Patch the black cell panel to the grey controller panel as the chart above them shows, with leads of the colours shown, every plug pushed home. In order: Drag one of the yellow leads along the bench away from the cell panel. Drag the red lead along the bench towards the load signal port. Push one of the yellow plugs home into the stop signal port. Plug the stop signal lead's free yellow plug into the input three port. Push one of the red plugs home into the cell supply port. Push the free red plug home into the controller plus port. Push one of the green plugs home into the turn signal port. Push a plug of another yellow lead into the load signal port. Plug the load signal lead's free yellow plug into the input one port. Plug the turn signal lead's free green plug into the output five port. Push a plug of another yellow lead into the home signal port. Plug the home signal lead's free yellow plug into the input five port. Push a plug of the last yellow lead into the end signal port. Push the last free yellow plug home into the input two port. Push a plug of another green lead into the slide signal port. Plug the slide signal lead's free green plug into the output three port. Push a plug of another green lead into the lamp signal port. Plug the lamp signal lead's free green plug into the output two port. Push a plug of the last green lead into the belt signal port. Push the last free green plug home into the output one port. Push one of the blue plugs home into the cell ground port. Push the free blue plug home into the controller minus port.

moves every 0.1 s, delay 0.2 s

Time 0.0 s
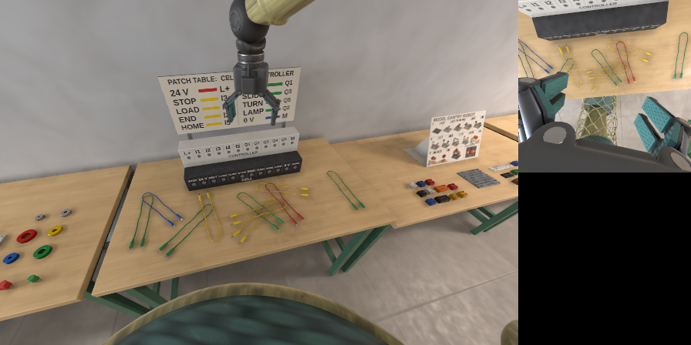C544 R493565375500600500599500485112e568465291

hold
B500500505
B500500517
R499500500 B500500533
R497500500 B500500548
B500500559
R497500500 B500500566
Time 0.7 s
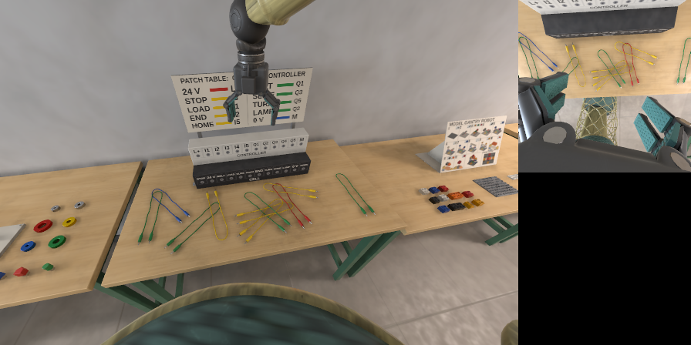C544 R493565375500600500599500485112e569465289

B500500569
B500500567
R500500500 B500500560
B500500550
B500500537
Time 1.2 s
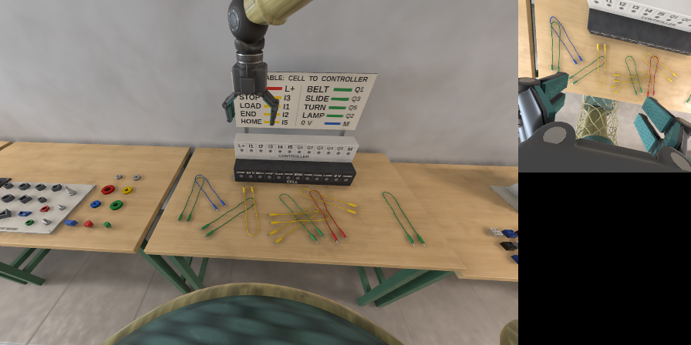C544 R493565375500600500599500485112e569465289

R502500499 B500500521
hold
R503499500
hold
hold
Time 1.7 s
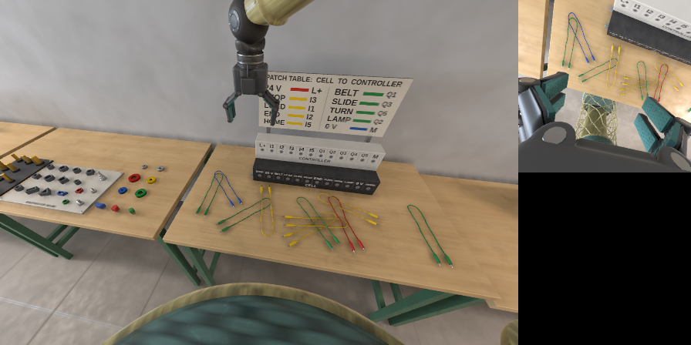C544 R493565375500600500599500485112e568465291

hold
R498512509
R497525518
R494538528
R493545534e485524536
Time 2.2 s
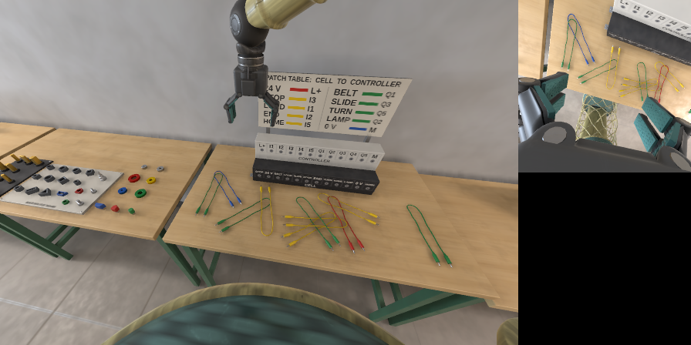C544 R493569378500600500599500485112e567466293

R493548535500501500500e485528539
R493548535e484530538
R493548535e483532536
R492548535e483534534
R493546534501501500500e484534532
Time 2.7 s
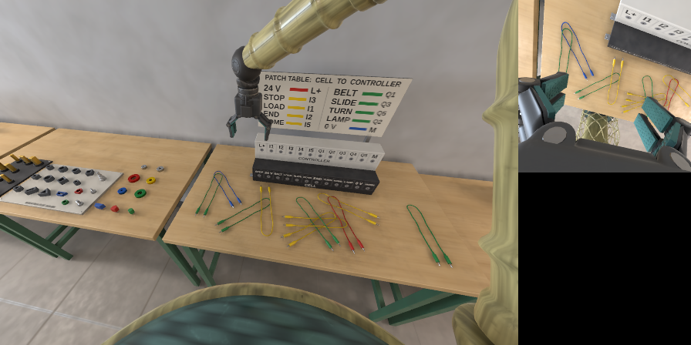C544 R490593396500600499599500484112e559479312

R493542531e485533529
R494533524e488527522
R497523517
R498511509
hold
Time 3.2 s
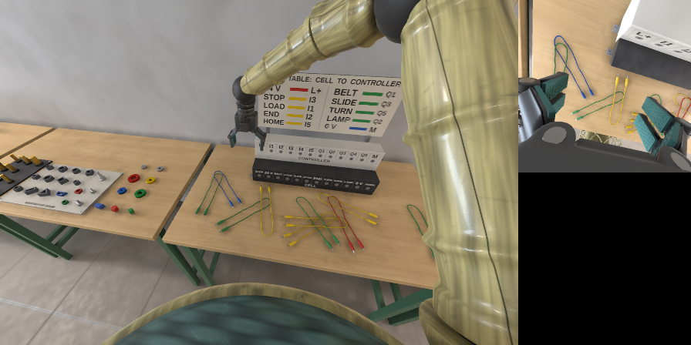C544 R486615412500600499599500483112e551497328

hold
hold
R513502495502500500500
R528503490504500500500
R541503484506500499500
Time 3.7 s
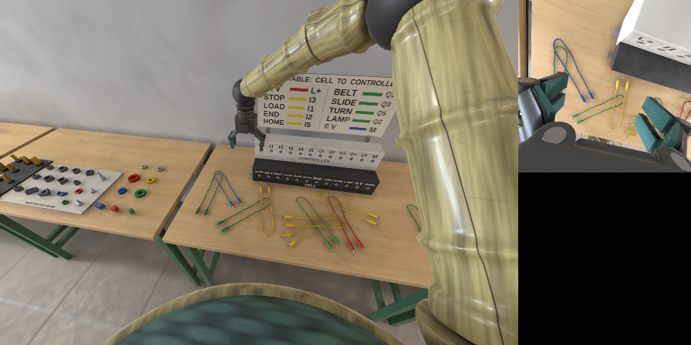C544 R486617413500600500599500483112e550500330

R547504481507500499500e524475479
R550505481509500498500e524474476
R552505481510500498500
R553505480511500498500
R553505479512500498500
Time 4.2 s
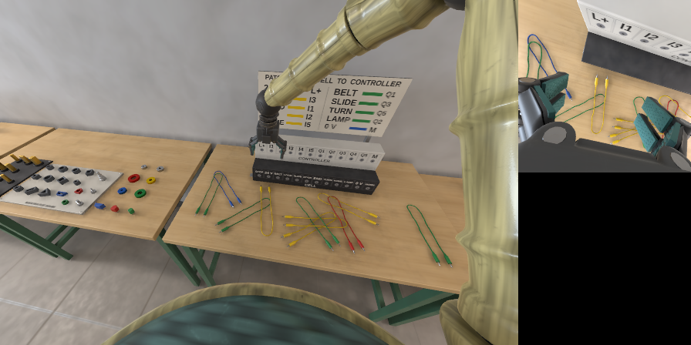C544 R510620405502599514599500483112e561488321

R552505480511500498500
R552505481510500497500e488479476
R550505482509500497500
R545504483507501498500
R534503486505501499500
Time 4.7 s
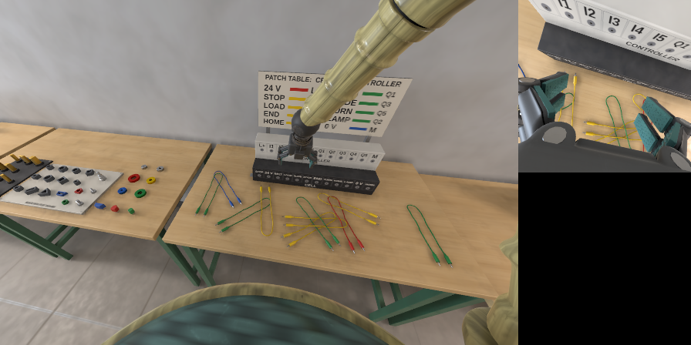C544 R539623394505594534599501484112e561474306

R523502491503500499500
R512502495
R504501499
R500500500
hold
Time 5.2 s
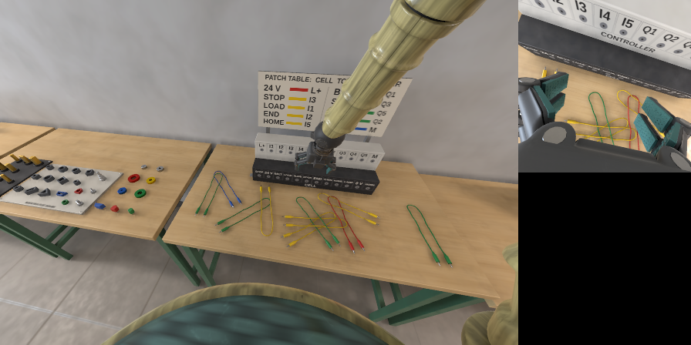C544 R553624389506591541599501484112e555470301

hold
R499500500
hold
R498500501
hold
hold
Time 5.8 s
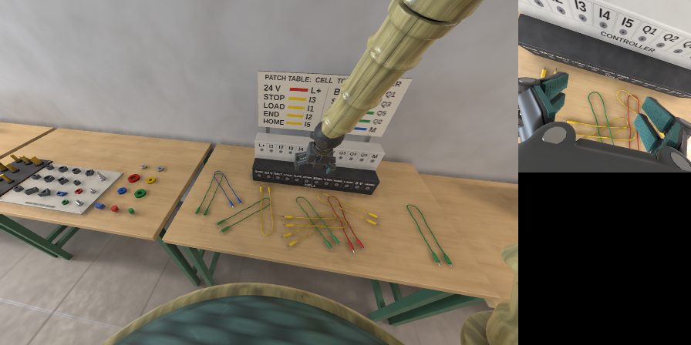C544 R553624389506591540599500484112e554470301

hold
R507508490498500500500
R514518480494500501500
R521526472490500502500
R526532467487500502500
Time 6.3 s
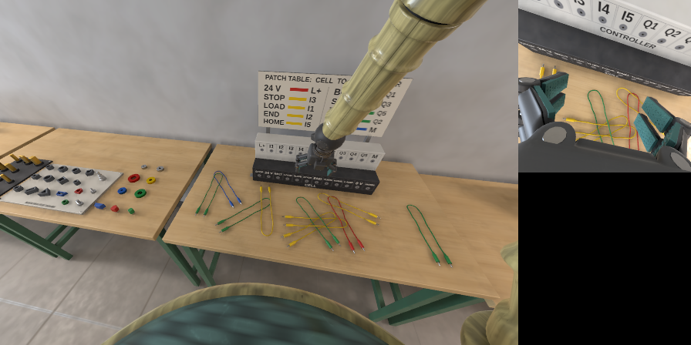C544 R555627386506592538599500484112e555471301

R527534465484500503500e576523511
R525534463483500503500e581530509
R526533464484500502500e568530507
R524530468486499502500e550527506
R518523474490500502500e534520504
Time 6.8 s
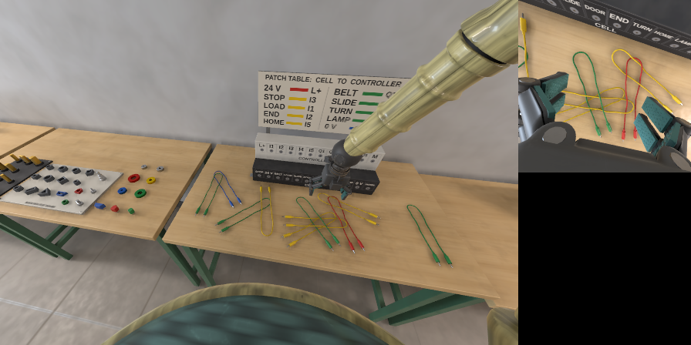C544 R568644368502599513599500483112e588480306

R512515482495500501500e519512503
R506508490497500500500e508506502
R502502497e502502501
hold
hold
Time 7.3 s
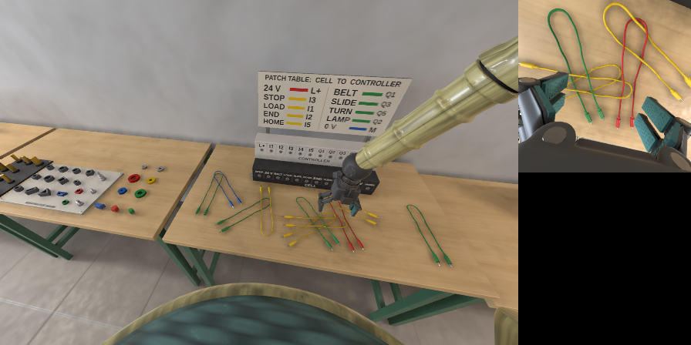C544 R576653358499600500599501484112e604490309

hold
R499500500
R494498506500494500460
R486495516500482500460
R480494523501471500460e513513505
R478494525501465500460e516518506
R477495526500463500460e515520509
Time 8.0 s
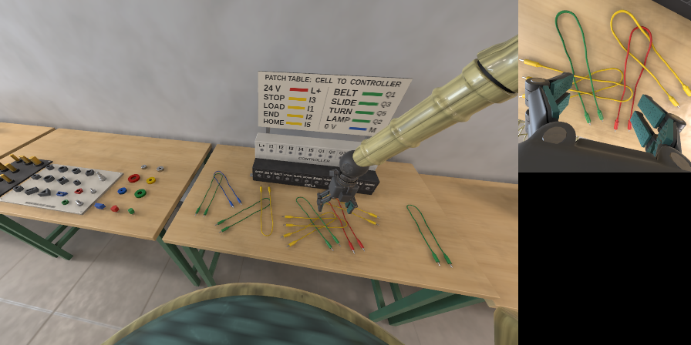C544 R573652361500600500600500496091e606491309

R475495528500463500500e511522513
R475497528501472500500e504519514
R478499524501486500500e496513514
R485499516e492507510
R493499507e496502504
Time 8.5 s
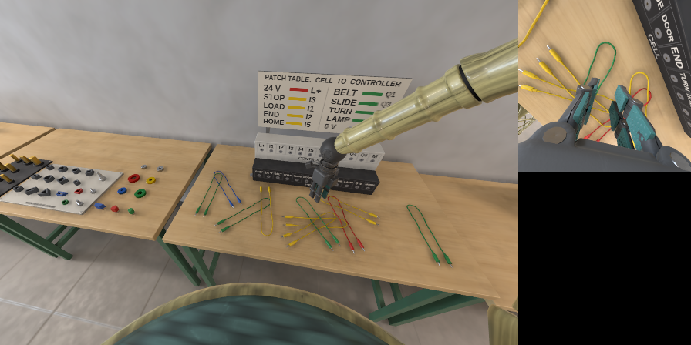C544 R560649376500600500583500556030e611502315

R498500501e499501501
Re500499500
hold
hold
R509506503500499500487
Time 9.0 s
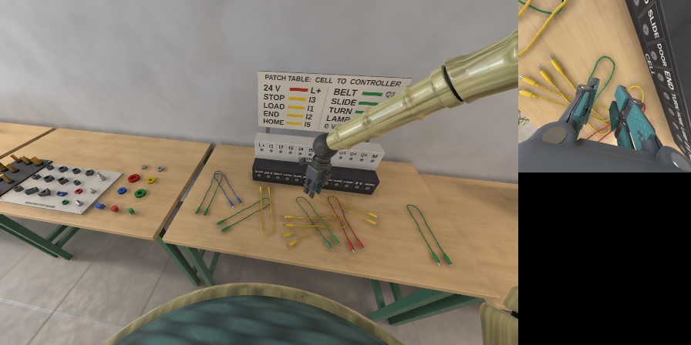C544 R556649380500600500581499559030e609503318

R519513506500498501500
R528518508500496501500
R532521510500495500500
R530525510500494500500
R526528509500495500500
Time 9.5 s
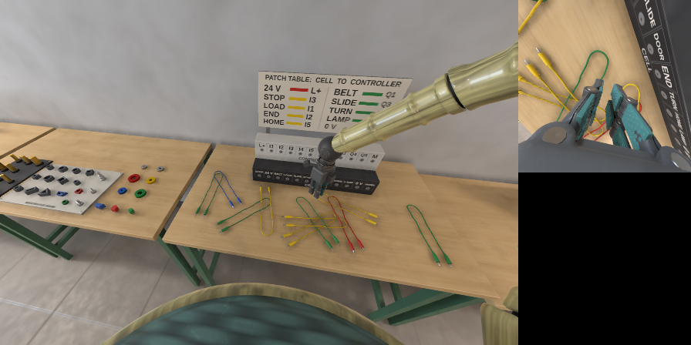C544 R563654382500600500579500562017e614508318

R518530504500497500500e509523508
R508527501e502518509
R501519500e498512508
R499510500
R499505500
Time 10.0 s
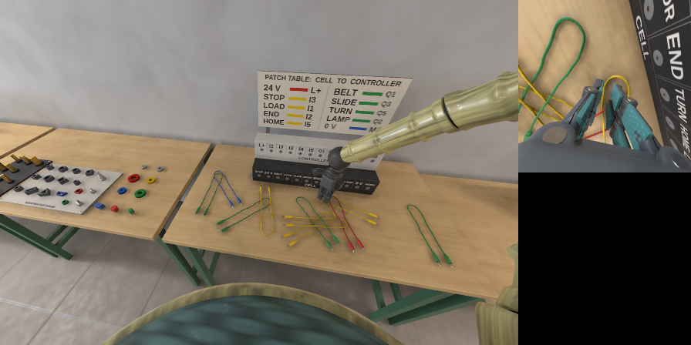C544 R575669386499600499574501567017e620520321

R499506500
R499506501500499500500
R498506500
R498506500
hold
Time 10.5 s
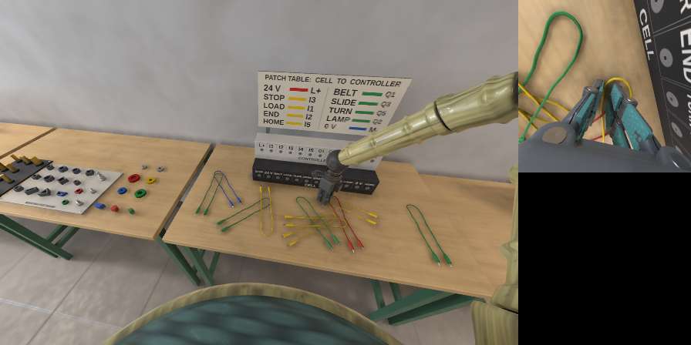C544 R575671386501600500574500567016e619521324

hold
R499500500
R498494501
R497493502500502502500
R496494501500503501500
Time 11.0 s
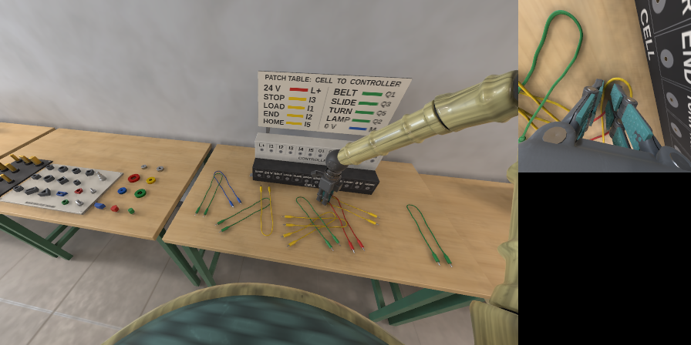C544 R575671386501600499574499568016e618520323

R496499501501503501500
R496503502501503500500
R498506501500502500500
R499507500
R500506500
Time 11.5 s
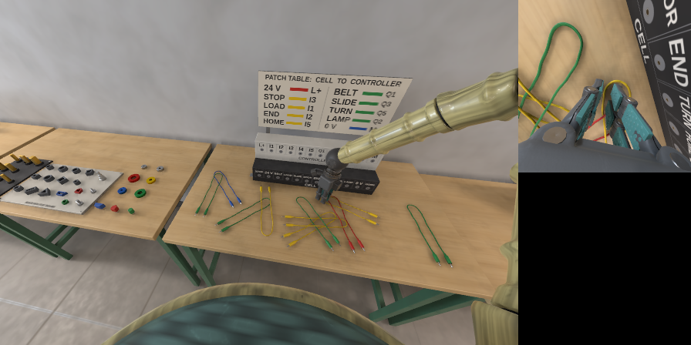C544 R574670387500600500577500564017e618520323

R500505500
hold
R498505499
R498505499
hold
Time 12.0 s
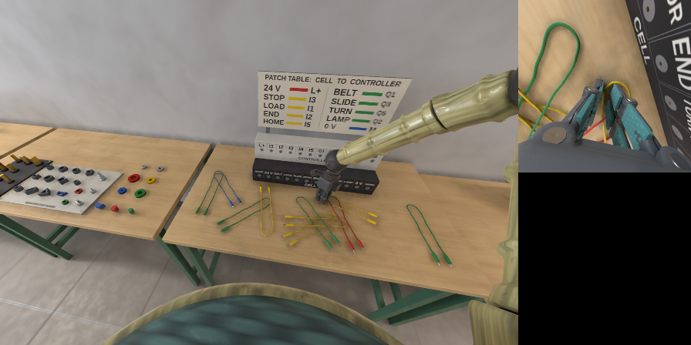C544 R574671387499600501577500564016e618521324

hold
R499499500499499500503
R499494500499501500500e504499497
R499494501499506500500
R500496501499511500500
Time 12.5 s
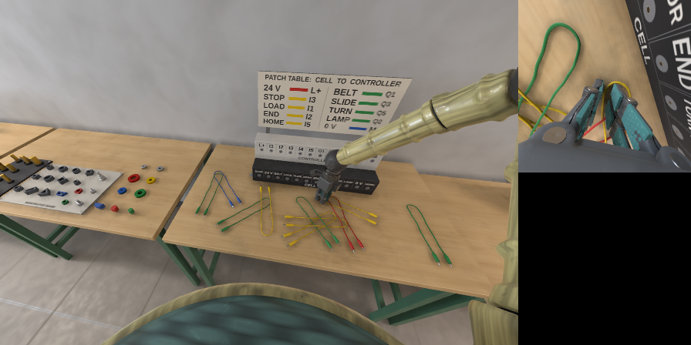C544 R573671387499600501577500564017e617520324

R502499501499512500500
R502502502500510500500
R501505501
R500507500
R499506499
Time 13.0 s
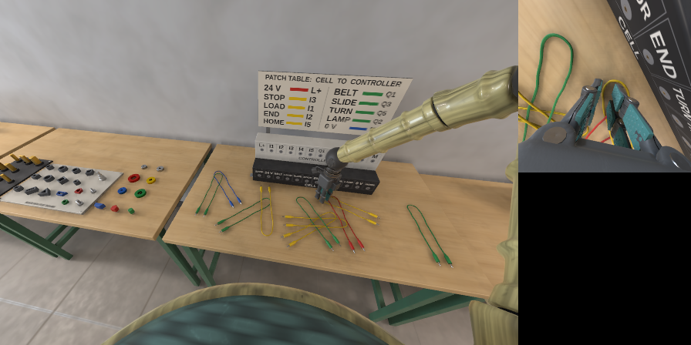C544 R574670388499600500587501550020e616519324

R499503500
R500503500
R500503500500500500500
R499503500
hold
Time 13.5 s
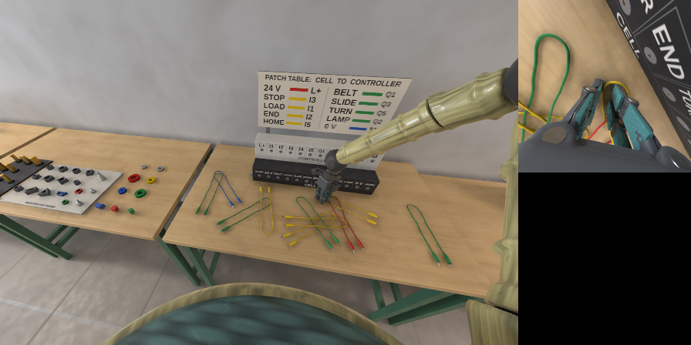C544 R574672388500600500587500549020e615520325

hold
R499502500
R499502500500500500480
hold
hold
hold
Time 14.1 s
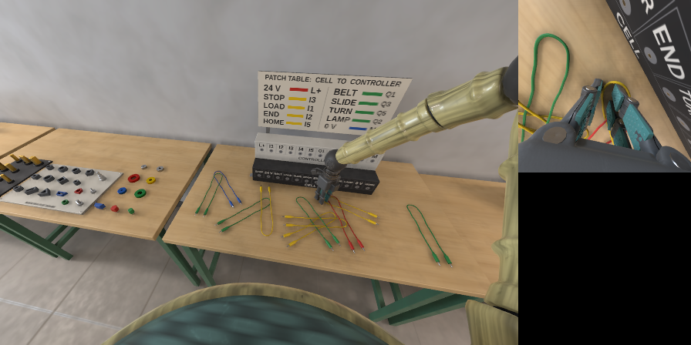C544 R574672388500600500587500549020e614519325

R500500500
hold
hold
hold
R500492500
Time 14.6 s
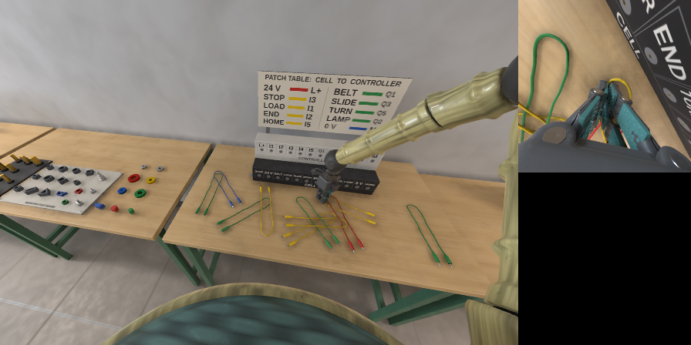C544 R574672388500600500587500549004e614520325

R500482500e508492491
R500472500e510487486
R500465499
R499459500
R498455501499500500500
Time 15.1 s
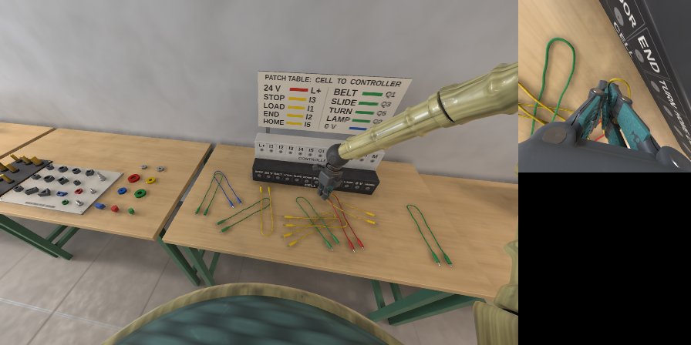C544 R574663388500600500587500549004e617516322

R500453500e509479478
R501452500e510480477
R501452500e508480477
R499453501e506481478
R499453501e505482478
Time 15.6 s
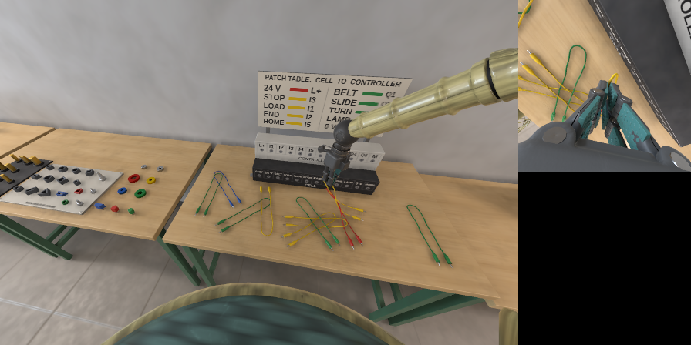C544 R574638388500600500587500549004e620504310

R500453501e503483479
R500452501e503483479
R500452501e502484480
R500454501e501485481
R499454501e501486482
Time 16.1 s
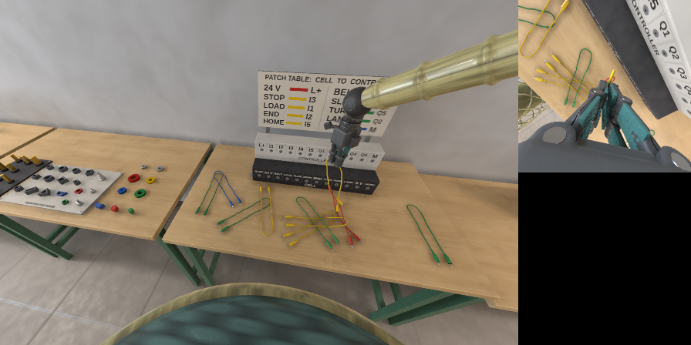C544 R574612388500600500587500549004e623493298

R499458501e500488485
R500465500
R500473500
R499480501
R499490501
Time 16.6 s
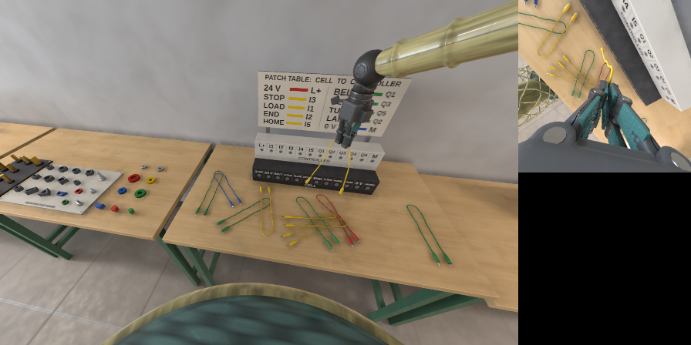C544 R574590388500600500587500549004e623486288

R499497500
hold
hold
hold
hold
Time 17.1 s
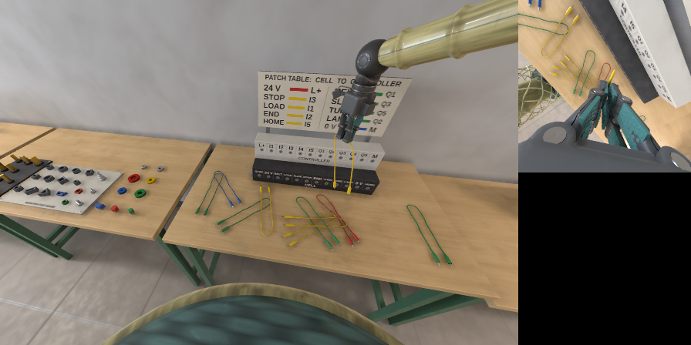C544 R574586388500600500587500549004e623484287

hold
hold
hold
hold
hold
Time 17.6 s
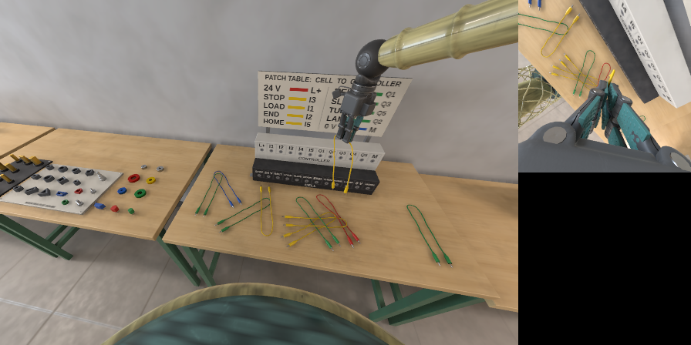C544 R574586388500600500587500549004e623485287

hold
hold
hold
hold
hold
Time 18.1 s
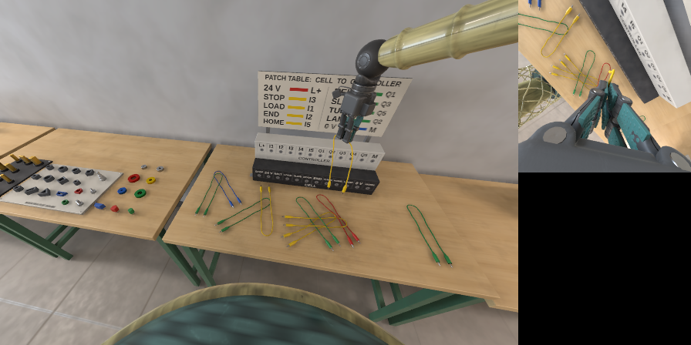C544 R574586388500600500587500549004e623485287

hold
hold
hold
hold
hold
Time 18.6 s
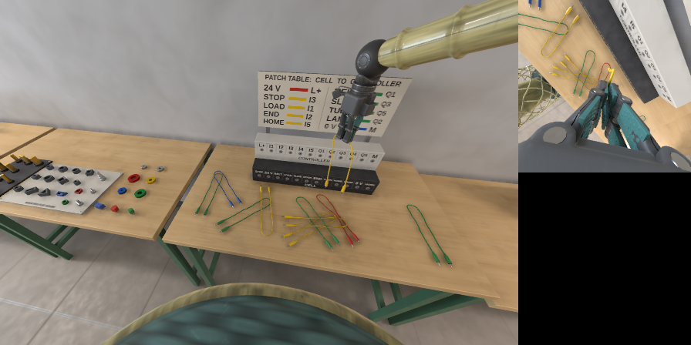C544 R574586388500600500587500549004e623485287

hold
hold
hold
hold
hold
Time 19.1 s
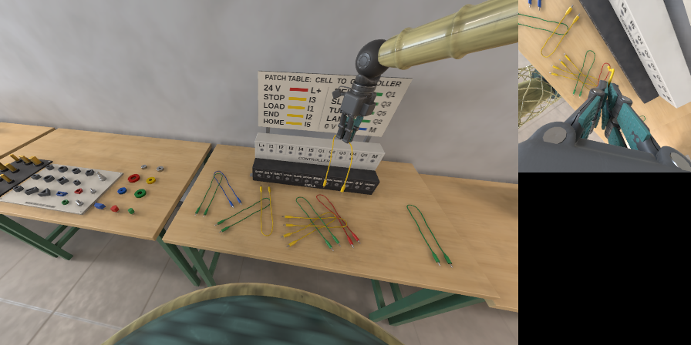C544 R574586388500600500587500549004e623485287

hold
hold
hold
hold
hold
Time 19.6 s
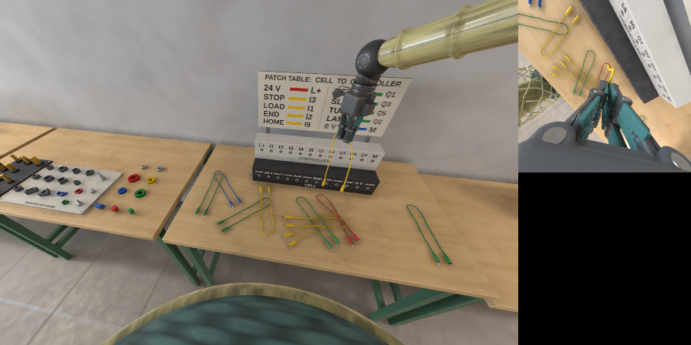C544 R574586388500600500587500549004e623485287

hold
R509500497500494500500
R520501493500488500500
R529501490500481500500e531515485
R534501488500474500500
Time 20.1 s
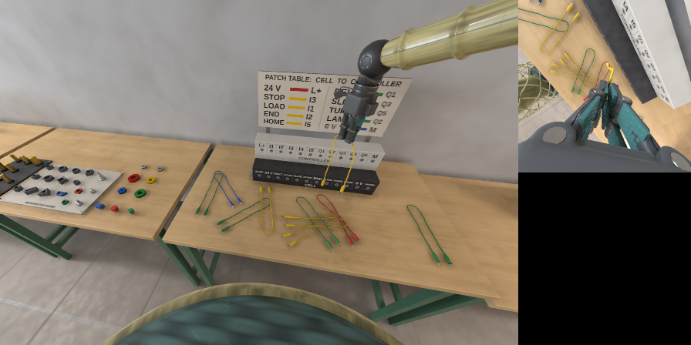C544 R577586387500600500584500554004e624485286

R533502489500471500500
R531502489500469500500
R528501489500469500500
R528501489500469500500e529523483
R529503488500469500500e528524482
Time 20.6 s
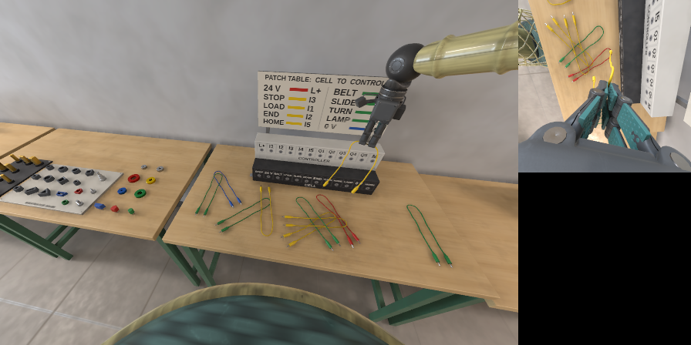C544 R594587381500600500547500588004e641495277

R529505487500469500500e527523481
R528504486500470500500e525522480
R528506484500469500500e525523478
R530511478500469500500e526527474
R530516473500472499500e526528470
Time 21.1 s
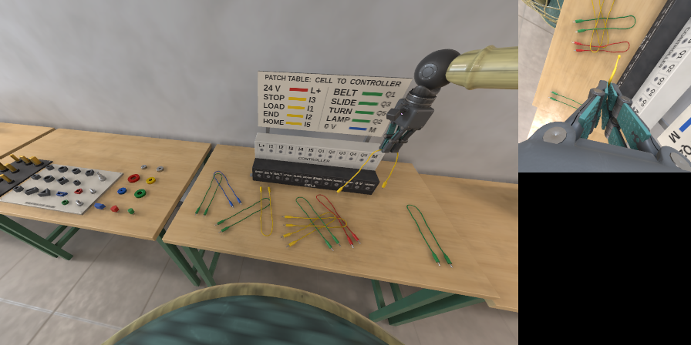C544 R610589374499600500491500600004e656507266

R527523468500483500500e525529467
R520529464e523529466
R511533461e521530467
R503535461e518530470
R499538464e516530473
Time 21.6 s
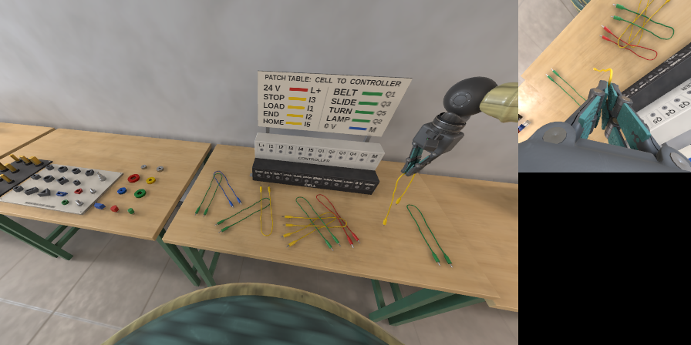C544 R624601357499600500459499591004e670523249

R497541465e514532476
R496542468e512532480
R494543470e511532482
R491545473500500500500
R490547475
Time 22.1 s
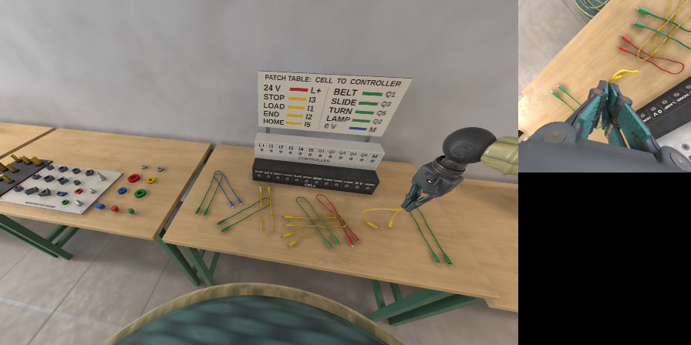C544 R624624338499600500459500591004e678540235

R489547478
R488548479e503519500
R489547481
R490546481
R491541483
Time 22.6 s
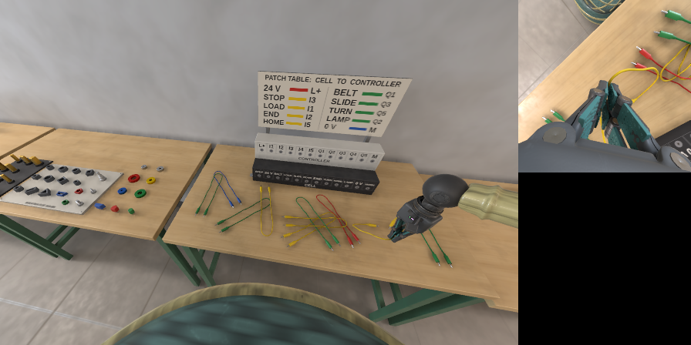C544 R619650326500600500459500591004e682553231

R492535485e501509505
R494527488
R496519492
R498509497
hold
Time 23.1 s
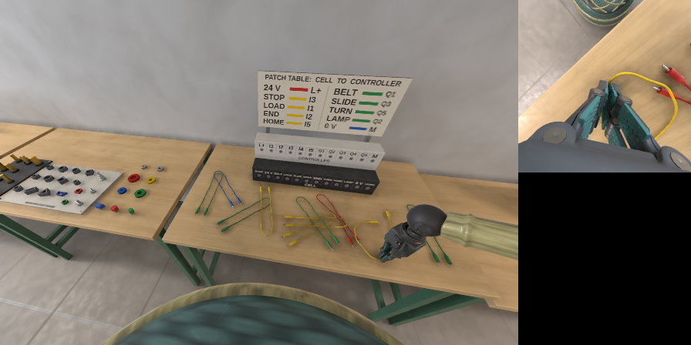C544 R615670318500600500459500591004e682557234

hold
hold
hold
hold
hold
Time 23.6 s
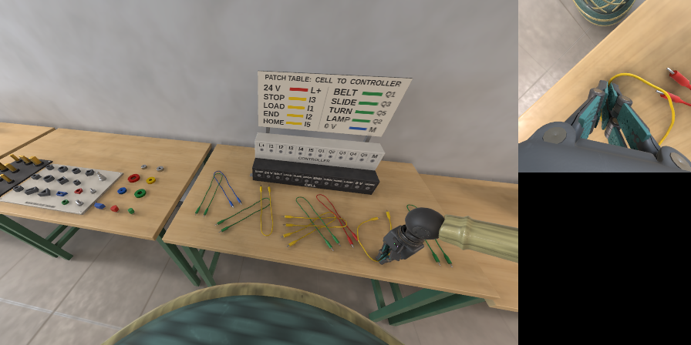C544 R615671318500600500459500591004e682557235

hold
hold
hold
R499500499
hold
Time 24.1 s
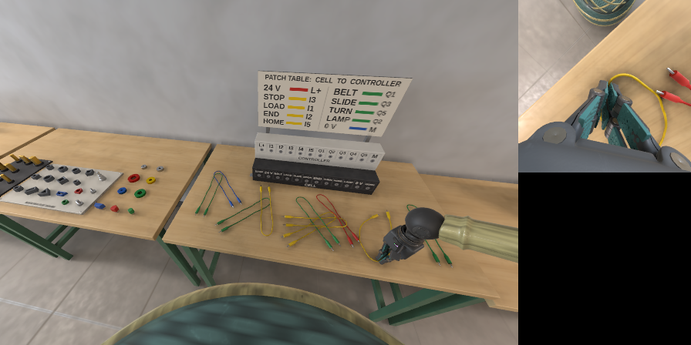C544 R615671318500600500459500591004e682557235

hold
R500499500
hold
hold
R499500500
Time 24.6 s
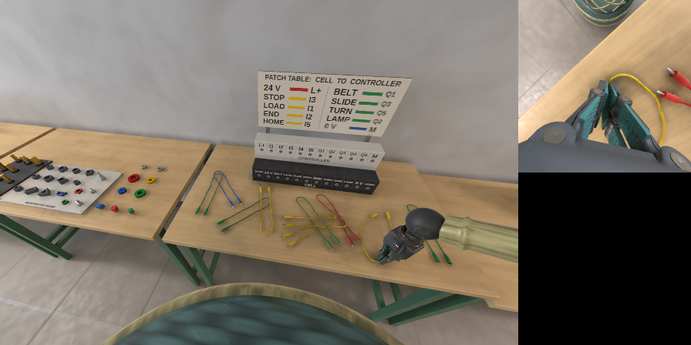C544 R615671317500600500459500591004e682557235

R499500500500500500525
hold
hold
hold
hold
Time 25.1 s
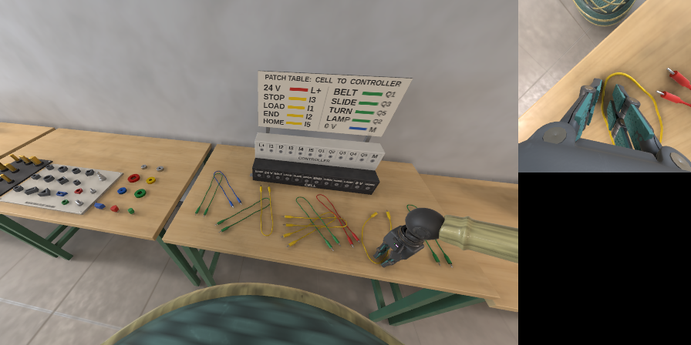C544 R615671317500600500459500591029e682557235

hold
R498492501
R497479503
R490471510500504500500e497487506
R478471522500511500500e490470535
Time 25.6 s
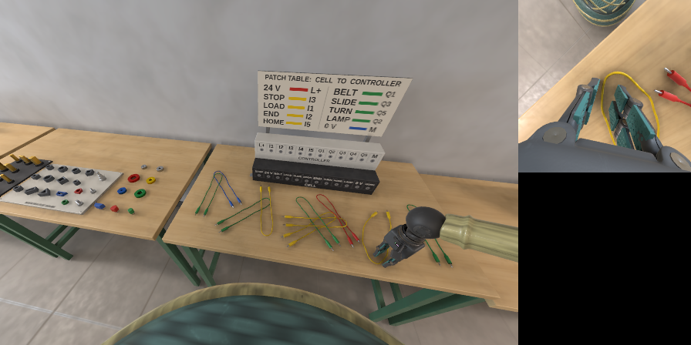C544 R614669318500600500459500591029e682557234

R469476532499519499500e484459557
R464482537499526500500
R461486538500531500500
R461487539500534500500
R462489539500536501500e470478556
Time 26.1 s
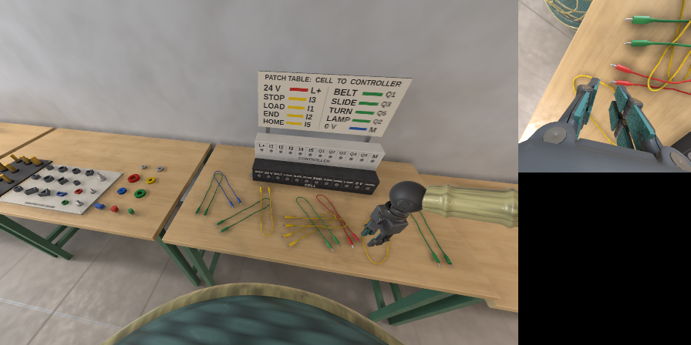C544 R601656332500600500490500600029e676542253

R462491539500537501500e470484551
R462492539500537500500e468485550
R461493540501536500500e465486549
R461495540501534500500e464489546
R460496540501532500500e462491544
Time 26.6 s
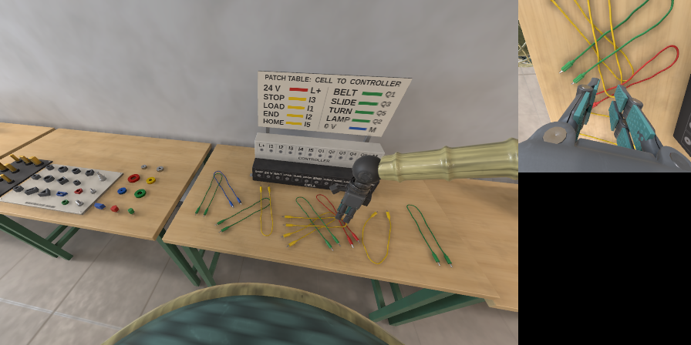C544 R579651353500600499554500584029e659529286

R462497539500527500500e462494541
R464499537500521501500e465497536
R471500531501514501500e472500528
R478500523e479501520
R486499514e487501512
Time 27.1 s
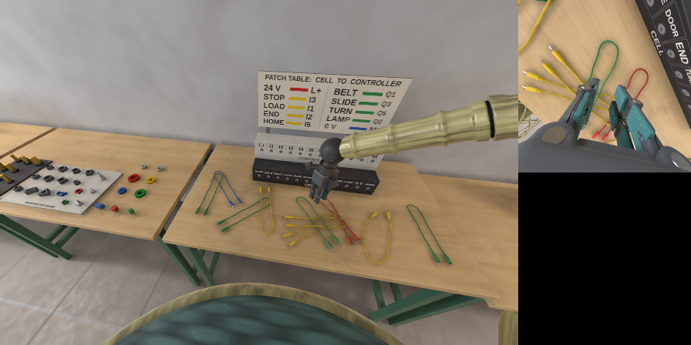C544 R559649374500600499588500548029e638524309

R494500506e495501505
Re501501500
hold
hold
hold
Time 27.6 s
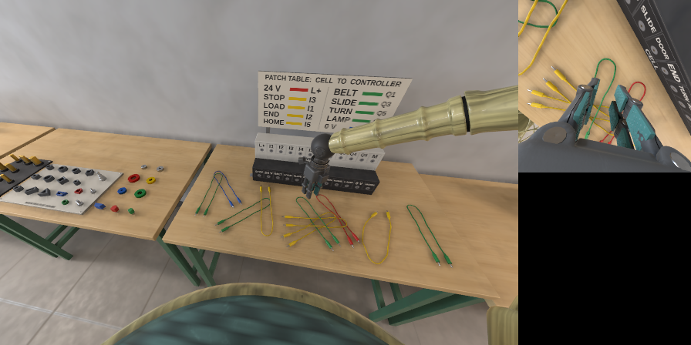C544 R554650379500600500589500545029e632525316

R501499499
hold
hold
R500500500
hold
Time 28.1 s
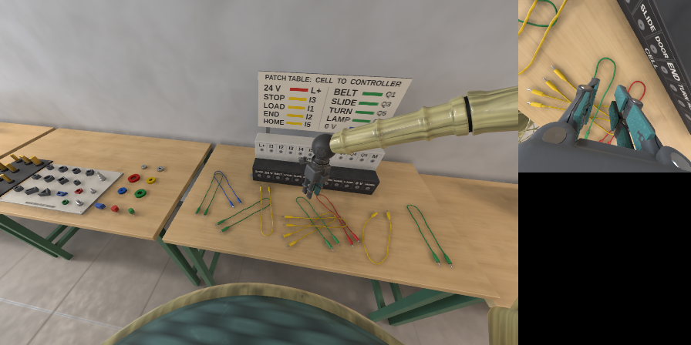C544 R555649379500600500589500545029e632525315

hold
R509505502500500500487
R519512504500499500500
R527518506500498500500e513514496
R529520507500497500500e514517496
R529525507500496499500e512518498
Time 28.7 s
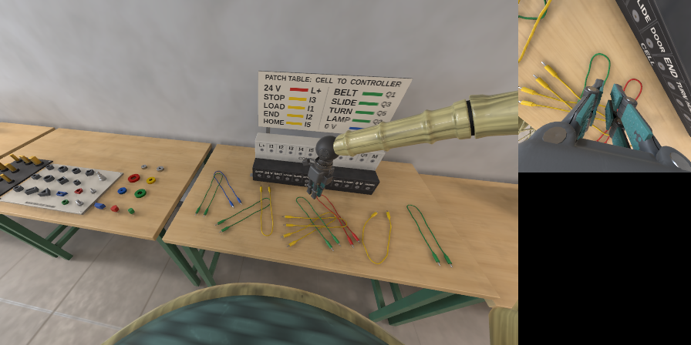C544 R560653380500600500589500546016e634526314

R524528506500497499500e509519501
R515529503
R507525501501499500500
R501518499
R500510500
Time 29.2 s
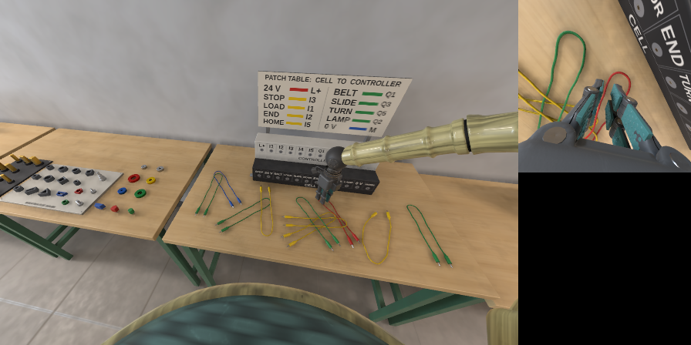C544 R572667383500600499586500550016e640536314

R499506500
hold
R500502500
R499501500
hold
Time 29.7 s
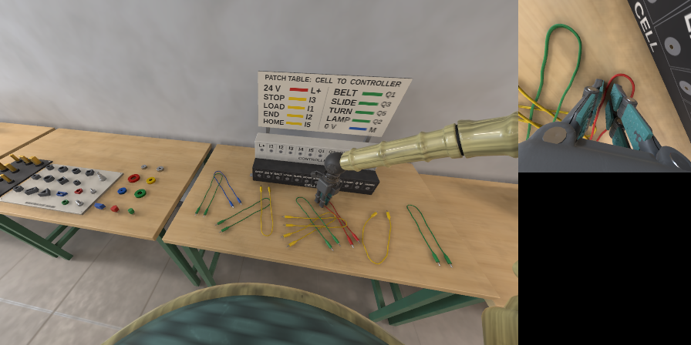C544 R573672383500600500586500551016e639539316

hold
hold
R499500500500500500484
hold
hold
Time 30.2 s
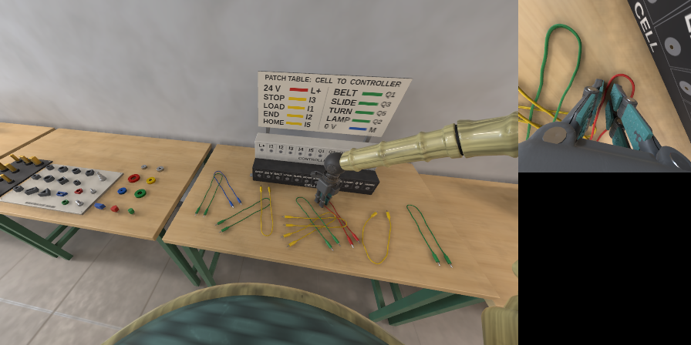C544 R572672383500600500586500551016e639539316

hold
hold
R501500500
hold
hold
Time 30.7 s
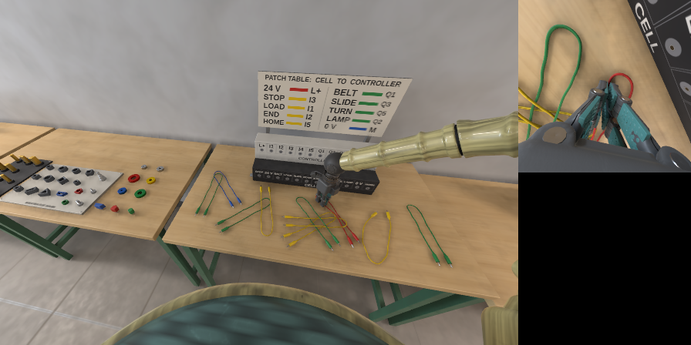C544 R572672383500600500586500551004e639539316

R499491500e503498496
R499482500e504493493
R500472499e504486490
R499465500e504482488
R498458500e504480486
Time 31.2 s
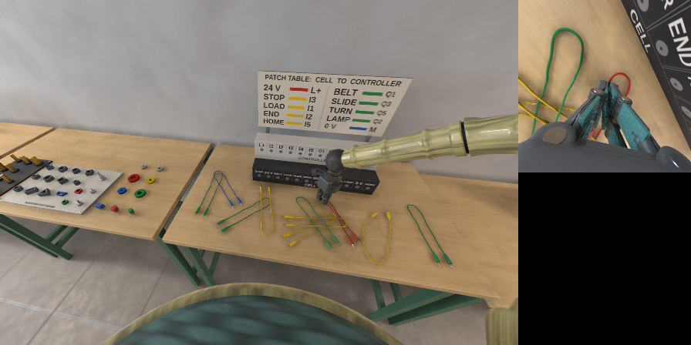C544 R573667383500600500586500551004e640537315

R499454501e505479484
R500452501e505479483
R500452500e504480483
R500452499e503480483
R499451500e502480484
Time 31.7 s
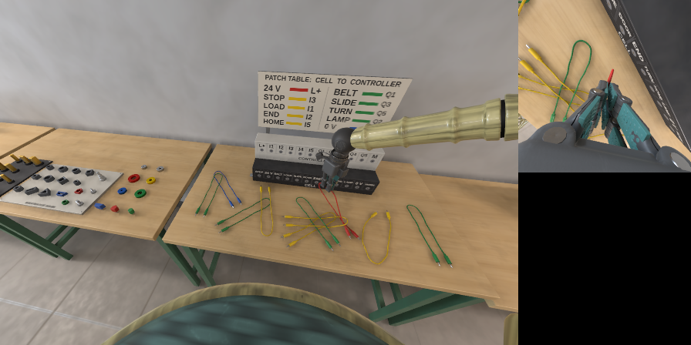C544 R573643383500600501586500551003e643526306

R499451501e501481485
R499452501e500482485
R500452500e500483485
R500452500e500484486
R499451501e498484487
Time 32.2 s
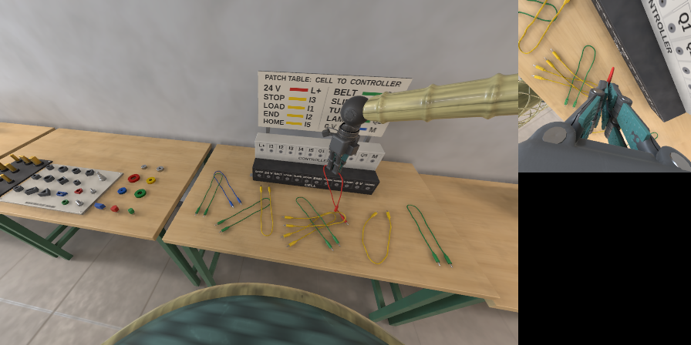C544 R572617383500600501586500551003e644516297

R499453501e497484488
R499457500e497486490
R500463500e497488492
R500472501e497491495
R499481501e497494497
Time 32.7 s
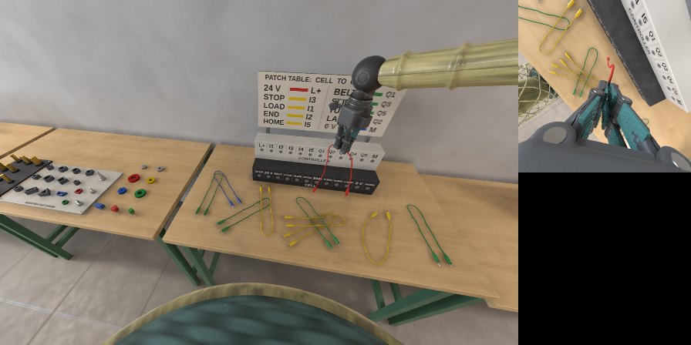C544 R572592383500600500586500551003e644507289

R500489500
R499496500
hold
hold
hold
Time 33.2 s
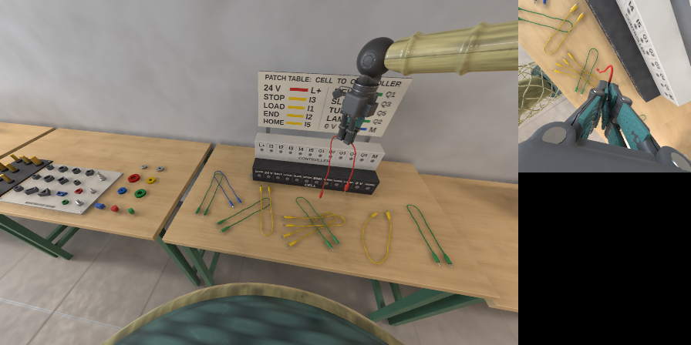C544 R572584383500600500586500551003e643504287

hold
hold
hold
hold
hold
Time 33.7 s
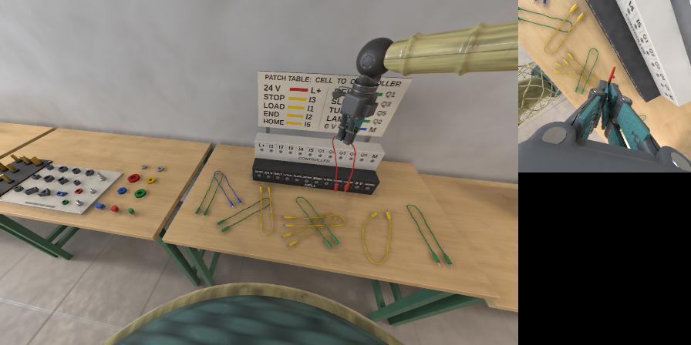C544 R572585383500600500586500551003e643504287

hold
hold
hold
hold
hold
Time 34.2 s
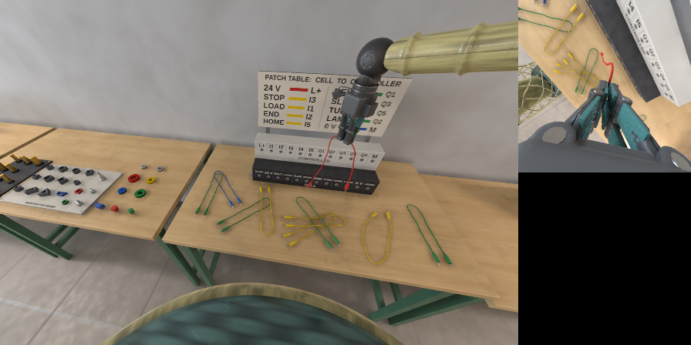C544 R572585383500600500586500551003e643504287

hold
hold
hold
hold
hold
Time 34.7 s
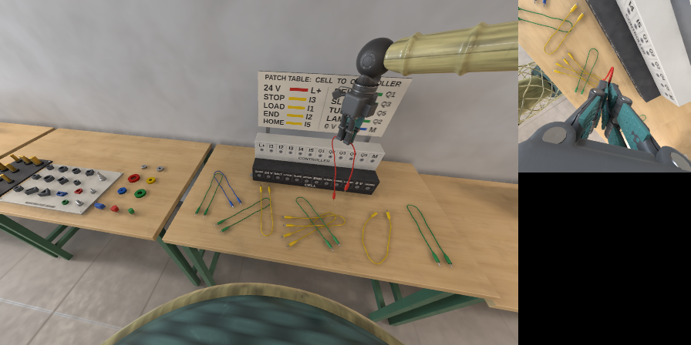C544 R572585383500600500586500551003e643504287

hold
hold
hold
hold
hold
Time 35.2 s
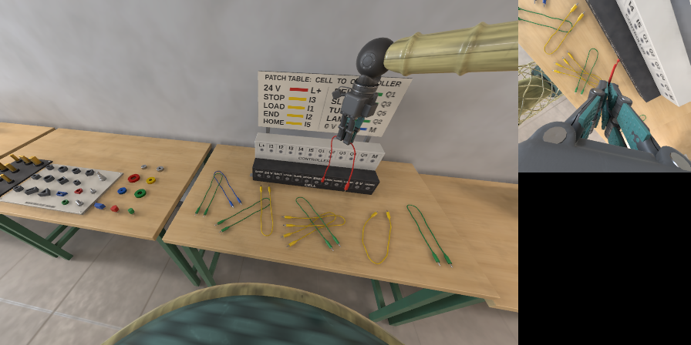C544 R572585383500600500586500551003e643504287

hold
hold
hold
hold
hold
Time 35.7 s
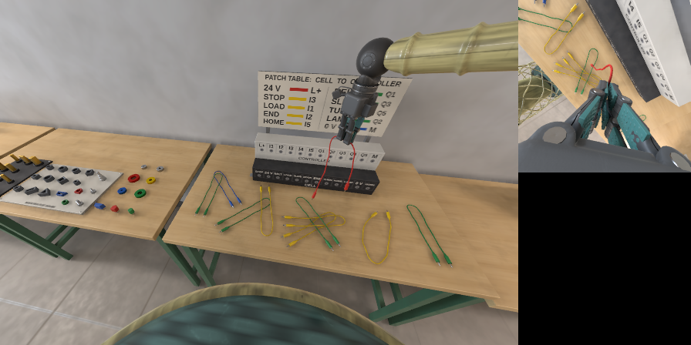C544 R572585383500600500586500551003e643504287

hold
hold
hold
R501500501500499500500
R508501505500495500500
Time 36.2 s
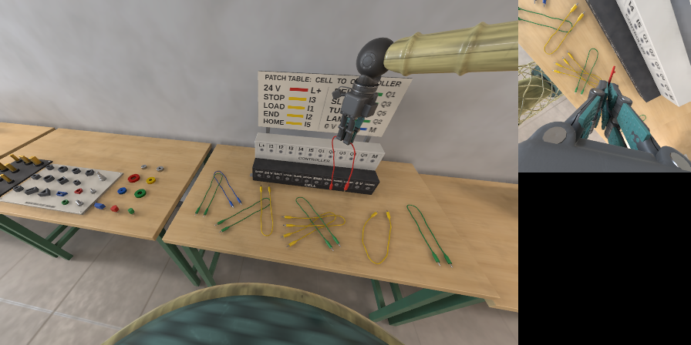C544 R572585383500600500586500551003e643504287

R515504509500491500500
R518509511500487500500
R516514511500483500500e508516506
R506518507500482500500e506516508
R497520502500482499500e503513508
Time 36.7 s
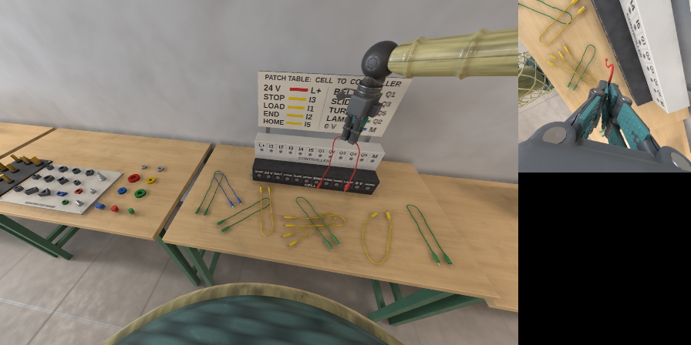C544 R579587387500600500577500564003e644507288

R491520498501482499500
R488518496501482500500
R486518495500482500500
R483519494500482501500
R478524493500484500500e498510512
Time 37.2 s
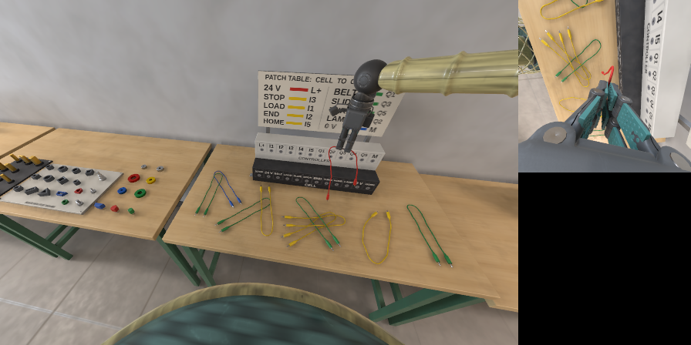C544 R576598387500600500551500586003e647514292

R474530492500488500500e495511516
R469535491500493500500e490509520
R468540492e487509522
R470542494e485510524
R472544495e484513525
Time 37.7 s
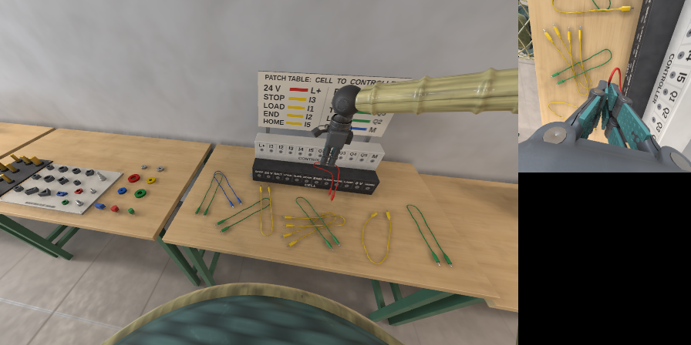C544 R563614383501600500530500595003e643519300

R474545498e483515526
R475547501e482517527
R477548503e481520528
R479548503e481522527
R480548503e480523526
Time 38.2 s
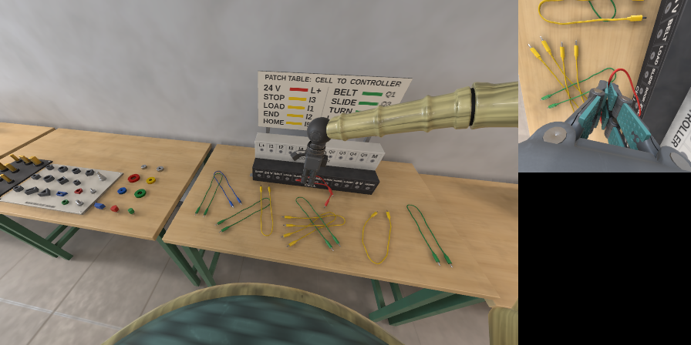C544 R548639383501600500530500595003e634526315

R481547503e480523524
R483542503e482522521
R485536502e484520518
R488527501
R492520501
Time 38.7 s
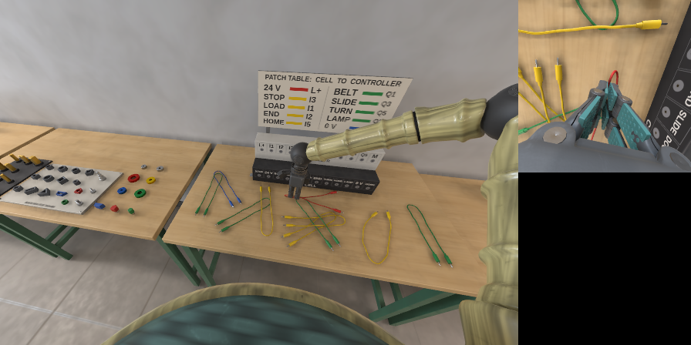C544 R538664384501600500530500595003e623538328

R495510501
hold
hold
hold
hold
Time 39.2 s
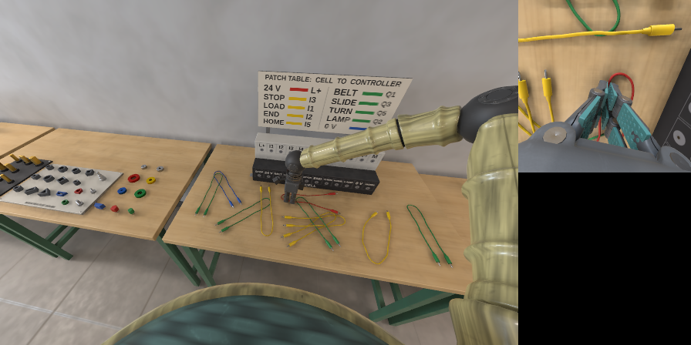C544 R535671385500600500531500595003e618543333

hold
hold
R501500499500500500526
hold
hold
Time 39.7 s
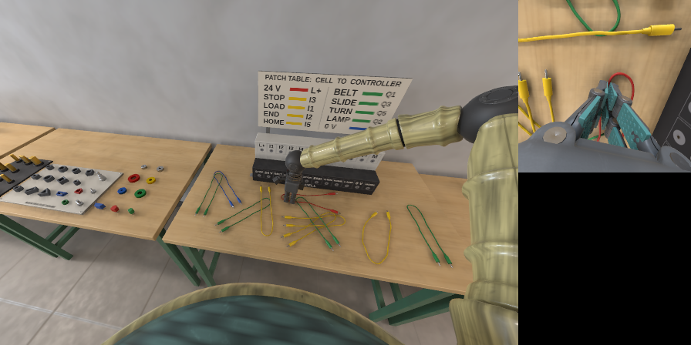C544 R535671385500600500531500595003e618543333

hold
R499497500
R499485501
R499473503500502500500e505487493
R499465506500513500500e504483492
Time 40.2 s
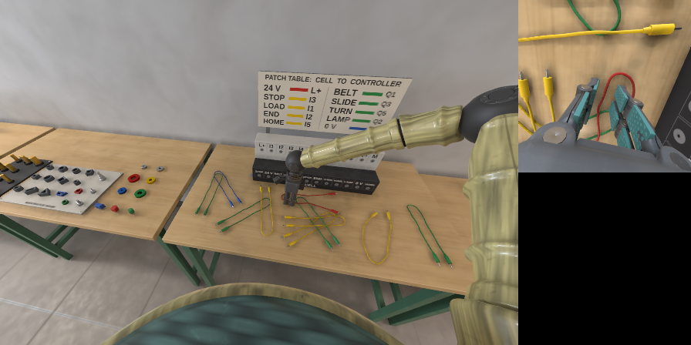C544 R535670384500600500531500595030e618543333

R497465509499526500500e498480494
R496469512500533500500e493479496
R495475511500535500500e490482498
R497478511500536500500e490482498
R498479512500537500500e489482498
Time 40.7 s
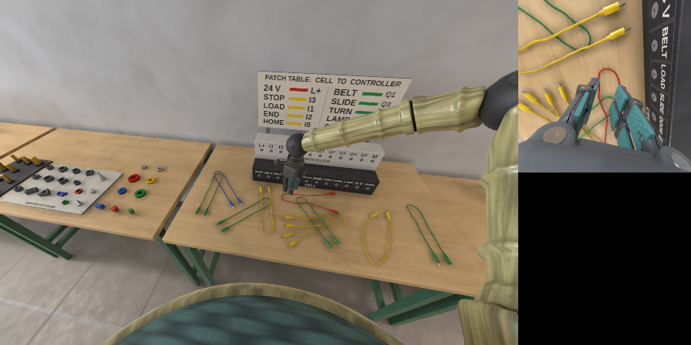C544 R534653389500600500565500576030e618533329

R497480513499537500500e488483499
R496480515499536500500e486484500
R494480521500534499500e482486503
R492482526500530499500e480490505
R493488526500518500500e484498507
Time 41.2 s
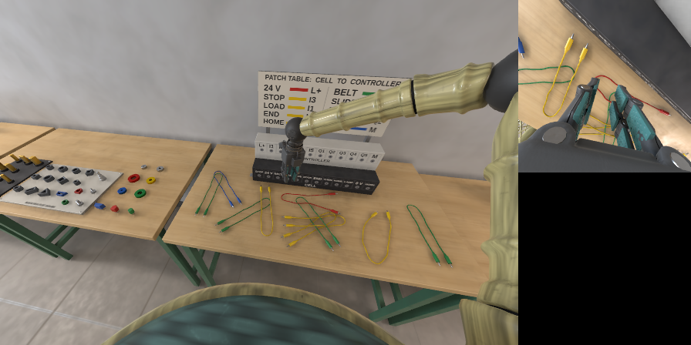C544 R532642396500600500598500517030e612524329

R494495522500507500500e489504508
R496499513
hold
R499500500501499500500
hold
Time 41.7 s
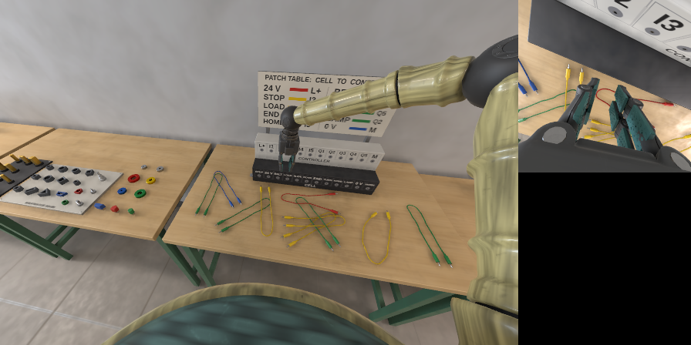C544 R529638407500600499600500494030e605523332

R499501500
R491507497
R481515494
R473523491
R468527489e478512514
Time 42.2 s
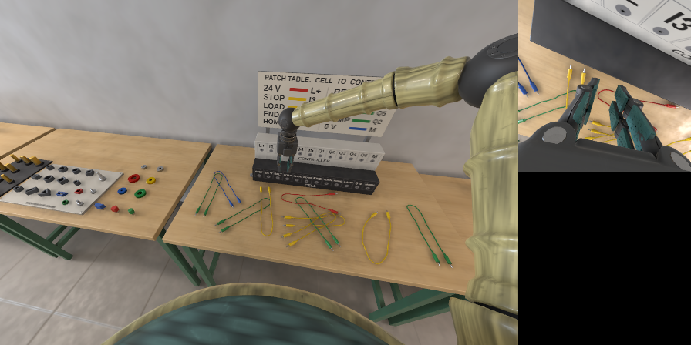C544 R526640406500600500600500495030e603523333

R465530488
R464531488
R466532489e472515515
R470533490e475518514
R480533494e481520512
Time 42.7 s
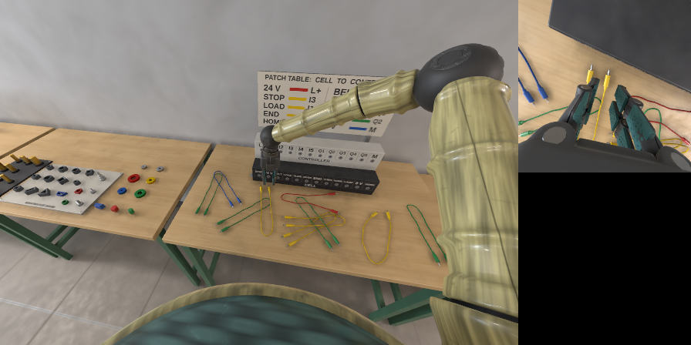C544 R508655400500600500600500495030e590528341

R491530497
R498522499
R500512500
R500506499
R499504499
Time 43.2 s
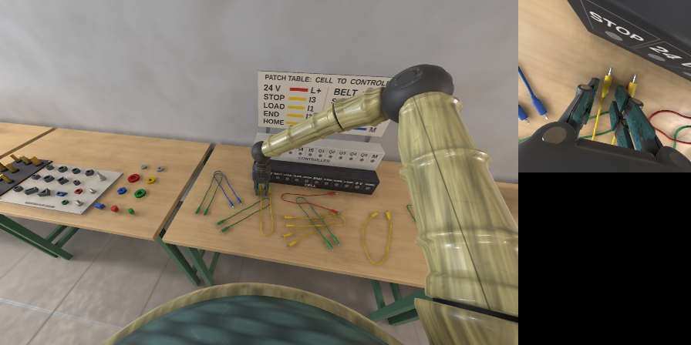C544 R501670398500600500600500495030e580537346

hold
R500501500
R500501500500499500500
R501501500
R501501500500500500500
hold
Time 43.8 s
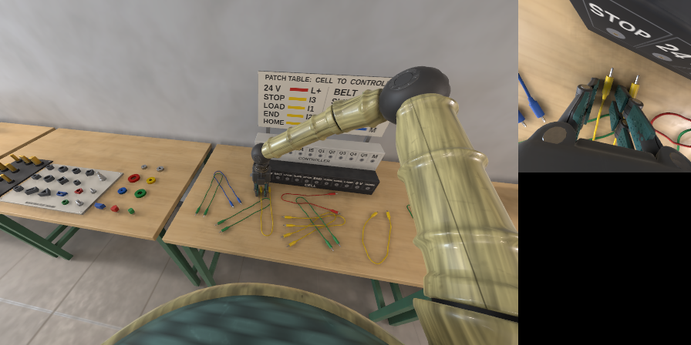C544 R501672398500600500600500495030e580538347

R500501500500500500471
hold
hold
hold
R500498500
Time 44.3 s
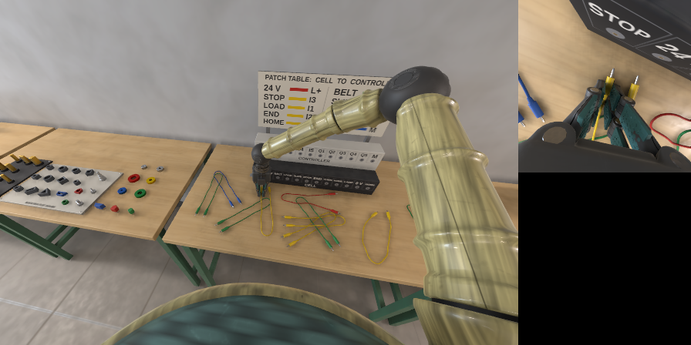C544 R501672398500600500600500496010e580538347

R500488500
R499476500500501500500e506486494
R497463500500504500500e506480492
R494460502500508500500e502477491
R489480508500508500500e492491498
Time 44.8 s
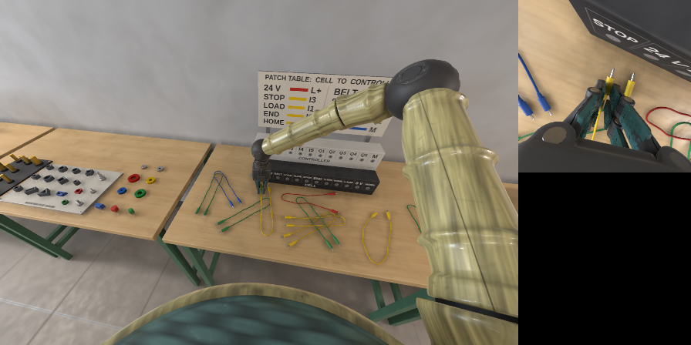C544 R501665398500600501600500494010e581535345

R485503514500505500500e485508506
R491516515500503500500e487516509
R498516512e494513506
R501508505
hold
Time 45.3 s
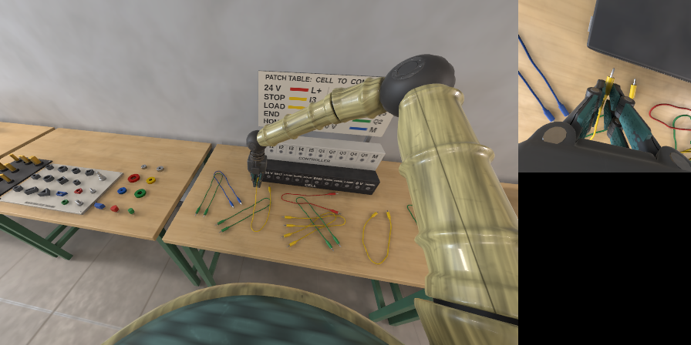C544 R497661403500600500599500484010e578533345

R499500500
hold
hold
hold
hold
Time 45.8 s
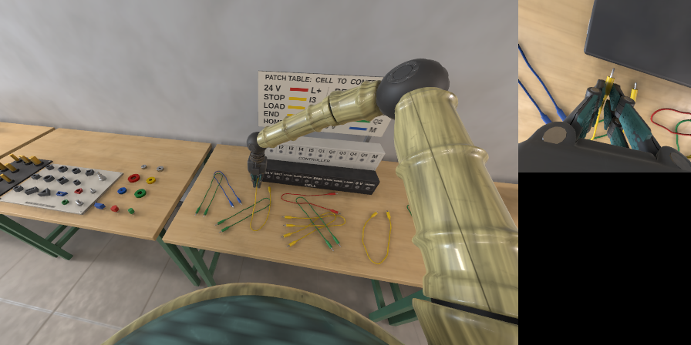C544 R496663404500600501599500484010e577535346

R500499501
R500500503
R501500504
R501500505
R501499506
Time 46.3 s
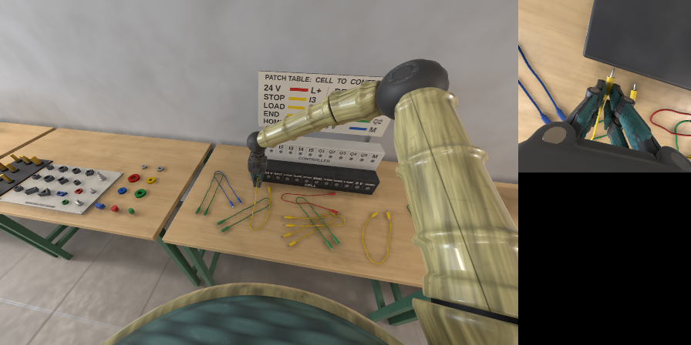C544 R496663405500600501599500484010e577535346

R500499506
R501500506
R501501507
R501501508
R501501508
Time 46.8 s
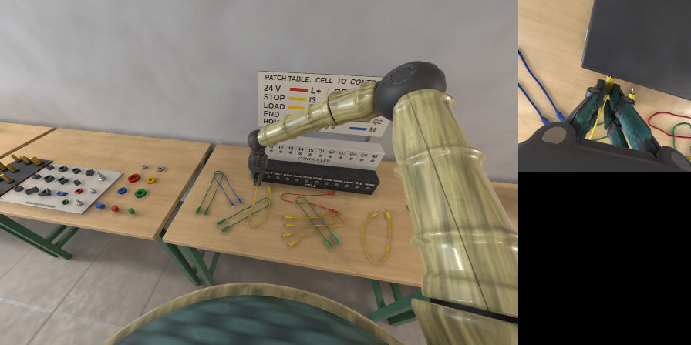C544 R497662408500600501599500484010e577536347

R501501508
R501501509
R500501501500500500500
R499501498
hold
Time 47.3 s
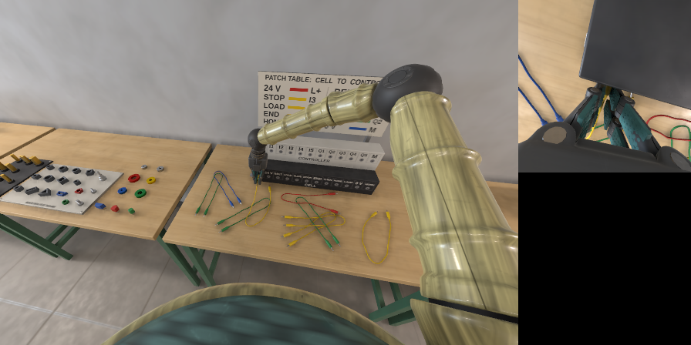C544 R497662410500600500599500484010e576538348

hold
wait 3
R499501499500499500500
R499501500
R500501502
R500501504
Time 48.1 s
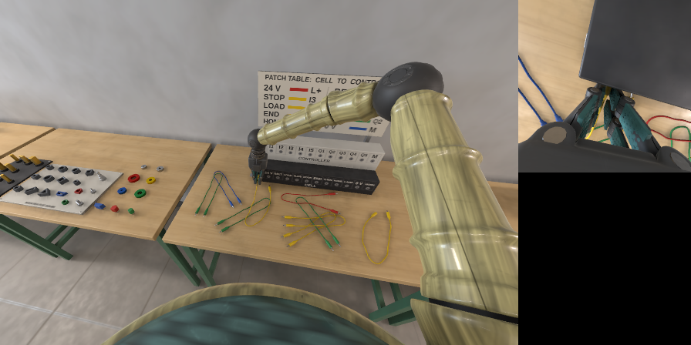C544 R497662410500600501599500484010e576537347

R500501505500500500500
R500501507
hold
R500501501500500500500
hold
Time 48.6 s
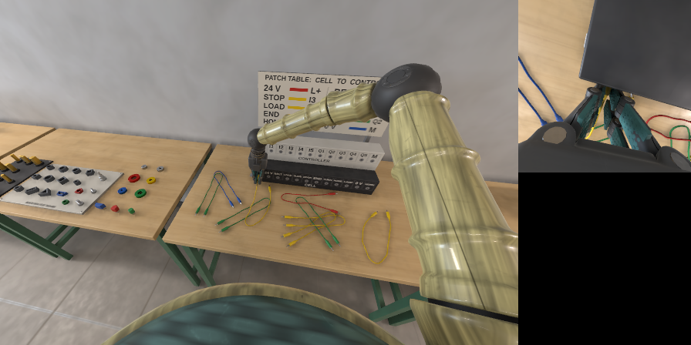C544 R497662410500600500599500484010e575537348

hold
hold
hold
hold
R500500500
hold
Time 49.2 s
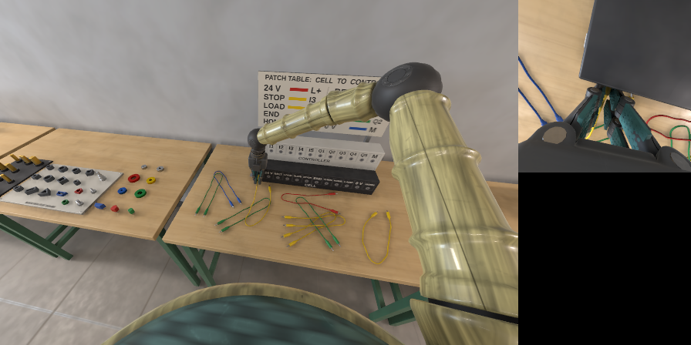C544 R497662410500600500599500484010e575537347

hold
hold
R500500500500500500519
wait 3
R499498499
R499487497
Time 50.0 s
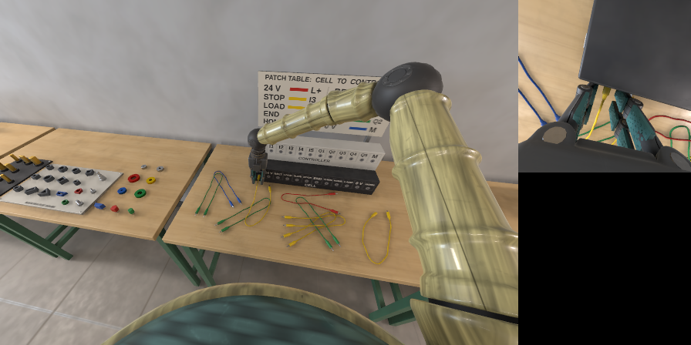C544 R497662410500600500599500484029e575537347

R498474495501497500500
R497467492501486500500e510483492
R496469488500477500500e514489493
R495478486499483500500
R494486485
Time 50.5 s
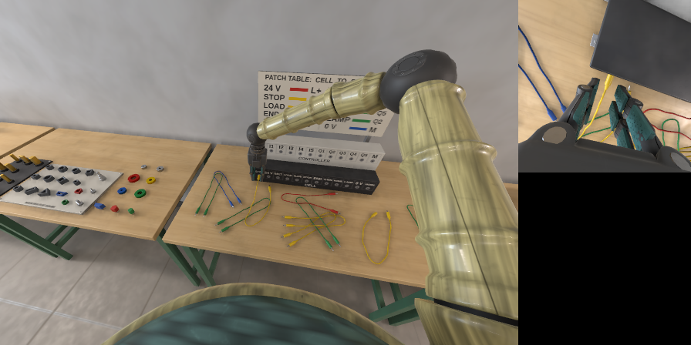C544 R496653408500600501600500493029e578531345

R495493489
hold
hold
hold
hold
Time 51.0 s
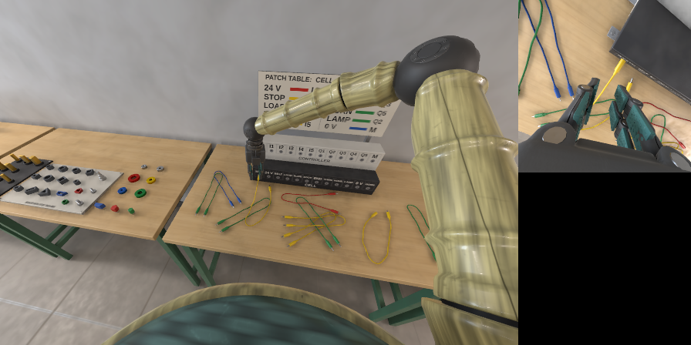C544 R494646402500600501600500508029e580526342

hold
R499499499
hold
hold
R508507498
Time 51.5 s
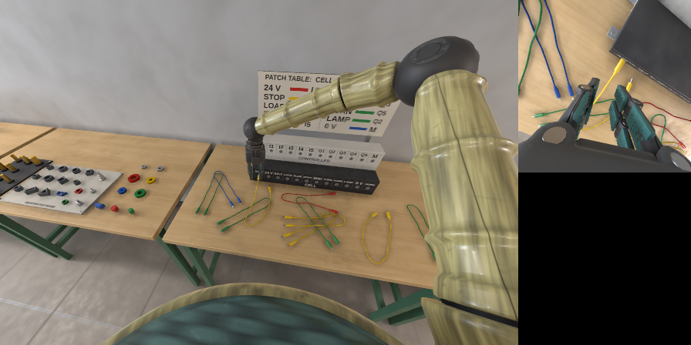C544 R494646402500600500600500508029e579526342

R518515496
R527522494e519508499
R531526493e522511499
R529530493e519513500
R525532494e514513501
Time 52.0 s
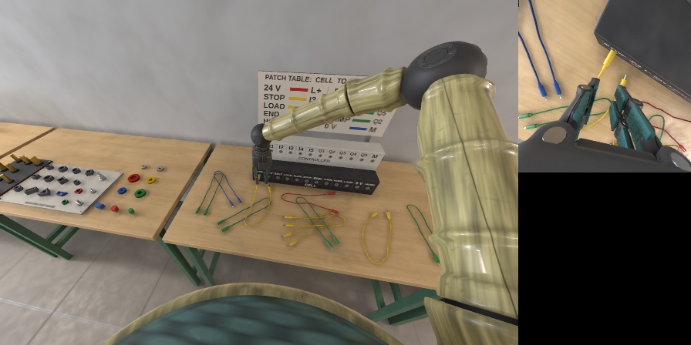C544 R503653400500600500600500508029e584528342

R515531496e507515504
R507528499e500516506
R502520500
R500512500
R500506499
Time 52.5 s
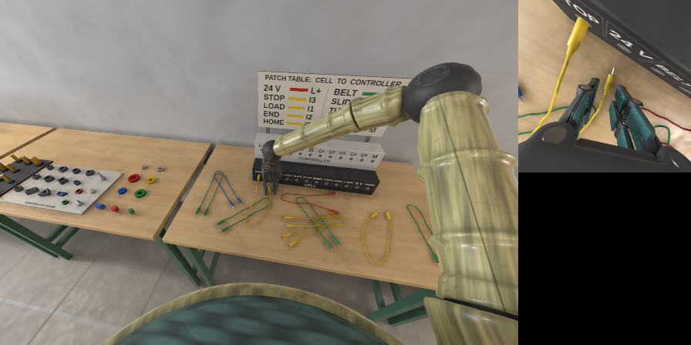C544 R512669398500600500600500508029e590536343

R500503499
R500502500
hold
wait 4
R499501500500500500490
R499501500500500500490
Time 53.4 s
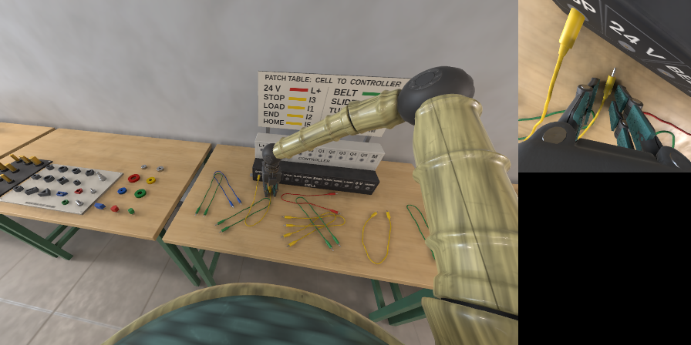C544 R512672398500600500600500508029e589538344

R500501500500500500477
hold
hold
hold
R500492500
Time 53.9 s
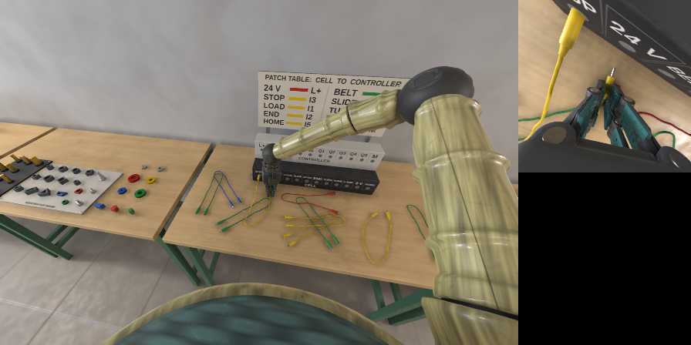C544 R512672398500600500600500508010e589538344

R500478500
R499462500500501500500e509479490
R500449500500503500500e511473486
R506445504500506500500e513470483
R514446510499509500500e515473483
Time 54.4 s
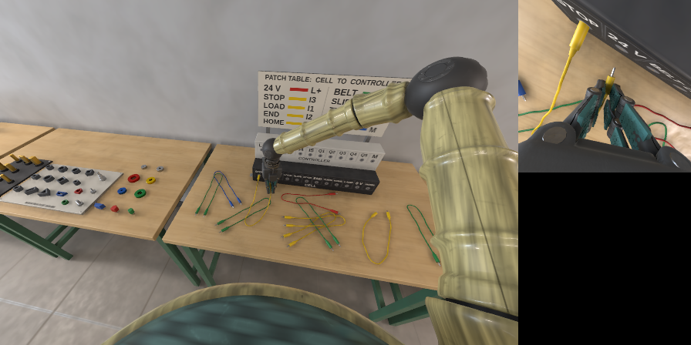C544 R512663398500600501600500507010e591532342

R525454518499510500500e519481484
R534462525500511500500e521488486
R538473529500510500500e519496490
R537484532500507500500e514503495
R528498528500504499500e507509501
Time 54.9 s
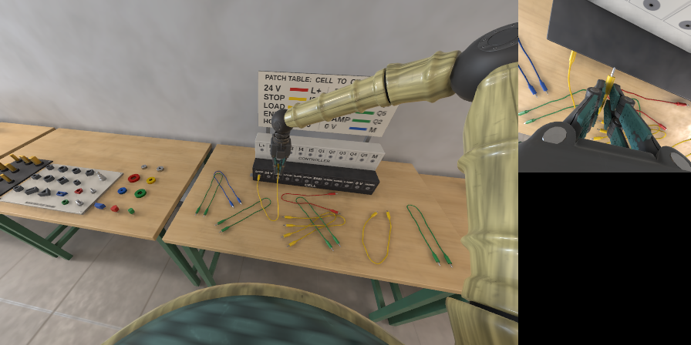C544 R522637405500600501600500491010e600520333

R515509521
R505512512
hold
R499501500
hold
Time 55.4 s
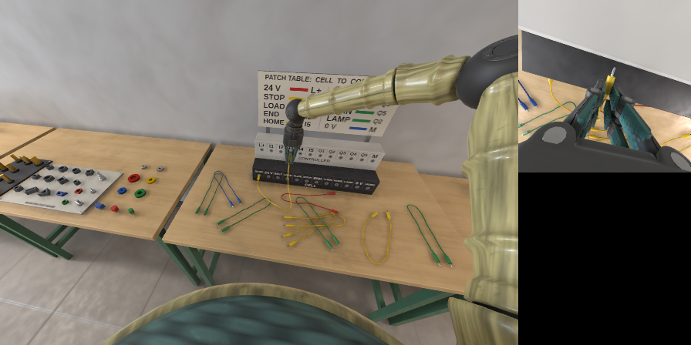C544 R535636417500600500599500484010e603524333

hold
hold
R500500500
R500500500
hold
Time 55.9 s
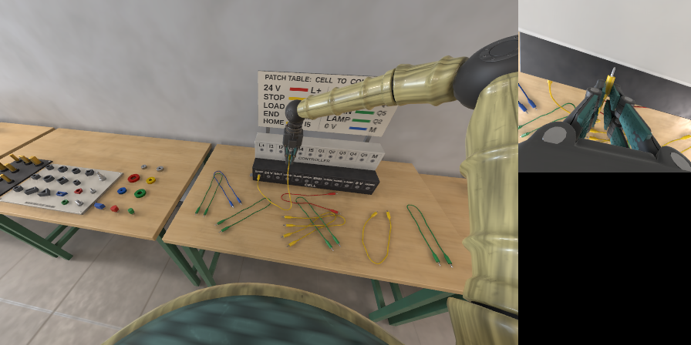C544 R535636418500600501599500484010e603524334

hold
R501499501
R502498502
R503499502
R502500503
R501500505
R500499505
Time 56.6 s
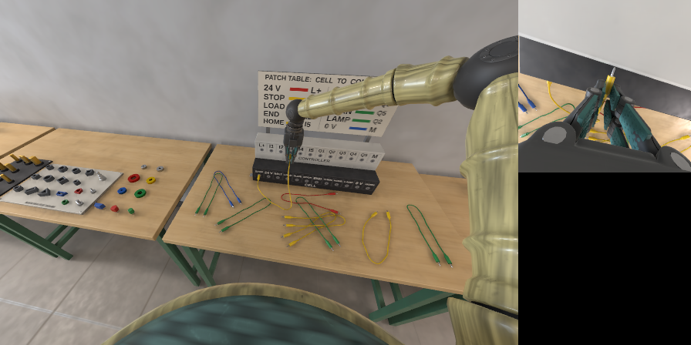C544 R535636418500600501599500484010e603524334

R500499504
R501500505
R501500506
R501500507
R501500506
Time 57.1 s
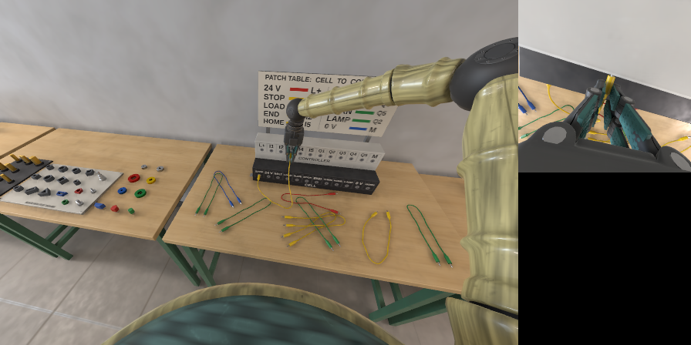C544 R536636421500600500599500484010e602525335

R501500507
R501501508
R501501510
R501500509
R500500501
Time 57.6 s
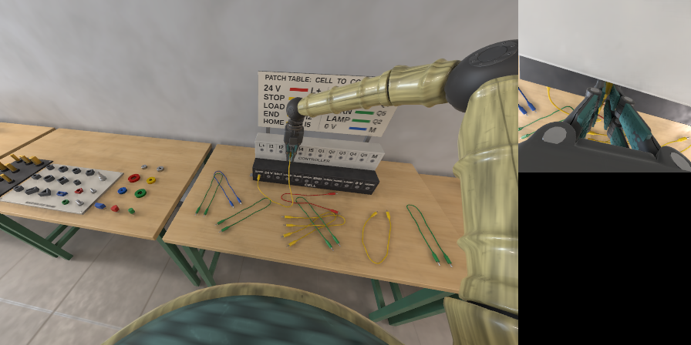C544 R536636423500600500599500484010e601526336

hold
hold
R500500501
hold
hold
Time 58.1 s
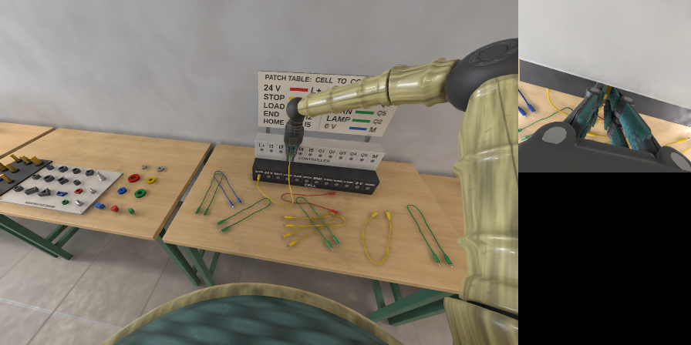C544 R536636423500600501599500484010e601526335

R500500500
hold
hold
hold
R500500500500500500519
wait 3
R499499500
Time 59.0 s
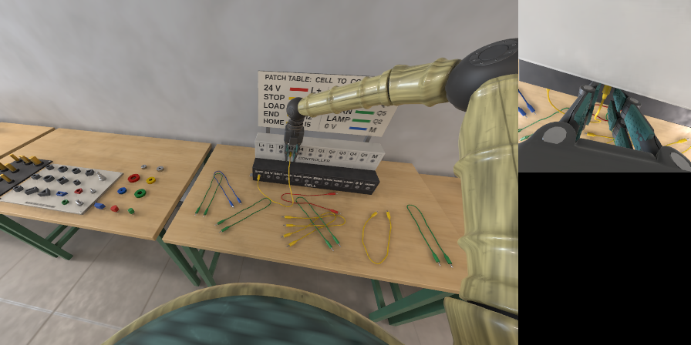C544 R536636423500600501599500484030e601526335

R501489497
R504477492500501500500
R516478484500510500500e516481483
R531489475500522500500e524481478
R538500474499531500500e524481477
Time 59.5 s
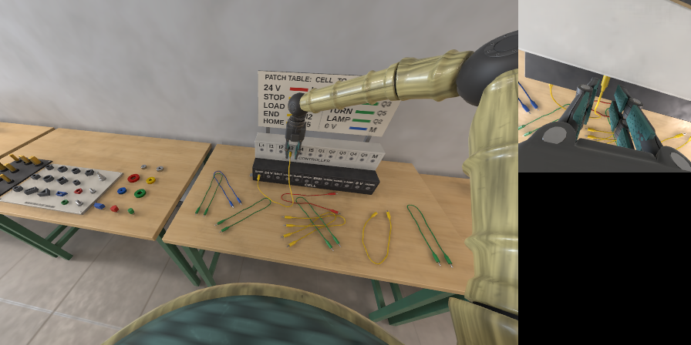C544 R538630420500600501598500482029e602522333

R536506477499535501500e518483481
R532508480499537500500e513485483
R529508481499537500500e508486485
R528508482499537500500e506485486
R528508483499536500500e504485488
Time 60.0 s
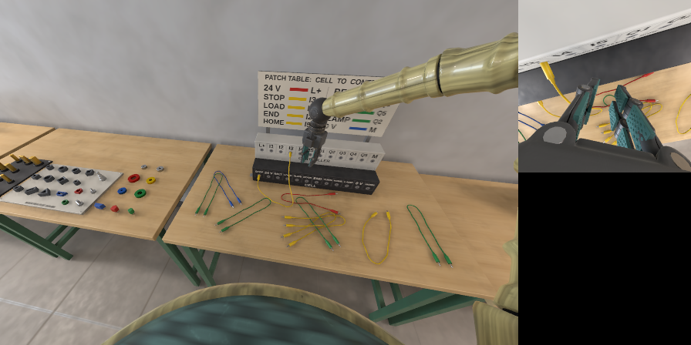C544 R556631408500600500570500429029e613512322

R528510482499537500500e503486488
R527510482500537499500e501487488
R529511481500537499500
R531512480499536500500
R534514478499533500500e504490490
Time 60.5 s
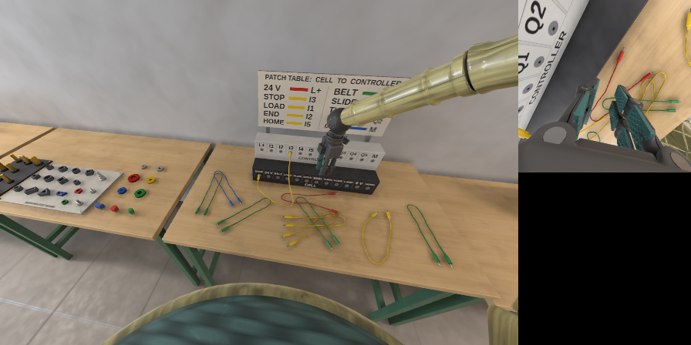C544 R572636399500600500508500400029e615505315

R535515478500528500500e508493489
R531514480500518500500e509496490
R523510485e509500493
R512506492e506501496
Re502501499
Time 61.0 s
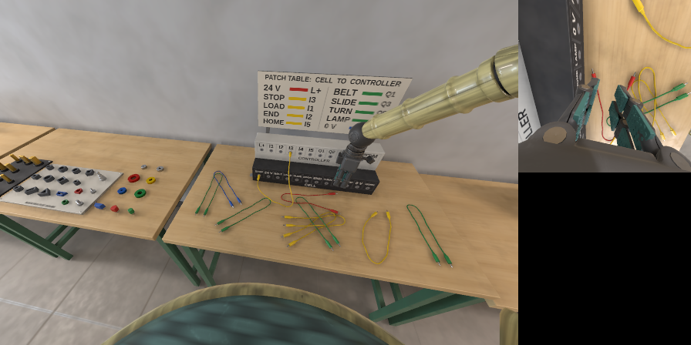C544 R589644388499600500460500408029e618500309

hold
R499499500
hold
hold
R494507493500501500500
R488516485
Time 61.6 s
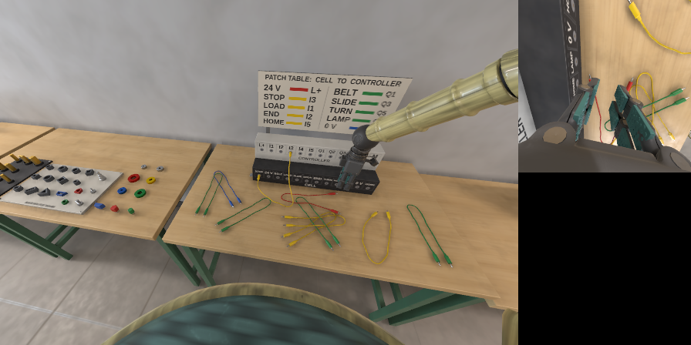C544 R591645386499600500460500408029e620500308

R482522478500501499500e485499510
R479526475500501499500
R480530475500501500500
R483532478500501500500
R489531487500501500500e483511520
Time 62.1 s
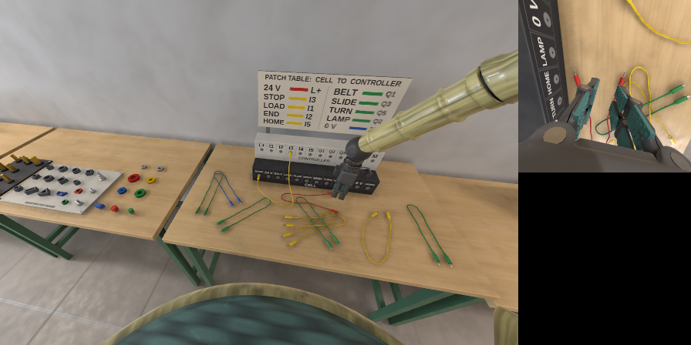C544 R585654378500600500459500409029e613500312

R495529494e491516518
R499521498
R500512499
R499505499
R499504499
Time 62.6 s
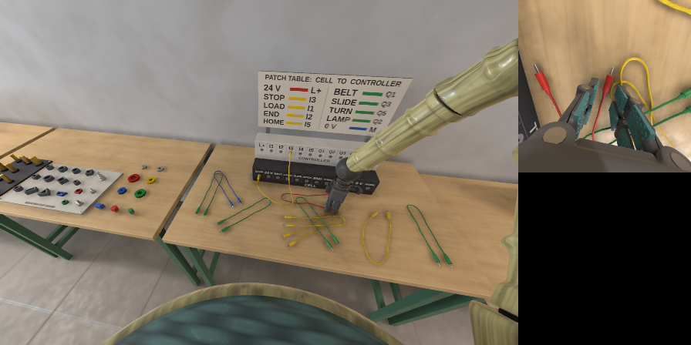C544 R580670372500600500458500409029e605506322

R500505500
hold
hold
hold
hold
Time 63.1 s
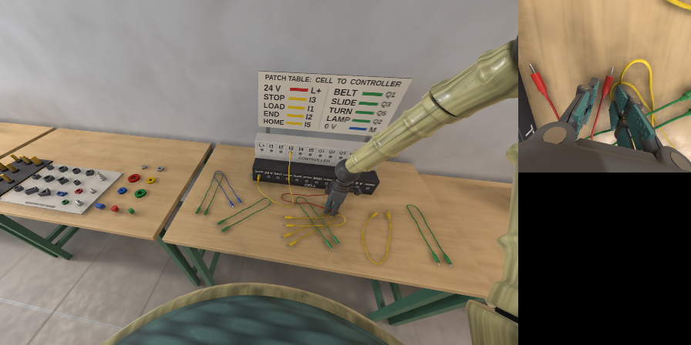C544 R580671372500600500458500409029e605507323

hold
R500504501501500500471
hold
hold
hold
hold
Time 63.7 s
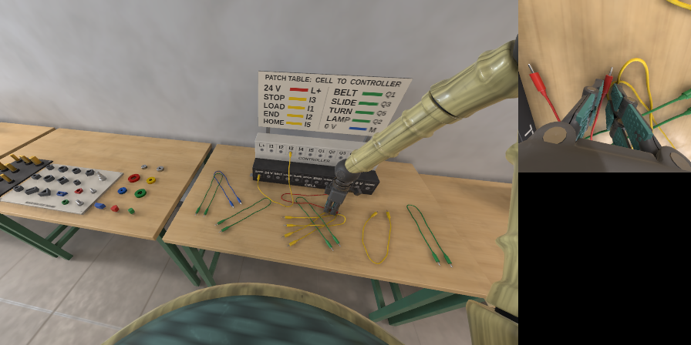C544 R579671372500600499458500409011e605507323

hold
R501495500
R500480499
R494464499500493500500e512479477
R484451501500483500500e518477472
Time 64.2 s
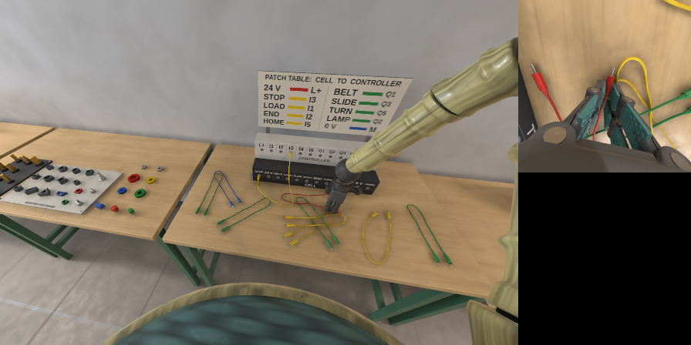C544 R579669371500600500458500409010e604506322

R471454507500473500500e513484479
R457468514499467500500e503497496
R449481520499463500500e496508509
R447488521499461500500e494514516
R449491519500461501500e493517518
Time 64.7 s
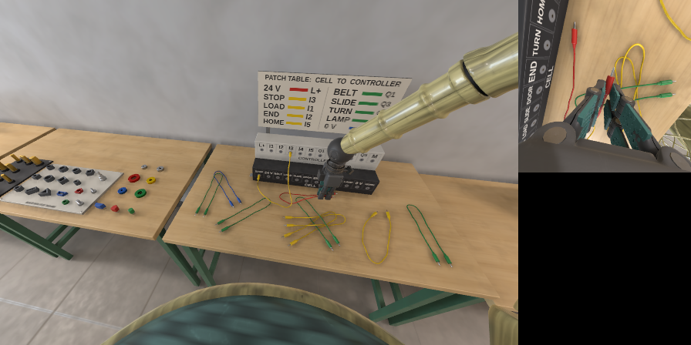C544 R565649375501600500500500400010e608497313

R451492519501461501500e492518518
R450492519501461501500e490519519
R449492520500460500500e488519520
R448492520500461500500e483519521
R445492521500463501500e478520522
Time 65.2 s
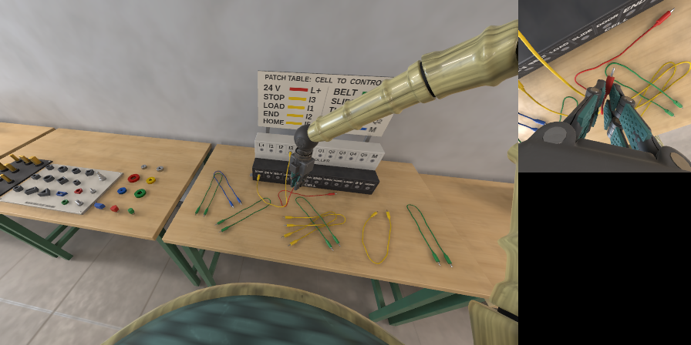C544 R537644386501600500567499426010e603506322

R447498521500467501500e475522523
R452510522501472501500e473527525
R465526519501480501500e476530524
R485541513e483531520
R498544508e490528515
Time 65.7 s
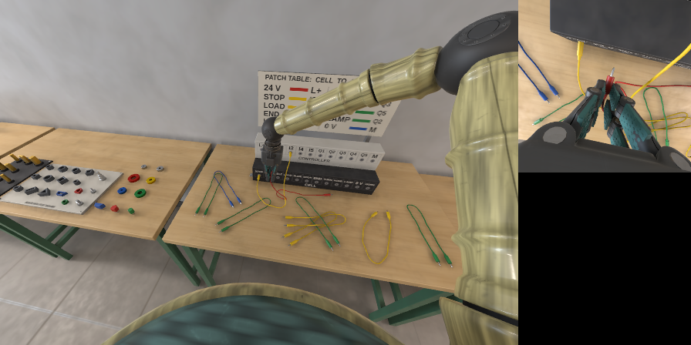C544 R510644397501600500598499479010e591518335

R502534505501500500500e494520510
R502520502
R501508501
R500502500
hold
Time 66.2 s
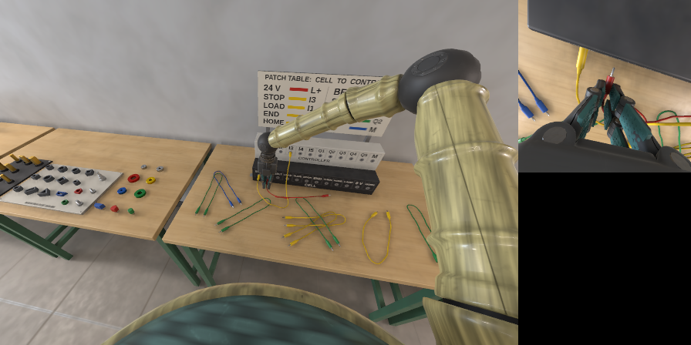C544 R508661401501600500599499484010e585531343

hold
hold
hold
R501499501
R501499502
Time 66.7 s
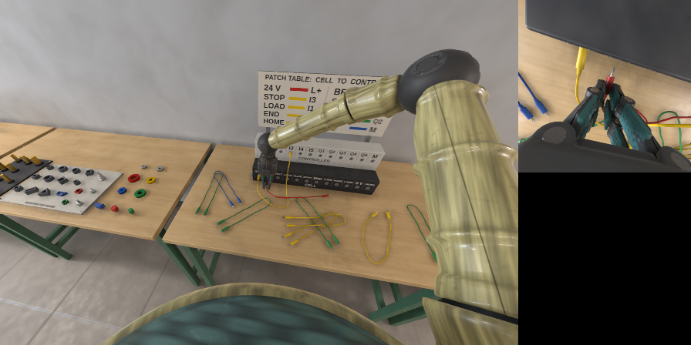C544 R508661401501600500599499484010e584531343

R501499503
R501500504
R501500505
R500500506
R500500506
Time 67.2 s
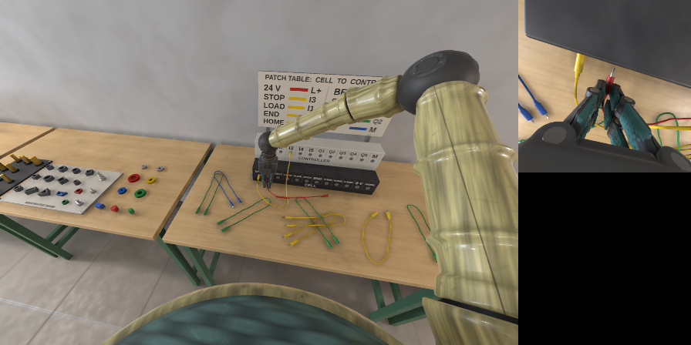C544 R509661403501600500599499484010e585531343

R501500505
R501499505
R502500506
R502500507
R502500507
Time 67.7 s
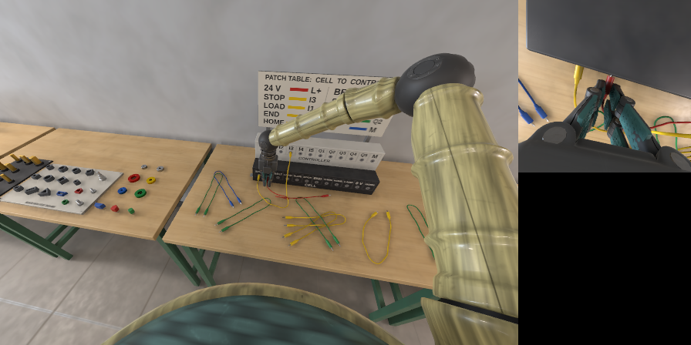C544 R509661405500600500599500484010e584532344

R502500508
R502500510
R500501501500500500500
R500500499502500500500
hold
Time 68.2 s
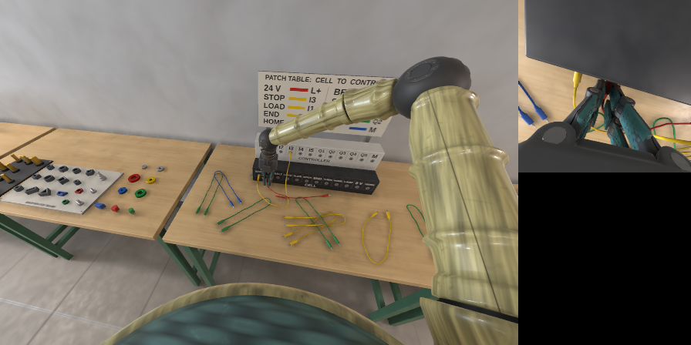C544 R509661407500600499599499484010e584534345

hold
hold
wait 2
R501499501
R501499503500501500500
R501499505
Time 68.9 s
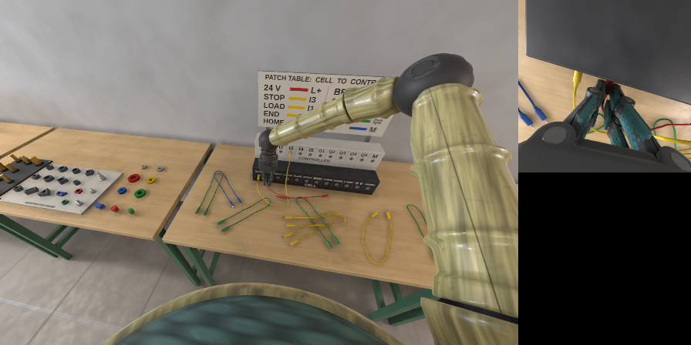C544 R509661406500600500599500484010e584532344

R502499507
R502500508
R502500510
R503500511
R500501500501500500500
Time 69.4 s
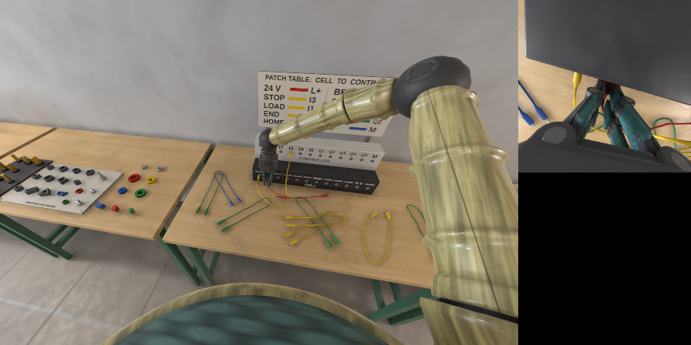C544 R509661407500600499599500483010e584534345

R500500497
hold
hold
hold
hold
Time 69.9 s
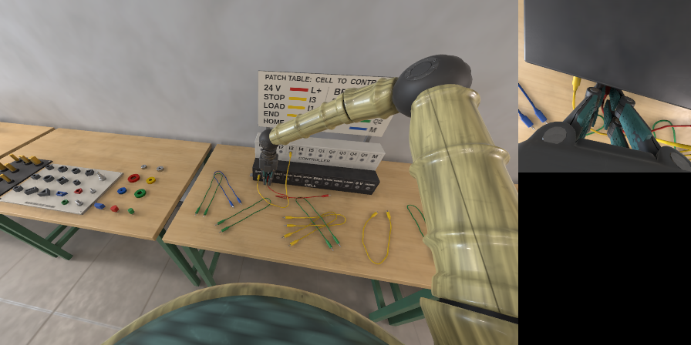C544 R509662407500600500599500484010e584533344

R500499498501500500500
R501498499
R501498501
R501498503500501499500
R501498504
R501499506
R502499507
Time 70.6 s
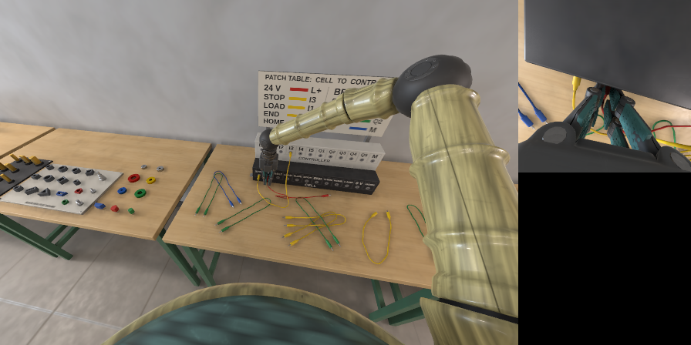C544 R509662408500600499599500484010e583533344

hold
R500501501500500500500
R500500501501500500500
hold
hold
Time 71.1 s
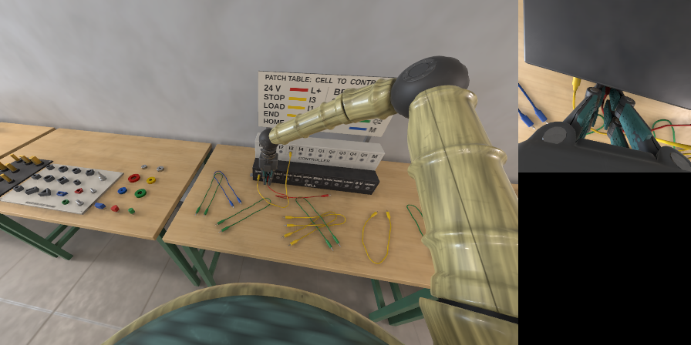C544 R509661408500600499599500484010e583534345

hold
hold
R500500500
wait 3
R500500500500500500519
hold
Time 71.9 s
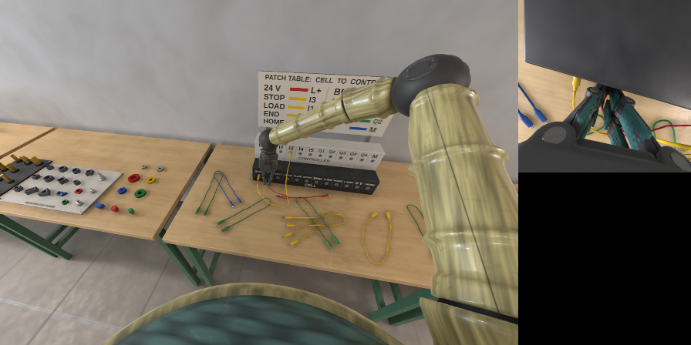C544 R509662408500600500599500484010e583533344

hold
hold
hold
R499490499501500500500
R500476497
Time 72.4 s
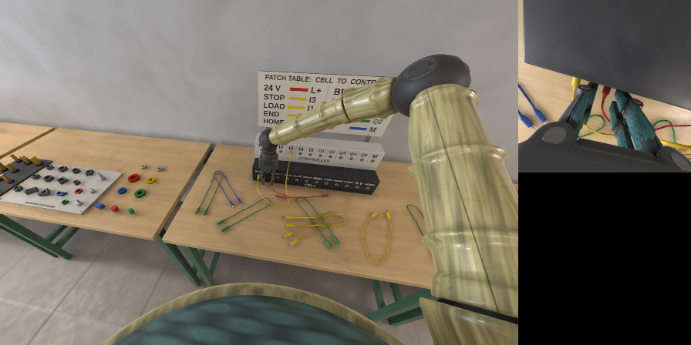C544 R509662408500600500599500484030e583533344

R500460495e508475488
R501450492e511471484
R513452492500505500500e518470481
R530461493500513500500e525472478
R545472495499522500500e529475476
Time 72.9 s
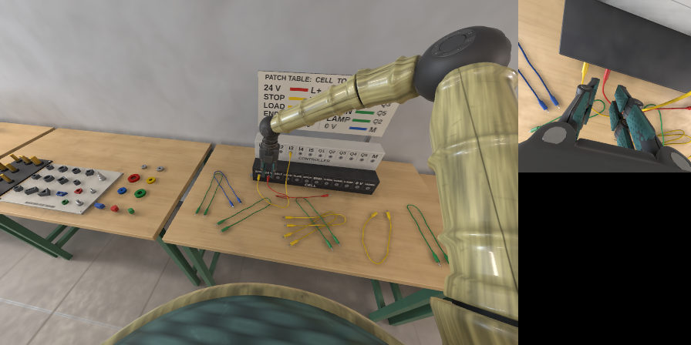C544 R510643405500600501599500483030e586522339

R553481496499530500500e529478476
R554488498500535500500e526481478
R553491501500537500500e522483479
R553494503500537500500e518487482
R555495506500537500500e517489483
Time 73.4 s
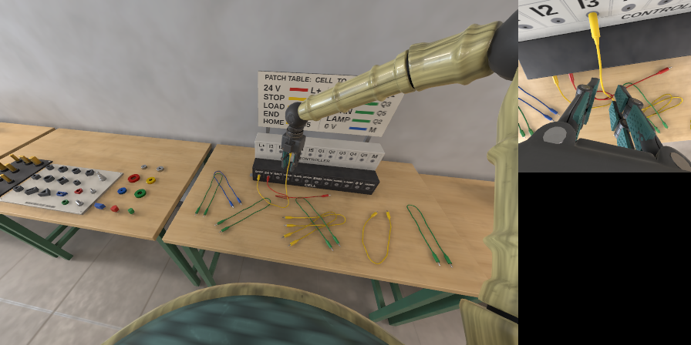C544 R535632403500600501578501437030e600509327

R553496508500531500500e516493487
R551497510500524500500e516498490
R542499509500515500500e514502493
R532500508e512504495
R518500504500501499500e507504498
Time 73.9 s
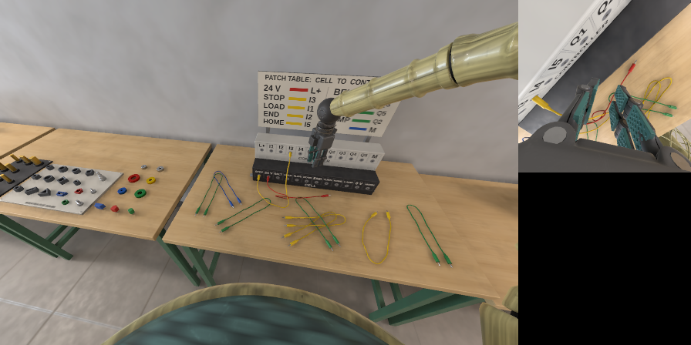C544 R564629407500600502532502405029e610505318

hold
R500499500
hold
hold
R501506495
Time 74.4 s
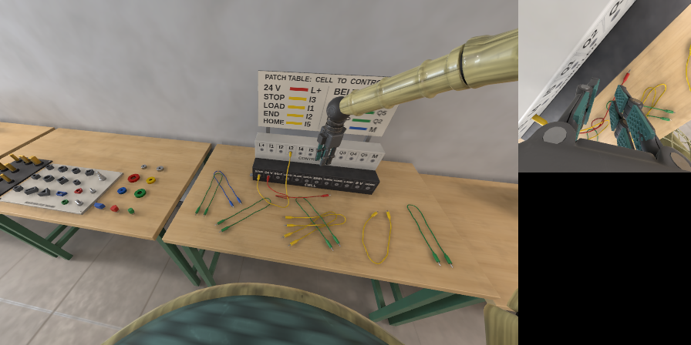C544 R571629408500600501529501404030e614506316

R503516488500501500500
R504525480499503500500
R505531475499504500500e505504500
R506537472500505500500e505505501
R507540472500505500500e503507504
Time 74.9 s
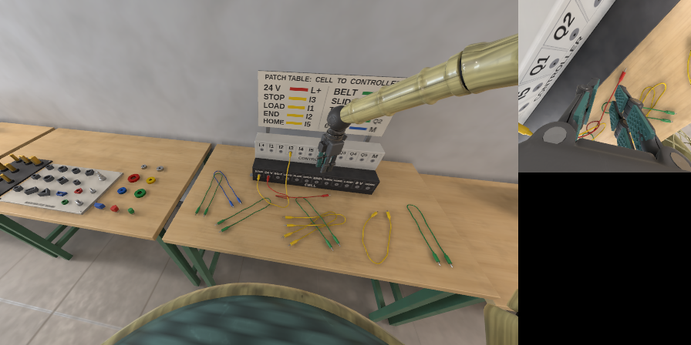C544 R572637402500600501527501404030e614506316

R505542478499505500500e498511509
R502544488499505500500e494518516
R501542495e493521518
R501537499500502500500e494520517
R500526500
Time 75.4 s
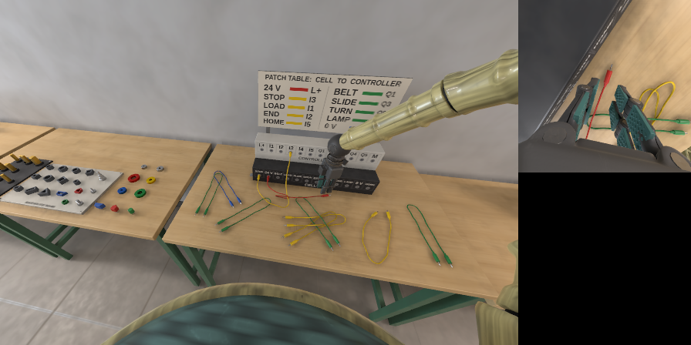C544 R575660392500600500518500402030e614512321

R500516500
R499509500
R499504500
R500502500
hold
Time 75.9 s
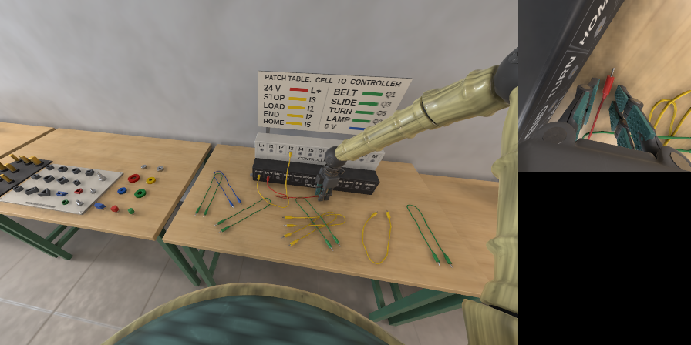C544 R575671392500600500516500401029e612519327

hold
R500501500500500500471
hold
hold
hold
R499496500
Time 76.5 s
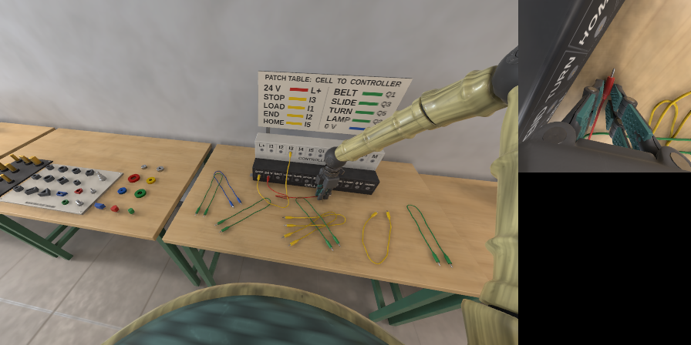C544 R575672392500600500517500401010e612520327

R499483500
R499468500500498500500e508483485
R496454501500493500500e512479479
R491447503500488500500e511478478
R480447507499483500500e504481484
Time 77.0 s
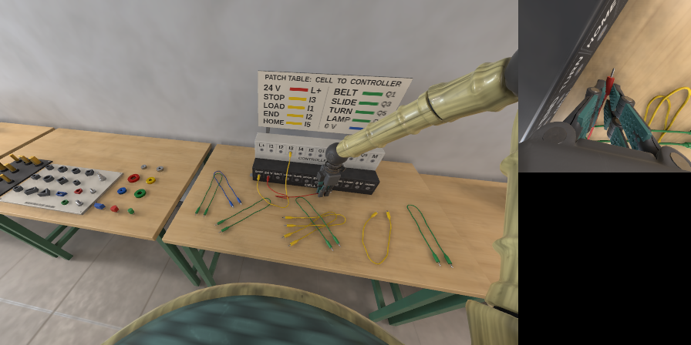C544 R575665392500600500518500402010e613515323

R468455511499480500500e497487493
R457465516500477500500e488495504
R450475518500475500500e482501513
R447483519500474500500e477506518
R446487520500474500500e475510521
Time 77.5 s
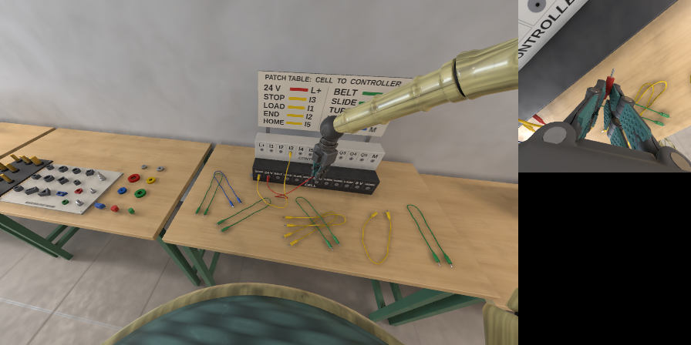C544 R562639397500600500548500412010e613506318

R444489520500474500500e474513521
R444489520500474501500e472513521
R444489520500475501500e470513520
R445489520501477501500e469513520
R445490519501479500500e467514519
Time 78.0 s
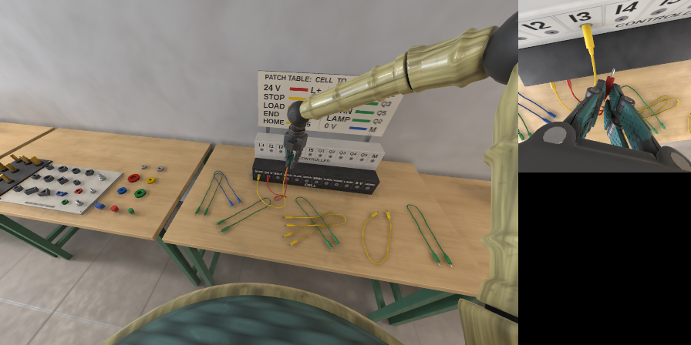C544 R532632407501600500584499446010e599512329

R447493520501481500500e465515519
R455505522500486500500e465521520
R467516523500491501500e471524518
R484521518501496501500e482521513
R497518511e493515508
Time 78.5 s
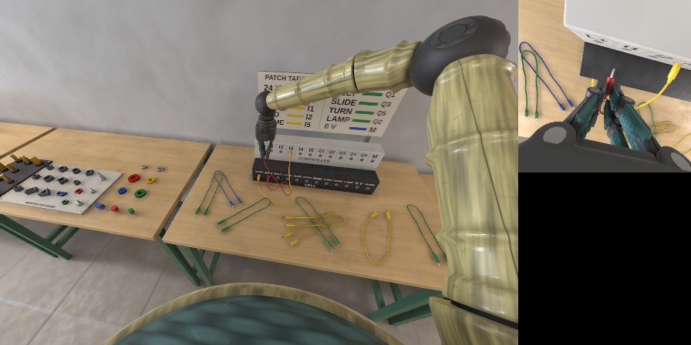C544 R504629418501600499598499480010e580521340

R502510504
hold
hold
hold
hold
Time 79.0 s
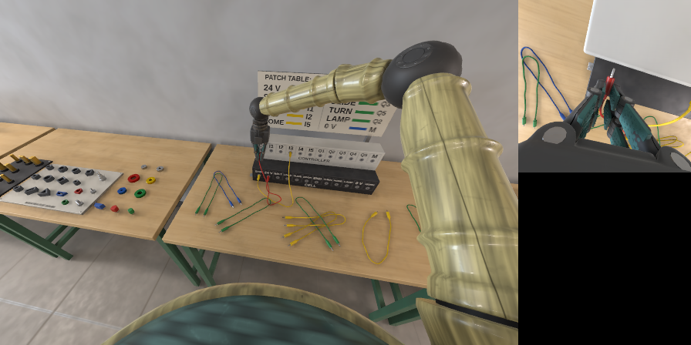C544 R499636424500600500599500484010e575528344

hold
R501499500
hold
hold
hold
hold
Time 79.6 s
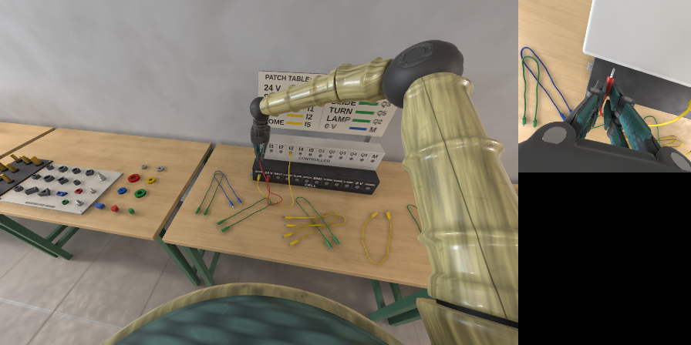C544 R500636424500600500599500484010e575527344

R500499502
R500499503
R500500504
R500500505
R500500505
R501500504
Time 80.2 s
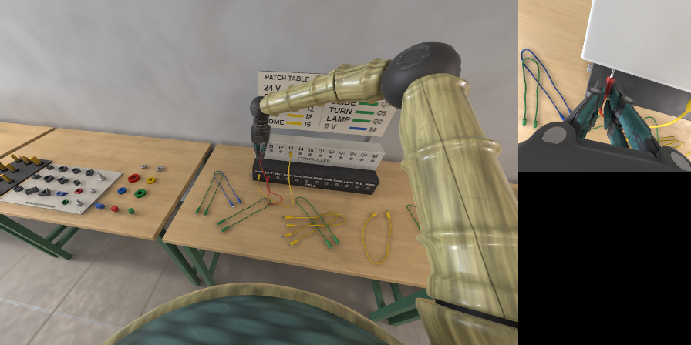C544 R500636425500600500599500484010e575528344

R501500504
R501499505
R501500506
R501500507
R501500507
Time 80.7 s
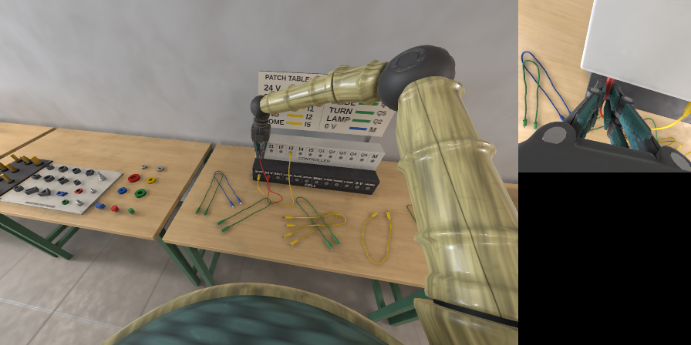C544 R500636427500600500599500484010e574530345

R502500508
R502500509
R502500509
R500500501500500500500
R500500501501500500500
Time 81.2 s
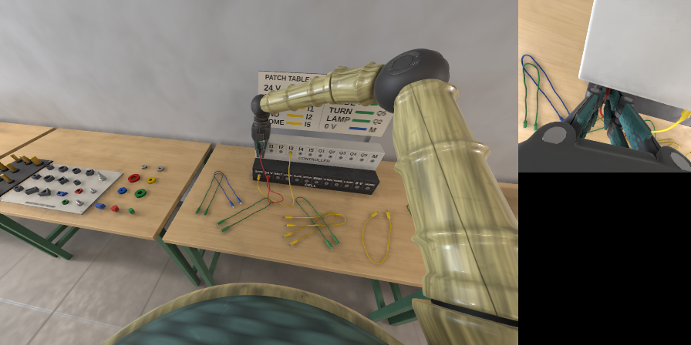C544 R501636429500600499599500484010e573531346

hold
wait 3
R500500500
hold
hold
hold
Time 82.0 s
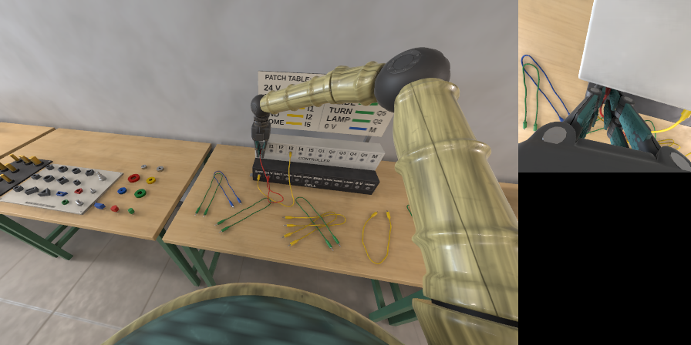C544 R501636429500600500599500484010e573530345

hold
R500500500500500500519
hold
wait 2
R500493497
R503479493
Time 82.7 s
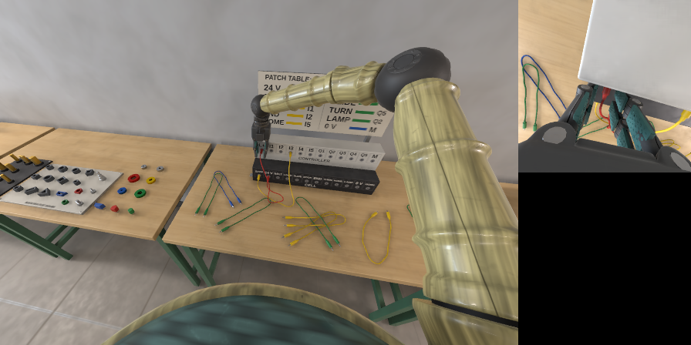C544 R501636429500600500599500484029e573530345

R512474484500494500500
R526481471500481500500e537481484
R537494463500469500500e551488482
R539501464500463500500e552495482
R535504467499461500500e548501484
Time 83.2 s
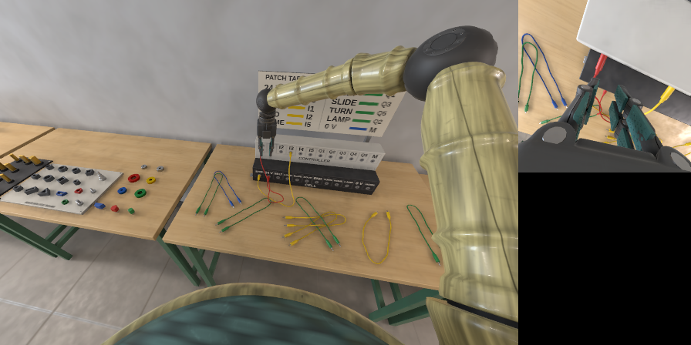C544 R509627420500600501600500503029e582522340

R531505470499461499500e544505485
R529505472499461499500e541507485
R529505473499461500500e539508484
R528504475499461500500e537508484
R526504475499461500500e535510484
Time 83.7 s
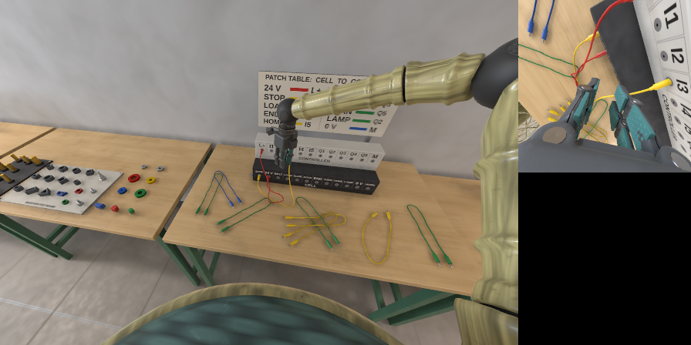C544 R527630403500600501573499569029e607522331

R525504476499461500500e533509483
R525505476499461499500e532511483
R525505477500461499500e531510482
R524505477500461500500e530511481
R525505476499460500500e530511480
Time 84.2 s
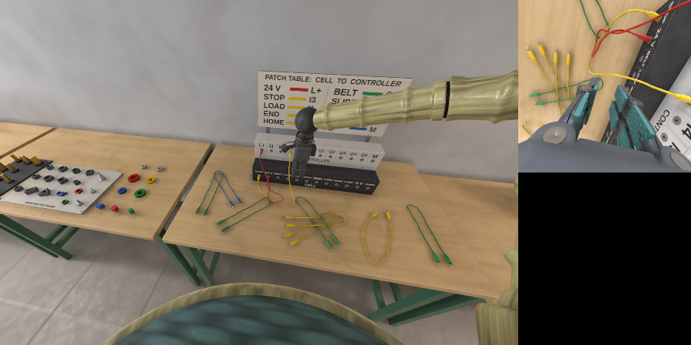C544 R541632390501600501507499600029e626527321

R525505476499461500500e529511479
R525506477500461500500e528511478
R524506477500461500500e526511478
R525506476499461499500e526512477
R526506475499461499500e527512474
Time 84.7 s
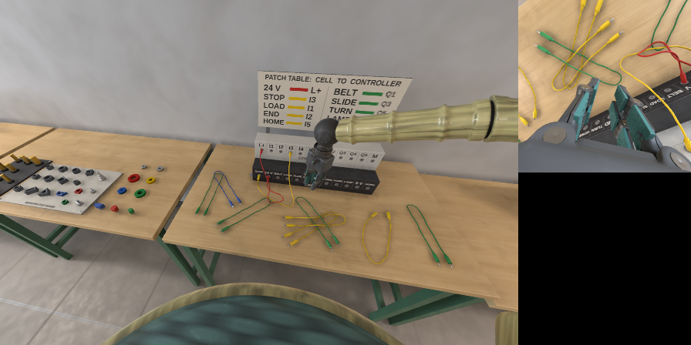C544 R555635377500600501438499578029e643533309

R527507474500461500500e527512471
R529507473500461500500e528512468
R530508471499461500500e528514466
R533510469499461500500e529516461
R535511467500463500500e528517457
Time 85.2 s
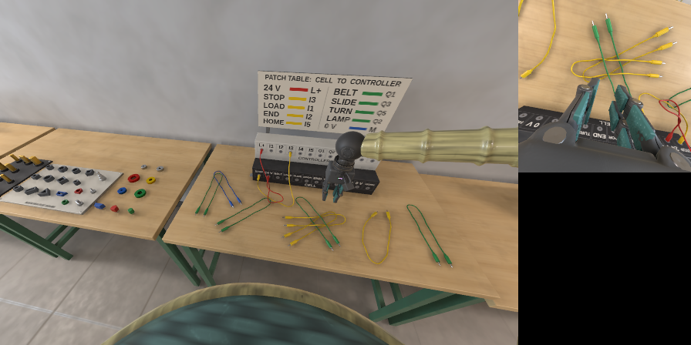C544 R570639363500600501401500516029e658540294

R537511466500467499500e528518453
R534510468500476499500
R525507476499488500500
R515504485
R505502494
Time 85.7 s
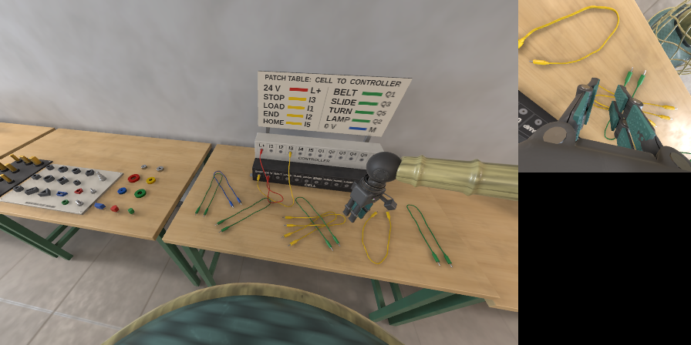C544 R589645346500600501408500460029e673549270

hold
R499500500500500499500
hold
hold
hold
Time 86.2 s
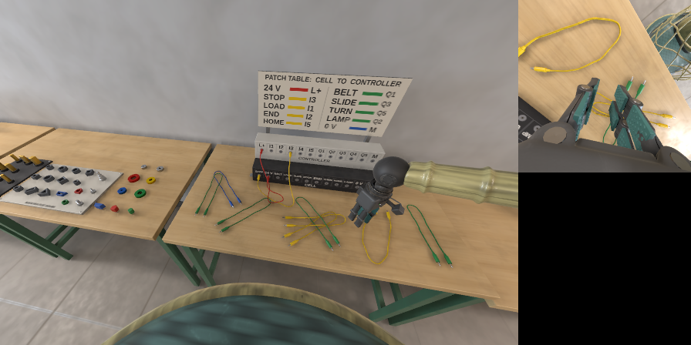C544 R592646343500600501409501459029e675551264

hold
R499500501
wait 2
R499499500
hold
R498500500
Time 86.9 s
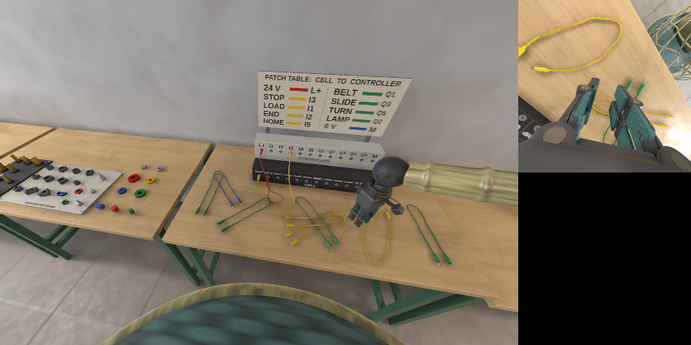C544 R591646343500600501409501459029e675551265

R492507499500501500500
R484514497
R476521496500502500500e491503524
R471526496500503500500e489506530
R472530496500503500500e488508532
R476532496500503501500
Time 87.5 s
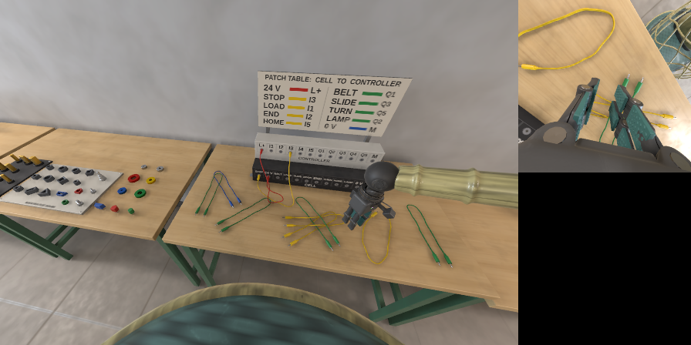C544 R585651343501600500408501461029e673551271

R485531497500502501500
R494528498
R498520499
R500512500e499509503
R500506500
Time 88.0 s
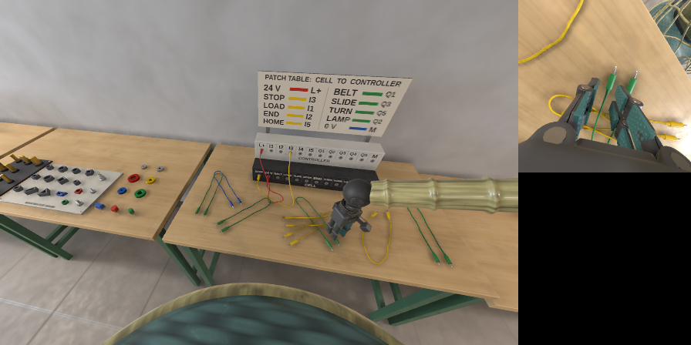C544 R575668341500600500407500464029e667556286

R500503499500501500500
R499501500
R499501500
hold
hold
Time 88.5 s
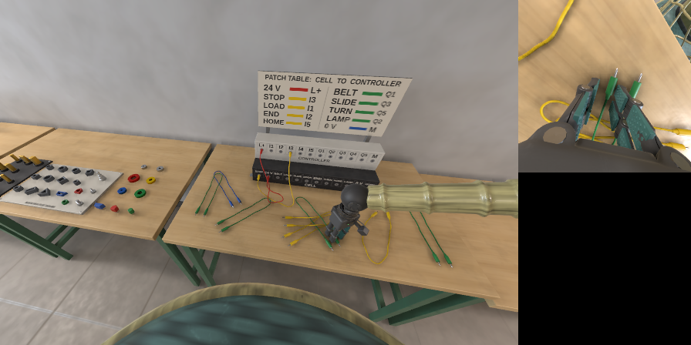C544 R575672341500600500406500465029e667558287

hold
R500499500500500500471
hold
hold
hold
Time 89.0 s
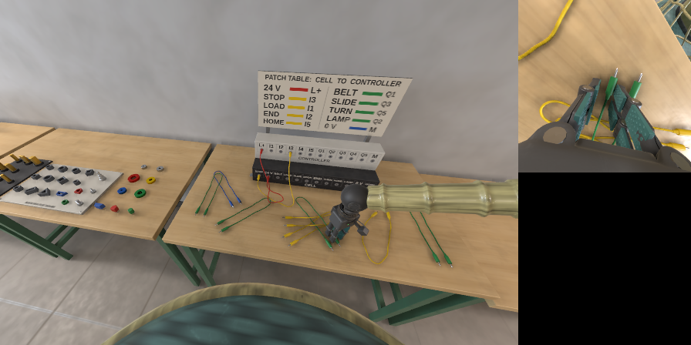C544 R575672341500600500406500465017e667558287

R499494501
R499480501
R500470503500507500500e502488491
R500471506500522500500e502491492
R500477510499534500500e499493498
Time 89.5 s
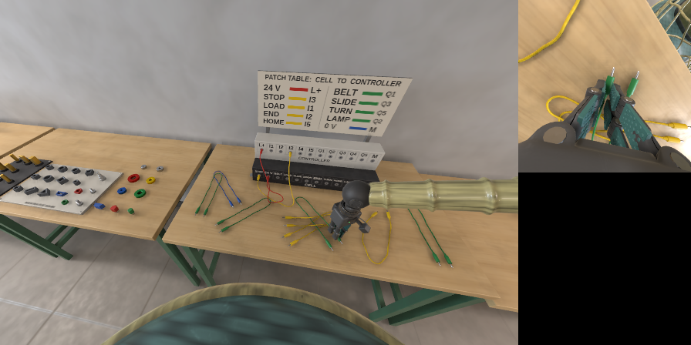C544 R575666341500600500406500466010e667556285

R500483514499538500500e499494501
R500488515499538500500e497495504
R501492515499538500500e495495506
R501494515500538500500e495497506
R501496515500537499500e497499506
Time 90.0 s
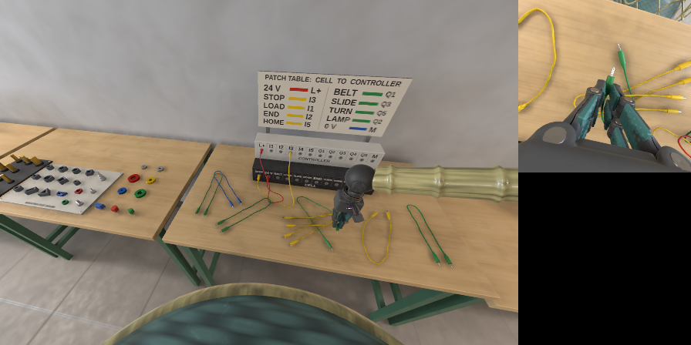C544 R576656348499600499405500530010e667552284

R501497515500538500500e495499507
R500499515500538500500e496500507
R500499515500538500500e496501507
R500499514500537500500e497501506
R501500514500538500500
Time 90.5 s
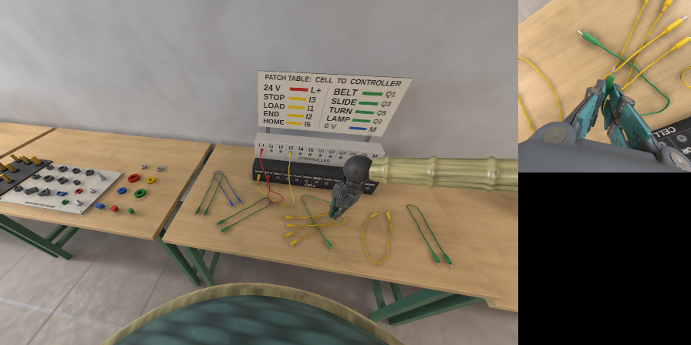C544 R576654356499600499447500585010e665551287

R501500514500538500500
R501499515501538500500e496499506
R500499514501538500500e497500505
R501500514500538501500e496500506
R501500514500538501500e495500507
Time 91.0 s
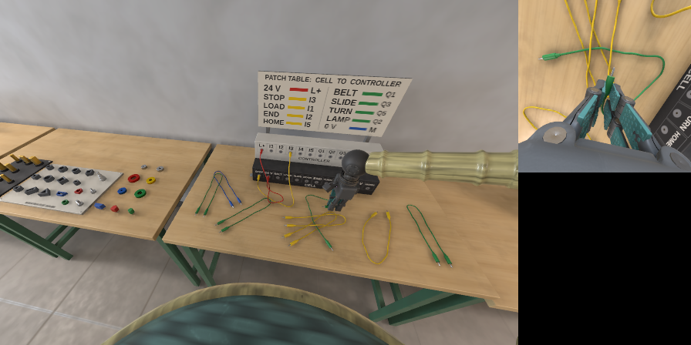C544 R577654364498600501516500599010e663550291

R500499515500538500500e495498507
R500499515501538500500e494499508
R500499516501538500500e494497508
R501500517500538500500e493496509
R501502517500538500500e492497510
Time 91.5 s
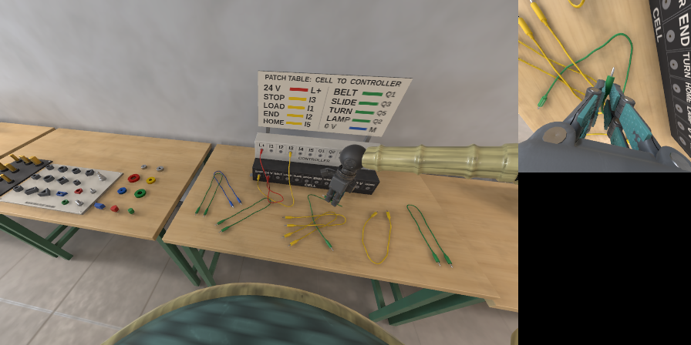C544 R577654372498600502577500564010e661550295

R501502519501538500500e492499511
R502504521501535500500e491501513
R503510525500531500500e488503517
R502515524500523500500e488506517
R502516520501511500500e490507514
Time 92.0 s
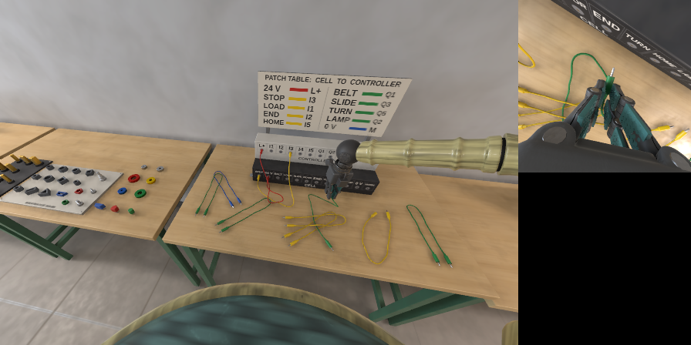C544 R578656383500600503600500500010e656549301

R501513512501503499500e495509509
R500506504e498505504
R500501501e499500501
hold
hold
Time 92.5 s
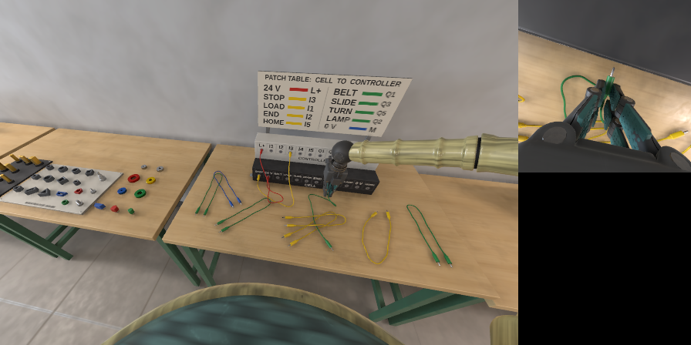C544 R579662390501600504599500484010e652552307

hold
R500500501
R501500502
R501500503
R501500504
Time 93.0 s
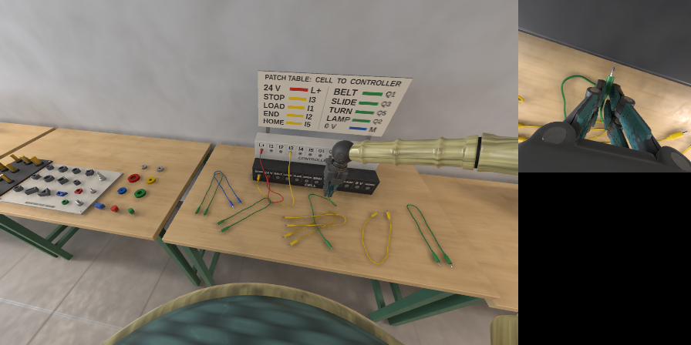C544 R579662390501600504599500484010e652552307

R500500505
R500499505
R500499505
R501500507
R501501508
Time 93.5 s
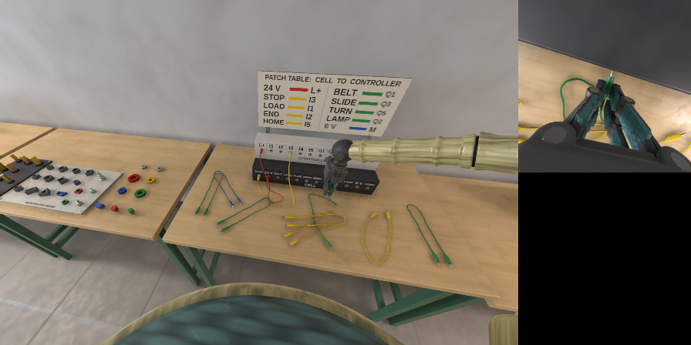C544 R580662392501600503599499484010e651552309

R501501507
R501501506
R501501507
R501501509
R501502510
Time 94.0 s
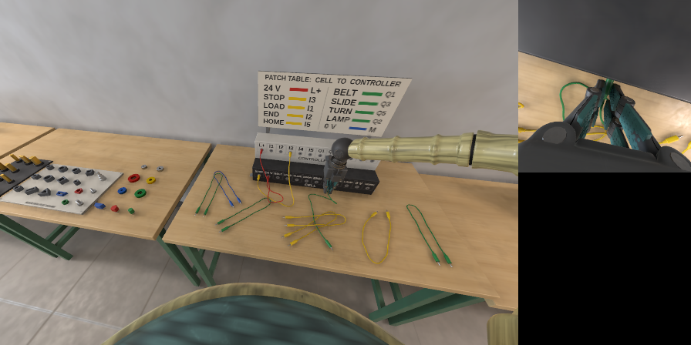C544 R580662395501600503599499484010e650552310

R501501509
R500500500
R500501500501500500500
hold
R499500501
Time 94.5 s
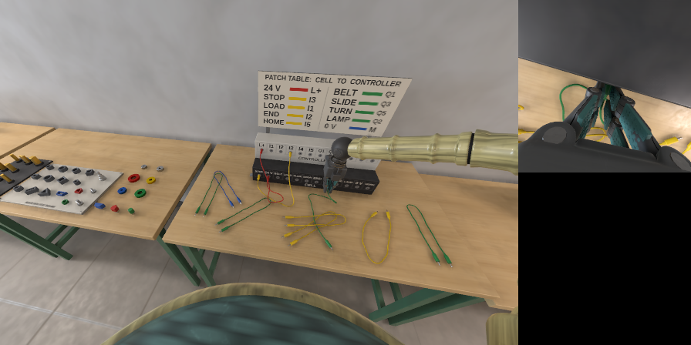C544 R580662395501600504599499484010e649552310

hold
hold
R500500500
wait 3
R499500500500500500519
hold
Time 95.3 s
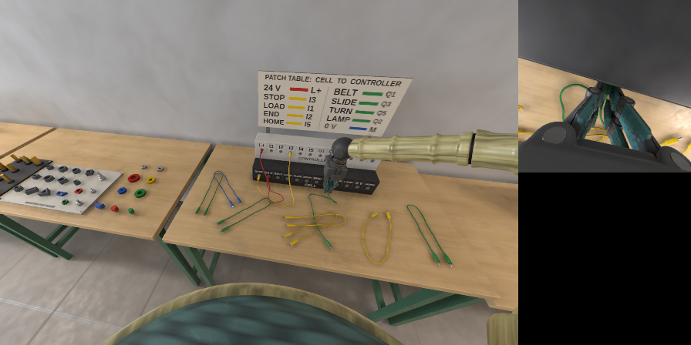C544 R580662395501600503599500484010e650552310

hold
R500500500
R499495499
R497483496
R491472494500496500500e502488494
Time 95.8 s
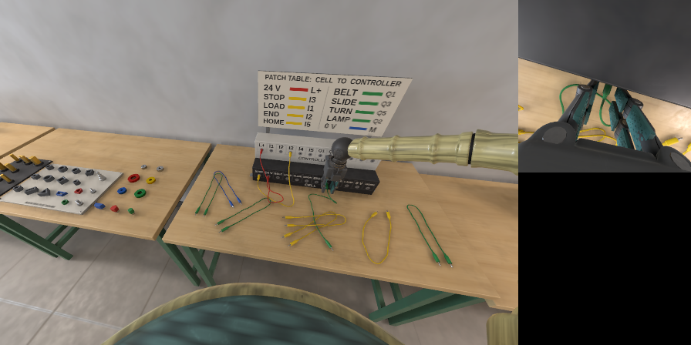C544 R580662395501600503599500484029e649552310

R479466494500484500500e499487497
R470468495499473500500e493486503
R467475497499466500500e489489508
R467482498499463500500e488495511
R470485498499463500500e489498511
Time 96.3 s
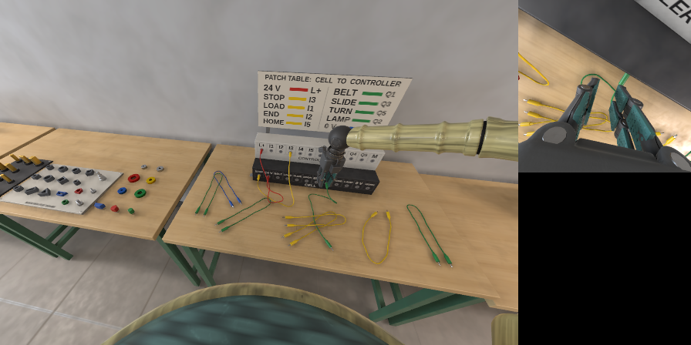C544 R571647393500600503599500513029e649545309

R471487498499463500500e488498512
R470489498499463500500e487499513
R469491499499463500500e485500514
R466492499500462500500e483499515
R464493498500464499500e481500517
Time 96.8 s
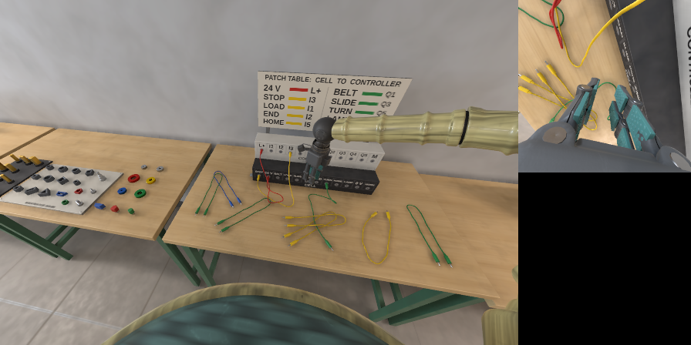C544 R554640392499600501567500574029e642543315

R460494497500467499500e477501520
R459497498500473500500e475501520
R465498499500485500500e478499516
R475499499e484498511
R488499499e493500505
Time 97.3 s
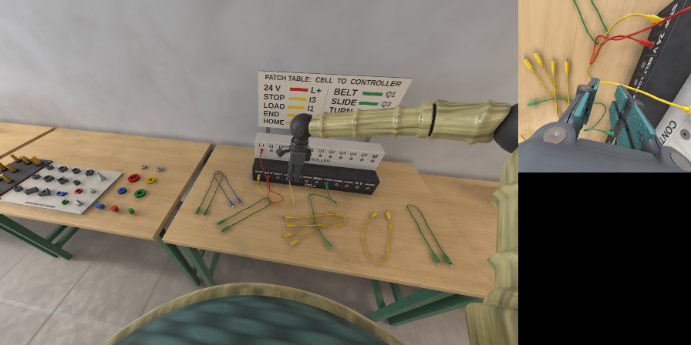C544 R534637391500600500514500599029e631543325

R497500499
hold
hold
R500504489500499500500
R502509478
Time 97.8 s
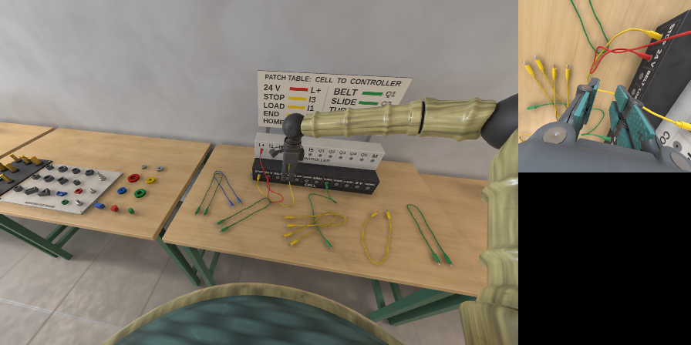C544 R529637390500600500513500599029e626543328

R504513469500498500500e513504492
R505515464500498500500e516504490
R505516462500497500500e515504490
R504516461500496500500e514504490
R504517461499496500500e513505491
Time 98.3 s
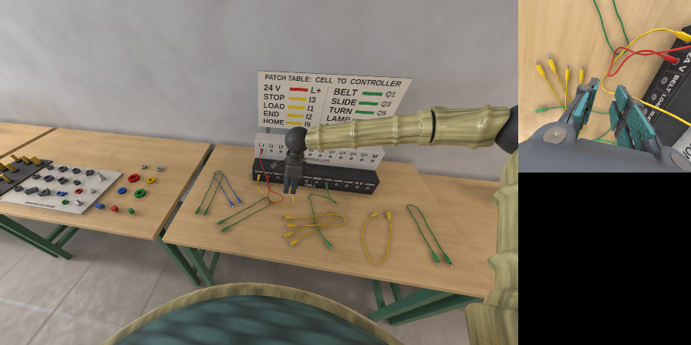C544 R531643376500600501510499599029e631544324

R505517461499497500500e512506492
R504516461499497500500e513506492
R504517461499497500500e511507493
R504520463499497500500e508509495
R504522469500497500500e507511497
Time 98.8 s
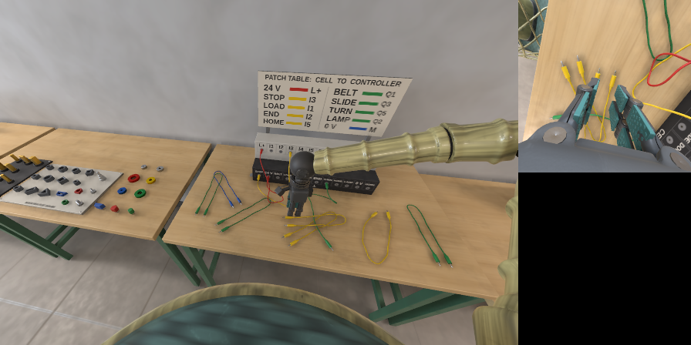C544 R533652355500600500503500600029e638547320

R503528488e502516503
R502531509e497518508
R502523526e494514509
R502512534e493507508
R501506533e493504507
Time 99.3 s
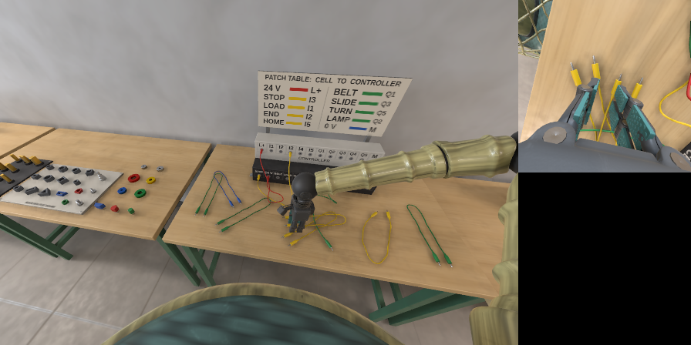C544 R535666349500600500500500600029e640554320

R501506526e494505506
R501507514
R500507504
R500505500
R499503499
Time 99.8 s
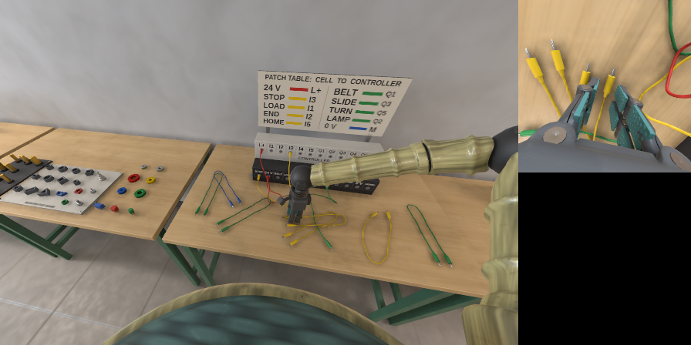C544 R536671362500600500500500600029e637557323

hold
hold
R500501500
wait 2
R500501500500500500490
R500501500500500500490
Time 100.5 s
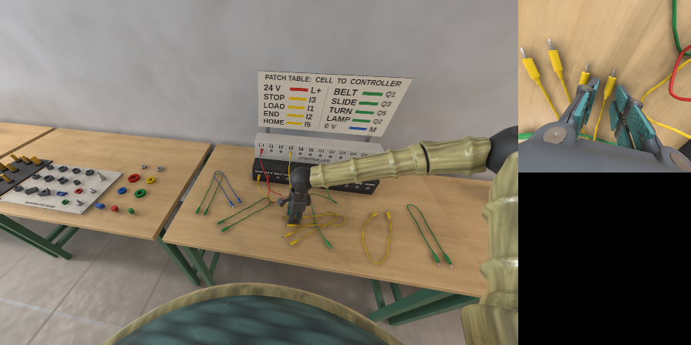C544 R536672362500600500500500600029e636558324

R500501500500500500490
R499501501500500500481
hold
R500500500
hold
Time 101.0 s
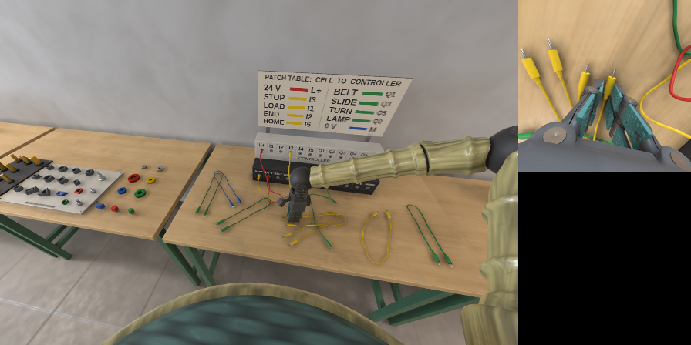C544 R536672362500600500500500600011e636558324

hold
R499492500
R499477500e503489495
R499462502500504500500e506481491
R500454504499511500500e507476489
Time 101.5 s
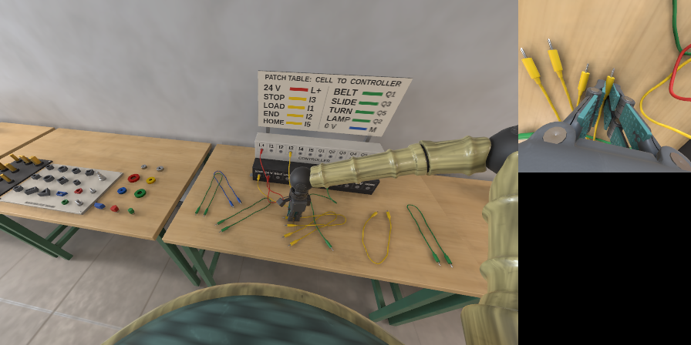C544 R536671362500600500500500600010e636557324

R499455510499521500500e502476492
R498466517499531500500e497481497
R496478522500537500500e491486503
R496485524500538500500e491492505
R497489525500539500500e490493506
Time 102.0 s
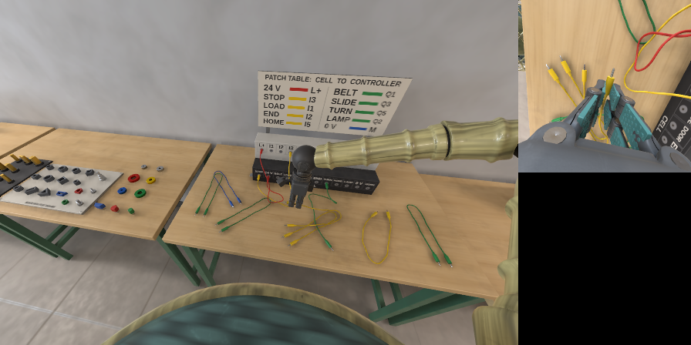C544 R536650366500600500530500595010e638546320

R497490524500539500500e488492507
R497490524500538500500e488493507
R496490525500538500500e487492507
R496490526500539499500e486492508
R496489528500539499500e485492508
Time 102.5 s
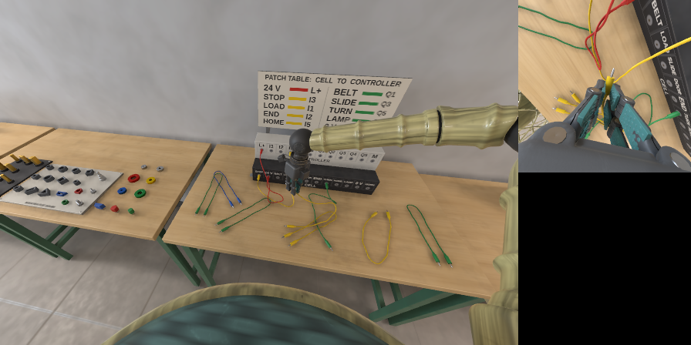C544 R534643379499600500586501551010e632542323

R496499530501534500500e485498510
R497517531501525500500e482508515
R498534525500515500500e484518517
R499546513e488524515
R499544503501501500500e494523510
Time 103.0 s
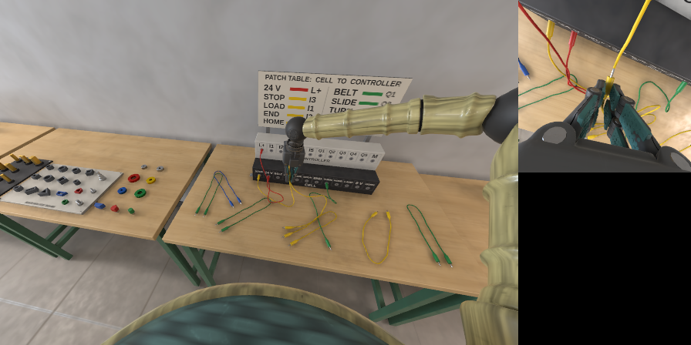C544 R532642395500600500599500490010e624540329

R500533500e496518507
R500520499e498511504
hold
R500502499
hold
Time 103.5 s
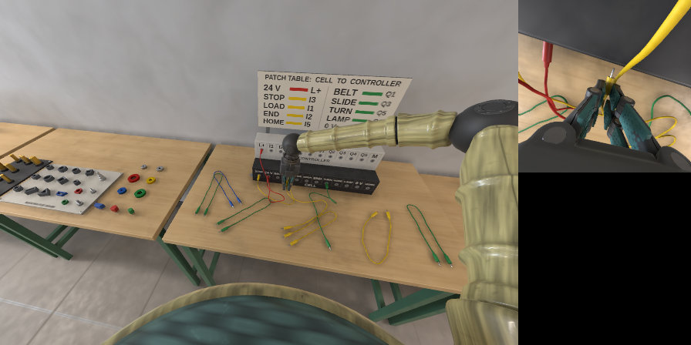C544 R532661398500600500599500484010e620550334

hold
hold
hold
R500501501
R500501502
R501500503
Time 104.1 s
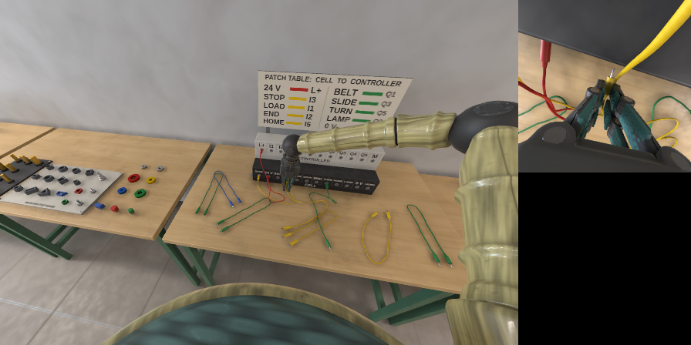C544 R532662398500600500599500484010e620551334

R501500505
R501500505
R500500505
R500499505
R501499506
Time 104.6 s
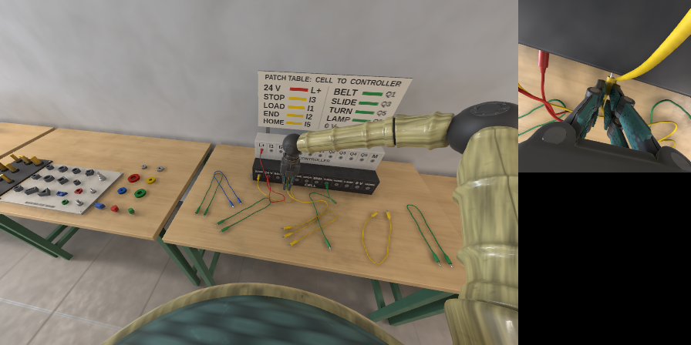C544 R532662400500600500599500484010e619551335

R501501506
R501501506
R501501506
R501501507
R501501509
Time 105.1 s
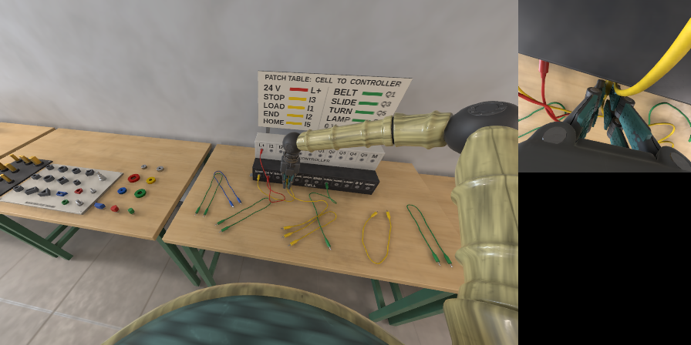C544 R533662403500600500599500484010e618551336

R501501510e500505501
R501501509
R500501501500500500500
hold
R500501501501500500500
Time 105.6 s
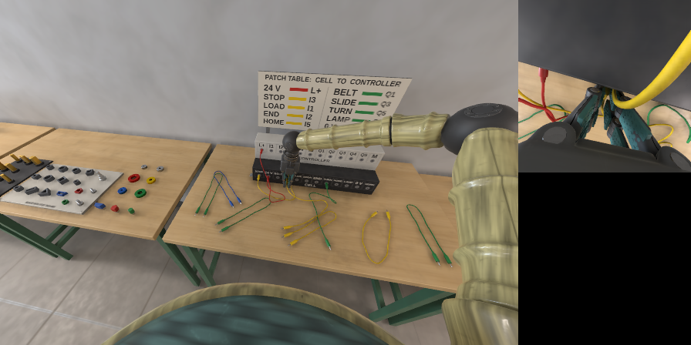C544 R533662404500600499599500484010e618553337

hold
hold
hold
R500500500
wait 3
R500500500500500500519
hold
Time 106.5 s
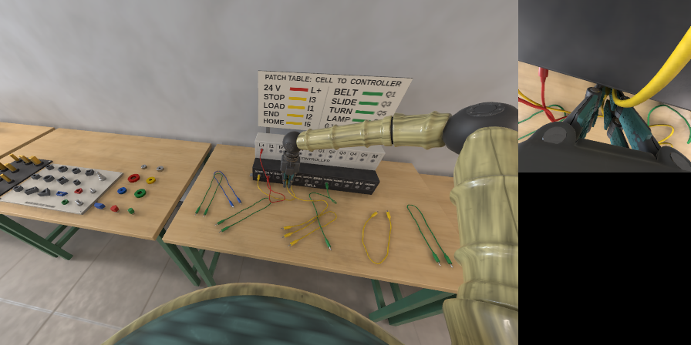C544 R533662404500600500599500484010e618552336

hold
hold
hold
R499490499
R499476498
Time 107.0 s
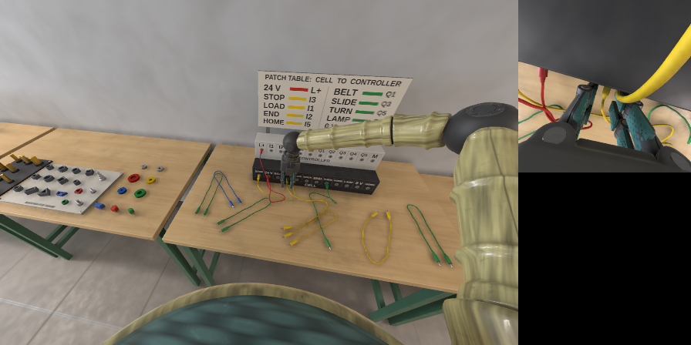C544 R533662404500600500599500484029e618552336

R499460496e506479491
R499450494e508475488
R496451489500496500500e507475488
R492459482500490500500e507479489
R491476480500481500500e506488492
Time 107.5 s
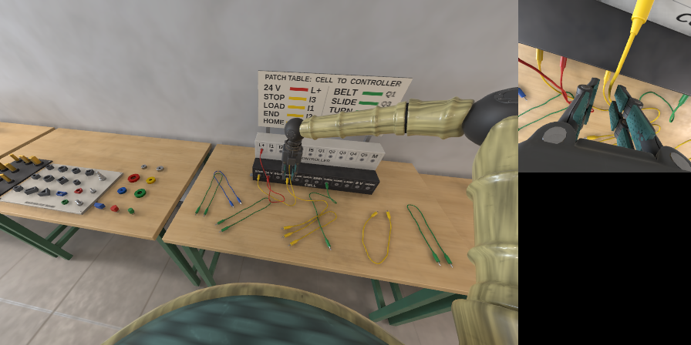C544 R533644402500600500599500485029e620543332

R492493482499470500500e504500497
R492502485499464500500e503507500
R493504488500463500500e503508501
R493504488500464500500e503508501
R493505488500463500500e503509501
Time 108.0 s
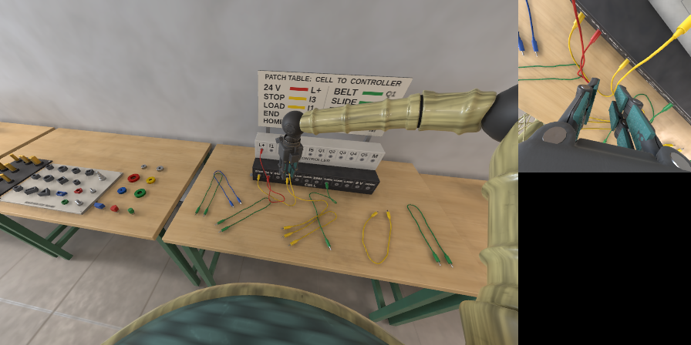C544 R528636392500600500594500533029e623539328

R494505489500463500500e502508501
R495504490500463500500e502507501
R494504490500463500500e503508501
R493505489500463500500e501508502
R493506489500463500500e500507502
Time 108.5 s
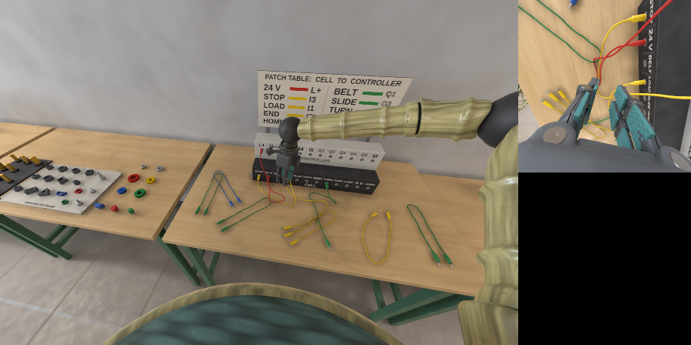C544 R525638386500600500551500586029e625543329

R492506488500463500500e500507502
R491507486500464500500e499508503
R488509484500466500500e497508504
R486511484500477500500e495507505
R487511485500491500500e494505505
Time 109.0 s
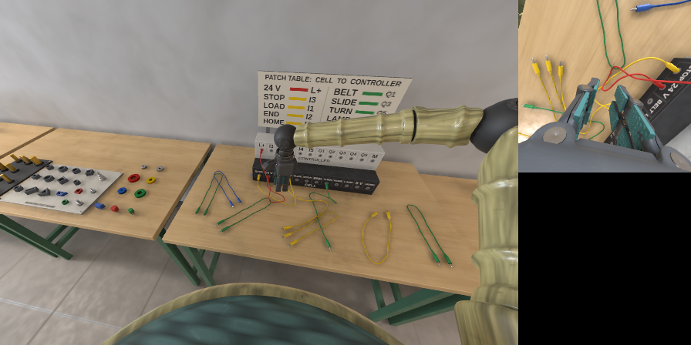C544 R521642380500600500484500599029e625547330

R491508489
hold
hold
R499500500
R499500500500500500489
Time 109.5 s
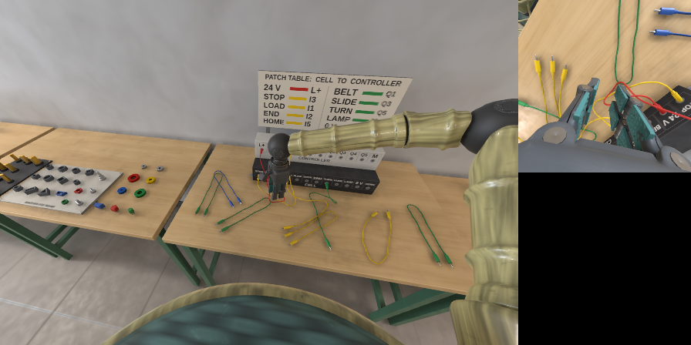C544 R516646374500600500470500596029e623549332

R504502494500501500500
R511506485
R517510476500502500500e520503488
R521512470500503500500e524506485
R523515467500504500500e526508483
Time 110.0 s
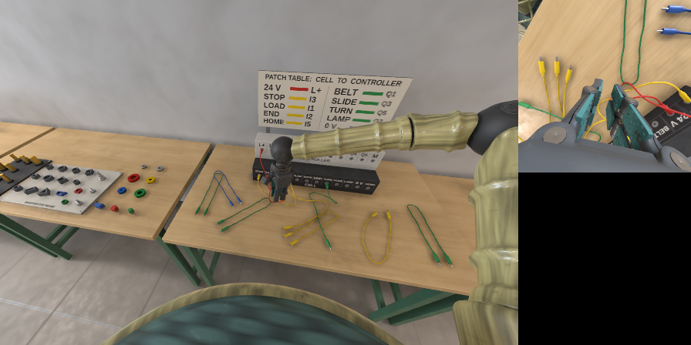C544 R519648370500600500472500596018e625549331

R524518467500504500500
R521524471499503500500
R515531478499502500500e513516493
R509534487e506520499
R504530494e500518503
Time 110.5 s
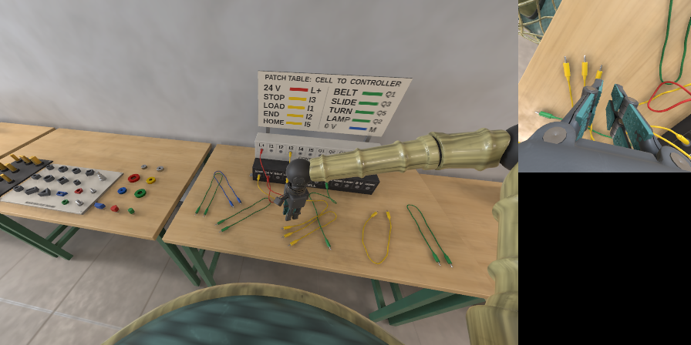C544 R531659354500600500478499597018e637553322

R501522498e498513504
R499513500
R500507500
R500504500
R500502500
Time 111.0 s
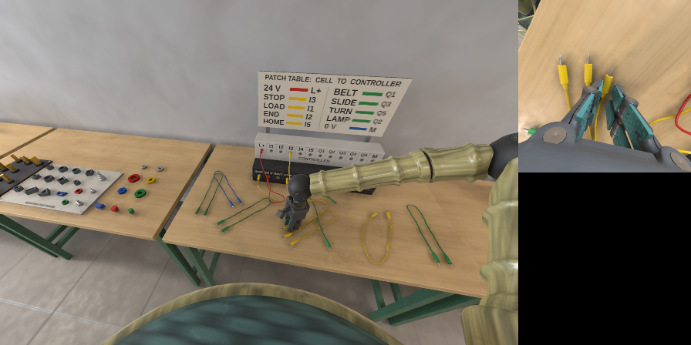C544 R533671351500600500478500598018e638561323

hold
R500501500
hold
hold
R500501500500500500482
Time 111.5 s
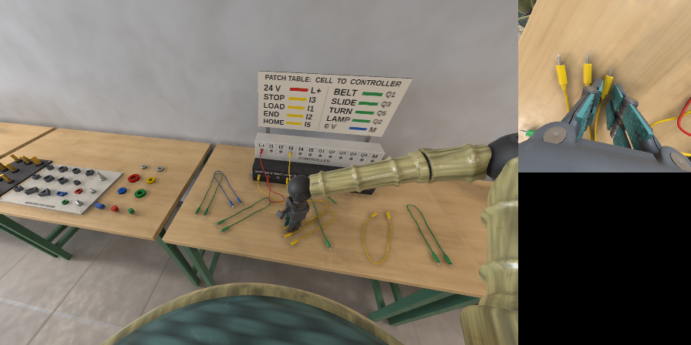C544 R533672351500600500478500598018e638562323

hold
hold
hold
R499500500
R499491500
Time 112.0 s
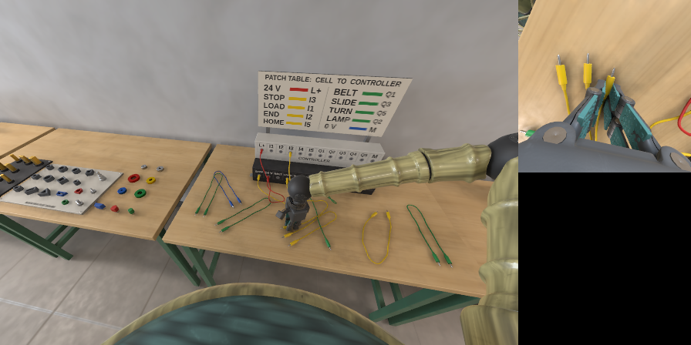C544 R533672351500600500478500598010e638562323

R499477500e503488495
R499462503500506500500e505481492
R497452508500516500500e503475492
R494450518500525500500e497473496
R490456528499532500500e490476502
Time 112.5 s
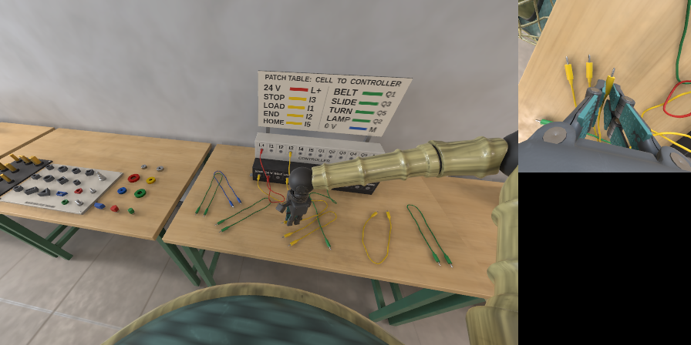C544 R533660352500600501485499599010e639557321

R487465536499536500500e484480508
R486474539500537500500e480487512
R486482540500537499500e478491515
R486487540500536500500e477493515
R486489542501537500500e476493515
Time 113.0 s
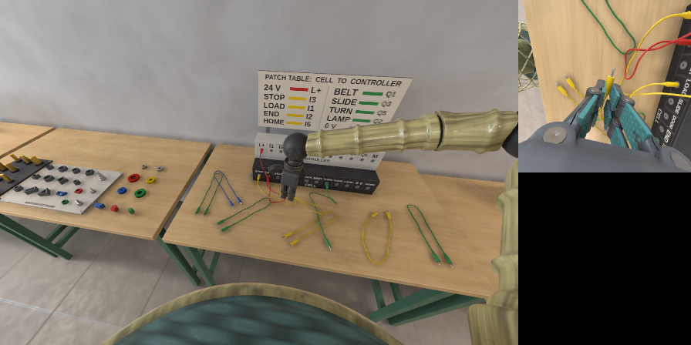C544 R527640369500600500546500589010e634545323

R486490541501537500500e475493515
R486489541500537500500e473493515
R485489544501537500500e472494515
R484488547501537500500e469495516
R483488550501535500500e465496517
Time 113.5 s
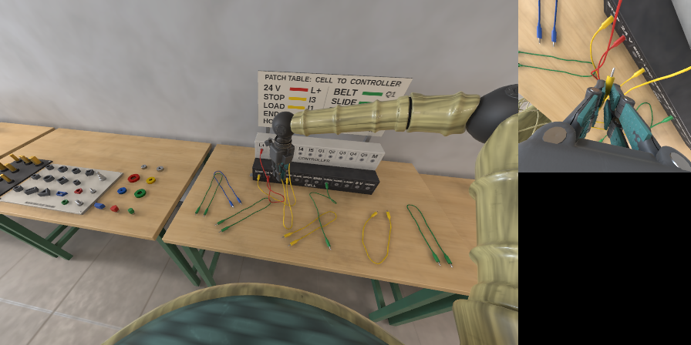C544 R519634392500600499593501538010e620541332

R485494550501530500500e464501518
R488503547501521500500e467509518
R493511537501512500500e476513514
R498515523501505500500e486513509
R500512510
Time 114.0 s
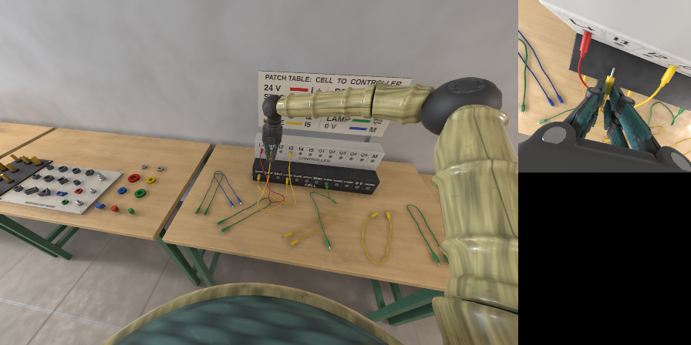C544 R512632417499600499599500486010e602542341

R501505503
hold
R500500500
hold
hold
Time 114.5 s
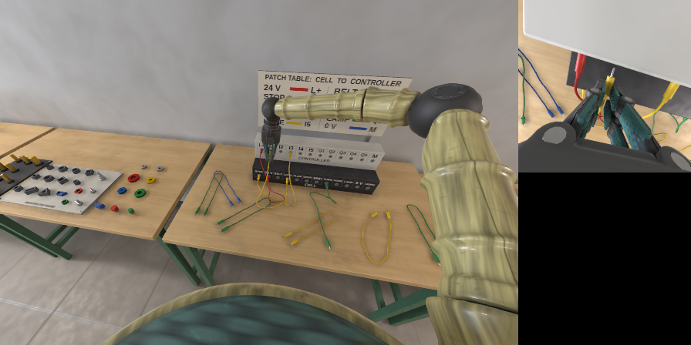C544 R512635422499600500599501483010e598545343

hold
hold
R500500502
R500500504
R500500505
R500500505
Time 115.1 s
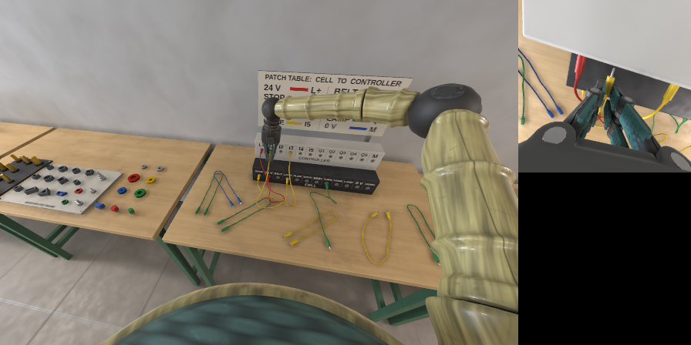C544 R512635422499600500599501483010e598545344

R501500505
R501499505
R500500507
R500500507
R500500506
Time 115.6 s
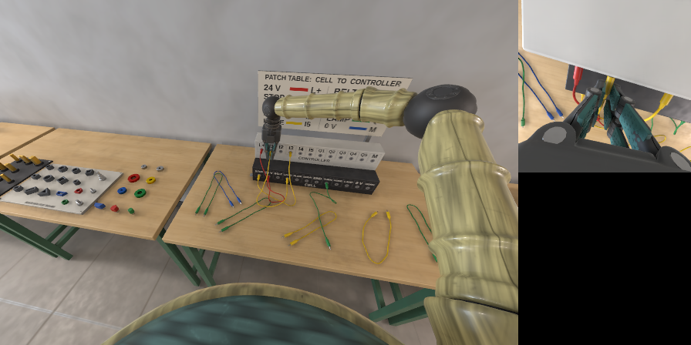C544 R512635425499600500599500483010e597546344

R501500507
R501500509
R501501511e498505502
R501500509e498504502
R500500501501500500500e500498500
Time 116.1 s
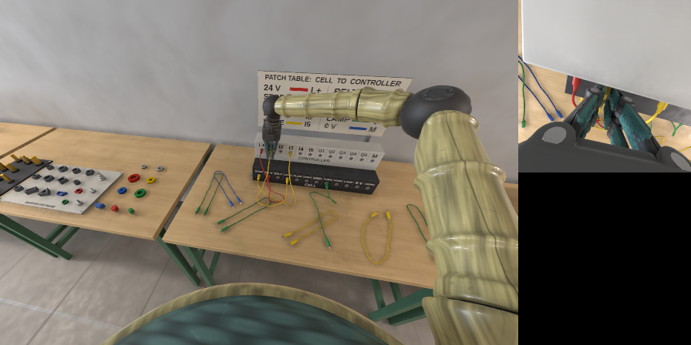C544 R512635427500600499599500483010e595547345

Re501496499
hold
R499500501
hold
hold
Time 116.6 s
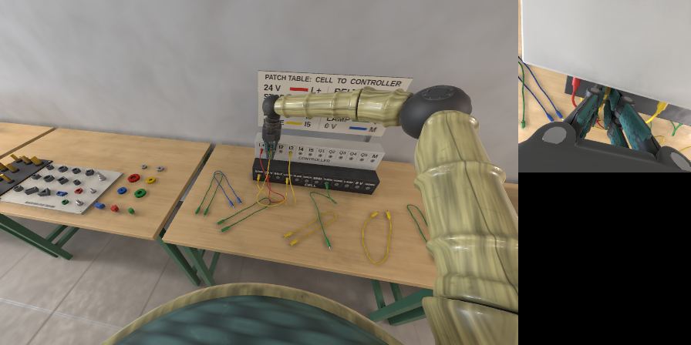C544 R512635427500600499599500483010e595547345

R500500500500500500500
hold
hold
hold
R500500500500500500519
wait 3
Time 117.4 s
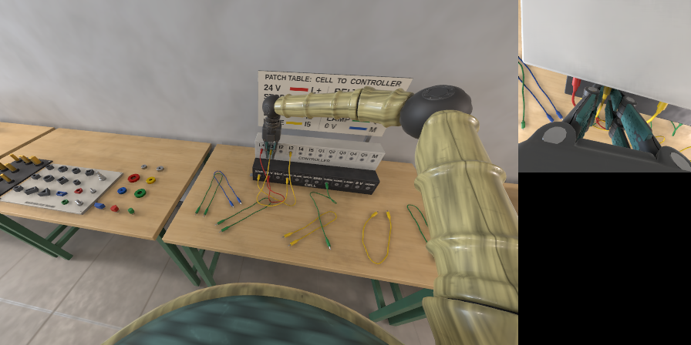C544 R512635427500600499599500483024e595547345

R500496498
R501483494501499500500
R507474485501495500500
R520479470500483500500e534485482
R530492459500470500500e547495478
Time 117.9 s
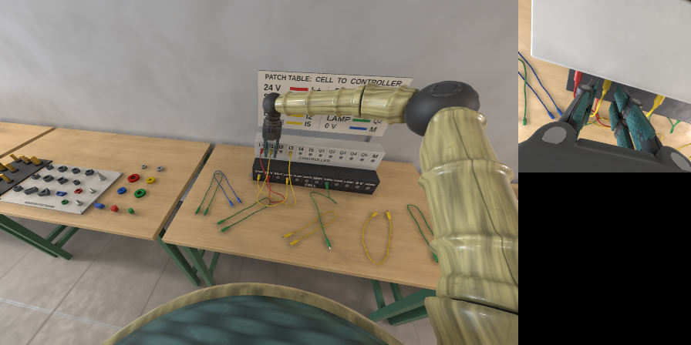C544 R513631425500600500599500484029e596544343

R533502459500463500500e548501477
R531505463499461500500e542504479
R527506465499460499500e538506480
R524505467499460499500e535507480
R524505469499461499500e531508481
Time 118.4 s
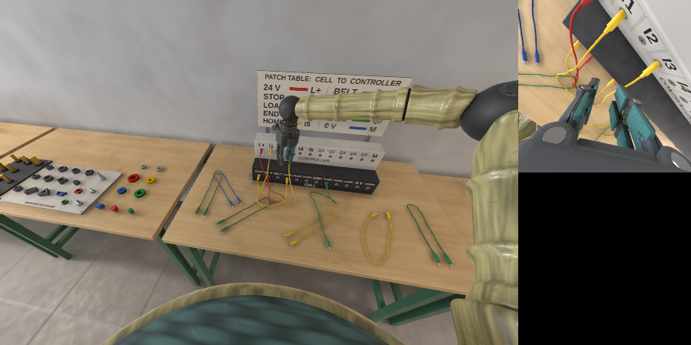C544 R528629405500600501590500543029e618541332

R524506471499460500500e530507480
R522506472499460500500e528507480
R521505472499460499500e527508480
R521505473500460499500e527508479
R522506473500460500500e526508478
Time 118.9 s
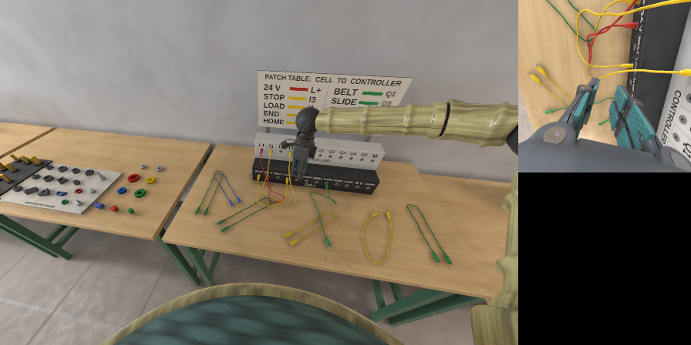C544 R541631389500600501537499593029e635544321

R522506473499461500500e524507478
R521506473499461499500e523507478
R521506474500461499500e523509477
R521507473499461500500e524511475
R522507472499461500500e524510473
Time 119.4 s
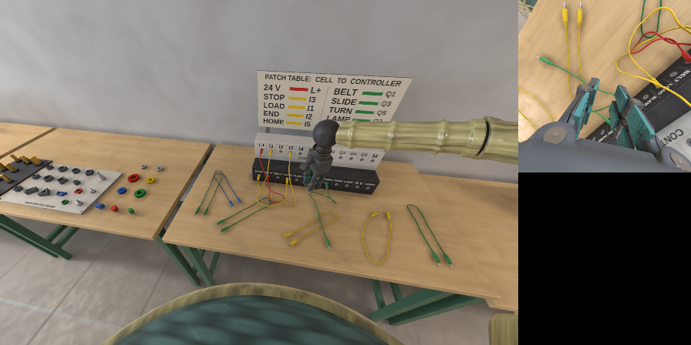C544 R553635375500600502464499593029e649548309

R523507471500461500500e523508471
R523508470500460499500e524509469
R524509468500460499500
R527510466499460499500
R529510464499462500500e524512458
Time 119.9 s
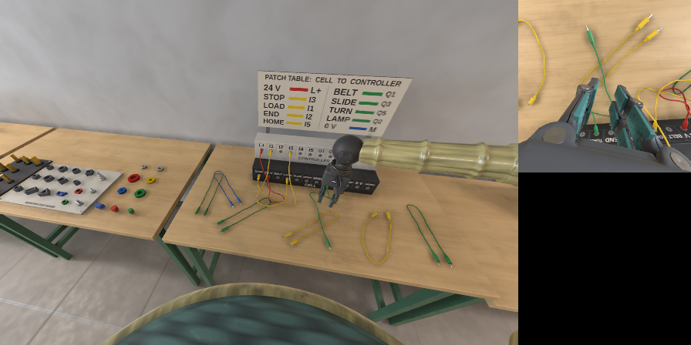C544 R566639359500600502410499544029e662554294

R531512461499465500500e527517451
R530512462500472500500
R523509470500485499500
R515506480
R506503491
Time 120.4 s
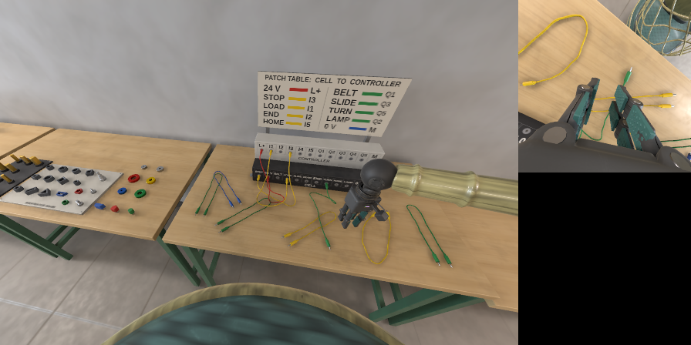C544 R582646339499600502401500484029e675561270

R501501497499500500500
hold
hold
R491506502500501500500
R481514503500502500500
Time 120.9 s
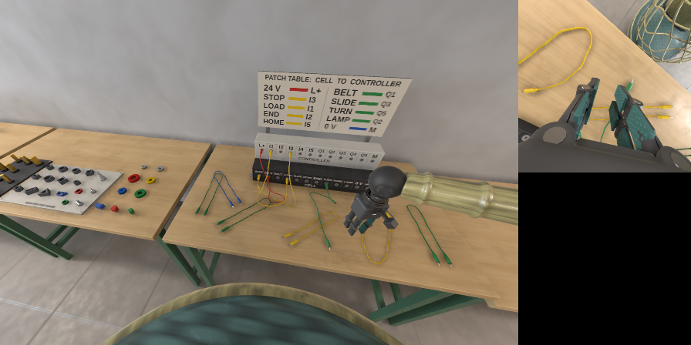C544 R585647335500600501402500483029e678563262

R472521504499503500500
R469525505500504500500e484506539
R470528504500504500500e485511537
R474531502500504500500e485513534
R483531501e488513525
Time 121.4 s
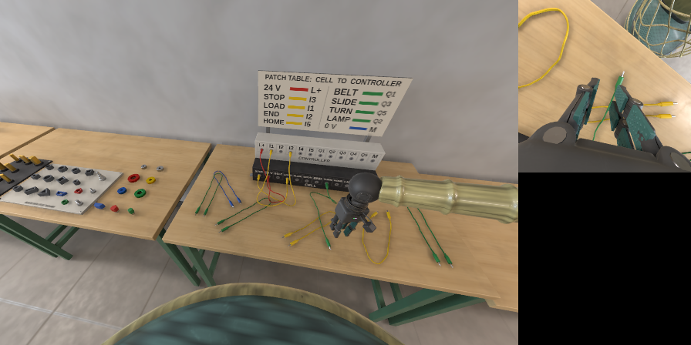C544 R573656337500600500401500488029e673563276

R493527501e493513513
R499519500
R500511499
R499506500
R499503500
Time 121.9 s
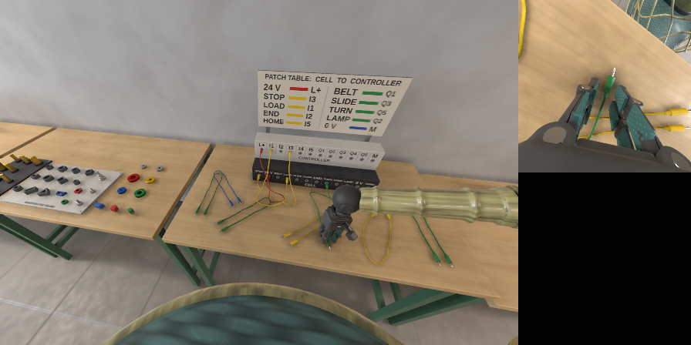C544 R567670338500600500400500490029e668569288

R499502500
hold
hold
hold
hold
hold
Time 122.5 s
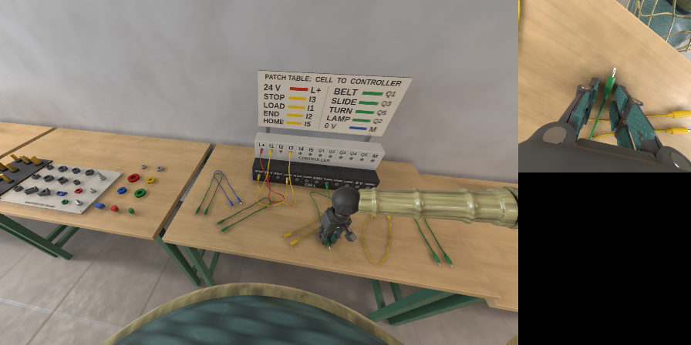C544 R567672338500600500400500490029e667570288

R500501500500500500490
R500501500500500500490
R500501500500500500474
hold
hold
hold
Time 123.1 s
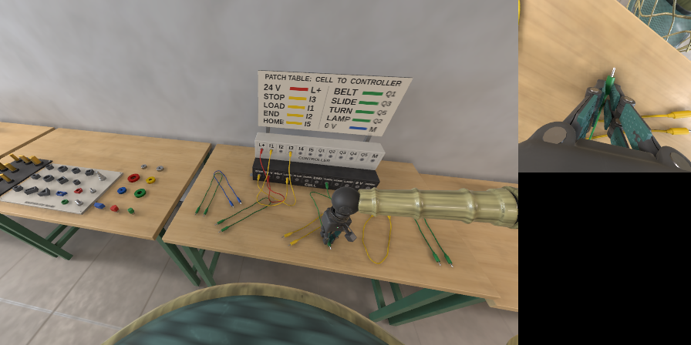C544 R567672338500600500400500490010e667570288

R500492500
R500477500500501500500
R501463502500510500500e504486490
R504455506500524500500e505486487
R508455511499534500500e504484488
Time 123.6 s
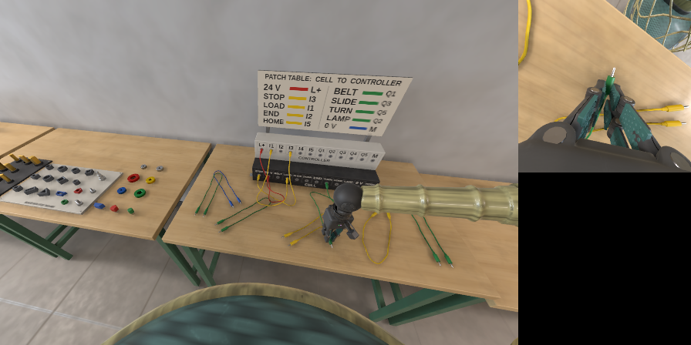C544 R567665338500600501400500493010e668567287

R513461516499538500500e503485489
R515470520500539500500e504489490
R517477522500539500500e503493492
R518483523500538499500e501493496
R519488523500538499500e501497497
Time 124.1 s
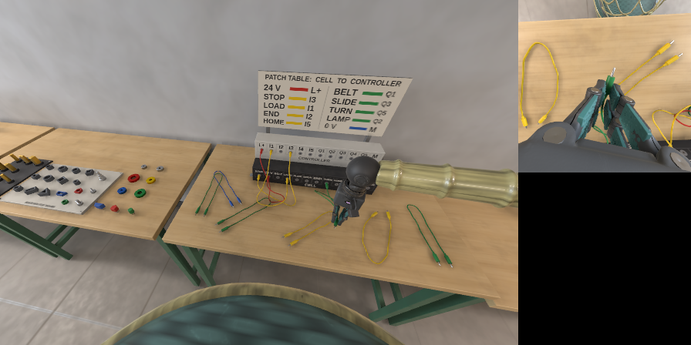C544 R573645346500600500416499555010e671561280

R519490523500538500500
R518492523500539500500
R518493523500539499500e499497501
R518494523500538499500e499498501
R518494523500538499500e499499502
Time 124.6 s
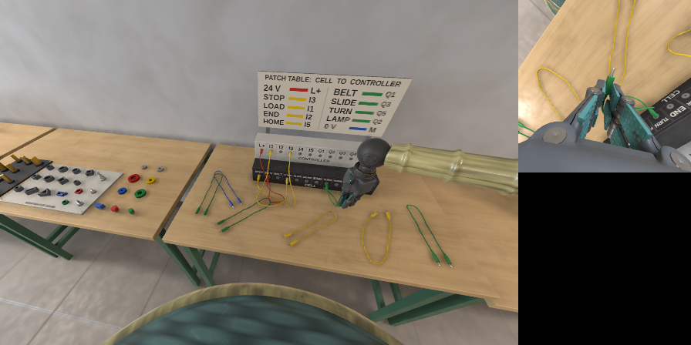C544 R584639358500600500475500597010e671558278

R518493522500539499500
R518494522500539500500
R518493523501539500500e498498503
R519493524501539499500e498499504
R520493524500538499500e497497505
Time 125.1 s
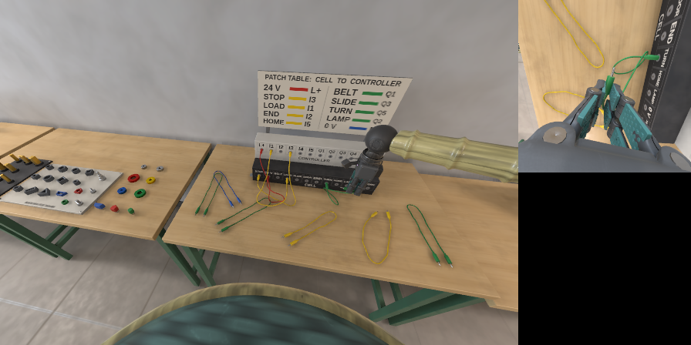C544 R594636371500600499545501589010e670556279

R521493525500538500500e496495506
R521492526500539499500e496496507
R522491529500539499500
R524492531501538499500
R526496534501535499500e492496513
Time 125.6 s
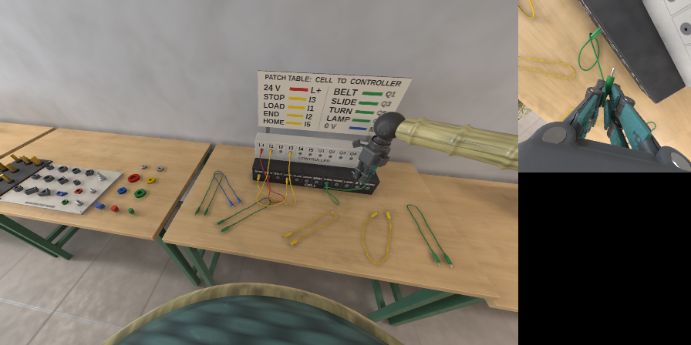C544 R605632384500600499593500535010e668555283

R526503537501529499500e490502518
R520510533500520500500e490506519
R510515523501509500500
R503513512501502499500
R500505503
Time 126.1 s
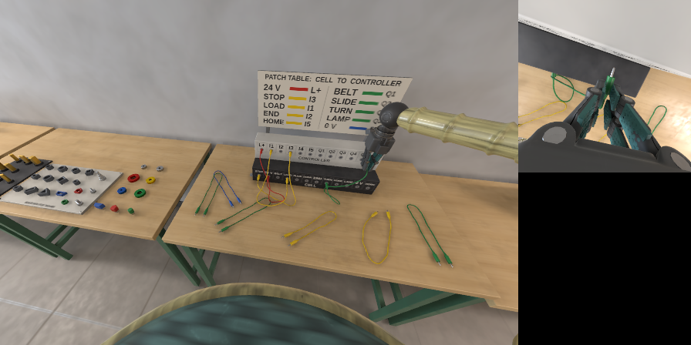C544 R618633402499600499599501484010e663554291

hold
hold
hold
R499500501
R498500501
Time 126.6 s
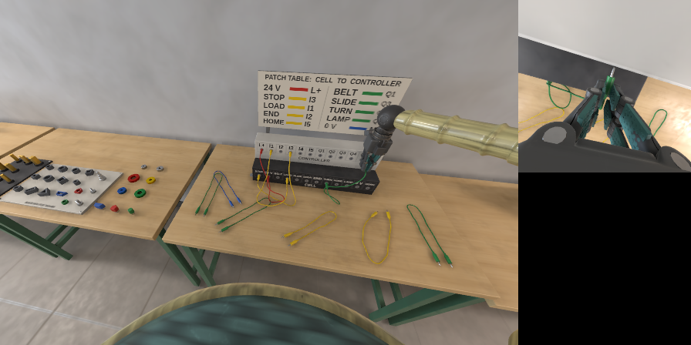C544 R618635404500600500599500483010e662555294

R498500502
R499500504
R500500505
R501500506
R501500507
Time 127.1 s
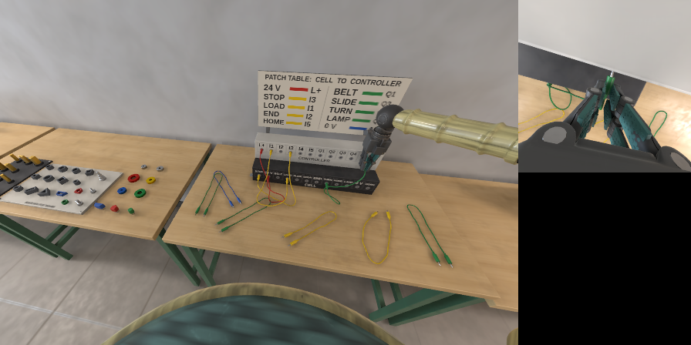C544 R618636405500600500599500484010e662555295

R500501507
R500501507
R500501507
R500501508
R500501509
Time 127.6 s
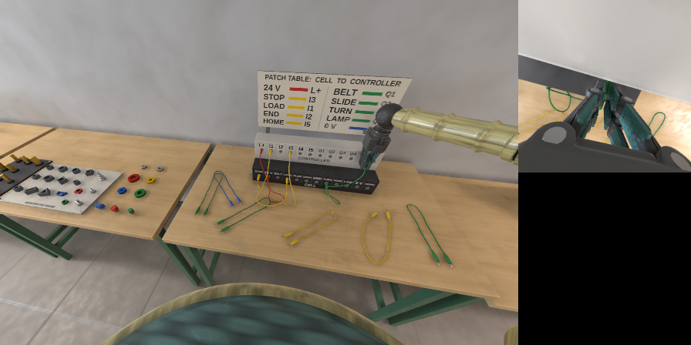C544 R619635408500600499599500483010e660555297

R500501509
R499500501500500500500
R499501501501500500500
hold
hold
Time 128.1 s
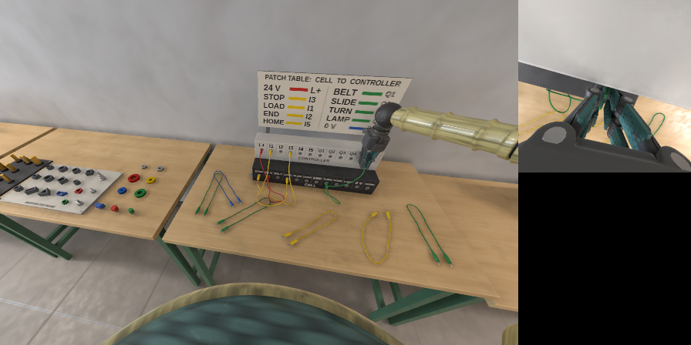C544 R619635409500600499599500483010e659555298

hold
hold
R499500500500500500500
hold
hold
hold
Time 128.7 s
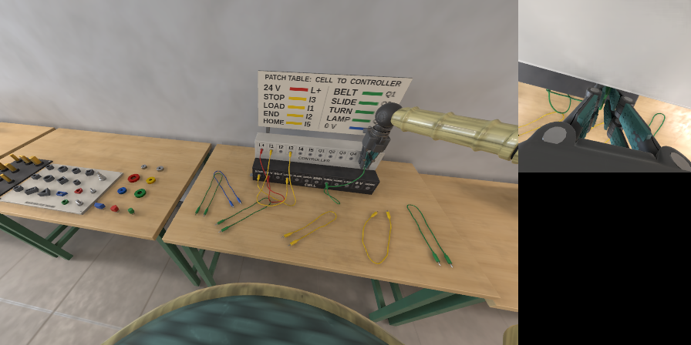C544 R619635409500600500598500483010e660554297

R499500501500500500519
hold
hold
hold
R500499499
R499490496500499500500
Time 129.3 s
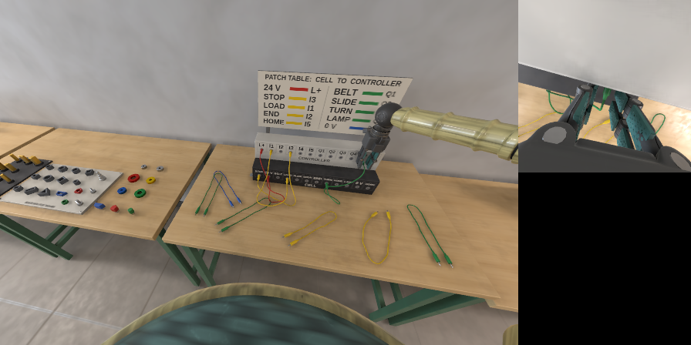C544 R619636409500600499598500483029e660554298

R498478491
R497479481501509500500
R497491470501523500500e514497477
R497503468500533500500e515502476
R499509472499537501500e512502480
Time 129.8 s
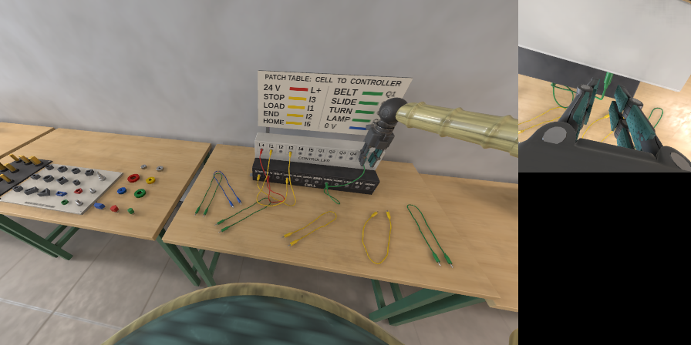C544 R619629405500600500598500478029e662551293

R498512472499536501500e511503481
R497513469500534500500
R497511470500523500500
R498510474499510500500
R499507484
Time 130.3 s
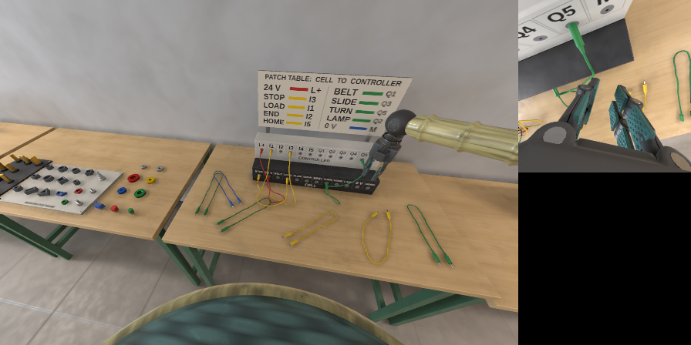C544 R618634388500600501565501424029e669552281

R499503494
R499500499
hold
hold
R502504493
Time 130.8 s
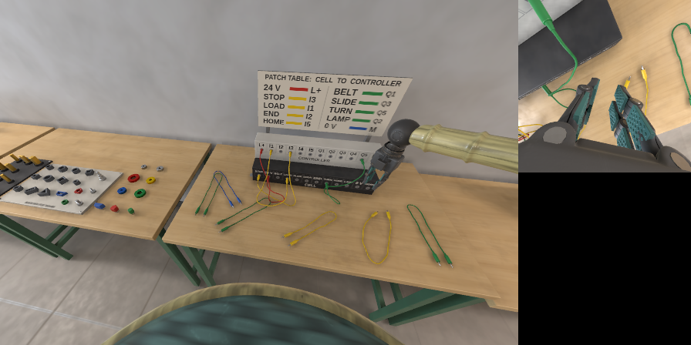C544 R617637381500600500558500419029e671553276

R504510484500501500500
R507516475e511512478
R509520470501502501500e513515472
R509528469500502501500e512515473
R508534472500502500500e509516479
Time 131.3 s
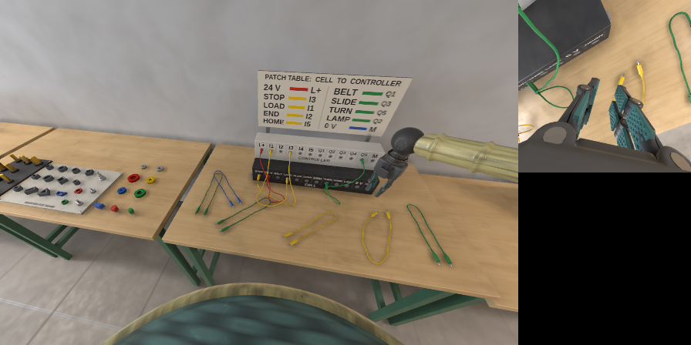C544 R620642373500600500557500418029e674555271

R505539481e506517488
R503540490
R501538495
R499532498
R499522499500500500500
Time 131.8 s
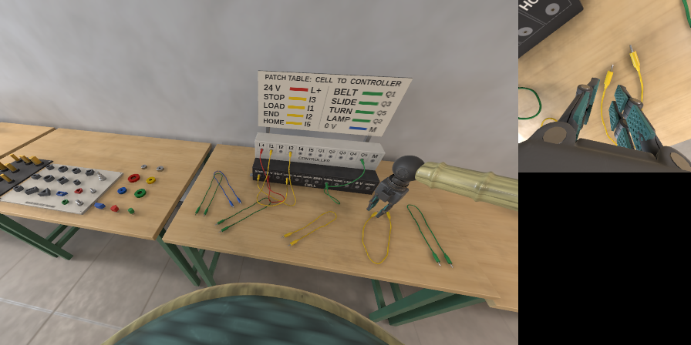C544 R623662363500600501555501417029e678564262

R499513499
R499506500
R499503501
R500502500
hold
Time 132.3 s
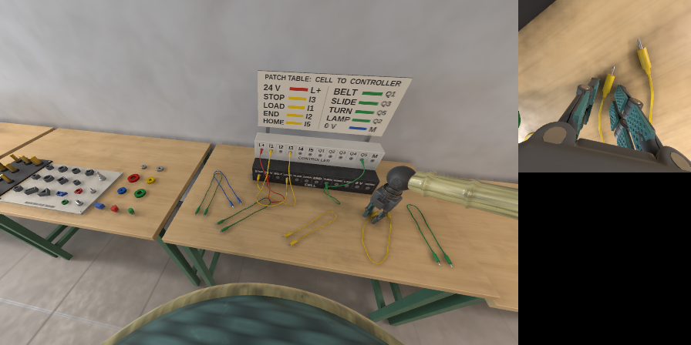C544 R623671362500600500555500417029e677566265

hold
hold
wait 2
R500501500500500500471
hold
hold
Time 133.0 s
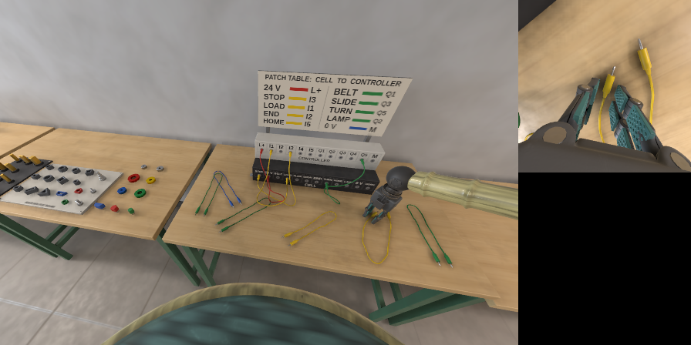C544 R623671362500600500555500417029e677566265

R499501500
R499493500
R499479500e502497493
R499463501e503494489
R499452500
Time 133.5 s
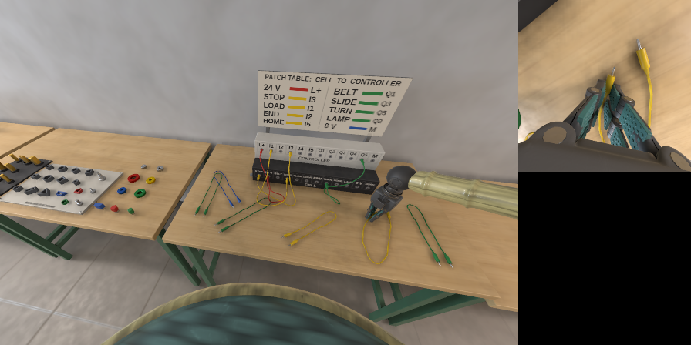C544 R623670362500600500555500417010e677566265

R499445500500498500500
R500442500499495500500
R500442500499490500500e501488490
R499443501499486500500e500489493
R490454503499483500500
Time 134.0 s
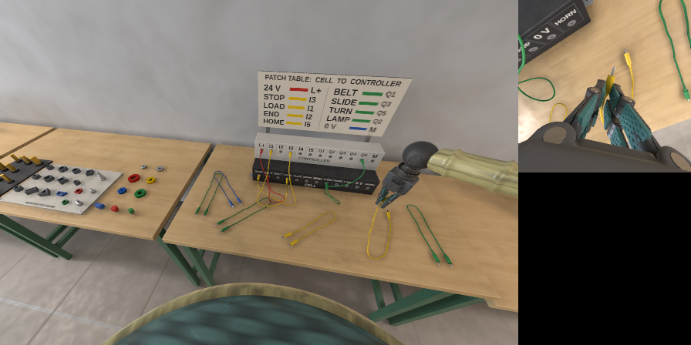C544 R624642362500600501560501420010e679560258

R474475509499481499500
R461499514500480499500
R455518516500479500500e487496538
R455530515500479500500e486502540
R456533515501480501500e483503542
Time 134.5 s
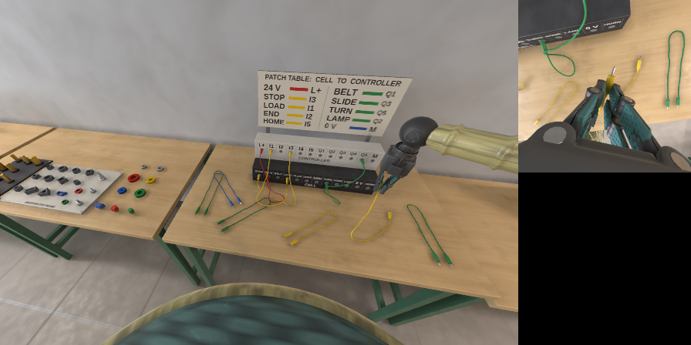C544 R612628366500600500583500444010e676552263

R460536518501481501500e483505540
R468540523501482500500e481510541
R481542527501486500500e482514537
R493540529501490501500e485515530
R501533526501494501500e489513521
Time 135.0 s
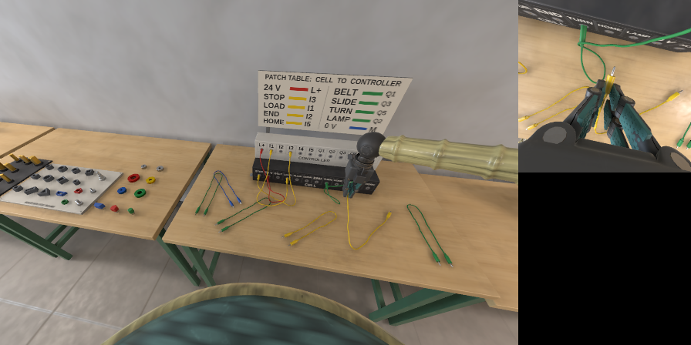C544 R591648377500600500597499477010e667554286

R503523519e491511516
R502513511e496506507
Re499503502
hold
hold
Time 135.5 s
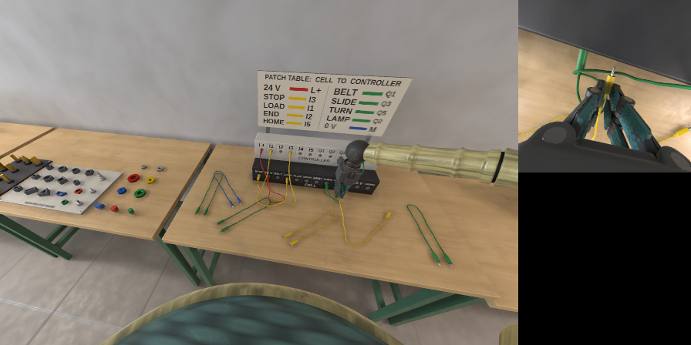C544 R591661388500600500599501484010e661560298

R500501500
hold
hold
R500500501
R501500502
R501501504
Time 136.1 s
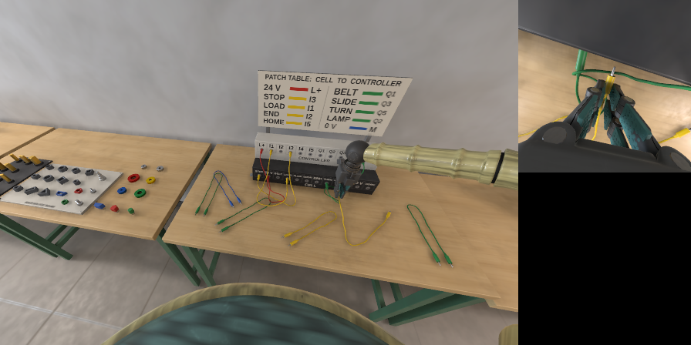C544 R591662388500600501599501484010e661561298

R501500505
R500500505
R500499504
R500500504
R501500506
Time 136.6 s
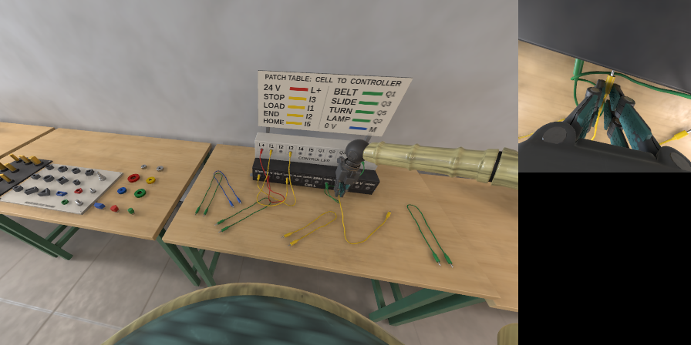C544 R592662390499600500599501484010e660561299

R501500506
R501500507
R501500506
R501500507
R502501509
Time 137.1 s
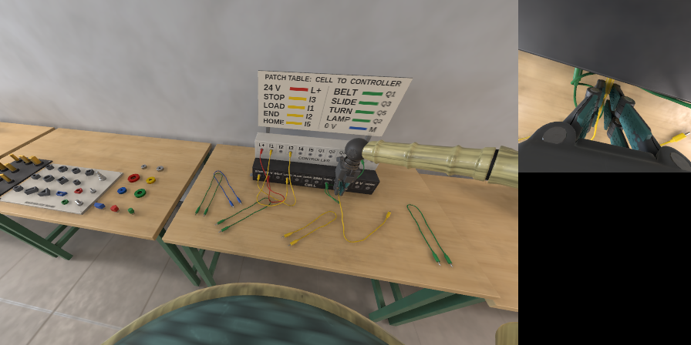C544 R592662392499600500599501484010e659561300

R502501510
R500501501500500500500
hold
hold
hold
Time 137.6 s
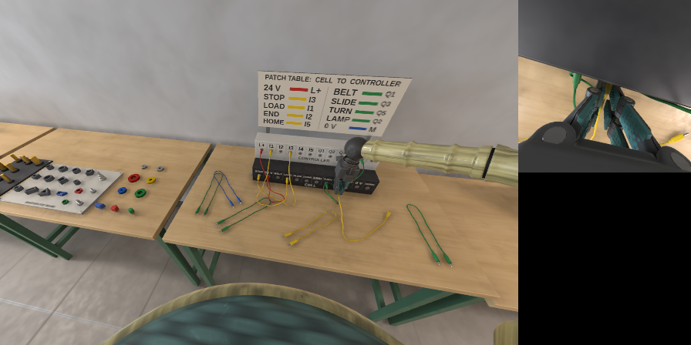C544 R592662393499600499599501484010e658561302

hold
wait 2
R500500503501500500500
R500500505
R501500507
R501500509
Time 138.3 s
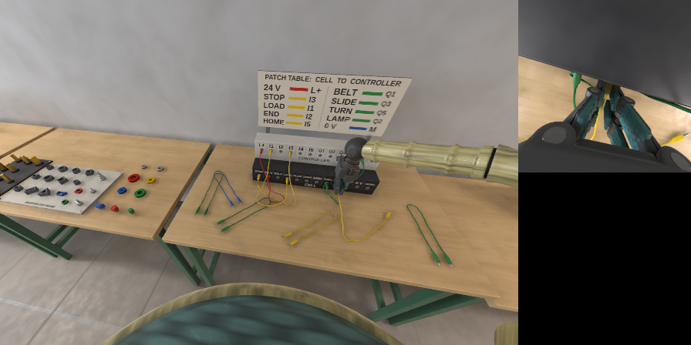C544 R592662393499600500599501484010e658560301

R502501510
R502501512
R500501501501500500500
hold
hold
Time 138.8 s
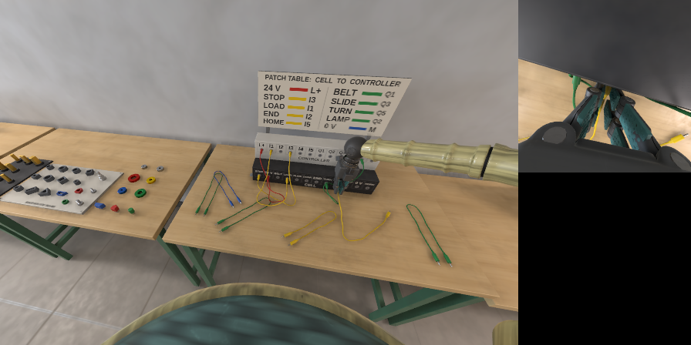C544 R592662394499600498599501485010e658561303

hold
hold
R500500501
R500500500500500500500
hold
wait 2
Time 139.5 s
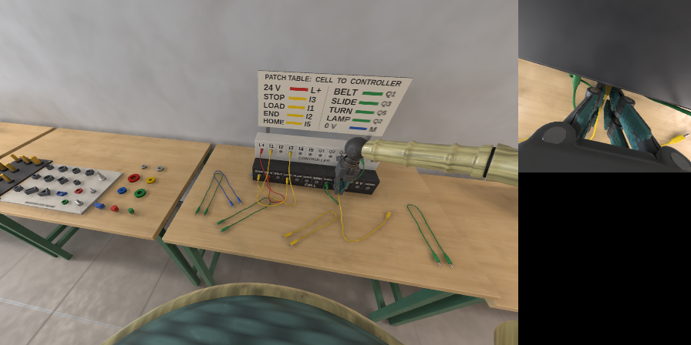C544 R592662393499600499599501484010e658560301

R499500500500500500514
hold
hold
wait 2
R500501498502500499500
R500502497503501498476
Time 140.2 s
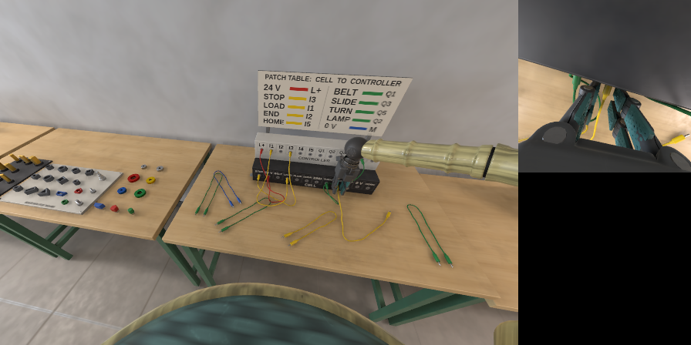C544 R592662393499600499599501484024e658560302

hold
hold
hold
hold
hold
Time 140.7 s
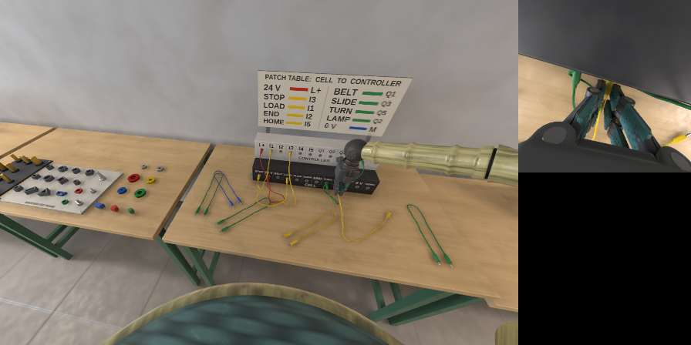C544 R592663392501600501599500483010e658560301

hold
R500499502
R501499504
R501499506
R502500507
R502500509
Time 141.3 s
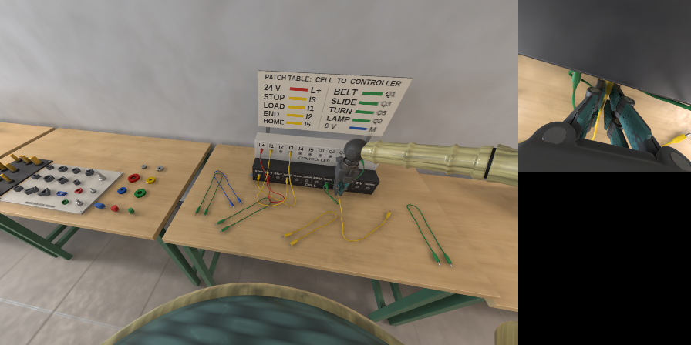C544 R592662392500600501599500484010e658560302

R502500510
R502500511
R500501501500500500500
R500500499
hold
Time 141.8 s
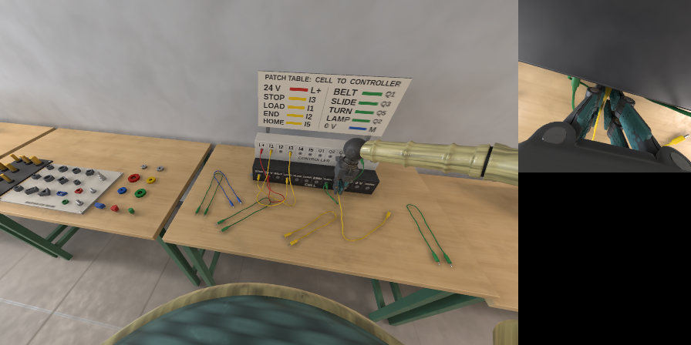C544 R592663394500600501599500484010e657560303

hold
hold
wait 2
R500499500
R500499502
R500499503
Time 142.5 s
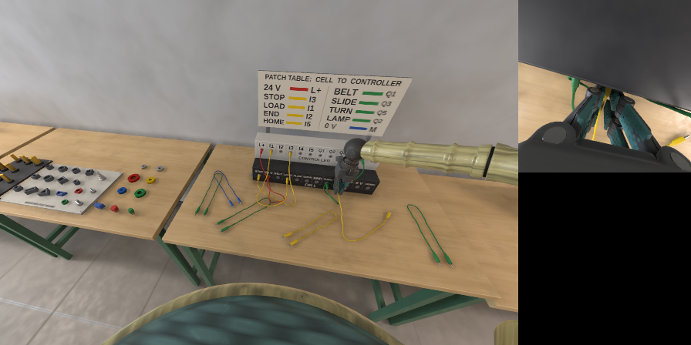C544 R592663393501600501599500484010e657559302

R501499505
R501499506
R502499508
hold
R500501501500500500500
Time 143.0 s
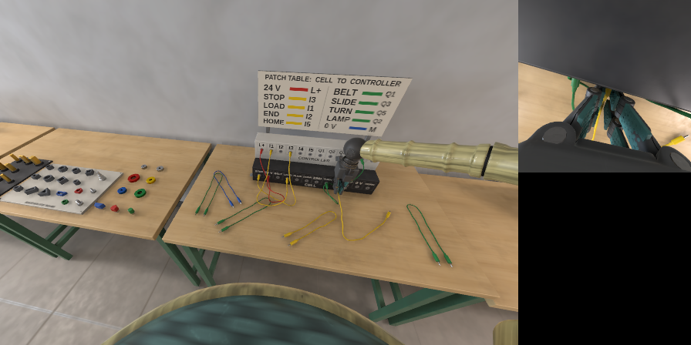C544 R592663394500600500599500484010e657559303

R500500501501500500500
hold
hold
hold
hold
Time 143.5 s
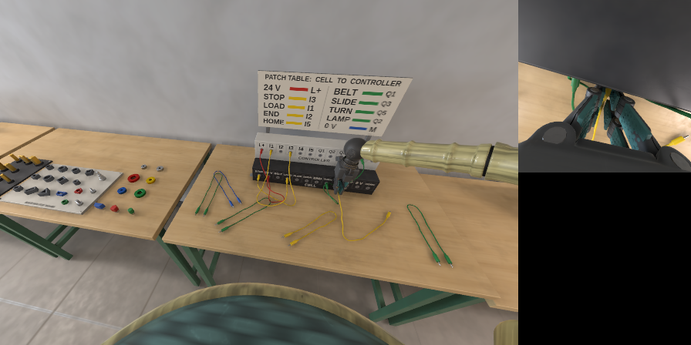C544 R592663394500600501599500484010e657559302

R500500500
hold
hold
hold
R499500500500500500519
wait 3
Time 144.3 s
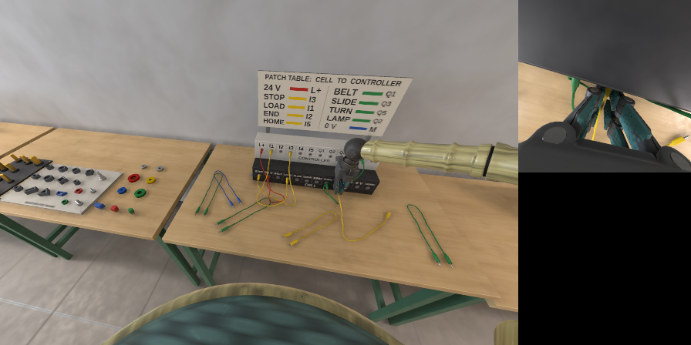C544 R592663394500600501599500484015e657559302

R500498500
R500488499500501499500
R499474497
R498461495e505484489
R499453493e507483485
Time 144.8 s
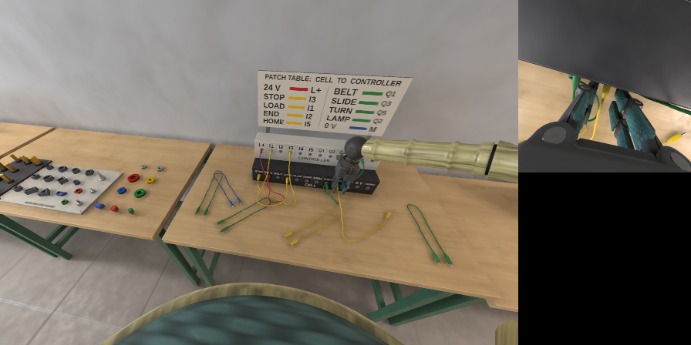C544 R592659393501600501599499483029e657558302

R507453489500503500500e510484480
R516459485500507500500
R531477480500515500500
R542495478499523501500e522503463
R548507480499528501500e521512465
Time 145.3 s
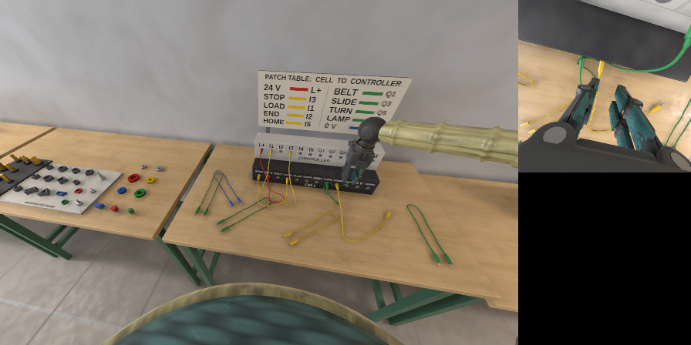C544 R597637387501600502597499476029e662549292

R549513485499528500500e518511468
R547515491499523500500e513511476
R542515495500517500500e510510481
R532513498500509499500e507509487
R523510499500503499500e504507493
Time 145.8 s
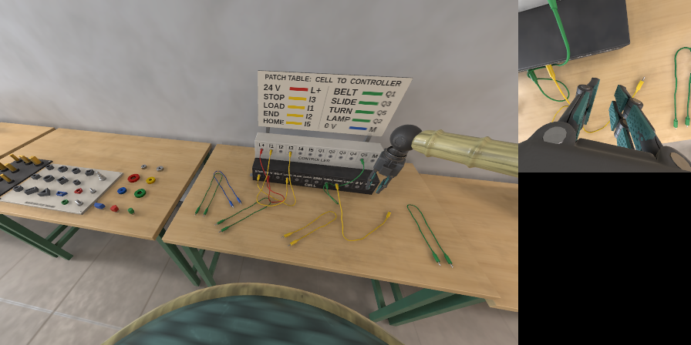C544 R623642379500600501576500435029e672553274

R512506500e502502496
hold
hold
hold
R503506491
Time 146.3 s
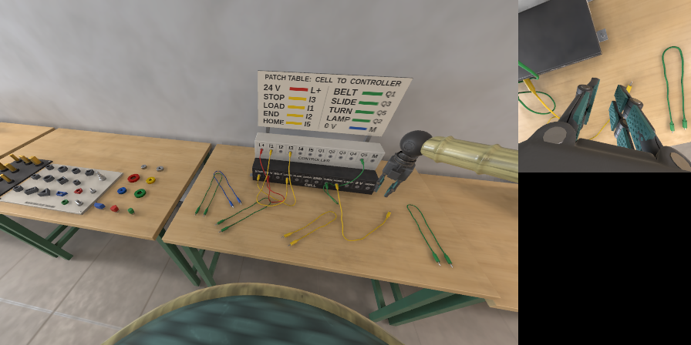C544 R631646379500600501572500431029e674556270

R508514482
R512520474
R513524470
R512529470499500501500
R510531474e507516481
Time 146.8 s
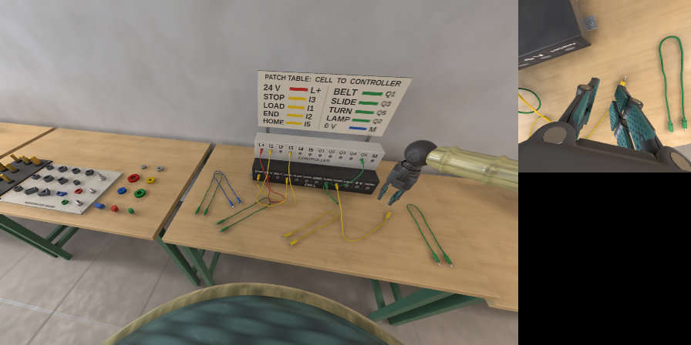C544 R635653370501600501572500431029e677558264

R507531484e504513490
R503528493500501500500e501509500
R500519498e499506505
R499511499e499503504
R499506499e500502501
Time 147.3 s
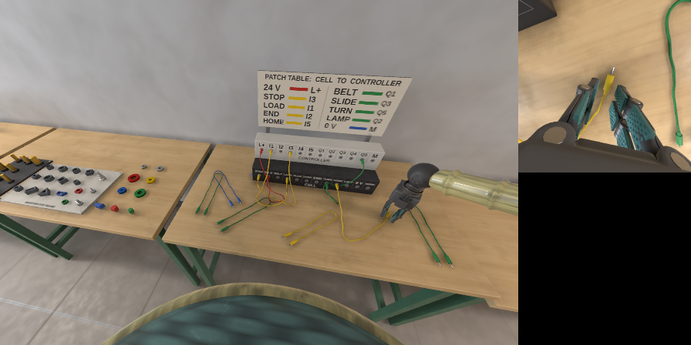C544 R640669361500600500572500431029e679565256

R499503499
R499502500
hold
hold
R500500500
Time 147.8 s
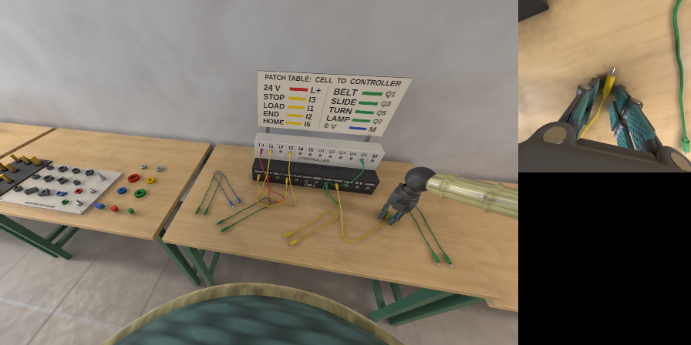C544 R640671361500600500572500430029e679566257

hold
hold
R499500500500500500471
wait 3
R500498500
R500486500
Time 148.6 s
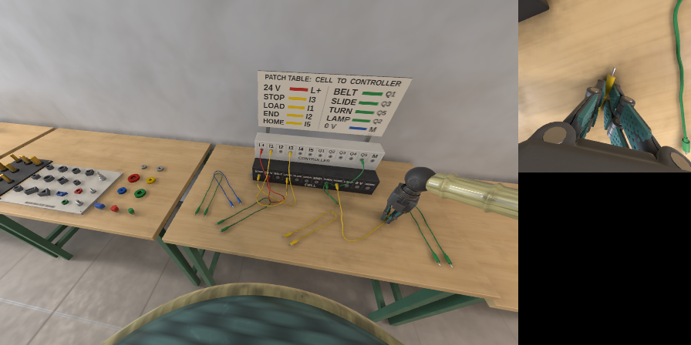C544 R640671361500600500572500431010e679566257

R498470501500499500500
R493456503500497500500
R488450506500495499500e499488498
R478452513499493499500e496487510
R468458519499492500500
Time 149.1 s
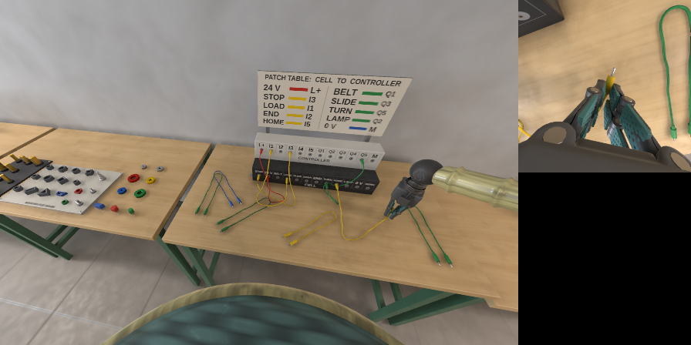C544 R639660362500600501573501432010e680563255

R459469524499491500500
R453478527500490500500
R451485528500489500500e481484543
R450488528500488500500e479488544
R451491528500488500500e478488542
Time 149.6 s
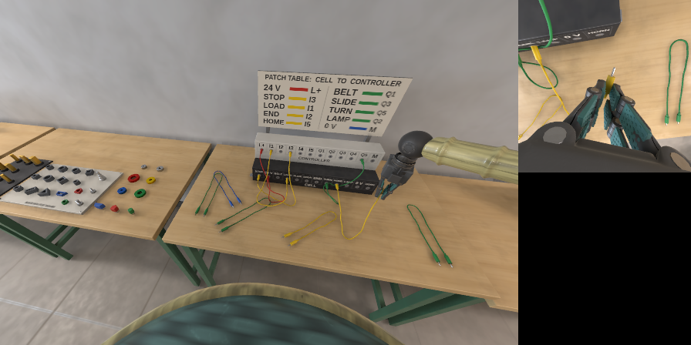C544 R621641372500600500583499444010e675553268

R450490529501489501500e475489543
R450490528501489501500e474491541
R451489528501489500500e472491540
R451489528500490500500e469493541
R451490528500490500500e468494539
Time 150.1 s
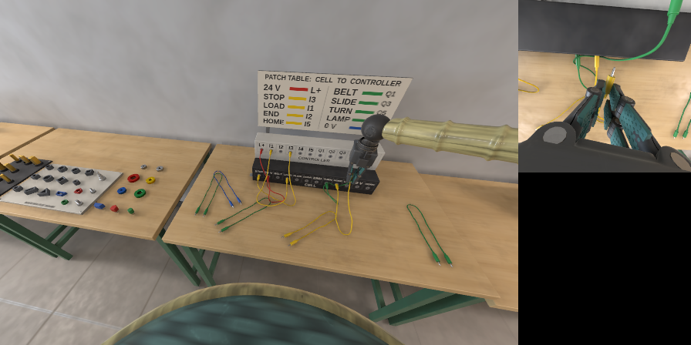C544 R594635387500600500593500463010e662547292

R450491528500491500500e466494538
R452492528501492501500e465495536
R459499529501494501500e467501533
R468508529501496500500e470506529
R483514522
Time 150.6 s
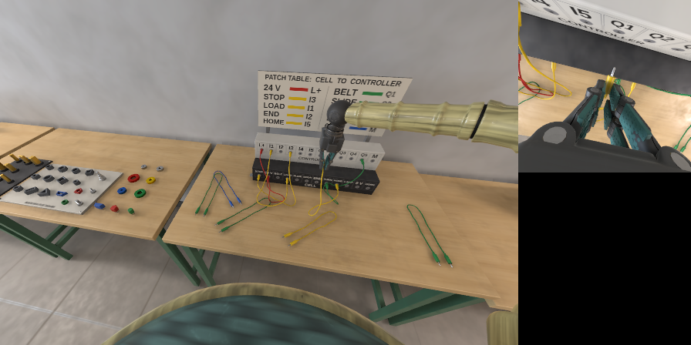C544 R567630403500600499598499481010e643543314

R495515514
R501510506
hold
hold
hold
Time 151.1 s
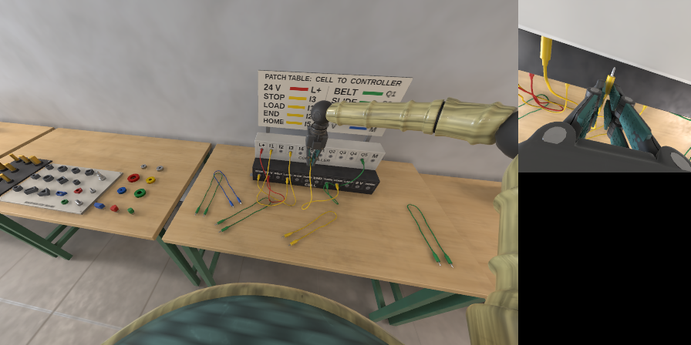C544 R559635413500600500599500484010e633546324

R500499500
R501499501
R501499503
R501500504
R501500505
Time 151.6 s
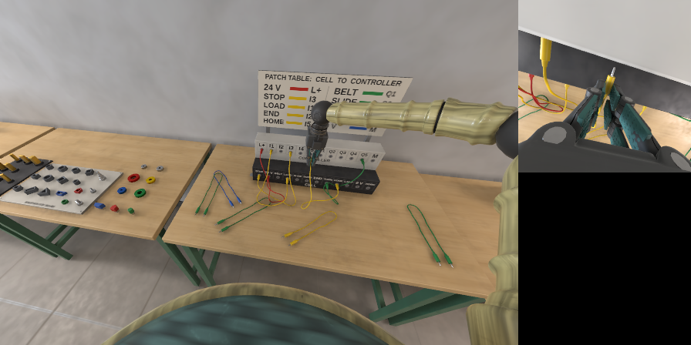C544 R559635413500600500599500484010e633546323

R500500505
R500500505
R500500505
R501500506
R501500507
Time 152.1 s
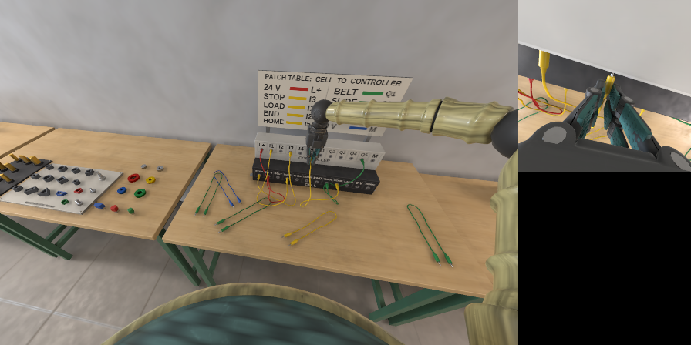C544 R559635416500600500599500484010e632546325

R501500507e499504502
R501500506
R502500508
R502501509
R502501510
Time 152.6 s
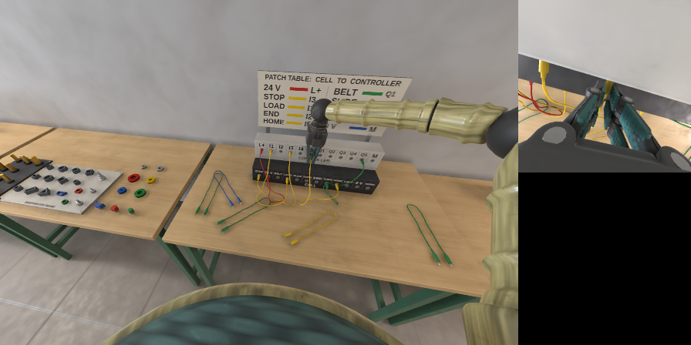C544 R560635418500600499599500484010e631548326

R500500501500500500500
R500501501501500500500
hold
hold
hold
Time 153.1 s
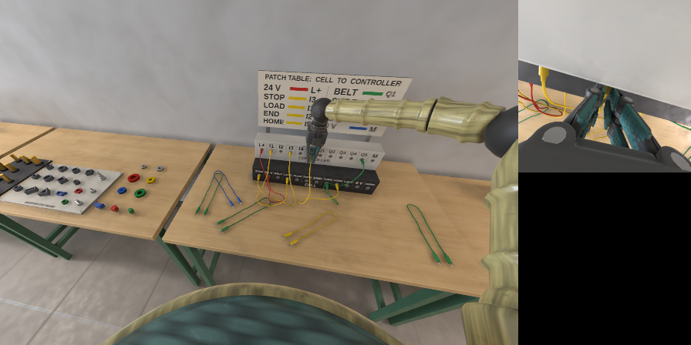C544 R560635419500600499599500484010e631547326

hold
R500500500
hold
hold
hold
R500500500500500500519
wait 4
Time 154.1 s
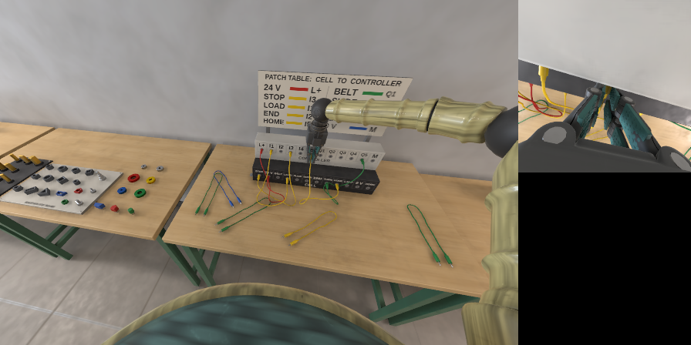C544 R560635419500600499599500484010e631547326

R499500500
hold
R498491497
R496479493501500500500
R487477482501492500500e506489492
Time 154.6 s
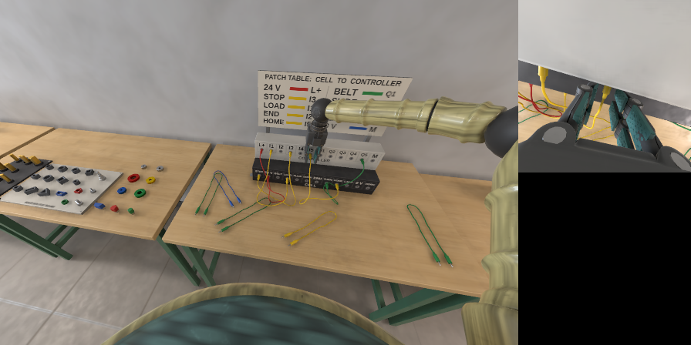C544 R560635419500600499599500484029e631547326

R475486469500479500500e506493493
R470498465500469500500e504497496
R471504467500465500500e502501499
R473508470499463500500e500504501
R476509473499462500500e500507502
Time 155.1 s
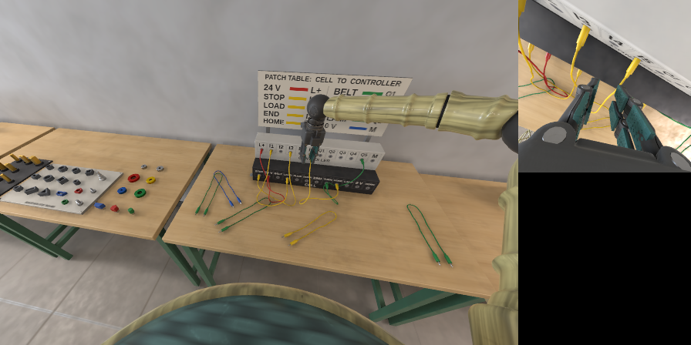C544 R551628408500600501599500511029e633543323

R477509475500462500500e499507503
R478510476500462500500e499507503
R479511476500463500500e498507504
R479512477499463500500e497508505
R479513477500462500500e495508506
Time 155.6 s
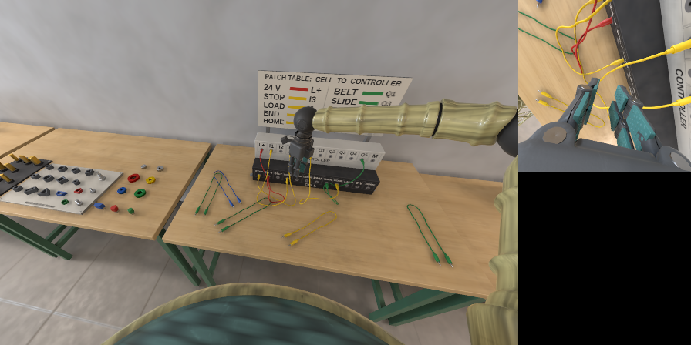C544 R538633393500600501568499574029e633545324

R479514476500463500500e495509506
R478515474500463500500e494510507
R476517474499463500500e492511509
R474520472499465500500e489512511
R473523470500469500500e486511512
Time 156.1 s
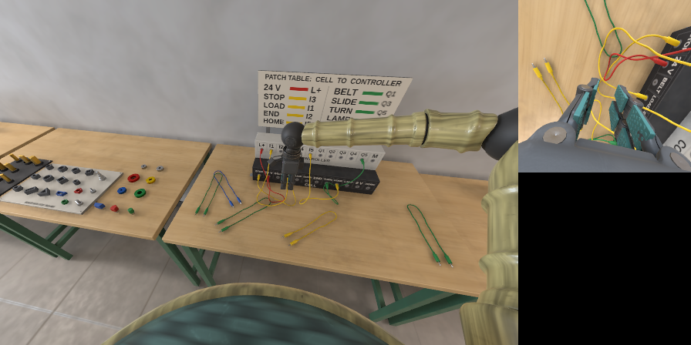C544 R527640380500600501504499600029e630550327

R476521472500479501500e486511511
R481516479500491501500e488508509
R490509488e493504505
R496503495e499502501
hold
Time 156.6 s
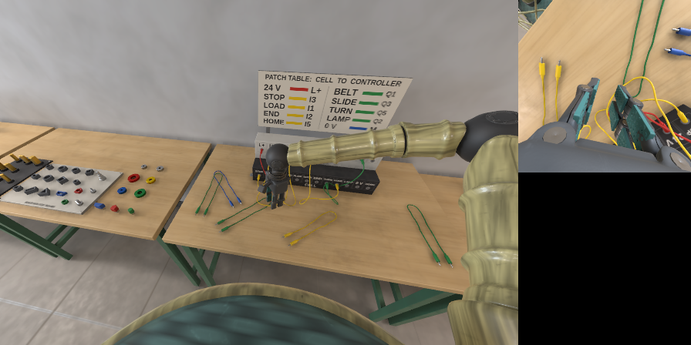C544 R514651366500600501459499591029e624555333

R500500500
R500500500500500500494
R504502495
R510505488
R517507481499500500500
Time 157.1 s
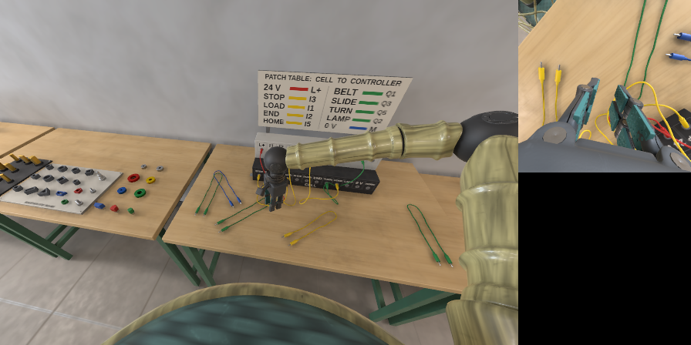C544 R513652365500600501459499591029e623556333

R523509475e523505485
R525510472e527507482
R527512470e525506481
R525515472e524508482
R521520476499499499500e517511487
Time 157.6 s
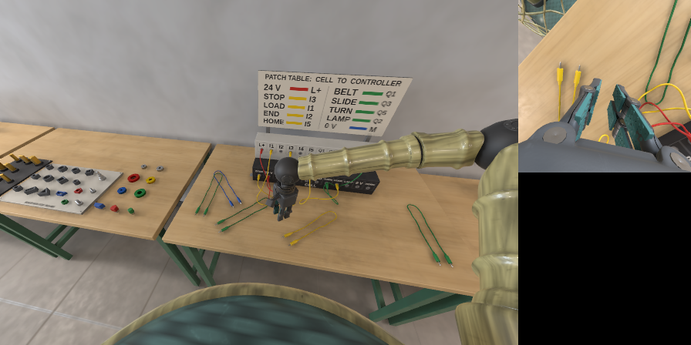C544 R522656354499600501459499591023e633557327

R514524484e511515493
R506524493e502515500
R501519498
R499513500
R500507500
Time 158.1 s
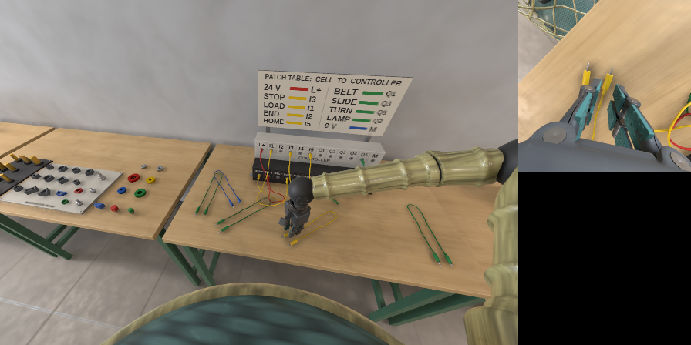C544 R532667343500600500458500591023e641564321

R500504500
hold
R499501500
hold
hold
R499501500500500501477
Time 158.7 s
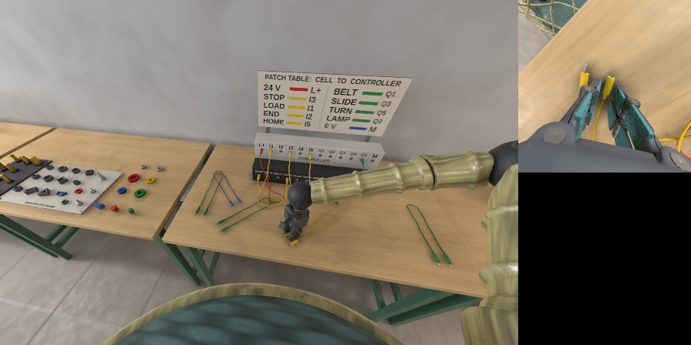C544 R532672343501600500458500591023e640566322

hold
hold
hold
R500497499
R500484500
R502470503500504500500e504484493
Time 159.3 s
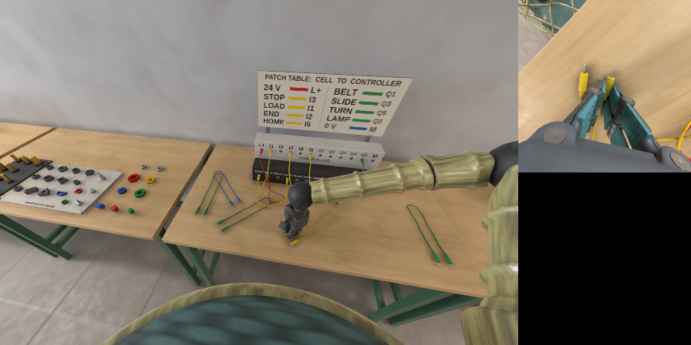C544 R532672343500600500458500591010e641566321

R507461511500517499500e511481488
R513460518500530499500e513481485
R517468524499536500500e512485485
R519479527499538500500e510489487
R520487528500538499500e509495490
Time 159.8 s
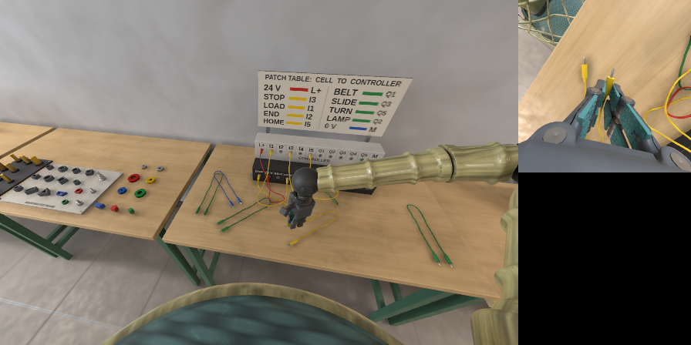C544 R535657347500600500480500598010e645558317

R519490527500538499500e507497492
R519491526500538499500e506496493
R518491525500538499500e505496494
R518491525500538499500e504496495
R518492526500538499500e503496496
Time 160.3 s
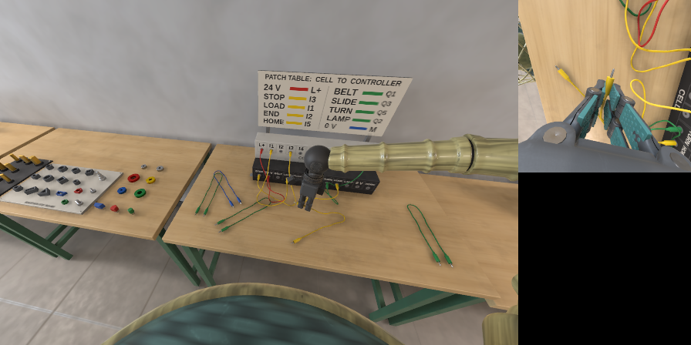C544 R546648362500600499550501587010e649554311

R519492526501538499500e501496497
R520491528501538499500e503496496
R522489530500537500500e501494497
R523492532500536500500e500496499
R523506533500530499500e499505503
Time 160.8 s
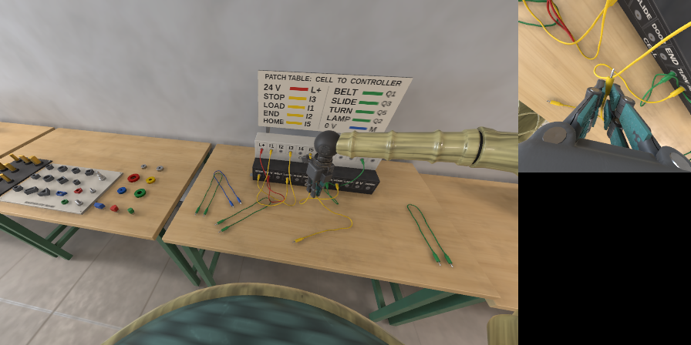C544 R556643376500600499595500531010e651552309

R521522531500522499500
R513537519501511500500
R505543508e497521508
R500537501
R499525500
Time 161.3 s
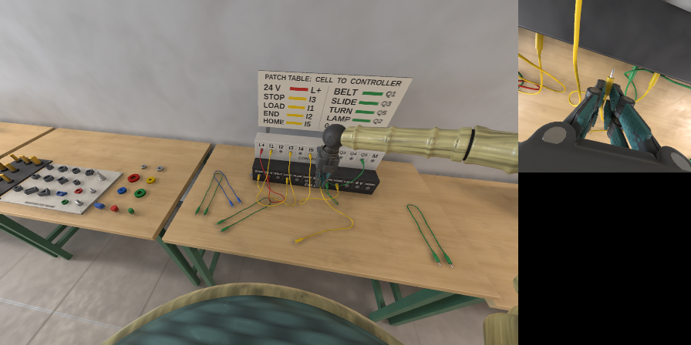C544 R568650392500600498599500484010e649555311

R498512499
hold
R499500499
hold
R500500500
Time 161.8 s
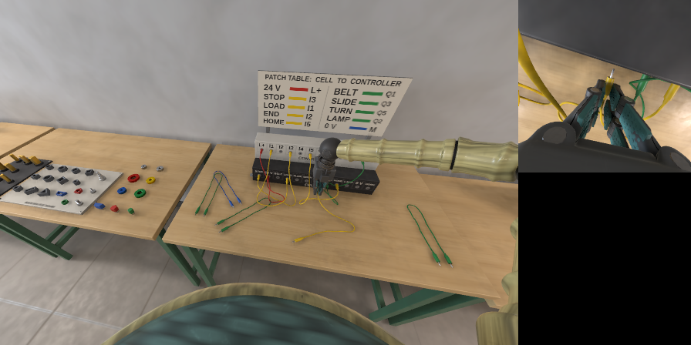C544 R568662392500600500599500484010e648561313

R500499501
R500499502
R500499503
R500499504
R500500505
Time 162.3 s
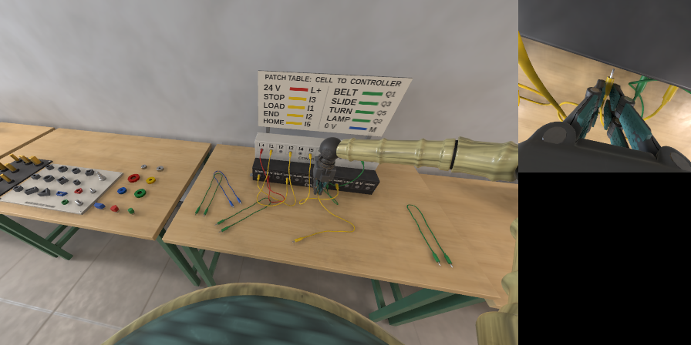C544 R568662393500600500599500484010e648561313

R500500505
R500500505
R501499505
R501500506
R500500506e498503502
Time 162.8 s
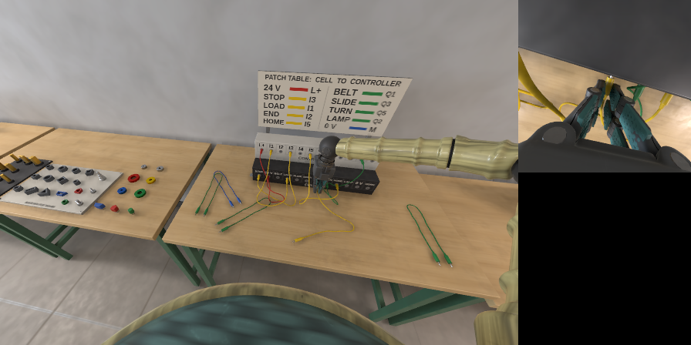C544 R568662395500600499599500484010e647561315

R500500506e499505502
R501500507
R501501508
R501501509
R501501508
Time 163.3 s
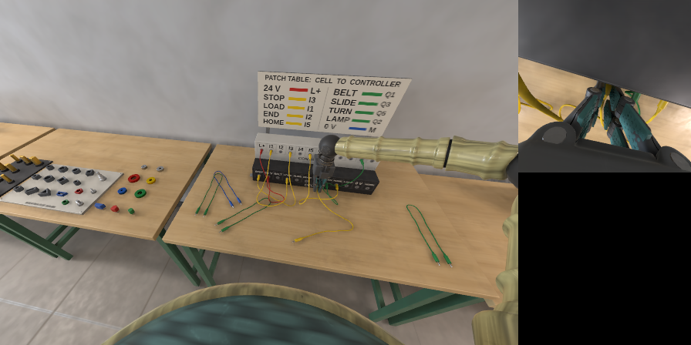C544 R569662398500600499599500484010e647562316

R500500501500500500500
hold
hold
hold
hold
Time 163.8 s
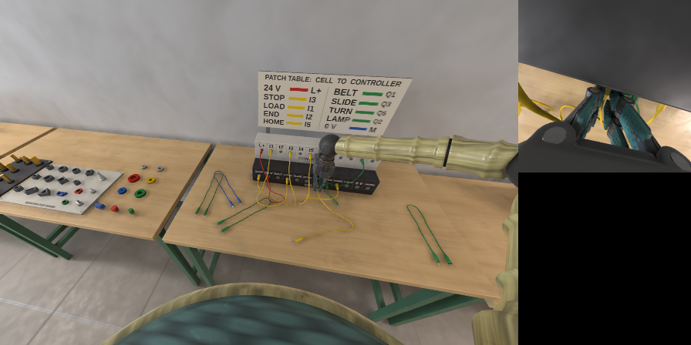C544 R569662398500600499599500484010e646562316

hold
R500500500
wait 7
R500500500500500500519
hold
hold
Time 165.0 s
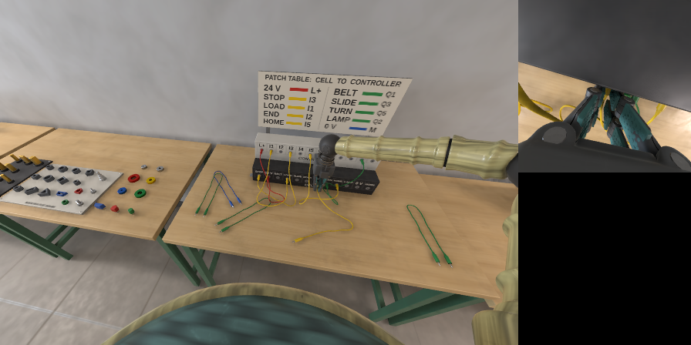C544 R569662398500600499599500484010e646562316

hold
hold
R499491499
R498477498
R498461496e504481492
R498451493e506479489
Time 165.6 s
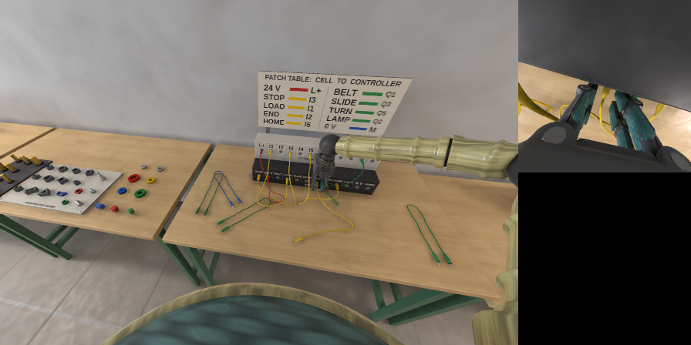C544 R569661398500600499599500484029e646561315

R491453487500495499500e505480490
R481465479500486499500
R475484474500476500500
R474497476500468500500e498500502
R477505478499464500500e497506505
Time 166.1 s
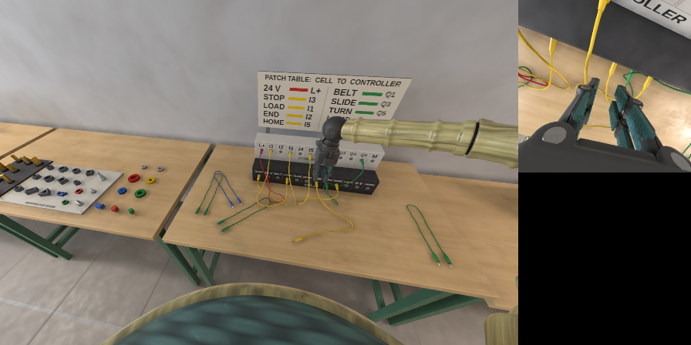C544 R564639392500600500600500494029e648551311

R479507481499463500500e497505505
R480507482499462500500e495503506
R480506483500463500500e496503505
R481506483500463500500e495504506
R482506484500463500500e495504506
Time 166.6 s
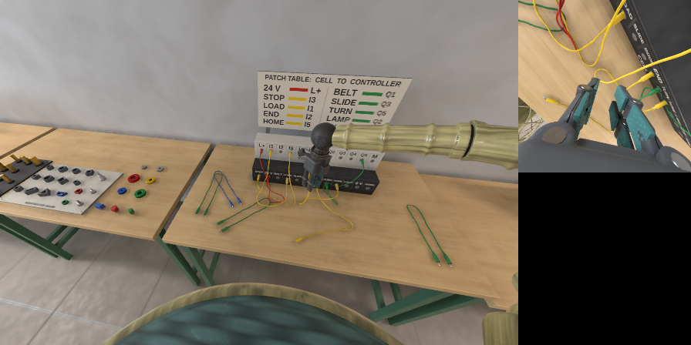C544 R552641380501600500583499556029e647552312

R481507485500463501500e494505507
R479508485500463501500e493505508
R478509484500463500500e491505510
R477510484500463500500e490506511
R474511483499465500500e486506514
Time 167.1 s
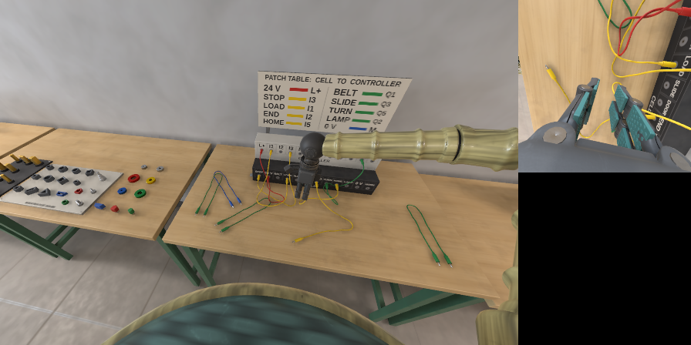C544 R542644372501600501526499596029e644554316

R470513481499467500500e482506517
R471514482500477500500e483506516
R476511486500490500500e484506514
R485507491
R494503496
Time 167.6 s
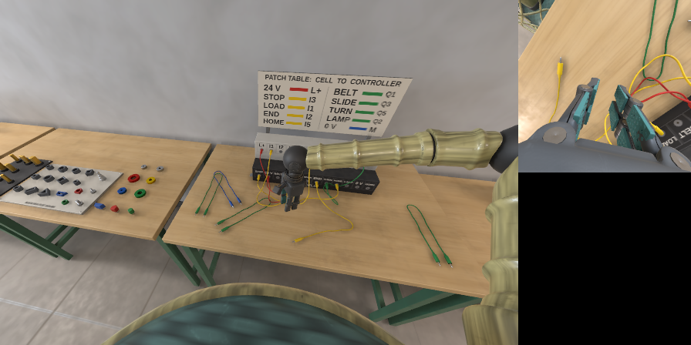C544 R528651362501600500467500594029e636557324

hold
hold
R506502493
R513506484500500501500
R519508477
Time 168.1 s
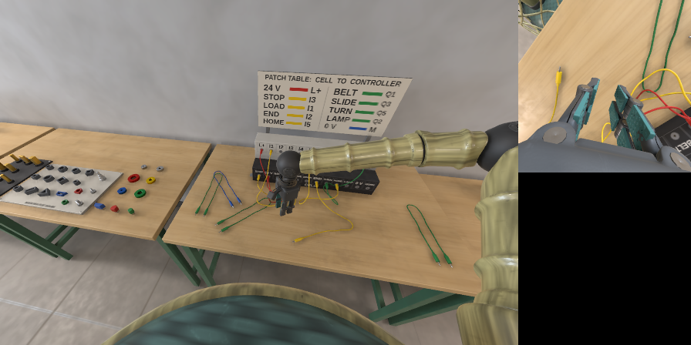C544 R524653360501600500465500594029e633558327

R522509473e523507481
R524511470e526509478
R525513469e525508477
R522517472e522509480
R517521478e517513485
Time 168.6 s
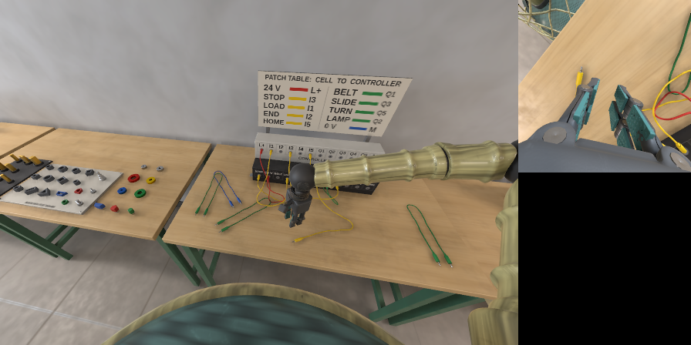C544 R534657348500600501465499594029e644560318

R510524487
R504523495499500500500
R500517499
R499510500
R500505500
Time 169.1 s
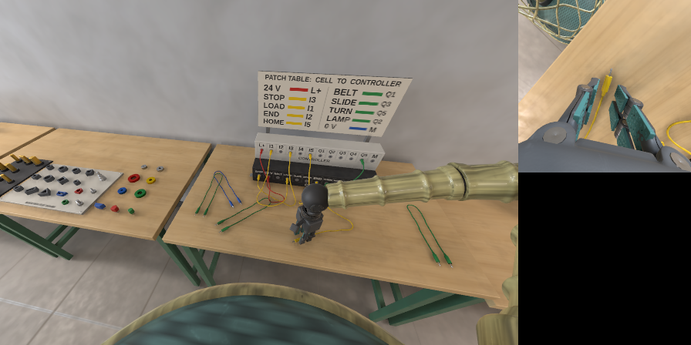C544 R542669338500600500465500594029e651566311

R500503500
hold
R499501500
hold
hold
hold
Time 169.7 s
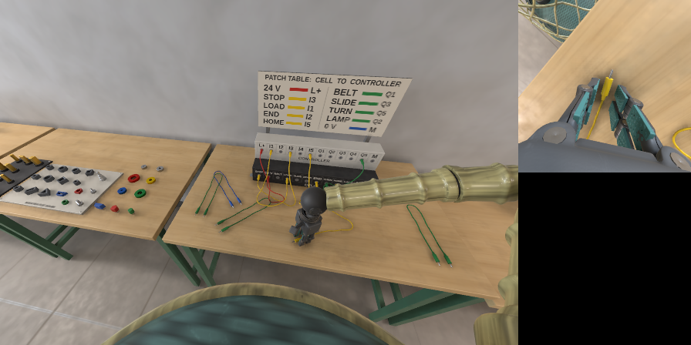C544 R542672338500600500465500594029e650568312

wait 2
R499501500500500500490
R499501500500500500490
R500501500500499501474
hold
R500500499500500500500
hold
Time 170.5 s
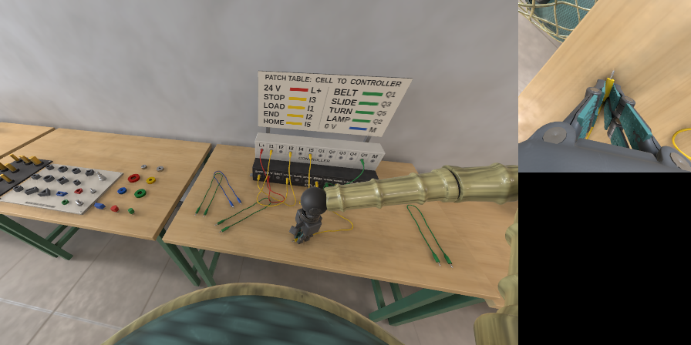C544 R542672338500600500464500593010e650568312

R499492500e501500498
R499477501500501500500e504489495
R499461504500507500500e504480493
R497449511500517500500e503473493
R494449521499527500500e498473498
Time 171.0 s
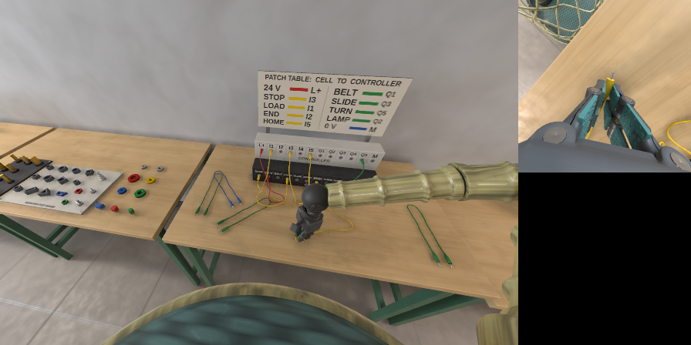C544 R542666338500600501467499594010e651566311

R491454534499534500500e490476506
R489465544499538499500e485480513
R488476548500539499500e480487518
R488484548500540500500e478490519
R488488548500540500500e478492519
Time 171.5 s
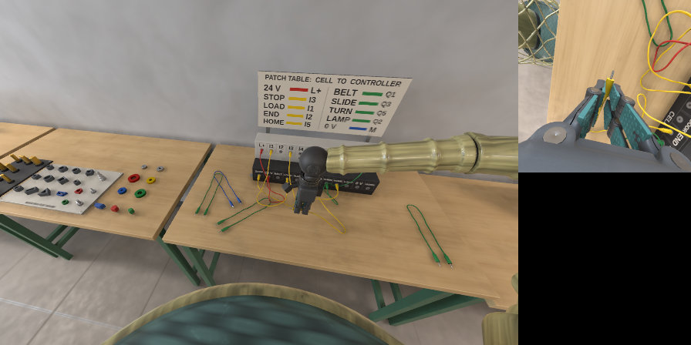C544 R538642355500600500523500597010e648553312

R488489548501539500500e477494519
R487489548501539500500e476494519
R487489549501539500500e474494520
R488489550501539499500e472494520
R487489553501539499500e469495521
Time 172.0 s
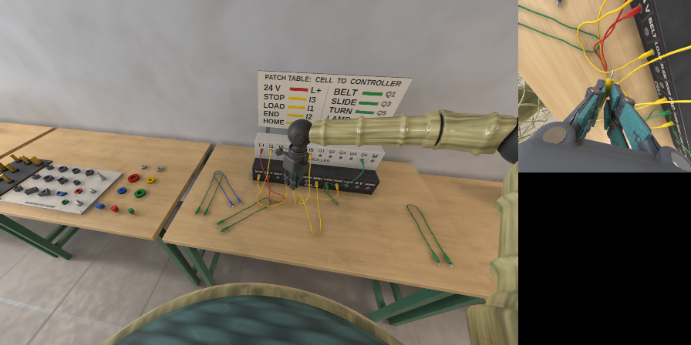C544 R531635381499600499583501555010e636549323

R486489556501537500500e466494521
R487493557501532500500e465497521
R489501554501524500500e466505521
R493510543501514500500e474512517
R498515528501506500500
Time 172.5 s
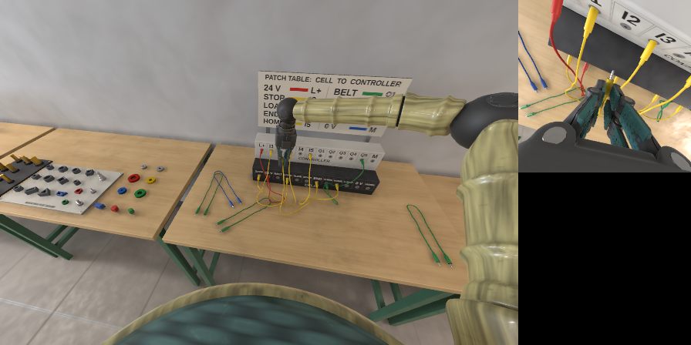C544 R524630410500600499600500492010e618547334

R501514513
R502507504
hold
hold
hold
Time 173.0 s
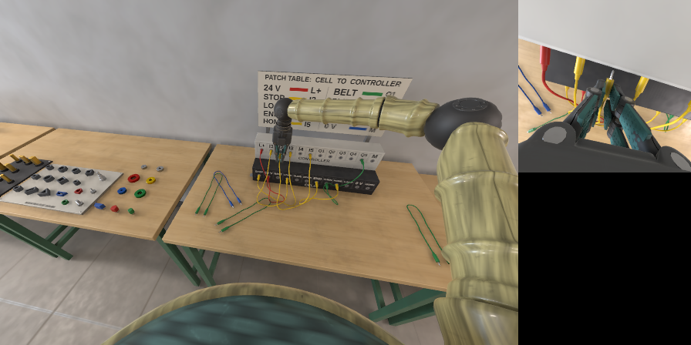C544 R524636421499600500599501483010e610551340

hold
hold
R500500499
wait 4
R499499501
R500499503
R500499505
R501500506
R501500505
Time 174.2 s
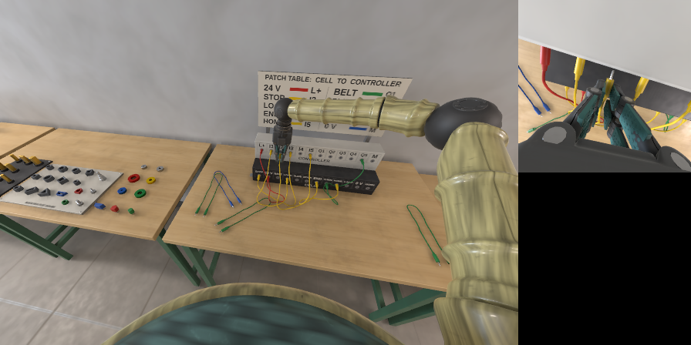C544 R524636421499600500599500484010e610551340

R500500505
R500500505
R500500506
R501500507501500500500
R501500508e498504502
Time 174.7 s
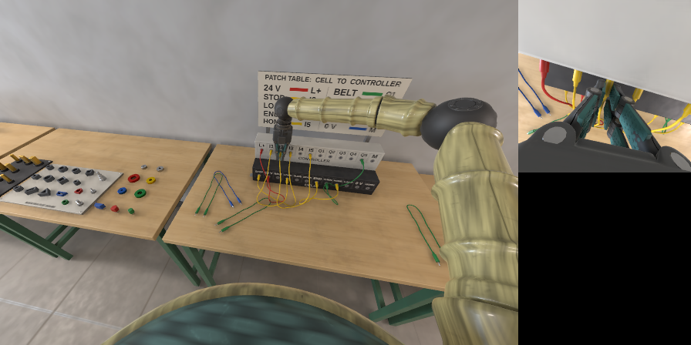C544 R524636424499600499599500484010e608552341

R501500508
R501500509
R502500511
R501500508
R500500501501500500500
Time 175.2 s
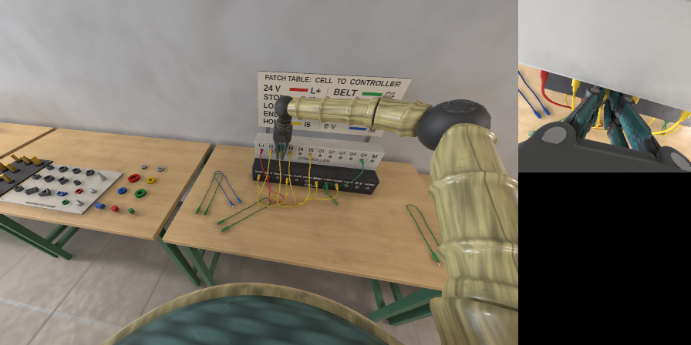C544 R524636426499600499599501483010e607553342

hold
hold
hold
hold
hold
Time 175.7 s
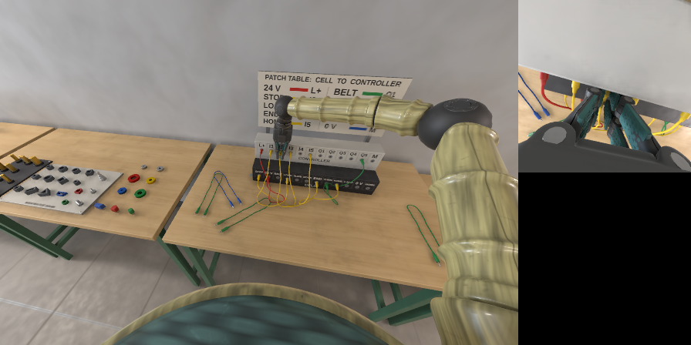C544 R524636426499600499599501483010e607552341

R500500500
hold
hold
hold
R500500500500500500519
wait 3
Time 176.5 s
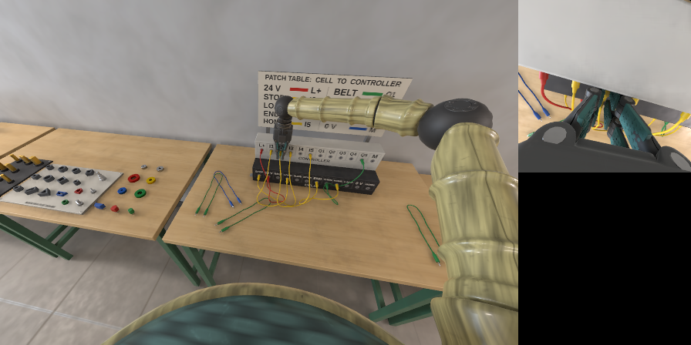C544 R525636426499600500599501483015e607552341

R499495498
R497482494
R491474485500496500500e504486495
R480481469500487500500e505486494
R472493457500477499500e504492496
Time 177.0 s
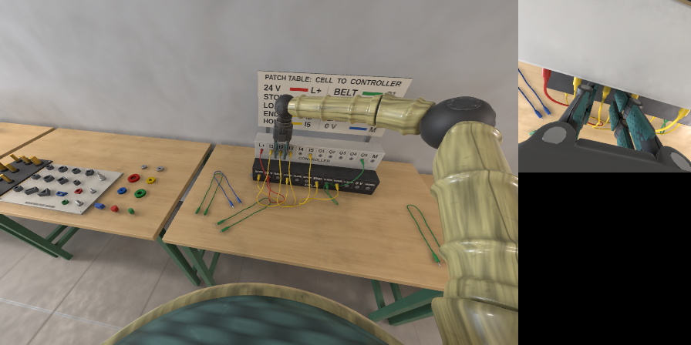C544 R524633425499600500599501483029e608550340

R469502453500469499500e503498498
R469506455500464500500e500500500
R471507458499463500500e497502502
R472507460499462500500e496504503
R473508462499462500500e495506504
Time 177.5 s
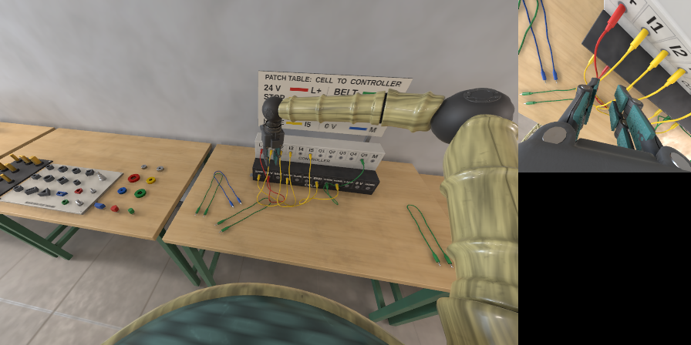C544 R510629404500600501596500528029e609546339

R474508463499462500500e493507505
R475508464499462500500e493507505
R476508464500462500500e492506505
R476508465500463500500e489506506
R475509464499463500500e487507507
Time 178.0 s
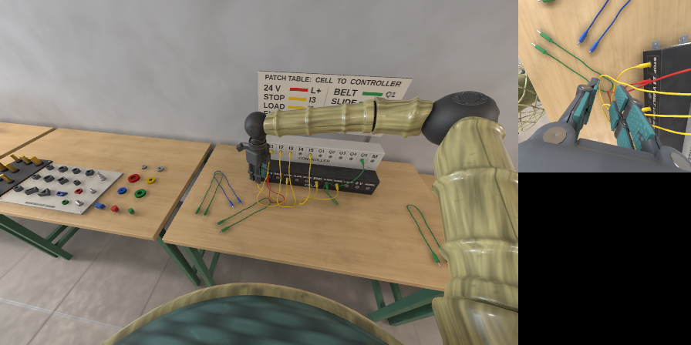C544 R496633383501600500554499584029e606549341

R474511463499463500500e484508508
R472512460500463500500e481508509
R470513457500463500500e478509510
R470513456500466500500e475509510
R471514456499472500500e472509510
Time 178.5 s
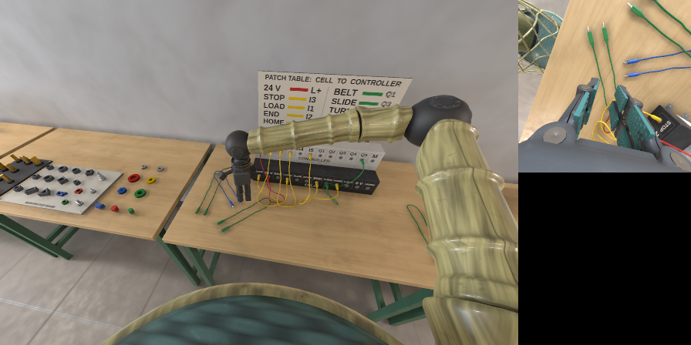C544 R482639363501600501486499599029e598552345

R474513462499481500500e473508509
R480510471499491500500e478506507
R487506482
R494502491500500501500
hold
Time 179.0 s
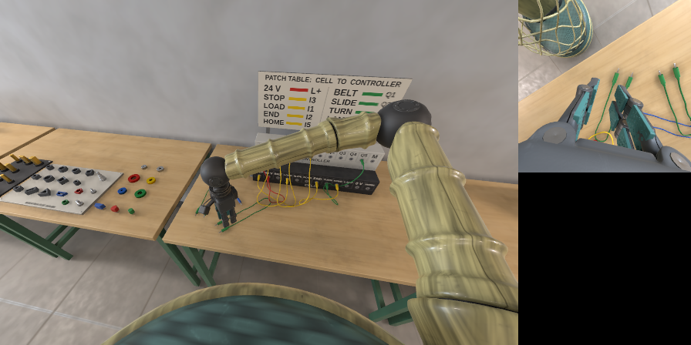C544 R468646342501600501445500583029e584557350

hold
hold
hold
R498507509500500500494
R495515519e495511502
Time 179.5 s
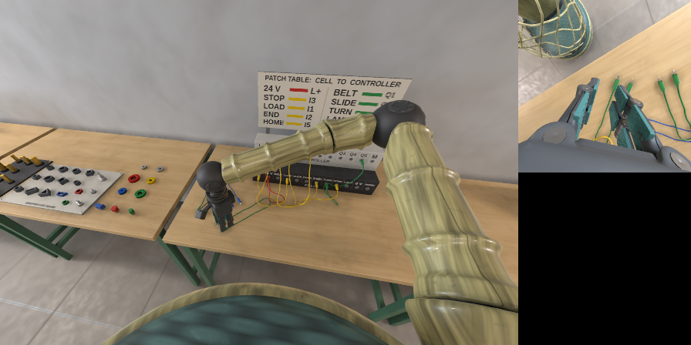C544 R466647340500600501445499583029e582557351

R492522527e492519504
R491526531e491519504
R491529531500500500500e490518504
R493532527e490523504
R496530518e491520503
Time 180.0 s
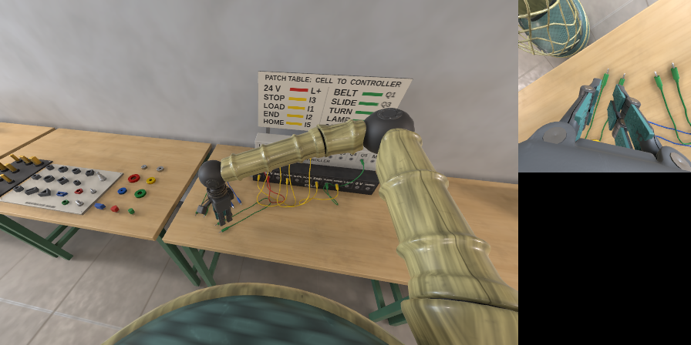C544 R463655351500600500445500583023e579563352

R498529507e494517501
R499521501e497512501
R500512500
R500505501
R500506499
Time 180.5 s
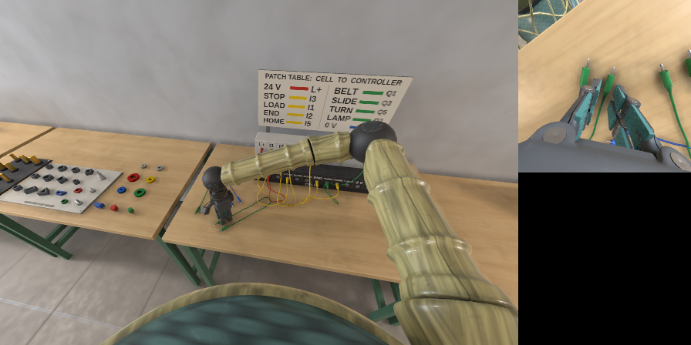C544 R461670359501600500445501583023e575573353

R500502500
hold
hold
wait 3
R500502500500500500490
R500502500500500500490
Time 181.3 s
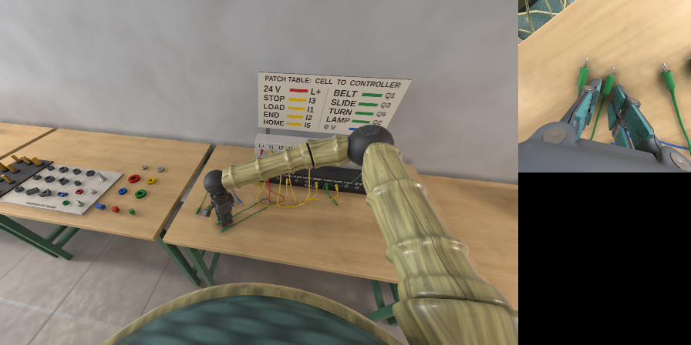C544 R461673359500600500445500583023e575574354

R500502500500500500480
hold
hold
hold
R500493500
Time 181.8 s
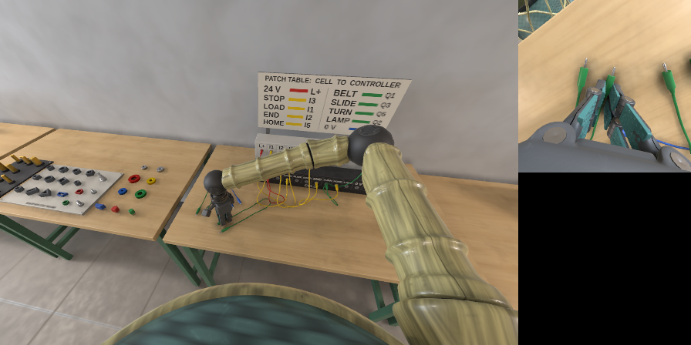C544 R461673359500600500445500583010e575575353

R501479500e504488499
R508465503500507500500e513481497
R519457508500518500500e524474494
R532461514499528500500e533475491
R542473518499534500500e541481488
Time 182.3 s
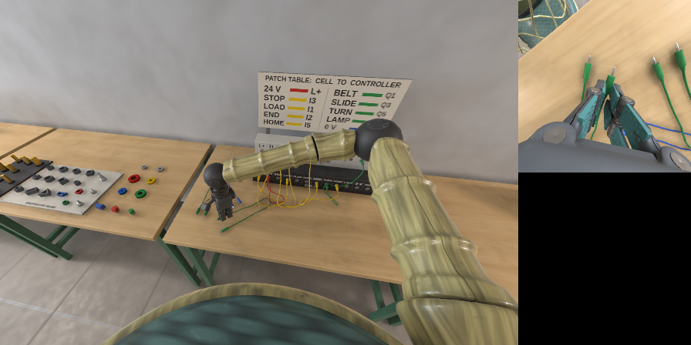C544 R464663360500600501451499587010e578570353

R546484520499537500500e541489487
R545490520500538499500e540490486
R543492519500538499500e536492486
R541492518500538499500e533493486
R540491517500538499500e530492486
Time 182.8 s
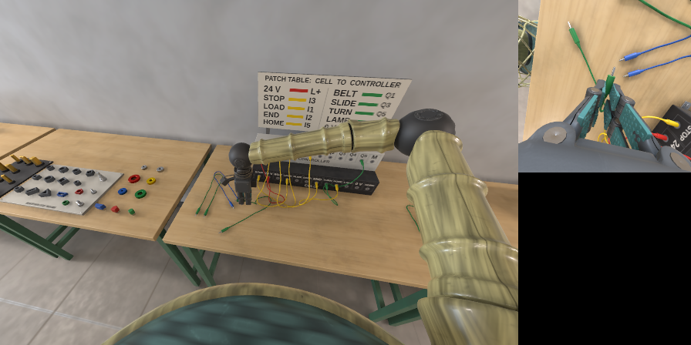C544 R486651370500600500515500599010e598560346

R539492517500538499500e530493485
R539492517500538500500e527494485
R539493517500537500500e527493484
R541492518500537500500e527492483
R543491519500538499500e526494483
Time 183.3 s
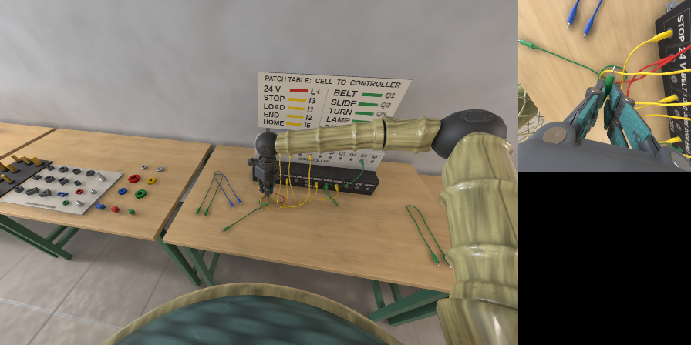C544 R508647379500600500577500564010e616557338

R546490520500537499500e526495482
R549490522500536500500e527494480
R548499521500531500500e524498482
R543515519500522500500e517506488
R529532515500513499500e509516496
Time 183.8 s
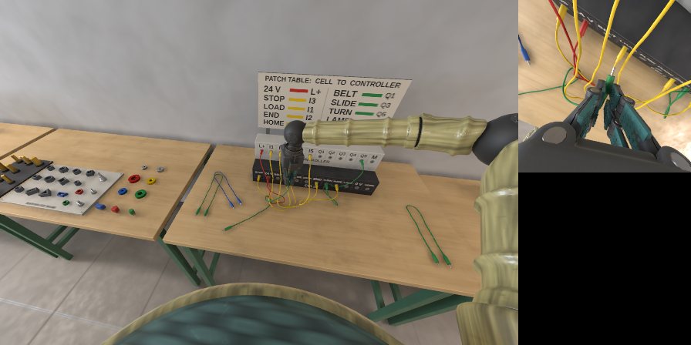C544 R533642390500600500600500501010e630554328

R513542508e500522504
R502542503e497521506
R499531501501500500500e498516504
R499518500
hold
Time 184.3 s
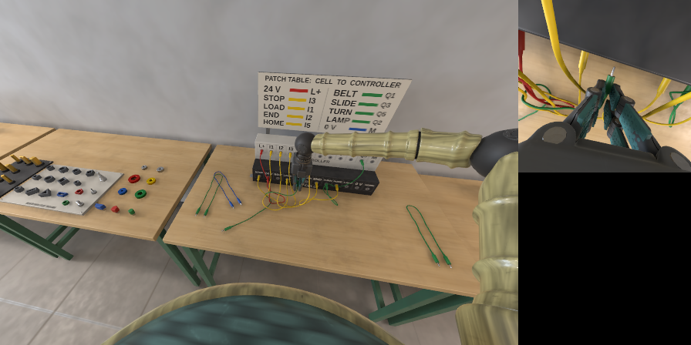C544 R544660396500600499599500484010e635562326

R499501500
hold
hold
hold
hold
R500499501
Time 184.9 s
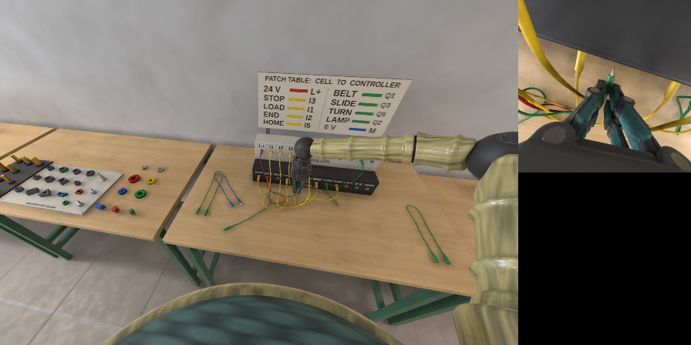C544 R544663396500600500599500484010e634564327

R500499502
R500500504
R500500505
R501500505
R501499505
R501499506
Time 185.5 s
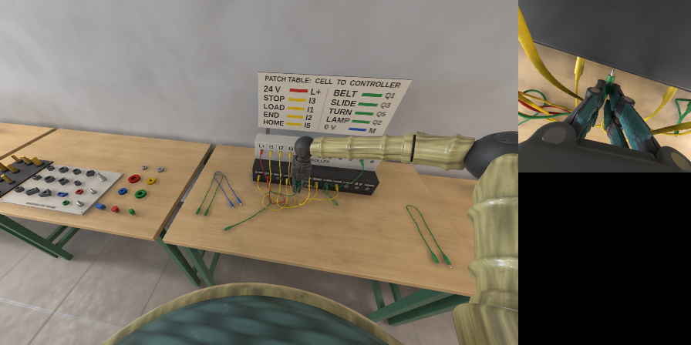C544 R544663397500600500599500484010e633564327

R500500506
R501500507
R501500507
R501500508
R501500510
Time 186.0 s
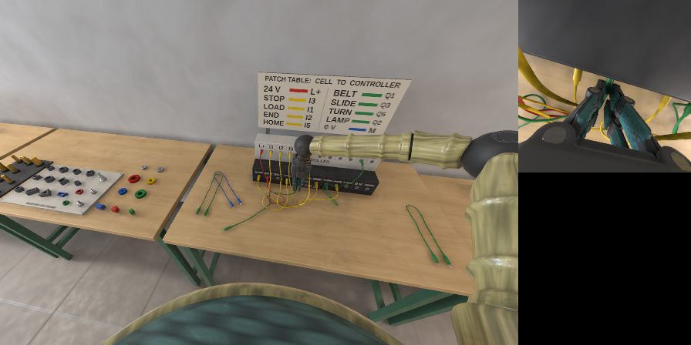C544 R544663400500600499599500484010e632564328

R501500511e499503501
R500500501500500500500
R500500501501500500500
hold
hold
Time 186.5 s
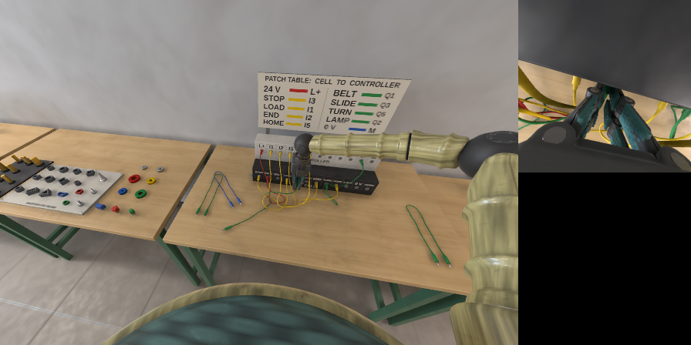C544 R545663402500600498599500484010e632565329

hold
hold
R500500500500500500500
hold
hold
hold
hold
R500500500500500500519
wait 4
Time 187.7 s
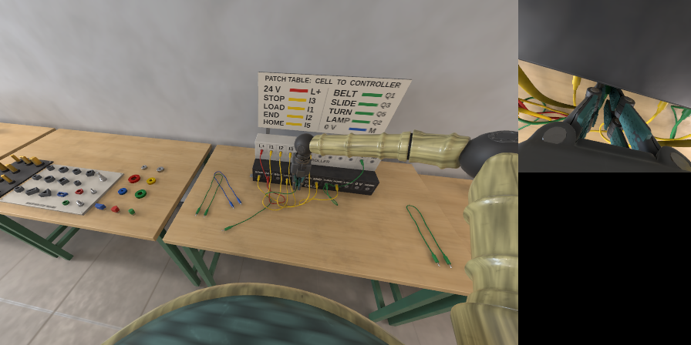C544 R545663401500600499599500483010e632565329

hold
hold
hold
R499491500501500500500
R499477499
R499461497e506482493
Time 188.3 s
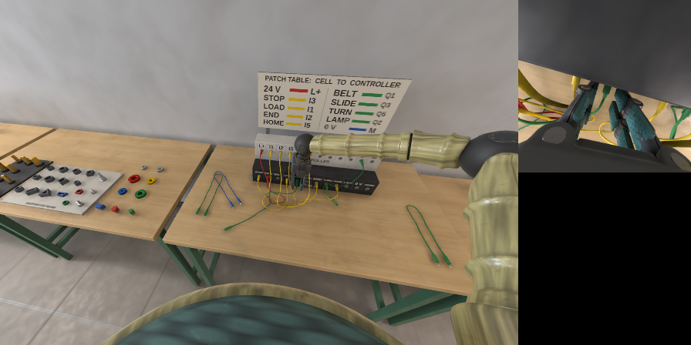C544 R545663401500600499599500483029e632565328

R498448495e507478491
R490451488500495500500e503476493
R476466477500488500500e497480498
R464483467500480499500e491488504
R459497463500470499500e487496509
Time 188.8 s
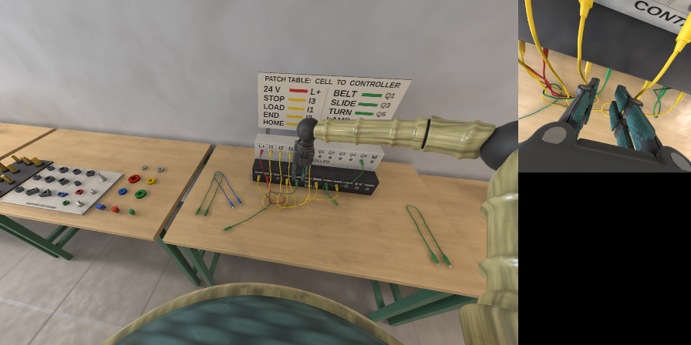C544 R543643398500600500599500486029e634554325

R459506463499464500500e486502511
R461508464499462500500e484502512
R464508466500462500500e484504512
R465507468500461500500e484504512
R467506470499462500500e481505513
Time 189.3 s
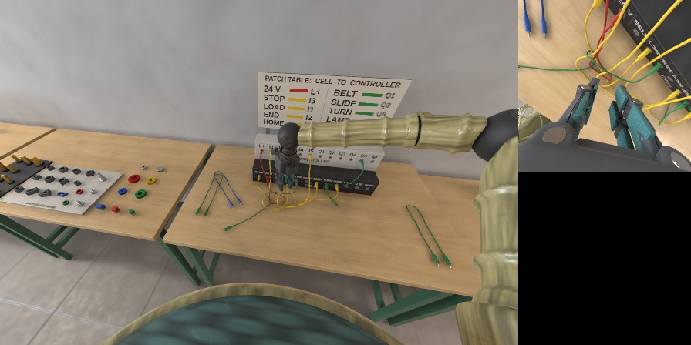C544 R523641380501600501592499540029e628552329

R468507471499462500500e481505513
R468507471500462500500e480505513
R468507470500462500500e479504513
R467508469500461500500e475505514
R466508469499461500500e472506515
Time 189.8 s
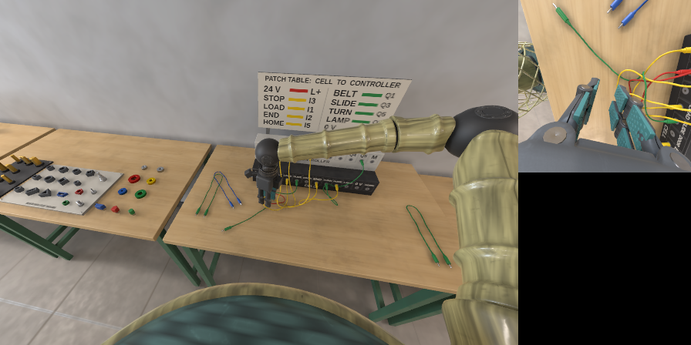C544 R505645363501600501541498591029e618554336

R463509466499462500500e468507516
R461510464500463500500e462508517
R460511463500466500500e460508517
R461510464499472501500e459508515
R466509469499481501500e464508512
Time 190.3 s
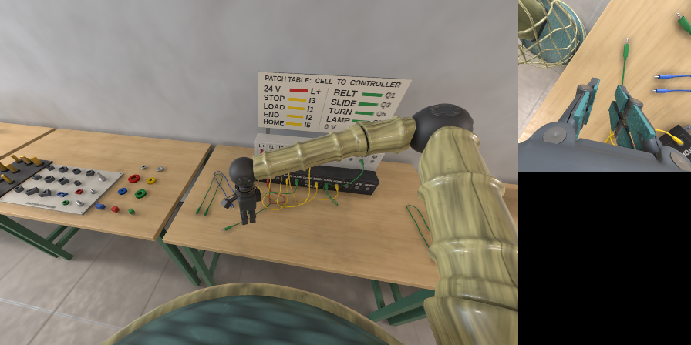C544 R485650345501600501470499595029e601557345

R475507477e471505508
R485504486500499500500e483503505
hold
hold
hold
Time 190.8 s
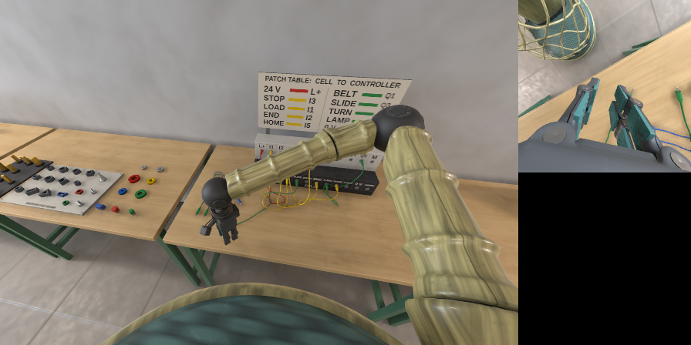C544 R470654331500600501444499583029e583560351

hold
R500504510500501500500
R500508521500502500500
R500512531500504500500e504509500
R501515536500506500500e505513500
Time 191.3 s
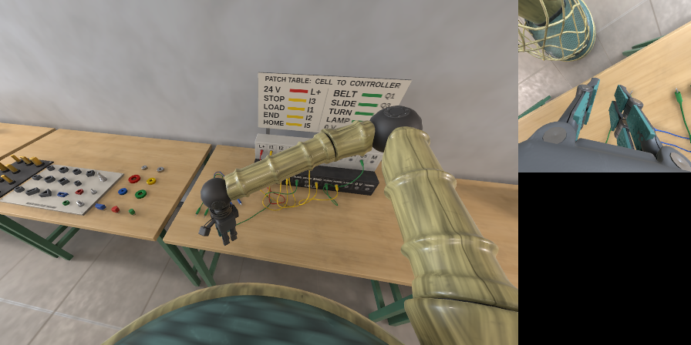C544 R470655332500600501445499583029e583561351

R501519535500507500500e502516501
R501523530500506500500e500516502
R500526519e498515502
R500526507e499517501
R500520501e498512501
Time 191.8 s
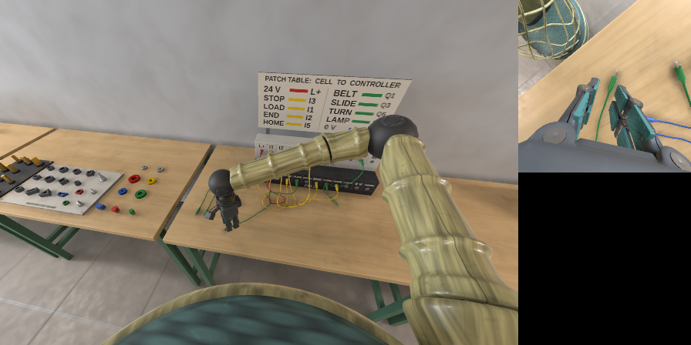C544 R470665350500600500453500588029e584568351

R500511500e499506500
R499505500
R499504499
R500501500
hold
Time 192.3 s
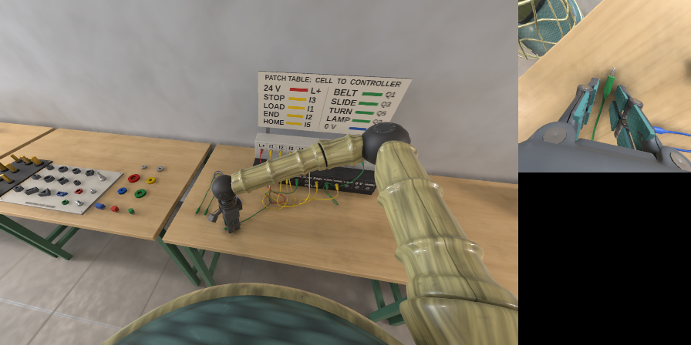C544 R470672352500600500454500589029e583571352

hold
R500501500
hold
R500501500500501500500
hold
R500501500500500500500
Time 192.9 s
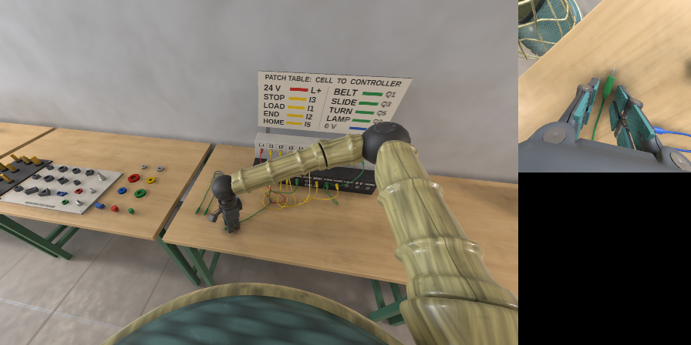C544 R470672352500600500454500589029e583572352

hold
R500501500500500500490
R500501500500500500490
R500501500500500500490
R499501500500500500491
R499501500500500500491
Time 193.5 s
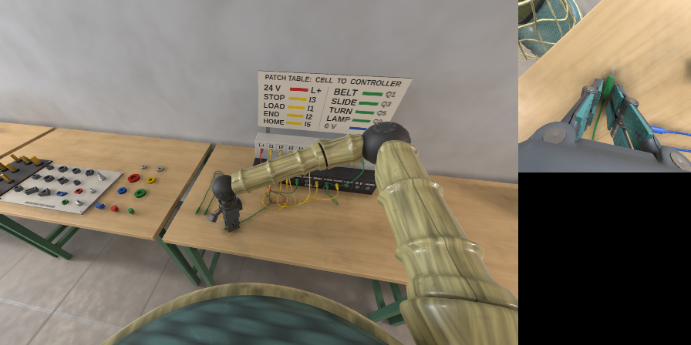C544 R470672352500600500454500589019e583572352

R500500500500500500489
hold
hold
R500498500
R500486500
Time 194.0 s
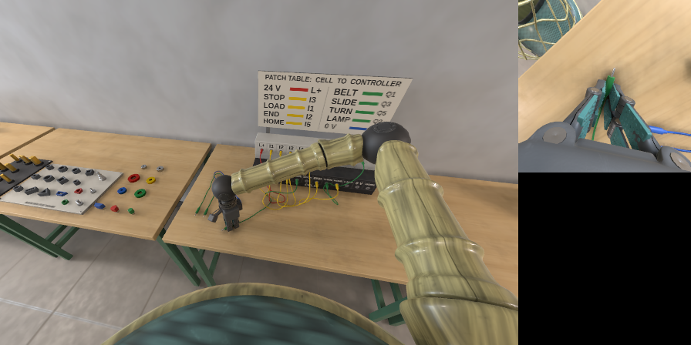C544 R470672352500600500454500589010e583572352

R501470500500501500500e505483498
R505456502500506500500e514475495
R513450505500513500500e520471492
R525453510499518500500e530473488
R536460515499520500500e537477485
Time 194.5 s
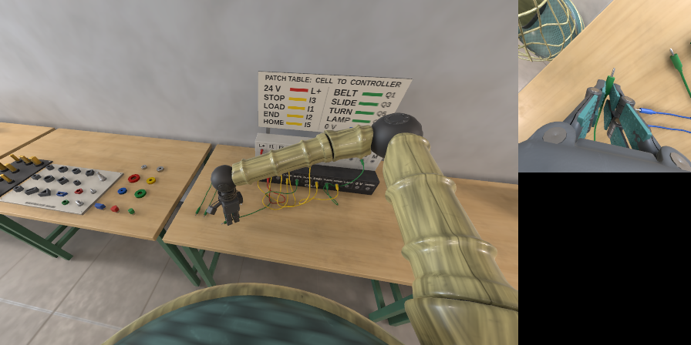C544 R472658353500600501460499592010e586564351

R544473518499522500500e543483482
R550482521500525500500e546487479
R553489522500527499500e545492478
R553492522500528499500e543494477
R552493522499529499500e542494476
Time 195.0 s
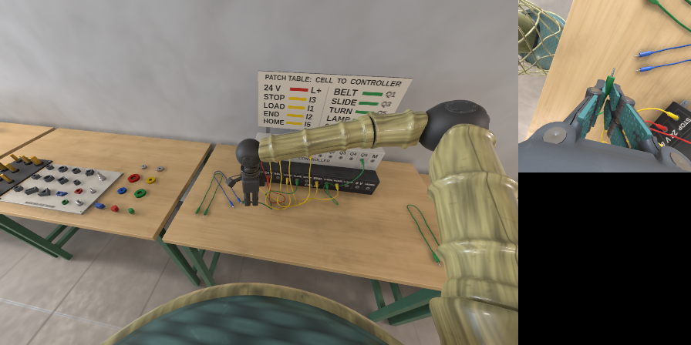C544 R494641361499600501501499600010e607553342

R553493522499530500500e539495475
R553493522500531499500e536495475
R553493522500531499500e533496475
R553492522500531499500e531497475
R552492522500531499500e528498476
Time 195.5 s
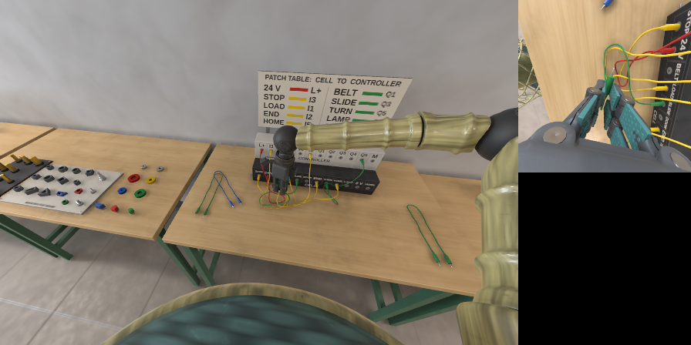C544 R523638374499600500555500584010e629551328

R553493522500531499500e526498476
R553493522500530500500e524497476
R553493522500528500500e521497478
R553492522500527499500e519500480
R552493522500526499500e517500481
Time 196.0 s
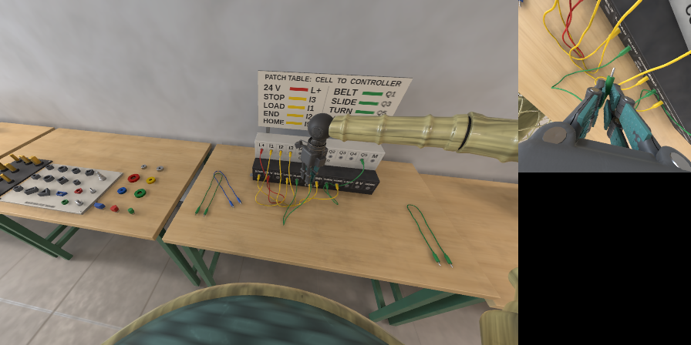C544 R552633385499600500591501540010e645550314

R552493523500524499500e515501483
R553493523500522499500e513501485
R552495523501519499500e511501487
R544503523501514499500e506505494
R535510524500509499500
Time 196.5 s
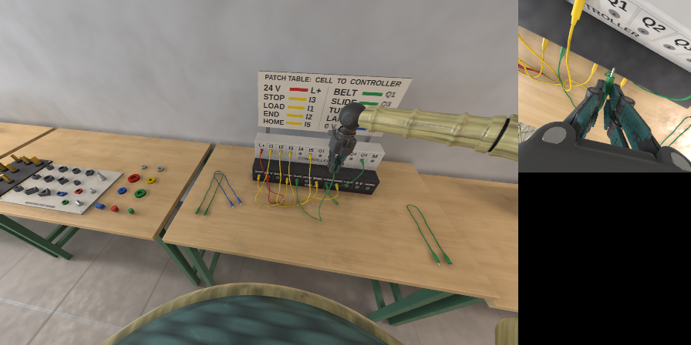C544 R581630398499600499600501496010e654550304

R521515520500505499500
R508515513
R501510505
R498502501
R498499500
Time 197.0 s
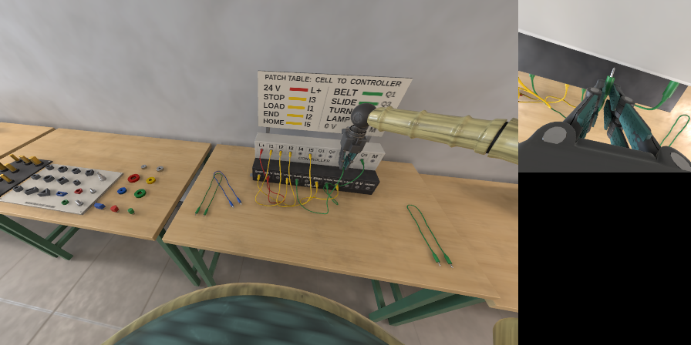C544 R595636407500600499599500483010e654553304

hold
hold
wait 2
R498499500
hold
hold
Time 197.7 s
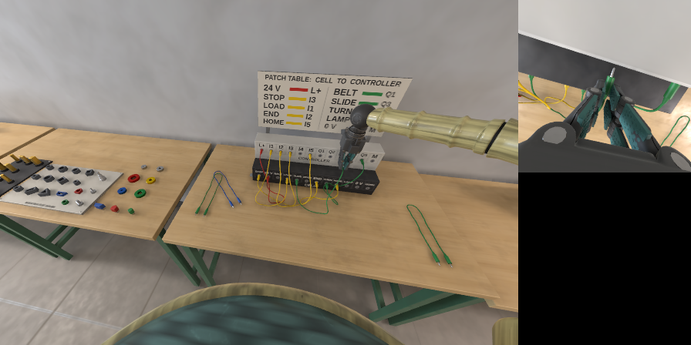C544 R595636408500600500599500484010e654553305

hold
R500499500
R500499502
R500499503
R500499504
R500499505
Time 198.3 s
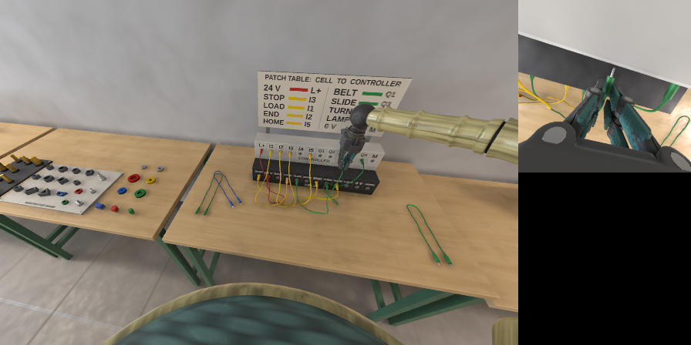C544 R594636408500600500599500484010e654553305

R501500505
R501500505
R500500505e499504502
R500500506
R500500506
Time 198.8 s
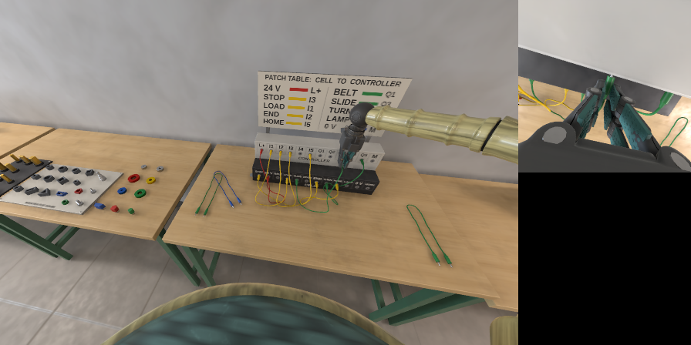C544 R595636410500600500599500483010e652553307

R500500506
R500500507
R500500508
R501500509
R500500509
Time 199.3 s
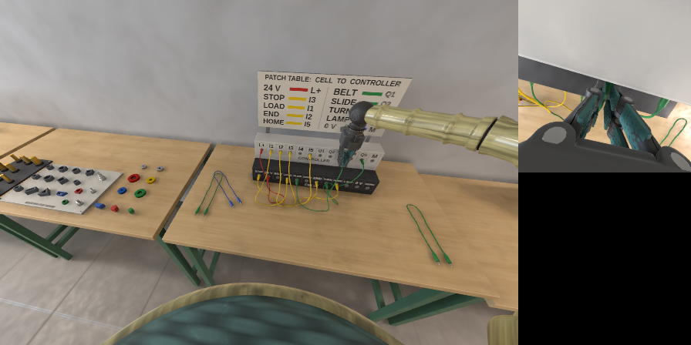C544 R595635412500600499599500483010e651554309

R499500501501500500500
hold
hold
hold
hold
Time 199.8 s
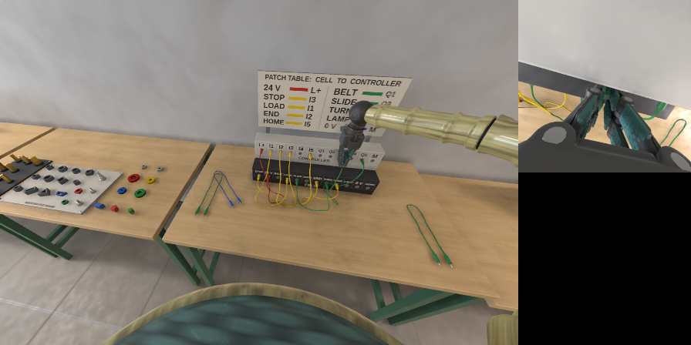C544 R595635413500600499599500483010e651553308

hold
R499500500500500500500
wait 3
R499500500500500500519
hold
hold
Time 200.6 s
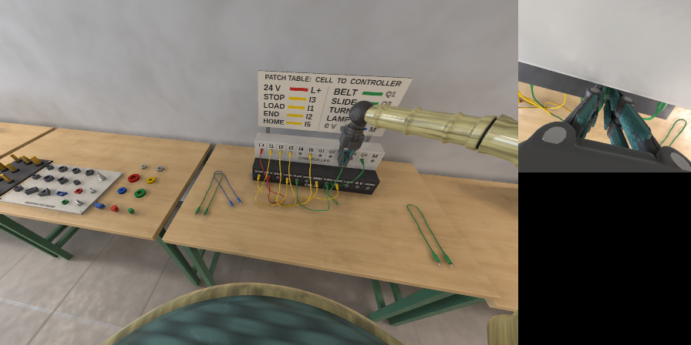C544 R595635413500600499599500483010e651553309

hold
R500498499
R500487495501499500500
R502475488501497500500
R509476471500487500500e519493474
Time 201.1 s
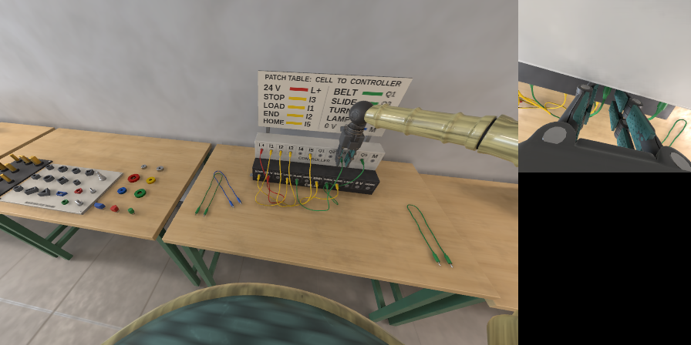C544 R595635413500600499599500483029e651553308

R516489456500474500500e529502462
R520500452500465500500e530506459
R519505455499461500500e527507460
R516506459499460500500e523510464
R515505463499460500500e521511465
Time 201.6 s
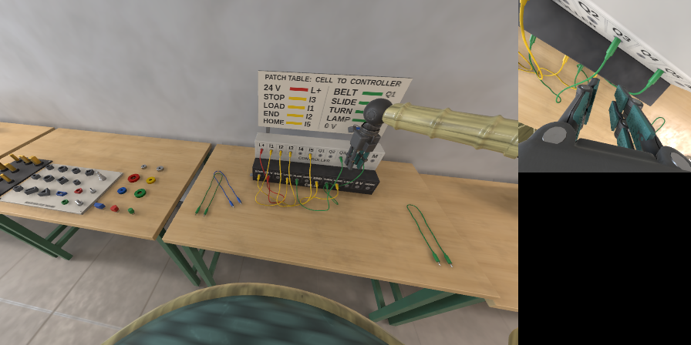C544 R601627397500600501599500517029e662551293

R514506465499460500500
R514507466500460500500
R513507468500461500500
R513506468499461499500e513511470
R512507469499461499500e513513469
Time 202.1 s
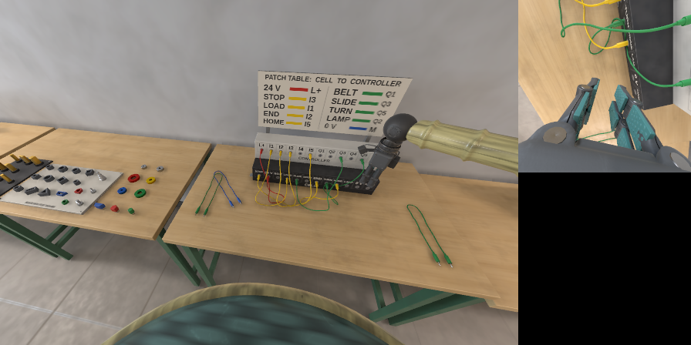C544 R610631376500600501560499580029e673556274

R512508470500461500500e511511469
R512509470500461500500e510512469
R512509469499461500500
R513509469499461500500
R513510469500461500500
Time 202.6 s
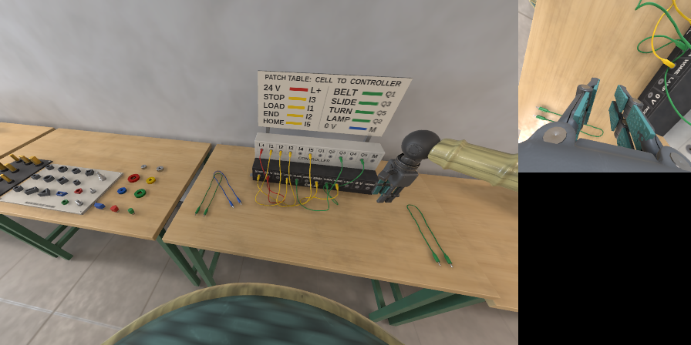C544 R617635359500600501490499599029e679562256

R513511467500461500500
R514513466500461500500
R514514464500461500500
R515516461500461499500
R517518458500464499500
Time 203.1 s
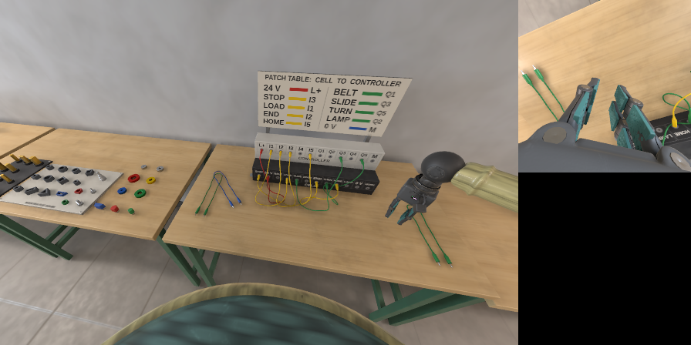C544 R625642342500600501426499567029e683569236

R518518457500468500500
R515516464499481500500
R510511475499493500500
R504505488
R501502496
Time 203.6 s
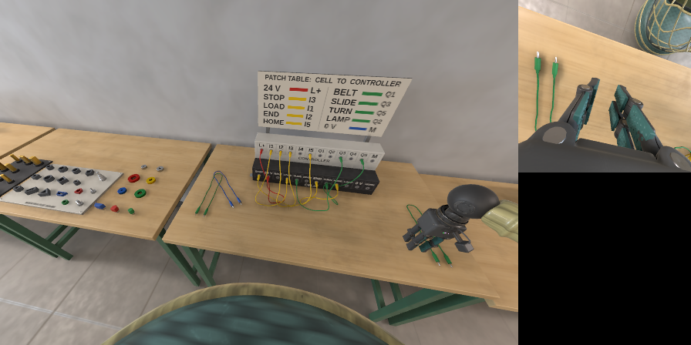C544 R634651320499600501401499514029e683579210

hold
hold
R509502502
R520505505
R529507507500501499500
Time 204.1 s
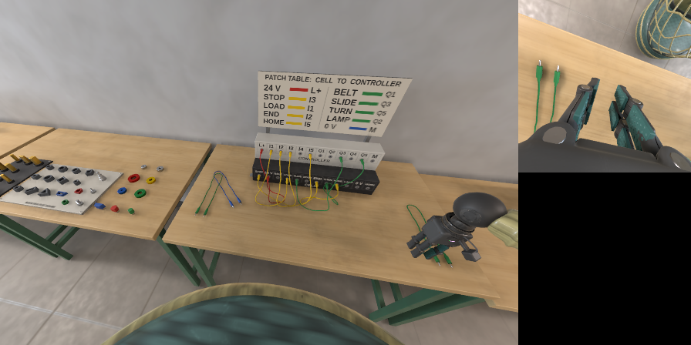C544 R636653317499600501401499513029e682581206

R534509508
R538510508
R539512508500501500500
R536516508
R529520506500501499500
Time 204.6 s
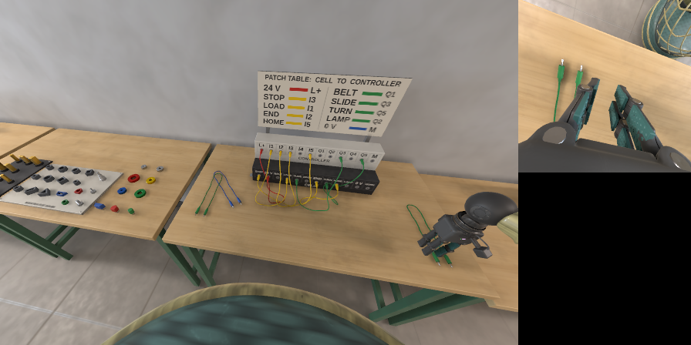C544 R652657320500600500401500513029e682581204

R517523504
R506523501
R500516500
R498510500
R498505500
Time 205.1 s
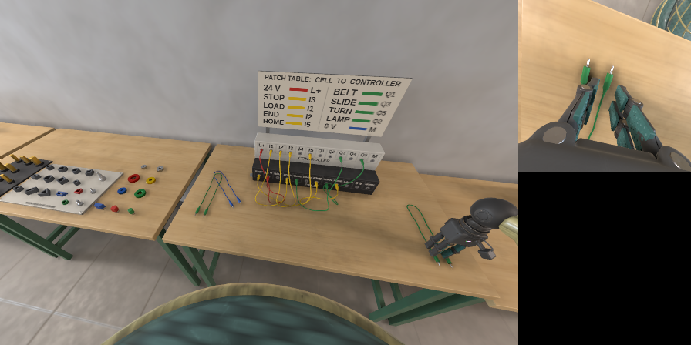C544 R665668323500600500401500515029e682581207

R499502500
R499501500
hold
hold
hold
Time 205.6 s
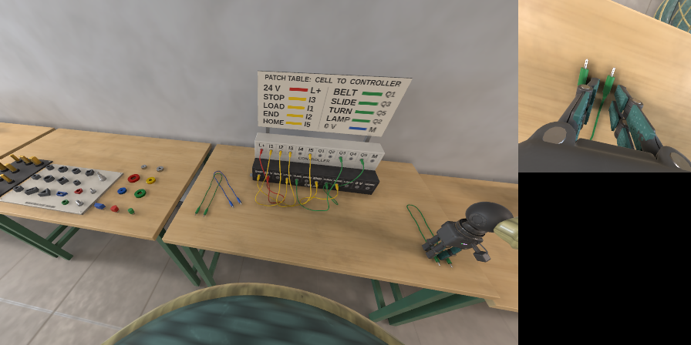C544 R664672323500600500401500515029e683581208

hold
hold
R499500500500500500471
hold
hold
hold
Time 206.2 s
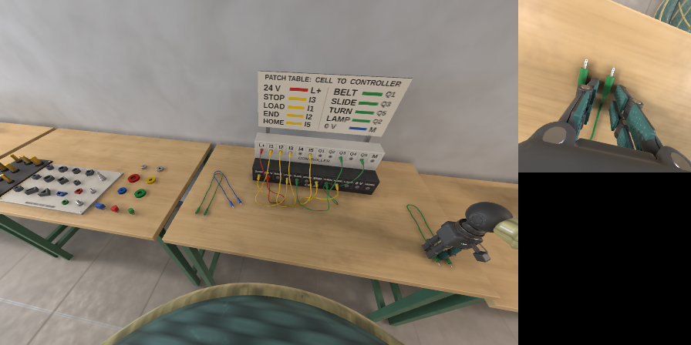C544 R665672323500600500401500515027e683581208

hold
hold
R500491500
R500477500
R499462500500506500500
R499451500500518500500
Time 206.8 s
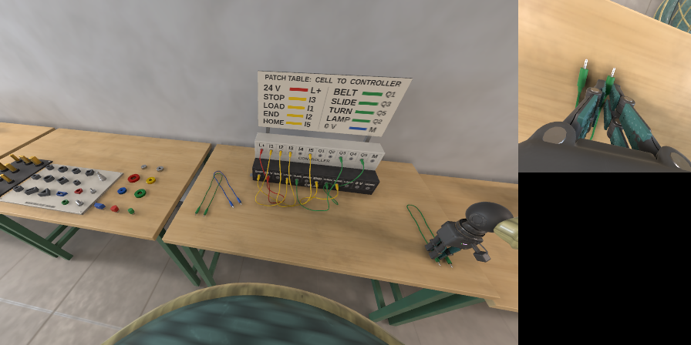C544 R665671323500600500401500515010e683581207

R498445501499528500500
R496444503499534500500
R490451509499537500500
R481462516499538500500
R473477523499538500500
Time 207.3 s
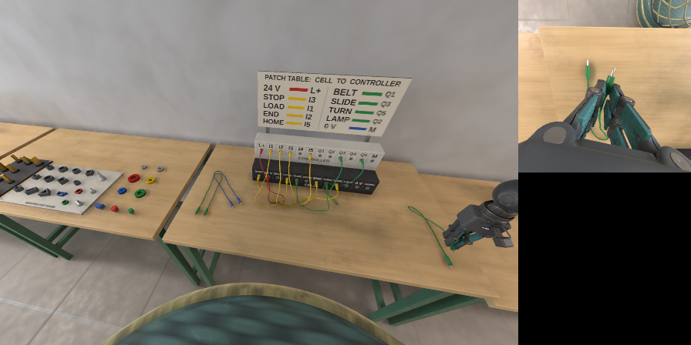C544 R664645323500600501413500549010e682582203

R468491527500538500500
R467500528500537500500
R468504526500537500500e502487537
R469504526500538500500e500489537
R469505526501538500500e499490535
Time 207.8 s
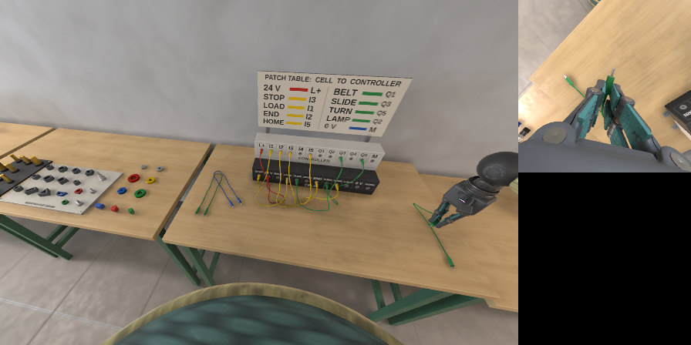C544 R651635335501600500466500594010e684574219

R470504526501538500500e497489537
R470505525500538500500e496489537
R469504526501538500500e495491537
R469505526501538500500
R469505526501537501500
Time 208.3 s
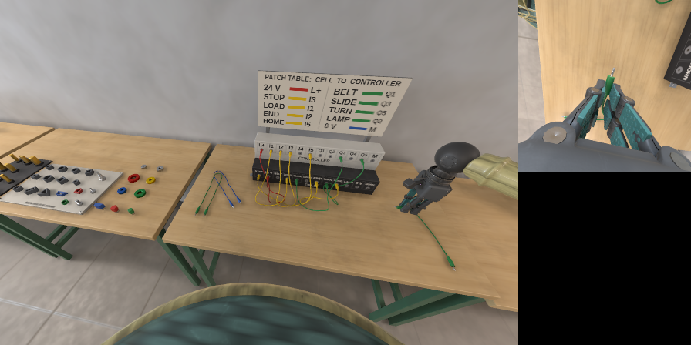C544 R634637349501600499536500593010e683567240

R467505527500538501500
R466505529500538500500
R465506531500537499500e486494544
R465512532501537500500
R468522535501537500500
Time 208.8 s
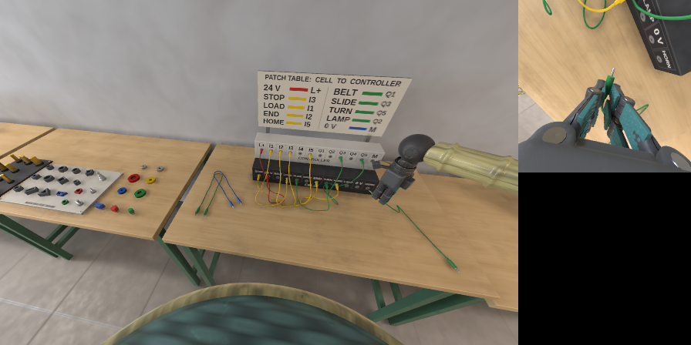C544 R617640365500600499588500547010e678562263

R477531534501531500500
R489537529501523500500e486513531
R498536520501514500500
R502528512
R502516506501501500500
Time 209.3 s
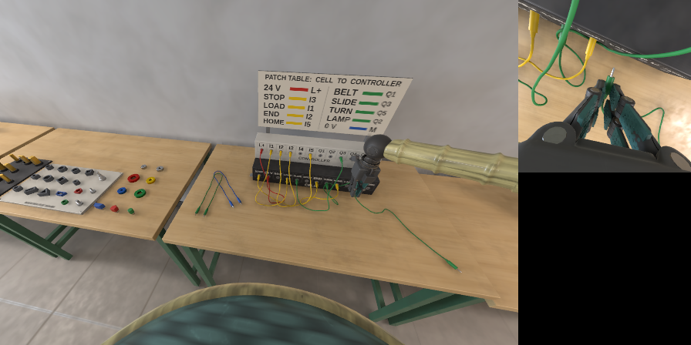C544 R603654382501600499599499489010e668563286

R500505502
hold
R500499500
hold
hold
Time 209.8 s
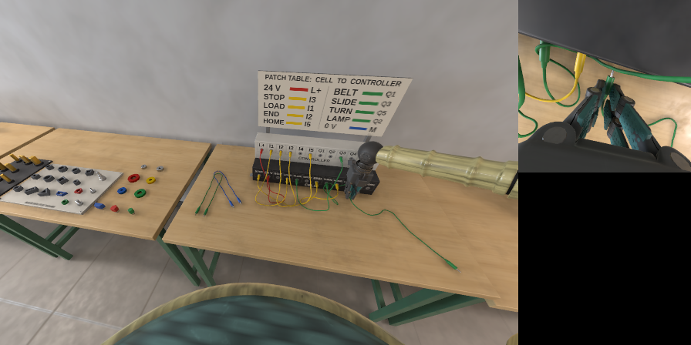C544 R603662386500600500599499484010e666566290

R499499501
R499499503
R500499504
R500499505
R500499505
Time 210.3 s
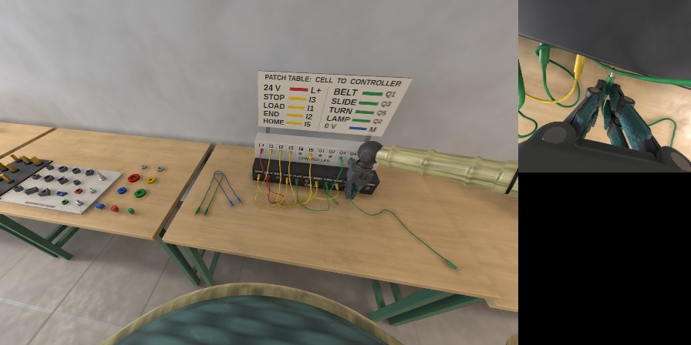C544 R603662387500600500599500484010e666566291

R500499505
R501499505
R501499505
R501499506
R501499506
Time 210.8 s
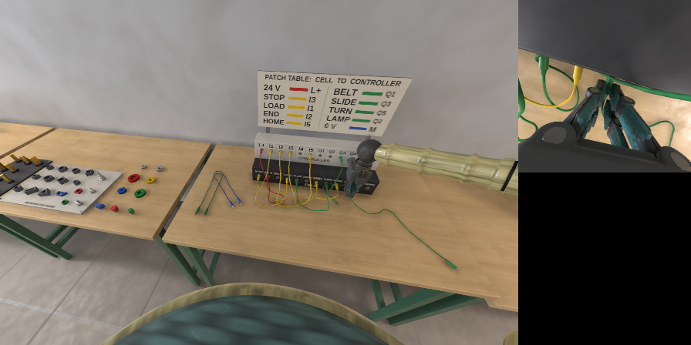C544 R604662389500600499599500484010e665566292

R501499507e499503502
R501499508
R501499509
R501499508
R500500500501500500500
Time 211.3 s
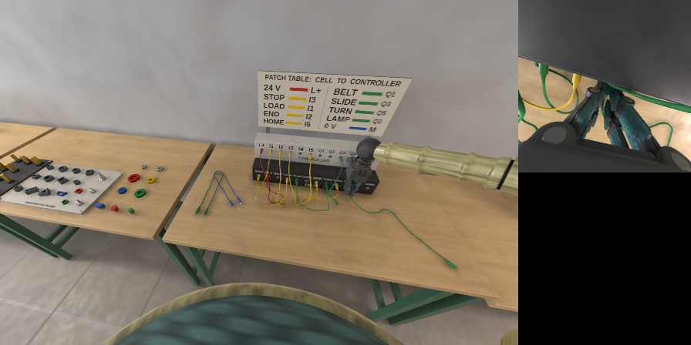C544 R604662391500600499599500484010e664566294

hold
hold
hold
hold
hold
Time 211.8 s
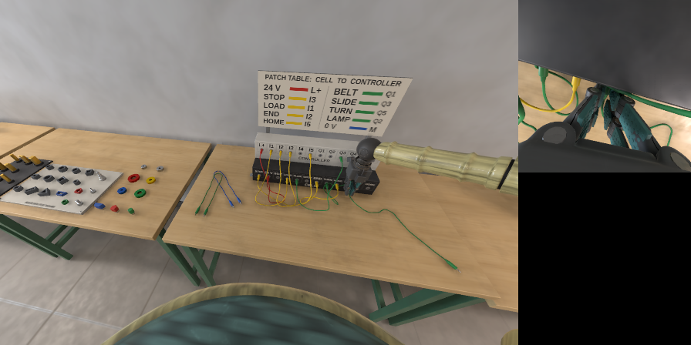C544 R604662391500600499599500484010e664566294

hold
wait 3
R500500500500500500519
hold
hold
hold
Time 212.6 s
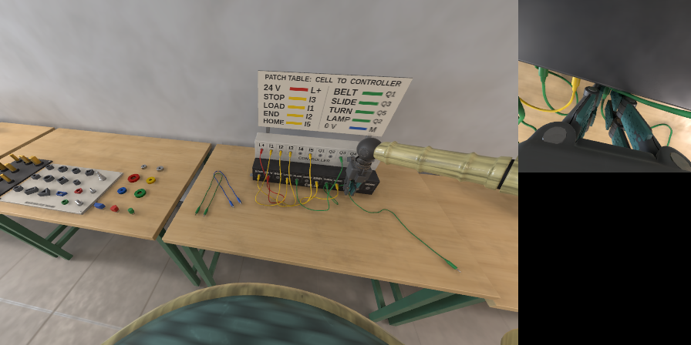C544 R604662391500600499599500484024e664566294

R499498499
R499486499501500500500
R499471498
R499455497e504483490
R501448495500501500500e506483486
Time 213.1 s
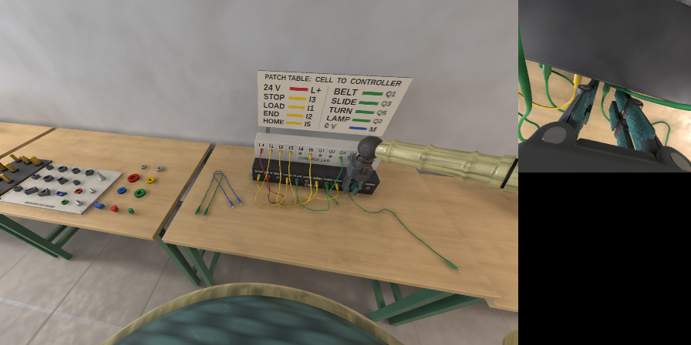C544 R604658391500600500599500484029e664565293

R512456485500506500500e511487477
R526470474499512500500e517494466
R538488467499521500500e521501457
R544501464500530500500e522508452
R543507464500534500500
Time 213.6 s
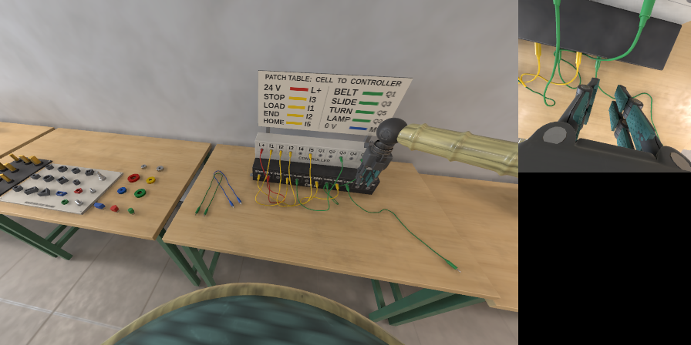C544 R612637383500600500596500471029e670558281

R540506465499536500500
R538506468499538500500
R536506470500538500500
R535506470500538500500e510515458
R534506471500538500500
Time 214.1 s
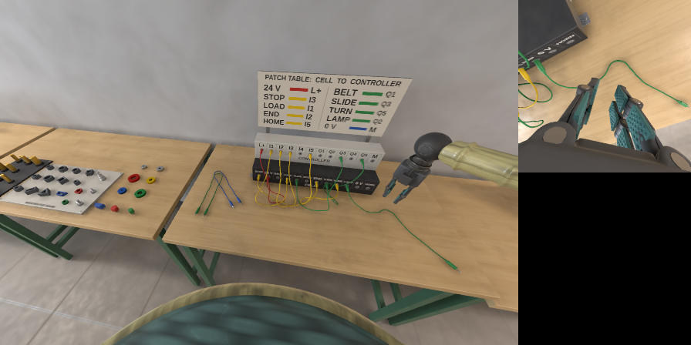C544 R634640364500600501557501418029e680563256

R533506472499537500500
R534506471499537500500
R534506471500537500500
R535507470500538500500
R536508469499538500500
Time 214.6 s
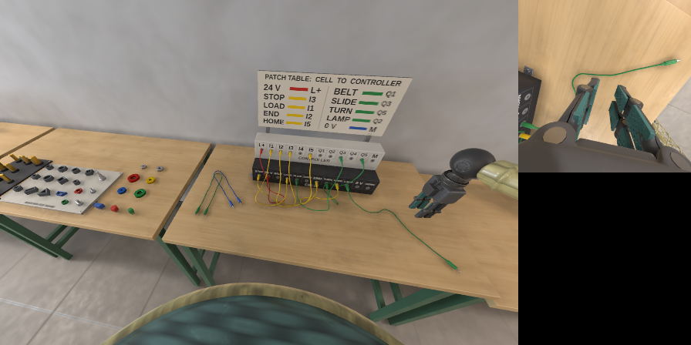C544 R653643348499600501490501401029e684569233

R538508469499538500500
R540508467500536499500
R541509465500534499500
R541510465500529500500
R539509467499522500500
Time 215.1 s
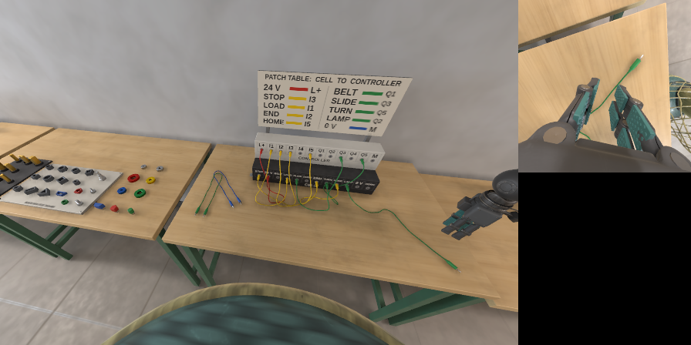C544 R675648331500600501428501431029e683578212

R529506475499512499500e496506477
R520504483500504499500
R509502491
hold
hold
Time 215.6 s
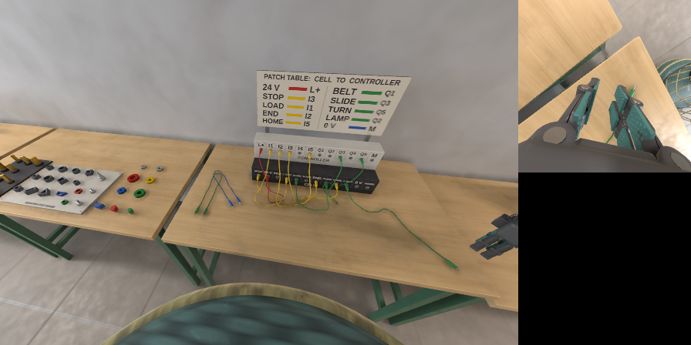C544 R690652317500600501411500454029e679584196

hold
hold
hold
R494497501
R493497502
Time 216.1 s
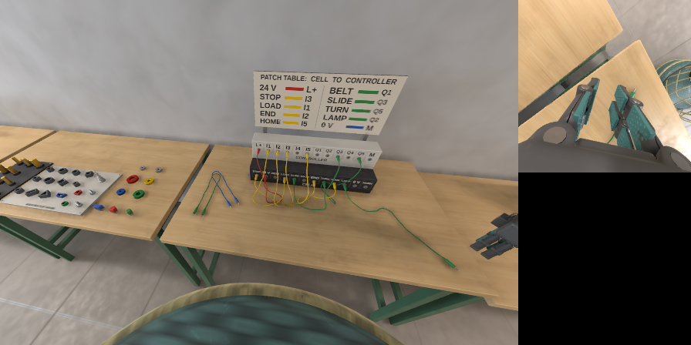C544 R687653317500600501412501453029e675584197

hold
hold
hold
hold
R489505500
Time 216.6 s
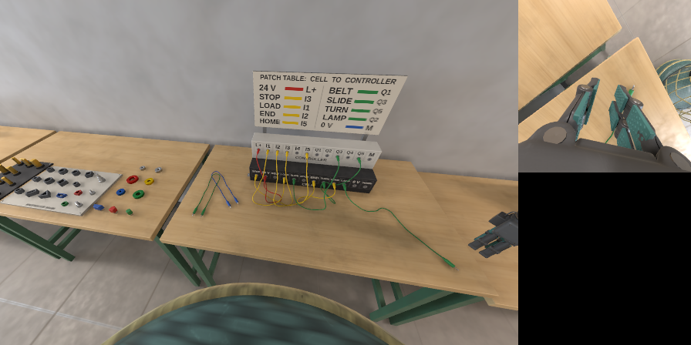C544 R685652318500600501412501453029e675584197

R478510499
R470514499499500500500
R466516499
R466521499
R471525498
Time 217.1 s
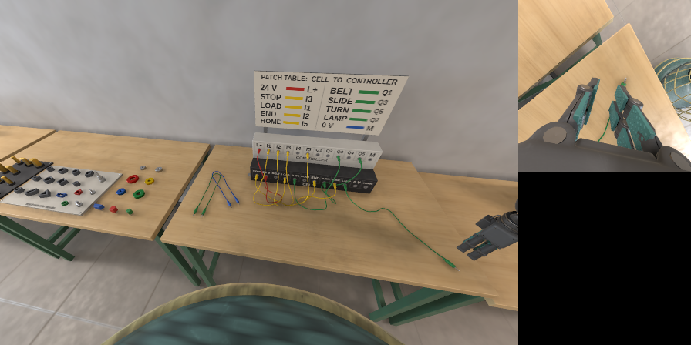C544 R676656317501600500412501453029e676584197

R483527498500500501500
R494526499
R500520500
R502513500
R503508499
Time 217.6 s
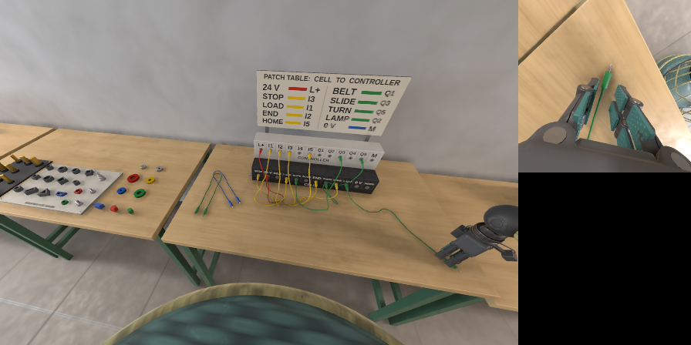C544 R669668316501600500412500453029e680583199

R503505499
hold
R499501500
hold
hold
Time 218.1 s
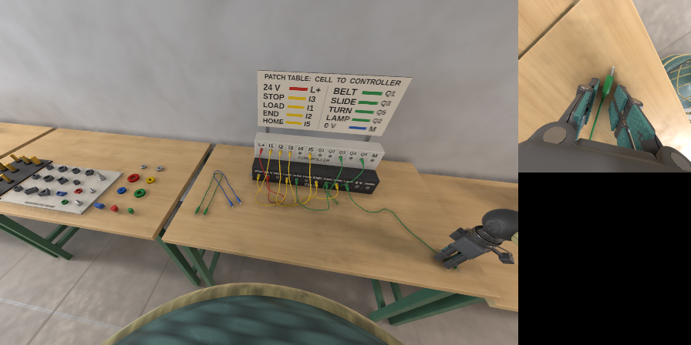C544 R670671316500600500412500453029e681583200

hold
hold
hold
R499501500500500500490
R499501500500500500490
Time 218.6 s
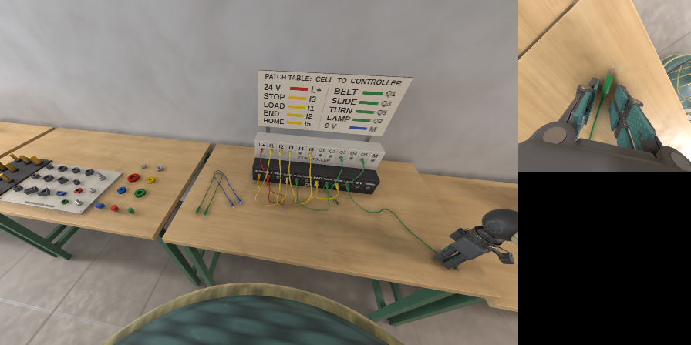C544 R671671316500600500412500453029e681583200

R499501500500500500490
R499500500500500500481
hold
R499500500
R498492500
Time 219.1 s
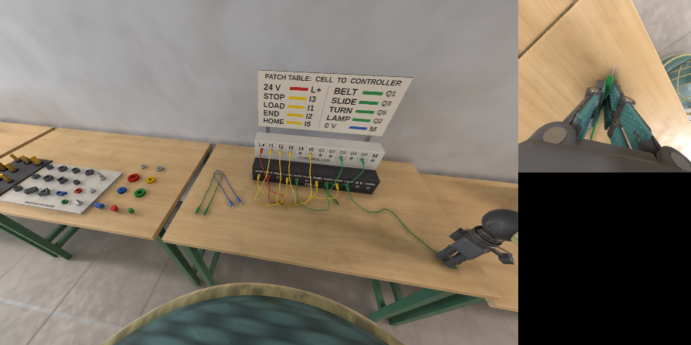C544 R671671316500600500412500453010e681583200

R498477500
R497461503500496500500
R492450508500488500500
R483449516499480500500
R474455526499475500500
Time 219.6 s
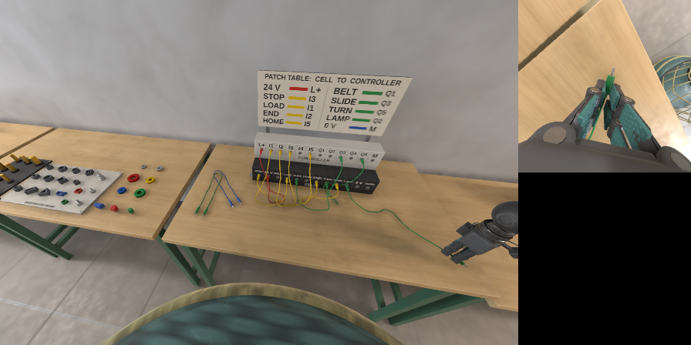C544 R670660317500600501414500449010e680583198

R465466534499473500500
R459477539500470500500
R456485541500467500500
R456490542500465500500
R456491543500463500500
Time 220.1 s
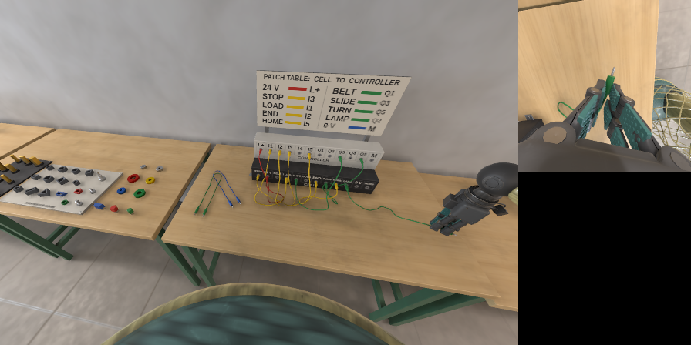C544 R652641333500600500449500414010e682577214

R457492542500463501500
R459492541501463501500
R459492540501462501500
R460493540501462501500
R459493542501462501500e484486554
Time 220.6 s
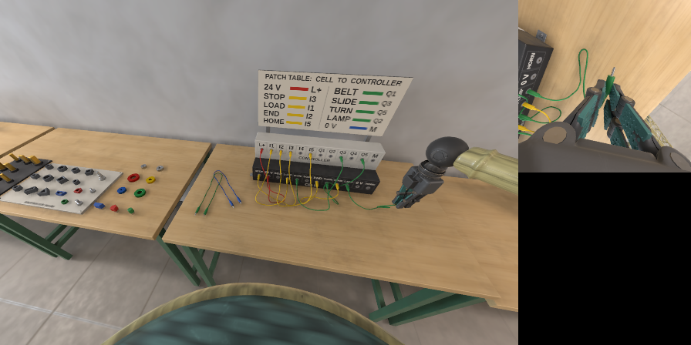C544 R631636356500600499516499401010e682565245

R458492542501463500500e482490553
R457491541501464500500e478489554
R457491541501467500500e477489550
R458491542501469500500e474492550
R458492542501471500500e471494550
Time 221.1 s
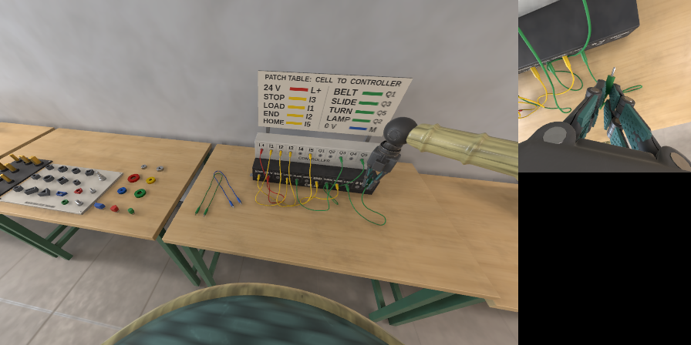C544 R608633378500600499576500435010e673557275

R458492542501473500500e469494548
R461497541501478500500e469496544
R468505540501484500500e469501541
R480513532501491500500e477507530
R492516522
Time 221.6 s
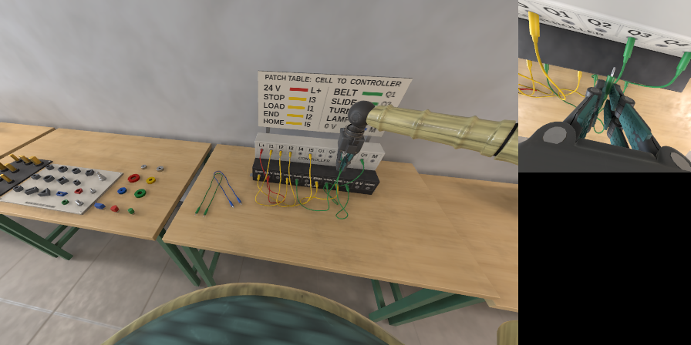C544 R586630401500600499598500478010e657554302

R500513511501500500500
hold
hold
hold
hold
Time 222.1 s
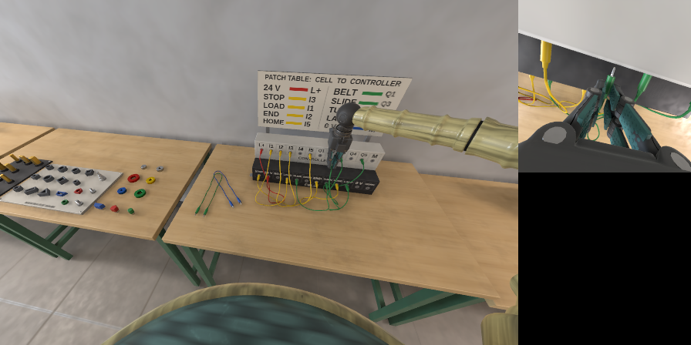C544 R582636410500600500599500484010e649556311

hold
hold
R501500499
R503501499
R504501499
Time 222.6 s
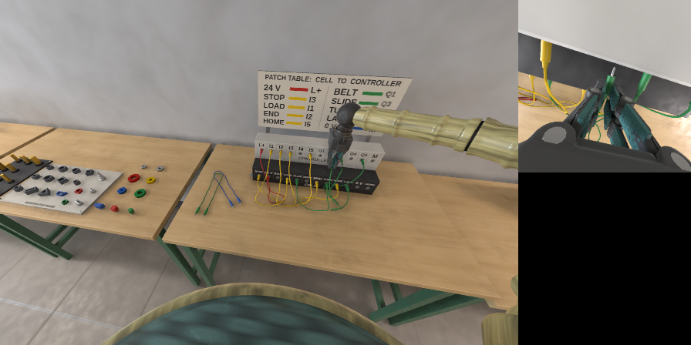C544 R582636409500600500599500484010e649556311

hold
hold
hold
hold
R499500500
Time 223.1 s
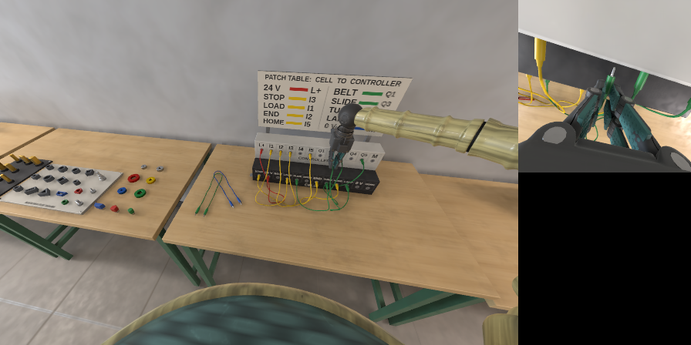C544 R584636409500600500599500483010e650556310

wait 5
R499499500
hold
hold
hold
R499500500
R498499501
R497498501
R497498501
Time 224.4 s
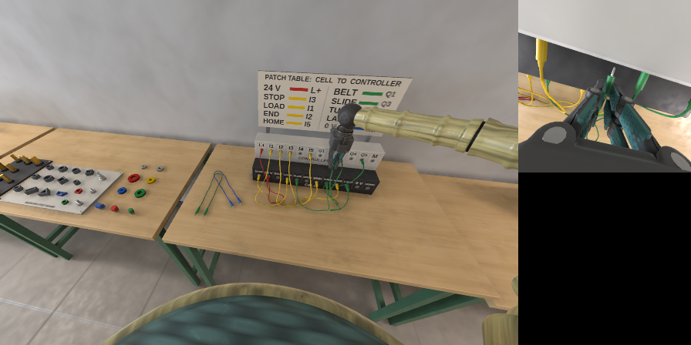C544 R583636409500600500599500483010e650556311

R498499502
R500499504
R500499505
R500500505
R500500504
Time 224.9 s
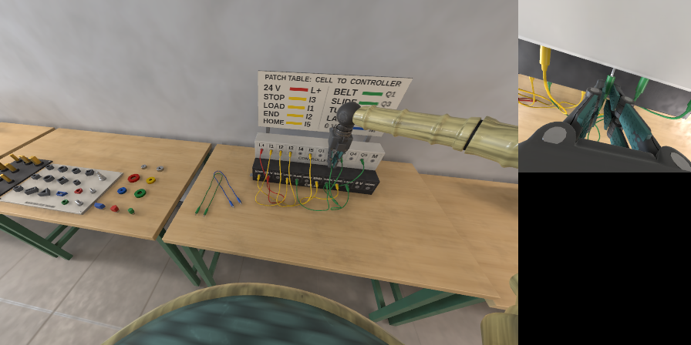C544 R583635411500600500599500483010e649556312

R500499505
R500500506
R500500506
R500500506e499505502
R500500506e499505502
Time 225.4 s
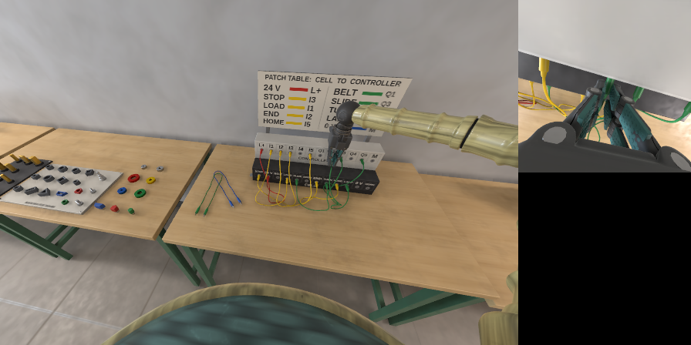C544 R583635413500600500599500483010e647556313

R500500508
R501500509
R501500509
R499500501500500500500
R499500501501500500500
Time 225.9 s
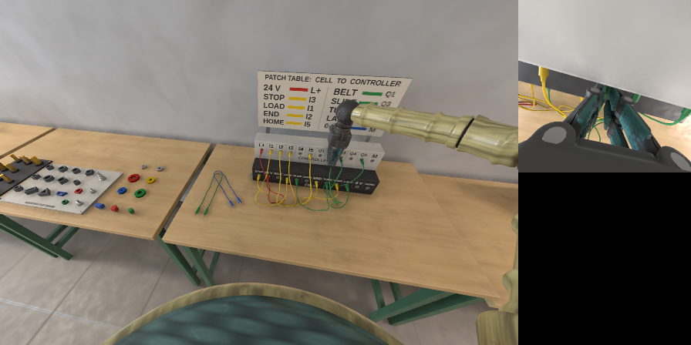C544 R584635415500600499599500483010e646557315

hold
R499500501
hold
hold
R499500500500500500500
hold
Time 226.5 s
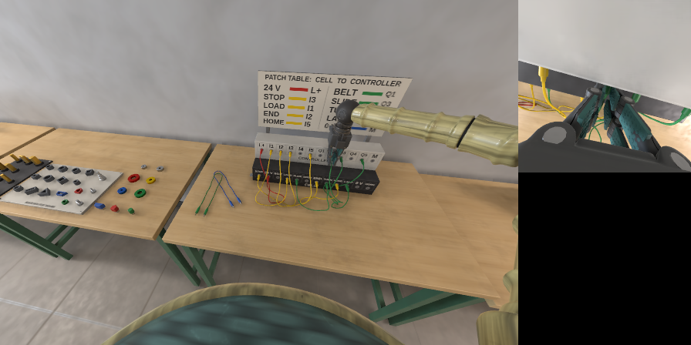C544 R583635415500600499599500483010e646556314

hold
hold
R499500500500500500519
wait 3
R500499500
R498490497501499500500
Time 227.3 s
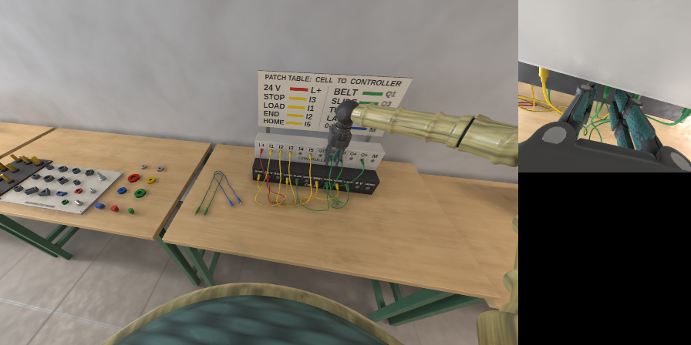C544 R583635415500600499599499483029e646556314

R493476493
R478475487500493500500e500489497
R461484481500484500500e495495504
R449497478500475500500e491496508
R446502478500469500500e487497512
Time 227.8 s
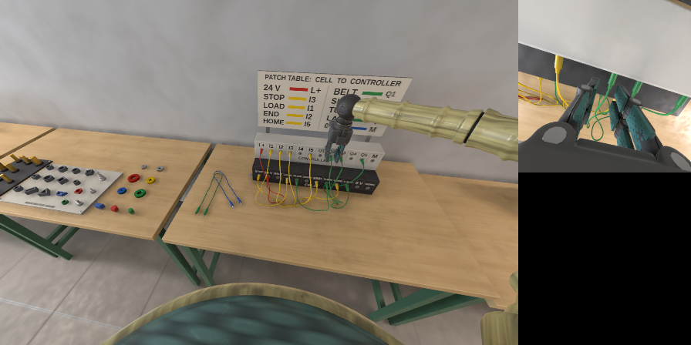C544 R579628412500600500599500487029e647553313

R446505477499465500500e485502515
R448505478499463500500e484503516
R450505480500462500500e483503516
R453505481500462500500e482503516
R455505481500462501500e481503516
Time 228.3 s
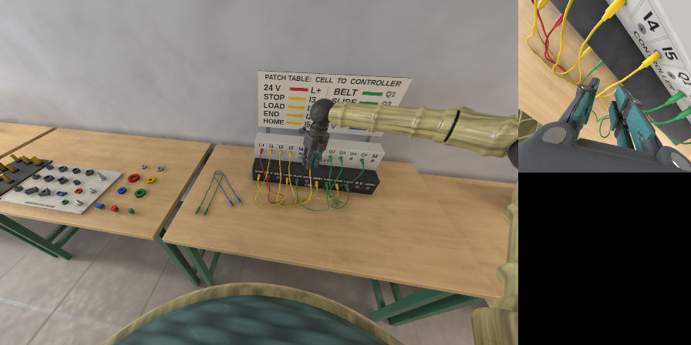C544 R551629400501600500590499545029e640552320

R457505482500463501500e482504515
R459506483500463500500e480505516
R459507483500462500500e478506517
R458507483500462500500e477506517
R459507483500463500500e477505516
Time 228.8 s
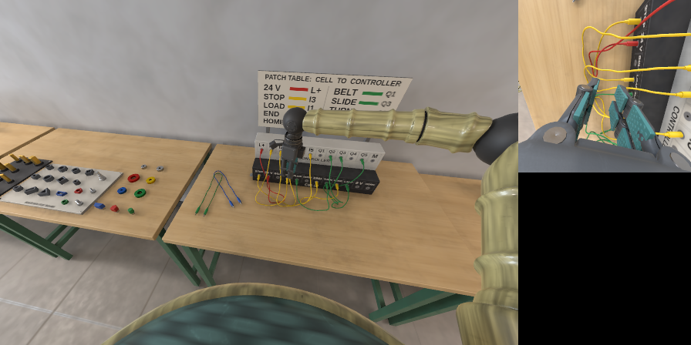C544 R527632390501600501538499592029e630554328

R458508482500462500500e474507517
R459509483499462500500e473508517
R458511482499462500500e471509517
R456512482500462501500e468510517
R454514481500462501500e466511517
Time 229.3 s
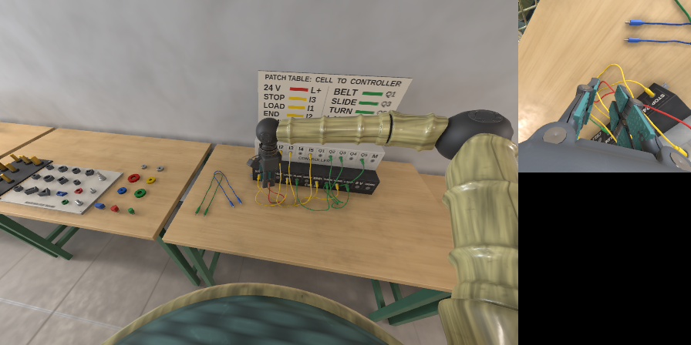C544 R505636381501600501468499595029e616557338

R453514480500463500500e463511517
R451515479500464500500e458512517
R448517478500466500500e456512516
R449516479500471501500e454511514
R453515481500477501500e458509511
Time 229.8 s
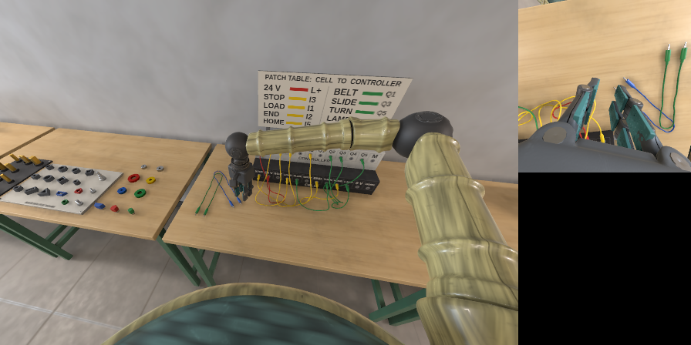C544 R479644370500600500414500551029e596563347

R462512484500486501500e465509508
R473509488e475507505
R485504494e485506503
R495501498501500500500
hold
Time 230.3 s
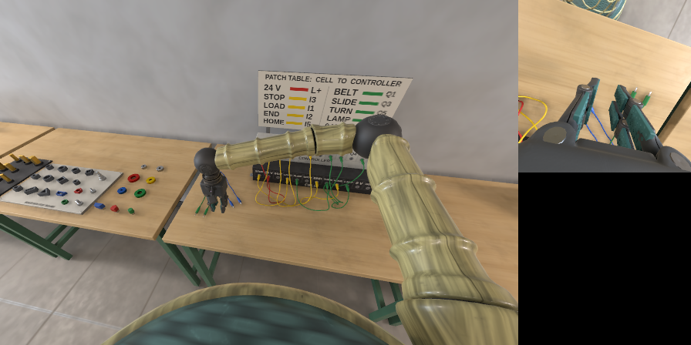C544 R457651361500600500402500517029e575567353

hold
hold
hold
R500500499
hold
R501500500
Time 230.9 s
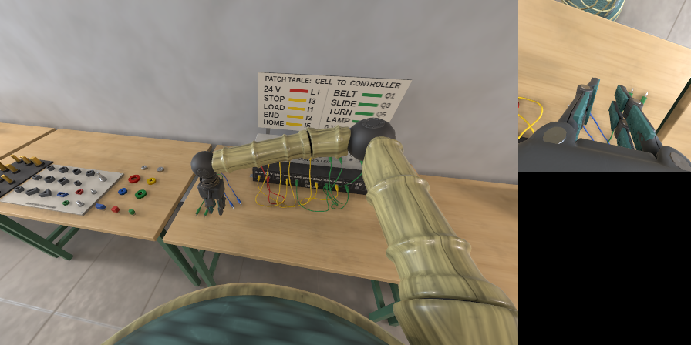C544 R455653360500600501402500517029e574570353

hold
R500500500
hold
R497501502500500500494
R490505508
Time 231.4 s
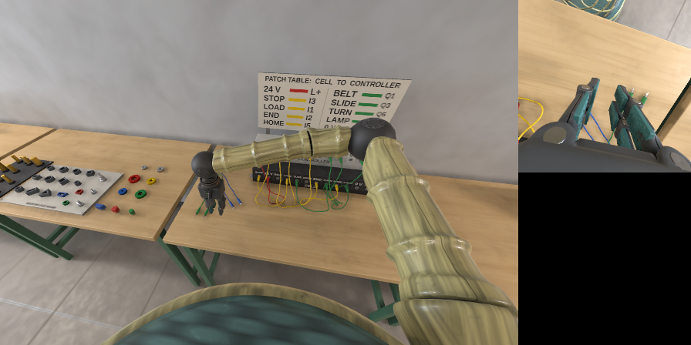C544 R456653360500600501402500517029e574570353

R483510514
R476514520499501500500e476513503
R472516523e471518503
R473520523e470517503
R478524519
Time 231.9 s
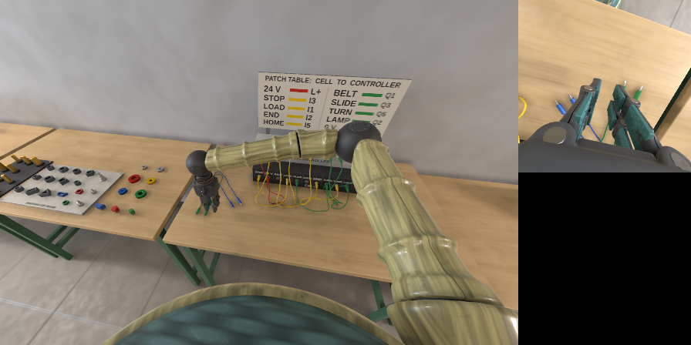C544 R447658367500600500402500518023e566572355

R487527511e484517500
R495524505e492516500
R500518501e498512499
R501510500
R500504500
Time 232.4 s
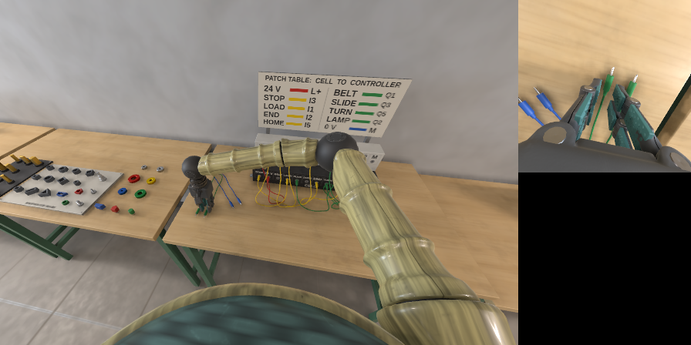C544 R439670374500600499402500518023e555580355

R499505499
R500501501
R500501500
hold
hold
R500501500500500500490
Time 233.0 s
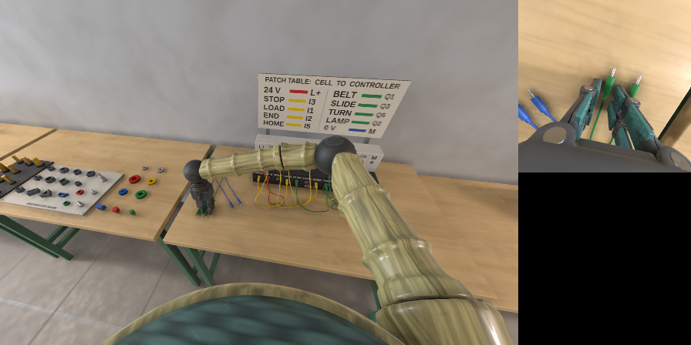C544 R439674374500600500402500518023e555584355

R500501500500500500490
R500501500500500500480
R500501500
hold
hold
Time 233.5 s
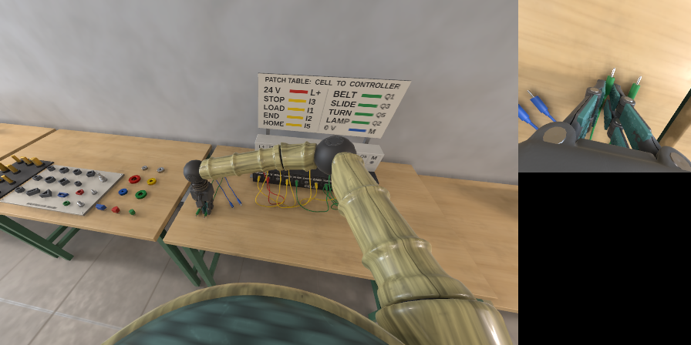C544 R439674374500600500402500518010e555584355

R500496500
R501483500e504492501
R505469499500504500500e509484500
R515459496500516500500e520477500
R526457494500528500500
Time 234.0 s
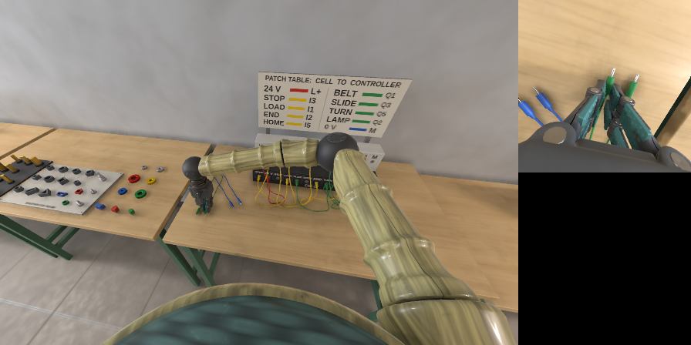C544 R440668374500600500402500519010e555580355

R535469490499534500500e537479497
R540478490499536500500e542485495
R541487490499538500500e540490494
R540490490499538499500e537489493
R537494490498537499500e536491492
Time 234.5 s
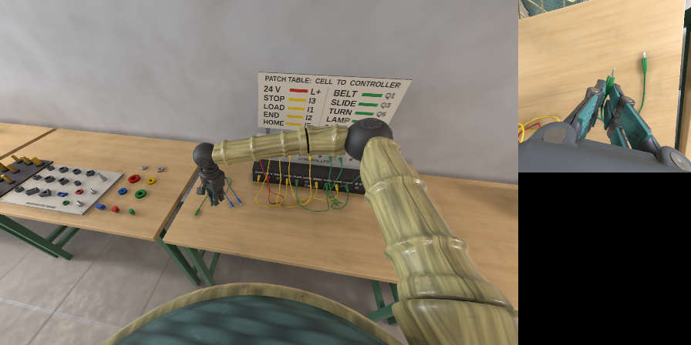C544 R456651370499600501427499568010e572570354

R536495490499538500500e534492491
R536497491499538500500e534493490
R536498491499537499500e532496490
R535499492499537499500e532496489
R534499495499537499500e531495488
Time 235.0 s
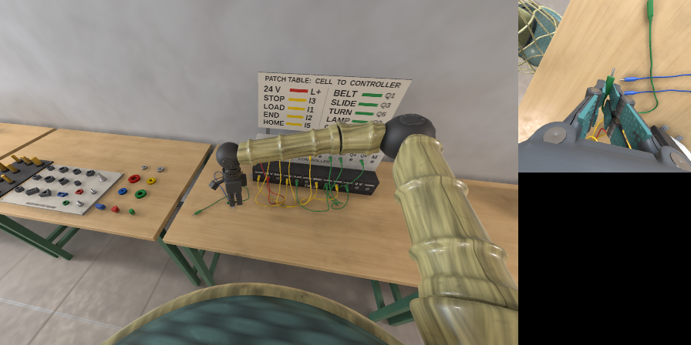C544 R476648365499600500489499599010e592565349

R534498502499537500500e530496487
R533495509500538500500e528495487
R530494515500537500500e524494488
R528494520499537499500e522496489
R527493525499538499500e516496491
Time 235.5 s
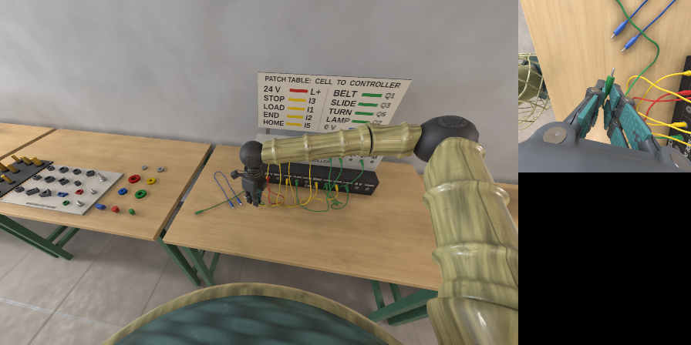C544 R495647366499600500556500583010e609563342

R525492530500537499500e514495492
R524490533500537500500e511494493
R524490537500537500500e509495494
R526490542501536499500e507494495
R525496542501532499500e505499497
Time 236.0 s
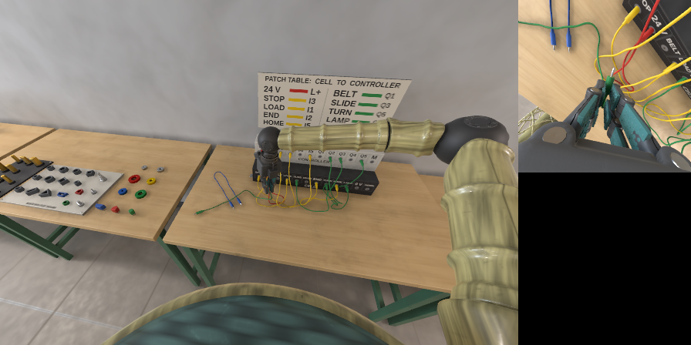C544 R509642381499600499596501526010e618560337

R520516534500522500500e501510501
R514537524500512500500e498521504
R506547512e496524505
R501544504e496521504
R499534500e497519503
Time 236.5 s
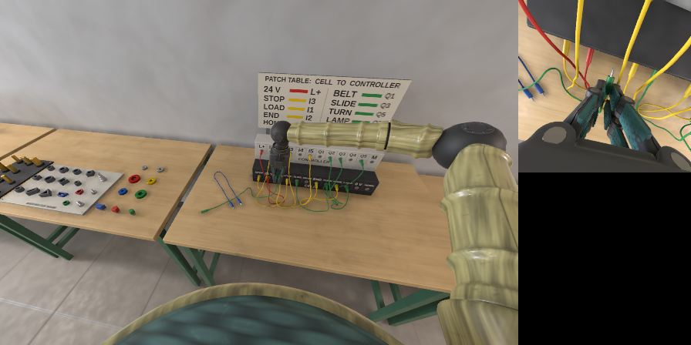C544 R520651399500600499599500484010e620564336

R499522499501500500500
R499510500
hold
hold
hold
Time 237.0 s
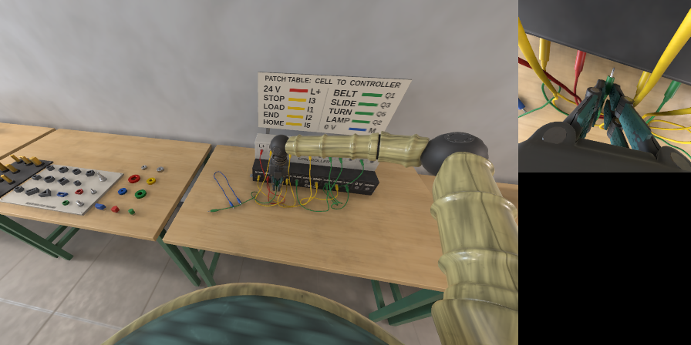C544 R520663400500600500599500483010e618571338

R500500500
R500500501
R500500503
R500500504
R501500504
R501500504
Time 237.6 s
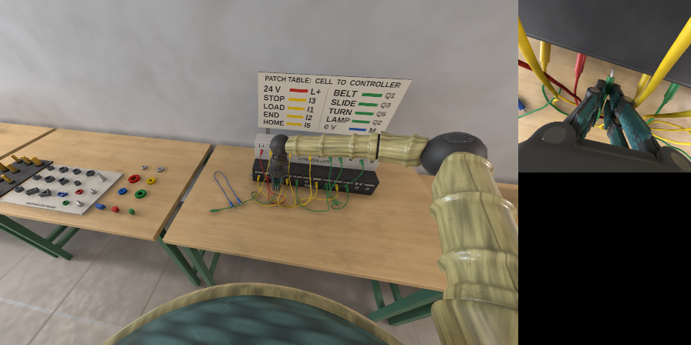C544 R520663401500600500599500484010e618571338

R501499505
R500499505
R500500505
R501500506
R501500507
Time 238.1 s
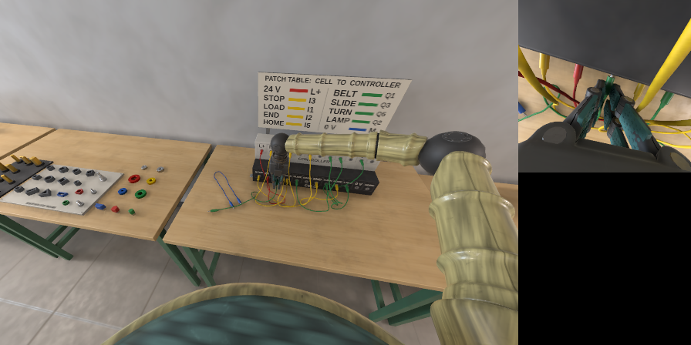C544 R521663403500600500599500483010e617571339

R501501507
R500501507
R501501508e497504502
R501501509e500504500
R501501509
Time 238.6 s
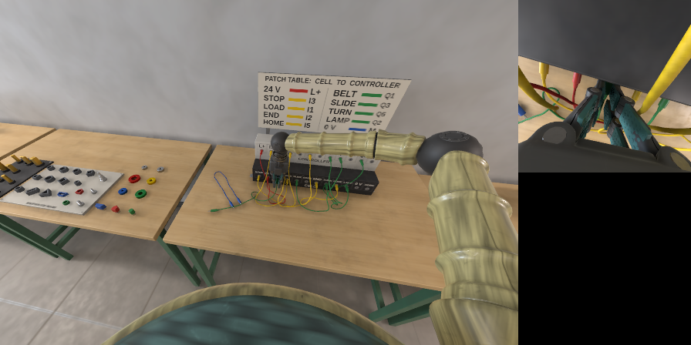C544 R521663405500600499599500483010e616571340

R500500501500500500500
hold
hold
hold
hold
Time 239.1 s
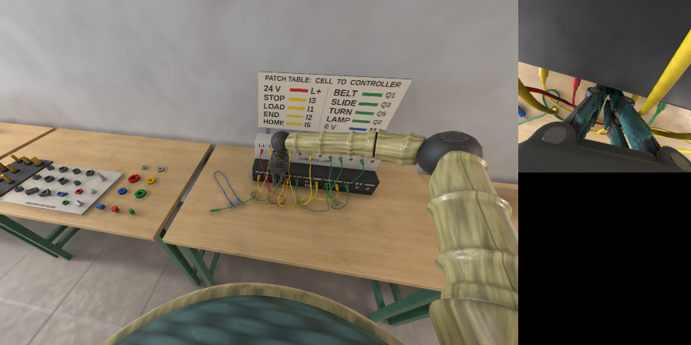C544 R521663405500600499599500483010e616571339

hold
R500500500
hold
hold
hold
R500500500500500500519
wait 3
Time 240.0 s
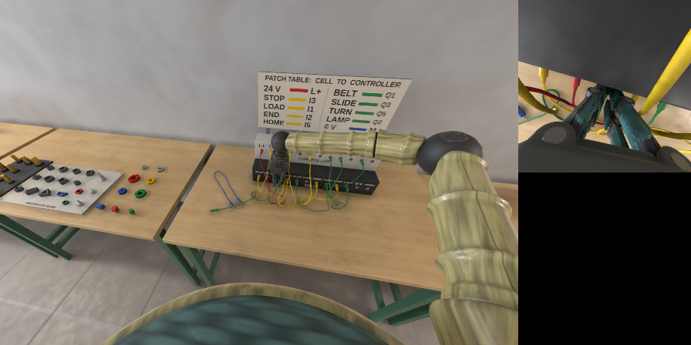C544 R521663406500600499599500483013e616571339

R499499500
R499488499
R499474497501499500500e504486497
R499459495e506479495
R498449493e506474494
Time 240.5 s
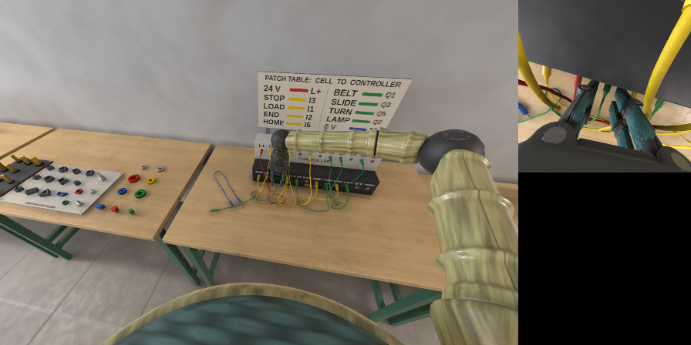C544 R521659405499600499599500484029e616570339

R491449488500497500500e503473495
R480459480500493500500e496477499
R468477472499482499500e487486505
R459496467499471499500e481498510
R458506467500465499500e480503511
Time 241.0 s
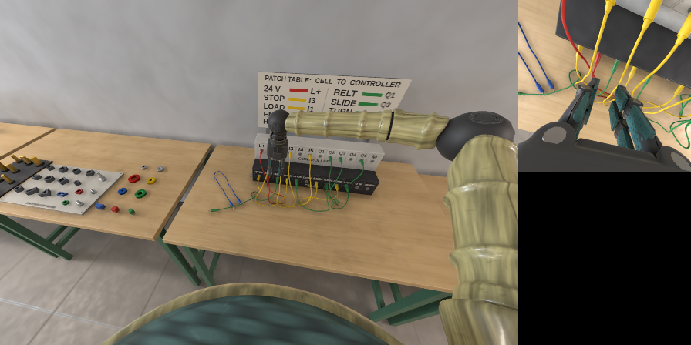C544 R515636398499600501600501493029e618557337

R461507468500464500500e479505511
R464505470500463500500e478505511
R466505473500463500500e479504510
R465506475499463500500e476506511
R465507475499462500500e475508511
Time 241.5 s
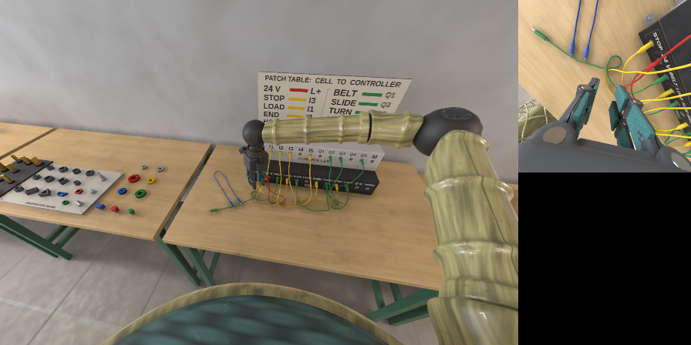C544 R494638381501600501583499556029e607558342

R464507475500462500500e473507511
R463506475500463500500e472504510
R460506475500463500500e466506511
R457507473500464501500e463509511
R455508473500468501500e461507510
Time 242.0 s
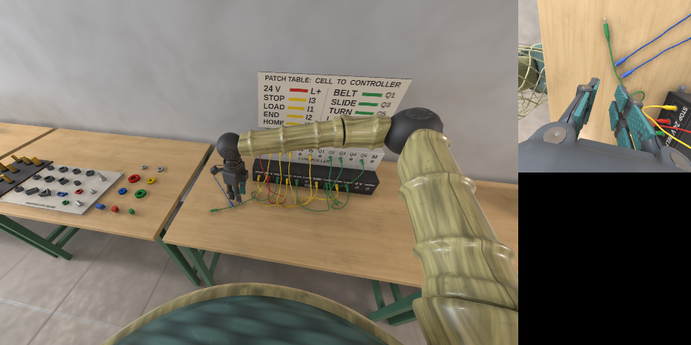C544 R474642368501600501527499596029e593560348

R457509474500475500500e458508509
R464506479500485500500e466505506
R474504486e475504504
R487502492
R496500497
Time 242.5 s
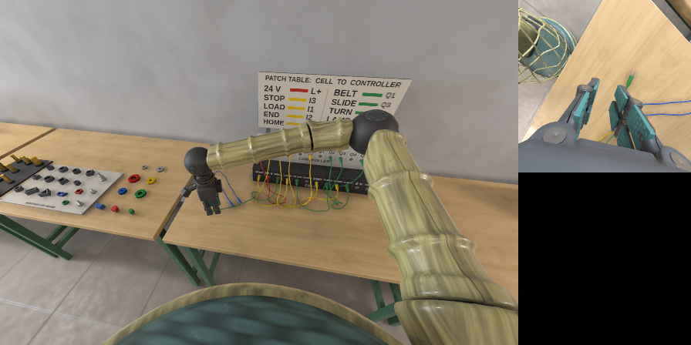C544 R453646355501600501481499598029e573563353

hold
hold
R501507509
R501515519
R502522527e499517501
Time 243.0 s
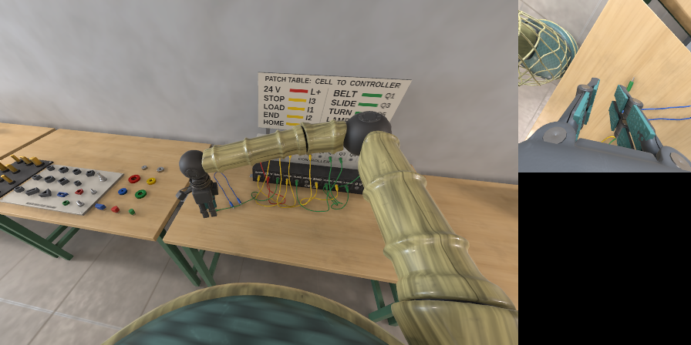C544 R450647354500600501482499598029e569565354

R502526531500501500500e500520501
R502530531500502500500e498520501
R502532527500502501500e497520501
R501532517
R501529507e498516500
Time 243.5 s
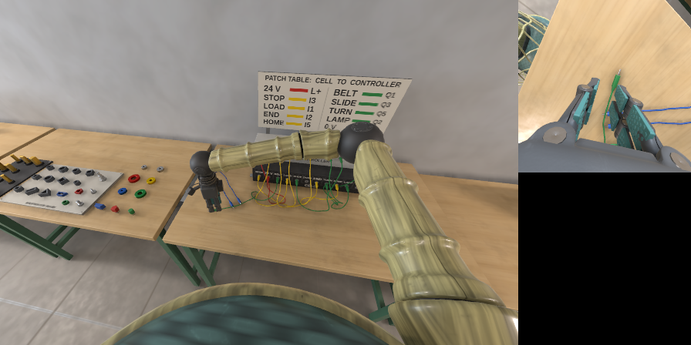C544 R451661369500600500484500599029e568573354

R501520502501500500500e498513500
R500512500
R500506500
R500504500
R500502500
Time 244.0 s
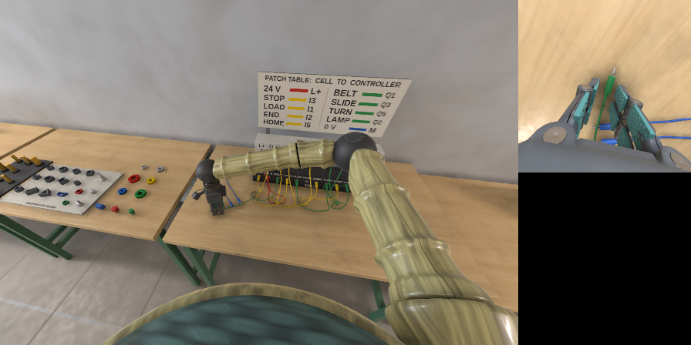C544 R452672372500600500484500599029e567581354

hold
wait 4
R500502500500500500490
R500502500500500500490
R500502500500500500490
R500501500500500500480
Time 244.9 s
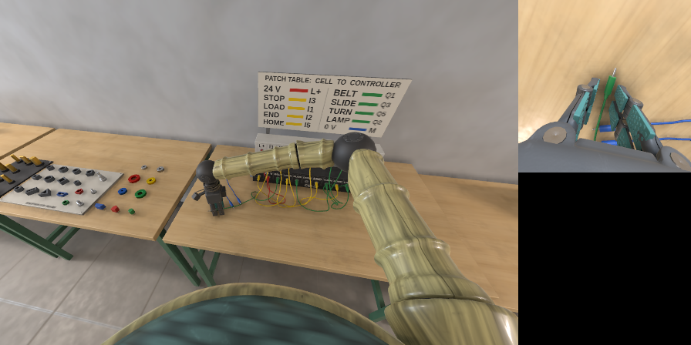C544 R452673372500600500484500599026e567581355

hold
hold
hold
hold
R500492500
R500477500e503489500
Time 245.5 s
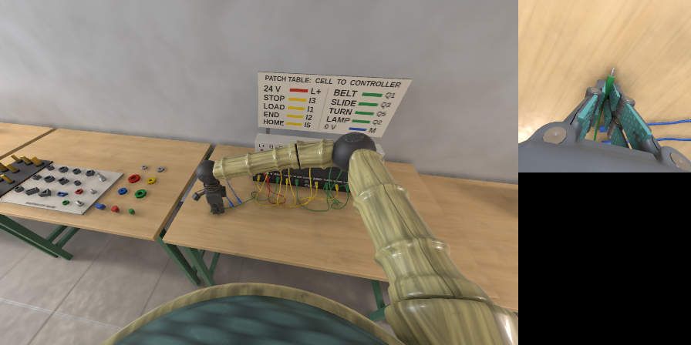C544 R452673372500600500484500599010e567581354

R500460501500503500500
R501448502500507500500e507472499
R503441504500511500500e508469498
R504439507499513500500e508468497
R506439509499515500500e507466496
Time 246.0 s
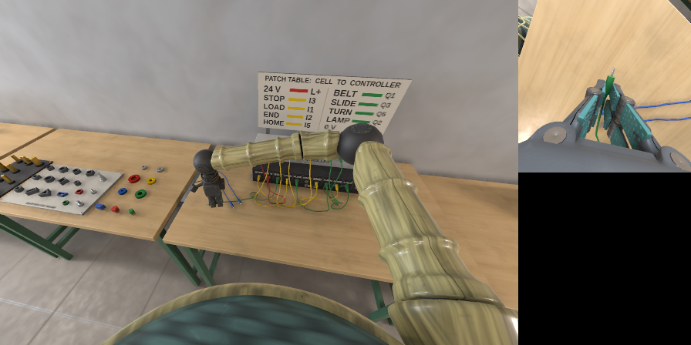C544 R452658373500600501489499599010e569572354

R508440511500517499500e507466495
R509441514500518500500e508467494
R510441516500519500500e508468493
R515444517499520500500e510470492
R521446518499520500500e514472491
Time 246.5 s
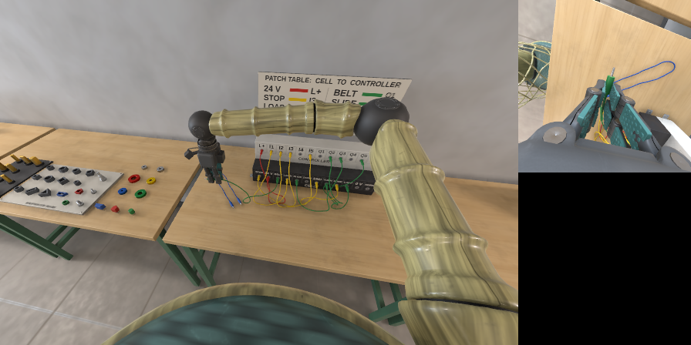C544 R456625378500600501518499598010e574554352

R531455519500521500500e523475489
R543466519500522499500e532480487
R552481518500522499500e539487486
R557496516500522500500e543496486
R558508514500523500500e545501485
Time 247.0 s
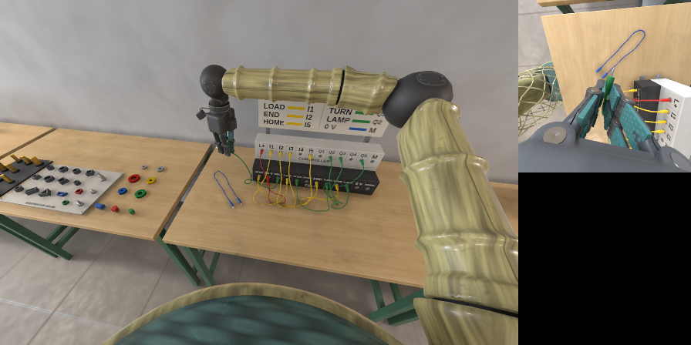C544 R471598388500600500555500584010e585540346

R558515511500523500500e544506485
R557519510500522499500e542508484
R556521510499522500500e540511484
R555522510499522500500e538510483
R556522510500521499500e537509481
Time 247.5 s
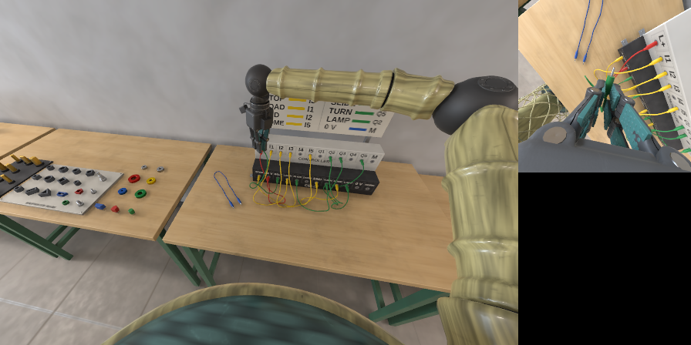C544 R502602395500600501584500554010e609541337

R556522510500520499500e535510481
R556521510500519500500e534511480
R556521510500518500500e532511480
R556522510500517499500e530512480
R555521510500516499500e527512481
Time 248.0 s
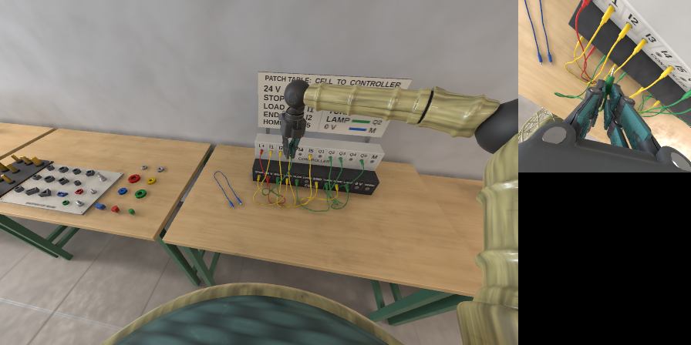C544 R532614400499600500598501517010e629547327

R555522510500514500500e526512480
R550524512500511500500e521514484
R542527515500509499500e513515491
R528527516501506499500e505513498
R513523513e499509503
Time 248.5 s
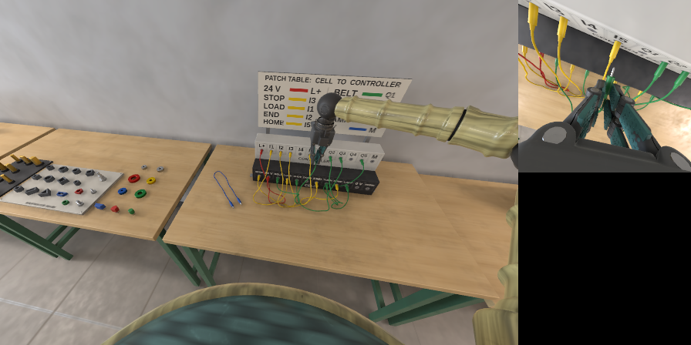C544 R562627406499600500599501489010e643554317

R504514508e497505504
Re498504503
hold
hold
R499500500
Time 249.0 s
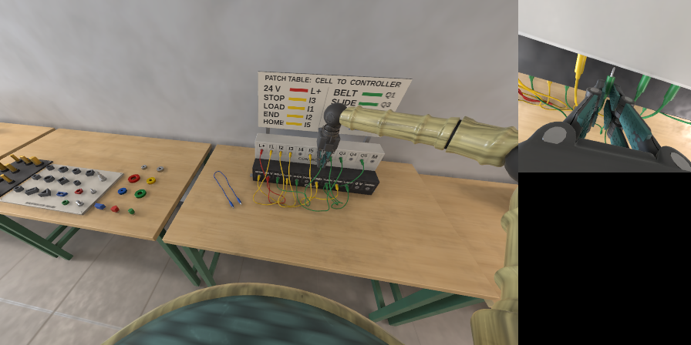C544 R571637412500600500599500484010e644559317

hold
hold
R498499500
hold
hold
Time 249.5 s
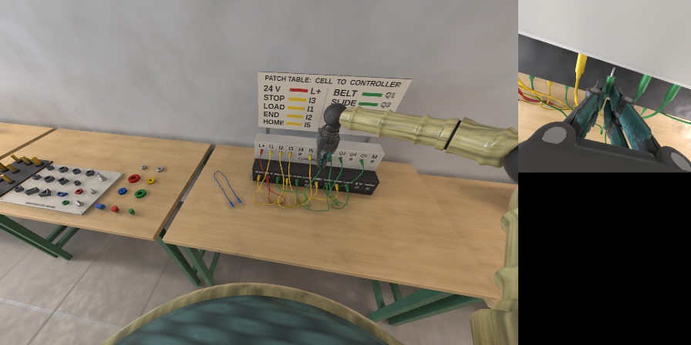C544 R571637412500600501599500484010e644559317

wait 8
R500500500
hold
hold
hold
R501499500
R502499500
R503499502
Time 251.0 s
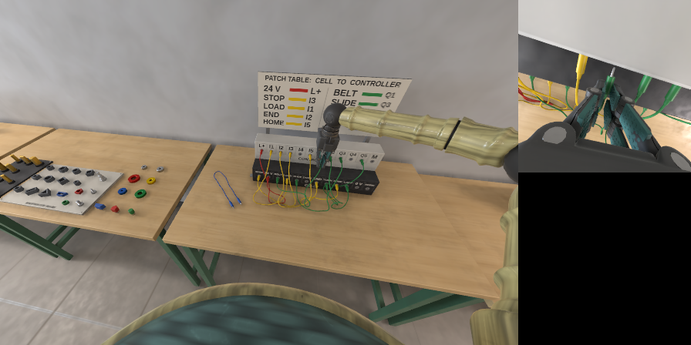C544 R570637412500600501599500484010e644559317

R502499504
R500499505
R500499505
R500500505
R501500506
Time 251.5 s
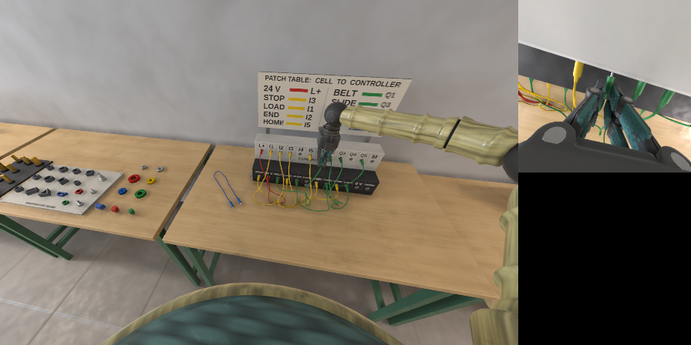C544 R571636414500600500599500484010e643559318

R501500507
R501500507
R501500507
R501500509
R502500510
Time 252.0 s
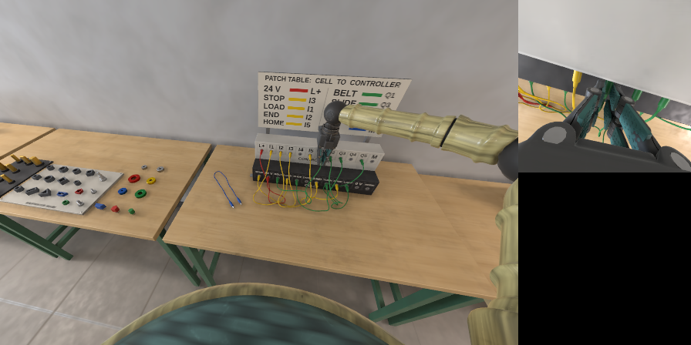C544 R572636416500600500599500484010e642559320

R502500509
R500500501501500500500
hold
hold
R500500501
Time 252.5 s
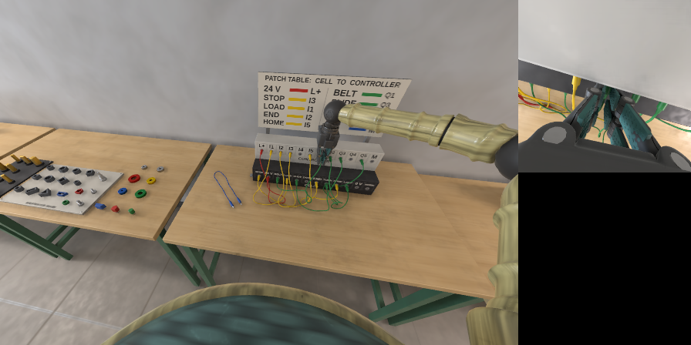C544 R572636417500600500599500484010e641559320

hold
hold
R500500500500500500500
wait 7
R500500500500500500519
hold
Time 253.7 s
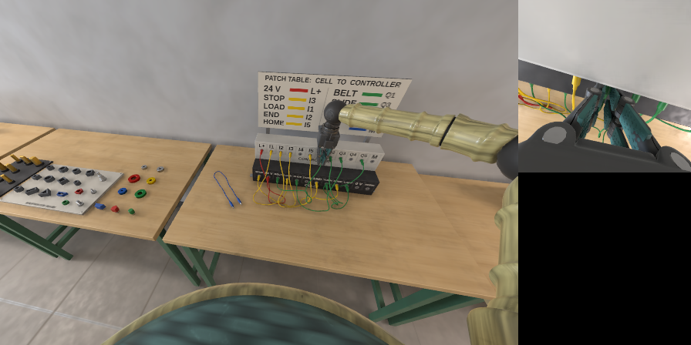C544 R572636417499600500599501484010e641558320

hold
hold
R498497499
R495485496
R491474493501497499500
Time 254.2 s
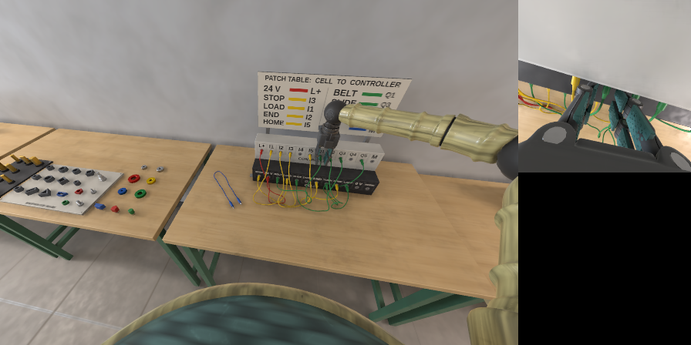C544 R572636417499600500599501484029e641558320

R479478490501484499500e497491501
R467489488500471500500e492498507
R464499490499463500500e489502510
R468503492499461500500e489503510
R471504492499461500500e489504510
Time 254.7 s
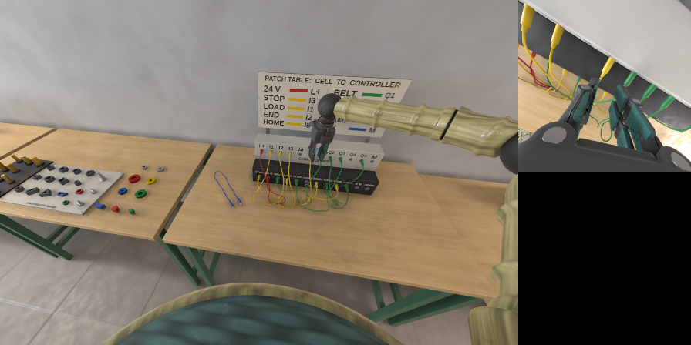C544 R562628412500600501599500514029e640554320

R474503493500461500500e490504509
R475503493500461500500e491504508
R476503493500461500500e491504508
R477503494500461500500e491505508
R478503494500461500500e491506508
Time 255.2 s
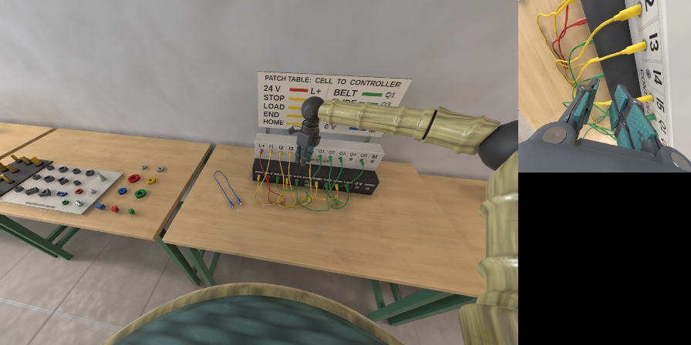C544 R547630408501600500563500578029e634556325

R478503494500461500500e489505509
R479503494500461500500e490504508
R479503494500461500500e490505508
R478502494500461500500e491505507
R478503494500461500500e489504508
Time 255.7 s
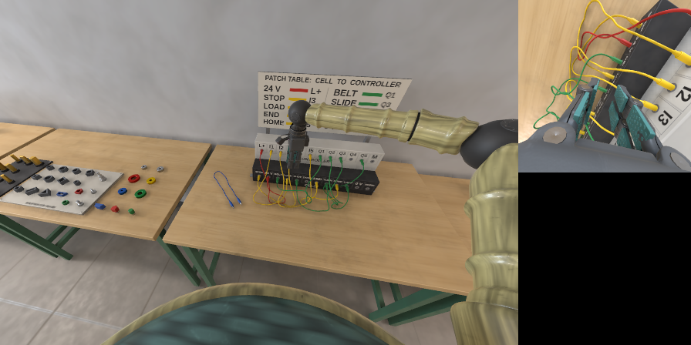C544 R535632405501600500494500600029e629559330

R479503494500461500500e489505508
R478503494500461500500e490504507
R478503494500461500500e488504508
R477503494499461500500e486504509
R477503494499461500500e486506509
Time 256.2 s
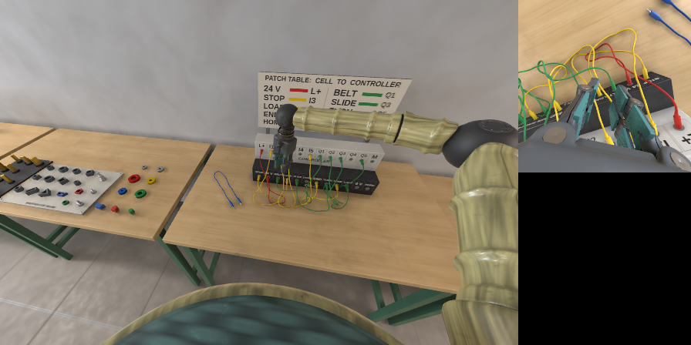C544 R523634402501600501428500570029e623561334

R476503494500461500500e487505508
R474503493500461500500e484503509
R472504492500461500500e484505509
R470504492500462500500e481504510
R466505491500463500500e478504511
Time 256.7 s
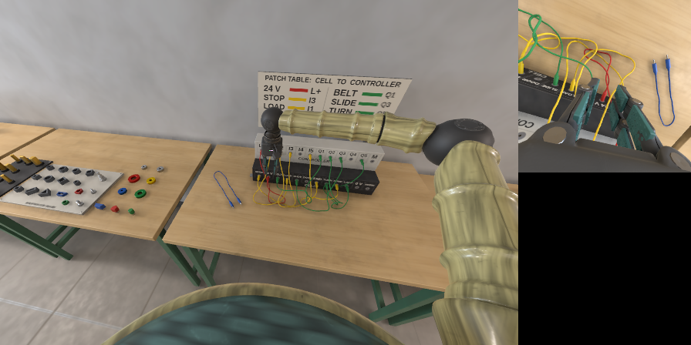C544 R510635399501600500400501503029e615563339

R463505490500466500500e475506512
R467505491500479500500e478506510
R474504493
R486501496
R496499498
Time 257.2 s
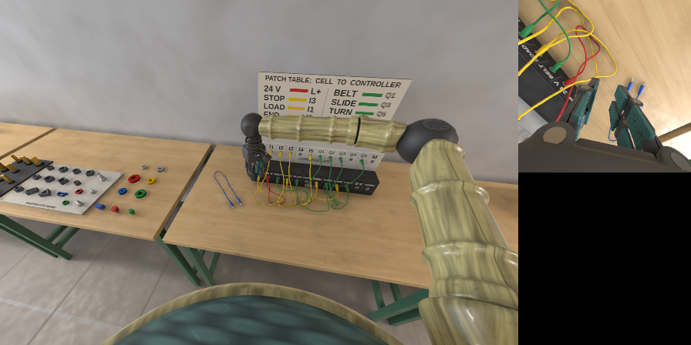C544 R492638394501600501413501450029e603566345

R500500499
hold
hold
hold
R491504495500500500494
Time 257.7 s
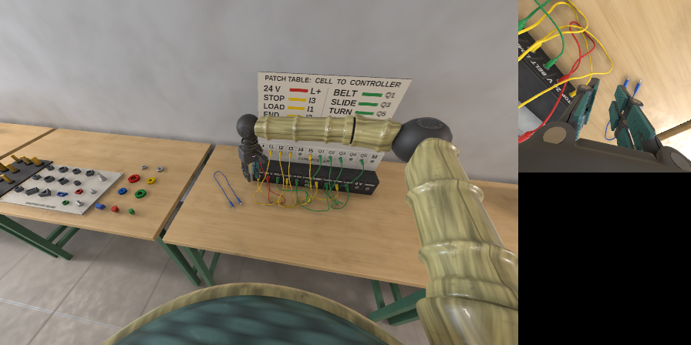C544 R490638393501600501413501451029e600566346

R482509489
R474514484e482510507
R471516481
R469517479
R469517480500500501500e477509507
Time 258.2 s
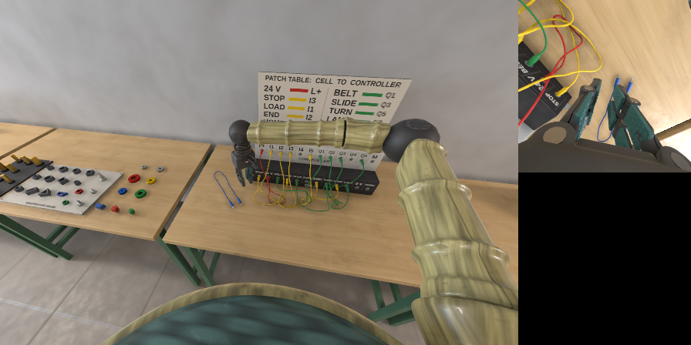C544 R482643388501600500413501451023e596568348

R468518480e475512507
R469520481e475514507
R474524485e477515505
R481531490
R495535501499499500500
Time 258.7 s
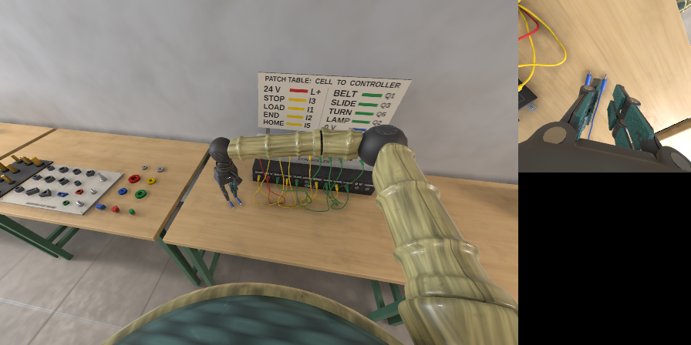C544 R465654378500600500413500451023e583575352

R508529514e503519499
R517523522500500501500e512519497
R521512527e513510497
R520507525
R515507518
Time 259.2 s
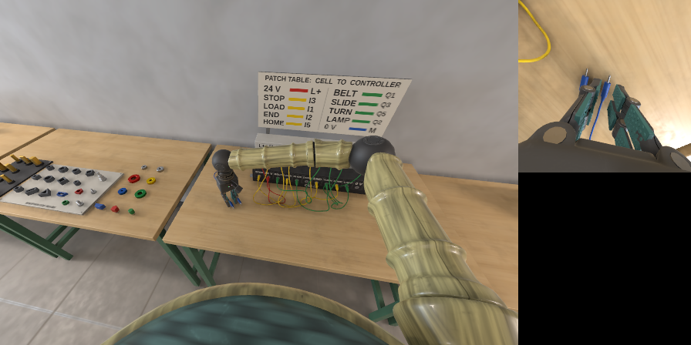C544 R466669383500600500413500450023e579583352

R508507511
R502506504
R500505500
R500503499
R500502500
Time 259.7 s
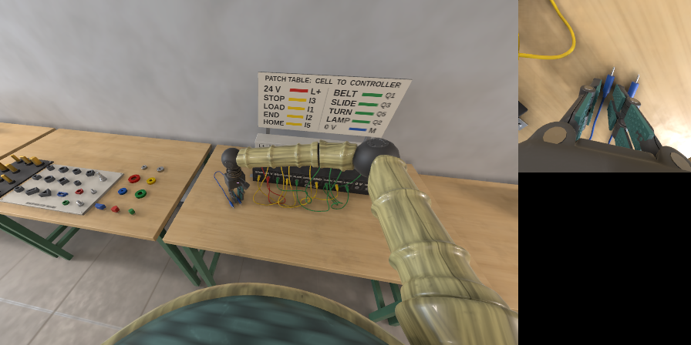C544 R472672390500600500413499450023e583584352

R500501500
hold
hold
R500501500500500500477
hold
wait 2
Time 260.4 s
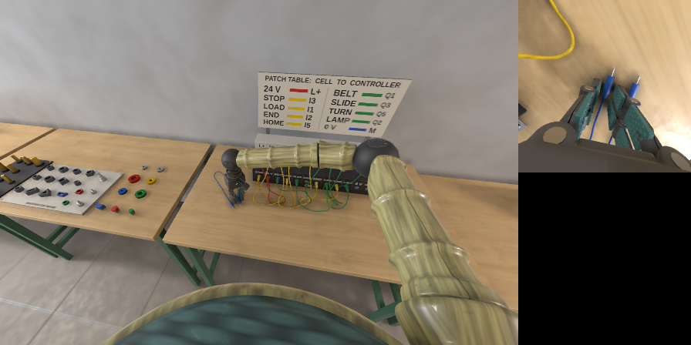C544 R472673390500600500413500450022e583584352

R500492500e501500500
R500476500e503490500
R503460498500504500500e508478499
R507449495500511500500e513472498
R520454488500519500500e526473493
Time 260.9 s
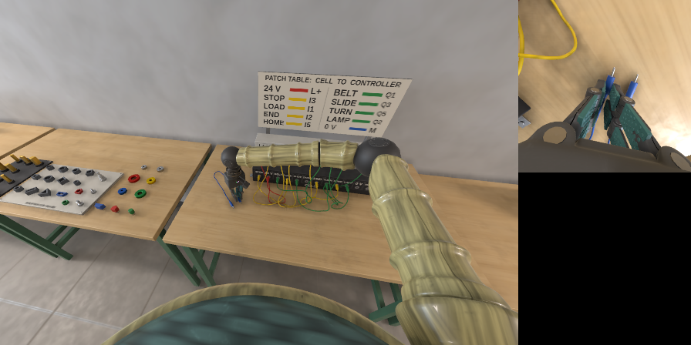C544 R472668390500600500413500450010e584582351

R536470478499525500500e539479488
R549483471499530500500e552486482
R553489469499533500500e553489479
R553494468498535499500e551494477
R553495469498538499500e553495473
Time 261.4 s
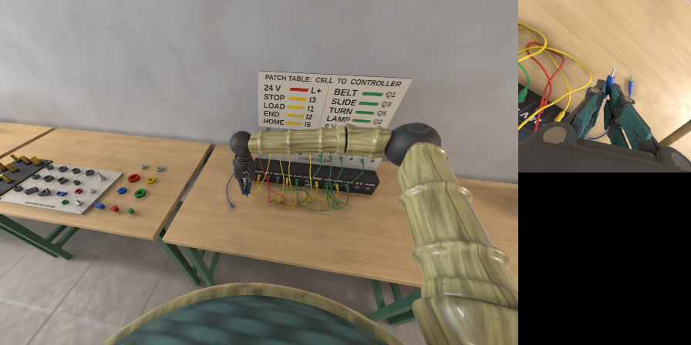C544 R486648381499600501401499486010e601570346

R552495471499540500500e549493471
R551496473499540500500e548496469
R550495476499540499500e545497468
R549497478498540499500e543496466
R549498480499540500500e542497463
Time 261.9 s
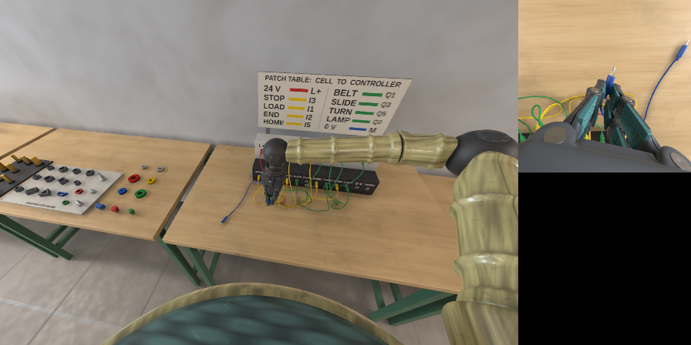C544 R514645366499600501415499553010e629567331

R549498482499540500500e541500461
R549499484499540499500e538502461
R548499486499540499500e536500459
R549500487499539499500e534501457
R550500488499539500500e533503454
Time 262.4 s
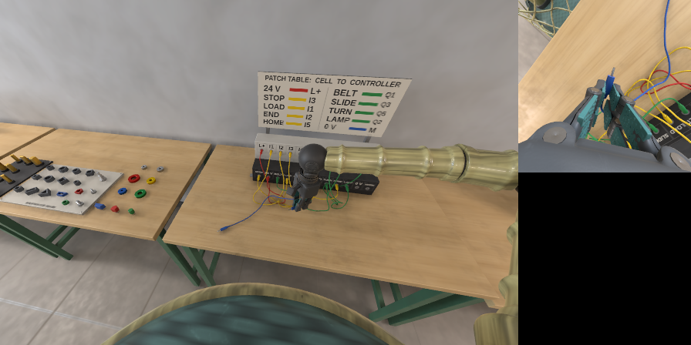C544 R541644356500600500474499597010e652566310

R551499491500539500500e530503453
R551499493500540499500e528503453
R552498498499540499500e524504455
R554497504499539499500e520502458
R554496511499539499500e515502465
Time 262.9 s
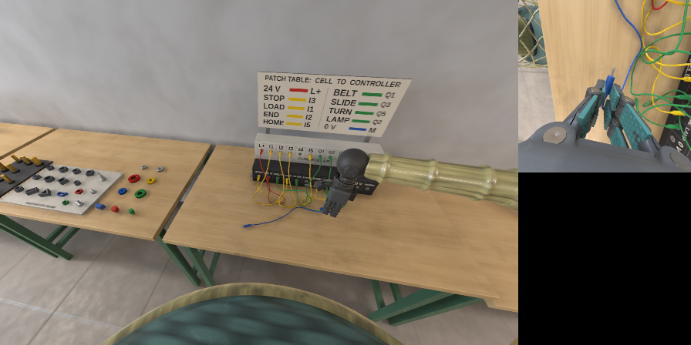C544 R569644350499600500547500588010e669568285

R553493521500539499500e511501473
R549492532500537499500e504499488
R542490541500535499500e499498502
R536489548500532499500
R532490551500529499500
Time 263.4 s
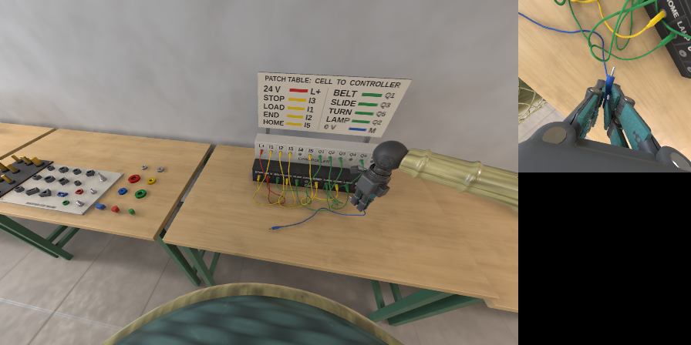C544 R597641358499600499594501535010e676568268

R527503545501523499500
R519527533501515499500e493509518
R510545520501509499500e495518514
R503552509e496519511
R499544503e498515506
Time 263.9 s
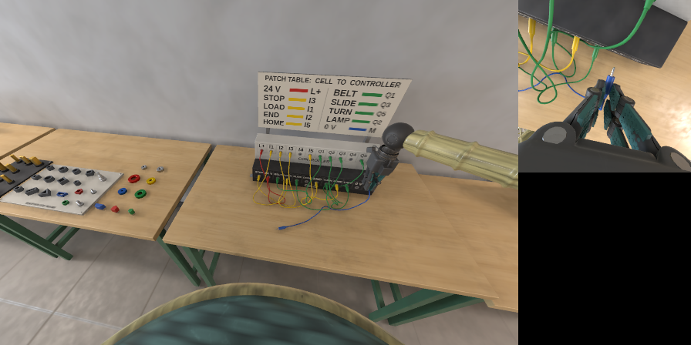C544 R614642381499600499599501487010e673568277

R498531500
R497518500
R498508500
hold
hold
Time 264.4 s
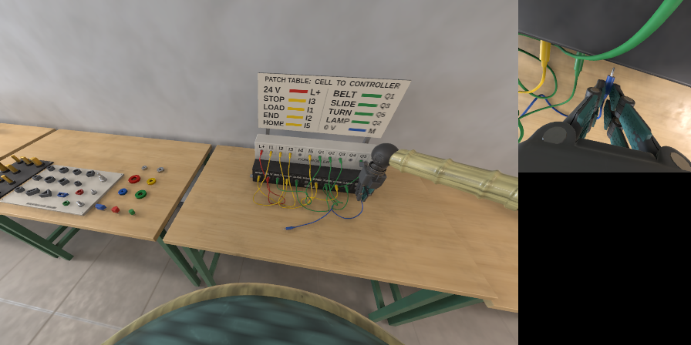C544 R615663384500600499599500484010e671576281

hold
hold
hold
R499499501
R498499502
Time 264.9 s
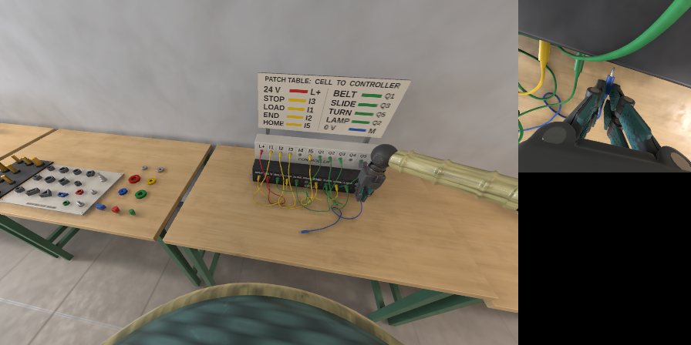C544 R615664384500600500599500484010e671576281

R498499503
R499499504
R500499505
R501499505
R501499505
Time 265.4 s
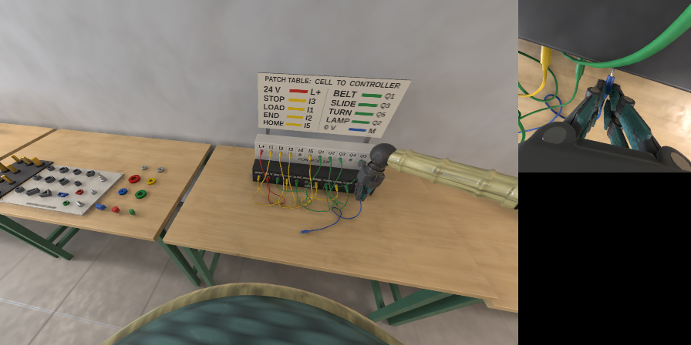C544 R615663385500600499599500484010e671575282

R500499506
R500499507
R500499507
R500499506
R500499508
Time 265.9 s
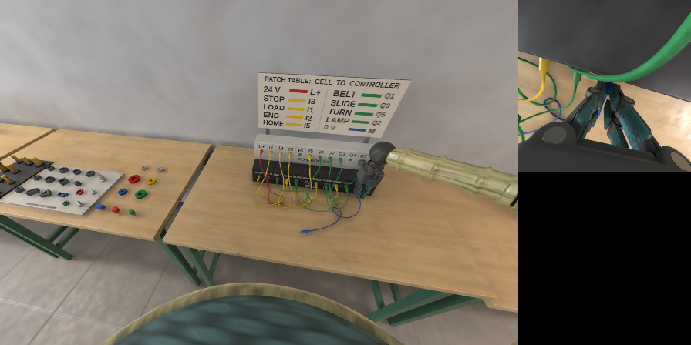C544 R616664388500600499599500484010e670575284

R500499509
R500499510
R499500501500500500500
R499500501501500500500
hold
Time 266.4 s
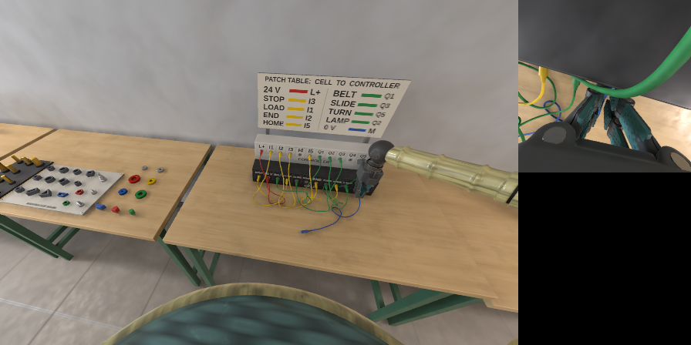C544 R616664390500600498599500484010e669575286

hold
hold
hold
R499500500500500500500
hold
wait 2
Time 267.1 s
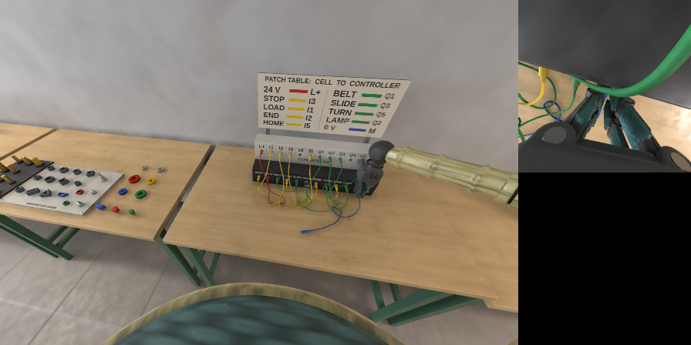C544 R616664389500600499599500483010e669575286

hold
R499500500500500500519
hold
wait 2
R500492500
R499476499501499500500
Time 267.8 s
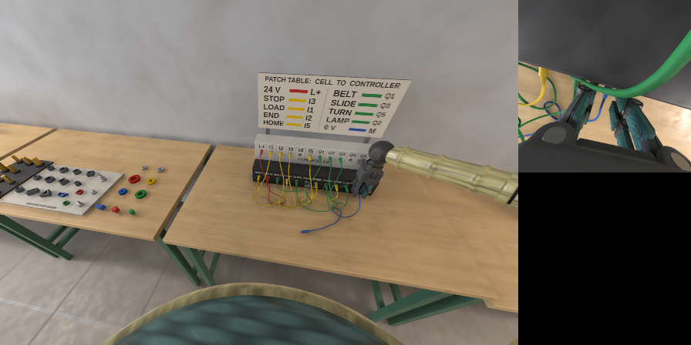C544 R616664389500600499599500483029e669575285

R498460498e504486492
R498448496e504485491
R489448495500497500500e502484494
R472461492500490500500
R456477490499479499500
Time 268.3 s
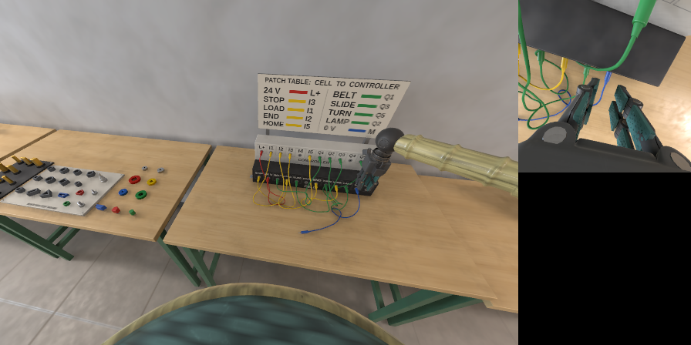C544 R615646388500600500599500485029e671570282

R448494489499469499500e491495517
R448504490500463500500e489501520
R452508490500460500500e488502521
R457507491500460500500e488502520
R458506491500461500500e488501519
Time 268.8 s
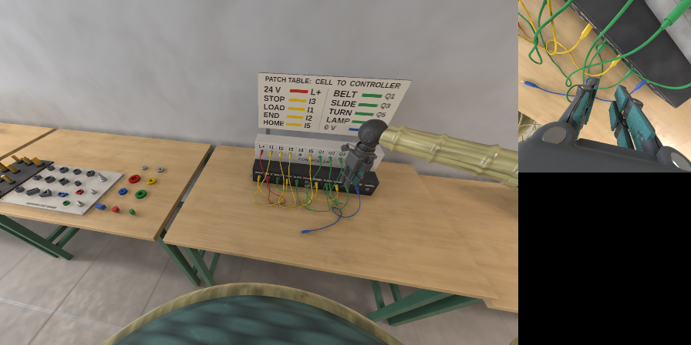C544 R591638383501600501594499535029e667565288

R458506491500461500500e487502520
R458505492500460500500e486501521
R456506491499460501500e484502523
R453507491499460501500e482503525
R450507490500463500500e479501527
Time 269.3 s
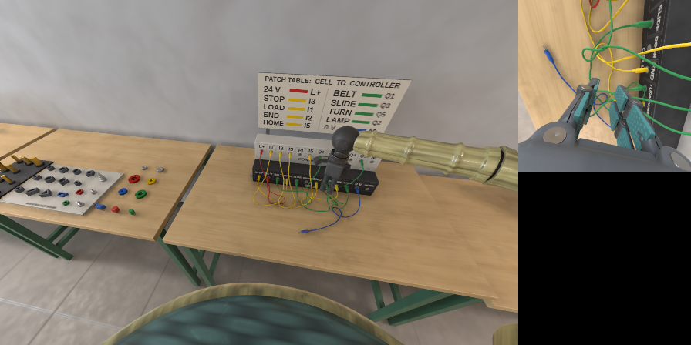C544 R568642378501600501544499590029e660566299

R448507489501467500500e475501529
R452506490500476500500e476503527
R462505492500488501500e479504522
R476503496500497501500
R491501498
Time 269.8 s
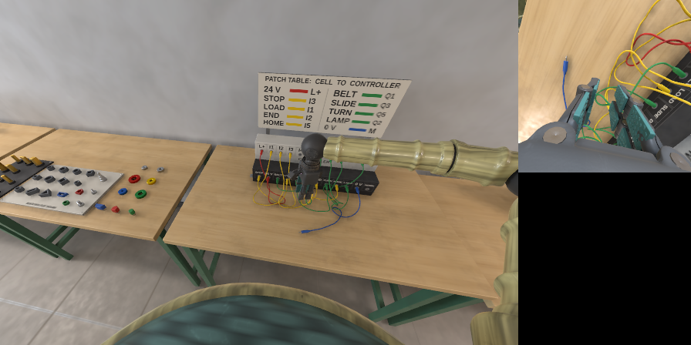C544 R542646373501600501488499599029e648567314

hold
R500500500
hold
R502502496e504505496
R507507487e509508491
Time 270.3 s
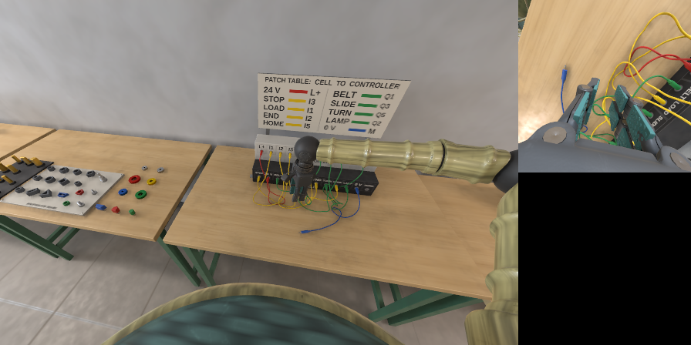C544 R538647372500600501487499599029e644567318

R511513478e513508487
R514516472e517507483
R516520468e519509480
R518522465499499500500e519512478
R517524466e519513478
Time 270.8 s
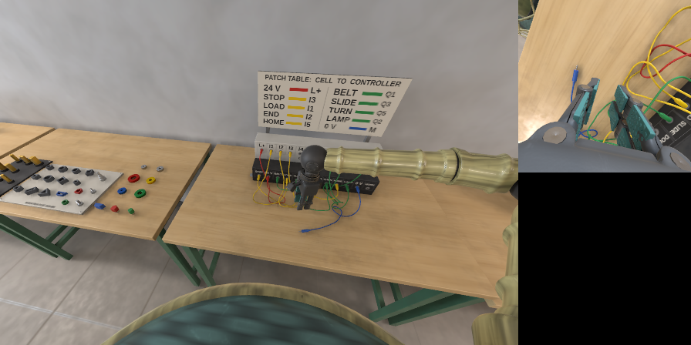C544 R543651362500600501487499599029e650569313

R515526469e515514481
R511528477e512514486
R506528488e505515493
R502524495
R500515500
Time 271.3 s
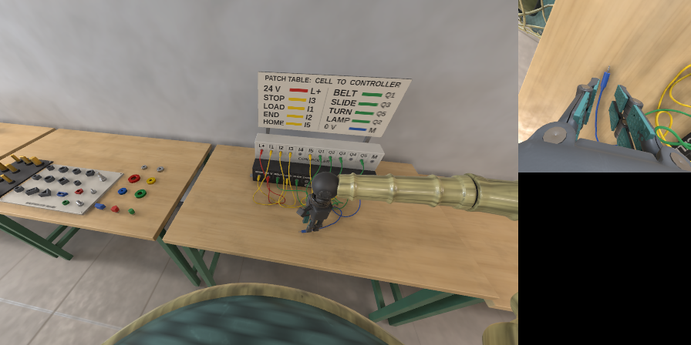C544 R551666347500600501486499599029e659576302

R499509500
R499505499
R500503499
R500502500
hold
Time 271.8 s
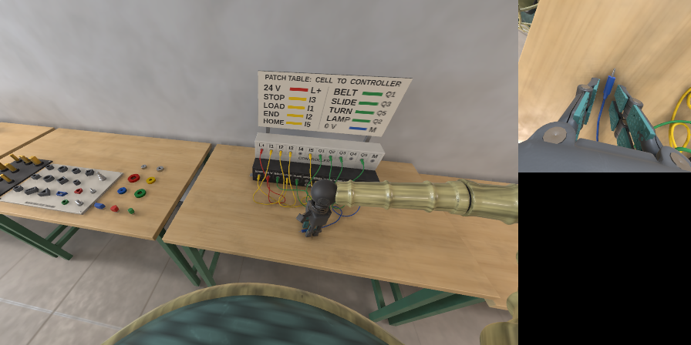C544 R552672346500600500486500599029e659579302

hold
R500501500500500500490
R500501500500500500490
R499501500500500500475
hold
hold
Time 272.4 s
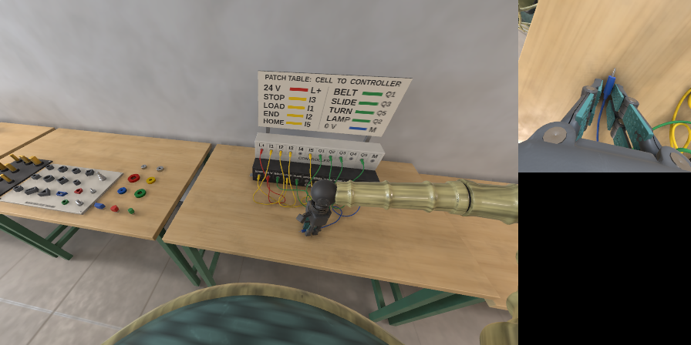C544 R552672346500600500486500599019e659579302

hold
R500494500
R500480500e502492497
R502465502500503500500
R506454505500509500500e507478490
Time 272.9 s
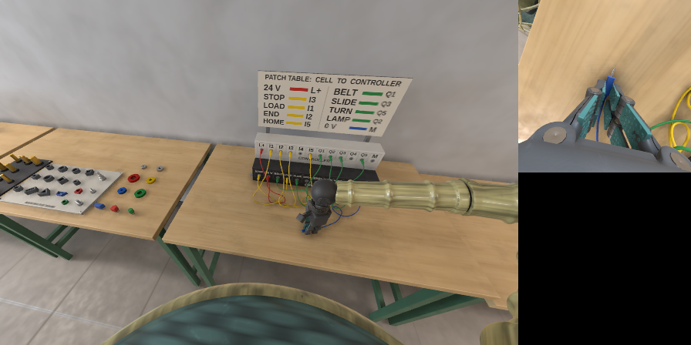C544 R552670346500600500486500599010e659579302

R514451510499516500500e510478485
R524454516499522500500e511480481
R533462522500527500500e515484476
R540473527500530500500e514490476
R544482529500532499500e513494478
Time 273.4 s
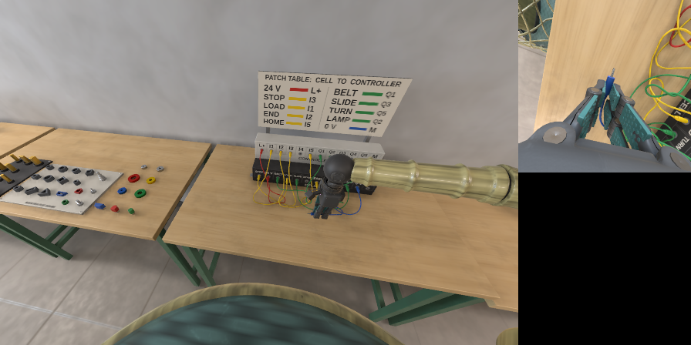C544 R560647352500600500514500599010e663569295

R547487531500534499500e510497481
R547488531500536499500e508496484
R546490530500536499500e506499488
R546490531500536499500e505498490
R547490531500536499500e504498492
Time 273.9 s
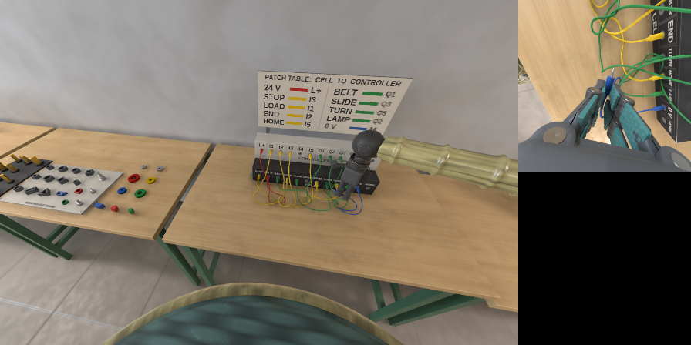C544 R584637367500600500570500572010e669565284

R547490531501535499500
R546489531501532499500
R546490531501529499500
R546490531500527499500e498499504
R542495531500522499500e496501508
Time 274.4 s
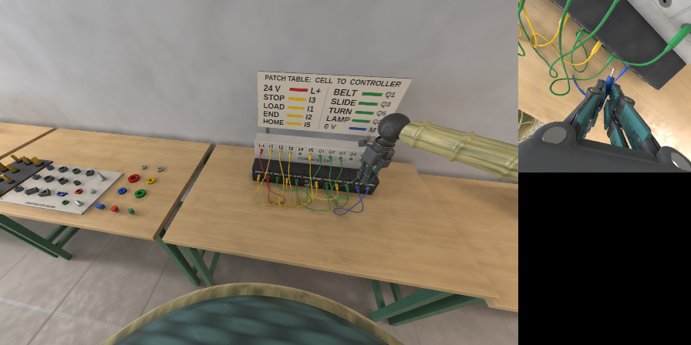C544 R610632384499600500599501515010e671564280

R536504531501516499500e494504513
R527511528501509499500
R513515520
R503513511501500499500
hold
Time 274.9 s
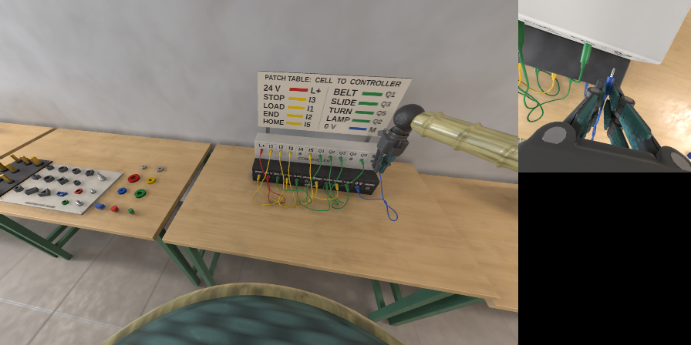C544 R630633400499600499599501484010e669565285

R498501500
hold
hold
hold
hold
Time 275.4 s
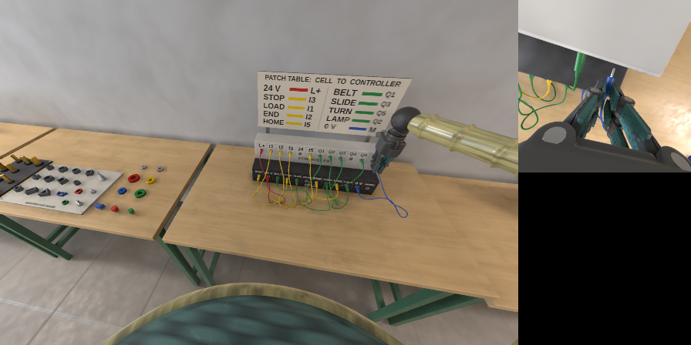C544 R630636401500600500599500484010e668566287

hold
hold
R499499501
R499499502
R499499502
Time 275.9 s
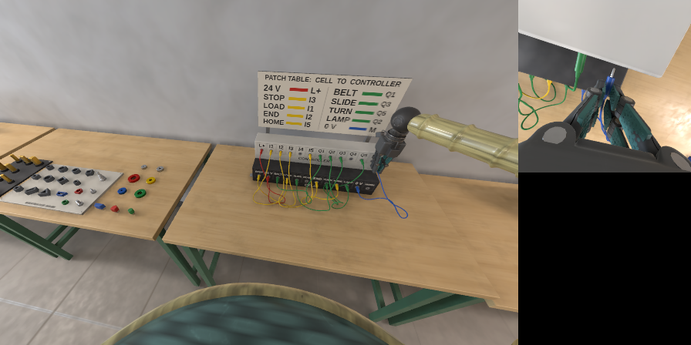C544 R630636401500600500599500484010e668566287

R499499503
R500499504
R500499505
R500500505
R500499506
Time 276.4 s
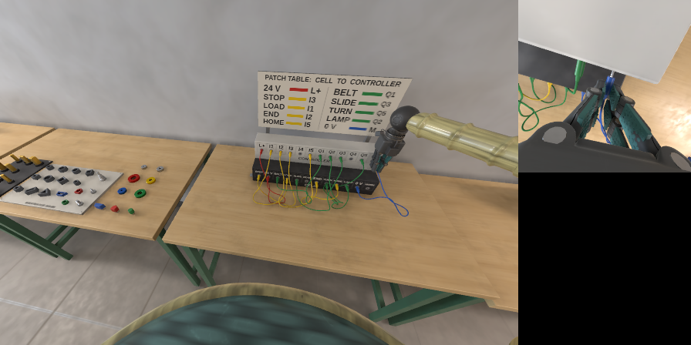C544 R630636403500600500599500484010e667565288

R499499506
R499499506
R500499506
R500499507
R500499508
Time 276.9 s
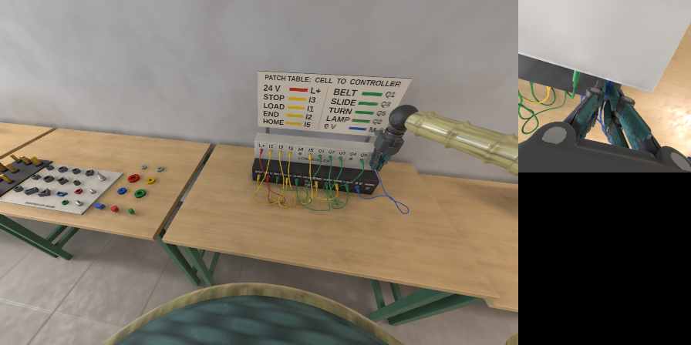C544 R631636406500600500599500484010e666565290

R500499509
R500499509
R499500500500500500500
R499500500501500500500
hold
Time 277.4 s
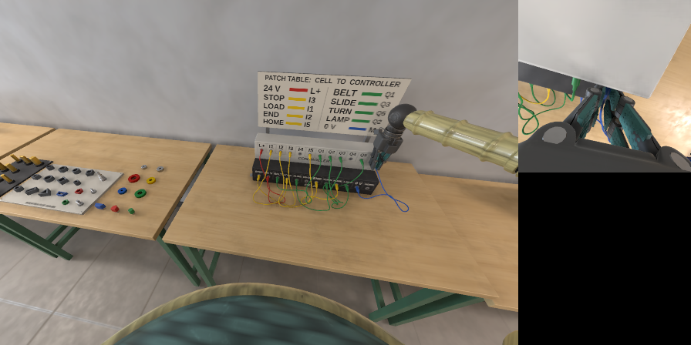C544 R631636408500600499599500484010e665565293

hold
hold
hold
R499500500500500500500
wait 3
R499500500500500500519
hold
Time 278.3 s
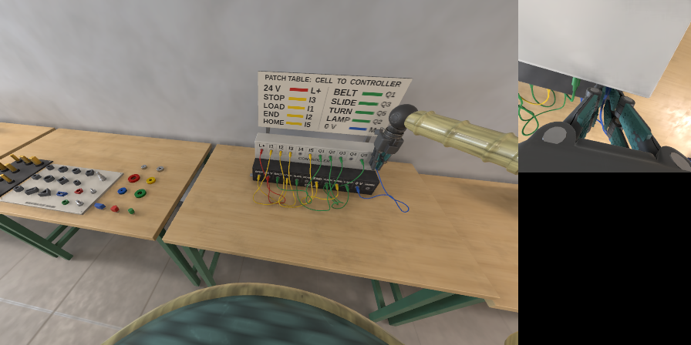C544 R631636407500600500599500484010e665565291

hold
hold
R499498500
R498489498
R495476495501500499540
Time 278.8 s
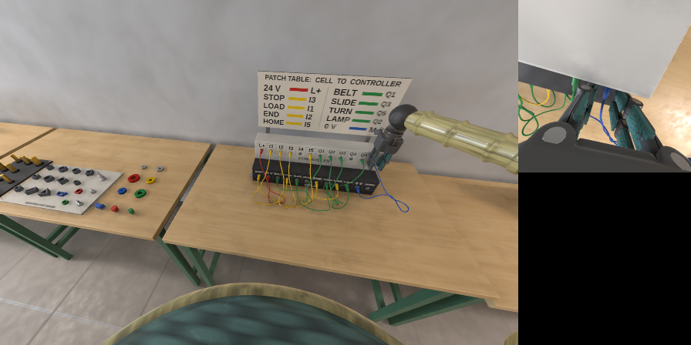C544 R631636407500600500599500483029e665565291

R483468490502500499540
R469466484503500500540e504489491
R459470482505500499540e505492489
R454476482506500499520e503491492
R450480481507499499500e502492494
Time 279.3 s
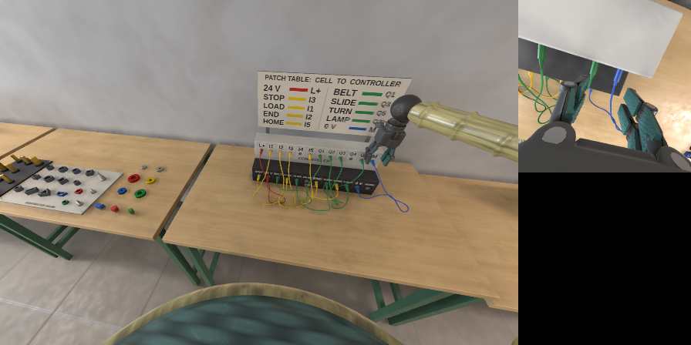C544 R624624403500600503599500484070e666560288

R448483480508499499500e501493496
R448487480508500499500e499492499
R447490480508500500500e497493503
R449494481506500500500e495494507
R452497482504500500500e493494511
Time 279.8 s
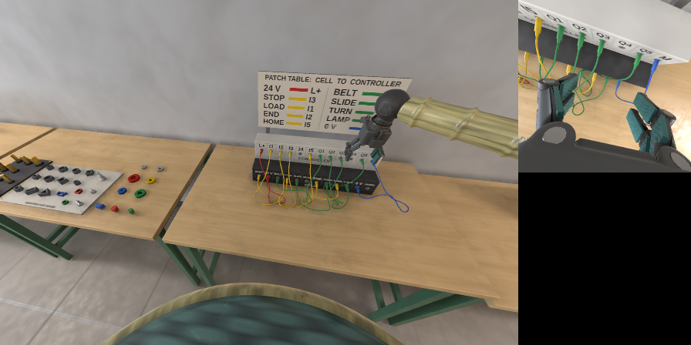C544 R598614392504598517599499484090e667555285

R460499485503500500500e492495512
R471499489
R484500493
hold
hold
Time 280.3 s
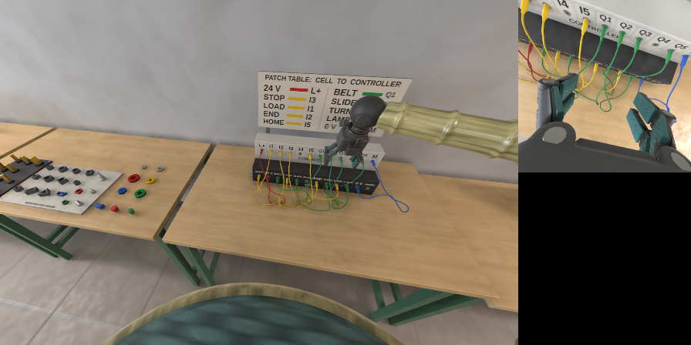C544 R575612384505597526599499484090e664552290

hold
hold
hold
hold
hold
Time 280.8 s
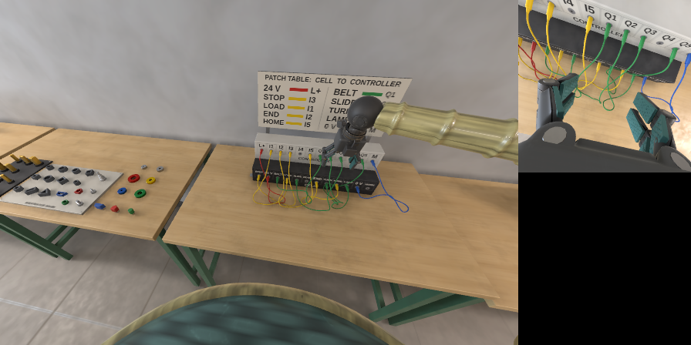C544 R573612383504597525599500484090e663552291

hold
hold
R499499500
hold
hold
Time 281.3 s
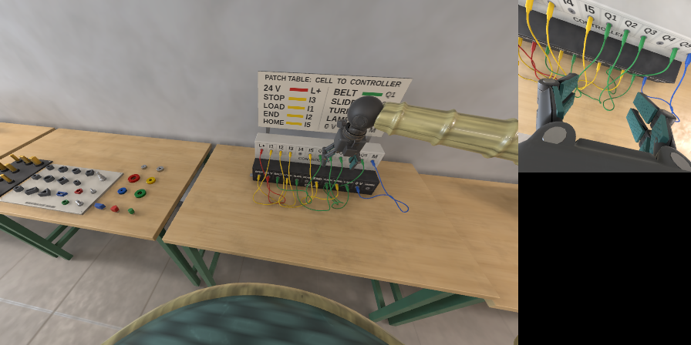C544 R574612383504597525599500484090e664552291

done
